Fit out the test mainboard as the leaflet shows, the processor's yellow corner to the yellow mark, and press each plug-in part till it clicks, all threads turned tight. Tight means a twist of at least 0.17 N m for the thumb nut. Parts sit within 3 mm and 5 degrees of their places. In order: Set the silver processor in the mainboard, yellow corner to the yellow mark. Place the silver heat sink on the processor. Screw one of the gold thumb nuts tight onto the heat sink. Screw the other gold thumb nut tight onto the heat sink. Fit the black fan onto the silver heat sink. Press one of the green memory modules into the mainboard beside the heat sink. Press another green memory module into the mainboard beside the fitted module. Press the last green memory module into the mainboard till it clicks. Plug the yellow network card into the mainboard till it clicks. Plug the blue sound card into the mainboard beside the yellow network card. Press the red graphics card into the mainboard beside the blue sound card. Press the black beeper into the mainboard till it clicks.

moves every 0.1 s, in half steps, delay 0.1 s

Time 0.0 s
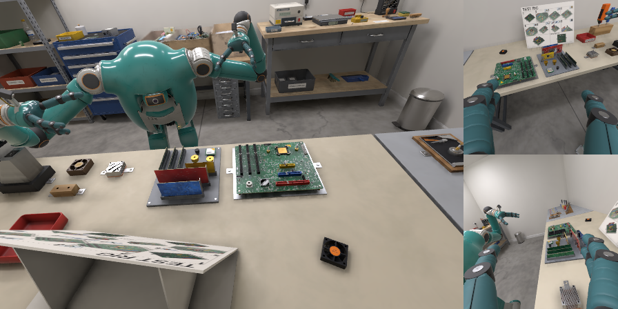C540 R376563387599507513511522403126t500425646i512574647m488574647e287608428 L497565463483550415405513527126t500575645i512426647m488426647e528602539

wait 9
R500494500t500501500i500499500m500499500 L500494500
R500462500t500509500i500491500m500491500 L500462500
R500426500t500512500i500488500m500488500 L500432500
R500410500t500511500i500489500m500489500 L500448500
R500414500t500508499i500490499m500490499 L500482500
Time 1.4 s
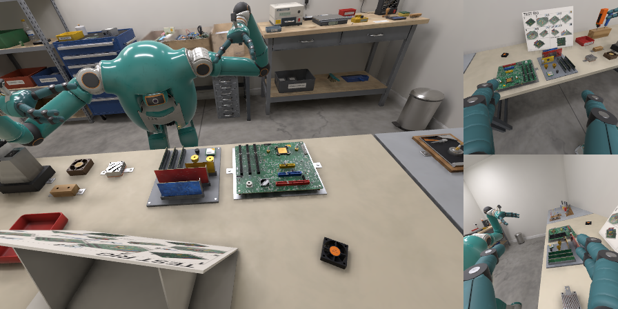C540 R376550387599507513511522403109t500437646i512562647m488562647e287600423 L497556463483550415405513527126t500575645i512426647m488426647e532592537

R500444500t500506500i500489500m500489500 L500498500
Rt500506500i500489500m500489500
Rt500506500i500488500m500488500
Rt500507500i500489496m500489496
Rt500508500i500489491m500489491
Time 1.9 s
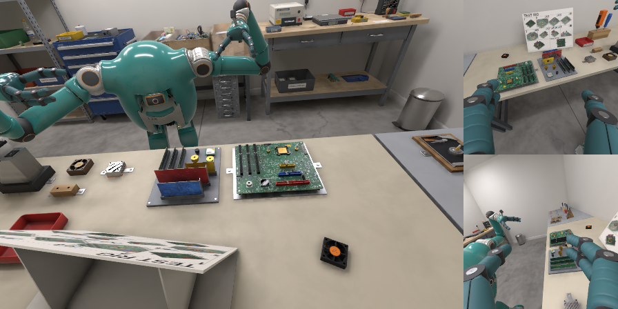C540 R376543387599507513511522403082t500446646i512545646m488545646e288595420 L497555463483550415405513527126t500575645i512426647m488426647e532592537

Rt500509500i500487485m500487485
Rt500509497i500490488m500490488
Rt500509492i500497493m500497493
Rt500509489i500498497m500498497
Rt500511487i500501500m500501500 B501502499
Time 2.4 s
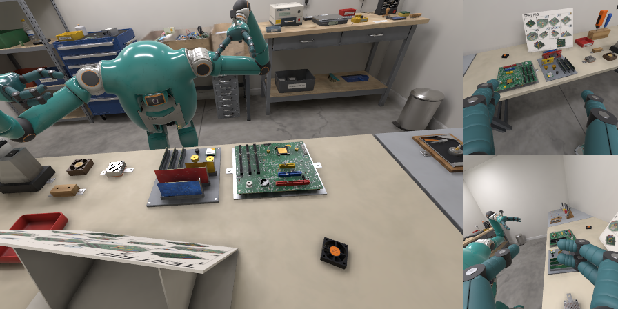C540 R376543387599507513511522403052t500463637i512531631m488531631e288595420 L497555463483550415405513527126t500575645i512426647m488426647e532592537

Rt500512496i500495498m500495498 B502505499
Rt500496503i500499500m500499500 B502509498
Rt500497501 B503512497
Rt500503496i500498500m500498500 B504514496
Rt500517492i500489496m500489496 B505516495
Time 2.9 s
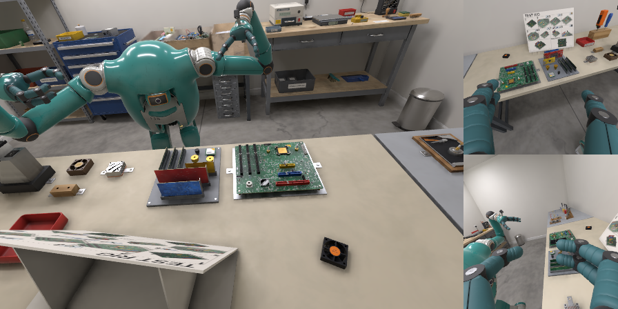C540 R380543388599507512510522403046t500466634i512529631m488529631e292595421 L502555462482550415405513528126t500575645i512426647m488426647e537592535

Rt500502496i500501500m500501500 B506519494
B507522493
B507525493
B508527493
B508529492
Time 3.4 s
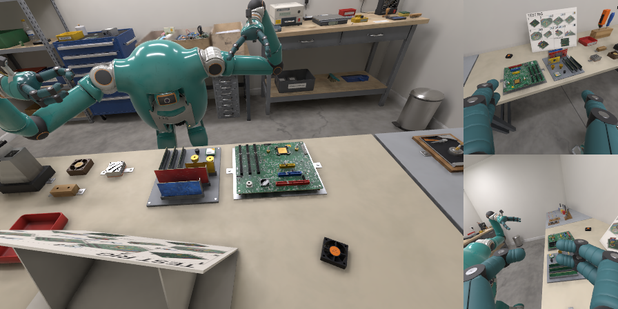C540 R390543387599507509508522403044t500469629i512530630m488530630e303595423 L513555458480550416406513531126t500575645i512426647m488426647e551592531

B509531491
B510533490
B510534490
B511536490
B511537490
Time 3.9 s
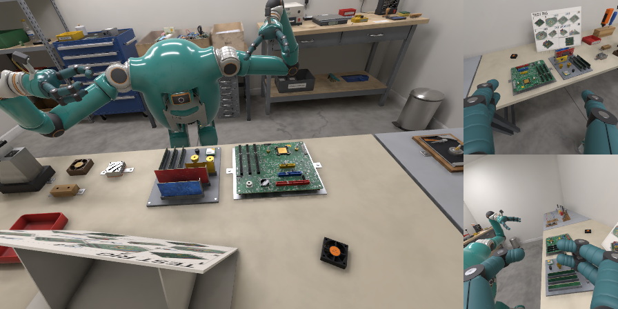C540 R404543387600507506504522402045t500469630i512530630m488530630e318595426 L530555453477550417407513534126t500575645i512426647m488426647e570592525

B512538489
B512539489
B512540489
B512540489
B512539488
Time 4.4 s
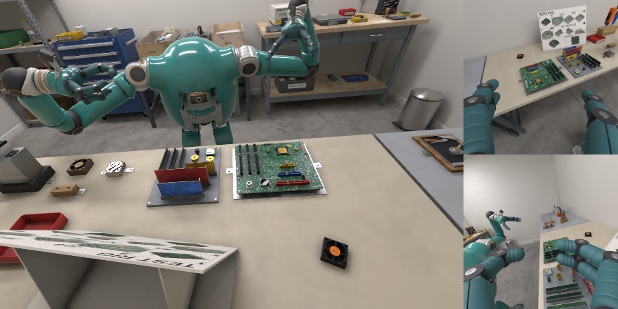C540 R421543386600507502500522402045t500469630i512530630m488530630e337595428 L550555447473550418408513538126t500575645i512426647m488426647e593592516

B511539488
B511538489
B512538489
B512538489
B511537490
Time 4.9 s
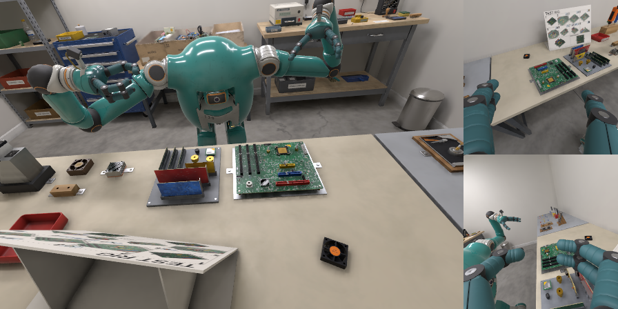C540 R437543383600507497496522402045t500469630i512530630m488530630e355595430 L568555439470550419410513542126t500575645i512426647m488426647e614592507

B510535490
B510534490
B509532491
B509530492
B509528492
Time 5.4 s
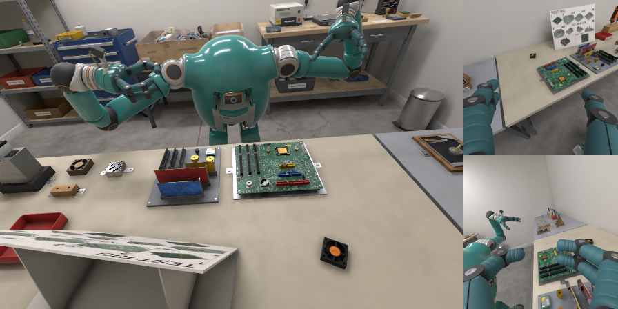C540 R452543381600507494492522403045t500469630i512530630m488530630e371595430 L585555432467550420412513545126t500575645i512426647m488426647e633592498

B508526492
B507524493
B506521494
B505518495
B504515496
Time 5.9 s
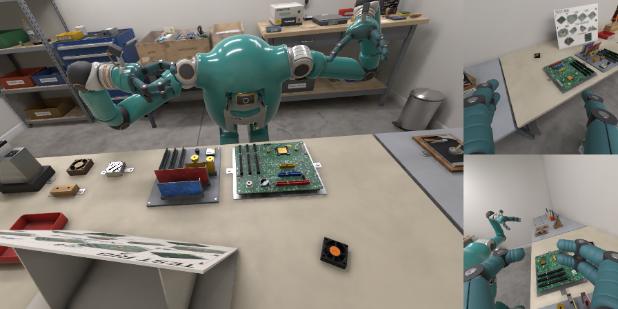C540 R461543379599507491490522403045t500469630i512530630m488530630e382595431 L595555427465550421413513547126t500575645i512426647m488426647e645592492

B504513496
B503510497
B502507498
B501504499
hold
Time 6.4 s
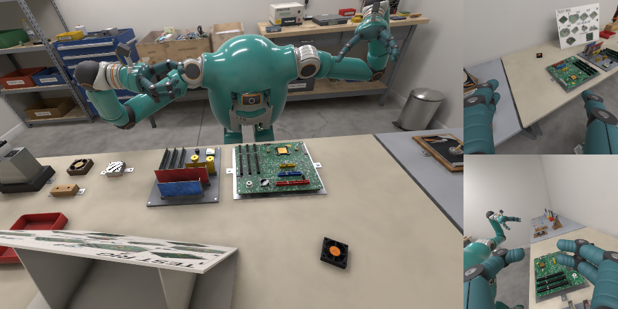C540 R465543379599507490489522403045t500469630i512530630m488530630e386595431 L600555425464550421413513548126t500575645i512426647m488426647e650592489

hold
hold
hold
R504502501504500501500
R509502501508498503500
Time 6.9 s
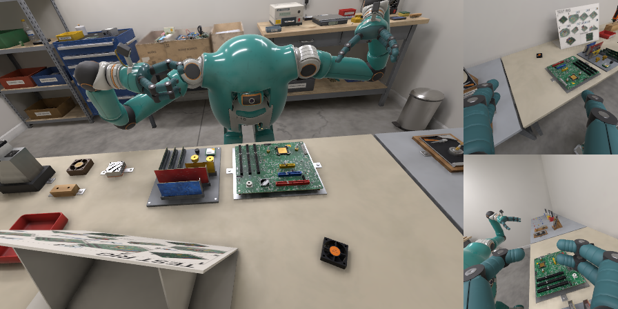C540 R465544379599507490489523403045t500469630i512530630m488530630e386595431 L599555425464550421413513548126t500575645i512426647m488426647e650592489

R513504502512496504500e504494491
R518504506516496504500e507496487
R523508506521496505500e507492487
R527508507526496509500e506486485
R529510508529496511500e507484483
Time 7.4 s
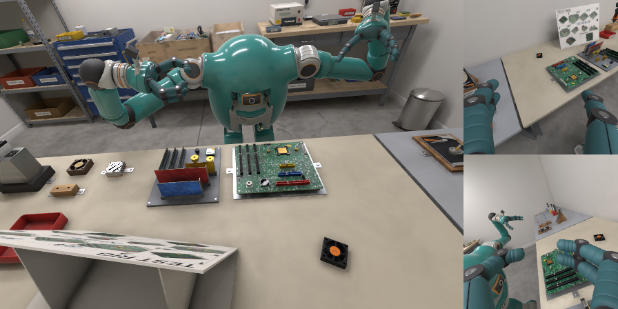C540 R470545380599514496491538408045t500469630i512530630m488530630e387592427 L599555425464550421413513548126t500575645i512426647m488426647e650592489

R533512509532498513500e508482481
R536514511536498516500e510478480
R537516514540498516500e511476478
R537518514542500520500e511474478
R536520516545504523500e511470478
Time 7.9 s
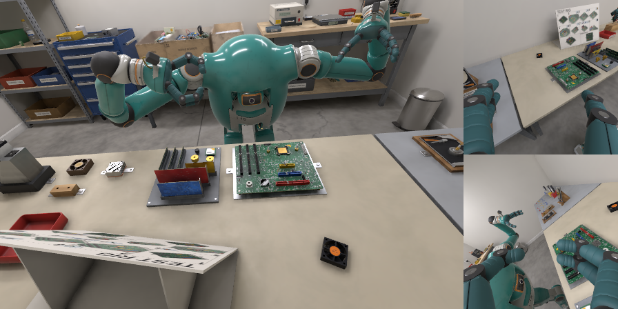C540 R480550384596528505484566426045t500469630i512530630m488530630e390587422 L599555425464550421413513548126t500575645i512426647m488426647e650592489

R536520516546506525500e510468480
R534522517548508529500e514466478
R532524518549512531500e516464477
R529526518550518533500e514464481
R527528517549522535500e513460482
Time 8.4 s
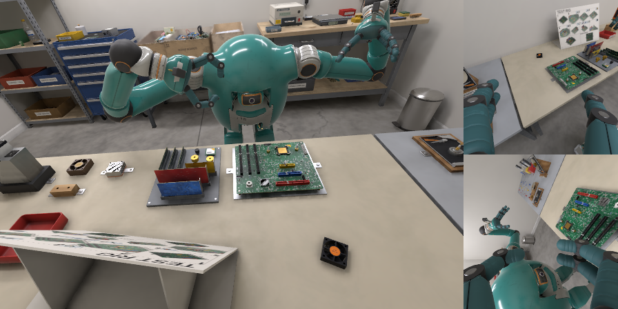C540 R489557389586549513458583464045t500469630i512530630m488530630e394577416 L599555425464550421413513548126t500575645i512426647m488426647e650592489

R523526516548526537500e514456483
R518526516546530538500
R511526515545534540500
R508528513542538540500
R503526512540542541500
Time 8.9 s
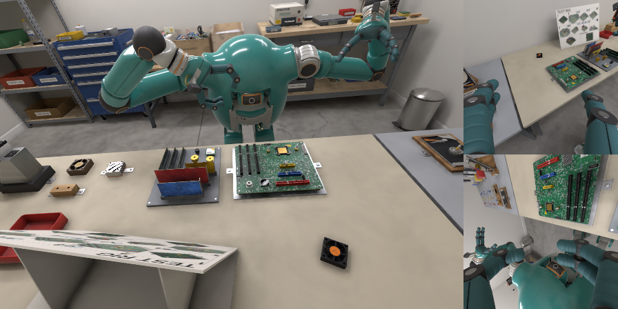C540 R493565393569571516427567515045t500469630i512530630m488530630e398566412 L599555425464550421413513548126t500575645i512426647m488426647e650592490

R500526510537546541500
R494524508532550541500e511452498 Le500498500
R491522506528552540500e509452501
R486518505525554538500e510452503
R483516503523554536500e509454504
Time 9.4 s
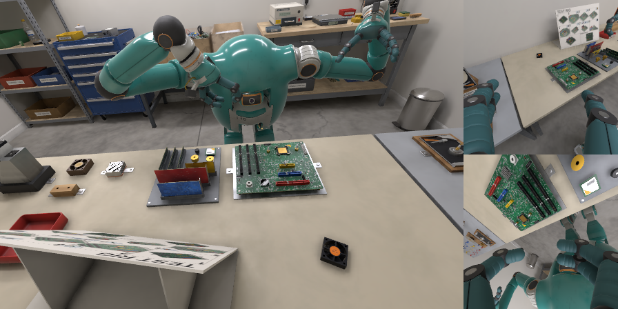C540 R490571395546588513429528565045t500469630i512530630m488530630e401553412 L599555425464550421413513548126t500575645i512426647m488426647e650592490

R480514500520554534500e509460504
R477512501514556532500e508464506
R477510501511556530500e506464509
R477508501510554527500e506466509
R476506500507552525500e510468507
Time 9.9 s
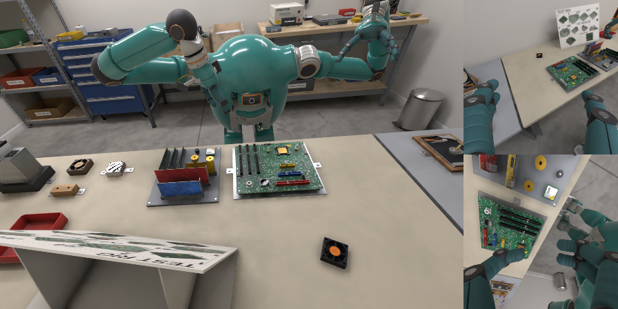C540 R484575395525597507468501595045t500469630i512530630m488530630e403543414 L599555425464550421413513548126t500575645i512426647m488426647e650592490

R477504498505548523500e506470509
R477502498502546521500e506472509
R477500498502542518500e503476510
R478500499500538517500e503478510
R481500499499534514500e503480510
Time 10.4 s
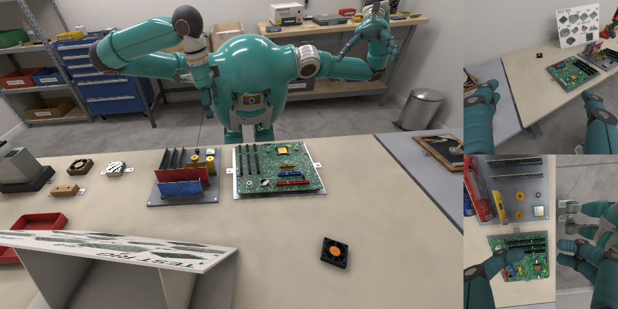C540 R477575394509600503510497599045t500469630i512530630m488530630e404536416 L599555425464550421413513548126t500575645i512426647m488426647e650592490

R484500498499530512500
R486498499497526510500
R487500501497520508500
R492500501499514504500
R496500499500508503500e502490504
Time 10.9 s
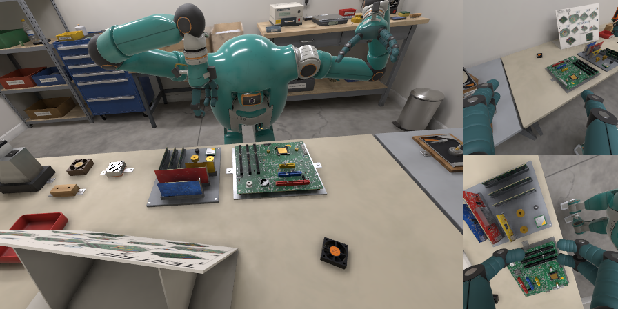C540 R473575394501600500532499595045t500469630i512530630m488530630e404534418 L599555425464550421413513548126t500575645i512426647m488426647e650592490

R498500499500504503500
hold
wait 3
L498500499
L498500496502502504500
L497500493503502507500
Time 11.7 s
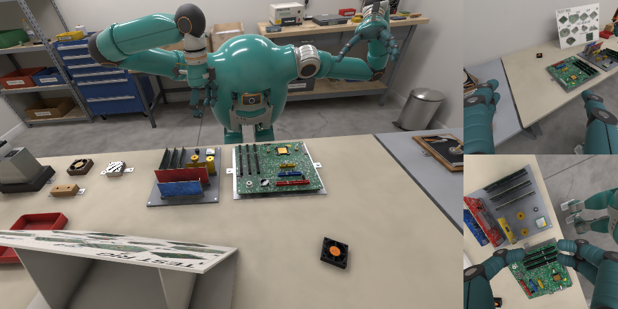C540 R473575394500600500533500594045t500469630i512530630m488530630e404532418 L599555425464550421413513548126t500575645i512426647m488426647e650592490

L497500490504504508500e501504486
L494502488505504511500e500506480
L492500484505506514500e498502482
L492498480508506516500e501506481
L492498477507508517500e498502479
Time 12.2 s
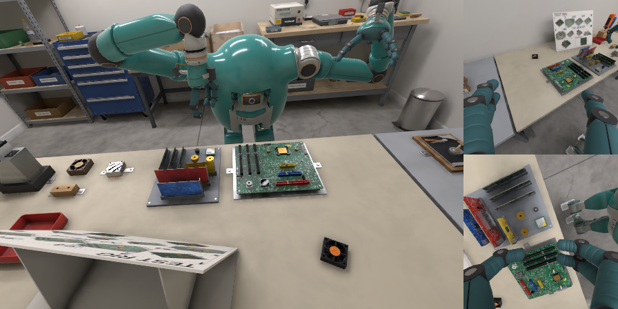C540 R473575394500600500533500594045t500469630i512530630m488530630e404533418 L598555421455550426415502552126t500575645i512426647m488426647e650593485

R500500500 L491496474506508519500e498508476
L492494470506510522500e497508470
L491492464508510523500e497508466
L492490460507510525500e496508465
L493490455509510526500e495510462
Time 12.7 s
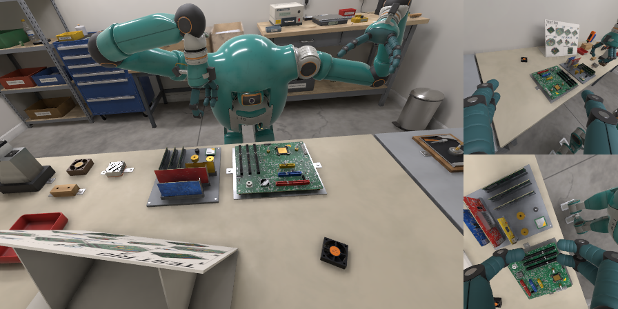C540 R473575394500600500533500594045t500469630i512530630m488530630e404532418 L595554413440545434421482559126t500575645i512426647m488426647e650595477

L491492451510510527500e495510459
L489492447510510527500e493508458
L486494441510510527500e492506457
L484496437513510527500e491504454
L482498433516510526500e489504450
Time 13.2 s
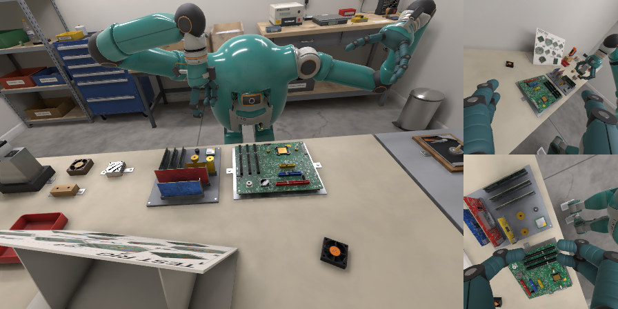C540 R473575394500600500533500594045t500469630i512530630m488530630e404533418 L591551399424533444435457563126t500575645i512426647m488426647e648597466

L481500430516508526500e487502449
L478502425514508525500e486502451
L477504419515506523500e486498451
L477506415514504522500e483496446
L477514409512502518500e478498442
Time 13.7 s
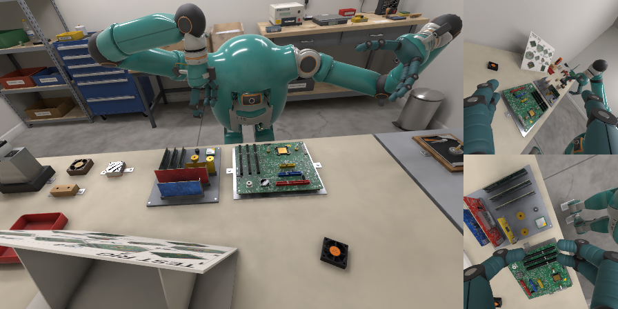C540 R473575394500600500533500594045t500469630i512530630m488530630e404533418 L586551379413521455453435560126t500575645i512426647m488426647e644596451

L474524403509500511500e471500437
L466538399509500504500
L455550398510502497500
L447558403509504491500
L436560407508504489500
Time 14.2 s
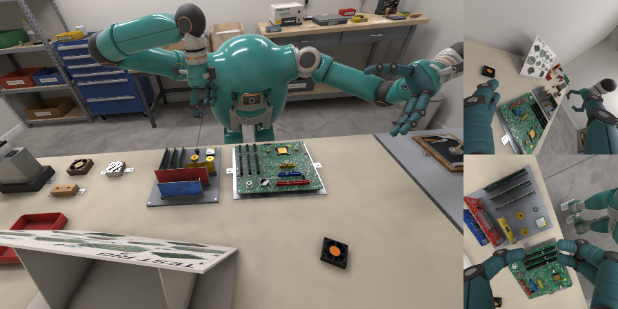C540 R473575394500600500533500594045t500469630i512530630m488530630e404532418 L575562350411521461459427554126t500575645i512426647m488426647e634595432

L429562414507504483500e452482433
L426560422506506477500e451470435
L427558430506506475500e447466440
L427554437503504472500e444462440
L434550445501504468500e446458449
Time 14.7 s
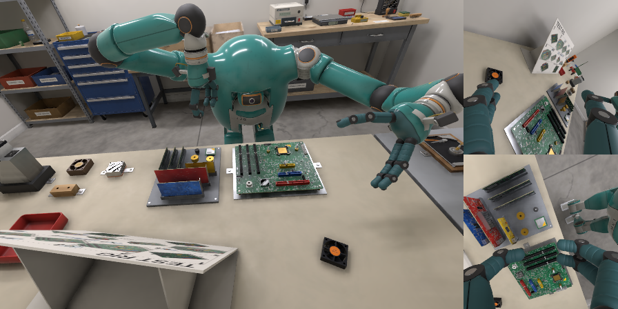C540 R473575394500600500533500594045t500469630i512530630m488530630e404532418 L557576331414538467450431552126t500575645i512426647m488426647e620587414

L442546451499504467500e446454451
L450538457497504466500e449448458
L458532460496504465500e447450464
L469522461494502464500e448448470
L480514463491500464500e453450476
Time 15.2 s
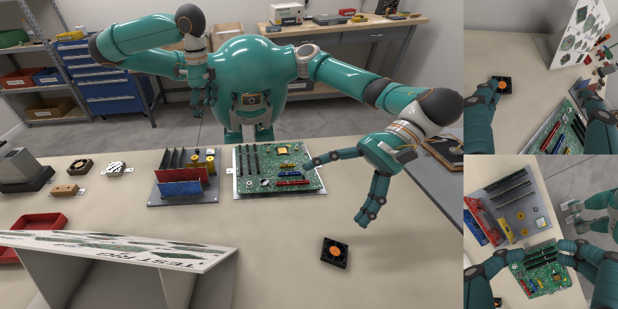C540 R473575394500600500533500594045t500469630i512530630m488530630e404533418 L543588318428563470433451556126t500575645i512426647m488426647e605574403

L489506467491500464500e454452482
L495500469490500466500e456448483
L502492470489498467500e459450485
L508486471489498467500e460456491
L513480475489498470500e465458494
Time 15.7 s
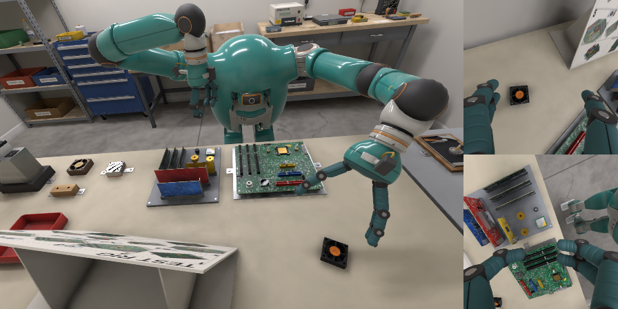C540 R473575394500600500533500594045t500469630i512530630m488530630e404533418 L542588309451579463422479559126t500575645i512426647m488426647e593561399

L514476478489496475500e472458497
Re499500502 L517476480490496476500
L516472482491498479500e476468500
L515480486493498483500e478474499
R500496500498500499500 L511468488492498487500e483470503
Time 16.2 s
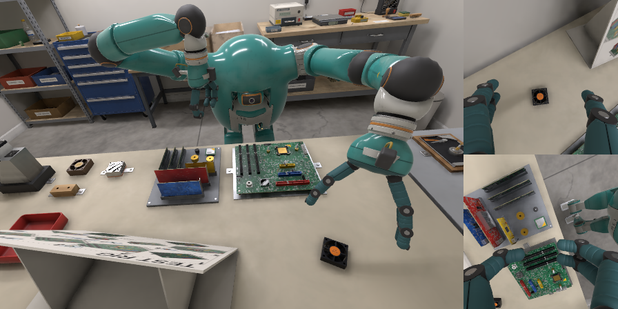C540 R473575394500600500533500594045t500469630i512530630m488530630e404532418 L547582303471584455418503558126t500575645i512426647m488426647e586551398

L510486493497496488500
L507484493496498492500
L505492496
L504498498498500499500
hold
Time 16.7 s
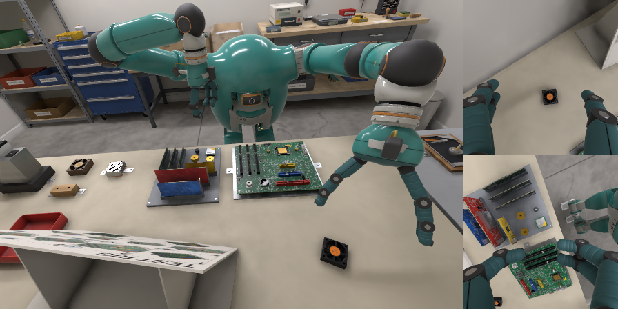C540 R473575394500600500533500594045t500469630i512530630m488530630e404532418 L549578302478585452418511557126t500575645i512426647m488426647e584549399

hold
R499526502 L496522502t500497500i500503500m500503500
R496554502 L494548505t500489500i500511500m500511500
R493580503498502499500 L491572506503500500500t500488500i500512500m500512500
R493594503 L487584508t500490500i500511500m500511500
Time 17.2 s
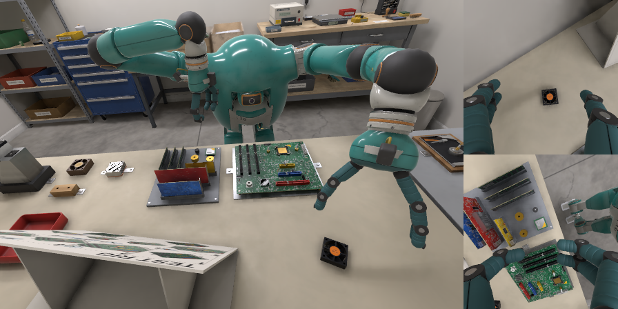C540 R472583394500600500533500594045t500469630i512530630m488530630e402536418 L548585302478585451418511556117t500568646i512434647m488434647e588553398

R494600505 L486590509t500493500i500511500m500511500
R494596505498502499500 L489588509502500501500t500494500i500511500m500511500
R495580504e490524497 L491572506t500494500i500511500m500511500
R496558502 L492550504t500494500i500511500m500511500
R499530502 L495524504500502500500t500493500i500511500m500511500
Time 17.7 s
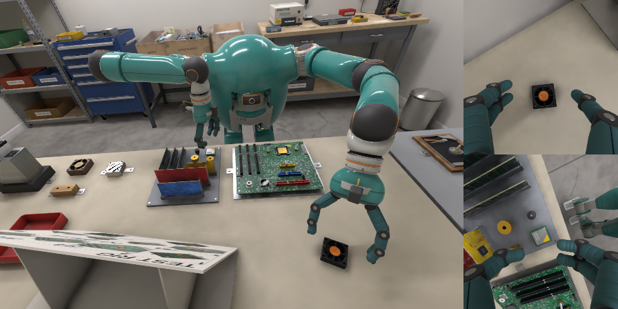C540 R471607395501600499535501594045t500469630i512530630m488530630e399544417 L545607304478585453418510556089t500556646i512450647m488450647e592562398

L499510502t500492500i500511500m500511500
R500500500 Lt500491500i500505500m500505500
Lt500491500i500505500m500505500
Lt500491500
Lt500502500i500502500m500502500
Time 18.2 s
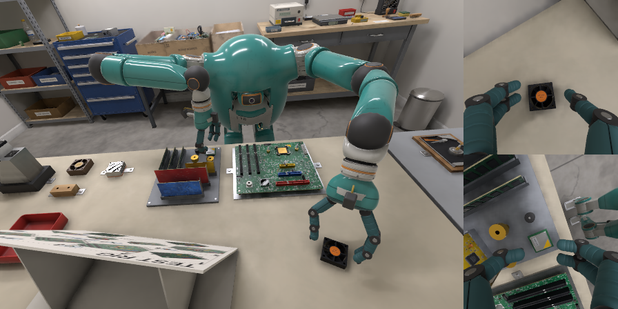C540 R471610395501600499535501594045t500469630i512530630m488530630e399545417 L545609304478585453418510557065t500544646i512462647m488462647e592563398

Lt500488498i500512498m500512498
R500502500 Lt500496500i500500499m500500499
R499520502 Lt500486498i500508499m500508499
R496536502498498499500 Lt500502500i500495501m500495501
R496536502 Lt500503500
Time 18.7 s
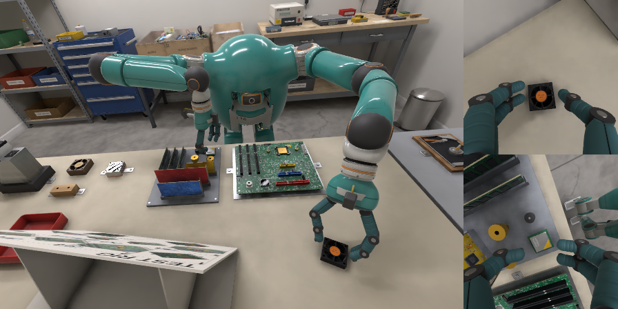C540 R471613396501600498534501594045t500469630i512530630m488530630e398547416 L545609304478585453418510557047t500533645i512469646m488469646e592563398

R498528499
R500516500
hold
hold
Rt500506500i500496500m500496500
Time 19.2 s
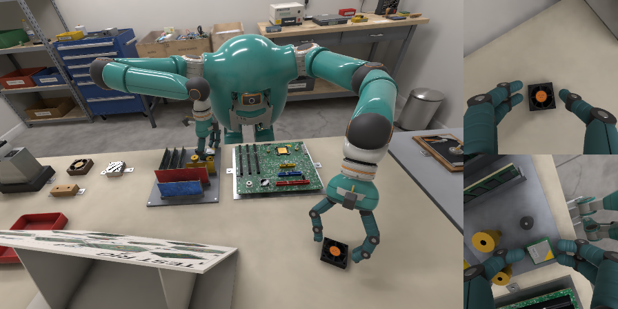C540 R470618396501600498534502594045t500469630i512530630m488530630e398549416 L545609304478585453418510557057t500538645i512464647m488464647e592563398

Ri500495500m500495500
Rt500506500i500495500m500495500
Rt500501500i500495500m500498500
Rt500497500i500495500m500501500
Ri500495500
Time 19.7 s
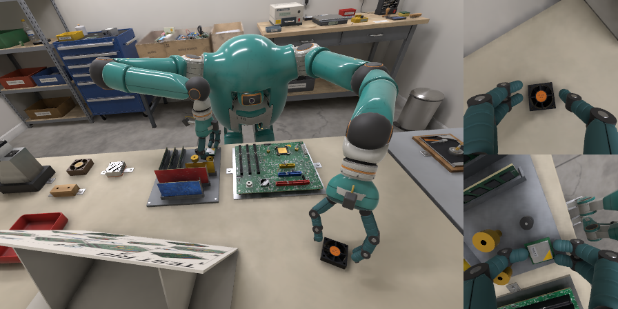C540 R470617396501600498534502594035t500473630i512523630m488526630e398549416 L545609304478585453418510557057t500538645i512464647m488464647e592563398

Ri500495500
Ri500495500
Ri500495500
Ri500495500
Rt500504500i500500499m500499500
Rt500506498i500499499m500497499
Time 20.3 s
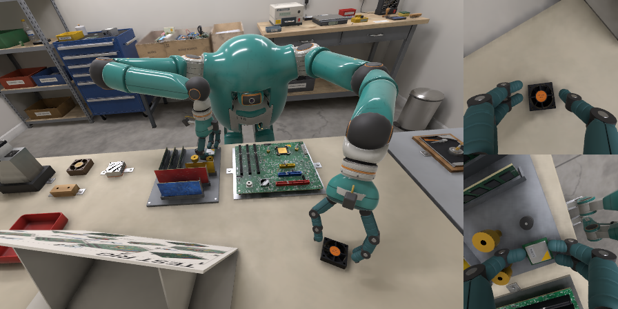C540 R470617396501600498534502594035t500470630i512517631m488528631e398549416 L545609304478585453418510557057t500538645i512464647m488464647e592563398

hold
Rt500505499i500497499
Rt500504499m500498500
Ri500496499
hold
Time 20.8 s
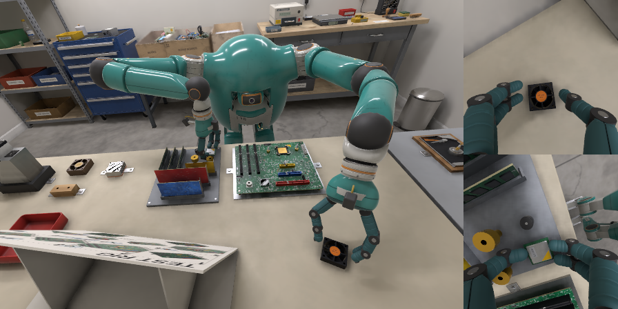C540 R470617396501600498534502594033t500473630i512519631m488526630e398549416 L545609304478585453418510557057t500538645i512464647m488464647e592563398

R500498500
R500484500
R506468499
R532464496
R565468492502498501500e558478458
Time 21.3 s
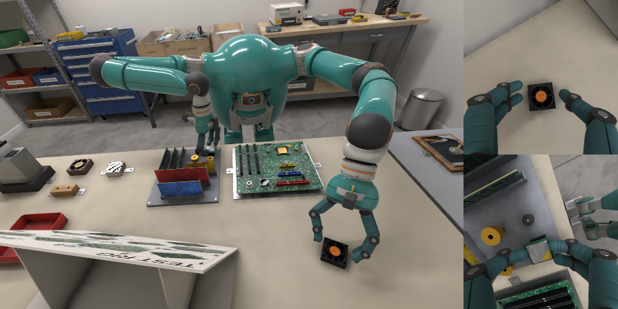C540 R473612396502600498534502594032t500473630i512519631m488526631e400547415 L545609304478585453418510557057t500538645i512464647m488464647e592563398

R590478488
R603488488500498500500
R606492490500496500500
R609494489
R609494489498496499500
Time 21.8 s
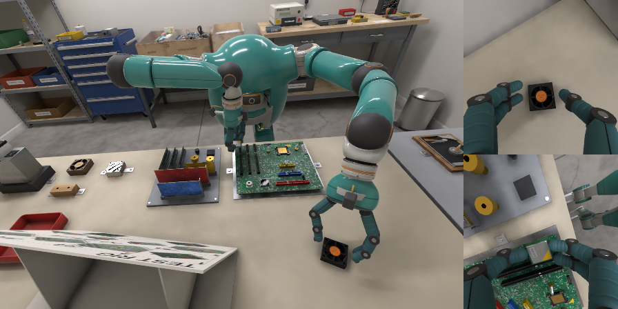C540 R500608393500600499531501595032t500473630i512519631m488526631e425544400 L545609304478585453418510557057t500538645i512464647m488464647e592563398

R609494489500496497500e601494472
R606496490
R604498489500498500500
R593504491500496500500
R575514492
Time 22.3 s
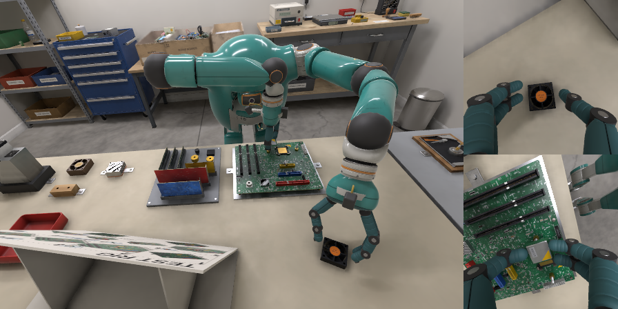C540 R528608390500600499528501596032t500473630i512519631m488526631e453544395 L545609304478585453418510557057t500538645i512464647m488464647e592563398

R540522496
R513528499
R500518500
hold
hold
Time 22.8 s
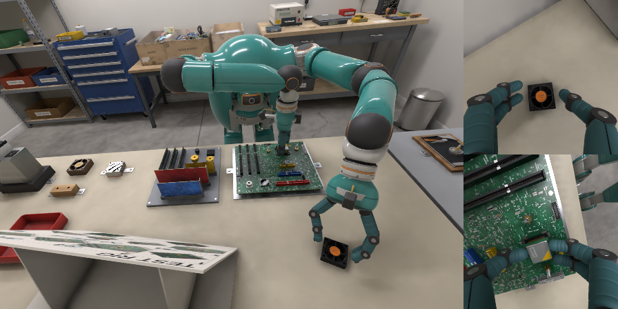C540 R533612390501600499528501596032t500473630i512519631m488526631e459547394 L545609304478585453418510557057t500538645i512464647m488464647e592563398

R497506500500500497500
R496512499499498494500
R496514499
R498512499
hold
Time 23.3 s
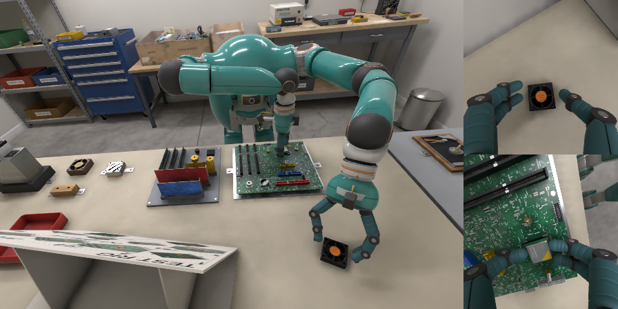C540 R533615389503600498527501596032t500473630i512518630m488525630e457549394 L545609304478585453418510557057t500538645i512464647m488464647e592563398

hold
hold
R500500500
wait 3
Ri500498499
Rt500501499i500502500m500501500
Rt500498500i500508500m500503500
Rt500496500i500511500m500504500
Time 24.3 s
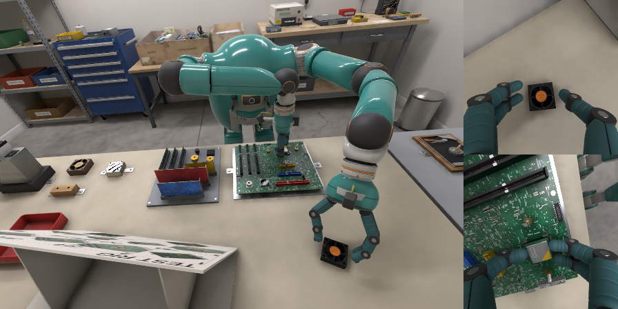C540 R533615389503600499527501596033t500473629i512520630m488526631e457549394 L545609304478585453418510557057t500538645i512464647m488464647e592563398

Ri500511500
Rt500496500
Ri500502500
hold
hold
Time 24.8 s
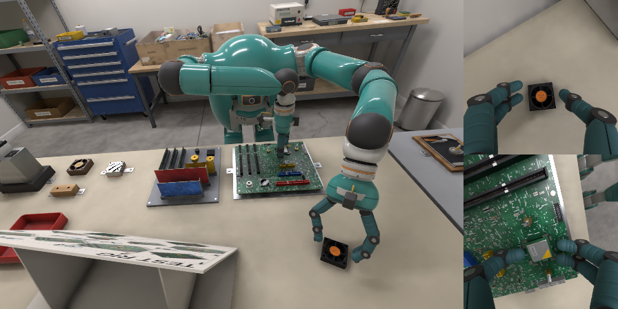C540 R533615389503600498527501596045t500468629i512530630m488529631e457549394 L545609304478585453418510557057t500538645i512464647m488464647e592563398

hold
R500482500
R496464499
R465458497500498503500t500501500
R429462496499496504500
R406470494500494507500
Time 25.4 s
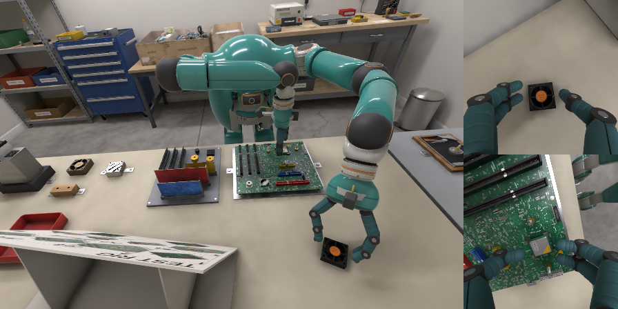C540 R528608389502600498526501597045t500468629i512530630m488529631e450544395 L545609304478585453418510557057t500538645i512464647m488464647e592563398

R397476495500494510500
R396482494500494510500
R396482494500492510500
R395482496500492510500e419486530
R396482494501494508500
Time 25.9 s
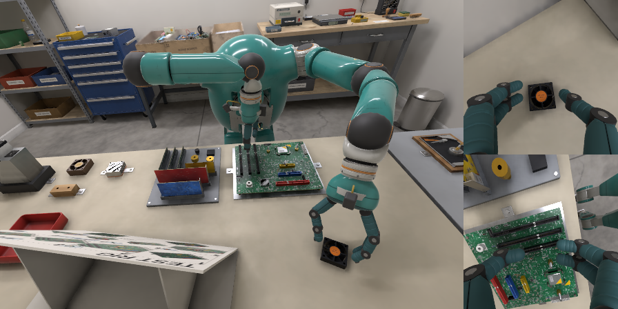C540 R500602387495600498520503598044t500469629i512530630m488529631e427541400 L545609304478585453418510557057t500538645i512464647m488464647e592563398

R396482494501494508500
R396484494500494510500
R396482494500494510500
R397482495502494511500
R397482495502494511500e438494552
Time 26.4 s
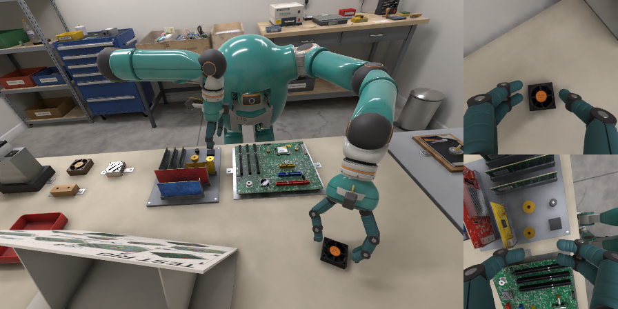C540 R471597386487599498514504599044t500469629i512530630m488529631e406541412 L545609304478585453418510557057t500538645i512464647m488464647e592563398

R396482494500494510500
R396482494501492508500
R396484494501492508500
R396482494500494510500
R396482494502494511500
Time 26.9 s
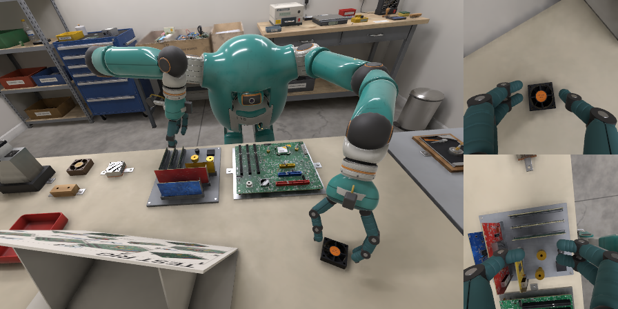C540 R442592384479598497507504600044t500469629i512530630m488529631e391542427 L545609304478585453418510557057t500538645i512464647m488464647e592563398

R397482495503494510500
R396484494501494508500
R396484494500494510500
R396482494502494511500
R399482494502494511500
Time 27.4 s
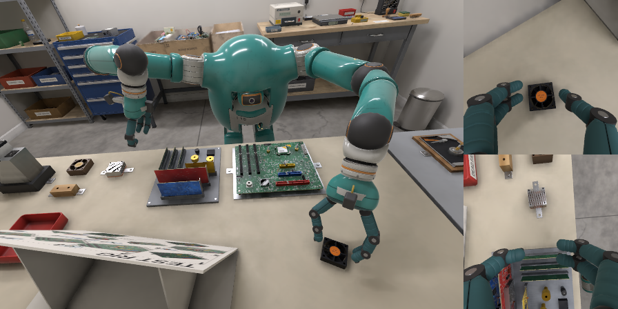C540 R413587383471596498501503600044t500469629i512530630m488529631e382545441 L545609304478585453418510557057t500538645i512464647m488464647e592563398

R400486495502492511500
R410496495501494508500
R429506496501496506500
R460518498
R486526499
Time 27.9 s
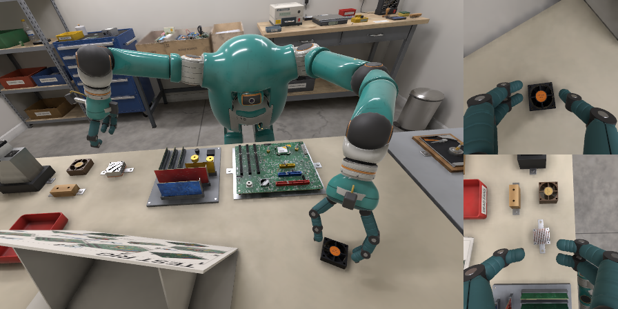C540 R390586381464593498496501600044t500469629i512530630m488529631e379546449 L545609304478585453418510557057t500538645i512464647m488464647e592563398

R498518499
R503506500
R503500500
hold
hold
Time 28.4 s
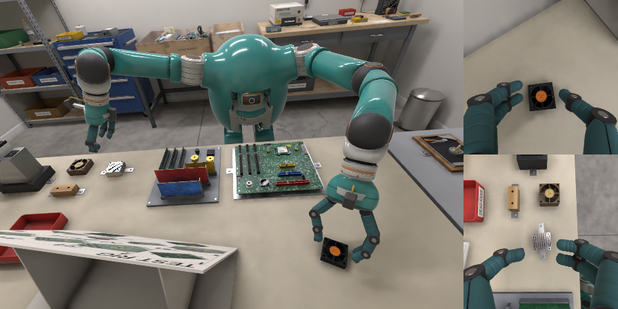C540 R389589381464593497496501600044t500469629i512530630m488529631e378547449 L545609304478585453418510557057t500538645i512464647m488464647e592563398

Rt500495506i500505506m500505506
Rt500482515i500519514m500519514
Rt500471516i500534516m500534516
Rt500465509i500536509m500537509
Rt500475502m500524502
Rt500485499i500511499m500511499
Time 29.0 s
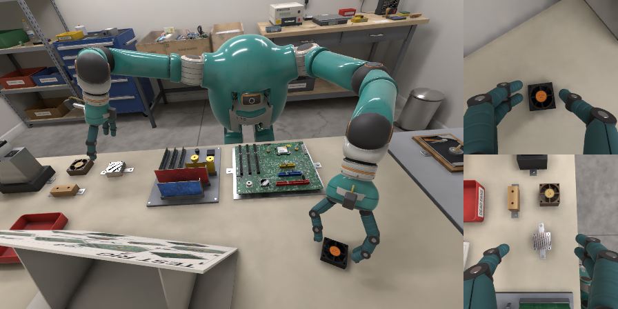C540 R389589381464593497496501600123t500431646i512571647m488571647e378547449 L545609304478585453418510557057t500538645i512464647m488464647e592563398

hold
Ri500501500
R500504500t500505500i500495500m500495500
R500520500t500513500i500487500m500487500
R500540500i500488500m500488500
R500560500t500510500i500489500m500489500
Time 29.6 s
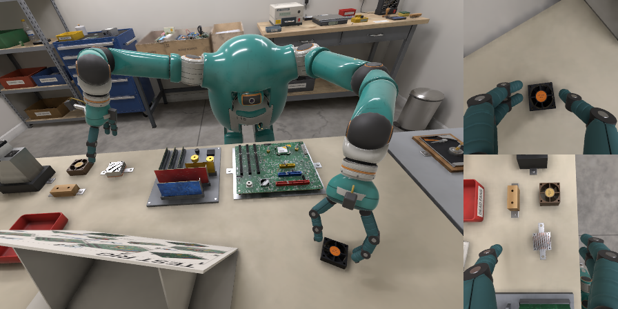C540 R389592381464593497496501600114t500434646i512565647m488565647e378547449 L545609304478585453418510557057t500538645i512464647m488464647e592563398

R500572500t500507500i500488500m500489500
R499564502t500505500i500488500m500488500
R500546500t500505500i500488500m500489500
R500524500t500506500i500488500m500488500
Rt500507500i500489500m500489500
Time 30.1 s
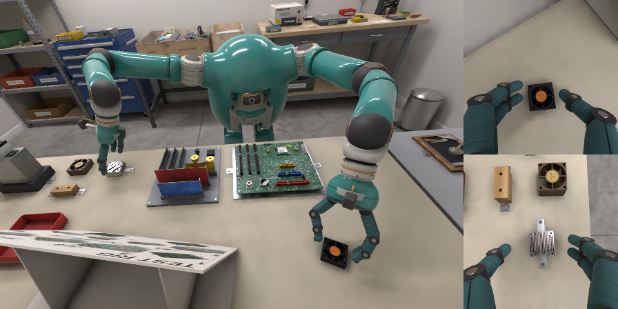C540 R389607381464593498496501600087t500444646i512547647m488548647e378549449 L545609304478585453418510557057t500538645i512464647m488464647e592563398

R500500500t500509500i500495500m500495500
Rt500509500i500496500m500495500
Rt500509500m500497500
Rt500498500m500499500
Rt500502500i500495500m500495500
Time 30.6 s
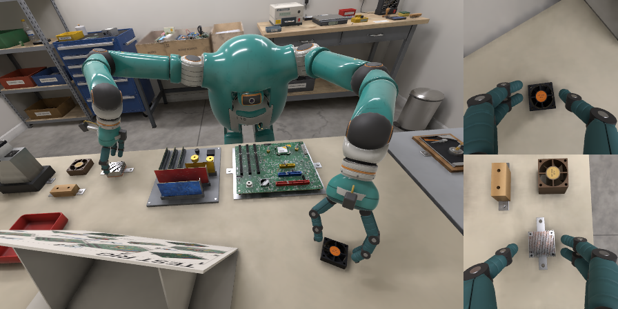C540 R389607381464593497496501600065t500457646i512539647m488539647e378549449 L545609304478585453418510557057t500538645i512464647m488464647e592563398

Rt500504500i500499500m500499500
Rt500504500
R500504500t500500499
R497520500t500502500
R493534503500498500500
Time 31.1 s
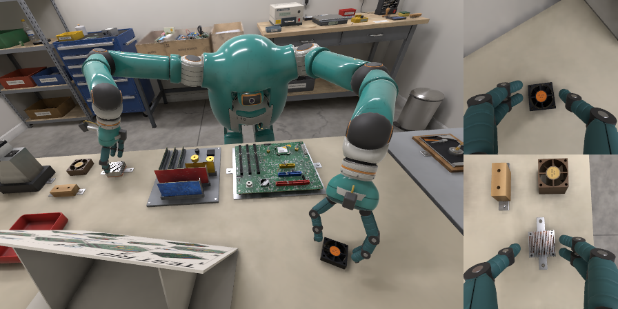C540 R389608381464593497496501600062t500458646i512537647m488537647e377549449 L545609304478585453418510557057t500538645i512464647m488464647e592563398

R496536502t500503500
R499528502
R500516500
hold
R500500500
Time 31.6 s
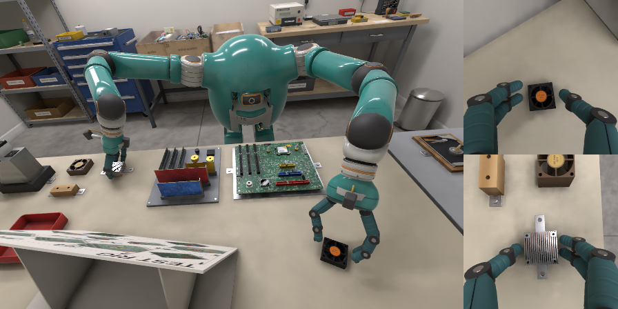C540 R389615381464593497495501600060t500461646i512537647m488537647e377550449 L545609304478585453418510557057t500538645i512464647m488464647e592563398

Rt500504500i500496500m500496500
Rt500505500i500495500m500495500
Rt500505500i500495500m500495500
Rt500505500i500495500m500495500
Rt500505500i500495500m500495500
Rt500503499i500498499m500498499
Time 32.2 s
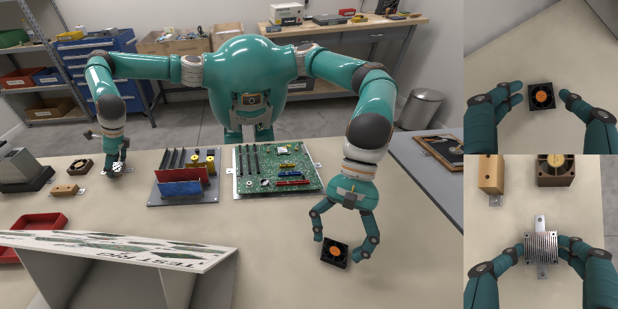C540 R389615381464593497495501600048t500467646i512532647m488532647e377550450 L545609304478585453418510557057t500538645i512464647m488464647e592563398

Rt500507498i500495499m500494499
Rt500512497i500491498m500491498
Rt500513497i500490498m500490498
Rt500514497i500489498m500489498
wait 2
R500482500
R503462500
R512442501
R528430503501496498500
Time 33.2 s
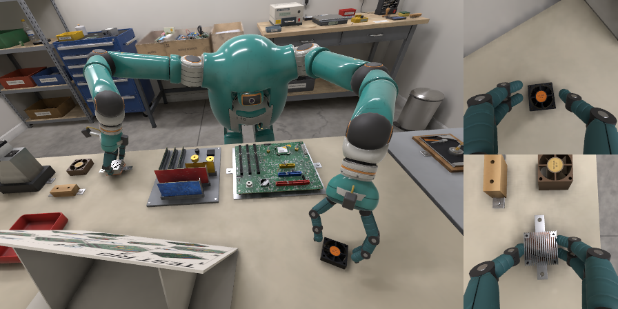C540 R389610381464593497495501600045t500469645i512531646m488531647e377549450 L545609304478585453418510557057t500538645i512464647m488464647e592563398

R555440503509472494500
R581462504520444490500
R596478503523432485500
R601484504521434485500
R604486506518436486500e519490460
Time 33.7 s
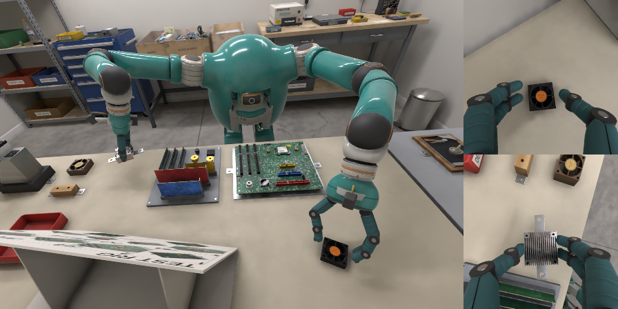C540 R411598382474597497450490586045t500469645i512531646m488531647e380548443 L545609304478585453418510557057t500538645i512464647m488464647e592563398

R604488506516438484500
R604486503513438485500
R605488504512436484500
R603488505509436484500
R603488505508434486500
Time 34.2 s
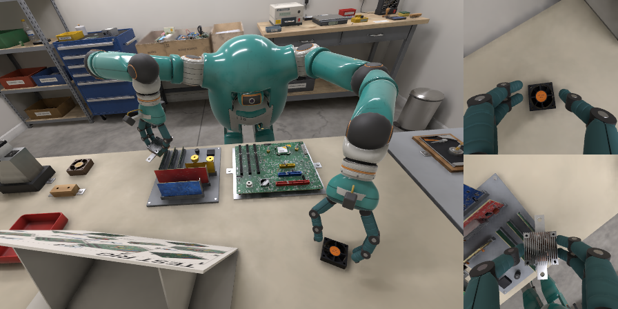C540 R437595384488599498412490547045t500469645i512531646m488531647e387546430 L545609304478585453418510557057t500538645i512464647m488464647e592563398

R604486503506434485500
R604488503504436484500e539492452
R603488505502436484500
R603486505499436484500
R604488503497436483500
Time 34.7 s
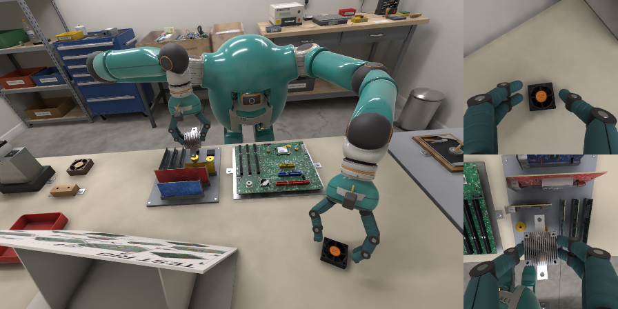C540 R466592385502600498401502487045t500469645i512531646m488531647e399545416 L545609304478585453418510557057t500538645i512464647m488464647e592563398

R603488505497436483500
R603488505494436484500
R604488506492436484500e560502457
R605488504490436483500e566502459
R603488505489436485500e564506462
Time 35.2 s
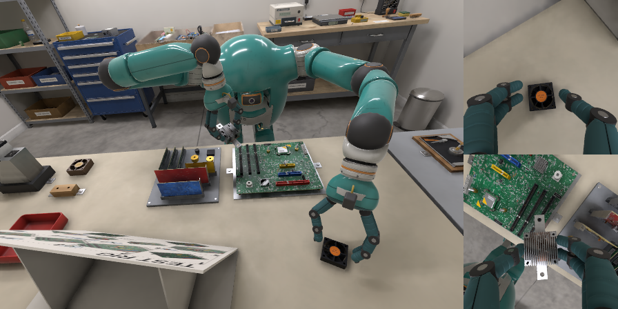C540 R495589387517599499428512432045t500469645i512531646m488531647e415547403 L545609304478585453418510557057t500538645i512464647m488464647e592563398

R601488504487436483500
R604488503484436481500
R601494504481432482500
R593504505478432482500
R575520505483452486500
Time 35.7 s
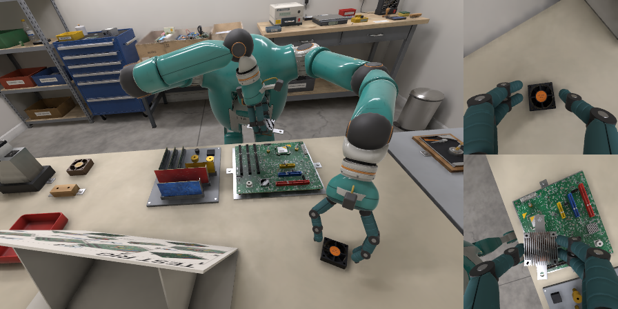C540 R523586388532595500483506402045t500469645i512531646m488531647e434552395 L545609304478585453418510557057t500538645i512464647m488464647e592563398

R555538503491476491500
R530556502e517522493
R510564500e498526496
R500552500
R497540500500500500500
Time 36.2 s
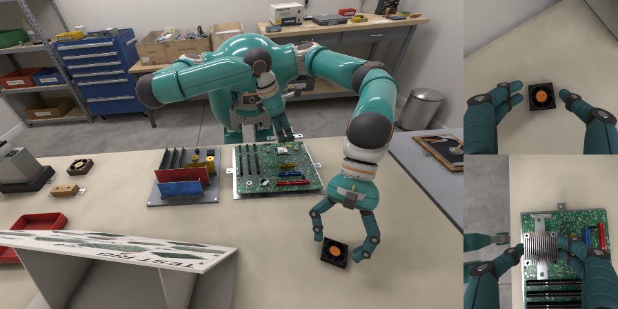C540 R533600389537593501500500400045t500469645i512531646m488531647e438559393 L545609304478586453418510557057t500538645i512464647m488464647e592564398

R500516500
hold
hold
hold
R496504502497502500500
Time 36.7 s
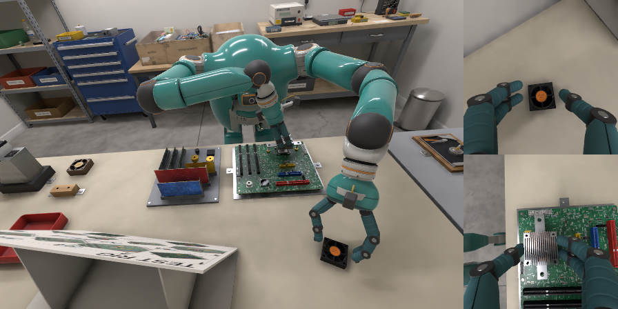C540 R533603389537593500501500400045t500469645i512531646m488531647e438561393 L545609304478585453418510557057t500538645i512464647m488464647e592563398

R493510503
R496516502
R499518502
R500518500
R500516500
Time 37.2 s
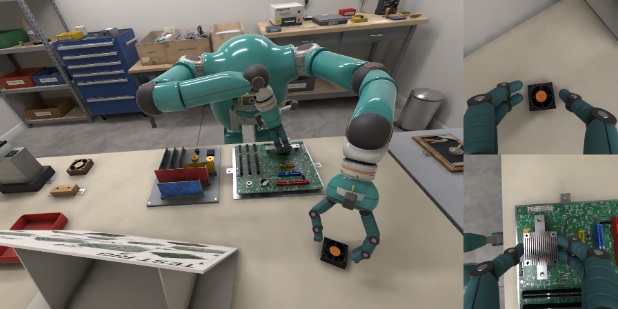C540 R532607389537593499500499400045t500469645i512531646m488531647e437563393 L545609304478585453418510557057t500538645i512464647m488464647e592563398

R500510500
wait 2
Rt500507499i500495499m500494499
Rt500499500i500499500m500499500
Rt500499500i500502500m500502500
Rt500498500i500503500m500503500
Rt500497500i500504500m500504500
Rt500494500i500505500m500505500
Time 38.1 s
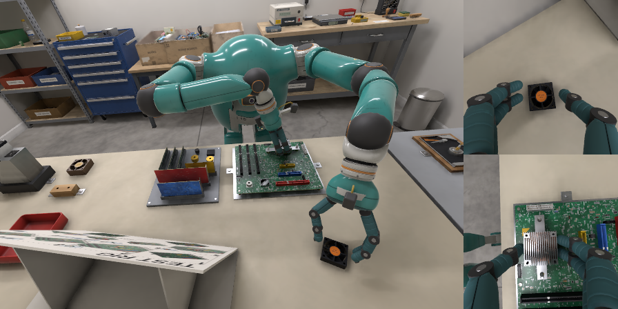C540 R532608389537593499500499400051t500466645i512534646m488534647e437563393 L545609304478585453418510557057t500538645i512464647m488464647e592563398

Rt500495500
Ri500503500m500503500
hold
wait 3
R500480500
R497462500t500504500i500496500m500496500
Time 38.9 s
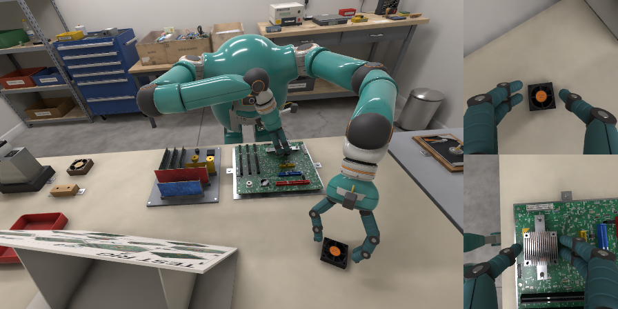C540 R532608389536593499500499400060t500461645i512538646m488538647e437563393 L545609304478585453418510557057t500538645i512464647m488464647e592563398

R481454496502504501500t500512500i500488500m500488500
R462458495505514504500t500512500i500488500m500488500
R444474492513540509500t500511500i500489500m500489500
R433488491524568515500t500504499i500497499m500497499
R421494490527584517500t500503500i500497500m500497500e454472519
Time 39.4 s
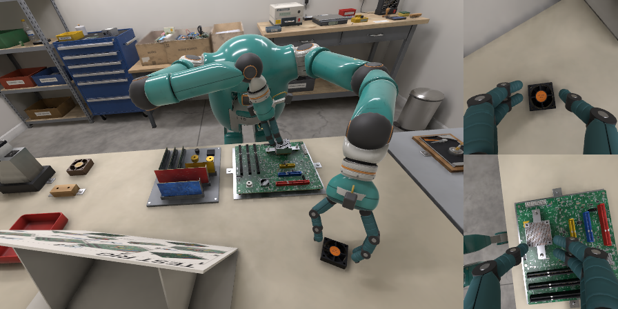C540 R523599388532595498478505403034t500474646i512525647m488525647e430556395 L545609304478585453418510557057t500538645i512464647m488464647e592563398

R411496487524588518500t500503499m500497499e447470526
R402496486522588518500t500508498i500494499m500494499e445472529
R402498486519586518500t500501500i500499500m500499500
R402496486514588518500t500505499i500496499m500496499
R404496486512588518500t500497502i500501501m500501501
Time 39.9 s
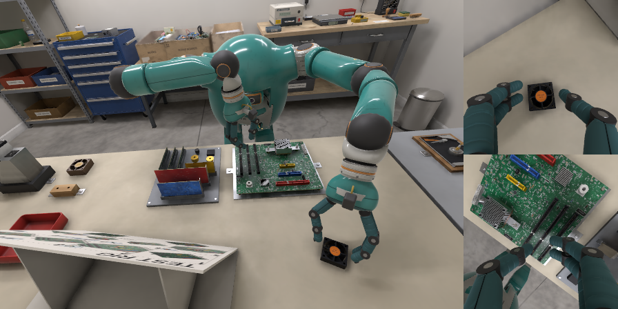C540 R497598384516599499413513452026t500479644i512522646m488521646e414550403 L545609304478585453418510557057t500538645i512464647m488464647e592563398

R412500489510590520500t500497501
R424502490507586517500m500502501
R434508489503562512500e470490525
R444516492501538508500e471496523
R468524497501518506500e482506512
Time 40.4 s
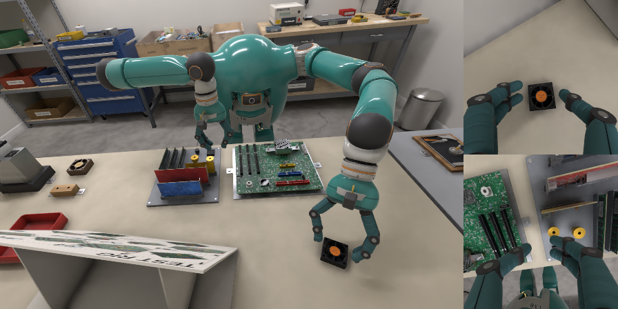C540 R475599381502600499402502521029t500476645i512522647m488522647e405547410 L545609304478585453418510557057t500538645i512464647m488464647e592563398

R491528499e496512499
R501518498e500508497
hold
hold
hold
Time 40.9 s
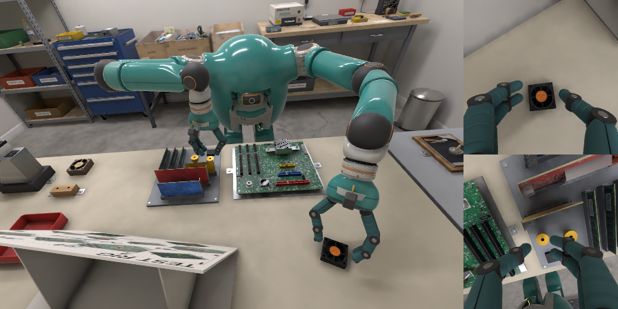C540 R473603380500600499403500526029t500476645i512522647m488522647e404549410 L545609304478585453418510557057t500538645i512464647m488464647e592563398

R500514500
R497528500
R497530500
R498524499500500497500
R500520500
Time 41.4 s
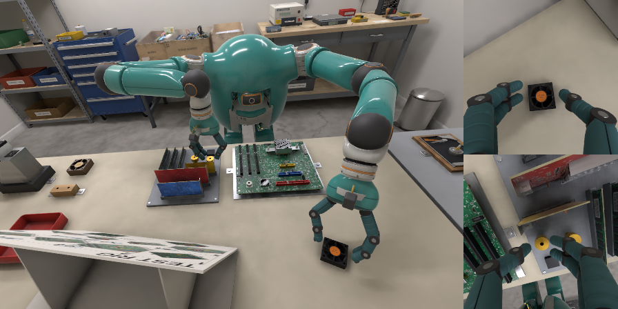C540 R472609380501600500403501526029t500476645i512522647m488522647e403551410 L545609304478585453418510557057t500538645i512464647m488464647e592563398

R500516500
R500510500
hold
hold
Rt500504500i500495500m500496500
Rt500505500m500495500
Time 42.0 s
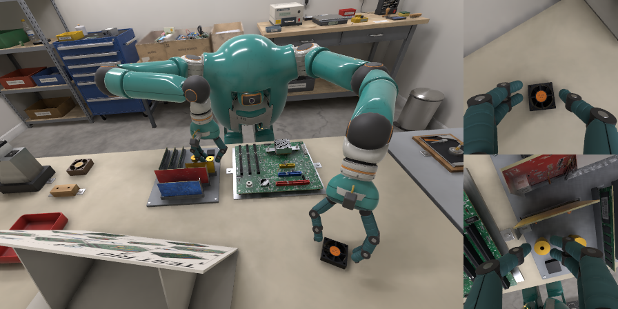C540 R472611380501600499403501526029t500476645i512522647m488522647e403552410 L545609304478585453418510557057t500538645i512464647m488464647e592563398

Rt500505500i500494500m500495500
Rt500505500i500494500m500495500
Rt500505500m500496500
Rt500503499i500497499m500498499
Rt500506497i500495497m500496498
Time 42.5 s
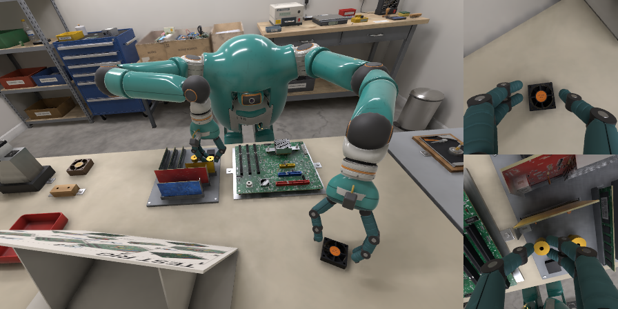C540 R472611380501600499403501526017t500482646i512516648m488516647e403552410 L545609304478585453418510557057t500538645i512464647m488464647e592563398

Rt500506497i500494497
Rt500508497i500493497m500494498
Ri500493498
hold
Rm500495499
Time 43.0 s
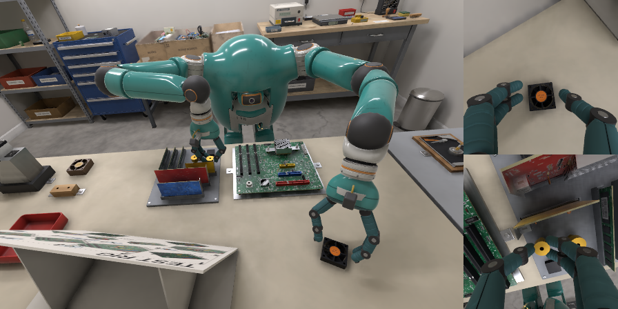C540 R472611380501600499403501526015t500483645i512516647m488515646e403552410 L545609304478585453418510557057t500538645i512464647m488464647e592563398

hold
R500496500
R500482500
R503468500500496500500
R520464502499486502500
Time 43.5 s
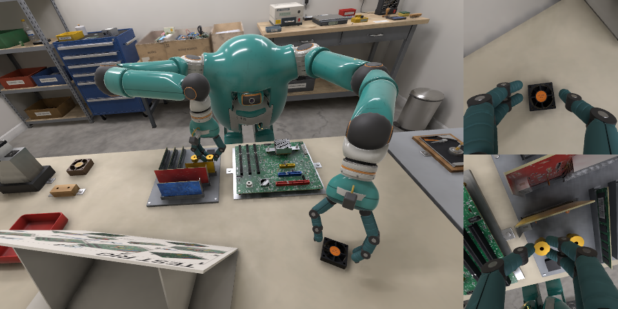C540 R472607380501600499403501525015t500483645i512516647m488515646e403551410 L545609304478585453418510557057t500538645i512464647m488464647e592563398

R540466506499470502500e530480482
R543476506500442500500e532490479
R537486507500420500500e528498481
R534492507500410500500t500509497i500492497m500494498e526504481
R540492506498408499500t500510497i500491497m500493497e532504479
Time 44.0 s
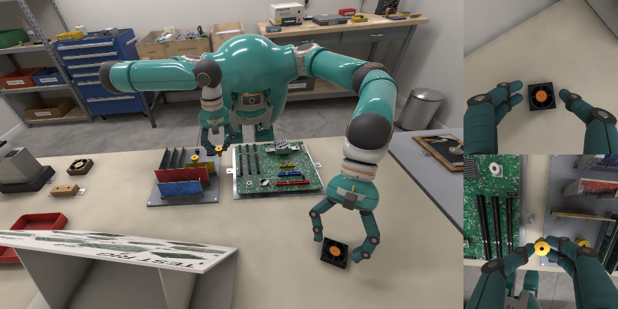C540 R482602382501600499405500468015t500483645i512516647m488515646e411549405 L545609304478585453418510557057t500538645i512464647m488464647e592563398

R546492508498408499500e535504478
R549490508500408500500e539506476
R550490509500408500500t500510496e548506475
R551490507498408499500i500491497e545504478
R550492509498408499500e547506479
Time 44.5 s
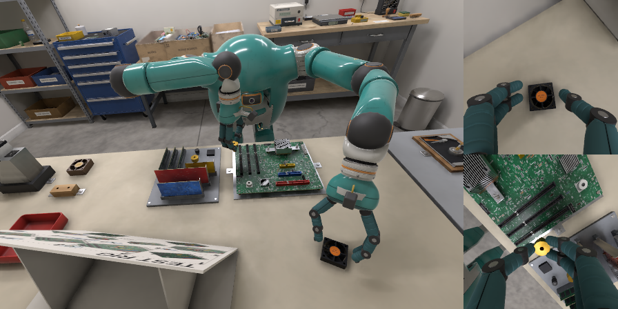C540 R496599384501600499462499407015t500484645i512516647m488515646e422551399 L545609304478585453418510557057t500538645i512464647m488464647e592563398

R550490509500408500500e551504480
R550492509499408502500e550504482
R549492508499408502500e548502485
R546494508500408500500
R543492506500406500500
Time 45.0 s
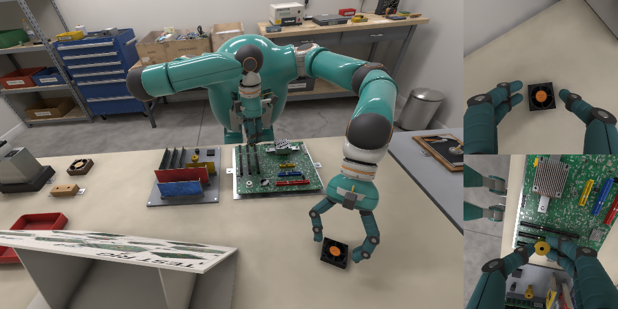C540 R509597387500600498545498411015t500484645i512516647m488515646e436552395 L545609304478585453418510557057t500538645i512464647m488464647e592563398

R535496506500408500500
R534498505500414500500
R538502505500434500500
R541508508500458500500
R528518505500480500500
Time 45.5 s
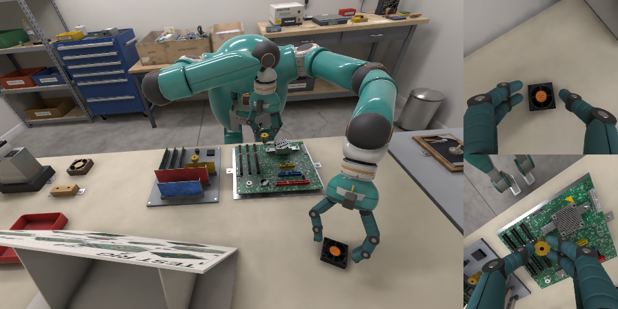C540 R519597388500600498591499459015t500484645i512516647m488515646e446555392 L545609304478585453418510557057t500538645i512464647m488464647e592563398

R510526503t500508497i500492497m500494498
R500520500t500507498i500493498m500496499
hold
hold
Rt500507497m500495498
hold
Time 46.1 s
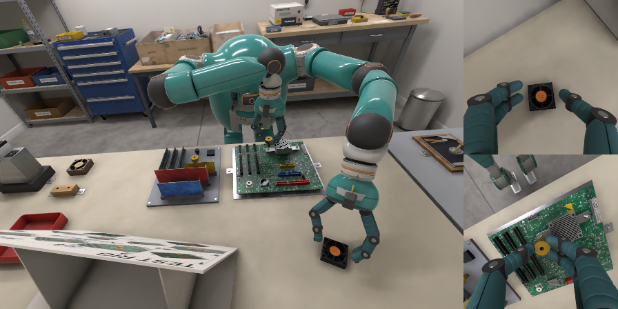C540 R521601389500600498592499461015t500484645i512516647m488515646e447557392 L545609304478585453418510557057t500538645i512464647m488464647e592563398

R500504503
R500508503499500502500e502494501
R500512503
R502510501
R500512500
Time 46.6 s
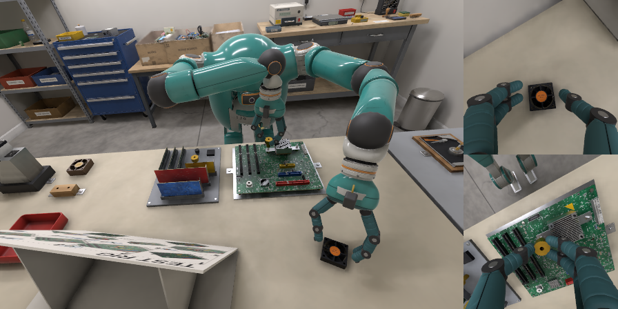C540 R521603389499600498592500461015t500483645i512516647m488515646e447557392 L545609304478585453418510557057t500538645i512464647m488464647e592563398

R500510500
hold
hold
hold
R500500500498536499500
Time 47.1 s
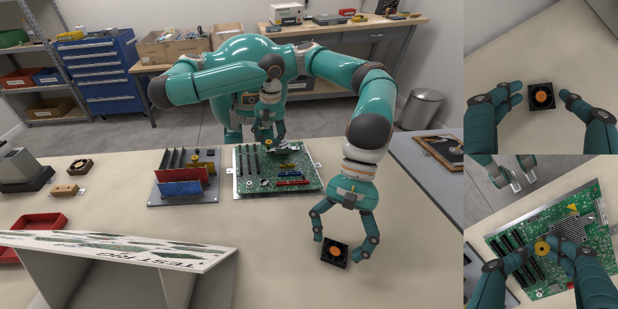C540 R521604389499600498592500461015t500483645i512516647m488515646e447558392 L545609304478585453418510557057t500538645i512464647m488464647e592563398

R500500503498574499500
R502500501498600499500
R502500501500612497500
R502500501500616497500
R503500500501618498500e503482502
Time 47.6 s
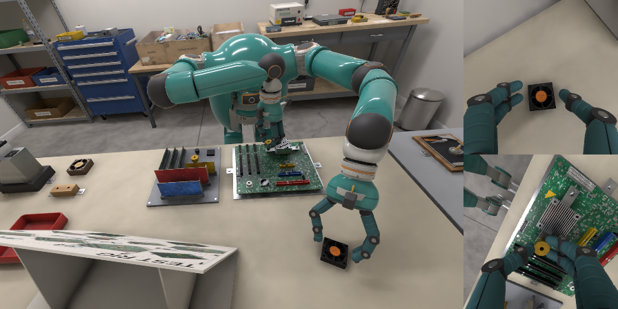C540 R521604389500600497537497407015t500483645i512515647m488515646e447556392 L545609304478585453418510557057t500538645i512464647m488464647e592563398

R503500500500618500500
R503500500498620499500
R501500498498620499500t500508497i500493497
R501500498498620499500
R501500498498620499500t500507498m500496499
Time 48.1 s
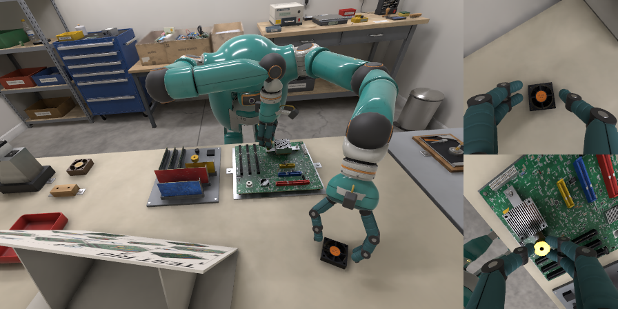C540 R521604389500600498434498425015t500483645i512515647m488515646e447552393 L545609304478585453418510557057t500538645i512464647m488464647e592563398

R501500498498618499500t500508497m500495499e496480505
R500500497498618499500
R500500497498620499500
R500500497498618499500i500494498m500496499
R500500497498618499500i500493497m500495498
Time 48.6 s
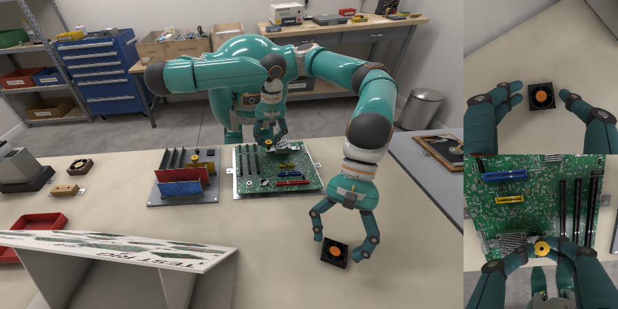C540 R522604389499600497403500525015t500483645i512515647m488515646e447547394 L545609304478585453418510557057t500538645i512464647m488464647e592563398

R498500499498618499500t500507498i500493498e500476507
R497500498498620499500t500508497
R497500498498618499500t500509496i500492497
R498500499500618497500t500510496m500494498
R497500500500618497500t500511496i500491497m500493498
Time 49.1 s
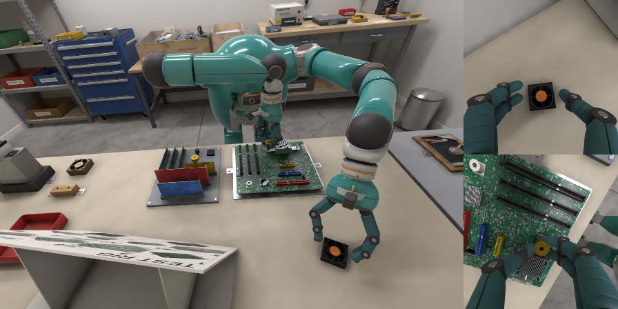C540 R521605389499600497478503598015t500484645i512515647m488515646e447542396 L545609304478585453418510557057t500538645i512464647m488464647e592563398

R497500500500618500500t500510496e501476508
R497500500500618500500
R498500503498616499500
R498500503498608499500t500509497i500492497m500495498
R499500502500590500500t500507498i500493498
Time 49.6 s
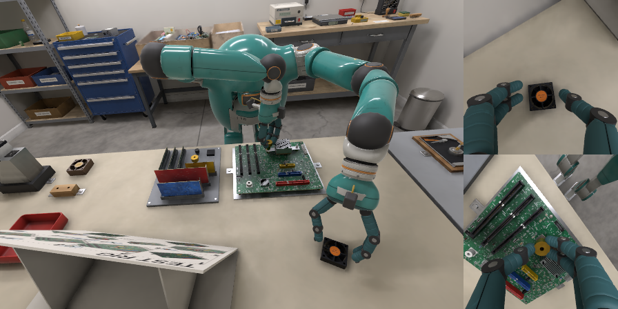C540 R521604389500600497576502565014t500484645i512515647m488515646e447536398 L545609304478585453418510557057t500538645i512464647m488464647e592563398

R499500502500552500500t500509497i500492497m500494498
R499500502500520500500t500510496i500491497m500493498
Rt500509496i500492497m500494498
Rt500507497i500493497m500495498
Rt500506498i500494498m500496499
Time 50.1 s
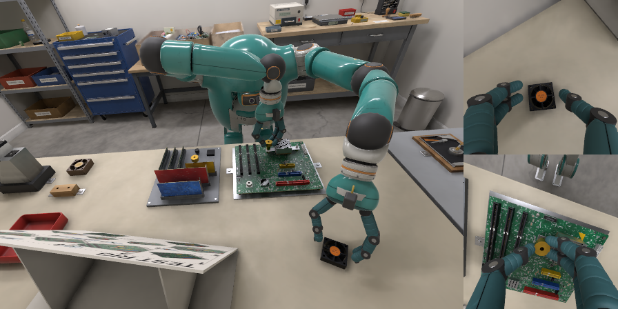C540 R521604389499600498593501536017t500483646i512516647m488516647e448535398 L545609304478585453418510557057t500538645i512464647m488464647e592563398

Rt500502500i500498500m500499500
Rt500499500i500501500m500501500
Rt500498500i500502500m500502500
Rt500497500i500503500m500503500
Rt500496500i500504500m500504500
Rt500498500
Rm500503500
R502500501500494500500m500503500
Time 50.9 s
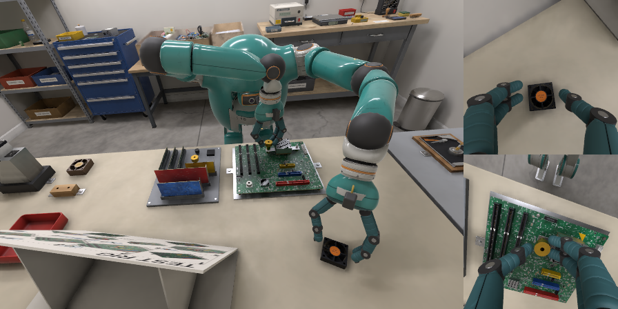C540 R520604389499600498593501536024t500479645i512520647m488519646e448535398 L545609304478585453418510557057t500538645i512464647m488464647e592563398

R502496501500464500500m500503500
R501494498500428500500e501510496
R500496497502402501500
R501498498502388501500
R503500500502382501500t500499500m500500501
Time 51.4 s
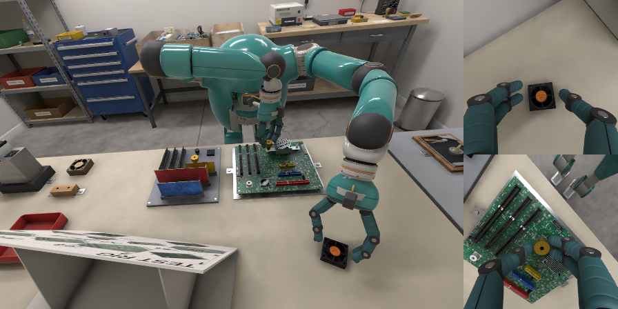C540 R521604389499600498549502587025t500479645i512521647m488522646e447539397 L545609304478585453418510557057t500538645i512464647m488464647e592563398

R501500498502382501500e502516494
R501500498502382501500m500499500
R503498500500382500500
R502500501500382500500
R502500501500382503500
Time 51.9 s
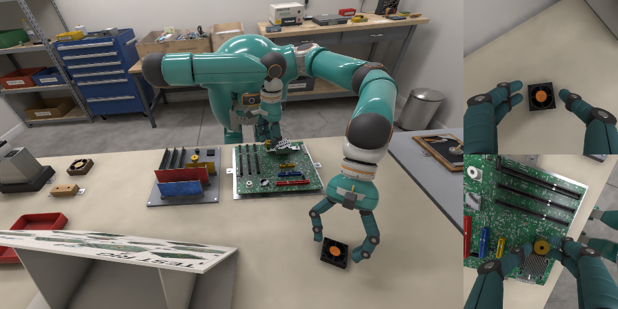C540 R521603389500600498445502583026t500478646i512521647m488521647e447544395 L545609304478585453418510557057t500538645i512464647m488464647e592563398

R500500500500382503500e501514496
R502500501502382501500
R500500503502380501500
R502500501502382501500
R500500500502382501500e500512497
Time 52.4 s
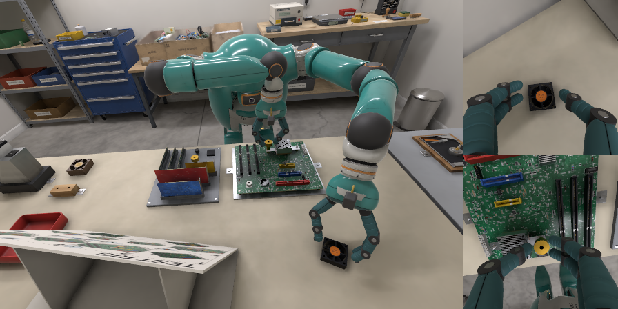C540 R521603389499600498401499489026t500478646i512521647m488521646e448549393 L545609304478585453418510557057t500538645i512464647m488464647e592563398

R499500502500380500500
R499500502500382500500
R499500502502382501500
R499502502502382501500
R500502500502382501500e501508498
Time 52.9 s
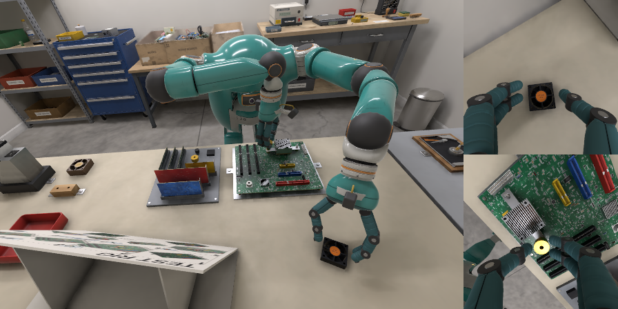C540 R521604389500600498466498406026t500478646i512521647m488521646e447554392 L545609304478585453418510557057t500538645i512464647m488464647e592563398

R497504500500382503500
R497502500500384500500
R497502500502392501500
R498500499500412503500t500504500i500495499m500496500
R500500500500448500500t500505500i500494499m500495500
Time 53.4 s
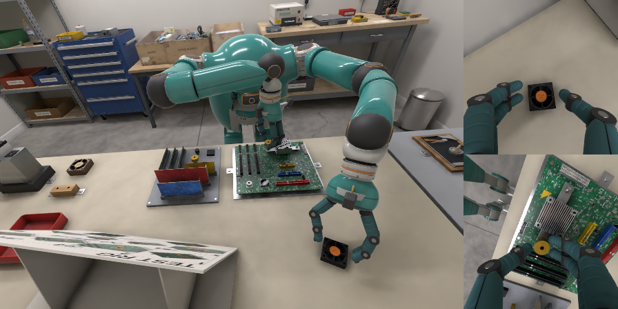C540 R521604389499600498560498420025t500479645i512520647m488520646e447557392 L545609304478585453418510557057t500538645i512464647m488464647e592563398

R502500501500480500500t500505500i500494500
R500500500t500502500i500496500m500495500
Rt500505498i500497499m500497499
Rt500510496i500494497m500494497
R500502500500506500500t500513494i500491496m500492496
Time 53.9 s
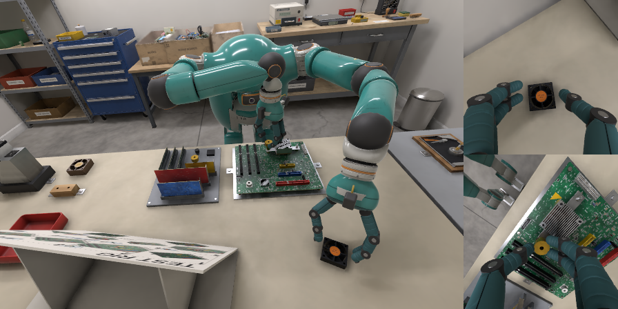C540 R521604389500600497567498426017t500482645i512516647m488516646e447557392 L545609304478585453418510557057t500538645i512464647m488464647e592563398

R500500500500534500500
R500500500500568500500t500513495i500490497m500491497
R503500500498592499500
R503500500498606499500t500512496e498480503
R501500498500610497500
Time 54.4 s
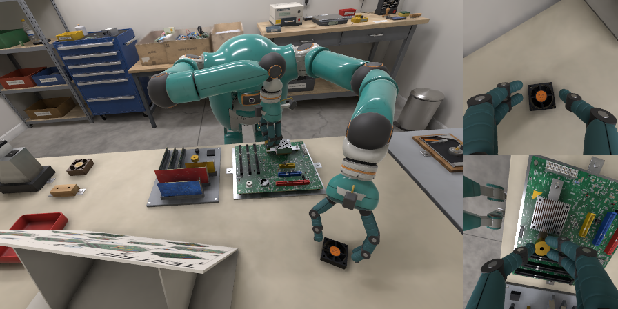C540 R521604389499600497499497400015t500483645i512515646m488516646e447555392 L545609304478585453418510557057t500538645i512464647m488464647e592563398

R501500498500610497500
R501500498498612499500
R501500498498612499500
R501500498498612499500
R498500499498610499500
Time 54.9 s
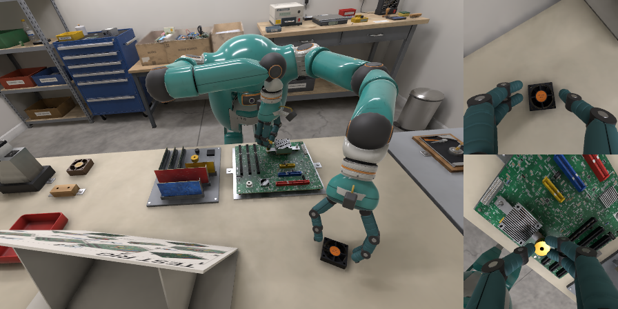C540 R522604389500600497420498440015t500484645i512515646m488516646e447552393 L545609304478585453418510557057t500538645i512464647m488464647e592563398

R498500499500612500500
R500500497500612500500e499482504
R498500499498610499500
R498500499498610499500
R498500499498612499500
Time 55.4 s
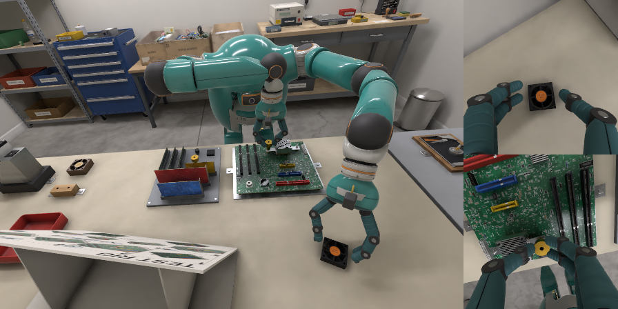C540 R521604389499600497408500538015t500483645i512514646m488516646e447548394 L545609304478585453418510557057t500538645i512464647m488464647e592563398

R498500499498612499500e501480506
R498500499498610499500
R498500499500612497500
R497500500500612497500
R499500502498610499500e501476508
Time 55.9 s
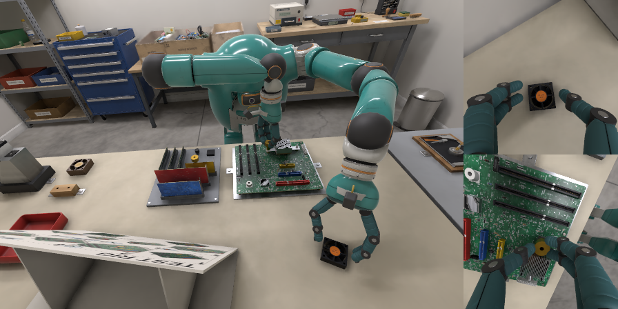C540 R521604389500600498486502599015t500483645i512514646m488516646e447543395 L545609304478585453418510557057t500538645i512464647m488464647e592563398

R499500502500612500500
R499500502500612500500
R499500502498610499500
R499500502498608499500
R499500502498600499500
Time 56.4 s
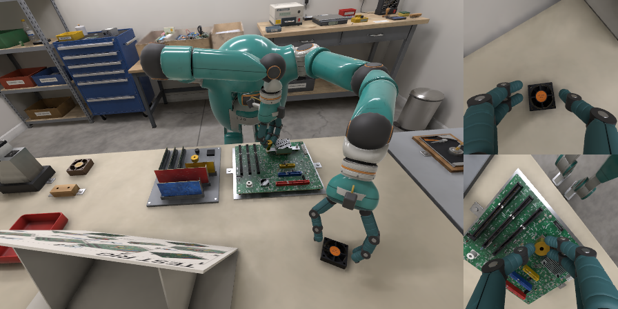C540 R521604389499600498578502563015t500483645i512514646m488516646e447537397 L545609304478585453418510557057t500538645i512464647m488464647e592563398

R500500500500584500500
R500500500500550500500
hold
hold
R500500500500500500500
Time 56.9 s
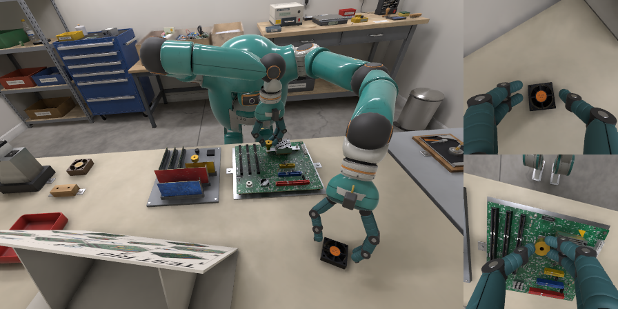C540 R521604389499600498596501528017t500482646i512515646m488517646e448535398 L545609304478585453418510557057t500538645i512464647m488464647e592563398

hold
Rt500509497i500494498m500493498
Rt500503499i500498499m500498499
Rt500499500i500501500m500501500
Rt500498500i500502500m500502500
Rt500497500i500503500m500503500
Rt500497500i500503500m500503500
hold
Ri500503500m500501500
R500500500500494500500t500499500
R500498500500466500500e498502499
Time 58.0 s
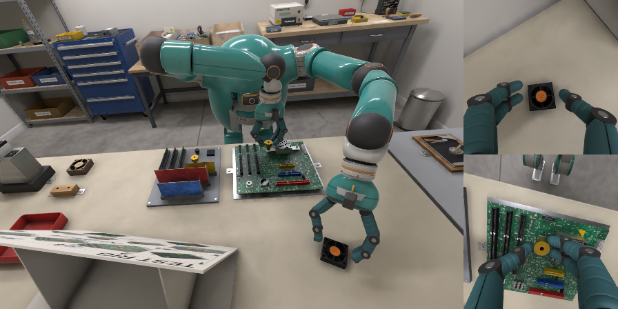C540 R521604389499600498596501529025t500479646i512520646m488521646e448535398 L545609304478585453418510557057t500538645i512464647m488464647e592563398

R500496500500432500500
R501496498502408501500
R501500498502396501500
R501500498502390501500e500518493
R501500498502390501500
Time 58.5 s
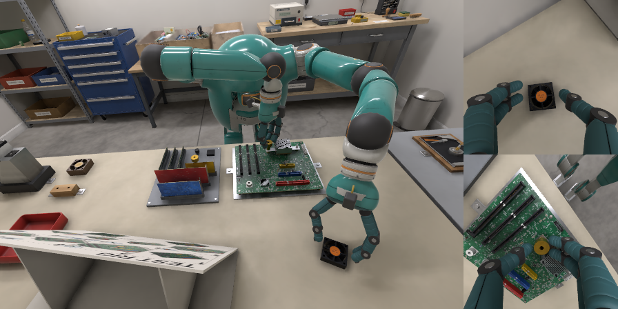C540 R521604389499600498543502590026t500478646i512520646m488520646e447540396 L545609304478585453418510557057t500538645i512464647m488464647e592563398

R503500500502390501500
R503500500500388500500
R500500500500390500500
R500500500502390501500e501514496
R502500501500390503500
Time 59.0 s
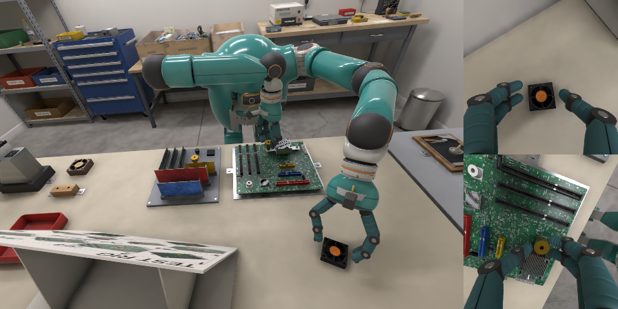C540 R521604389499600498444501583026t500478646i512520646m488520646e447545395 L545609304478585453418510557057t500538645i512464647m488464647e592563398

R502500501499390502500
R502500501500388500500
R500500500502390501500
R500500503502388501500e502512497
R500500503502388501500
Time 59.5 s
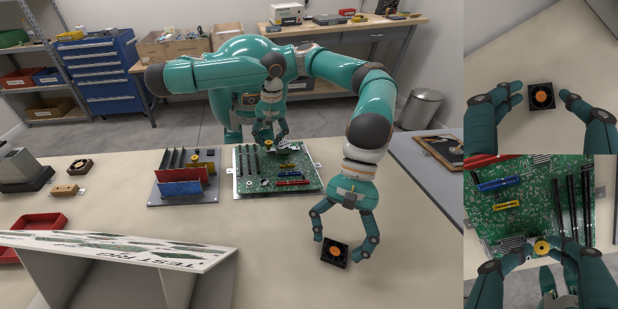C540 R521604389499600497400499495026t500478646i512520646m488520646e447549393 L545609304478585453418510557057t500538645i512464647m488464647e592563398

R499500502502390501500
R499502502502388501500
R500500500500388500500e500512497
R500500500500388500500
R499500502500388503500
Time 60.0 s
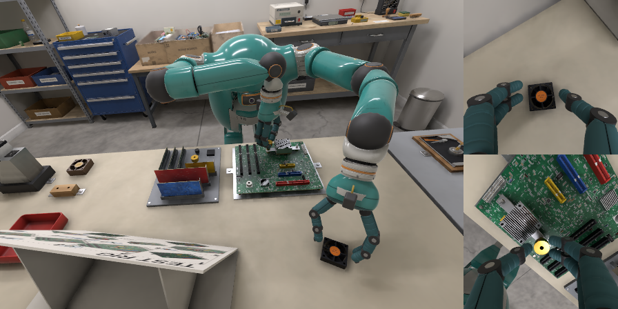C540 R521604389500600497453498412026t500478646i512520646m488520646e447553393 L545609304478585453418510557057t500538645i512464647m488464647e592563398

R497502500500388503500
R498502499502390501500e498508499
R497504500502390501500
R497502500502400501500
R500502500500418500500t500505500i500496500m500497500
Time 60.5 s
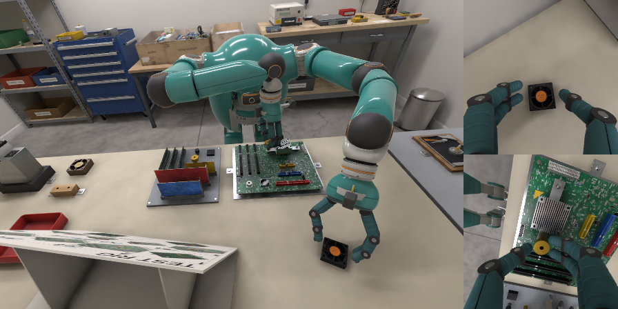C540 R521604389500600498549498413026t500478646i512520646m488520646e447557392 L545609304478585453418510557057t500538645i512464647m488464647e592563398

R500500500500450500500i500495500m500496500
Rt500506500
Ri500500501m500496500
Rt500502499i500499499m500501500
Rt500506497i500494498m500497499
Rt500510496i500491497m500494498
hold
R501500498500506500500
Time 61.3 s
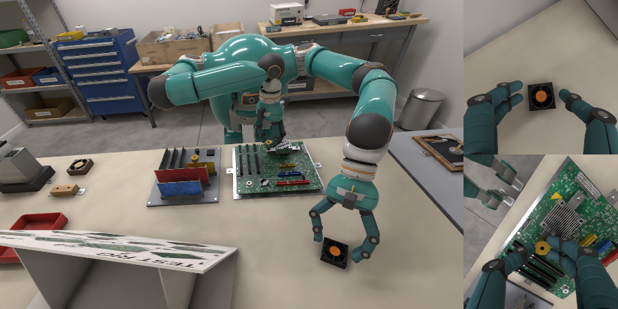C540 R521604389500600498567498426016t500484645i512516646m488516646e447557392 L545609304478585453418510557057t500538645i512464647m488464647e592563398

R501500498500534500500
R503500500498568499500i500493498
R503500500498592499500t500510496i500492497m500494498
R501500498498604499500t500512495m500493497e500482503
R501500498500610497500t500513495i500491497m500492497
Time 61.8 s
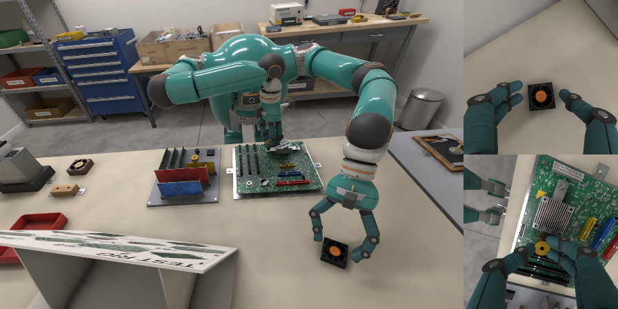C540 R521604390500600497520497402015t500484645i512516646m488516646e447555392 L545609304478585453418510557057t500538645i512464647m488464647e592563398

R501498498500612497500
R501498498498612499500
R501500498500610500500t500510496i500492497m500494498
R500500497498612499500t500512495m500493498
R500498497498610499500t500510496m500494498e499482504
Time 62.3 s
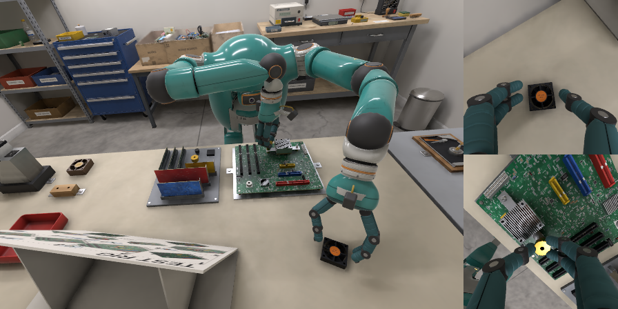C540 R522604389500600498426498433015t500484645i512516646m488515646e447552393 L545609304478585453418510557057t500538645i512464647m488464647e592563398

R500500497498612499500t500509497i500493498m500495499
R500500497498612499500t500511496m500494498
R500500497498612499500t500512495i500491497m500493497
R498500499500610500500t500511496i500492497m500494498
R497500498498612499500t500509496i500493497m500495498e498478506
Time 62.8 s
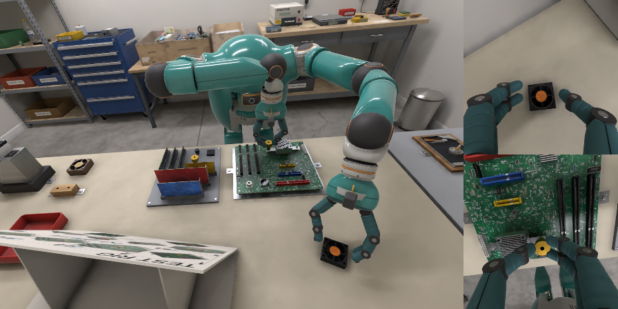C540 R522604389499600497404500529015t500484645i512516646m488515646e448548394 L545609304478585453418510557057t500538645i512464647m488464647e592563398

R497500498498612499500t500509497i500494498
R497500500500612497500t500510496i500493498m500494498
R497500500500612497500t500511495i500492497m500493498
R497500500500610500500t500510496i500493497m500494498
R497500500500612500500i500494498m500495499
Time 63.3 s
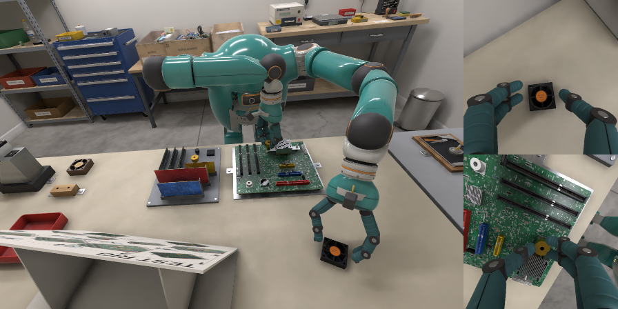C540 R521605388499600498486502599015t500484645i512515646m488515646e447544395 L545609304478585453418510557057t500538645i512464647m488464647e592563398

R499500502498612499500t500511496i500493498m500494498e503472510
R498500503498612499500t500509496i500494498m500495498
R498500503498610499500t500511496i500493498m500494498
R499500502498610499500t500509497i500494498
R500500503500600500500m500495499
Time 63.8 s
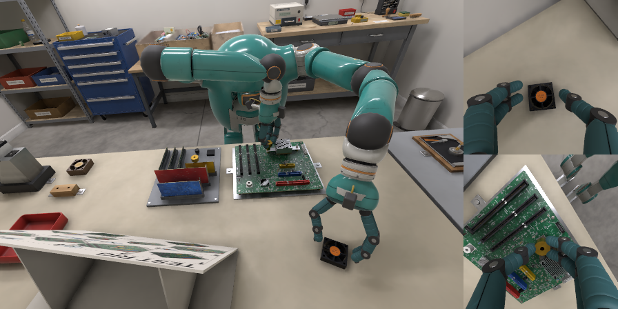C540 R521605389499600497571502570015t500484645i512516646m488516646e447538397 L545609304478585453418510557057t500538645i512464647m488464647e592563398

R500500503501582498500
R500500503500550497500
Rt500510496m500495498
R502500501500502500500
Rt500511496i500493498m500493498
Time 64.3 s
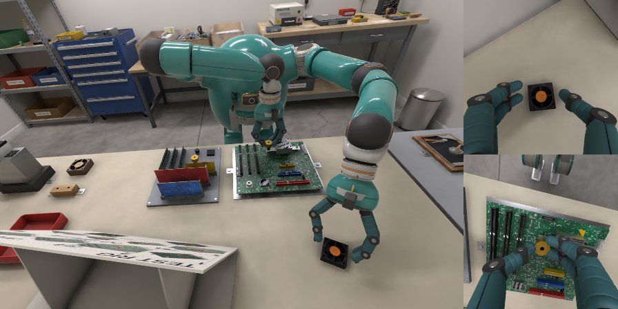C540 R521604389500600498596501527015t500484645i512516646m488516646e447536398 L545609304478585453418510557057t500538645i512464647m488464647e592563398

Rt500509497i500494498m500495498
Rt500503499i500498499m500498499
Rt500499500i500501500m500501500
Rt500498500i500502500m500502500
Rt500497500i500504500m500504500
Rt500497500i500504500m500504500
Rm500502500
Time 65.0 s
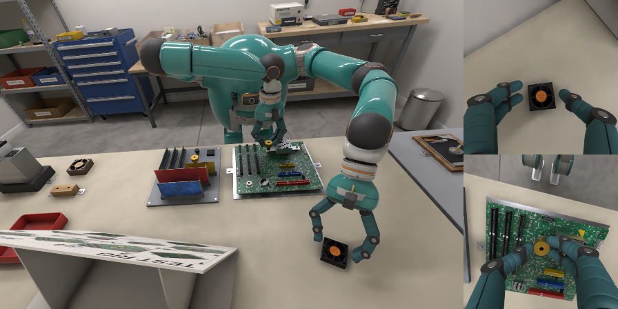C540 R521604389500600498596501528021t500480646i512518646m488518646e447536398 L545609304478585453418510557057t500538645i512464647m488464647e592563398

hold
R498500499500494500500
R498496499500466500500
R500494500500434503500
R501496498500408503500t500499499m500501500
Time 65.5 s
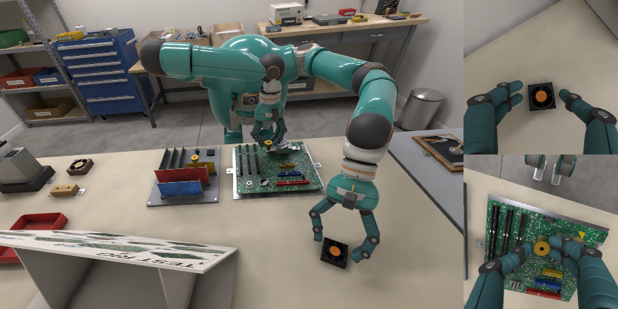C540 R521604389500600498590501544024t500479646i512520646m488520646e447537398 L545609304478585453418510557057t500538645i512464647m488464647e592563398

R501500498502396501500t500499500m500501501
R500500497502390501500e497518493
R501500498502388501500
R503500500500388500500
R503500500500388500500
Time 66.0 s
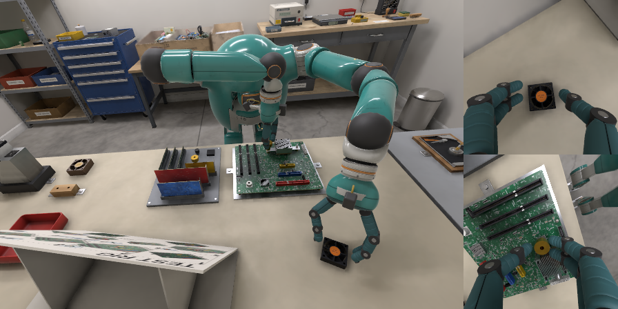C540 R521604389499600498513502599026t500478646i512520646m488521647e447543395 L545609304478585453418510557057t500538645i512464647m488464647e592563398

R500500500502390501500
R500500500502388501500e502510497
R502500501502388501500
R502500501500390500500
R502500501500390500500
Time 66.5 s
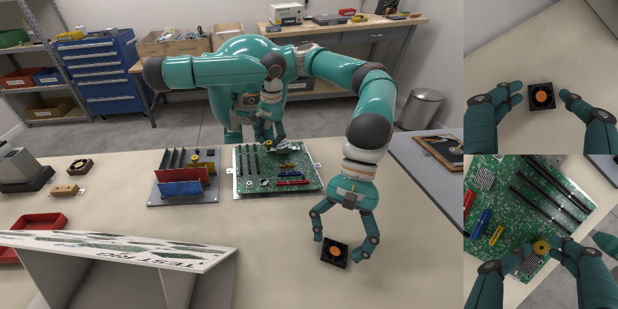C540 R521604389499600498422501562026t500478646i512520646m488521647e447547394 L545609304478585453418510557057t500538645i512464647m488464647e592563398

R500500500499388502500
R502500501500390503500
R500500503502388501500
R499500502502390501500e500512497
R499500502502390501500
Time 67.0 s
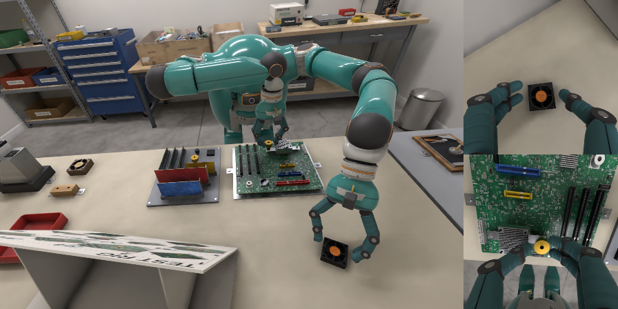C540 R522604389500600498406499465026t500478646i512520646m488521647e447552393 L545609304478585453418510557057t500538645i512464647m488464647e592563398

R500500500502388501500
R500502500500388500500
R497502500500388500500e498506499
R499502502502388501500
R499502502500388503500
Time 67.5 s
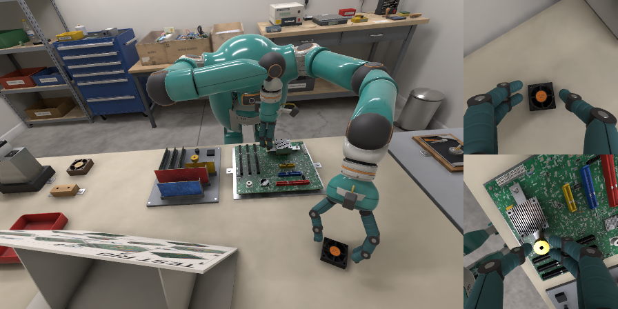C540 R521604389500600497483498401026t500478646i512520646m488521647e447555392 L545609304478586453418510557057t500538645i512464647m488464647e592563398

R500502500502392501500
R498502499502400501500
R498500499500416500500t500505500i500496500m500495500
R499500502500450500500t500506500
R499500502500482500500t500506500i500496501m500494500
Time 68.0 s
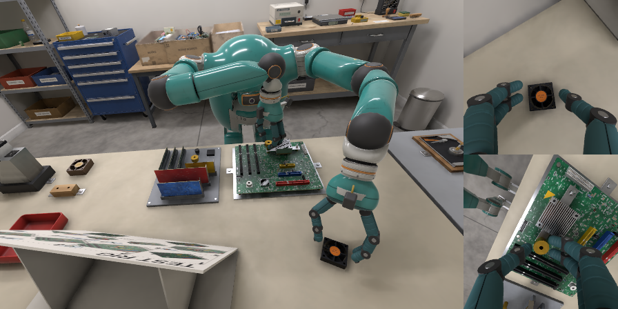C540 R521604389500600498565498424022t500480646i512519646m488519647e447558392 L545609304478585453418510557057t500538645i512464647m488464647e592563398

R500500500t500501500i500496501m500499500
Rt500505498i500497499m500496498
Rt500510496i500494497m500492497
R500500500500506500500t500514494i500491496m500489496
R500500500500534500500
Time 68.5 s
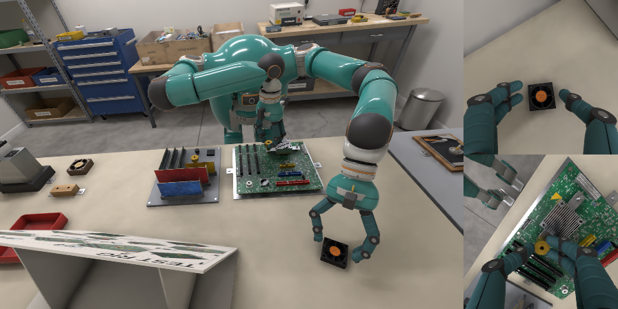C540 R521604389500600498566498425016t500483646i512516646m488516647e447558392 L545609304478585453418510557057t500538645i512464647m488464647e592563398

R502500501500568500500t500514495
R503500500498592499500m500489496e500482503
R503500500498604499500t500509497i500495498m500492498
R501500498498610499500
R501500498498610499500
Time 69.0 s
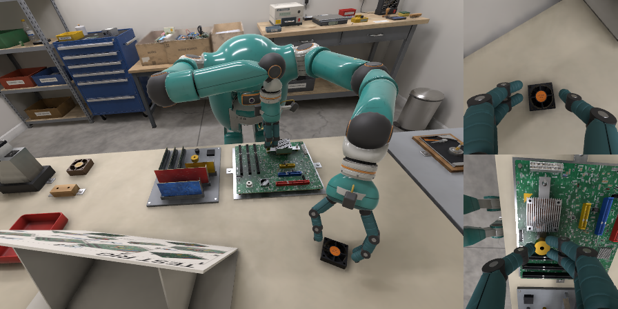C540 R521604390500600497489497401016t500483645i512516646m488516647e447555392 L545609304478585453418510557057t500538645i512464647m488464647e592563398

R501500498500610497500m500492497
R501500498500610497500
R500500497498612499500
R500500497500612500500e502480504 Le500498500
R500500497498612499500t500510496m500492497
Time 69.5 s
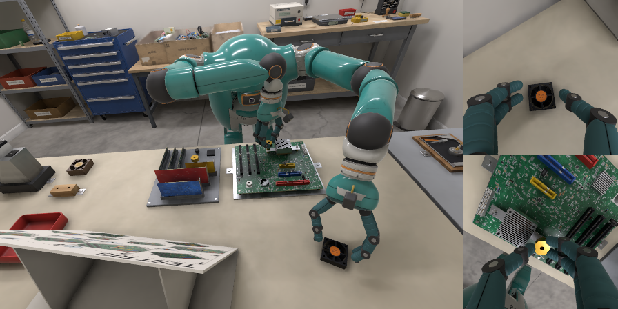C540 R522604389499600498409498458016t500483646i512515646m488516647e447552393 L545609304478585453418510557057t500538645i512464647m488464647e592563398

R500500497498610499500
R500500497498612499500
R498500499498612499500t500511496i500494498m500491497
R498500499498612499500t500513495i500492497m500489496
R498500499500610497500e498478506
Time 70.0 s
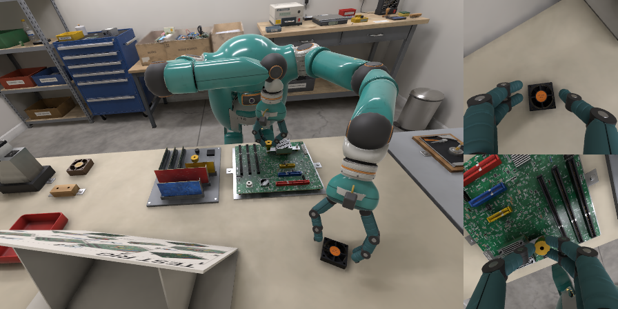C540 R522604389499600497417501556015t500484645i512515646m488516646e447548394 L545609304478585453418510557057t500538645i512464647m488464647e592563398

R498500499500612497500
R497500500500612500500
R497500500500612500500
R497500500498610499500t500511496i500494498m500491497
R497500500498610499500i500493498
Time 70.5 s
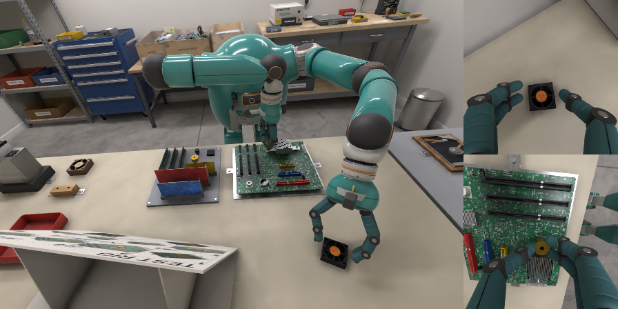C540 R521605388499600498507502600015t500484645i512515646m488516646e447543395 L545609304478585453418510557057t500538645i512464647m488464647e592563398

R499500502498610499500
R499500502498612499500t500512495m500490497e503474510
R498500503500612497500t500513494i500492497
R499500502501600498500
R500500503500582500500t500513495m500489496
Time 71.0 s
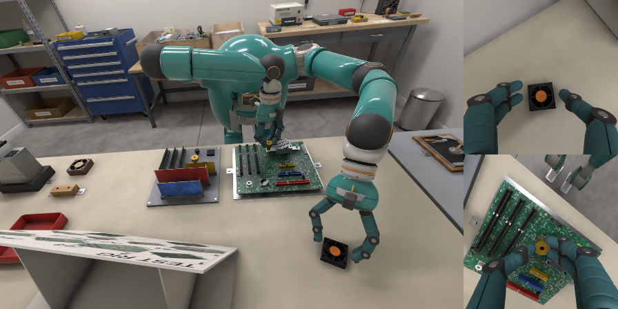C540 R521605389500600498588501548015t500484645i512515646m488516647e447538397 L545609304478585453418510557057t500538645i512464647m488464647e592563398

R500500503500548500500
R500500503500518500500t500510496i500494498m500491497
Rt500511496m500490497
Rt500513495i500493497m500489496
Rt500510496i500494498m500492497
Rt500503499i500498499m500497499
Rt500499500i500501500m500501500
Rt500498500i500502500m500502500
R500500500t500497500i500504500m500503500
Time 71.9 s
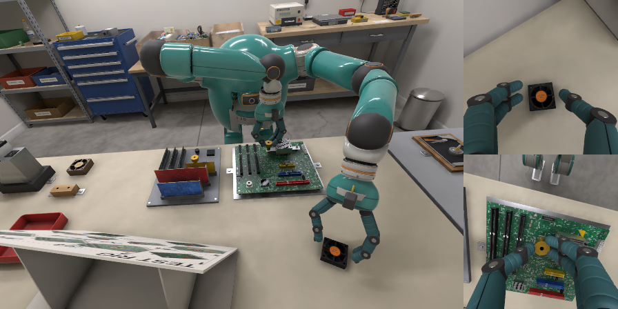C540 R521604389500600498596501528018t500482646i512516646m488518647e447536398 L545609304478585453418510557057t500538645i512464647m488464647e592563398

Rt500497500i500504500m500503500
Ri500502500m500503500
Ri500501500
R500500500500494500500m500503500
R500496500500466500500
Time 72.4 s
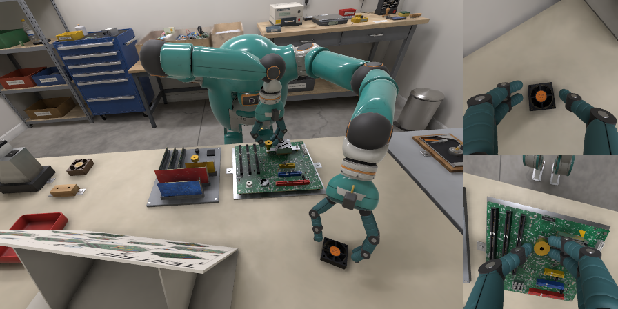C540 R521604389500600498596501530024t500479646i512519646m488520646e447537398 L545609304478585453418510557057t500538645i512464647m488464647e592563398

R501494498500432500500
R501496498502408501500
R501500498502396501500i500501500m500499500
R501500498500392500500m500499500e502516494
R501500498500388500500t500499500
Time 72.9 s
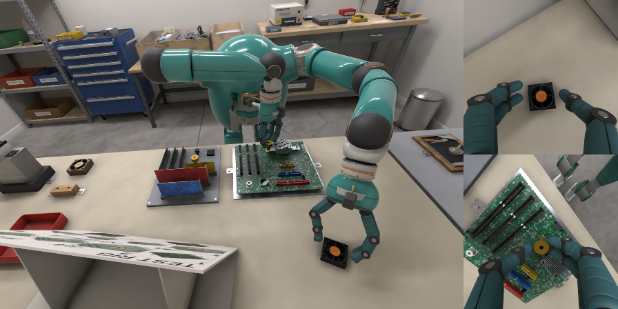C540 R521604389500600498543502590025t500479646i512520646m488521646e447541396 L545609304478585453418510557057t500538645i512464647m488464647e592563398

R501500498500388503500i500501501
R501502498500390503500
R503500500502388501500
R502500501502388501500e501514496
R502500501500388500500
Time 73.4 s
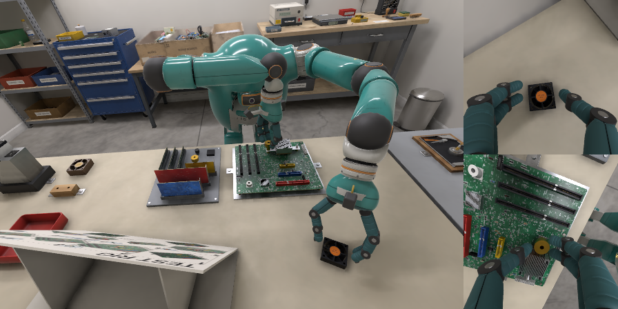C540 R521604389499600498444501583026t500478646i512521647m488521646e447546394 L545609304478585453418510557057t500538645i512464647m488464647e592563398

R502500501500388500500
R500500500502388501500
R502500501502390501500
R500500503502388501500e500512497
R500500503502388501500
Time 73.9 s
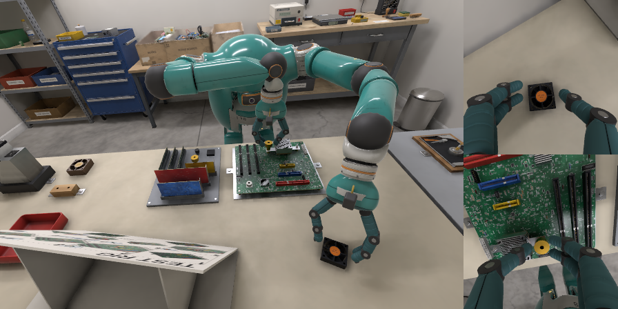C540 R522604389500600498400499494026t500478646i512521647m488521646e447551393 L545609304478585453418510557057t500538645i512464647m488464647e592563398

R499500502500390500500
R499500502500390500500
R497500500499390502500
R500500500500388503500e498506499
R500500500502388501500
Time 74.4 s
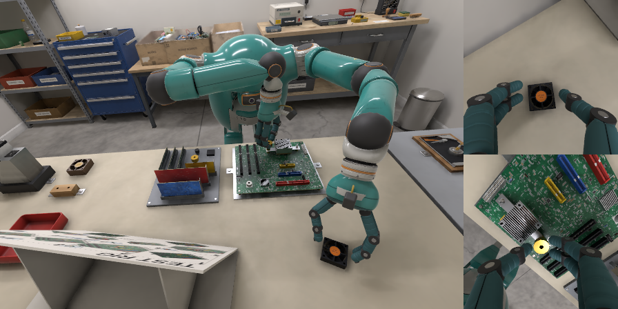C540 R521604389500600497454497411026t500478646i512521647m488521646e447554392 L545609304478585453418510557057t500538645i512464647m488464647e592563398

R499502502502390501500
R497504500502390501500
R498504499500390503500
R500502500500400500500
R499500502502416501500t500505500i500495500m500496501
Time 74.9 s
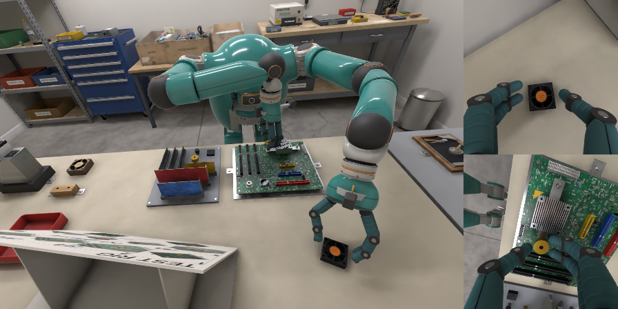C540 R521604389500600497550498413026t500478646i512520647m488521646e447558392 L545609304478585453418510557057t500538645i512464647m488464647e592563398

R500500500500450500500t500506500i500495500m500496500
R500500500500482500500t500506500i500495500m500495500
R500500500t500501499i500499499m500499499
Rt500505497i500496498m500496498
Rt500510495i500492496m500493497
R500500500500506500500t500513495i500490496m500491497
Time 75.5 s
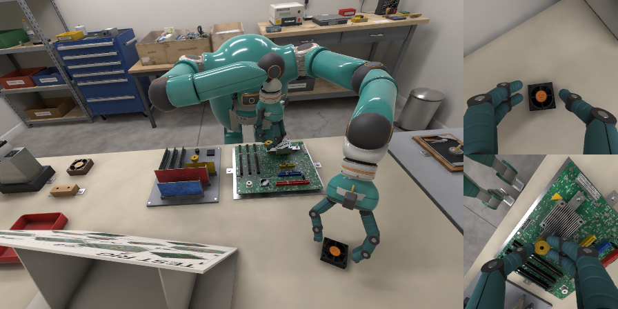C540 R521604389500600498568498426017t500483645i512517646m488516646e447559392 L545609304478585453418510557057t500538645i512464647m488464647e592563398

R500498500500534500500i500491497m500492498e499488502
R500498500498566499500t500507498i500495499m500496499
R501498498498592499500
R501500498498604499500i500494498
R503500500498610499500
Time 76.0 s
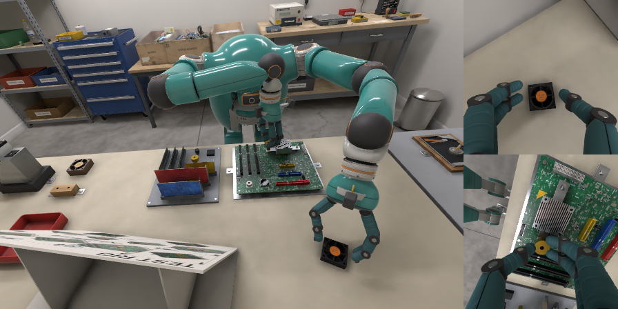C540 R521604389500600497521497402016t500483645i512516646m488516646e447556392 L545609304478585453418510557057t500538645i512464647m488464647e592563398

R501500498498612499500t500509496i500494498m500495498
R501500498500612497500t500508497i500495499m500496499e500482503
R501500498500610497500i500495498
R500500497498612499500t500509497i500494498m500495499
R500500497500612500500t500508497m500495498
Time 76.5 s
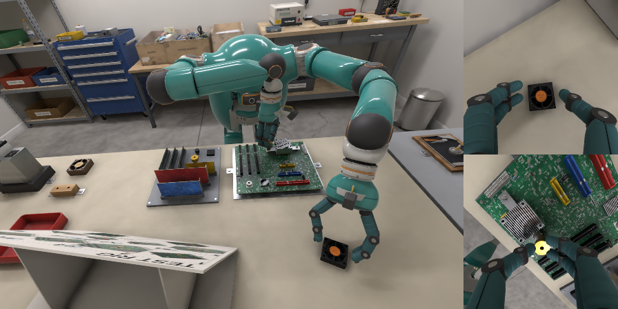C540 R522604389500600497427498432016t500483645i512516646m488516646e447553393 L545609304478585453418510557057t500538645i512464647m488464647e592563398

R500500497500612497500
R500500497498610499500i500495498
R498500499498610499500m500496499
R498500499498612499500t500509496i500494498m500495498e499482504
R498500499500612500500t500508497i500495498m500496499
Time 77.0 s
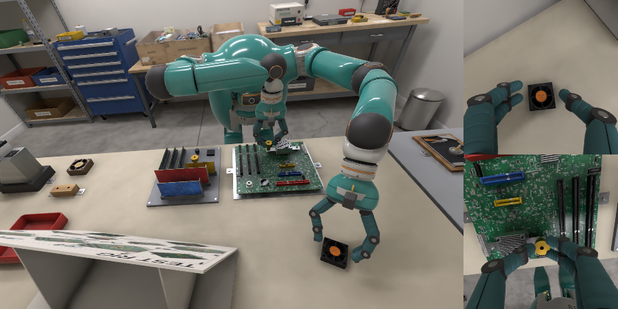C540 R522604389500600497404500528016t500483645i512515646m488516646e447549393 L545609304478585453418510557057t500538645i512464647m488464647e592563398

R498500499500612500500
R498500499498612499500t500510496i500493498m500495498
R497500500500612497500t500508497i500494498e495478506
R497500500498610499500i500495498
R497500500498612499500i500495498m500496499
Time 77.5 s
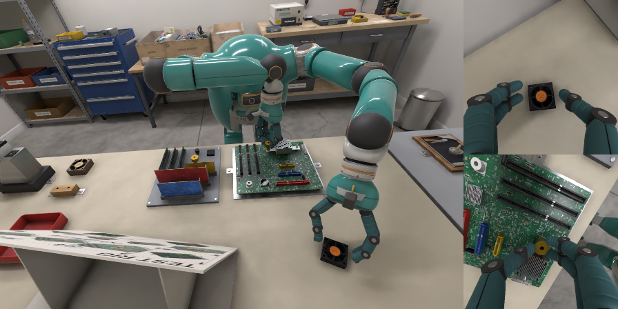C540 R521604388500600498475502597015t500483645i512515646m488515646e447544395 L545609304478585453418510557057t500538645i512464647m488464647e592563398

R499500502498612499500
R499500502498610499500
R499500502498610499500
R499500502500610497500
R499500502500600497500
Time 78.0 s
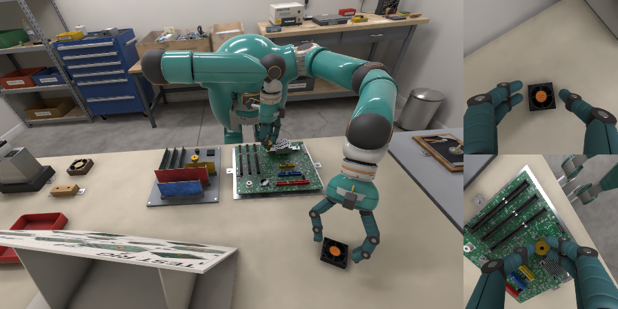C540 R521605389499600497570502571016t500483645i512515646m488516646e447540396 L545609304478585453418510557057t500538645i512464647m488464647e592563398

R500500503500584500500t500510496i500494498m500493498e506476509
R503500500500552500500t500511496i500494498m500490497
Rm500489496
hold
hold
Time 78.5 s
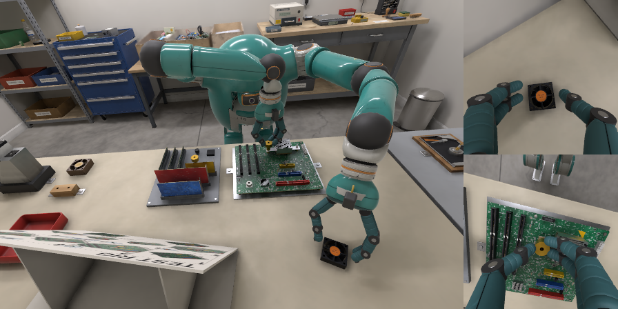C540 R521605389500600498596501528015t500484645i512513645m488517646e447537398 L545609304478585453418510557057t500538645i512464647m488464647e592563398

Rt500506498i500498499m500495498
Rt500500499i500499500m500500501
Rt500499500i500502500m500502500
Rt500497500i500503500m500503500
Ri500503500
hold
Rm500502500
Rm500503500
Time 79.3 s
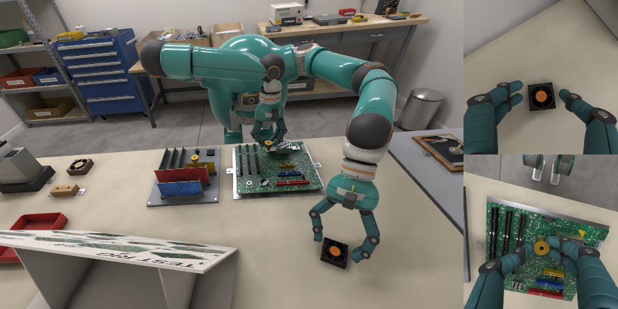C540 R521604389500600498596501529021t500480645i512517646m488519646e447537398 L545609304478585453418510557057t500538645i512464647m488464647e592563398

R500498500500482500500
R500496500500448500500
R500496497502418501500
R501498498502400501500
R501500498500390500500i500501500m500499500
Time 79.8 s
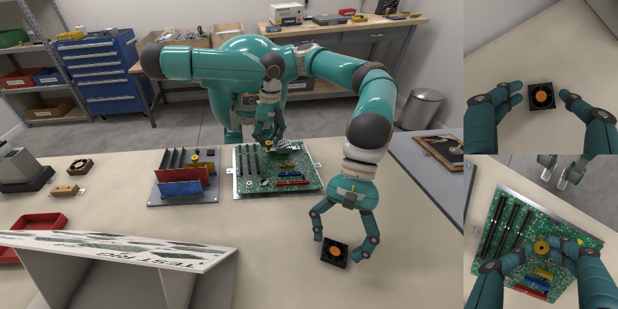C540 R521604389499600498575502567023t500480645i512518646m488522646e447540396 L545609304478585453418510557057t500538645i512464647m488464647e592563398

R501500498500388500500t500499500
R501502498500390503500i500502500
R503504500500388503500t500498500e504514495
R503506500502386501500i500502501
R502504501502388501500
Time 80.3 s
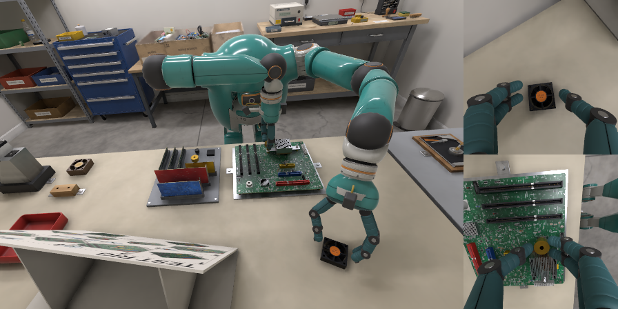C540 R521604388499600498480502598025t500479645i512519646m488521646e447545394 L545609304478585453418510557057t500538645i512464647m488464647e592563398

R500504500500396500500
R500502500500404500500i500501500
R500500500500430500500t500504500i500495500m500496500
R502500501500468500500
Rt500503501
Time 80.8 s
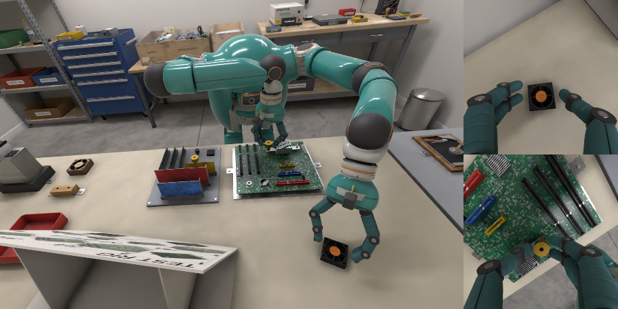C540 R521605388500600497416501554022t500481645i512519647m488519646e447549393 L545609304478585453418510557057t500538645i512464647m488464647e592563398

Rt500503501i500495500m500496501
Rt500499500m500496500
Rt500506497i500495498m500496498
Rt500518491i500487494m500487494
Rt500529484i500479489m500479490
Rt500530483i500477489m500478490
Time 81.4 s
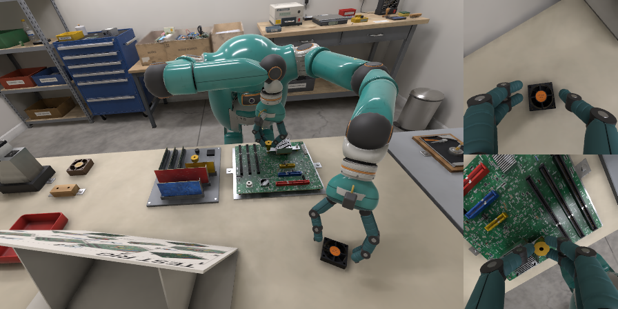C540 R521605389499600497415501553014t500484644i512514646m488515646e447549393 L545609304478585453418510557057t500538645i512464647m488464647e592563398

Rm500478490
Rt500529484
hold
hold
R499498502500520500500
R499498502500540500500
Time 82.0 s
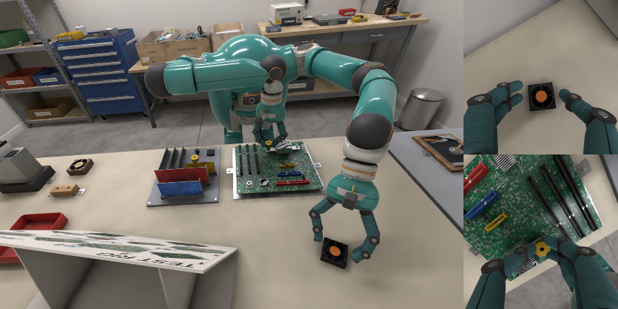C540 R521605389499600497418501558012t500485644i512513646m488515645e447549393 L545609304478585453418510557057t500538645i512464647m488464647e592563398

R500498500500546500500
R499498502498548499500e498488503
R499498502498548499500
R499498502500548500500
R499498502500548500500
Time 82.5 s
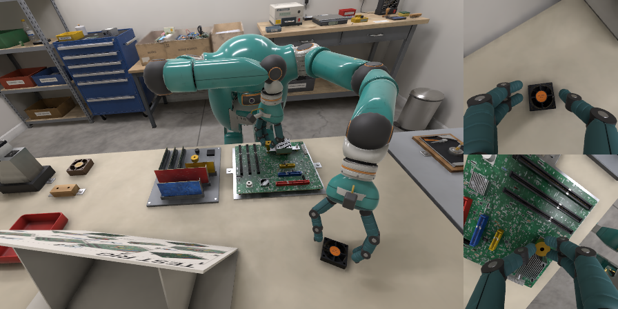C540 R521605388499600498451502587012t500485644i512513646m488515645e447547394 L545609304478585453418510557057t500538645i512464647m488464647e592563398

R499498502498548499500
R499498502498548499500
R499498502500548500500
R499498502501548498500
R499498502498548499500e499486504
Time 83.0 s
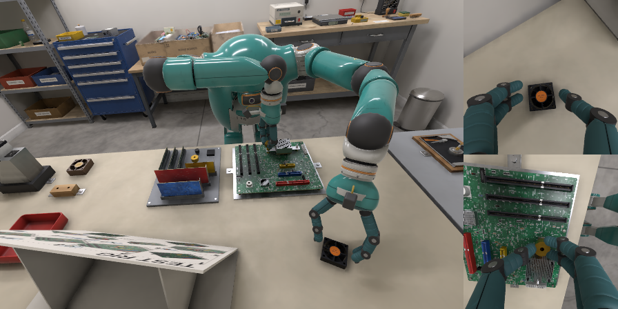C540 R521605388499600498493502600012t500485644i512513646m488515645e447546394 L545609304478585453418510557057t500538645i512464647m488464647e592563398

R499498502498548499500
R499498502500546500500
R500498500500530500500
hold
hold
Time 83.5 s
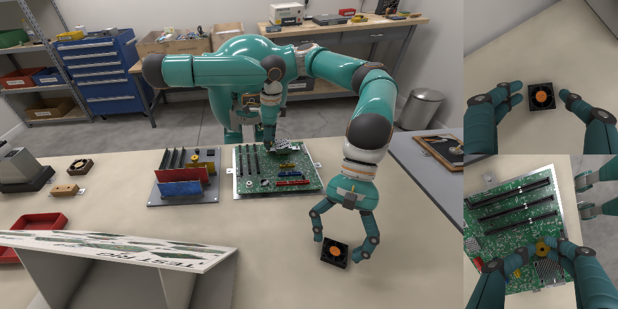C540 R521605388499600498524502597012t500485644i512513646m488515645e447544395 L545609304478585453418510557057t500538645i512464647m488464647e592563398

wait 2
Rt500515493i500488495m500488495
Rt500499500i500499500m500499500
Rt500499500i500501500m500501500
Rt500498500i500503500m500502500
Rt500498500m500502500
hold
Ri500501500m500501500
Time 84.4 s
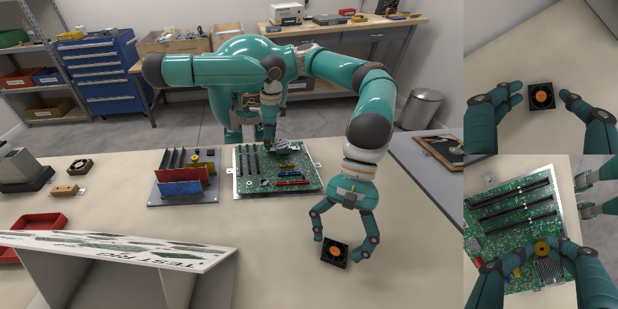C540 R521605388499600498524502597020t500481644i512517646m488518646e447543395 L545609304478585453418510557057t500538645i512464647m488464647e592563398

Rt500501500
R500500500500484500500
R502496501500456500500i500500499
R502496501500430500500
R502500501502414501500
R500502500502406501500e502510497
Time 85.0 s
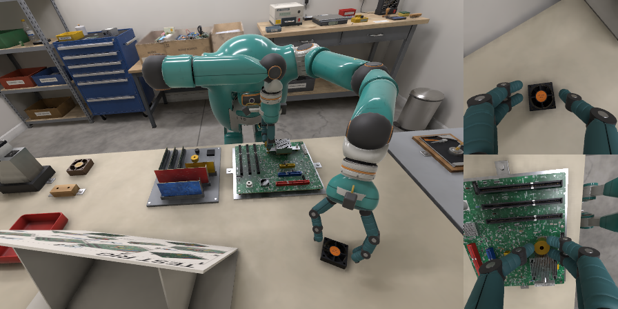C540 R521604389500600497486503599020t500481645i512517645m488519646e447546394 L545609304478585453418510557057t500538645i512464647m488464647e592563398

R502504501502404501500t500501499
R502502501500410500500
R502502501500420500500i500499500
R500500500502442501500t500497501i500498501m500496500
R500500500500472500500
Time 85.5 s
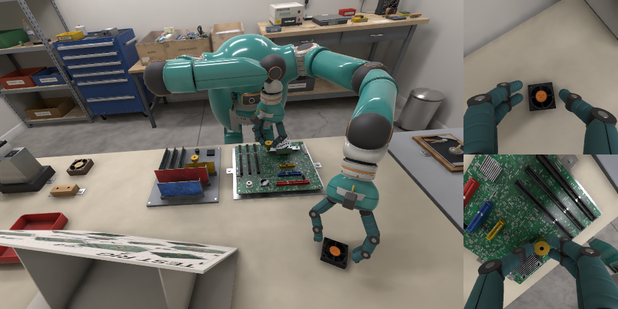C540 R521605389500600498419501559020t500481644i512517645m488519646e447549394 L545609304478585453418510557057t500538645i512464647m488464647e592563398

Ri500497501
Ri500496500m500501500
Rt500504499i500497499m500497499
Rt500516494i500488495m500487495
Rt500527487i500479490m500477490
Rt500529484i500476488m500475488
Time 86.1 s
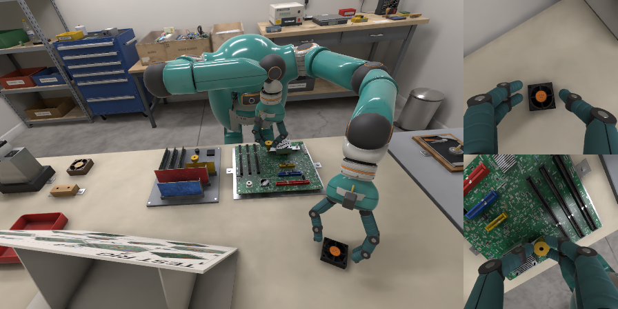C540 R521605389500600497415501553015t500483644i512514646m488515646e447549394 L545609304478585453418510557057t500538645i512464647m488464647e592563398

Rm500475488
hold
Rm500474488
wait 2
R502498501500520500500
R502498501500540500500
R502498501500548500500
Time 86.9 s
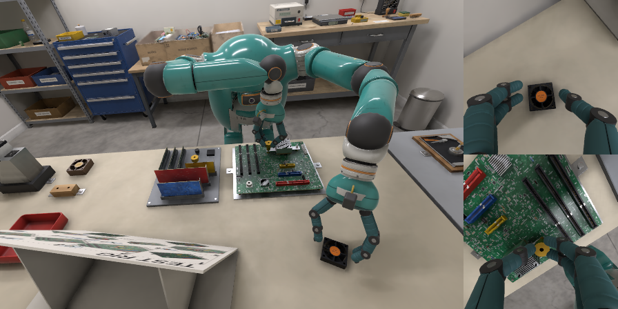C540 R521605388499600498424501565013t500484643i512512645m488516646e447549394 L545609304478585453418510557057t500538645i512464647m488464647e592563398

R502498501498548499500
R502498501498548499500
R502498501498548499500
R502498501500550500500t500527486i500481491
R502498501500548500500
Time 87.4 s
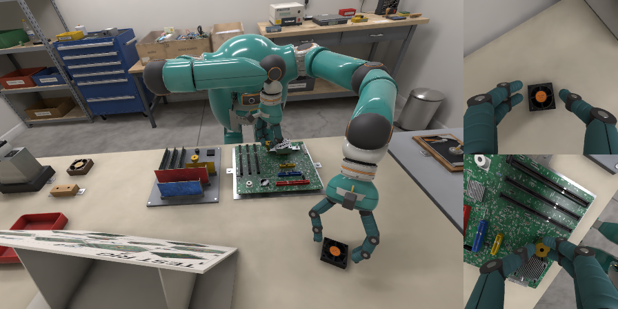C540 R521605388499600498458502591012t500484643i512510645m488516646e447547394 L545609304478585453418510557057t500538645i512464647m488464647e592563398

R503498502498538499500e502486504
R503498502500526497500
R500500500500494500500
hold
hold
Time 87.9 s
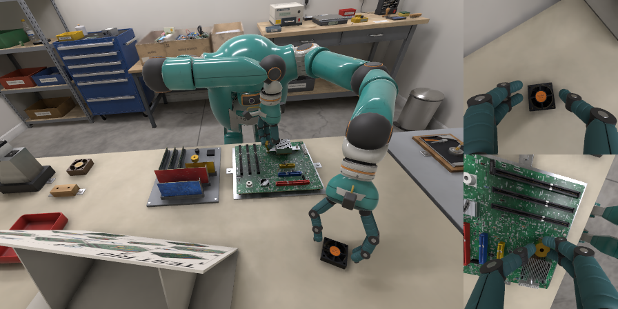C540 R521605388499600498468502595012t500484643i512510645m488515646e447546394 L545609304478585453418510557057t500538645i512464647m488464647e592563398

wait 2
Rt500518492i500488495m500482493
Rt500504499i500497499m500495499
R500500500500500500500t500499500i500501500m500501500
Rt500498500i500502500m500502500
Ri500502500
hold
R500494500
R500476500i500500499
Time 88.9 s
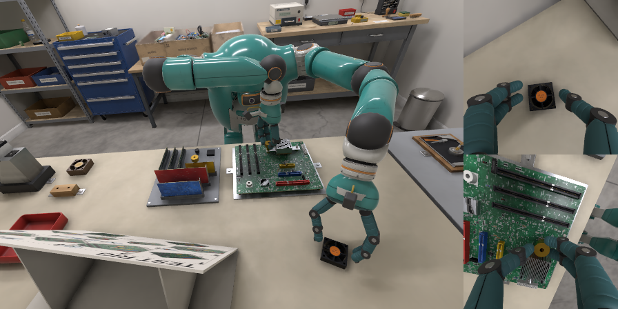C540 R521605388499600498468502595018t500481644i512514646m488518647e447546394 L545609304478585453418510557057t500538645i512464647m488464647e592563398

R493462500500496500500t500498499i500502499m500502499
R468460497500486500500i500503500m500503500
R437468494500472500500t500498501i500507501
R411484493503450500500t500498502i500507502m500503501
R397496492503434500500t500498502m500502500
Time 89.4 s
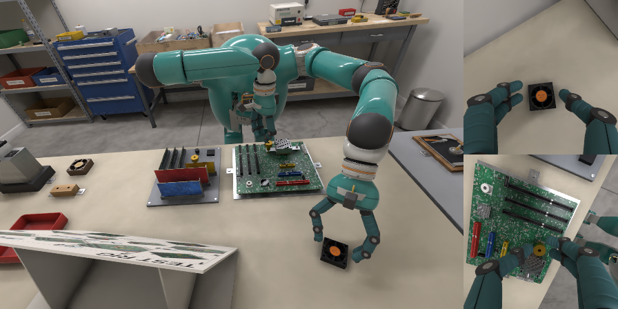C540 R512597388499600497454502589024t500479644i512518646m488521646e435544397 L545609304478585453418510557057t500538645i512464647m488464647e592563398

R390500492503430500500t500498501
R393500492502434501500
R393502492502436501500i500501500
R393502492503436500500
R393504492503430500500e415510557
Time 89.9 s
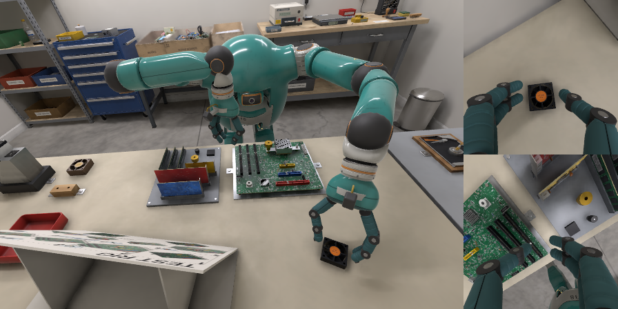C540 R482597385500600499411501545028t500477645i512522647m488522646e408549407 L545609304478585453418510557057t500538645i512464647m488464647e592563398

R397506492503430500500
R413512494500448500500
R436520496500468500500
R468526497500484500500
R491526499
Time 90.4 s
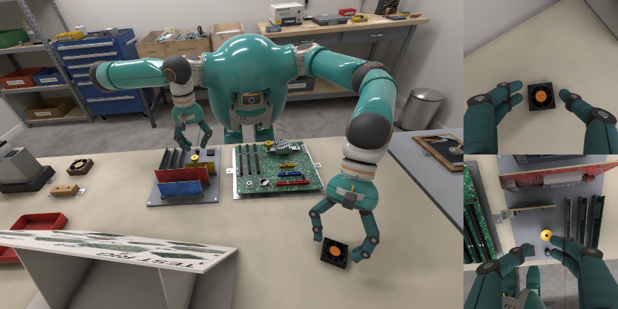C540 R459600384501600500400501501029t500477645i512522647m488522646e394552419 L545609304478585453418510557057t500538645i512464647m488464647e592563398

R501516498
hold
hold
R500514500
R500528500
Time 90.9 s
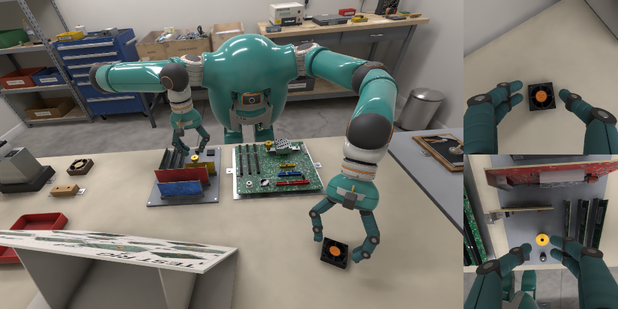C540 R459603383501600500400501500029t500477645i512522647m488522646e394553419 L545609304478585453418510557057t500538645i512464647m488464647e592563398

R499530502
R499524502
R500520500
R500516500
R500510500
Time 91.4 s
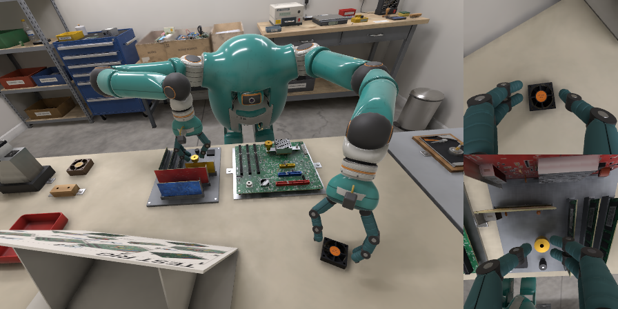C540 R459610383500600500400500500029t500477645i512522647m488522646e393556419 L545609304478585453418510557057t500538645i512464647m488464647e592563398

hold
hold
Rt500504500i500495500m500496500
hold
Rt500505500i500495500m500496500
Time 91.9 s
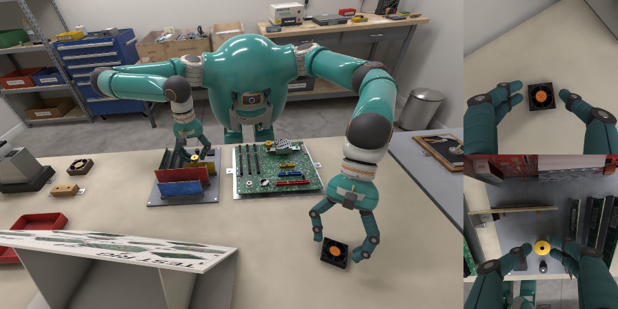C540 R459611383500600500400500500023t500480645i512519647m488520646e393556419 L545609304478585453418510557057t500538645i512464647m488464647e592563398

Rt500505500i500494500m500496500
Rt500504500m500496500
Rt500499500i500499499m500496500
Rt500503499i500497499m500499500
Rt500508497i500494498m500497499
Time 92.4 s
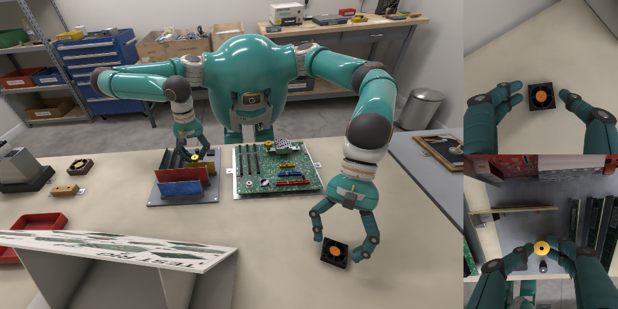C540 R459611383500600500400500500018t500481646i512516647m488516647e393556419 L545609304478585453418510557057t500538645i512464647m488464647e592563398

Rt500509497i500493498
Rm500496498
Ri500492497m500495498
hold
Rm500496499
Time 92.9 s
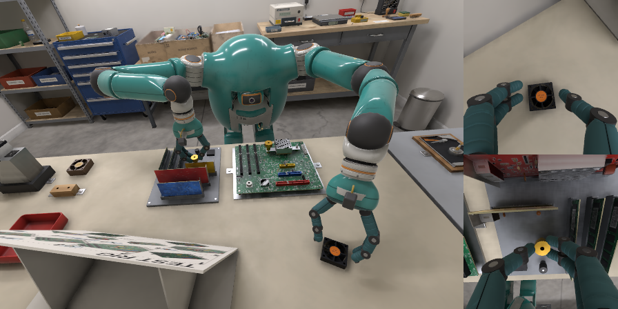C540 R459611383500600500400500500015t500484645i512516647m488516646e393556419 L545609304478585453418510557057t500538645i512464647m488464647e592563398

R500496500
R500482500
R503466500
R520454500500496500500
R539448501500486500500e531480473
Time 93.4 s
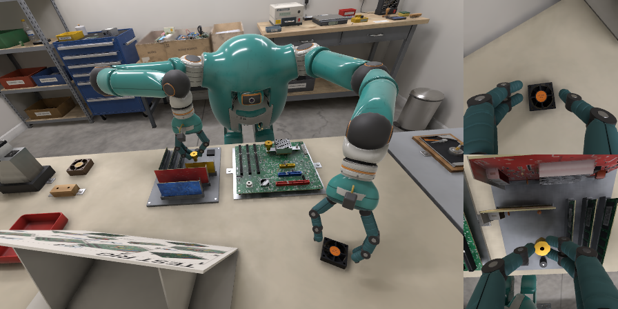C540 R461605383501600500400501499015t500484645i512516647m488516646e394554418 L545609304478585453418510557057t500538645i512464647m488464647e592563398

R555460503500456500500t500509497i500491497m500495498e539480466
R565476505500428500500t500510496m500494498
R577486506500414500500i500490497
R588490504500410500500t500510496
R595490504498410499500
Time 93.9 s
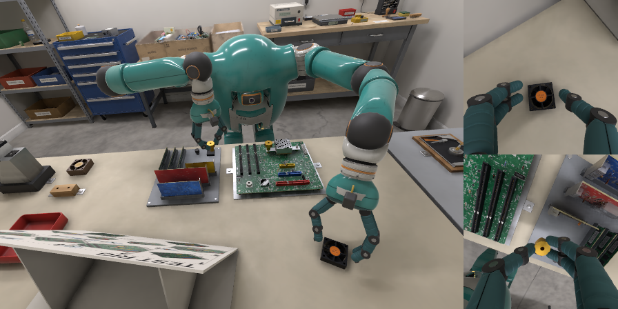C540 R480598385500600500420500440015t500484645i512516647m488515646e409553406 L545609304478585453418510557057t500538645i512464647m488464647e592563398

R597490506498410499500
R597490506500408500500e589498458
R597492506500410500500
R597490506498410499500e593488473
R597490506498410499500e592478482
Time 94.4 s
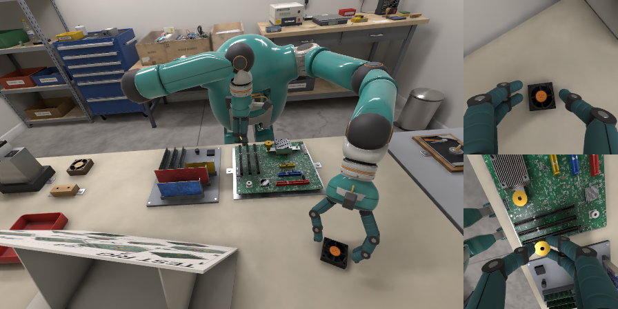C540 R506595386500600499492499400015t500484645i512516647m488515646e433552395 L545609304478585453418510557057t500538645i512464647m488464647e592563398

R597490506500410500500e593480488
R596492507500410500500
R594490506500408500500
R588492504500410500500
R578496504500412500500
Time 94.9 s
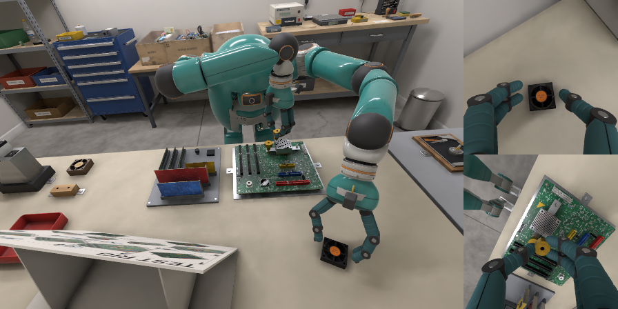C540 R531593388499600498569499428015t500484645i512516647m488515646e459551393 L545609304478585453418510557057t500538645i512464647m488464647e592563398

R566502503498418499500
R552518503498448499500
R540534502501480498500
R523538502t500506498i500492498m500496499
R509532501i500492497
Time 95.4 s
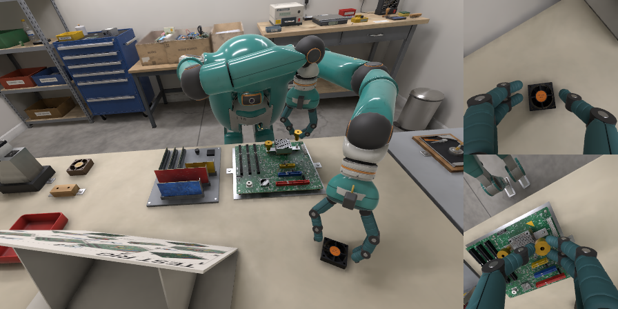C540 R545598389500600498592500461015t500484645i512516647m488515646e471554394 L545609304478585453418510557057t500538645i512464647m488464647e592563398

R500518500498500499500
hold
hold
R500500500
R500502500
R500506503
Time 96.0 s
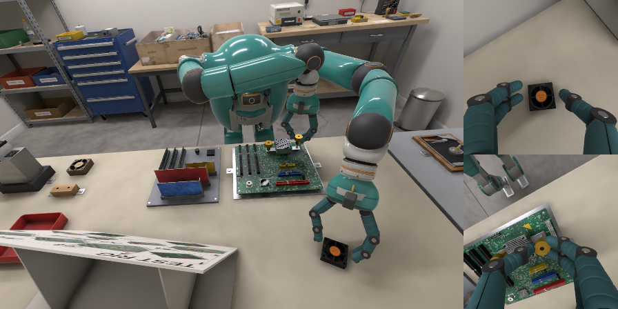C540 R545601389500600498592499461015t500484645i512516647m488515646e471556394 L545609304478585453418510557057t500538645i512464647m488464647e592563398

R499508504
R500510503
R500510500502500501500
R500512500
R500510500
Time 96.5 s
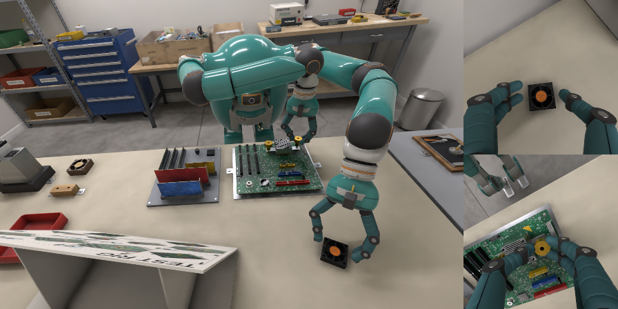C540 R545604389500600498592500461015t500484645i512516647m488515646e471557394 L545609304478585453418510557057t500538645i512464647m488464647e592563398

R500506500
hold
hold
R502502501500536500500
R500502503500576500500
R502500501498600499500t500508497
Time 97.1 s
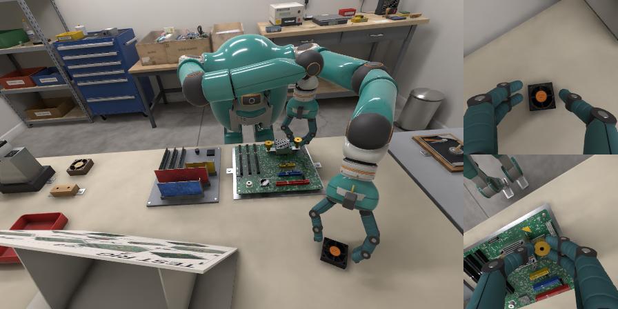C540 R545604389500600498583499444015t500483645i512515647m488515646e471557394 L545609304478585453418510557057t500538645i512464647m488464647e592563398

R502500501498610499500t500509497m500495498
R502500501500618500500t500508497i500493498m500496498e500482503
R503500500500620500500i500494498
R503500500500620500500t500507498
R503500500500620500500m500496499
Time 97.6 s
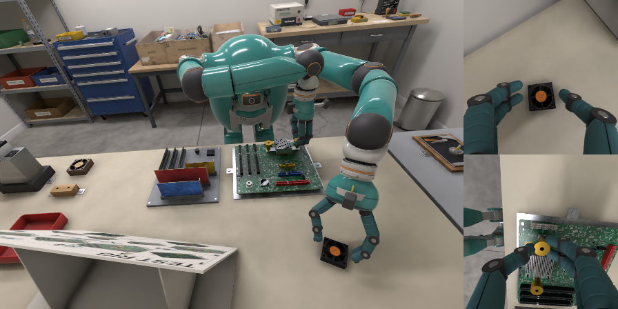C540 R545604390500600498493498400015t500484645i512515647m488516646e471554394 L545609304478585453418510557057t500538645i512464647m488464647e592563398

R501500498500618500500t500508497i500492498m500495499
R501500498497620500500t500507497i500493498m500496499
R501500498497620500500
R501500498500618500500
R500500497500618500500
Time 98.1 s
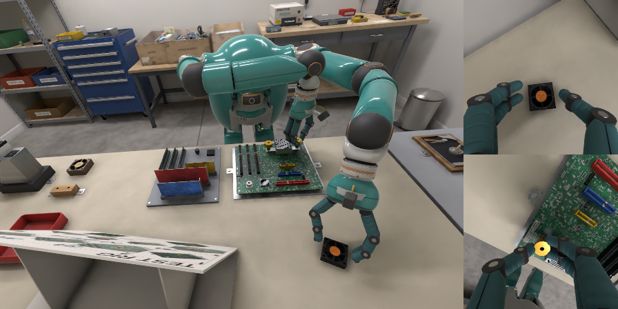C540 R546604389499600498408499461015t500484645i512515647m488515646e472551395 L545609304478585453418510557057t500538645i512464647m488464647e592563398

R500500497498620499500
R500500497498620499500
R500500497500620500500
R498500499500618500500t500508497m500495498
R498500499500620500500
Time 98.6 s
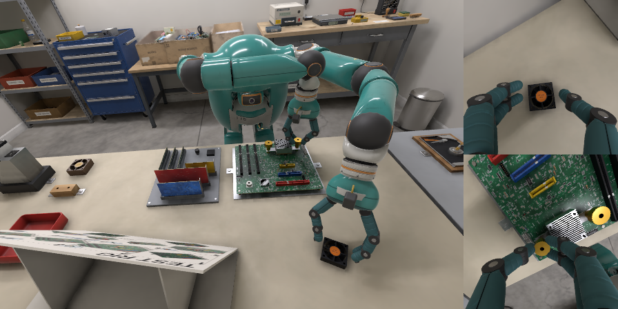C540 R546604389500600499424501565015t500484645i512515647m488516646e471548396 L545609304478585453418510557057t500538645i512464647m488464647e592563398

R497502500500620500500
R497500500500620500500m500496499
R497500500499618502500
R497500500499618502500
R497500500498618499500m500495498
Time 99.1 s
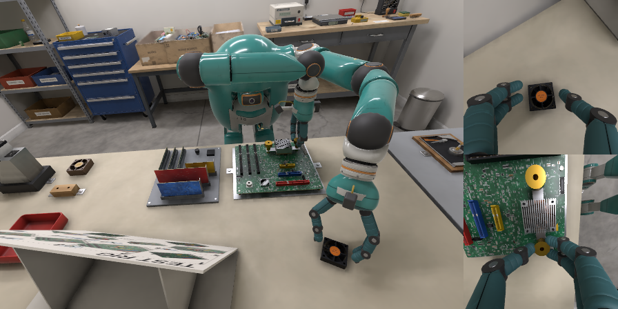C540 R545604389500600499524502597015t500484645i512515647m488515646e471544397 L545609304478585453418510557057t500538645i512464647m488464647e592563398

R498500503498618499500m500496499e499472509
R498500503500606500500m500495498
R499500502500588500500t500510496i500492497
R499500502500554500500t500511496i500491497m500493498
R499500502500520500500
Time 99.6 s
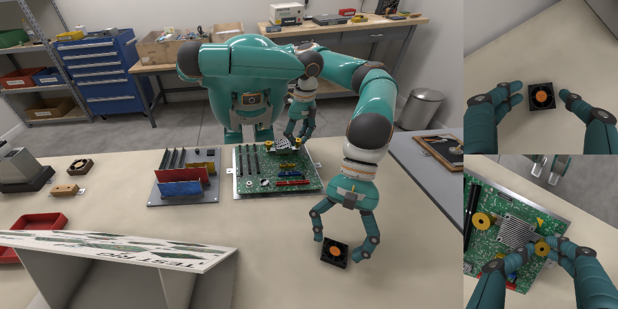C540 R545604389500600498593501538015t500484645i512515647m488516646e471538399 L545609304478585453418510557057t500538645i512464647m488464647e592563398

Rt500507498i500494498m500496499
Rt500508497i500493497m500495498
Rt500506498i500494498
Rt500502499i500498499m500498499
Rt500499500i500501500m500501500
Rt500498500i500502500m500502500
Rt500496500i500503500m500503500
Rt500495500i500504500m500504500
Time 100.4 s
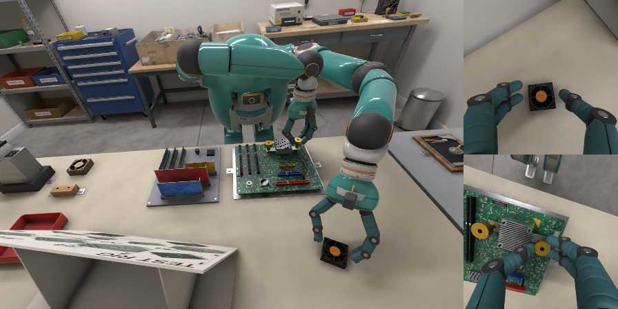C540 R545604389500600498594500534018t500483645i512518647m488518646e471538399 L545609304478585453418510557057t500538645i512464647m488464647e592563398

hold
Rt500495501m500501500
R500502500500494500500t500495501
R500498500500464500500t500494502
R498494499500428500500t500494502
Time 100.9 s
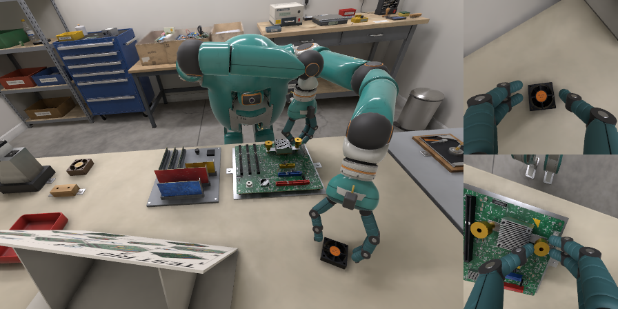C540 R545604389500600498590501544023t500481644i512521647m488520646e471539399 L545609304478585453418510557057t500538645i512464647m488464647e592563398

R500496497500402500500
R501498496500388500500t500499500i500501500
R501500498500382500500t500501499
R503500500500382500500m500501500
R503500500502382501500t500501500
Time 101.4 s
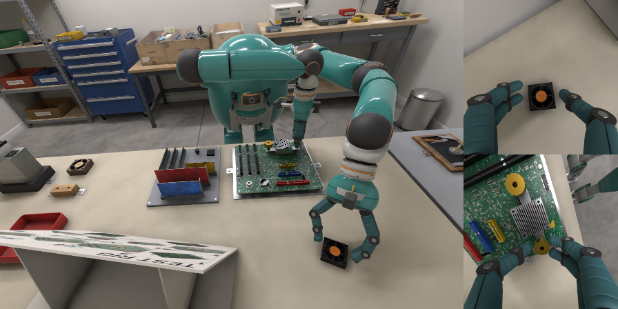C540 R545604389500600498510502599027t500477645i512521647m488520646e470544397 L545609304478585453418510557057t500538645i512464647m488464647e592563398

R503500500502380501500
R503500500500382500500
R502500501500382500500
R502500501500382500500
R500500503500380500500e504508498
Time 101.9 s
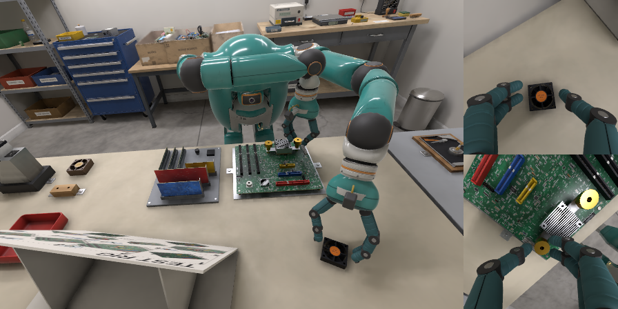C540 R545604389500600499416500554027t500478645i512522647m488521646e471549395 L545609304478585453418510557057t500538645i512464647m488464647e592563398

R502500501500382500500
R500500503500380500500
R499500502502380501500
R499500502502380501500
R500500503501382498500
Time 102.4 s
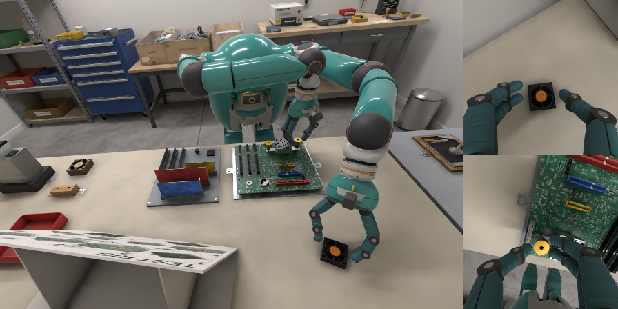C540 R545604389499600498414498448027t500478645i512522647m488521646e472552395 L545609304478585453418510557057t500538645i512464647m488464647e592563398

R499500502500382500500
R497502500500382500500
R499502502502382501500
R499502502502380501500
R498502499500384500500
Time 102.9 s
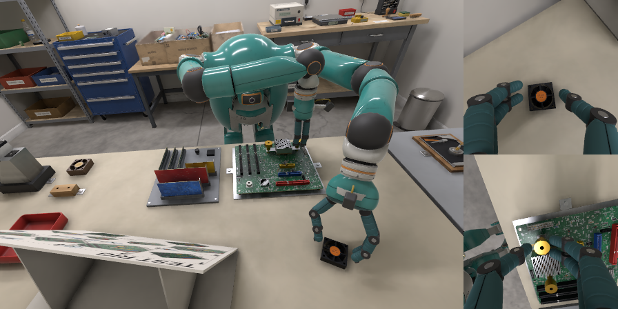C540 R545604390499600498507498400027t500478645i512522647m488521646e471556394 L545609304478585453418510557057t500538645i512464647m488464647e592563398

R498502499500394500500
R498502499500410500500t500504500i500495499m500496500
R500500500502446501500t500505500i500494499
Rt500505500i500494500m500496500
R500500500500498500500t500505500i500495500m500496500
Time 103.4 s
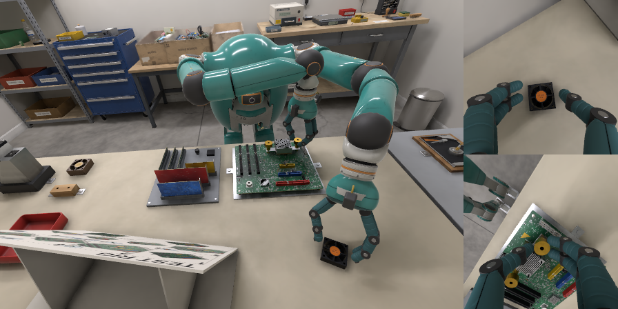C540 R545604389499600498566499425020t500481646i512517647m488518646e471557394 L545609304478585453418510557057t500538645i512464647m488464647e592563398

Rt500501500i500499500m500499500
Rt500506498i500496498m500497499
Rt500510495i500492496m500493497
Rt500513494i500490496m500491496
R500500500500506500500
R500498500500534500500i500490497m500491497
R502498501500566500500
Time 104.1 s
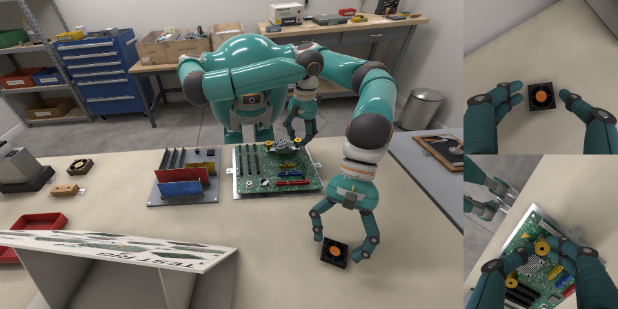C540 R545604390500600498562499422016t500483645i512516646m488516646e471557394 L545609304478585453418510557057t500538645i512464647m488464647e592563398

R503500500498592499500e499488502
R503500500498604499500
R501498498500610500500
R501500498500610500500
R501500498500612500500
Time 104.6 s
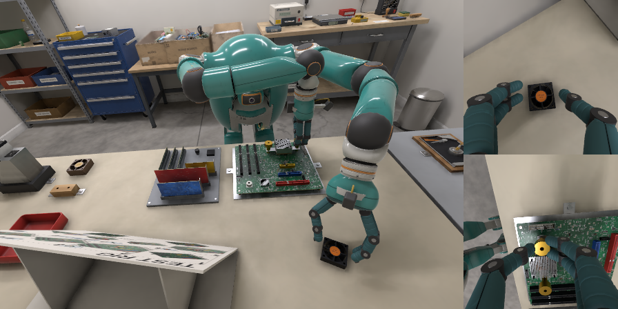C540 R545604389500600498478498403016t500483645i512515646m488516646e471555394 L545609304478585453418510557057t500538645i512464647m488464647e592563398

R501498498500612500500
R501500498500610500500
R501500498497610500500
R500500500497612500500
R500500500500610500500e498482503 Le500498500
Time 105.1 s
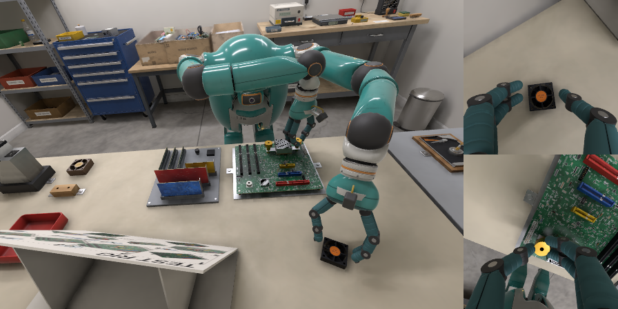C540 R546604389499600498405499469015t500483645i512514646m488516646e472552395 L545609304478585453418510557057t500538645i512464647m488464647e592563398

R498500499501612498500
R498500499500610500500
R498500499500610500500
R498500499499612502500
R498500499497612500500
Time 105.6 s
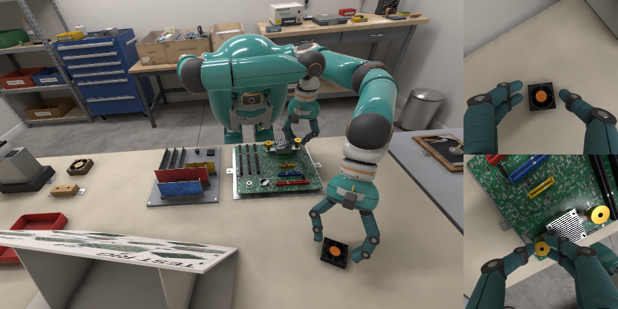C540 R545604389500600499425501566015t500483645i512514646m488516646e471548396 L545609304478585453418510557057t500538645i512464647m488464647e592562398

R498500499498612499500
R497498500498612499500
R497500500500612500500
R499500502500610500500
R499500502500612500500
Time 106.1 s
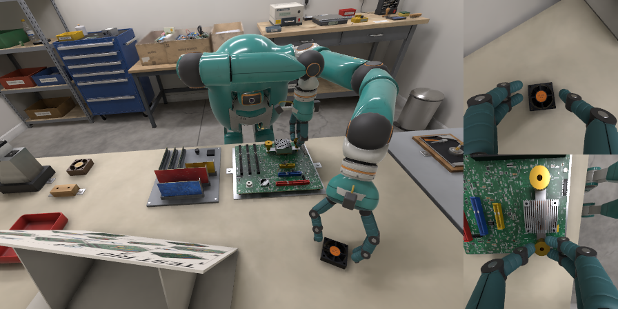C540 R545604389500600499518501598015t500484645i512514646m488516646e471544397 L545609304478585453418510557057t500538645i512464647m488464647e592562398

R499500502500612500500
R499500502500608500500
R499500502500598500500
R499500502499586502500
R500500500499550502500
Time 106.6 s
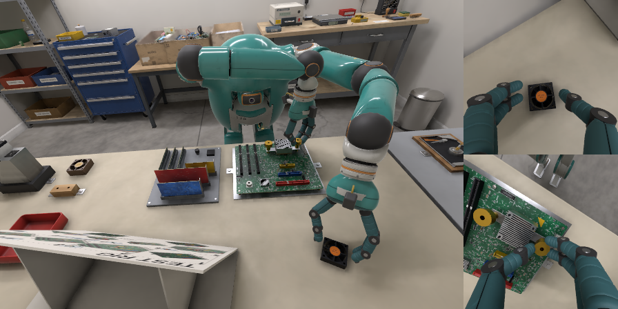C540 R545604389500600499591500541015t500484645i512514646m488516646e471540398 L545609304478585453418510557057t500538645i512464647m488464647e592562398

R500500500500518500500
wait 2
Rt500506498i500496498m500495498
Rt500499500i500499500m500499500
Rt500498500i500501500m500501500
Rt500497500i500503500m500503500
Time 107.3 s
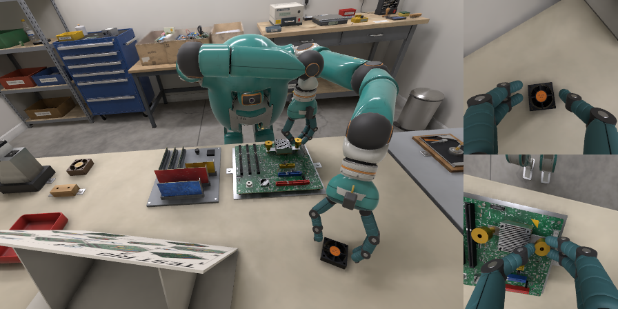C540 R545604389500600499596500527018t500483644i512516646m488518646e471540398 L545609304478585453418510557057t500538645i512464647m488464647e592562398

Rt500497500
hold
Rt500497501i500501500
Rt500496501
R500498500500482500500
R500496500500448500500t500495501
R500496497500420500500e497506498
R501498498500400500500t500499500i500502500
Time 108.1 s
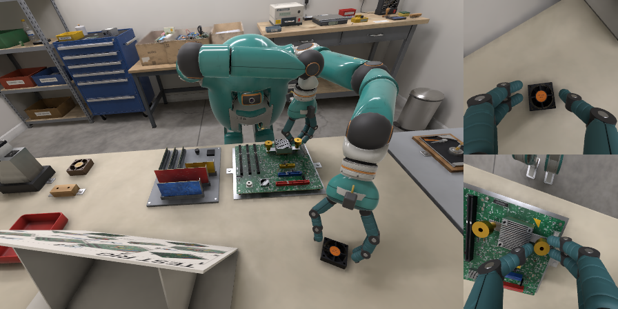C540 R545604389500600498587501550024t500478645i512518646m488520646e471541398 L545609304478585453418510557057t500538645i512464647m488464647e592563398

R501500498500392500500t500501500
R501502498500388500500i500502500
R501500498502390501500m500501500
R503500500502390501500t500500501
R503500500500390500500i500501500
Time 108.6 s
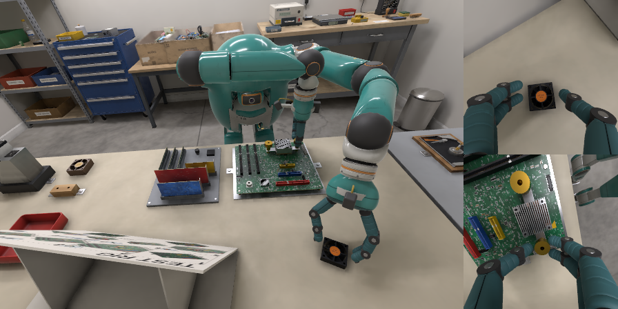C540 R545604388500600499505501600025t500479645i512520646m488520646e471546396 L545609304478585453418510557057t500538645i512464647m488464647e592563398

R502500501501388498500t500499500
R500500503502388501500
R502500501500388500500
R502500501500388500500
R502500501500390500500
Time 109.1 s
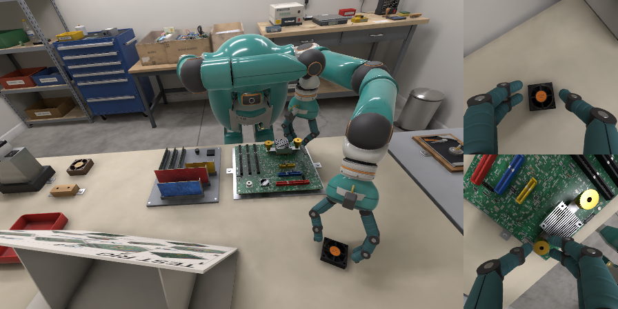C540 R545604389500600499416501554026t500478645i512521646m488521646e471550395 L545609304478585453418510557057t500538645i512464647m488464647e592563398

R502500501500390500500
R500500503502390501500e500504500
R499500502502388501500
R500500500500390500500
R499500502500390500500
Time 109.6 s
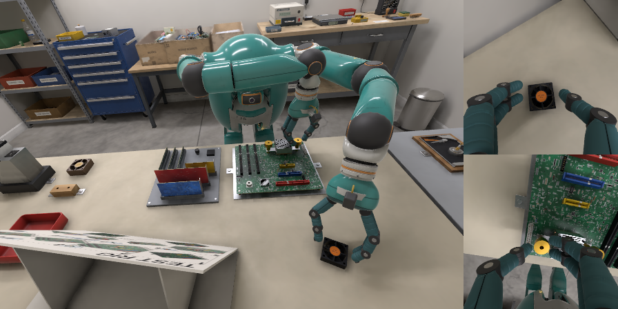C540 R545604389499600498410499456026t500478645i512521646m488521646e472552395 L545609304478585453418510557057t500538645i512464647m488464647e592562398

R499500502502390501500
R499502502502390501500
R499502502501388498500
R499502502501388498500
R498502499500388500500
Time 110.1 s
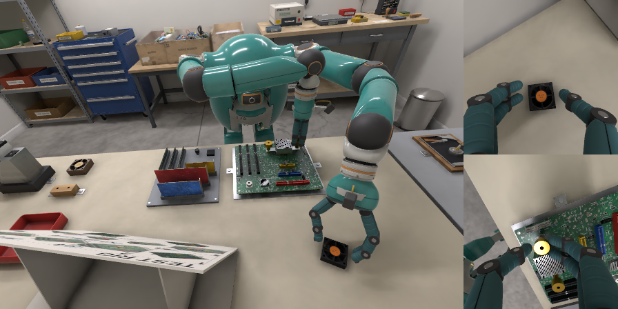C540 R545604390500600498491498400026t500478645i512521646m488521646e471556394 L545609304478585453418510557057t500538645i512464647m488464647e592562398

R498502499500394500500
R497500500502406501500
R498500499502432501500t500504500i500496500m500496500
R500500500500470500500
Rt500504500i500496500
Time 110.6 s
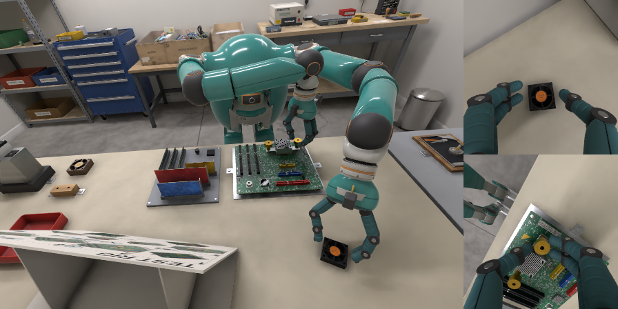C540 R545604389500600498565499424023t500480645i512519646m488519646e471557394 L545609304478585453418510557057t500538645i512464647m488464647e592562398

R500500500500500500500t500504500i500495500m500496500
Rt500504500i500501500m500496500
Rt500502499i500498499m500499499
Rt500505498i500495498m500497499
Rt500507497i500493498m500495498
R500500500500518500500
R502500501500550500500t500508497i500493498m500494498
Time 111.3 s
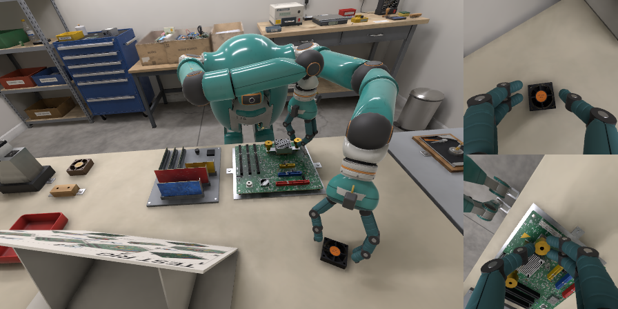C540 R545604390500600498562499422016t500483645i512516646m488516646e471557394 L545609304478585453418510557057t500538645i512464647m488464647e592562398

R502500501498580499500
R503500500498600499500
R503500500500608500500
R503500500500612500500e500484503
R501500498500610500500
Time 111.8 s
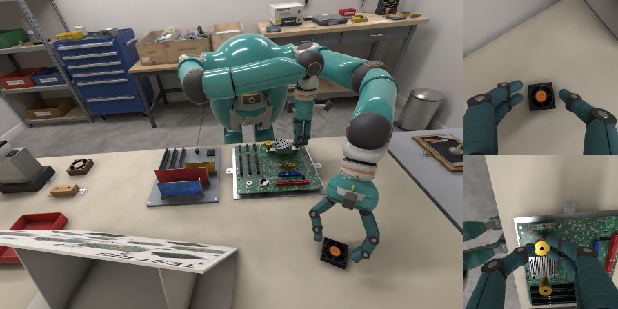C540 R545604390500600498468498405015t500484645i512516646m488515646e471555394 L545609304478585453418510557057t500538645i512464647m488464647e592562398

R501500498500612500500
R501500498500612500500
R501500498499610502500
R501500498499612502500
R500500497498612499500
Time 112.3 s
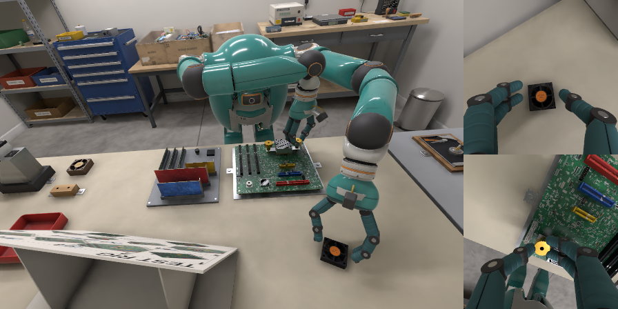C540 R546604389499600499405499469015t500484645i512516646m488516646e472552395 L545609304478585453418510557057t500538645i512464647m488464647e592563398

R500500497498612499500
R500500497500610500500
R498500499500610500500
R498500499500610500500
R498500499500612500500
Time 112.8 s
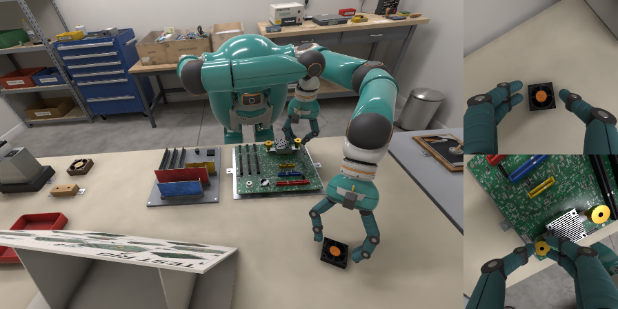C540 R545604389500600499424501566015t500484645i512516646m488515646e471550395 L545609304478585453418510557057t500538645i512464647m488464647e592563398

R498500499499612502500i500495498
R497500500499612502500
R497500500498610499500
R497500500498610499500
R497500500500610500500e501480506
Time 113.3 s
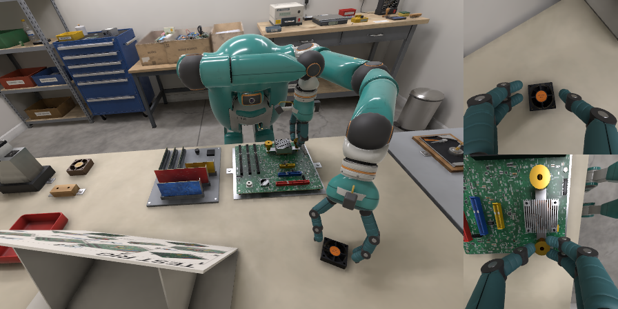C540 R545604389500600498518502598015t500484645i512516646m488516646e470546396 L545609304478585453418510557057t500538645i512464647m488464647e592563398

R499500502500612500500
R499500502500612500500t500508497i500494498m500494498
R499500502500604500500
R499500502500594500500
R499500502500566500500
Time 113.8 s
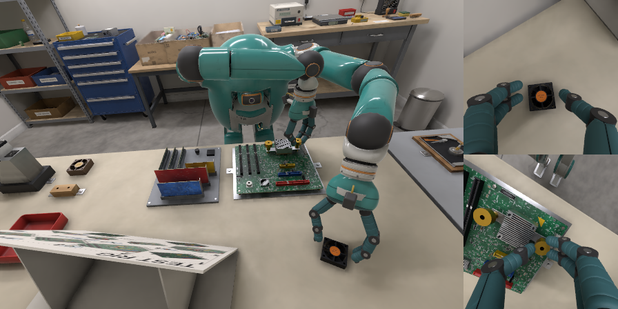C540 R545604389500600498592501540015t500484645i512516646m488515646e471541398 L545609304478585453418510557057t500538645i512464647m488464647e592563398

R499500502500532500500
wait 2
Rt500505498i500496499m500496499
Rt500502500i500499500m500499500
Rt500499500i500501500m500501500
Rt500498500i500502500m500502500
Rt500496500i500503500m500503500
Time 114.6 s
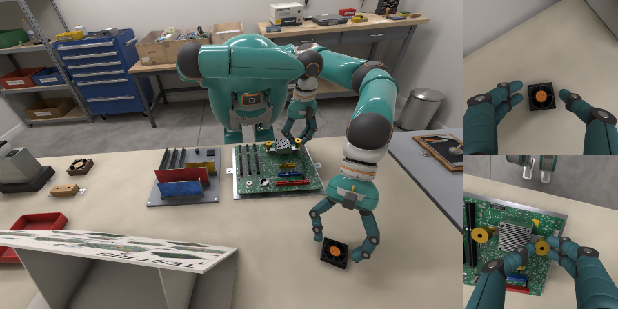C540 R545604389500600498596500527017t500483644i512518646m488517646e471540398 L545609304478585453418510557057t500538645i512464647m488464647e592563398

hold
hold
Rt500496501
R500500500500494500500
R500498500500466500500t500496501
R498496499500432500500t500495501
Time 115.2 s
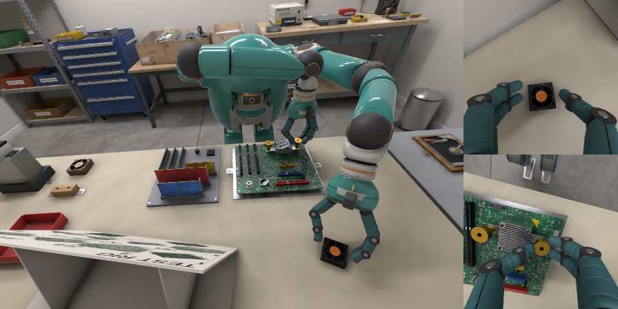C540 R545604389500600499593500537021t500482644i512520646m488519646e471541398 L545609304478585453418510557057t500538645i512464647m488464647e592563398

R500496497500408500500
R502498497500396500500t500499501
R503500500500390500500t500501500
R501500498500388500500t500501500i500501500m500501500
R501500498500390500500
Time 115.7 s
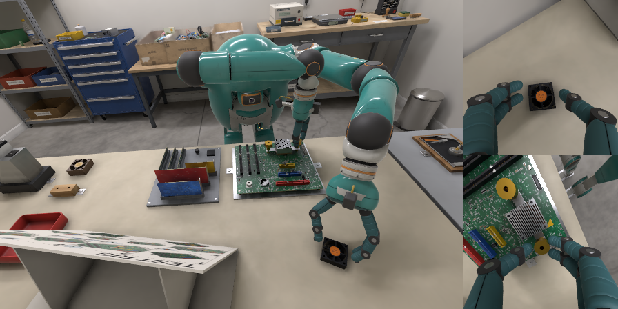C540 R545604389500600498524501597024t500479645i512520646m488520646e470545396 L545609304478585453418510557057t500538645i512464647m488464647e592563398

R501500498500390500500e504508498
R502500501502388501500t500499500m500501500
R503498502500388500500
R502500501500390500500
R502502501500388500500
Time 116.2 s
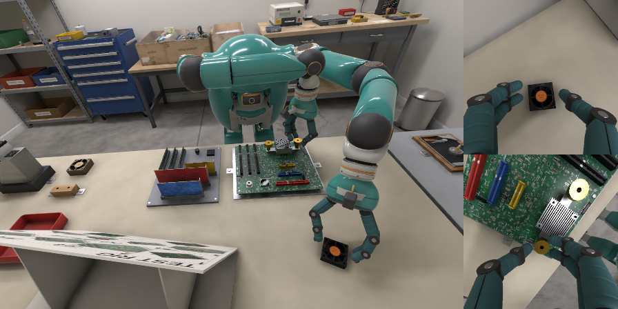C540 R545604389500600498429501571026t500478645i512521647m488521646e471549395 L545609304478585453418510557057t500538645i512464647m488464647e592563398

R502500501502388501500
R502500501500390500500
R500500503500390500500
R499500502500388500500
R500500500502390501500
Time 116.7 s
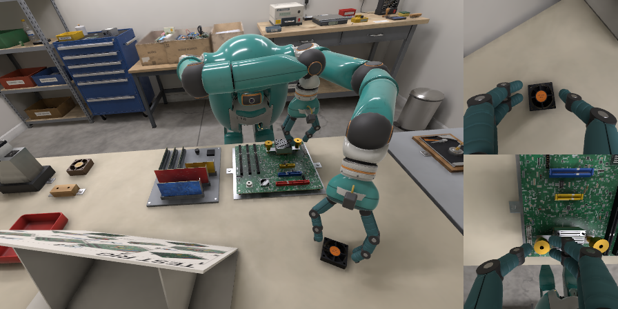C540 R546604389500600498406499465026t500478645i512521647m488521646e471553395 L545609304478585453418510557057t500538645i512464647m488464647e592563398

R499500502502390501500
R499500502500390500500
R499500502500390500500
R499502502502388501500
R499502502502388501500
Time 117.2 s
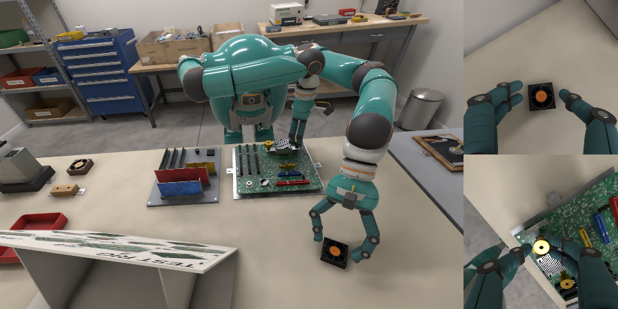C540 R545604390499600498471498404026t500478645i512521647m488521646e472555394 L545609304478585453418510557057t500538645i512464647m488464647e592563398

R498502499501388498500e494502498
R497502500501390498500
R497502500500400500500
R500502500500416500500t500503500i500496500m500496500
R500500500500452500500t500504500i500495500
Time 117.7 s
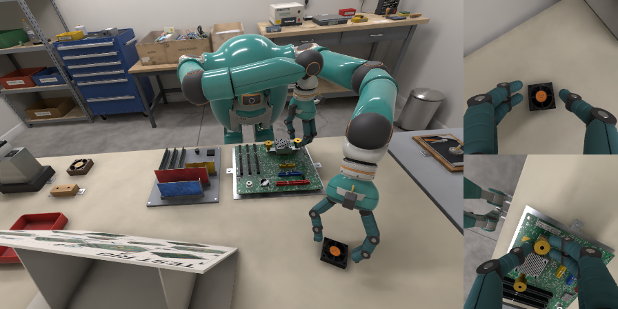C540 R545604390500600498561498421025t500478645i512520647m488520646e471557394 L545609304478585453418510557057t500538645i512464647m488464647e592563398

R500500500500484500500i500495500m500496500
Rt500504500i500496500m500495500
Rt500504500i500500499m500500501
Rt500502499i500497499m500498499
Rt500507497i500493497m500494497
Rt500511496i500489497m500490496
R500500500500504500500t500511496
R500500500500534500500t500511496i500490497m500491497
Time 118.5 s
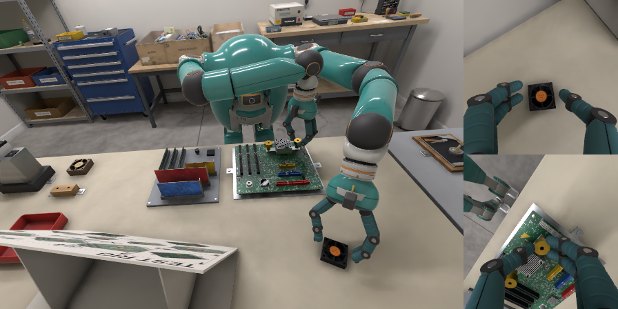C540 R545604389500600498566498425016t500483645i512515646m488516646e471557394 L545609304478585453418510557057t500538645i512464647m488464647e592563398

R500500500500568500500
R502500501500592500500m500490497
R502500501500604500500
R502500501500608500500
R501500498500610500500
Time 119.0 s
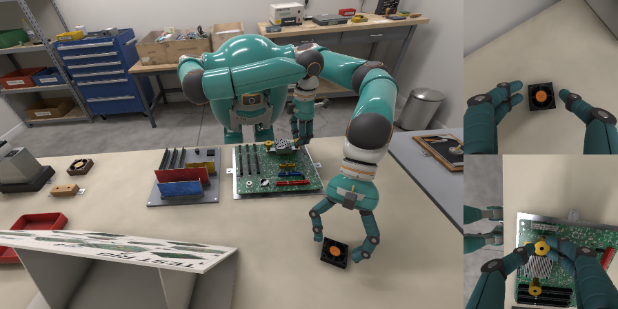C540 R545604390500600498499498400015t500483645i512515646m488516646e471556394 L545609304478585453418510557057t500538645i512464647m488464647e592563398

R501500498500612500500
R501500498500610500500
R501500498500610500500
R501500498499612502500
R501500498497610500500
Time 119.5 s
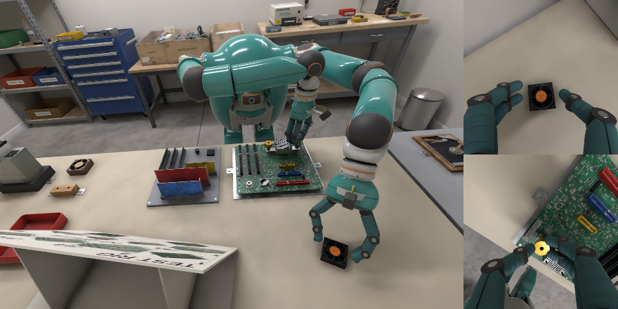C540 R546604389500600499414499449015t500483645i512514646m488516646e472554395 L545609304478585453418510557057t500538645i512464647m488464647e592563398

R501500498498612499500
R498500499498612499500
R498500499500612500500
R498500499500610500500
R498500499500610500500e496478505
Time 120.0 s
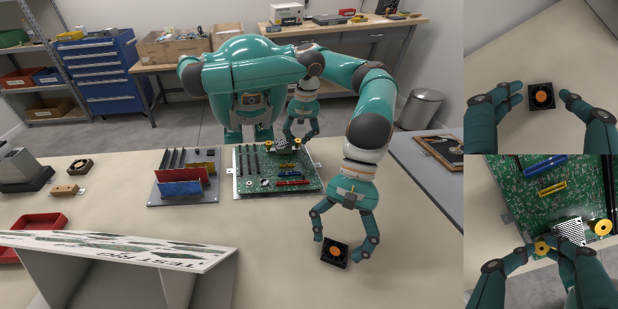C540 R545605389500600499413500548015t500483645i512514646m488516646e471551395 L545609304478585453418510557057t500538645i512464647m488464647e592563398

R498500499500612500500
R498500499500612500500
R498500499498610499500
R498500499497610500500
R498500499499612502500
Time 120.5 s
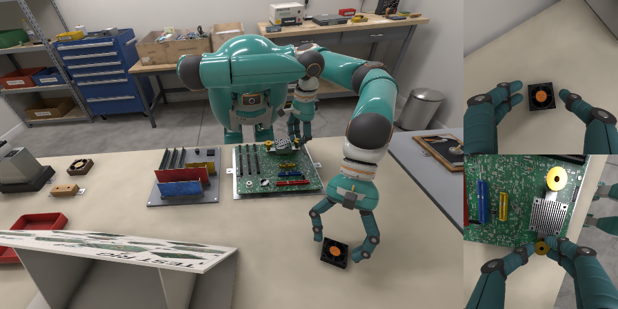C540 R545605389500600498496502600015t500483645i512514646m488516646e471546396 L545609304478585453418510557057t500538645i512464647m488464647e592563398

R497500500500612500500
R499500502500612500500
R499500502500610500500
R499500502500600500500
R499500502498584499500
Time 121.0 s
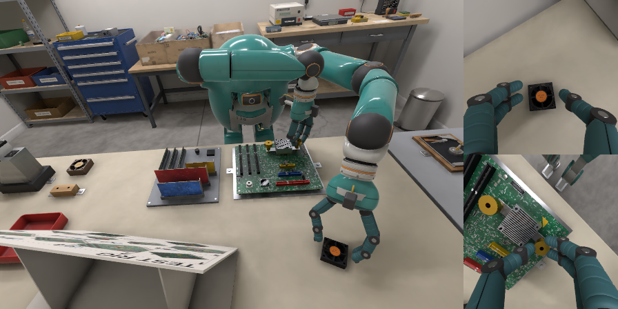C540 R545604389500600499583501556015t500483645i512514646m488516646e471541398 L545609304478585453418510557057t500538645i512464647m488464647e592563398

R499500502500550500500
R499500502500518500500
hold
hold
Rt500508497i500494498m500493498
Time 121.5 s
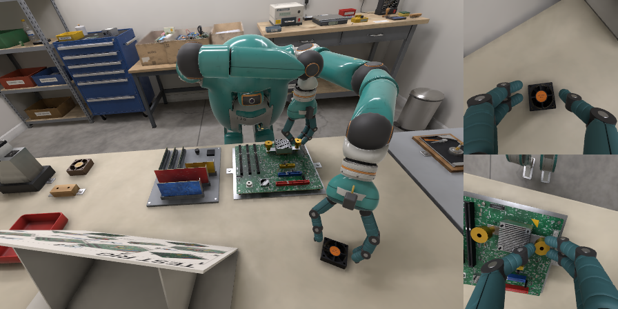C540 R545604389500600498596500528016t500484645i512515646m488517647e471540398 L545609304478585453418510557057t500538645i512464647m488464647e592563398

Rt500503499i500498499m500498499
Rt500499500i500501500m500501500
Rt500498500i500502500m500502500
Rt500496500i500503500m500503500
hold
Rt500496501
Rt500495501
R500500500500494500500
R498498499500466500500t500494502
R500496497500434500500
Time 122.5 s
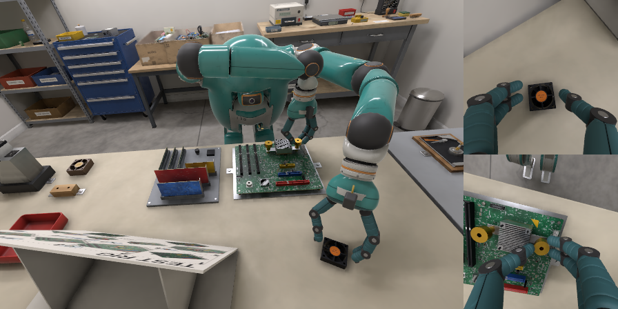C540 R545604389500600498595500533021t500481644i512518647m488520647e470541398 L545609304478585453418510557057t500538645i512464647m488464647e592563398

R500496497500410500500t500495501
R501500498502396501500t500499500i500502500
R503500500502390501500t500502500m500501500
R501500498500388500500i500502500
R501500498500390500500
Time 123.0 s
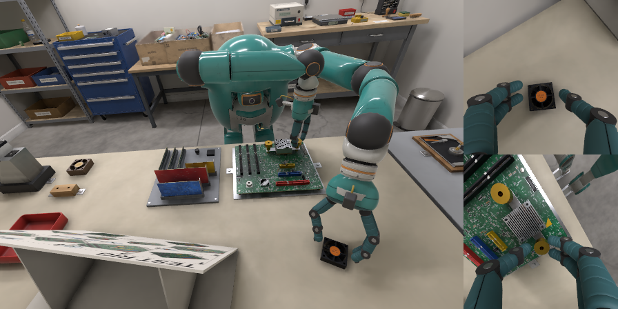C540 R545604389500600499534501594026t500477645i512520647m488520647e470546396 L545609304478585453418510557057t500538645i512464647m488464647e592563398

R503500500500388500500i500501500
R503500500500390500500
R503500500500388500500
R502500501500388500500t500499500
R502500501502388501500
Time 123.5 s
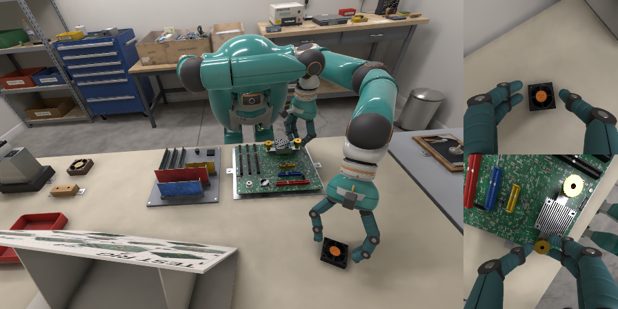C540 R545604389500600498436501577026t500478646i512521647m488521647e471550395 L545609304478585453418510557057t500538645i512464647m488464647e592563398

R502500501502390501500
R500500503500390500500e501506498
R499500502500390500500
R500500500501390498500
R500502503503388500500
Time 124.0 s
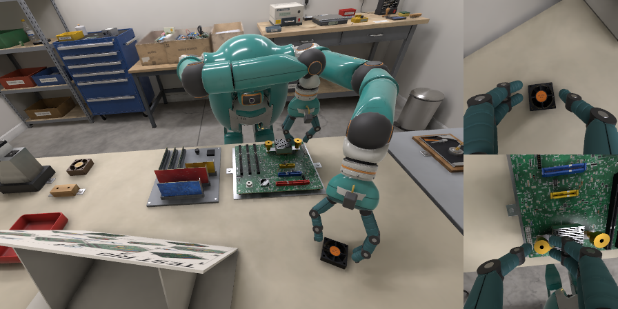C540 R545604389499600498401499485027t500478646i512521647m488521647e471553395 L545609304478585453418510557057t500538645i512464647m488464647e592562398

R500500503500388500500
R499500502500390500500
R499500502500388500500
R499500502500390500500
R497502500500388500500
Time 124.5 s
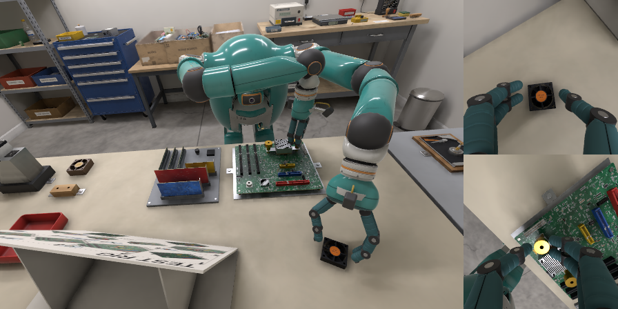C540 R545604390500600498462498407027t500478646i512521647m488521647e471556394 L545609304478585453418510557057t500538645i512464647m488464647e592563398

R497502500502390501500
R498502499502390501500
R500502500500400500500
R498502499500416500500t500504500i500496500m500496500
R498500499500450500500t500505500i500495500m500495500
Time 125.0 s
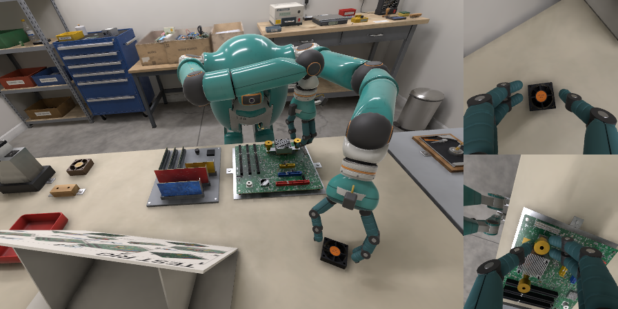C540 R545604390500600498555498417026t500478646i512521647m488521647e471558394 L545609304478585453418510557057t500538645i512464647m488464647e592562398

Rt500505500i500495500m500495500
Ri500498500m500498500
Rt500503499i500497499m500498499
Rt500506497i500495498m500496498
R500500500500506500500t500509496i500493497m500494497
R500500500500534500500
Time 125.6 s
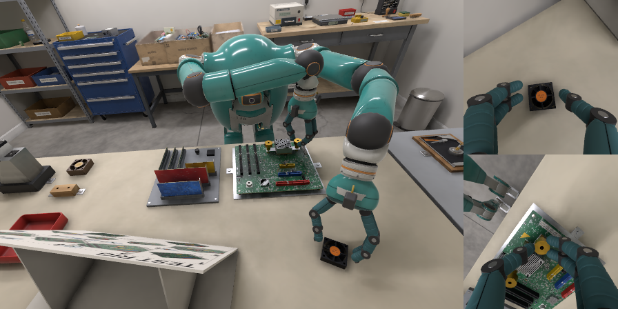C540 R545604389500600498566499425017t500483645i512517647m488516646e471558394 L545609304478585453418510557057t500538645i512464647m488464647e592563398

R502500501500566500500t500509497i500492498m500493498
R502500501500592500500e499488502
R503500500500606500500
R503498500500610500500
R503500500500612500500
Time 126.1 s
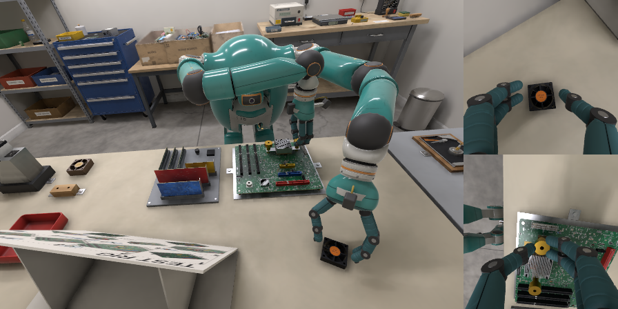C540 R545604390500600499498499400015t500483645i512516646m488515646e471556394 L545609304478585453418510557057t500538645i512464647m488464647e592563398

R501500498498610499500
R501500498497610500500
R501500498499610502500
R501500498500610500500
R501500498498612499500
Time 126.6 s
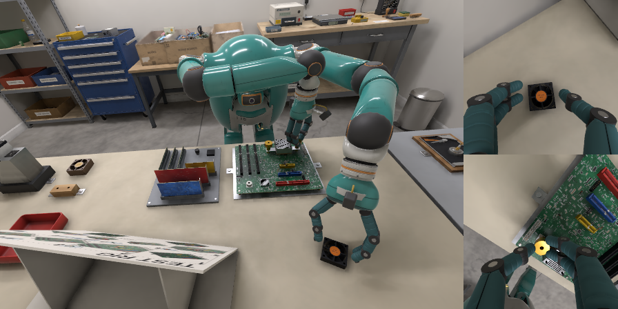C540 R546604389499600498414498450015t500483645i512515647m488515646e472554395 L545609304478585453418510557057t500538645i512464647m488464647e592563398

R500500497498610499500
R500500497500612500500
R500500497500612500500t500508497i500494497m500495498
R498500499500612500500
R498500499498610499500
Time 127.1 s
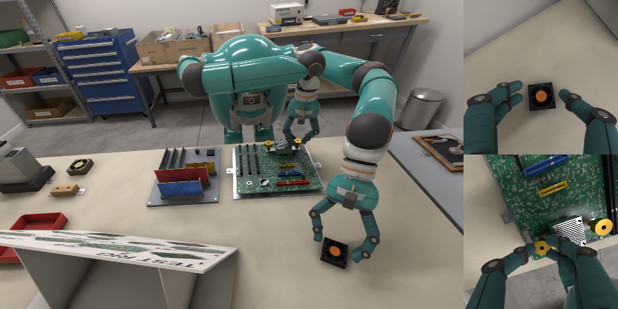C540 R546605389500600499413500548015t500483645i512516646m488515646e471551395 L545609304478585453418510557057t500538645i512464647m488464647e592563398

R498500499500610500500
R498500499500612500500
R498500499499610502500e498478506
R497500500499610502500
R497500500500612500500
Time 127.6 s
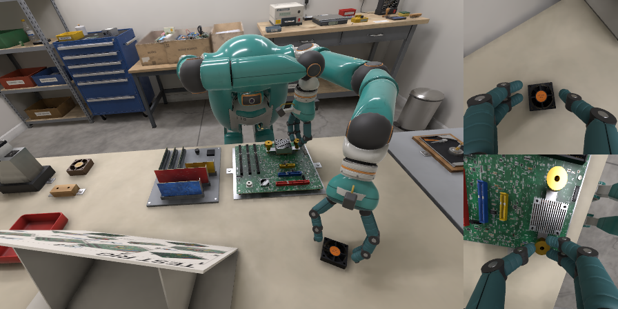C540 R545605388500600498496502600015t500483645i512516646m488515646e471547396 L545609304478585453418510557057t500538645i512464647m488464647e592563398

R497500500498612499500
R499500502498612499500t500509497m500494498
R499500502500608500500
R499500502500600500500
R499500502500584500500
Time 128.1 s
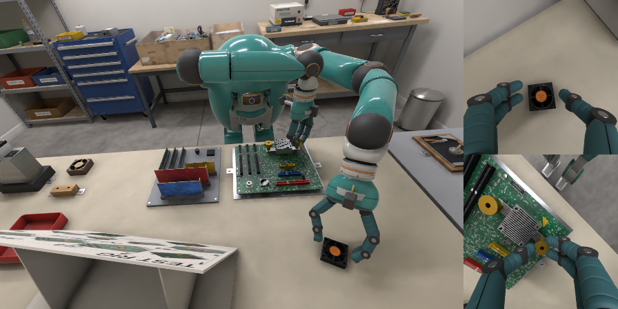C540 R545605389500600498587501549015t500484645i512516646m488515646e471542397 L545609304478585453418510557057t500538645i512464647m488464647e592563398

R499500502500550500500
R499500502500518500500t500509496i500492498m500493498
Rt500510496i500491497m500491497
Rt500511496i500490497
hold
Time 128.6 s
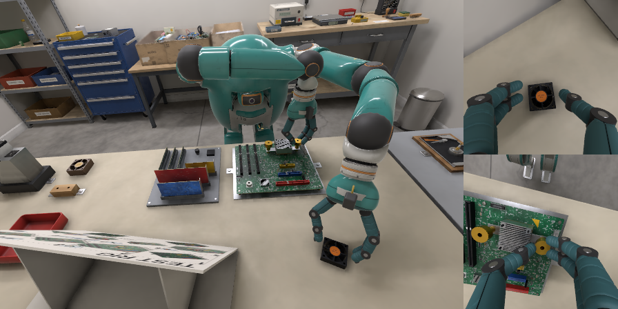C540 R545604389500600498596501528015t500484645i512516646m488516646e470541398 L545609304478585453418510557057t500538645i512464647m488464647e592563398

Rt500508497i500493498m500493498
Rt500503499i500498499m500498499
Rt500499500i500501500m500501500
Rt500498500i500502500m500502500
Rt500496500i500503500m500503500
Ri500503500m500503500
hold
Rt500496501
R499500502500494500500t500495501
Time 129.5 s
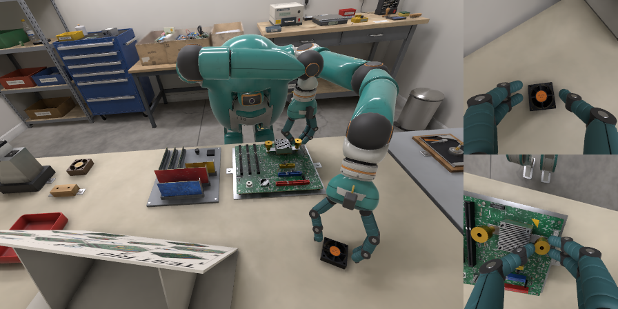C540 R545604389500600498596500528021t500483644i512520647m488520646e470541398 L545609304478585453418510557057t500538645i512464647m488464647e592563398

R500498500500466500500
R498498499500432500500t500495501
R500500497500408500500
R501504498502394501500
R501506498502388501500
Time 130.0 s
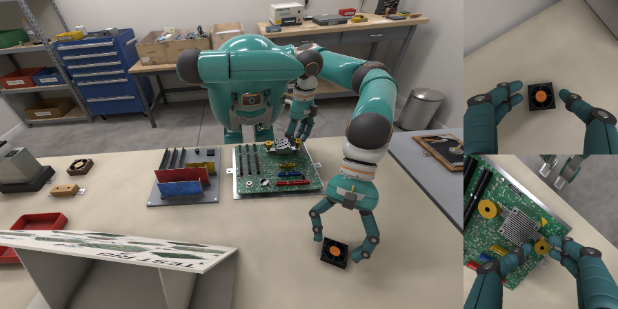C540 R545604389500600498560501580026t500478645i512520647m488520646e470545396 L545609304478585453418510557057t500538645i512464647m488464647e592563398

R504506498500388500500t500500501
R502502497500398500500t500501500
R502500501500416500500t500503500i500496500m500496500
R502500501500450500500t500505500i500495500
Ri500495500m500496500
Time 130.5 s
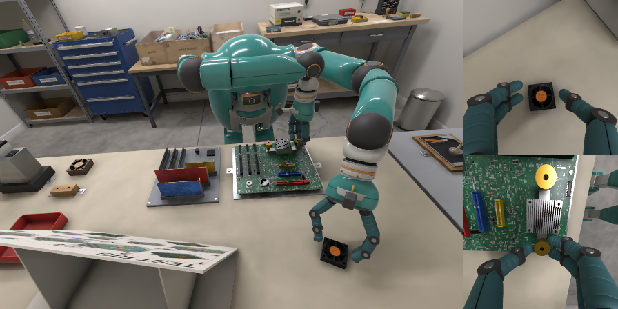C540 R545605389500600498483502599021t500480645i512518647m488518646e471549395 L545609304478585453418510557057t500538645i512464647m488464647e592563398

Rt500505500i500495500m500496500
Rt500501500i500499500m500499500
Rt500513495i500490496m500491497
Rt500524488i500481491m500482492
Rt500532481i500474487m500475488
Rt500530482
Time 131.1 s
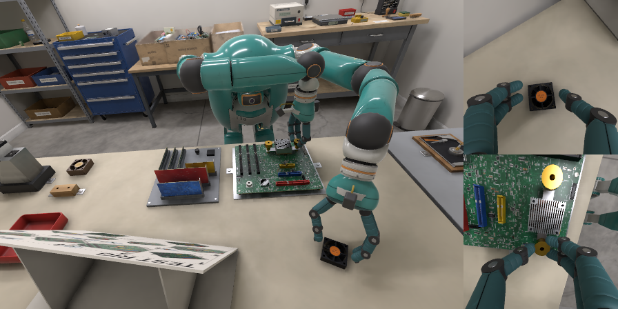C540 R545605388500600498482501598014t500484645i512514646m488515646e471549395 L545609304478585453418510557057t500538645i512464647m488464647e592563398

Rt500530483
Ri500476489
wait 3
R499498502500520500500
R499498502500540500500
R499498502498546499500
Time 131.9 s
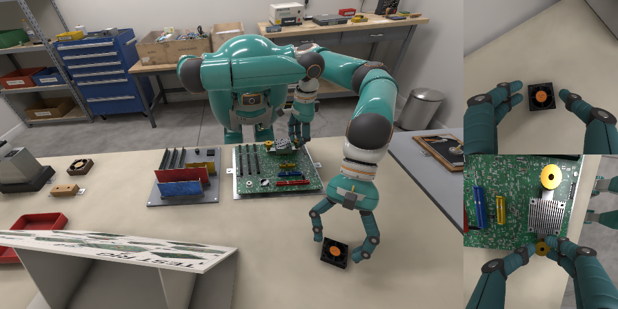C540 R545605388500600499492501600013t500485644i512514646m488515646e471549395 L545609304478585453418510557057t500538645i512464647m488464647e592563398

R499498502498548499500
R499498502500548500500
R500498500500548500500
R499498502500550500500
R499498502500550500500e499484504
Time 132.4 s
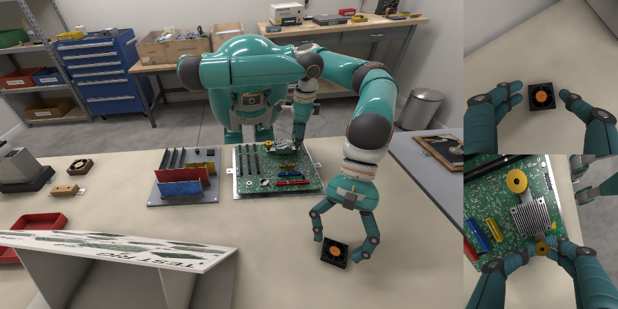C540 R545605389500600499535501594013t500485644i512514646m488515646e470547396 L545609304478585453418510557057t500538645i512464647m488464647e592563398

R499498502499548502500
R500498500499546502500i500477489m500475488
R502498501498536499500
R503498500498526499500i500480490m500473487
R502498497500518500500i500483492
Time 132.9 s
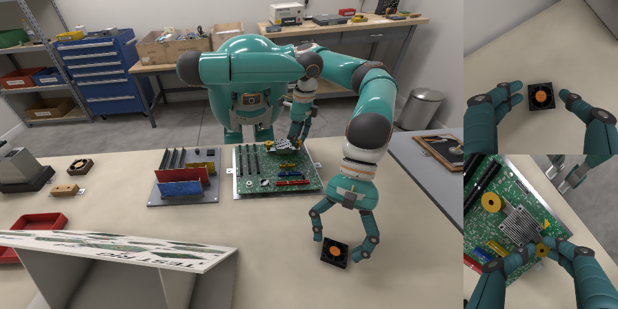C540 R544605389500600498568501573012t500485644i512510645m488516646e470544397 L545609304478585453419510557057t500538645i512464647m488464647e592563398

R504498495500516500500
R504498495498516499500
R504500495498516499500
R501500498500496500500i500485492m500471486
hold
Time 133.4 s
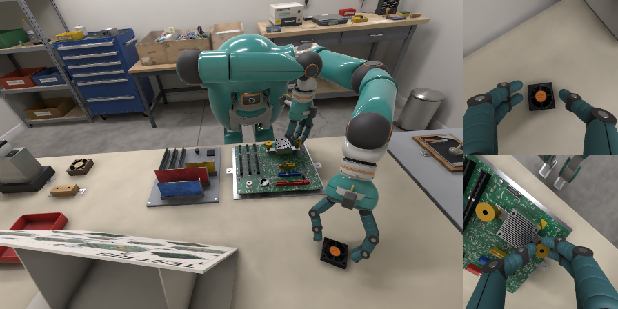C540 R544605389500600498576501565011t500485644i512509645m488517646e470544397 L545609304478585453418510557057t500538645i512464647m488464647e592563398

hold
hold
Ri500487493m500470485
Rt500519491i500491496m500480492 L500506500
Rt500505498i500498499m500495498 L503524500
Rt500499500i500501500m500501500 L503538500
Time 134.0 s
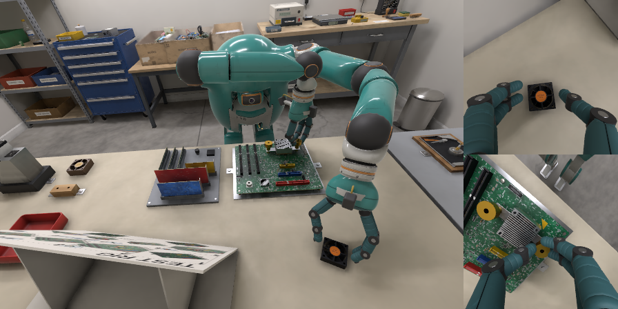C540 R544605389500600499574501567011t500485644i512509645m488517646e470544397 L545611304478585453418510557057t500538645i512464647m488464647e592564398

Rt500498500i500502500m500502500 L501536498
Rt500496500i500503500m500503500 L500524500t500494500i500506500m500506500
Rt500497500 L500512500t500498500i500502500m500502500
Rt500497501i500503500 Lt500484497i500512498m500512498
Rt500496501i500503500m500499500 Lt500467488i500526492m500526492
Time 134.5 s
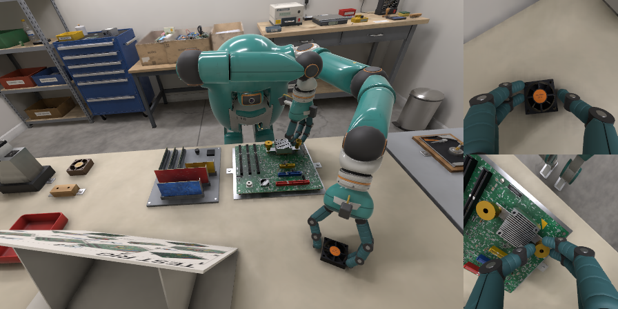C540 R544605390500600499574501567017t500483643i512512645m488521647e470544397 L545616304478585453418510557047t500532645i512468647m488468647e593566398

Rm500499500 Lt500454476i500537485m500537485
Rt500497501 Lt500456476i500537485m500538484
R498502499t500497501 Lt500456476i500539484m500540484
Li500540483m500541483
R498496499 Lt500457477
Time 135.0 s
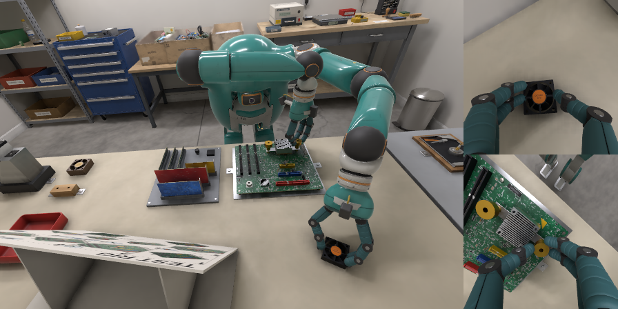C540 R545605389500600499574501567018t500482644i512514645m488520646e470544397 L545616304478585453418510557041t500528643i512470647m488469646e593566398

R498480499t500496501i500499499 L500502500
R491464499500498500500t500495502i500504502m500495500
R471460499500490500500t500497501
R447466499499476502500m500495500
R422480496496452502500t500513496i500492497m500492497
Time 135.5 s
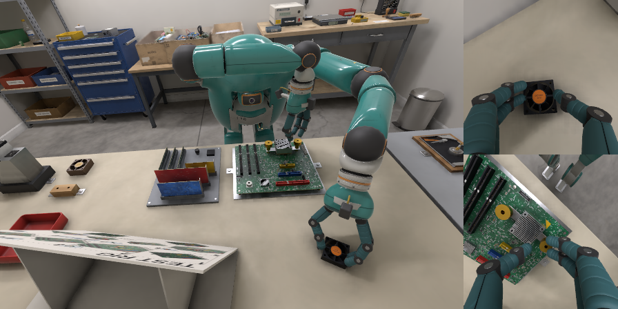C540 R538597389499600498568502573022t500477645i512517647m488516647e464540397 L545616304478585453418510557041t500528643i512470647m488469646e593566398

R407492495495434504500t500501500i500499500m500499500
R399498496494430505500t500503501i500498501m500500501
R397502495495432506500t500501502
R397500495495436506500
R397500495497438508500t500517492i500486494m500486494
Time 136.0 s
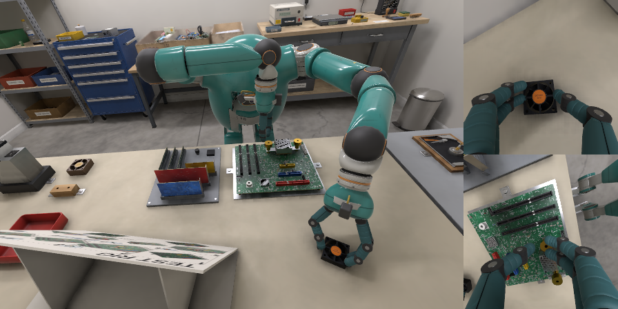C540 R512596388498600491513509599013t500484646i512514647m488514647e438541397 L545616304478585453418510557041t500528643i512470647m488469646e593566398

R395500496497436508500t500501500i500500499m500500499e403508526
R397502495496436509500i500503501m500503501e405506533
R397500495496436509500e410508539
R397500495497436510500e410510546
R396502497496436512500e411510555
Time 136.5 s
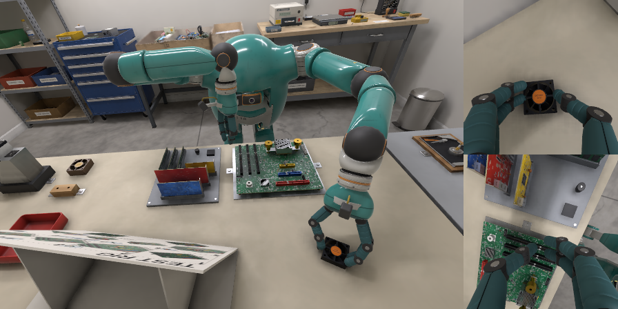C540 R483596386496599486455511588011t500485645i512513647m488513647e412544407 L545616304478585453418510557041t500528643i512470647m488469646e593566398

R397500495496436512500e413508563
R397500495498436513500
R397500495498436513500
R399502496499436514500
R399502496498436516500
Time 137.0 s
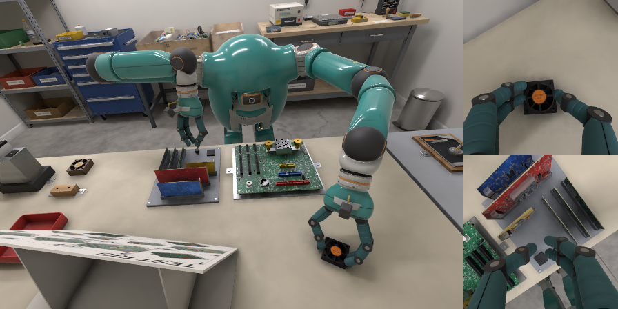C540 R455597385495598480412505547012t500485645i512514647m488514647e390547426 L545616304478585453418510557041t500528643i512470647m488469646e593566398

R402502496497430518500
R407504495498432516500
R422512496501452513500
R446520496500476507500
R472526497499490504500
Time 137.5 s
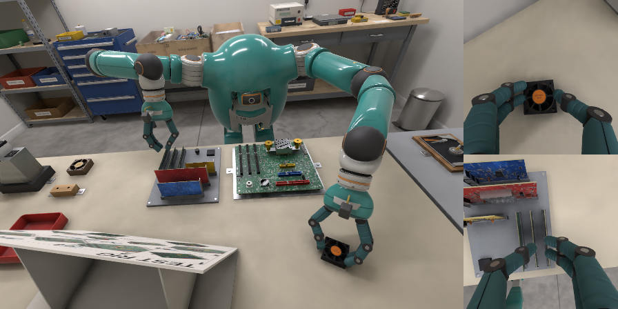C540 R433599384493597476400493502012t500485645i512514647m488514647e379548445 L545616304478585453418510557041t500528643i512470647m488469646e593566398

R493526500
R500516500
hold
hold
L501484498
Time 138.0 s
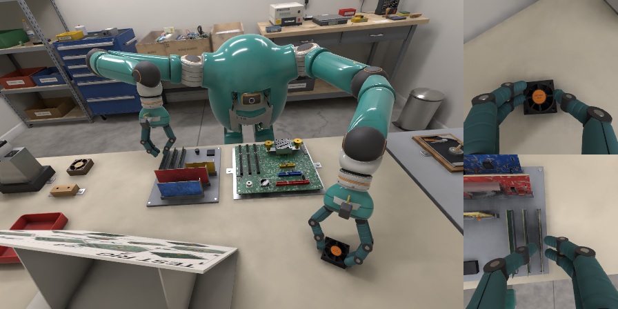C540 R432603384493597475400492500012t500485645i512514647m488514647e379548446 L545616304478585453418510557041t500528643i512470647m488469646e593566398

L499468504t500458478i500540482
L495456531501510498500
L490460565504522498500
L489464588505532496500
L488474602506540495500
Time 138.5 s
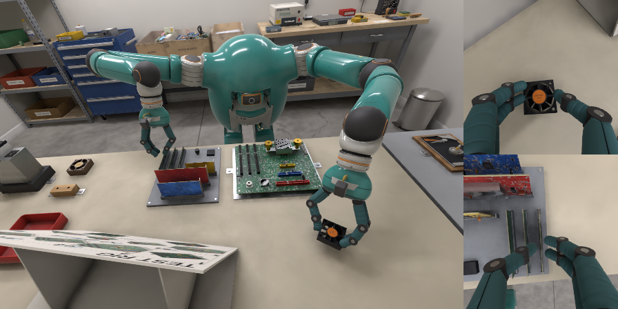C540 R432602384493597475400493500012t500485645i512514647m488514647e379548446 L543607316473587458427511568041t500528643i512470647m488469646e602561402

L486480606505544496500
L485482607507542497500
L486482608506542499500
L486482606504542501500
L486482608503542502500e544488532
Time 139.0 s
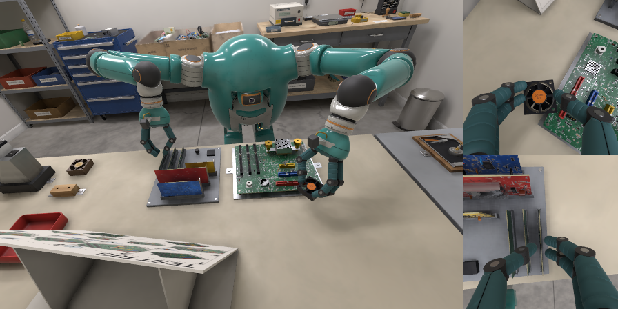C540 R432602384493597475400493500012t500485645i512514647m488514647e379548446 L539602345462589474459509591041t500528643i512470647m488469646e616558411

L485480607503542502500e538486532
L486480606500542503500
L485482607501542506500
L486484608501544506500
L486484606500544507500
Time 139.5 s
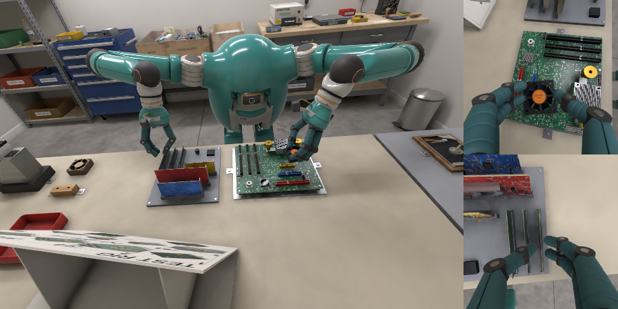C540 R432602384493597475400493500012t500485645i512514647m488514647e379548446 L535597375452587490496509600041t500528643i512470647m488469646e626556419

L487492594500536507500e524500525
L490504576500526507500e519500521
L493518544499516504500e511502513
Re500496503 L497526515e504508501
L500518500i500540481
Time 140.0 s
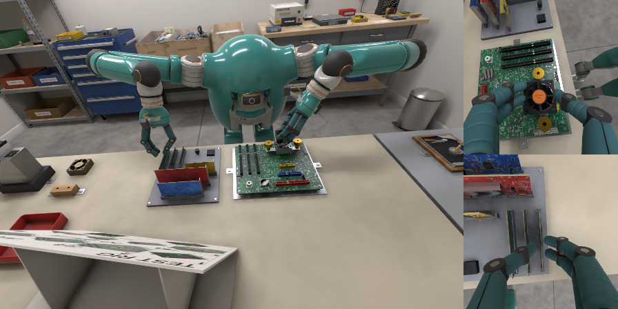C540 R432603384493597476400493500012t500485645i512514647m488514647e379548446 L533599391448585500517510598041t500528643i512470647m488469646e630557424

hold
hold
hold
L500506500497496500500
L502510501496494502500
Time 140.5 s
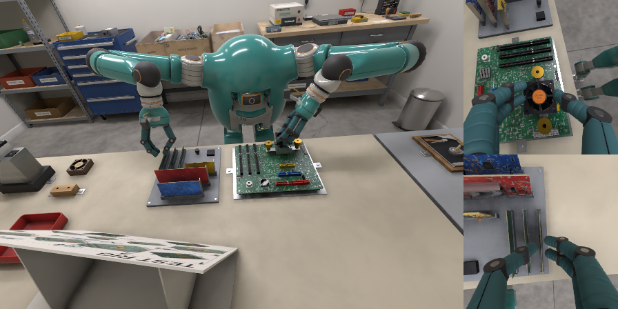C540 R432602384493597475400493500012t500485645i512514647m488514647e379548446 L533600391447585499516511598041t500528643i512470647m488469646e631558424

L502512501497494500500
L502514501
L499514502
L500514500
L500508500
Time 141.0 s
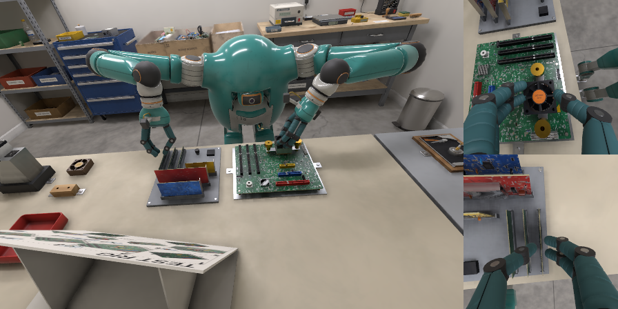C540 R432602384493597475400493500012t500485645i512514647m488514647e379548446 L533603391447585496513513598041t500528643i512470647m488469646e632559425

hold
hold
L500512500
L500516500
L500518500
L500522500t500458479i500541480
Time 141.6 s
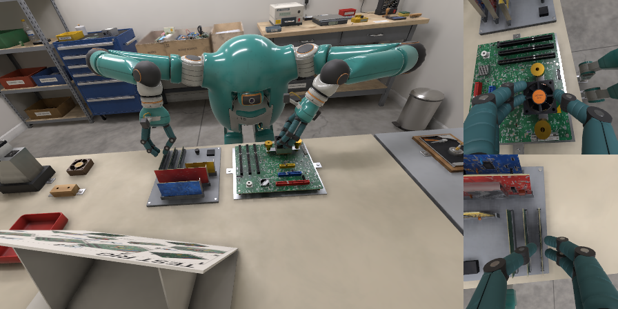C540 R432602384493597475400492500012t500485645i512514647m488514647e379548446 L533603391447584495513514598041t500528643i512470646m488469646e632559425

Lt500457476i500539483m500540484
L500522500
hold
hold
L500524500
L500528500
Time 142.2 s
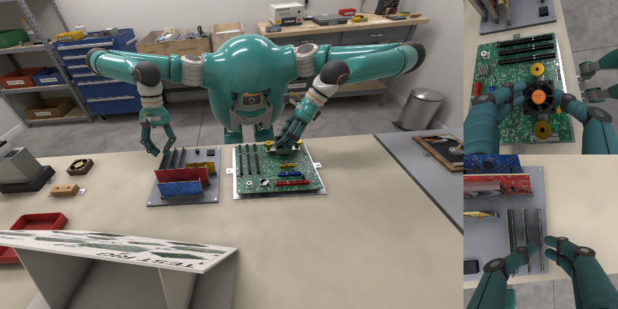C540 R432602384493597475400492500012t500485645i512514647m488514647e379548446 L533604391446584495513514598041t500527643i512470647m488468646e632559425

hold
L501528498
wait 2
L500520497
L500510497
L500504497
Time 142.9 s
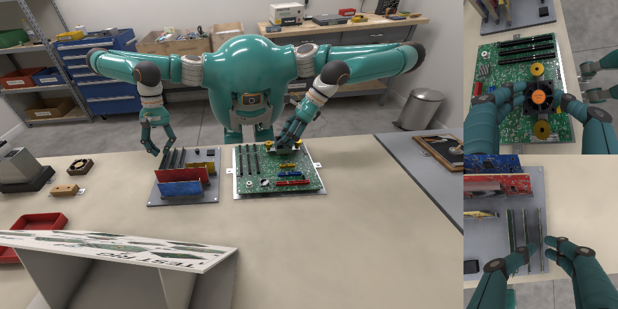C540 R432602384493597475400492500012t500485645i512514647m488514647e379548446 L533604391446584495513514598041t500527643i512470647m488468646e632559425

L498496499
hold
hold
L500496500
hold
L500500500500500500500
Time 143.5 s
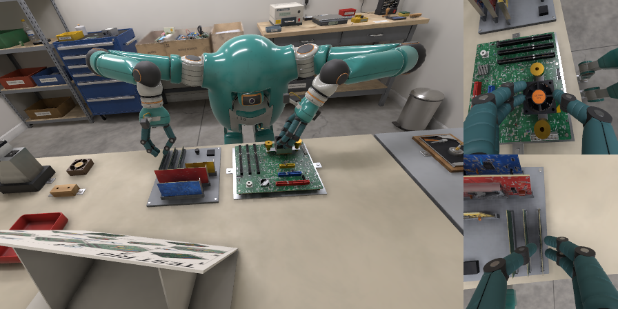C540 R432602384493597475400492500012t500485645i512514647m488514647e379548446 L533604391447585496513513598041t500527643i512470647m488469646e632559425

hold
hold
hold
L500500500500500500500
hold
hold
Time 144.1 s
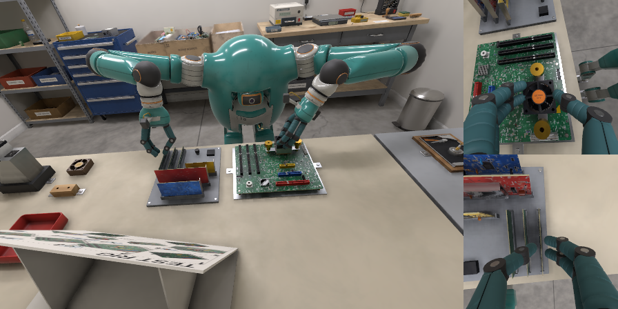C540 R432602384493597475400492500012t500485645i512514647m488514647e379548446 L533604391447585494513514598041t500527643i512470647m488468646e632559425

hold
R500504500 Lt500459479i500537485m500539485
R498514499500498500500 Lt500479493i500519495m500520495
R497526500 Lt500501500i500499500m500500501
R497528500 Lt500502500i500498500m500499500
R498524499 Lt500502500i500497500m500498500
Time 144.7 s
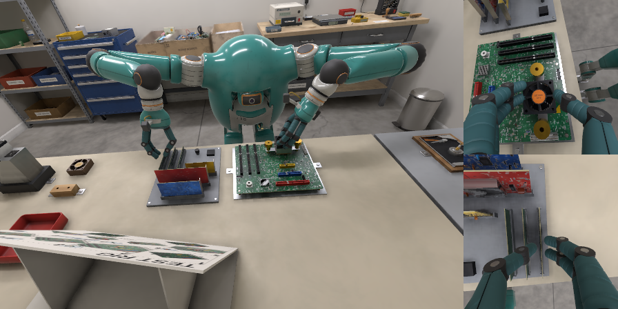C540 R431606384493597475400492499012t500485645i512514647m488514647e379549446 L533604391447585495513514598044t500529643i512470647m488467647e632559425

R498520499 Lt500502500i500496500m500498499
R500518500t500504500i500495500m500495500
Rt500505500
Rt500505500i500494500m500494500
Rt500505500i500494500m500494500 Lt500502501i500499500
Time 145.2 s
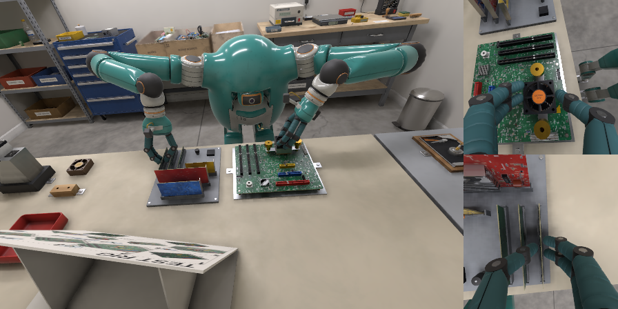C540 R431610384493597475400493500004t500489645i512510647m488510647e379549446 L533604391447585495513514598049t500531643i512466647m488465646e632559425

Rt500505500i500495500m500495500 L500498500t500504501
Rt500508496i500493497m500493497 L500480500503502500500t500504501
Rt500525484i500480488m500480488 L506460499503500500500t500503501
Rt500537470i500468479m500469479 L526450501504492498500
Rt500540466i500466476m500466477 L553448506505482496500t500501501
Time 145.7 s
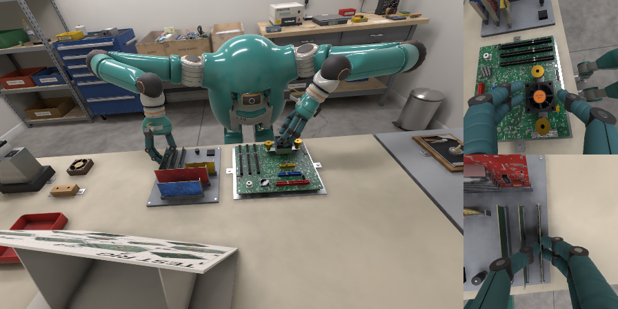C540 R431610383493597475400492500000t500493645i512506646m488506646e379549446 L534598391447585496512512598053t500536645i512465647m488465646e633556427

R500500500i500465476m500466477 L576454510507468493500
L589460513511456491500
Rt500538468 L596464514511454491500
L596466514510456493500
L597468513509456494500
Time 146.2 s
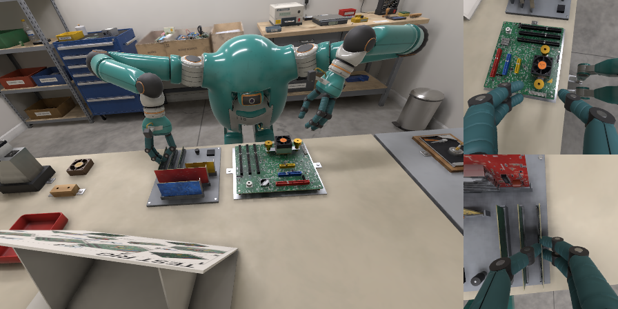C540 R431610383493597475400492500000t500494644i512506646m488506646e379549446 L556587395456589486479505598054t500536646i512465647m488465646e642549447

L595468512506458495500
L597468513506456495500
L596466514505456496500
L597468513504456498500
L597468513504456498500e505496572
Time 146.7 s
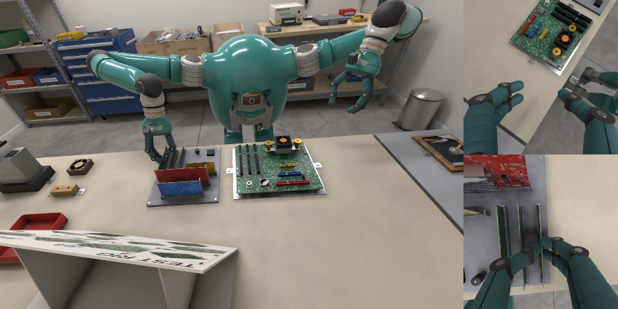C540 R431610383493597475400492500000t500494644i512506646m488506646e379549446 L582578398467591475441501581054t500536646i512465647m488465646e646545471

L597468513503456500500
L597466513501456498500
L596470514500452500500
L594472513499450502500
L583482511499460502500
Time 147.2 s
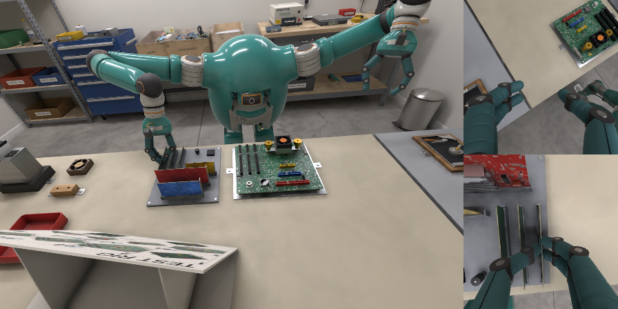C540 R431610383493597475400492500000t500494644i512506646m488506646e379549446 L609569402480591465413500549054t500536646i512465647m488465646e645544488

L566496508499474502500e495504531
L538514505500488500500
L513524502
L500518500
hold
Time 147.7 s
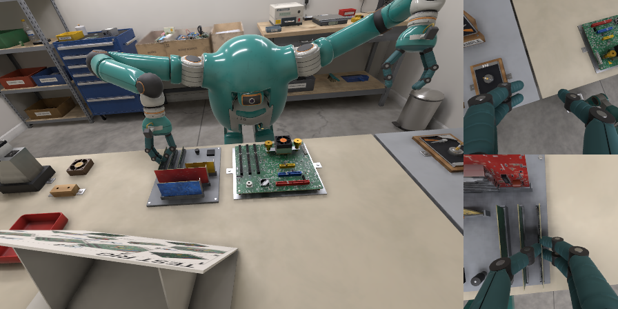C540 R431610383493597475400492500000t500494644i512506646m488506646e379549446 L620571403485591462406499534054t500536646i512465647m488464646e644544494

hold
hold
R500484500
R500466500
R503442500
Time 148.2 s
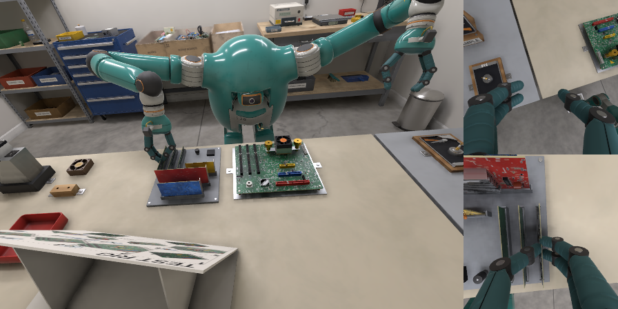C540 R431607383493597475400492499000t500494644i512506646m488506646e379549446 L620571403485591462406499534054t500536646i512465647m488464646e644544494

R510428500
R540434499
R571452497t500538469i500464475m500466476
R592474495e542488417
R601492496e549488415
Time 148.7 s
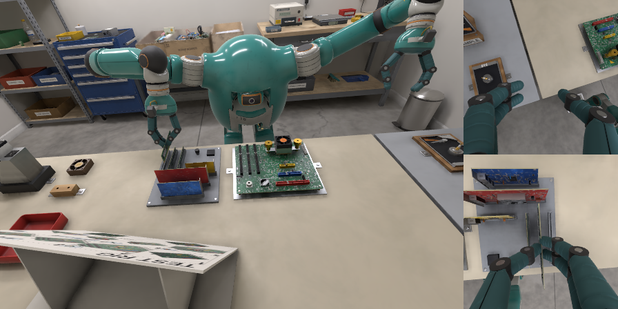C540 R445593383493597475400493500000t500494644i512506646m488506646e385546435 L620571403485591462406499534054t500536646i512465647m488464646e644544494

R603502498e560490413
R602504499e568494416
R603504498e576494419
R601504496e581496425
R601504496e584492435
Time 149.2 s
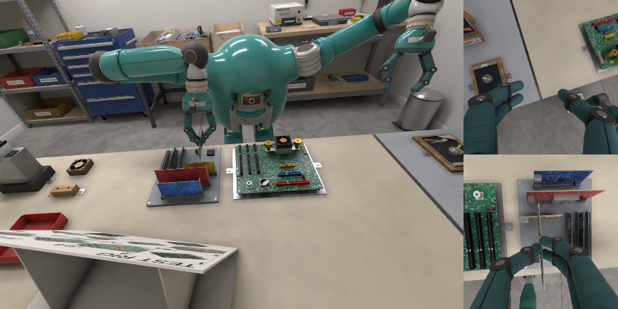C540 R473593383493597475400492500000t500494644i512506646m488506646e404544412 L620571403485591462406499534054t500536646i512465647m488464646e644544494

R602504499
R604504499
R601506496
R597508496
R590514498
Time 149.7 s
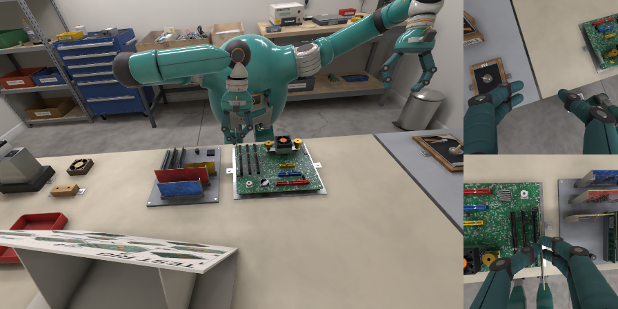C540 R500595382493597476400492500000t500494644i512506646m488506646e430543398 L620571403485591462406499534054t500536646i512465647m488464646e644544494

R569528500e563506481
R544542500
R520540500
R504532501
R500516500
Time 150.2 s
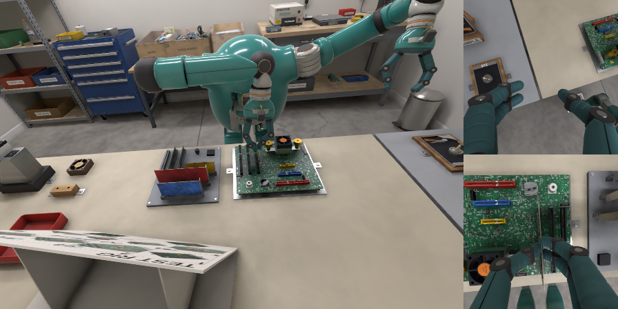C540 R511604382493597475400492500000t500494644i512506646m488506646e441547395 L620571403485591462406499534054t500536646i512465647m488464646e644544494

hold
hold
R497506500499502504500
R497512500497504510500
R500514500
R500514500
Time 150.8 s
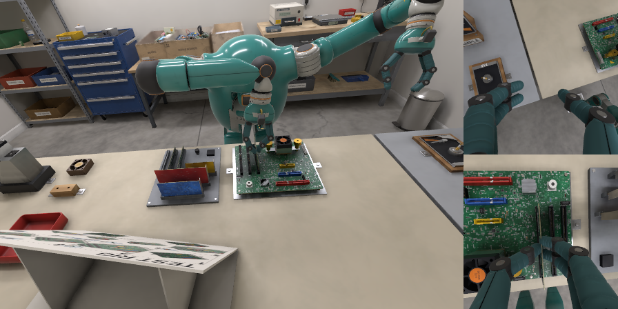C540 R511606382488596474401488501000t500494644i512506646m488506646e443547394 L620571403485591462406499534054t500536646i512465647m488464646e644544494

R499514502
R498516499
R500516500t500537470i500464474m500465476
hold
hold
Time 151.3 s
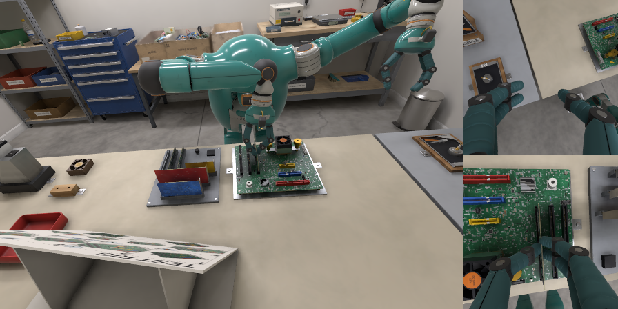C540 R511607382488596474401488502000t500494644i512506646m488506646e443548394 L620571403485591462406499534054t500536646i512465647m488464646e644544494

R498520499
R498526499
R498530499t500538468i500466477m500466477
R500532497
hold
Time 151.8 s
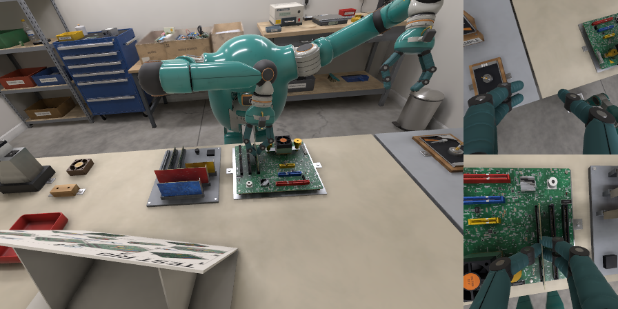C540 R511608382488596473401488502000t500495643i512507646m488507646e443548394 L620571404485591461406499534054t500536646i512465647m488464646e644544494

R498530499
hold
hold
R498534499
R498538499
hold
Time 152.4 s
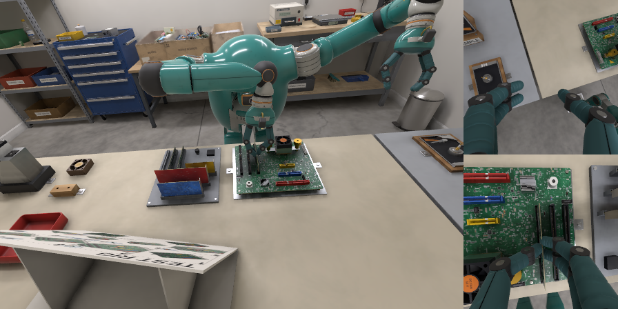C540 R511609382488596473401488502000t500495643i512507646m488507646e443549394 L620571404485591462406499534054t500536646i512465647m488464646e644544494

hold
R497522500
R497514500
R497504500
R499498502
R500496500
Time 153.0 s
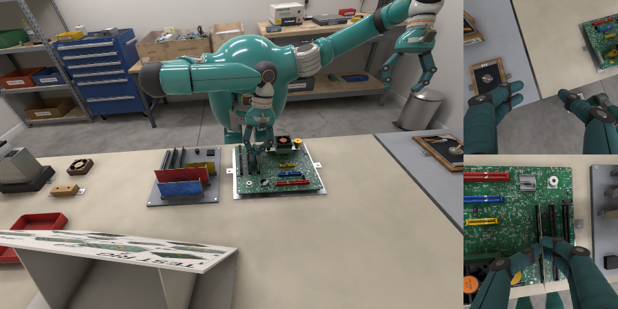C540 R511608382488596474401488502000t500495643i512507646m488507646e443549394 L620571403485591462406499534054t500536646i512465647m488464646e644545494

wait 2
R500496500t500521487i500480490m500481490 L500500500
R500494500t500500499i500499500m500499500
Rt500499500i500501500m500501500
R500490500t500498500i500503500m500503500
R500476500t500498499i500503499m500503499
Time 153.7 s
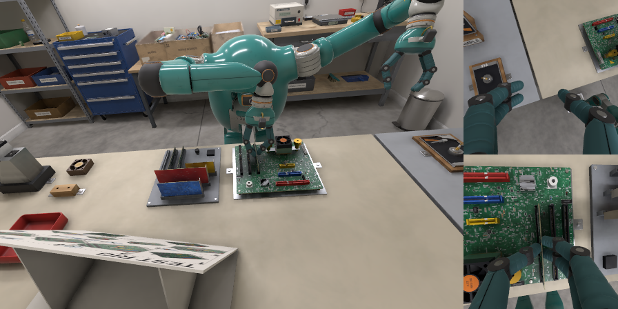C540 R511608382488596474401488501000t500492644i512509647m488509647e443548394 L620571403485591462406499534054t500536646i512465647m488464646e644544494

R493462500i500503499m500503499
R462464502t500498500i500503500m500503500
R427474502t500497502m500503501e426482521
R404486503501500498500t500496502i500502501
R399492504
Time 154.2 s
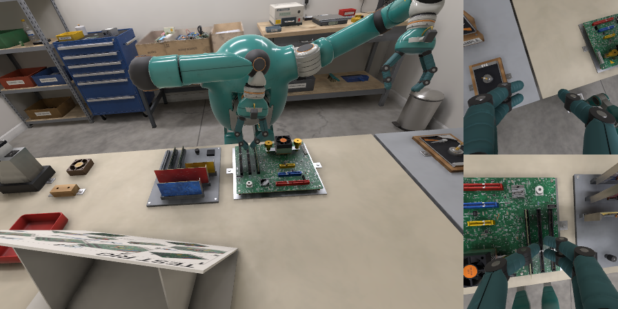C540 R500599382489596474401489501007t500489644i512512646m488513646e429544399 L620571403485591462406499534054t500536646i512465647m488464646e644544494

R399496504501500498500t500497501m500501500
R400496502501498498500
R399494504e404500562
R399496504501500498500e408502569
R399496504e412502577
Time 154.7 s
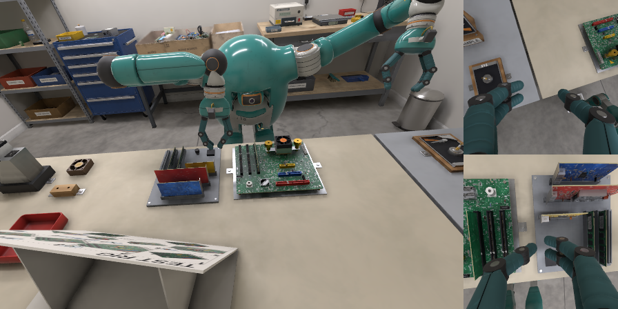C540 R472598383491596475400491500011t500485645i512513647m488514647e402545414 L620571403485591462406499534054t500536646i512465647m488464646e644544494

R400496502501500498500
R400496502
R402498503501500498500
R416508504
R437516502
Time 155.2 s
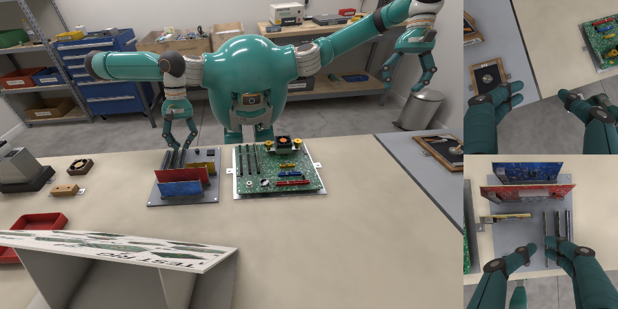C540 R445597384493597475400493500012t500485645i512513647m488514647e384547436 L620571403485591462406499534054t500536646i512465647m488464646e644544494

R467524501
R490526500500500500500
R498518499
hold
hold
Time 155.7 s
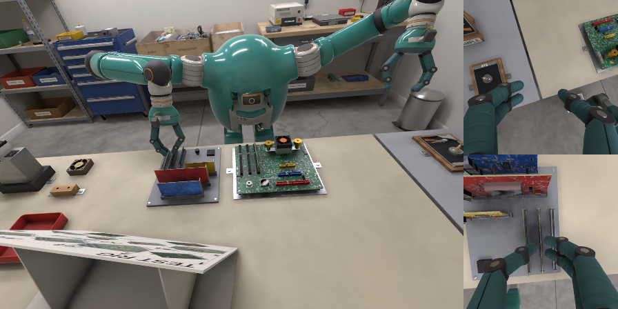C540 R439603384493597475400493500012t500485645i512513647m488514647e381548440 L620571403485591462406499534054t500536646i512465647m488464646e644544494

hold
R500518500500498500500
R498536499
R498538499
R500528500
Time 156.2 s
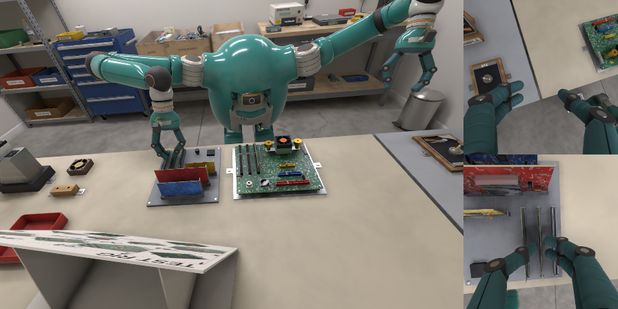C540 R439608383493597475400493499012t500485645i512513647m488514647e381550440 L620571403485591462406499534054t500536646i512465647m488464646e644544494

R502514501
R500506500
hold
Rt500504500i500495500m500496500
R500500500m500495500
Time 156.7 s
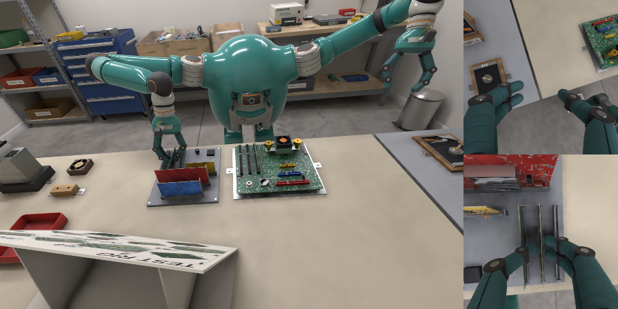C540 R439610383493597475400493499010t500486645i512513647m488513647e381550439 L620571403485591462406499534054t500536646i512465647m488464646e644544494

Rt500505500i500494500m500495500
Rt500505500i500494500m500495500
Rt500504500m500495500
Rt500501500i500498499m500499500
Rt500517491i500485492m500487493
Rt500532477i500472483m500474484
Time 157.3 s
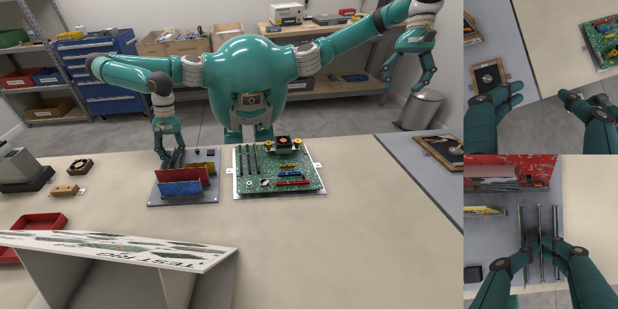C540 R439610384493597475400493499000t500491646i512508647m488508647e381550439 L620571403485591462406499534054t500536646i512465647m488464646e644544494

Rt500540465i500464475m500466476
R500496500m500467478
R500484500t500538468m500467478
R502468501
R503446500
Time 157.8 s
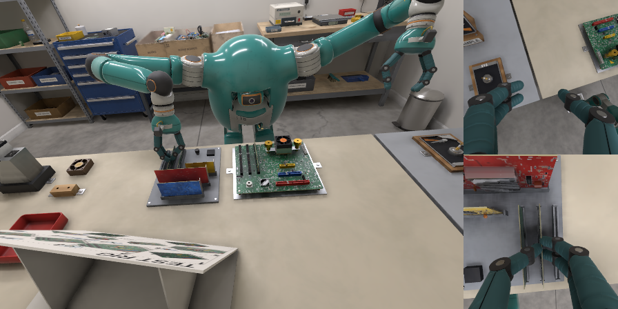C540 R439608383493597475400493500000t500494643i512507646m488506646e381549440 L620571403485591462406499534054t500536646i512465647m488464646e644544494

R508430499
R536436498e522478469
R566450498
R588472497
R596492497
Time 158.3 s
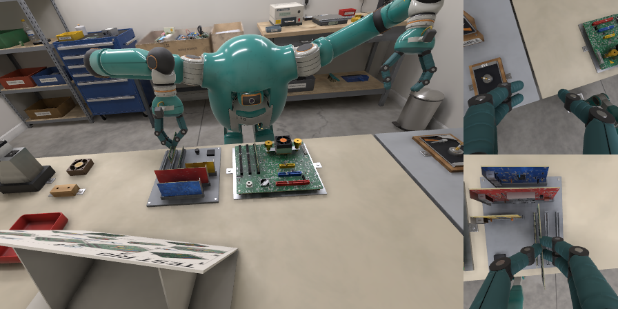C540 R449593383493597475400493499000t500494643i512507646m488506646e388545429 L620571403485591462406499534054t500536646i512465647m488464646e644544494

R598502497
R601504496
R598506497e576490432
R598506497e587488437
R598504497e588492443
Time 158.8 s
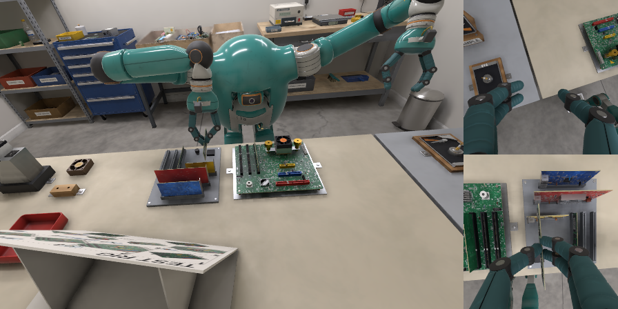C540 R476593383493597475400493500000t500494643i512507646m488506646e409543409 L620571403485591462406499534054t500536646i512465647m488464646e644544494

R598506497e591496449
R596510497e589496458
R586516497
R563528498
R537542500
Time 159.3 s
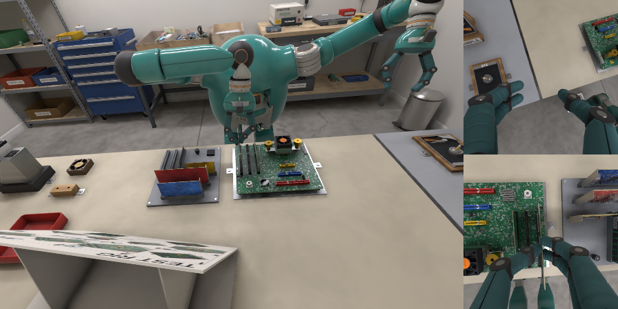C540 R501596382493597475400492500000t500494643i512507646m488506646e432543398 L620571403485591462406499534054t500536646i512465647m488464646e644544494

R517540500
R504530501t500537470i500464475m500466477
R500516500
hold
R500500500
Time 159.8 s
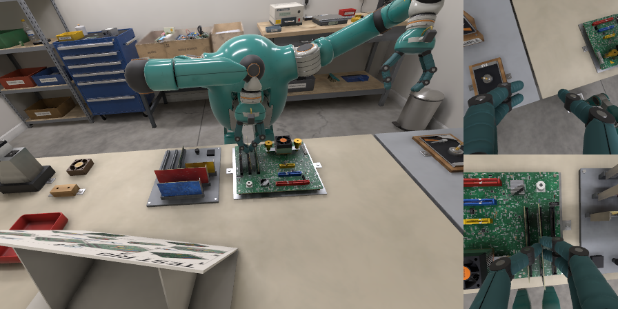C540 R504604382493597475400493499000t500494644i512507646m488506646e434547396 L620571403485591462406499534054t500536646i512465647m488464646e644544494

hold
R500500500500502500500
R500504500500504507500
R500508500498504513500
R501512498499504512500
R500514500
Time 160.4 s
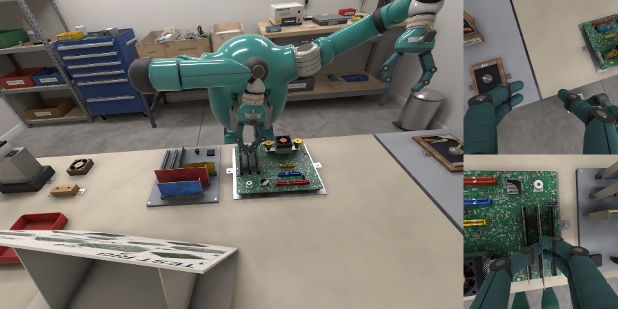C540 R504606382486596475401486502000t500494644i512507646m488506646e438547395 L620571403485591462406499534054t500536646i512465647m488464646e644544494

R497516500499500502500
R500518500
hold
hold
R498520499
R498524499
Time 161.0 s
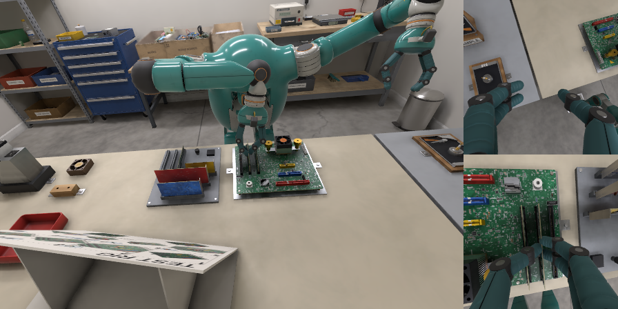C540 R504607382485595474401486503000t500494643i512507646m488506646e438547395 L620571403485591462406499534054t500536646i512465647m488464646e644544494

R500528497t500537468i500465476
R500530497
R498534499
R498536499
R498536499
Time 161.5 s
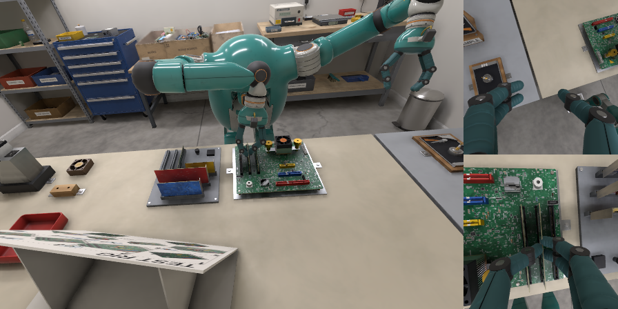C540 R504609382485595473401486503000t500496642i512507646m488507646e438548395 L620571404485591462406499534054t500536646i512465647m488464646e644544494

hold
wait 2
R497522500
R497512500
R500504500
R500498500
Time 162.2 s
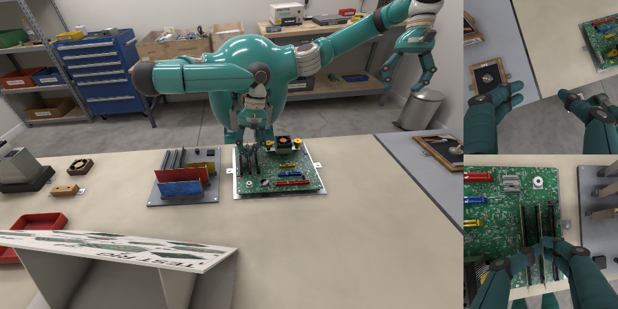C540 R504608382485595474401485503000t500496642i512507646m488507646e438548395 L620571403485591462406499534054t500536646i512465647m488464646e644544494

R500496500
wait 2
R500496500t500521487i500480490m500481490
R500494500t500500499i500499500m500499500
R500494500t500499500i500501500m500501500
R500490500t500498500i500503500m500503500
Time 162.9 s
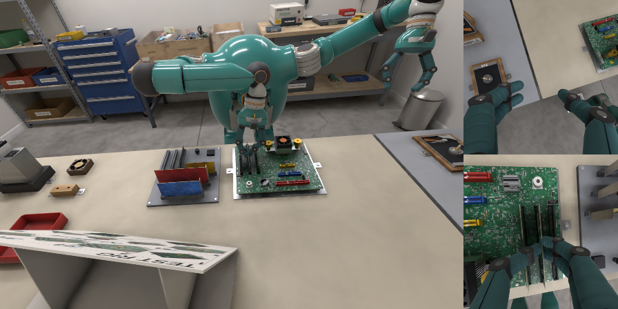C540 R504608382485596475401486503000t500493643i512508647m488508646e438548395 L620571403485591462406499534054t500536646i512465647m488464646e644544494

R500476500t500498499i500503499m500503499
R494464501
R466466503501500498500t500499500i500503500m500503500
R432472503t500497502e428484525
R409484503501500498500t500496503i500502501m500502501e405488536
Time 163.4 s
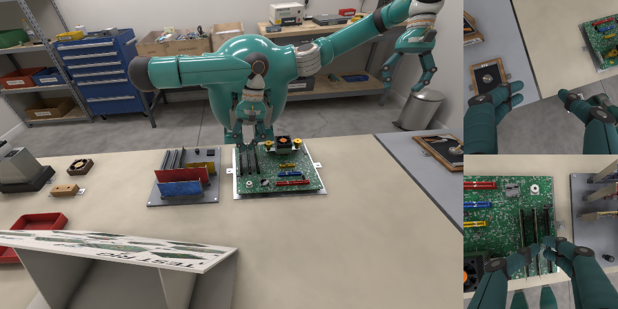C540 R499601382486596475401486502005t500490643i512512646m488512646e430544398 L620571403485591462406499534054t500536646i512465647m488464646e644544494

R403490504501498496500t500496502m500502501
R402494503t500497501i500501500
R404494503501498498500
R402496503502500497500
R400494505501500496500t500499500
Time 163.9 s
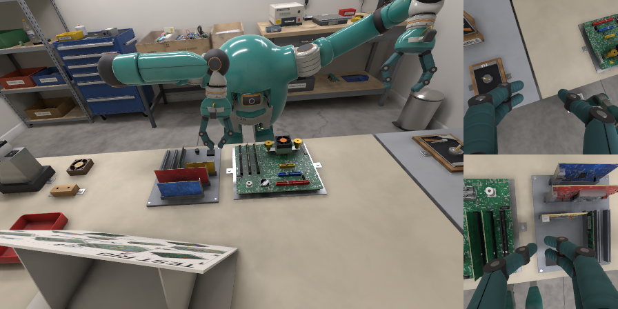C540 R473598383490596475401489501011t500486645i512513646m488514647e403545413 L620571403485591462406499534054t500536646i512465647m488464646e644545494

R402496503500498497500e419502582
R406498504500498497500e428500586
R423508504501500498500
R442518502501500498500
R470524501
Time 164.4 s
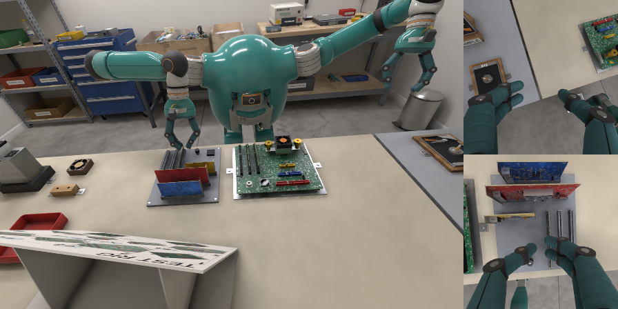C540 R449599384493597475400493500012t500485645i512514646m488514647e386547432 L620571403485591462406499534054t500536646i512465647m488464646e644544494

R490524500
R500516500
hold
hold
hold
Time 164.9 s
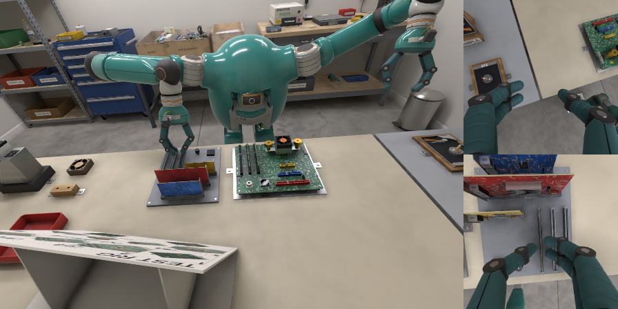C540 R447603384493597475400493500012t500485645i512514646m488514647e385548433 L620571403485591462406499534054t500536646i512465647m488464646e644544494

R498520499502500501500
R497538498
R498538499
R500526500
R500514500
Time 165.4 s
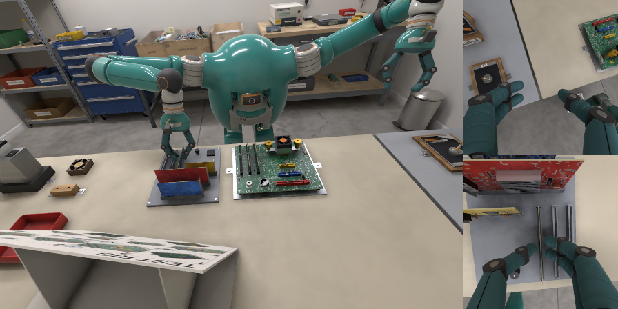C540 R446610384493597476400492500012t500485645i512514646m488514647e385550432 L620571403485591462406499534054t500536646i512465647m488464646e644544494

hold
hold
Rt500503500i500496500m500496500
Rt500504500m500495500
Rt500504500i500495500m500495500
Rt500504500i500495500m500495500
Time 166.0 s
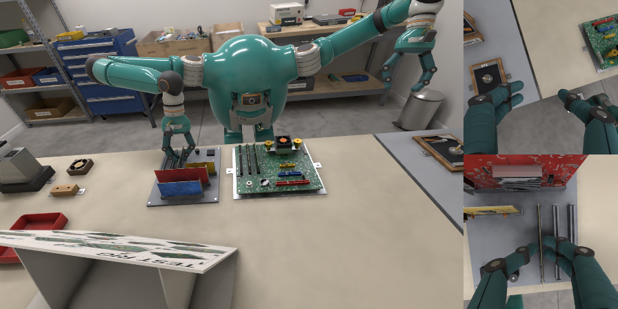C540 R446610383493597476400492500006t500488645i512511646m488510647e385550432 L620571403485591462406499534054t500536646i512465647m488464646e644544494

Rt500504500i500495500m500495500
Rt500504500i500495500m500495500
Rt500507497i500494497m500493497
Rt500524485i500481489m500480489
Rt500537471i500469480m500469479
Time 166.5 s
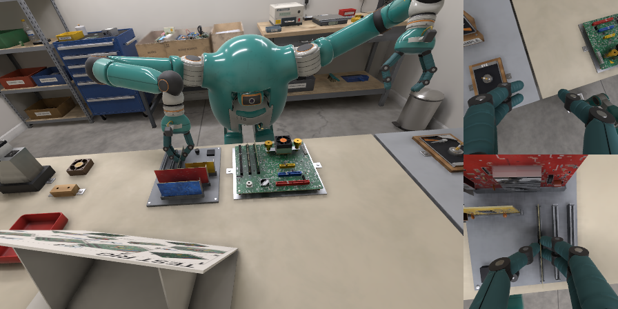C540 R446610383493597476400492500000t500492645i512506646m488506647e385550432 L620571403485591462406499534054t500536646i512465647m488464646e644544494

Rt500539466i500467477m500466476
Rt500539467i500466477m500466476
Rt500538468
hold
Rt500538469
hold
R502498501
R502484501
R503464500
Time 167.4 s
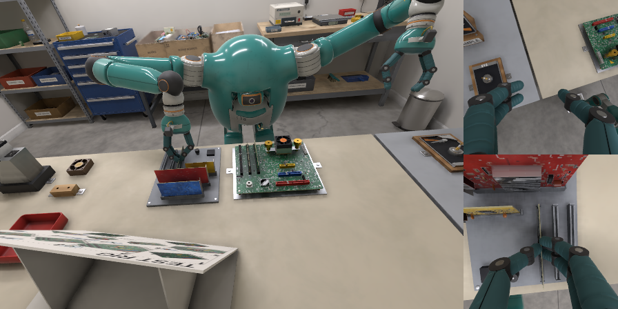C540 R446610384493597476400492500000t500494643i512506646m488506646e385550432 L620571403485591462406499534054t500536646i512465647m488464646e644544494

R506438499
R513422499
R546434498e532476462
R582460495e556474432
R605484494
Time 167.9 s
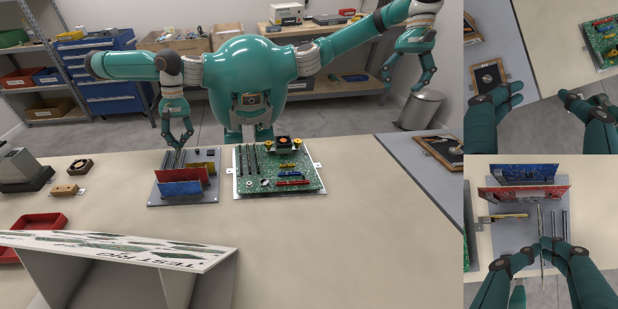C540 R453594383493597475400493500000t500494644i512506646m488506646e392544425 L620571403485591462406499534054t500536646i512465647m488464646e644544494

R608498497
R608504497
R607508495
R604512496498500499500e591494442
R600516498e588494453
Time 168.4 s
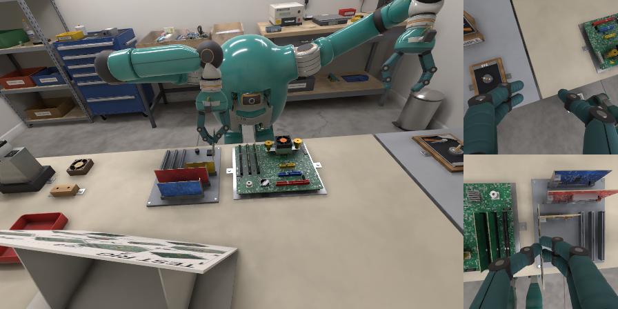C540 R483594382492597476400492500000t500494644i512506646m488506646e416542405 L620571403485591462406499534054t500536646i512465647m488464646e644544494

R577528499
R551540497
R524544498
R507534500t500537470i500466476m500465475
R499520502
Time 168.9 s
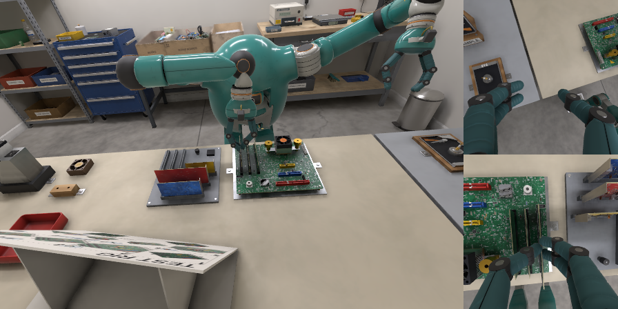C540 R498603382493597475400492500000t500494644i512506646m488506646e428546398 L620571403485591462406499534054t500536646i512465647m488464646e644544494

hold
hold
hold
R498504499500500503500
R497510498500502503500
R498512499500502503500
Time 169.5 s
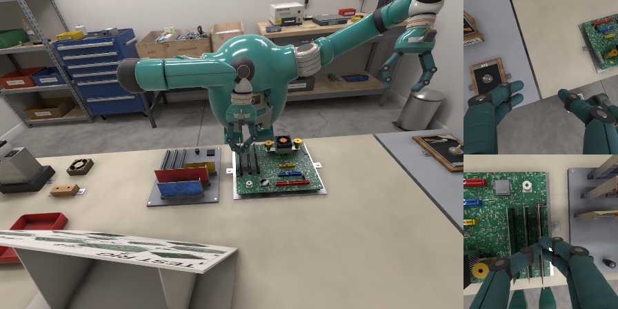C540 R498605382492597475400492500000t500494644i512506646m488506646e428547398 L620571403485591462406499534054t500536646i512465647m488464646e644544494

R500512500
R500514500
R501516498
hold
hold
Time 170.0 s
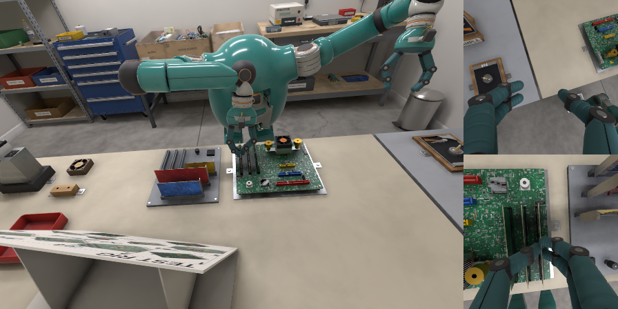C540 R498607382491596475400491501000t500494643i512506645m488506646e428548398 L620571404485591461406499534054t500536646i512465647m488464646e644544494

R500518497
R500522497
R500526497t500538468i500467478m500466476
R500530497
R500534497
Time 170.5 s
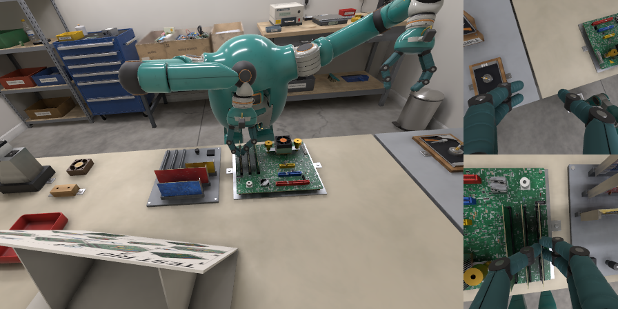C540 R498608382491596474400491501000t500494643i512506645m488506646e428548397 L620571404485591461406499534054t500536646i512465647m488464646e644544494

R500536497
R500530500
hold
hold
R500520500
R500512500
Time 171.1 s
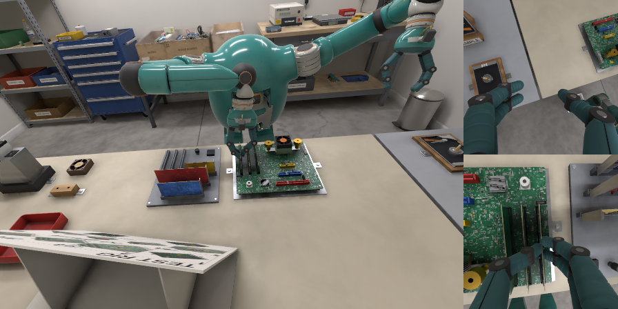C540 R498608382491596474400491501000t500495643i512507645m488506645e429549397 L620571404485591462406499534054t500536646i512465647m488464646e644544494

R500504500
R500498500
R500496500
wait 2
R500496500t500521487i500481490m500481490
Rt500499500i500499500m500499500
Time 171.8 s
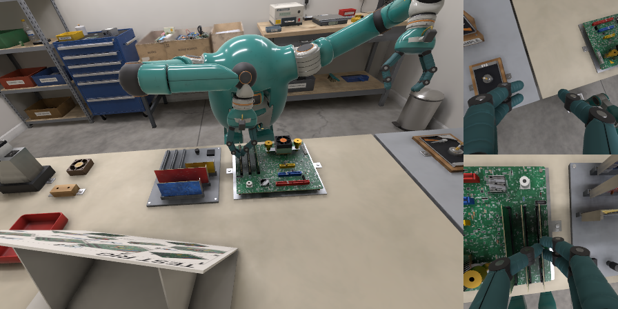C540 R498608382491597476400491501000t500494643i512507646m488507646e428549397 L620571403485591462406499534054t500536646i512465647m488464646e644544494

R500494500t500499500i500501500m500501500
R500490500t500498500i500503500m500503500
R500474500t500498499i500503499m500503499
R496462499500496500500t500501499i500499499m500499499
R475462490503480500500t500499500i500503500m500503500e467482518
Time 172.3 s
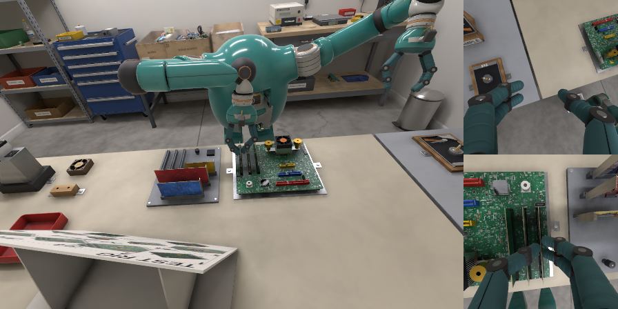C540 R497603382491596475400491500002t500491643i512510646m488510646e428546398 L620571403485591462406499534054t500536646i512465647m488464646e644544494

R456468483507460497500t500497502i500503501e440490528
R447476481508438496500t500496502m500504501
R447484481506420495500t500496502i500502501
R446486479502412494500t500497501
R443486476499410494500i500501500
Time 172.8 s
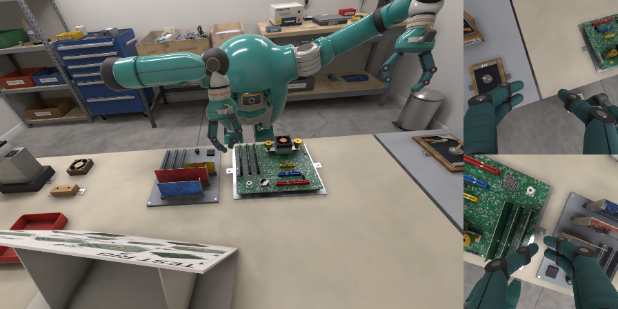C540 R484596377508598479418495444009t500487645i512513647m488513647e408548408 L620571403485591462406499534054t500536646i512465647m488464646e644544494

R442486478495410494500e431516551
R444486479491410491500e437512553
R448488480487412491500e448512549
R452492481484418491500
R454500482486438492500
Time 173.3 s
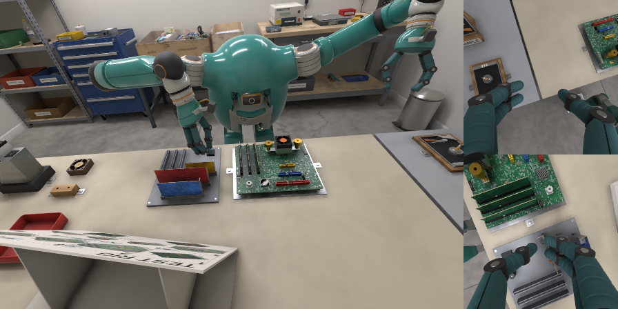C540 R470593371529595485483490402010t500486645i512513646m488513647e392552421 L620571403485591462406499534054t500536646i512465647m488464646e644544494

R459508485492464494500
R475518490497482498500
R492524497
R500518500
R500508500
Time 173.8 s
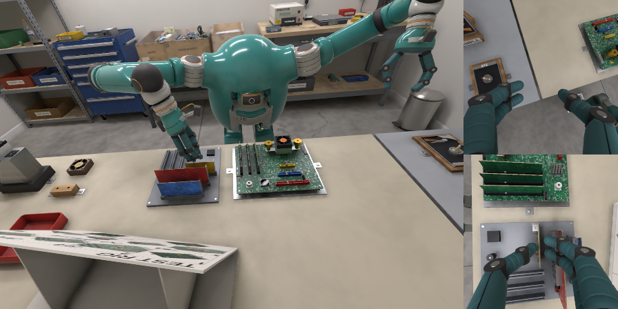C540 R464597369534593487500487401010t500486645i512513646m488513647e389555424 L620571403485591462406499534054t500536646i512465647m488464646e644544494

hold
hold
R500518500
R500536500497500500500
R500538500
R500526500
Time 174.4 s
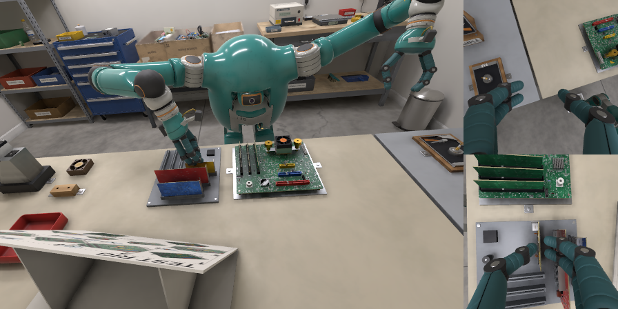C540 R464602369533593486500485401010t500486645i512513646m488513647e388556425 L620571403485591462406499534054t500536646i512465647m488464646e644544494

R502514501
hold
R500502500
Rt500504500i500496500m500496500
Ri500495500m500495500
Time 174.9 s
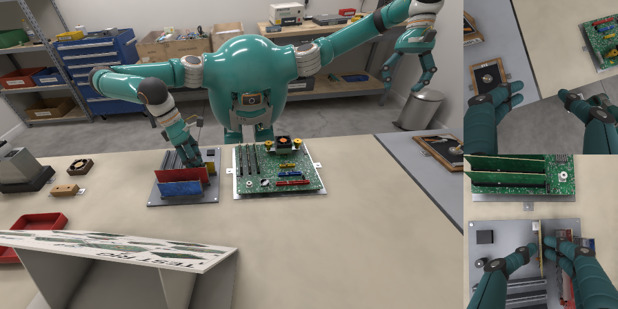C540 R464604369533593486500485401009t500487645i512513646m488513647e388557425 L620571403485591462406499534054t500536646i512465647m488464646e644544494

Rt500504500m500495500
Rt500504500i500495500m500495500
Rt500504500i500495500m500495500
Ri500498500m500498500
Rt500516491i500487493m500487493
Rt500531477i500475484m500475484
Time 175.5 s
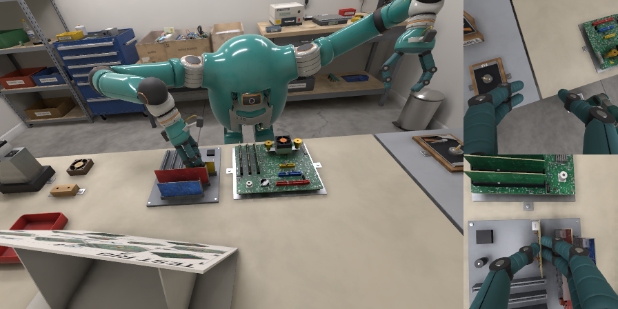C540 R464604369533593486500485401000t500492645i512507647m488506647e388557425 L620571403485591462406499534054t500536646i512465647m488464646e644544494

Rt500540465i500466476m500466476
R500496500t500538467i500467477
R500482500t500538468
R502464501i500466477
R514442501
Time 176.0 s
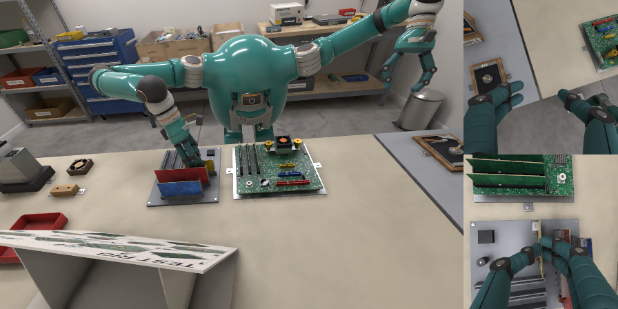C540 R465601369533593486500485401000t500494644i512506646m488505646e388556424 L620571403485591462406499534054t500536646i512465647m488464646e644544494

R534432500e526476474
R567448499502500501500e542478456
R593474501
R608490501
R609496499
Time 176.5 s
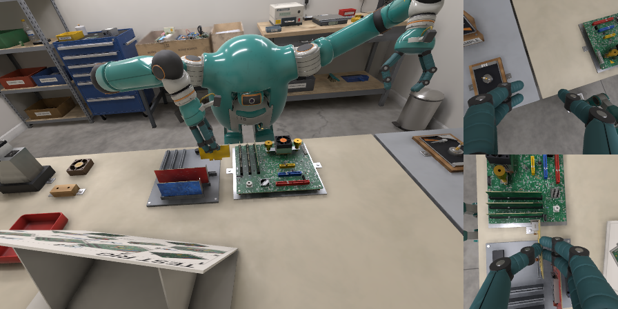C540 R484590369533593487500486401000t500494644i512506646m488505646e401552412 L620571403485591462406499534054t500536646i512465647m488464646e644544494

R610498501
R610498501e585492447
R610498501e586486456
R609498502
R609500502
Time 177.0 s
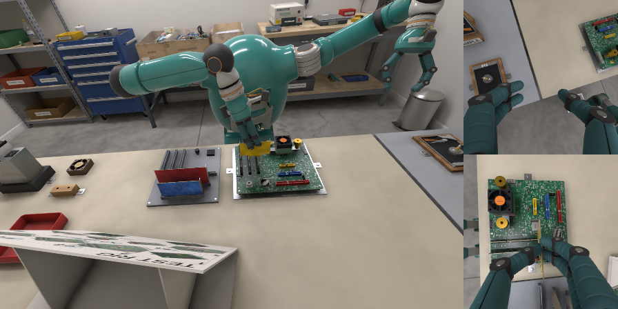C540 R514589369533594487500486401000t500494644i512506646m488505646e425550398 L620571403485591462406499534054t500536646i512465647m488464646e644544494

R602506502
R582522500500500497500
R554538500
R524540500
R507532500
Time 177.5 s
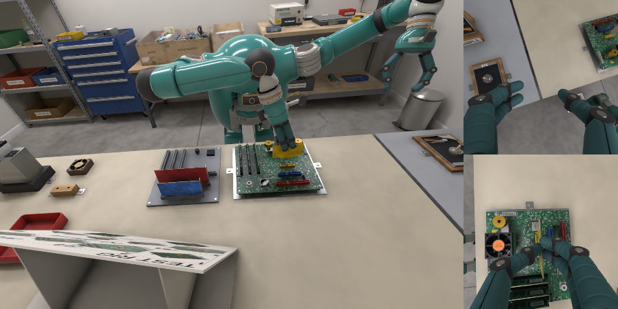C540 R533596370534593487500486401000t500494644i512506646m488505646e441553393 L620571403485591462406499534054t500536646i512465647m488464646e644544494

R502518501
R499508502
hold
hold
R500504500498502499500
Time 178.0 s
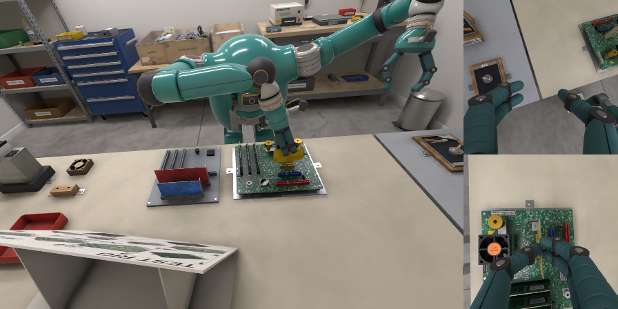C540 R533598370534593487500486401000t500494644i512506646m488505646e440555393 L620571403485591462406499534054t500536646i512465647m488464646e644544494

R500512500498504496500
R500514500
R500514500
R500514500
R500514500
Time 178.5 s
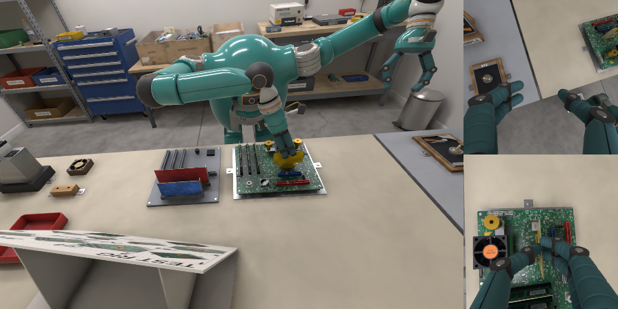C540 R533602370535592485498485401000t500494644i512506646m488505646e439557393 L620571403485591462406499534054t500536646i512465647m488464646e644544494

R500508500t500537469
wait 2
R500510500
R500516500
R500520500
R498524499
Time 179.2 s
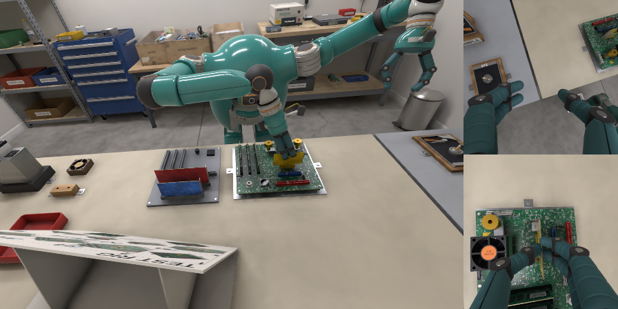C540 R533602370536592485498484401000t500495643i512506646m488505646e439557393 L620571403485591462406499534054t500536646i512465647m488464646e644544494

R498530499
R498532499
R498534499
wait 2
R498536499
R498540499
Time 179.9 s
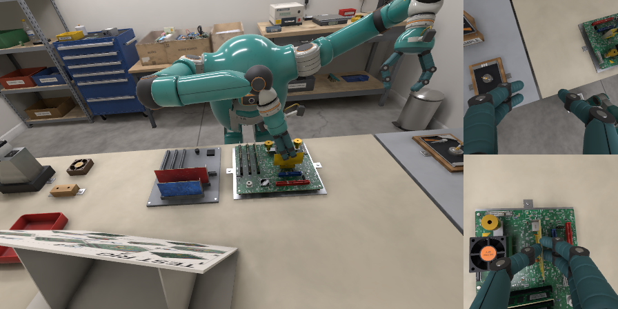C540 R533602370537592484498484401000t500495643i512506646m488506645e439558393 L620571404485591462406499534054t500536646i512465647m488464646e644544494

hold
hold
R498530499
R498524499
R500516497
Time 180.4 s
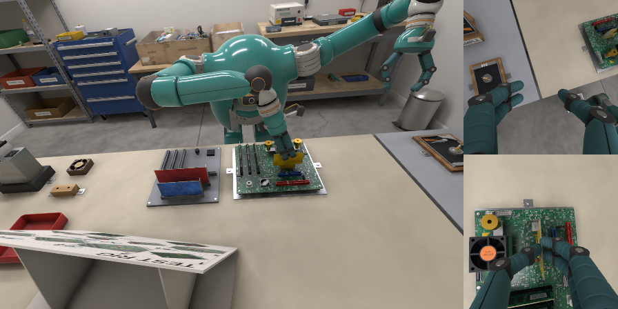C540 R533603370537592484498484401000t500495643i512506646m488506645e439558393 L620571404485591462406499534054t500536646i512465647m488464646e644544494

R498510499
R498502499
R500496500
hold
R500496500
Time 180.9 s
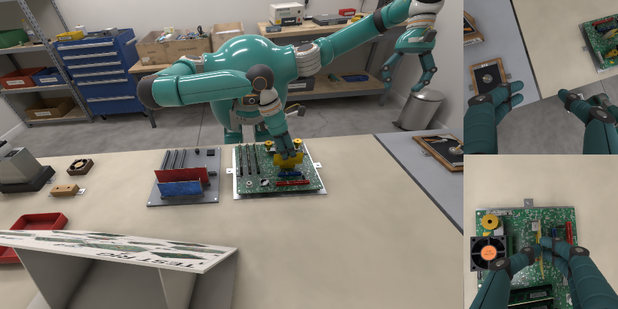C540 R533602370535592485498485401000t500495643i512506646m488506645e439557393 L620571403485591462406499534054t500536646i512465647m488464646e644544494

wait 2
Rt500522487i500482491m500482491
R498494499t500501500i500499500m500499500
Rt500499500i500501500m500501500
R500490500t500498499i500502499m500502499e502488501
R500476500t500498499i500503499m500503499
R494464498t500498499
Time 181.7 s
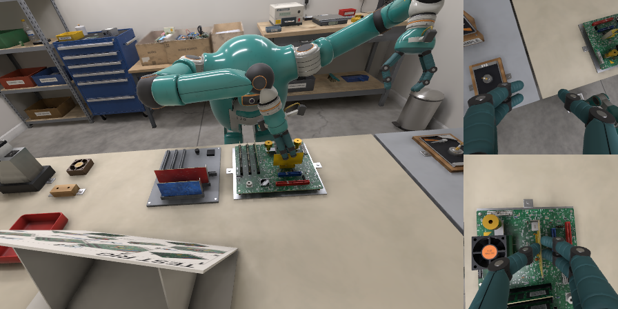C540 R533600370535592485498485401000t500491644i512508646m488508646e439555393 L620571403485591462406499534054t500536646i512465647m488464646e644545493

R464464492i500504500m500504500
R430474481500500503500t500497501i500504501m500504501
R410484475t500497502
R405492474t500497502m500502501
R404494476t500497501e426502528
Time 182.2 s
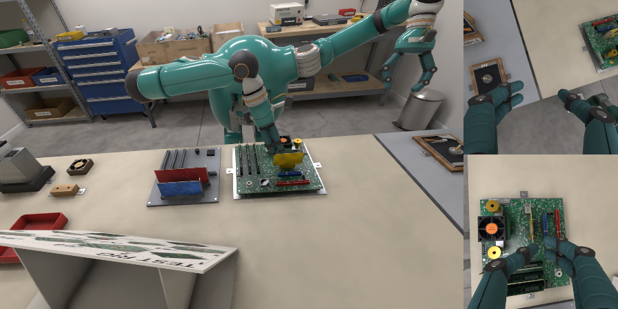C540 R517593365535593485498485401009t500487645i512513646m488513646e425553397 L620571403485591462406499534054t500536646i512465647m488464646e644545493

R404492473502498501500e431498531
R402494472m500501500
R404498473
R405494474
R405494474
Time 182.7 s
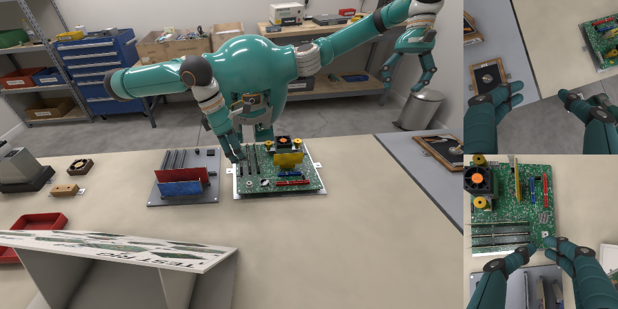C540 R491591358535593486499486401012t500485645i512513646m488514646e408554406 L620571403485591462406499534054t500536646i512465647m488464646e644544494

R404494473
R404494473
R405496474500498503500e465496532
R409498476e474492526
R422506478
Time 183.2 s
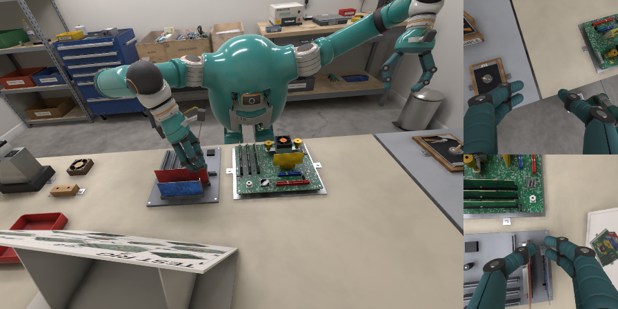C540 R465589351534593487500486401012t500485645i512513646m488514646e398554414 L620570403485591461406499534054t500536646i512465647m488464646e644544494

R440518484
R468518489
R490526497
R500518500
hold
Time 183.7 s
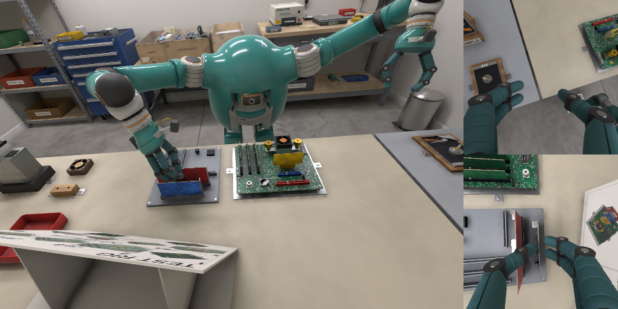C540 R454595348533593487500486401012t500485645i512513646m488514646e395556417 L620571403485591462406499534054t500536646i512465647m488464646e644545494

hold
R502520501
R500538500
R500540500
R500528500
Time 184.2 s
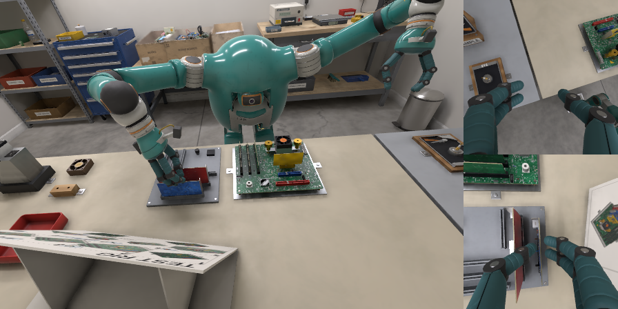C540 R454600348533593487500486401012t500485645i512513646m488514646e394559417 L620571403485591462406499534054t500536646i512465647m488464646e644545494

R500514500
R500504500
hold
Rt500503500i500496500m500496500
R500502500t500504500i500495500
Rt500504500i500495500m500495500
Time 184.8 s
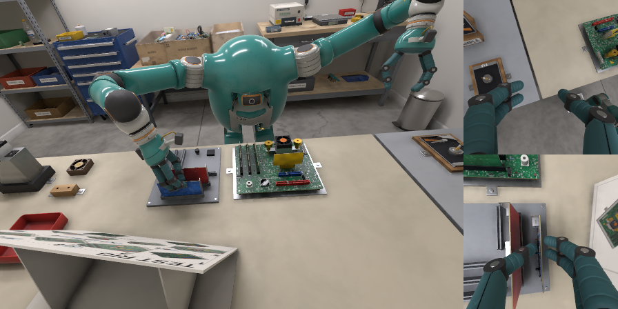C540 R454602348533593487500486401008t500487645i512512647m488512646e394559417 L620571403485591462406499534054t500536646i512465647m488464646e644545494

Rt500504500i500495500m500495500
Rt500504500i500495500m500495500
Rt500504500i500499500m500495500
Rt500507497i500493497m500494497
Rt500524486i500480489m500481490
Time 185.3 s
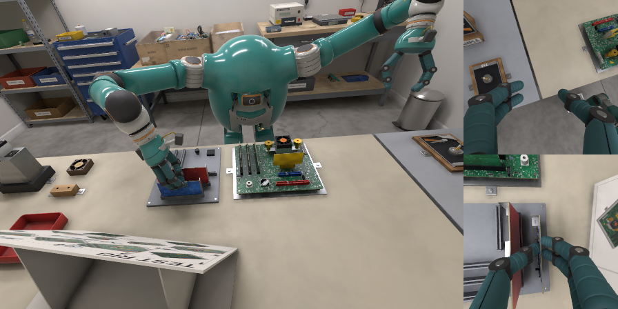C540 R454603348533593487500486401000t500492645i512507647m488506647e394559417 L620571403485591462406499534054t500536646i512465647m488464646e644545494

Rt500536471i500468479m500470480
Rt500539466i500465476m500467477
Rm500467477
R500496500t500538468
R500484500
R504470501
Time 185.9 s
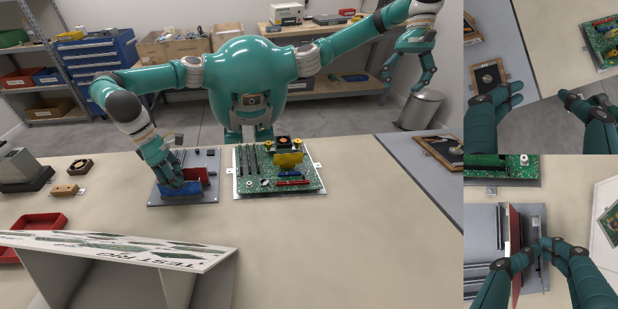C540 R454602348533593487500486401000t500495644i512506646m488506646e394559417 L620571403485591462406499534054t500536646i512465647m488464646e644545494

R528464505
R557466509
R582476512
R596486514e538490468
R600492515e546488464
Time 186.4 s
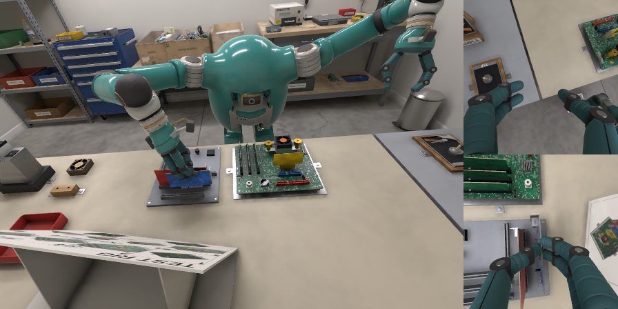C540 R471594350533593487500486401000t500495644i512506646m488506646e401556411 L620571403485591462406499534054t500536646i512465647m488464646e644545494

R602492516
R602494516501500498500
R600494515
R600494515
R602494516
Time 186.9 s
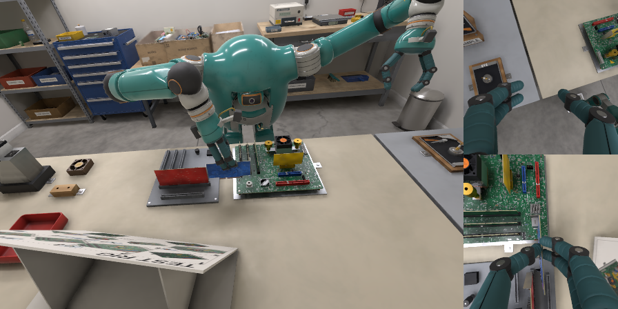C540 R496592354534593487500487401000t500495644i512506646m488506646e417555401 L620571403485591462406499534054t500536646i512465647m488464646e644544494

R600494515e571484473
R600494515e574482477
R602494516e581490477
R597498516
R584504514
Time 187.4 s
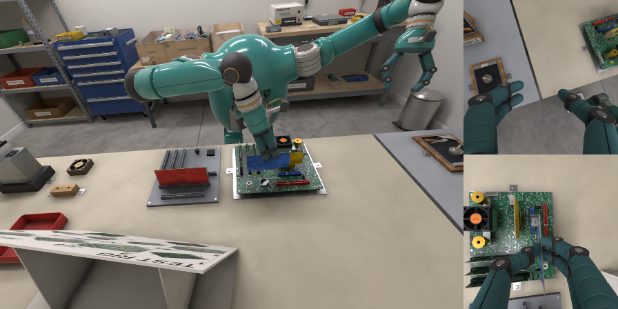C540 R523591359534593487500486401000t500495644i512506646m488506646e438552394 L620571403485591462406499534054t500536646i512465647m488464646e644544494

R562516510
R535522506
R512526501
R500516500
hold
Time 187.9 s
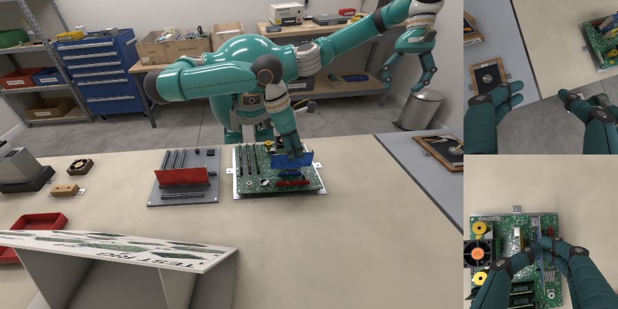C540 R535596361534593487500486401000t500495644i512506646m488506646e445554393 L620571403485591462406499534054t500536646i512465647m488464646e644544494

R500500500
hold
hold
R499506502501502498500t500537469i500465476m500466476
R499512502502504497500
R498516499502504497500
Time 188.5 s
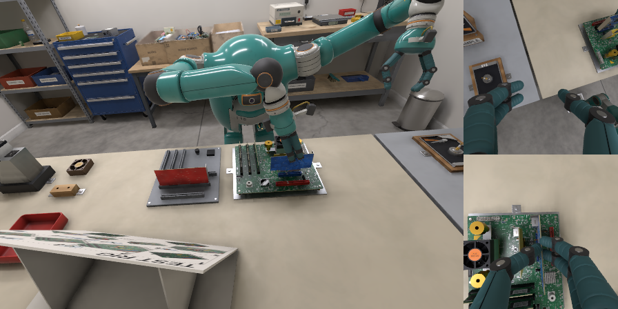C540 R535597361535593487499487401000t500495644i512506646m488506646e445555392 L620571403485591462406499534054t500536646i512465647m488464646e644544494

R500514500
R500514500
R500514500
hold
hold
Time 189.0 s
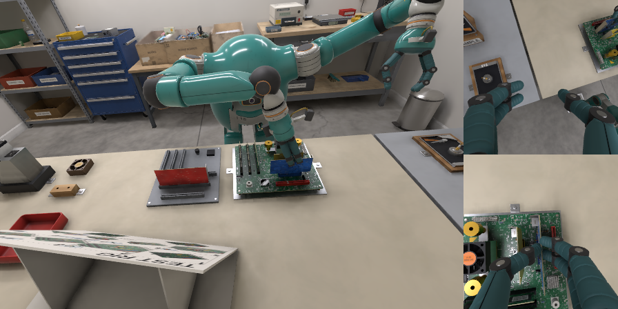C540 R535600361536593487498487401000t500495644i512506646m488506646e444557392 L620571403485591462406499534054t500536646i512465647m488464646e644544494

hold
R500512500
R500518500
R499522502
R498528499
R498532499
R498536499t500537468i500465477m500467478
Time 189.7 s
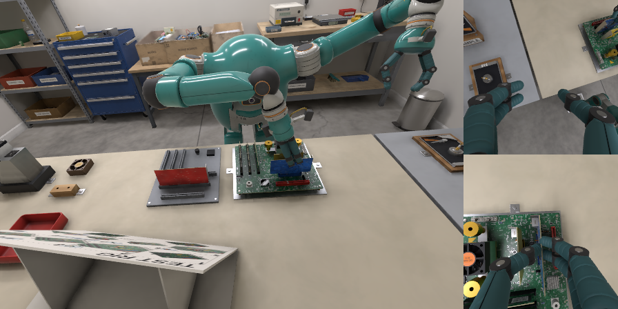C540 R535600361537592486498486401000t500495643i512506646m488506645e443557392 L620571404485591462406499534054t500536646i512465647m488464646e644544494

hold
R497536500
hold
hold
R498524499
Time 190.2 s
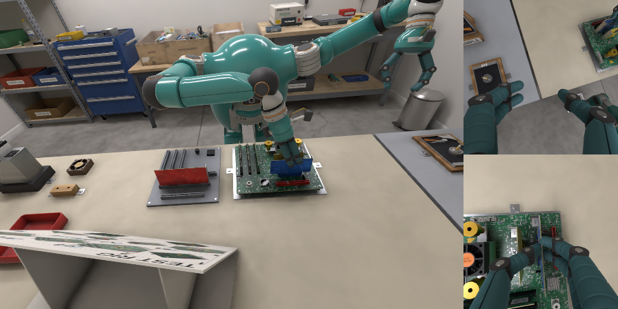C540 R535601361537592486497486401000t500495643i512506646m488506645e443558392 L620571404485591462406499534054t500536646i512465647m488464646e644544494

R498514499
R498506499
R500498500
R500496500
hold
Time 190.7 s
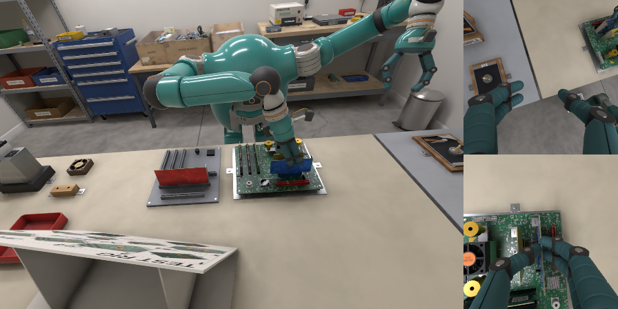C540 R535600361535593487498487401000t500495643i512506646m488506645e444557392 L620571403485591462406499534054t500536646i512465647m488464646e644544494

hold
Rt500521487i500481490m500482491
R498494499t500500499i500499500m500499500
Rt500499500i500501500m500501500
R499490502t500498500i500503500m500503500
R499474502t500498499i500504499m500503499
R493460500m500503499
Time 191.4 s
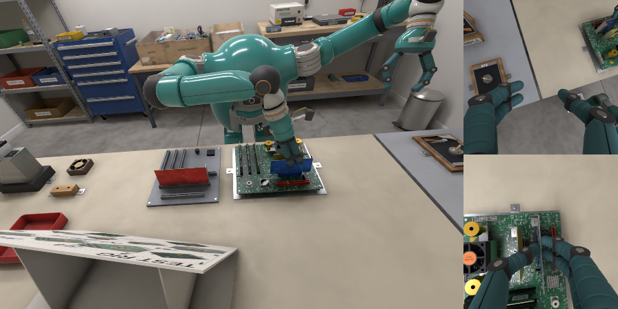C540 R535599361535593487498487401000t500491644i512509646m488508646e444556392 L620571403485591462406499534054t500536646i512465647m488464646e644544494

R460462498t500499500i500503500m500503500
R422472498500498503500t500498502i500503501m500503501e435486515
R402484499t500497502i500503501m500503501e419492520
R398490498500500503500t500496502e415496525
R396494497500500503500e417498529
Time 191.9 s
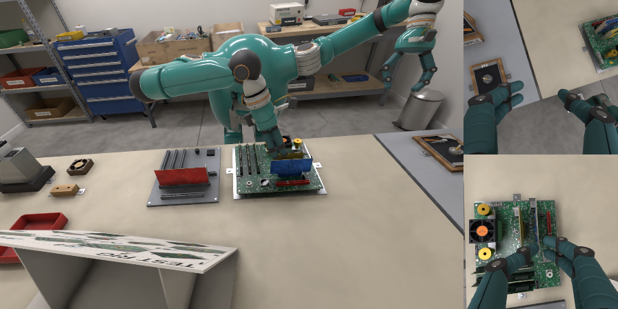C540 R518591360535593488498487401008t500488645i512513647m488512646e428553397 L620571403485591462406499534054t500536646i512465647m488464646e644544494

R396490497
R396492497500498503500t500499500m500501500
R396494497499500504500
R396492497
R398492498500500503500
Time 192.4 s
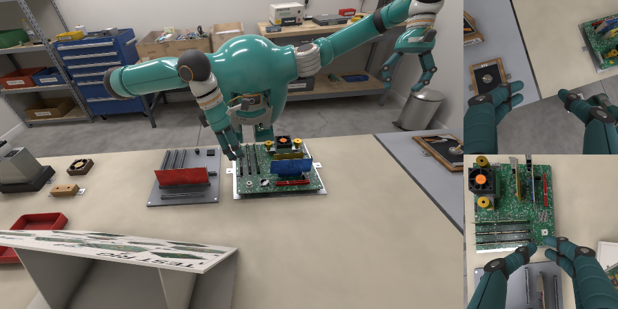C540 R489588359533594487499486401011t500485645i512514647m488514646e407553407 L620571403485591462406499534054t500536646i512465647m488464646e644545494

R398492498500498503500e445492546
R399496496499498504500
R414506497
R432516498
R462522498
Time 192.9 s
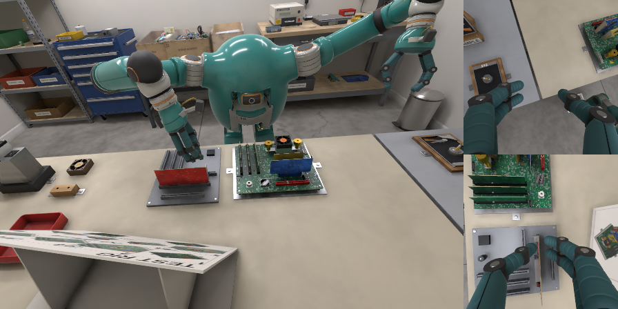C540 R463588359531594487500486401012t500485645i512514647m488514646e394553418 L620571403485591462406499534054t500536646i512465647m488464646e644544494

R488524499
R500518500
hold
hold
hold
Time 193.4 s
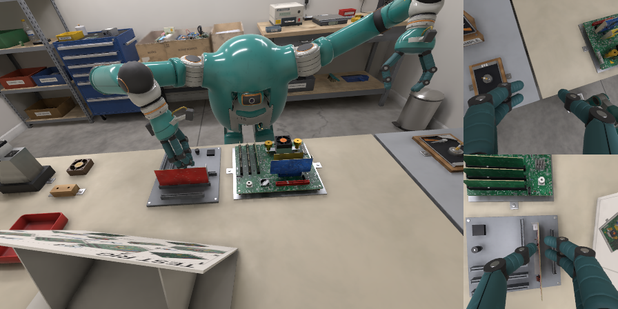C540 R460592358530594487500486401012t500485645i512514647m488514646e393554419 L620571403485591462406499534054t500536646i512465647m488464646e644544494

R500520500
R500538500499500502500
R500538500
R502526501
R500514500
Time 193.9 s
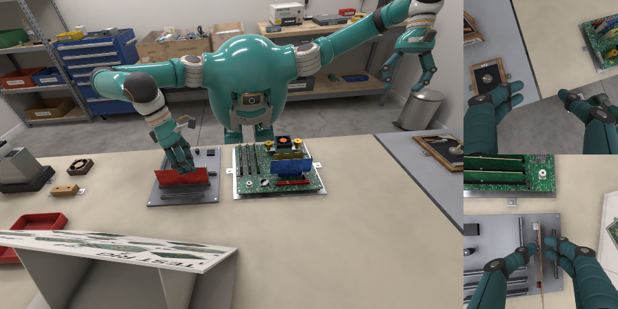C540 R461599358530594486500486401012t500485645i512514647m488514646e392556419 L620571403485591462406499534054t500536646i512465647m488464646e644544494

hold
hold
R500500500t500504500i500496500m500497500
Rt500505500i500495500m500496500
Rt500505500i500495500m500496500
Rt500505500i500495500m500496500
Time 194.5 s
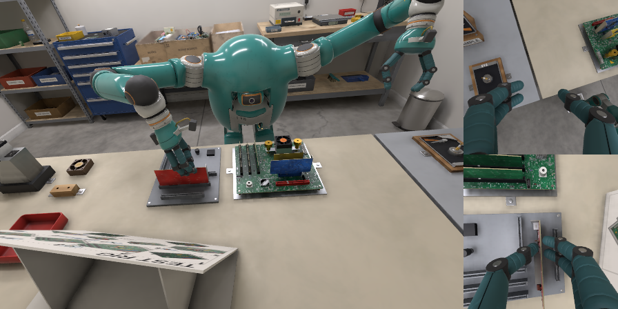C540 R461600358530594486500486401004t500490645i512510647m488511646e392557420 L620571403485591462406499534054t500536646i512465647m488464646e644544494

Rt500505500i500495500m500496500
Rt500502500m500496500
Rt500499499i500499499m500496500
Rt500518491i500485493m500488495
Rt500533477i500473484m500476486
Rt500542464i500464475m500467477
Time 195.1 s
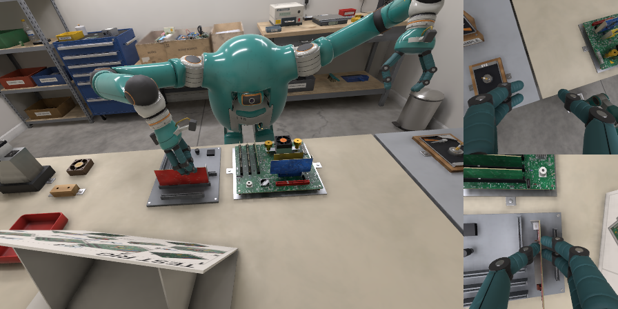C540 R461600358530594486500486401000t500493645i512507647m488506646e392557420 L620571403485591462406499534054t500536646i512465647m488464646e644544494

Rt500540465
Rt500539466
Rt500539467
hold
hold
R500484500
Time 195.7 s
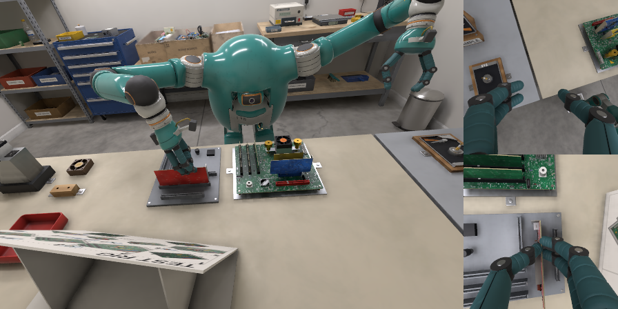C540 R461600358530594486500486401000t500495644i512506646m488506646e392557420 L620571403485591462406499534054t500536646i512465647m488464646e644544494

R504466501
R528456498
R558458495e537482465
R583464491e554480453
R596472490
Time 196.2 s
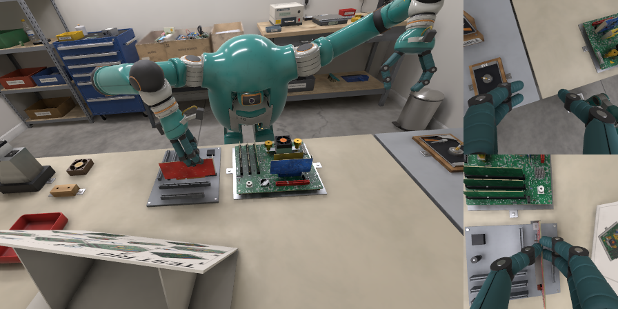C540 R472590357530594486500486401000t500495644i512506646m488506646e399553413 L620571403485591462406499534054t500536646i512465647m488464646e644544494

R602476492
R602476492500500500500
R602478492t500538468m500467477
R600478491
R603478490
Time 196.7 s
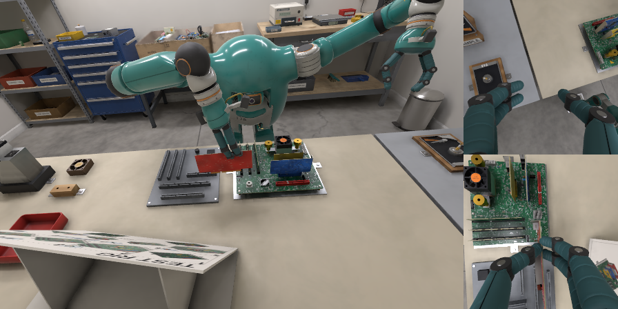C540 R499584355530595487500486401000t500495644i512506646m488506646e420550400 L620571403485591462406499534054t500536646i512465647m488464646e644545494

R603478490
R602478492e591478479
R602478492e594476486
R603482490
R600492491
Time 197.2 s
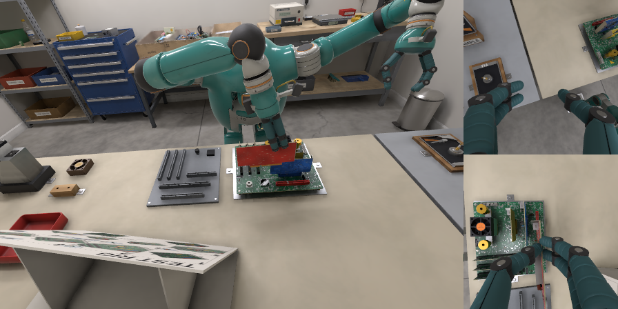C540 R527578353530595487500486401000t500495644i512506646m488506646e447545395 L620571403485591462406499534054t500536646i512465647m488464646e644544494

R583512494
R560534496500500497500
R530554497m500467476
R508562499
R500554500
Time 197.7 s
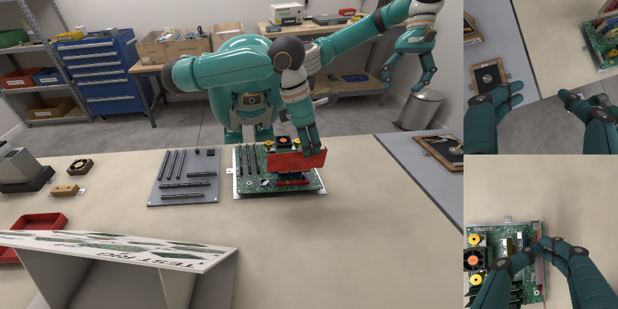C540 R541589352531594487500486401000t500495644i512506646m488506646e458550393 L620571403485591462406499534054t500536646i512465647m488464646e644544494

R500536500
R500518500
hold
hold
R499498502
hold
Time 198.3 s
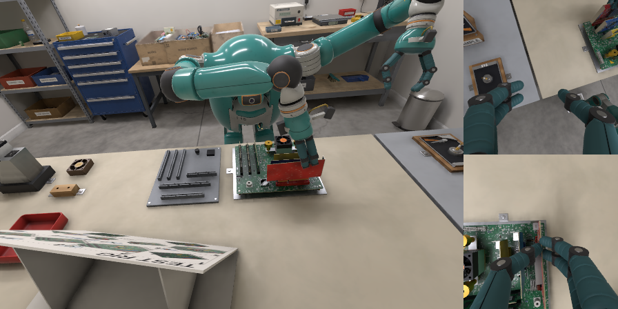C540 R541594352531594487500486401000t500495644i512506646m488506646e457553393 L620571403485591462406499534054t500536646i512465647m488464646e644544494

R500500500
R502506501499502502500
R500512503498504503500
R500516503
R500514500
R500508500
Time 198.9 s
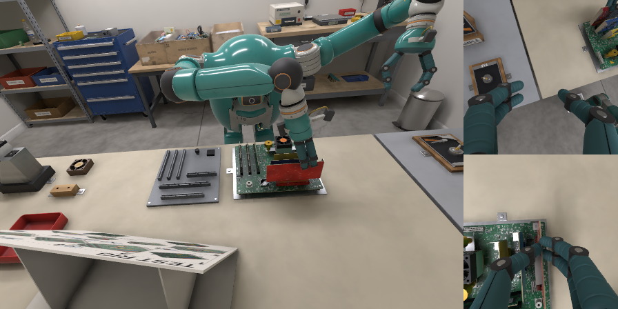C540 R541596352529594485499485401000t500495644i512506646m488506646e457554392 L620571403485591462406499534054t500536646i512465647m488464646e644544494

hold
Rt500538469m500466475
hold
Rt500531479i500472483m500473483
Rt500511494i500490495m500490495
Rt500499500i500501500m500501500
Rt500498500i500502500m500502500
Rt500497500i500503500m500503500
Rt500497499i500503499m500503499
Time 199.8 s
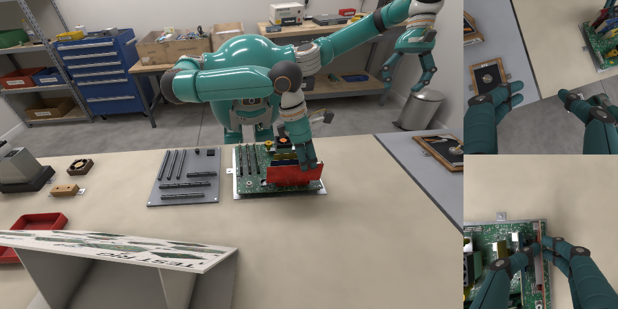C540 R541597352529594485499485401000t500492645i512509647m488509646e457554392 L620571403485591462406499534054t500536646i512465647m488464646e644544494

hold
Rt500498500i500502500m500502500
Rt500498501
R500498500m500501501
Rt500498501
R498494499500500503500
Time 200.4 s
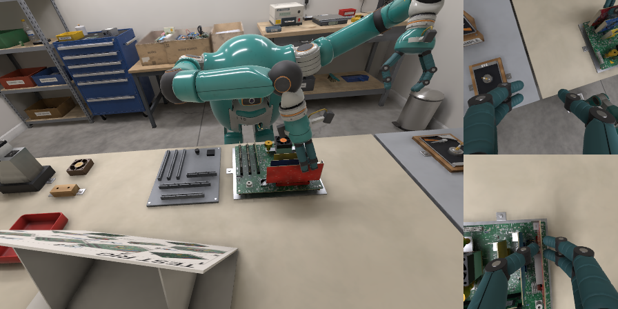C540 R541597352529594485499485401007t500488645i512512646m488512646e457554392 L620571403485591462406499534054t500536646i512465647m488464646e644544494

R493492500501500506500
R483494500501502513500
R470498501502502518500
R467500498500500520500
R471500499502500518500
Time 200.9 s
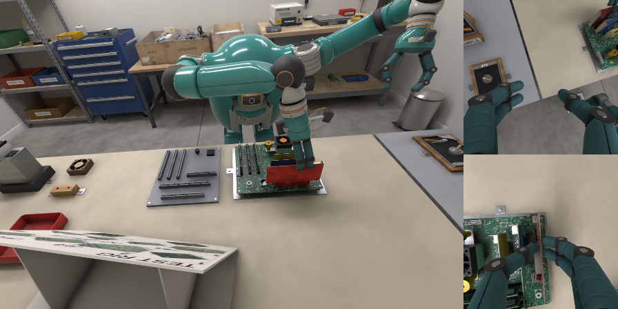C540 R536596352519597486499486401008t500487645i512512646m488512647e459551393 L620571403485591462406499534054t500536646i512465647m488464646e644544494

R483500500
hold
hold
Rt500503500i500496500m500496500
Rt500504500i500495500m500495500
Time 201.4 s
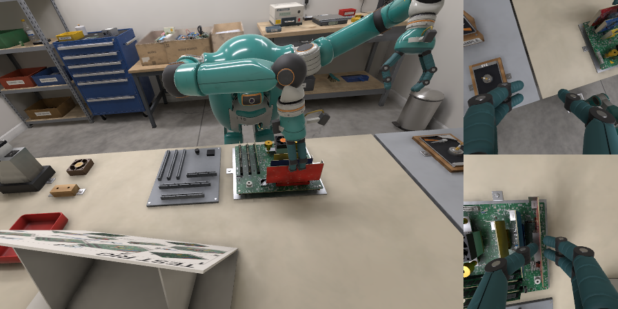C540 R533595352513598486500486401008t500487645i512512646m488512647e459550393 L620571403485591462406499534054t500536646i512465647m488464646e644544494

Rt500504500i500495500m500495500
Rt500504500i500495500m500495500
Rt500504501i500500499m500498500
Rt500508497i500493497m500493497
Rt500524484i500479488m500479488
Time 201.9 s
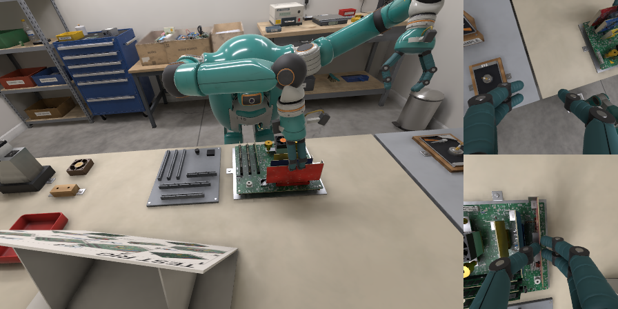C540 R533595352513598486500486401000t500492646i512508647m488507647e459550393 L620571403485591462406499534054t500536646i512465647m488464646e644544494

Rt500536469i500468479m500468478
Rt500538466i500466477m500465476
R500500500i500466477
R500506500t500537468
R500510500
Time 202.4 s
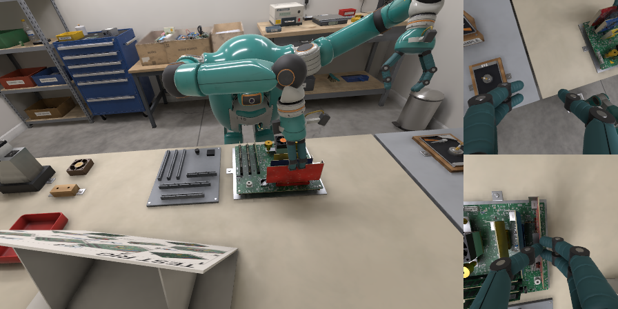C540 R533596352513598486500486401000t500495643i512506646m488506646e459550393 L620571403485591462406499534054t500536646i512465647m488464646e644544494

R500514500t500537469
R500520500
R500526500
R500530500
R498532499
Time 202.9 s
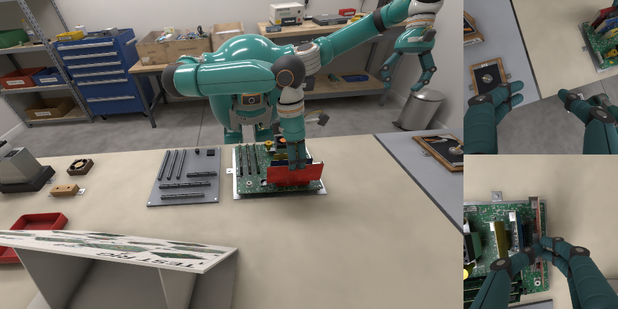C540 R533596352514598485500485401000t500495643i512507645m488506646e459551393 L620571404485591461406499534054t500536646i512465647m488464646e644544494

hold
hold
R498536499
R498540499
hold
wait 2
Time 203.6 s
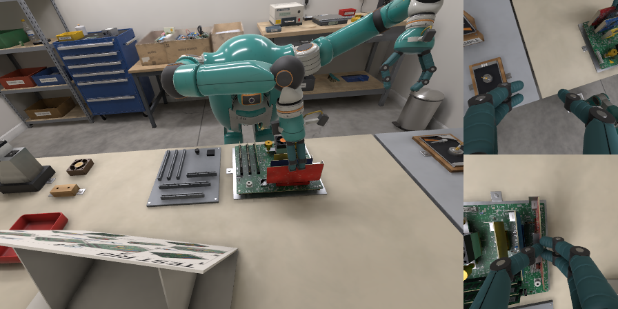C540 R533597352514598484500484401000t500496643i512507645m488506646e458551393 L620571404485591462406499534054t500536646i512465647m488464646e644544494

R498528499
R498518499
R500508500
R500500500
R500500500
R500500500
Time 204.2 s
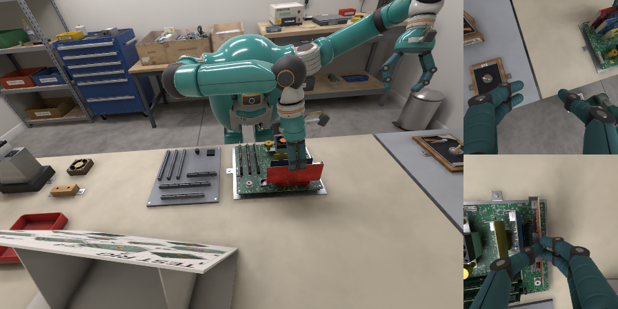C540 R533596352513598486500486401000t500495643i512506645m488506646e459551393 L620571403485591462406499534054t500536646i512465647m488464646e644544494

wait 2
R500498500t500521487i500481491m500481491
Rt500501500i500499500m500499500
R500496500t500499500i500501500m500501500
R500494500t500498500i500503500m500503500
R499476502t500498499i500503499m500503499
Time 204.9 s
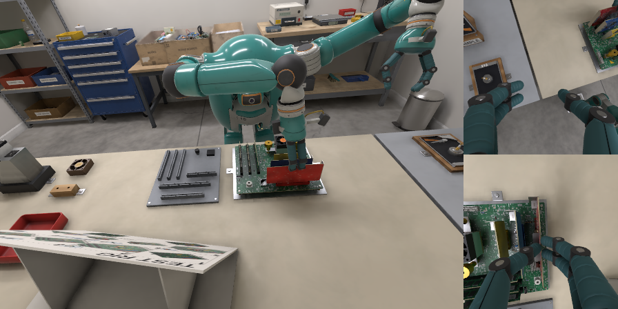C540 R533596352513598486500486401000t500492644i512509646m488508647e459550393 L620571403485591462406499534054t500536646i512465647m488464646e644544494

R492460504499504502500t500502499i500499499m500499499
R467470518503522502500t500493500i500507500m500508500
R437490536506544502500t500489501i500510501m500510500
R416504548506560502500e417482506
R410510553506570505500t500493501
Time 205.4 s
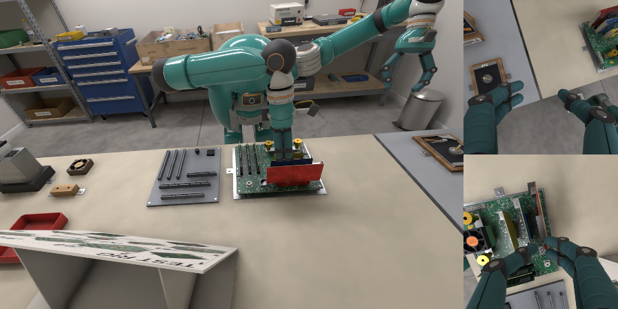C540 R521590359508599486472489405018t500483645i512517646m488517646e448545395 L620571403485591462406499534054t500536646i512465647m488464646e644544494

R409512555506572505500m500503501
R410512553505570504500i500501500
R410514553502570504500i500501500
R410514553502570504500
R409514555499570504500e427488533
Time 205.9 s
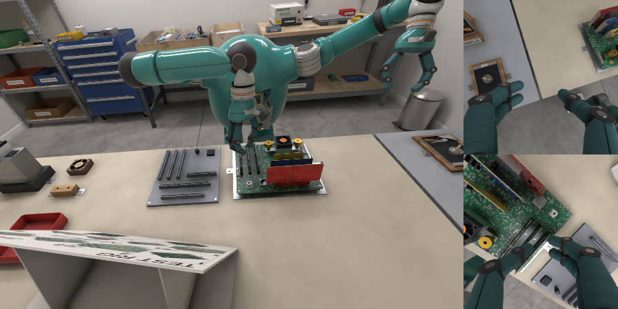C540 R496594373497599487420490441024t500480645i512520647m488520647e426542400 L620571403485591462406499534054t500536646i512465647m488464646e644544494

R410514553499570504500e430484539
R410514553496570505500
R410514553496570505500
R413516553494574505500
R415516550491574506500
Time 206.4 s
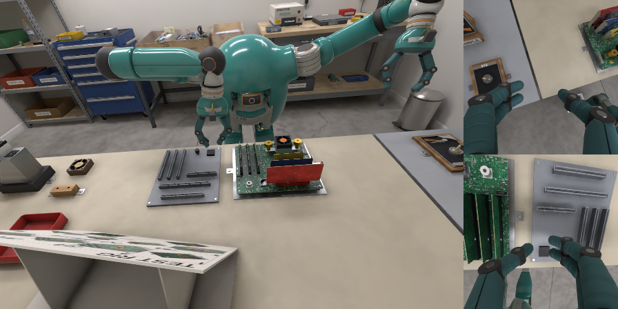C540 R471598388486598489401487503024t500480645i512520647m488520647e407540412 L620571403485591462406499534054t500536646i512465647m488464646e644544494

R428520542494556505500
R447526533498534503500
R473530517499516502500
R492530504
R498518499
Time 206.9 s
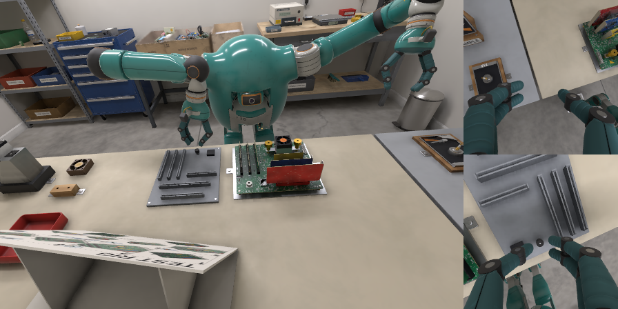C540 R459605395481598490407485532024t500480645i512520647m488520647e398543418 L620571403485591462406499534054t500536646i512465647m488464646e644544494

R500506500
hold
hold
R500520497e501500498
R497538498500498500500
R497538500
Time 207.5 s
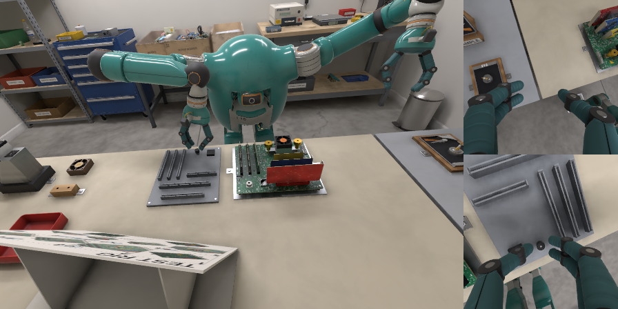C540 R459610395481598490406485532024t500480645i512520647m488520647e398544418 L620571403485591462406499534054t500536646i512465647m488464646e644544494

R500528500
R500514500
hold
R500500500
Rt500503501i500496500m500495500
Rt500504501i500495500m500494500
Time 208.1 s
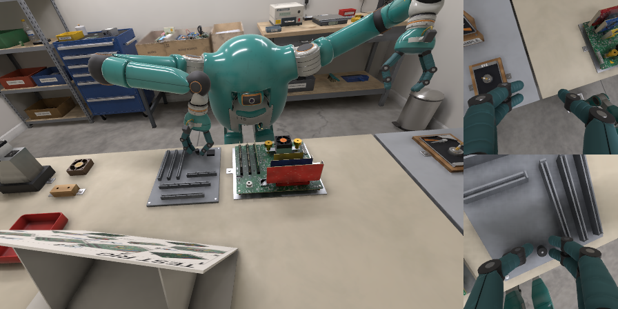C540 R459613395481598490406485531024t500480645i512520647m488520647e398546417 L620571403485591462406499534054t500536646i512465647m488464646e644544494

Rt500505500i500495500m500494500
Rt500506500i500495500m500494500
Rt500506500i500495500m500494500
Rt500505500i500495500m500499499
Rt500500499i500495500
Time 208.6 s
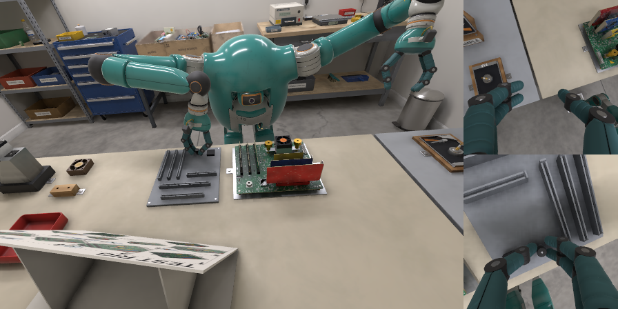C540 R459613395481598490406485531010t500487646i512513647m488514648e398545417 L620571403485591462406499534054t500536646i512465647m488464646e644544494

Rt500500499i500495500
Ri500495500
Rt500502499i500499499
Rt500508497i500496498m500494498
Rt500514494i500492496m500489496
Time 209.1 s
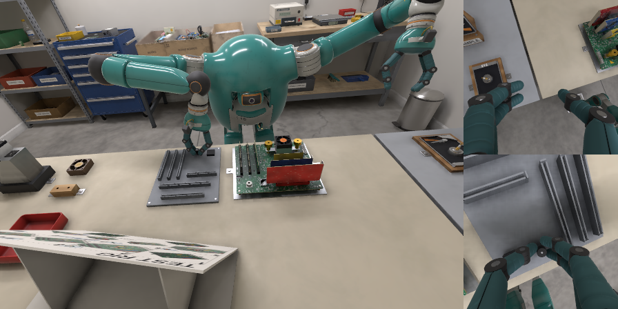C540 R459613395481598490406485531008t500487645i512507646m488515647e398546417 L620571403485591462406499534054t500536646i512465647m488464646e644544494

Rt500516492i500489495m500485494
Rt500514494i500492496
Rm500484493
hold
Rm500483493
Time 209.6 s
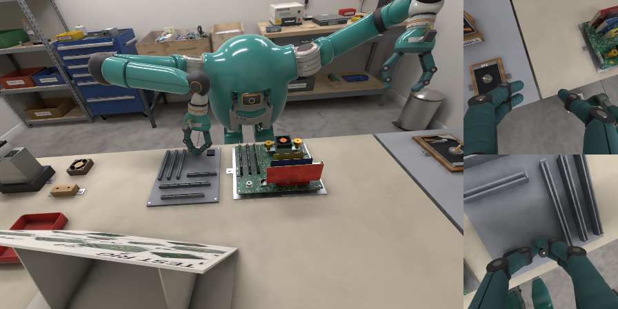C540 R459613395481598490406485531000t500490644i512499643m488515647e398546417 L620571403485591462406499534054t500536646i512465647m488464646e644544494

R500498500
R500486500
R502472497
R517464483500494500500
R535464468501484498500
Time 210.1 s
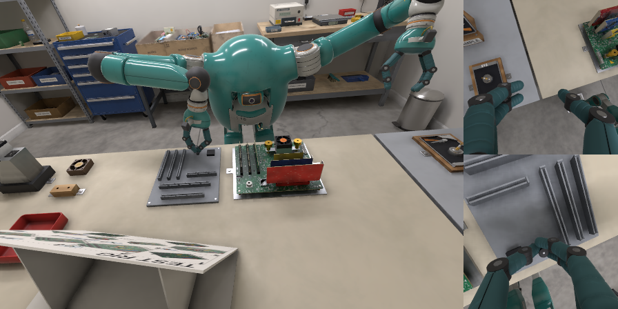C540 R460608393481598490406485530000t500491644i512499643m488515647e399544417 L620571403485591462406499534054t500536646i512465647m488464646e644544494

R555472451502466497500
R565480441502450497500
R569486434502446497500e554498460
R569488434501450496500e553498464
R572488434500452497500
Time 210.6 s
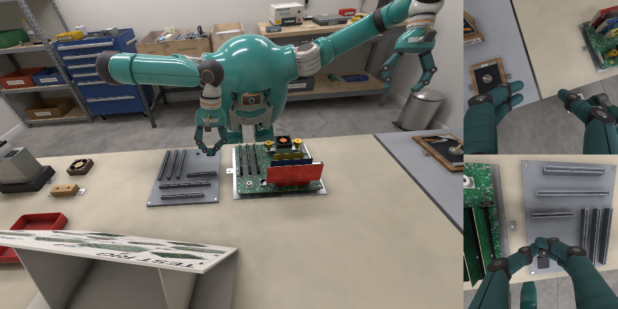C540 R477603378489598486401487490000t500491644i512499643m488515647e412543407 L620571403485591462406499534054t500536646i512465647m488464646e644544494

R572488434497452498500
R571488435497450498500
R568490436497450498500
R567494437496448499500
R561502443494448501500
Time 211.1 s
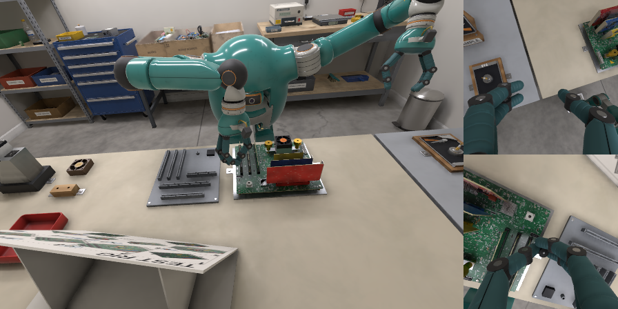C540 R497600360497598480416487447000t500491644i512499643m488515647e429546398 L620571403485591462406499534054t500536646i512465647m488464646e644544494

R546518457496466499500
R529534474
R514536488
R504530498
R499516502e497502500
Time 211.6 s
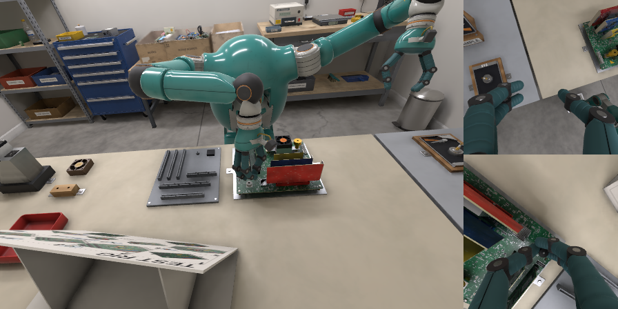C540 R504607353500598478425486435000t500491644i512499643m488515647e435551395 L620571403485591462406499534054t500536646i512465647m488464646e644544494

R500504500498500499500e499494502
R500500500
hold
Ri500496498m500482492
R498504499499500504500
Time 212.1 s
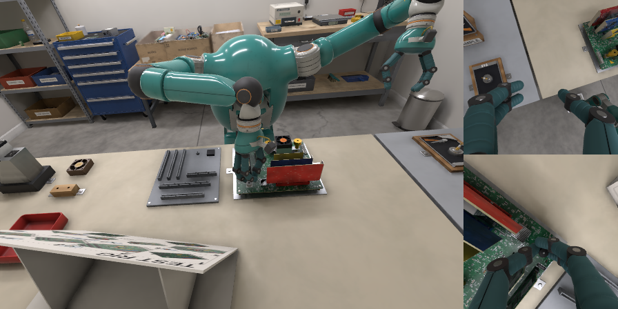C540 R504608353501597478425486435000t500491644i512499643m488515647e435550395 L620571403485591462406499534054t500536646i512465647m488464646e644544494

R498508499500498507500
R501512498
R500514500
R500514500
R500514500
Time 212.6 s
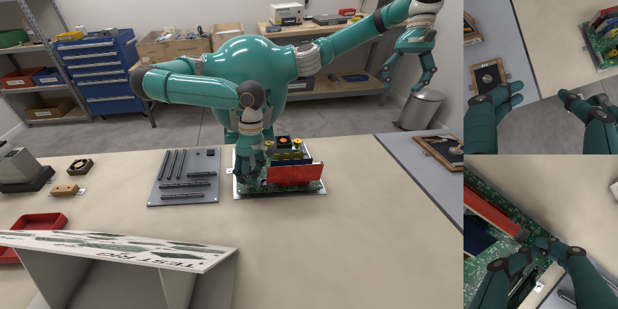C540 R504611353498597478426483434000t500491644i512499643m488515647e436551395 L620571403485591462406499534054t500536646i512465647m488464646e644544494

R500508500t500512495m500481492
hold
hold
R500512500t500522487i500488493m500473487
R500516500t500535474i500478485m500463478
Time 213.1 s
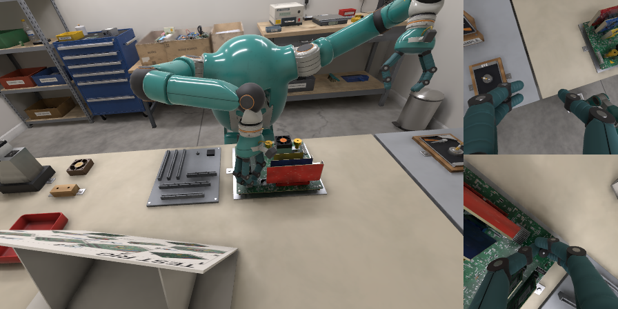C540 R504611353498597477426483434000t500491644i512498642m488515646e436551395 L620571403485591462406499534054t500536646i512465647m488464646e644544494

R500516500t500537471i500477483m500460475
Rt500536472
Rt500535474i500481486
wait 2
R498504499
R498498499
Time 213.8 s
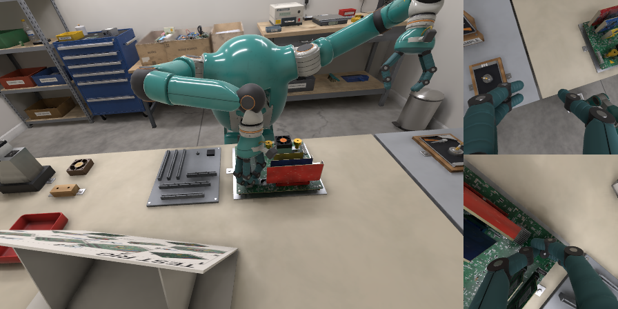C540 R504611353498597477426483434000t500493643i512494640m488515646e436552394 L620571403485591462406499534054t500536646i512465647m488464646e644544494

R498496499
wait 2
Rt500520489i500490494m500477490
Rt500501500i500499500m500499500
Rt500499500i500501500m500501500
Rt500498499i500502499m500502500
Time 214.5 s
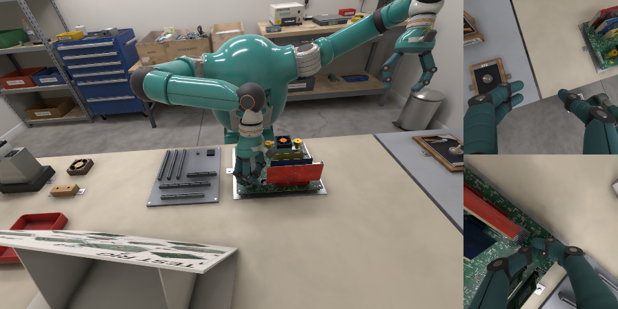C540 R504611353498597478426483434000t500490644i512495641m488517647e436551395 L620571403485591462406499534054t500536646i512465647m488464646e644544494

Rt500498499i500503499m500503500
Rt500493500i500514502m500507500
Rt500493501i500519505
Rt500493501i500518505m500502499
Rt500496501i500513504m500498500
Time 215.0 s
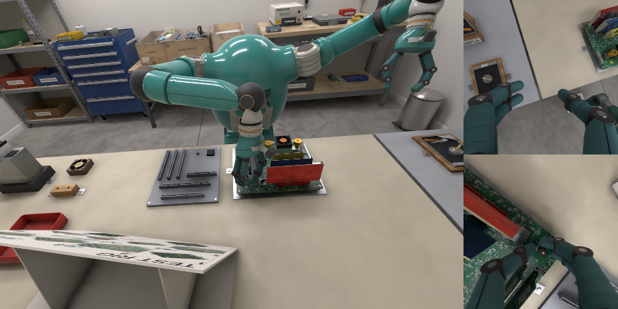C540 R504611353498597478426483434018t500482644i512512644m488523647e436551395 L620571403485591462406499534054t500536646i512465647m488464646e644544494

Rt500497501m500497500
R500490500i500504501
R500470500i500502501
R490450510498500499500
R473436530497500493500i500501500
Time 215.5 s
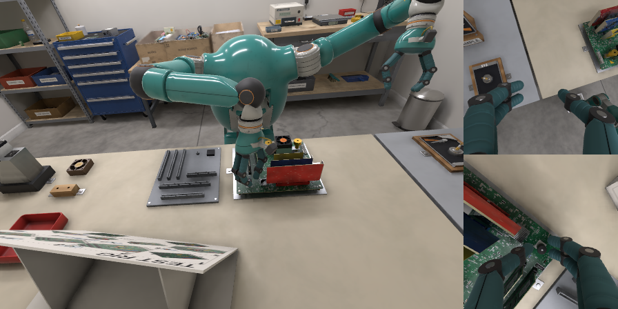C540 R503605354498597477426483435024t500479645i512519647m488520647e435549395 L620571403485591462406499534054t500536646i512465647m488464646e644544494

R456432547497498488500
R446432557494498484500
R441436561494498481500
R439436564494498481500e402476565
R440438563494496481500
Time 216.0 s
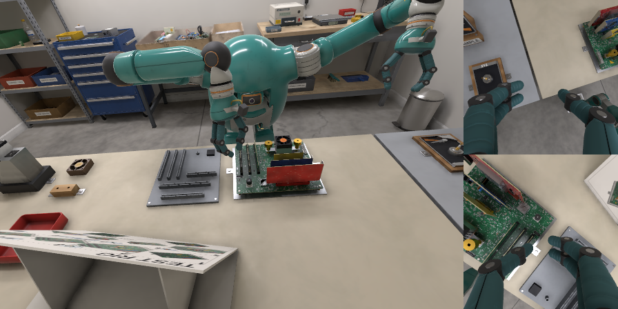C540 R489587369514595472425491434024t500479645i512520646m488520647e411542408 L620571403485591462406499534054t500536646i512465647m488464646e644544494

R442438564495496479500
R445448559497498480500
R450462553496498485500
R466486537499498492500
R484510518
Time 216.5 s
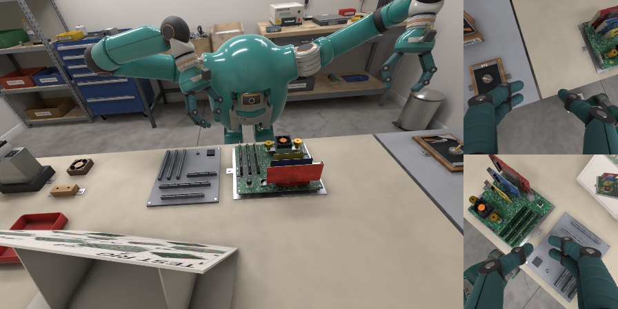C540 R476575383529590468426499432024t500479645i512520646m488520647e391541427 L620571403485591462406499534054t500536646i512465647m488464646e644544494

R498520503501500498500
hold
hold
hold
hold
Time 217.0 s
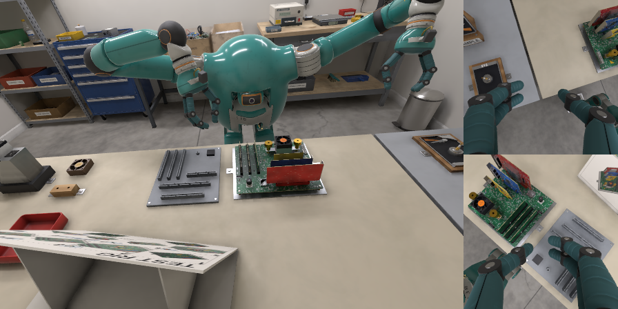C540 R476578384529590468426500432024t500479645i512520646m488520647e390542428 L620571403485591462406499534054t500536646i512465647m488464646e644544494

hold
hold
hold
hold
hold
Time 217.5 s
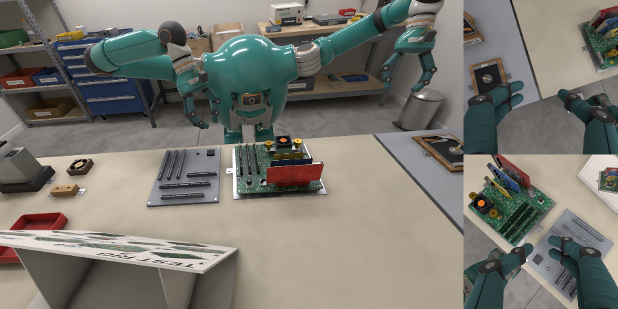C540 R476578384529590468426500432024t500479645i512520646m488520647e390542428 L620571403485591462406499534054t500536646i512465647m488464646e644544494

done
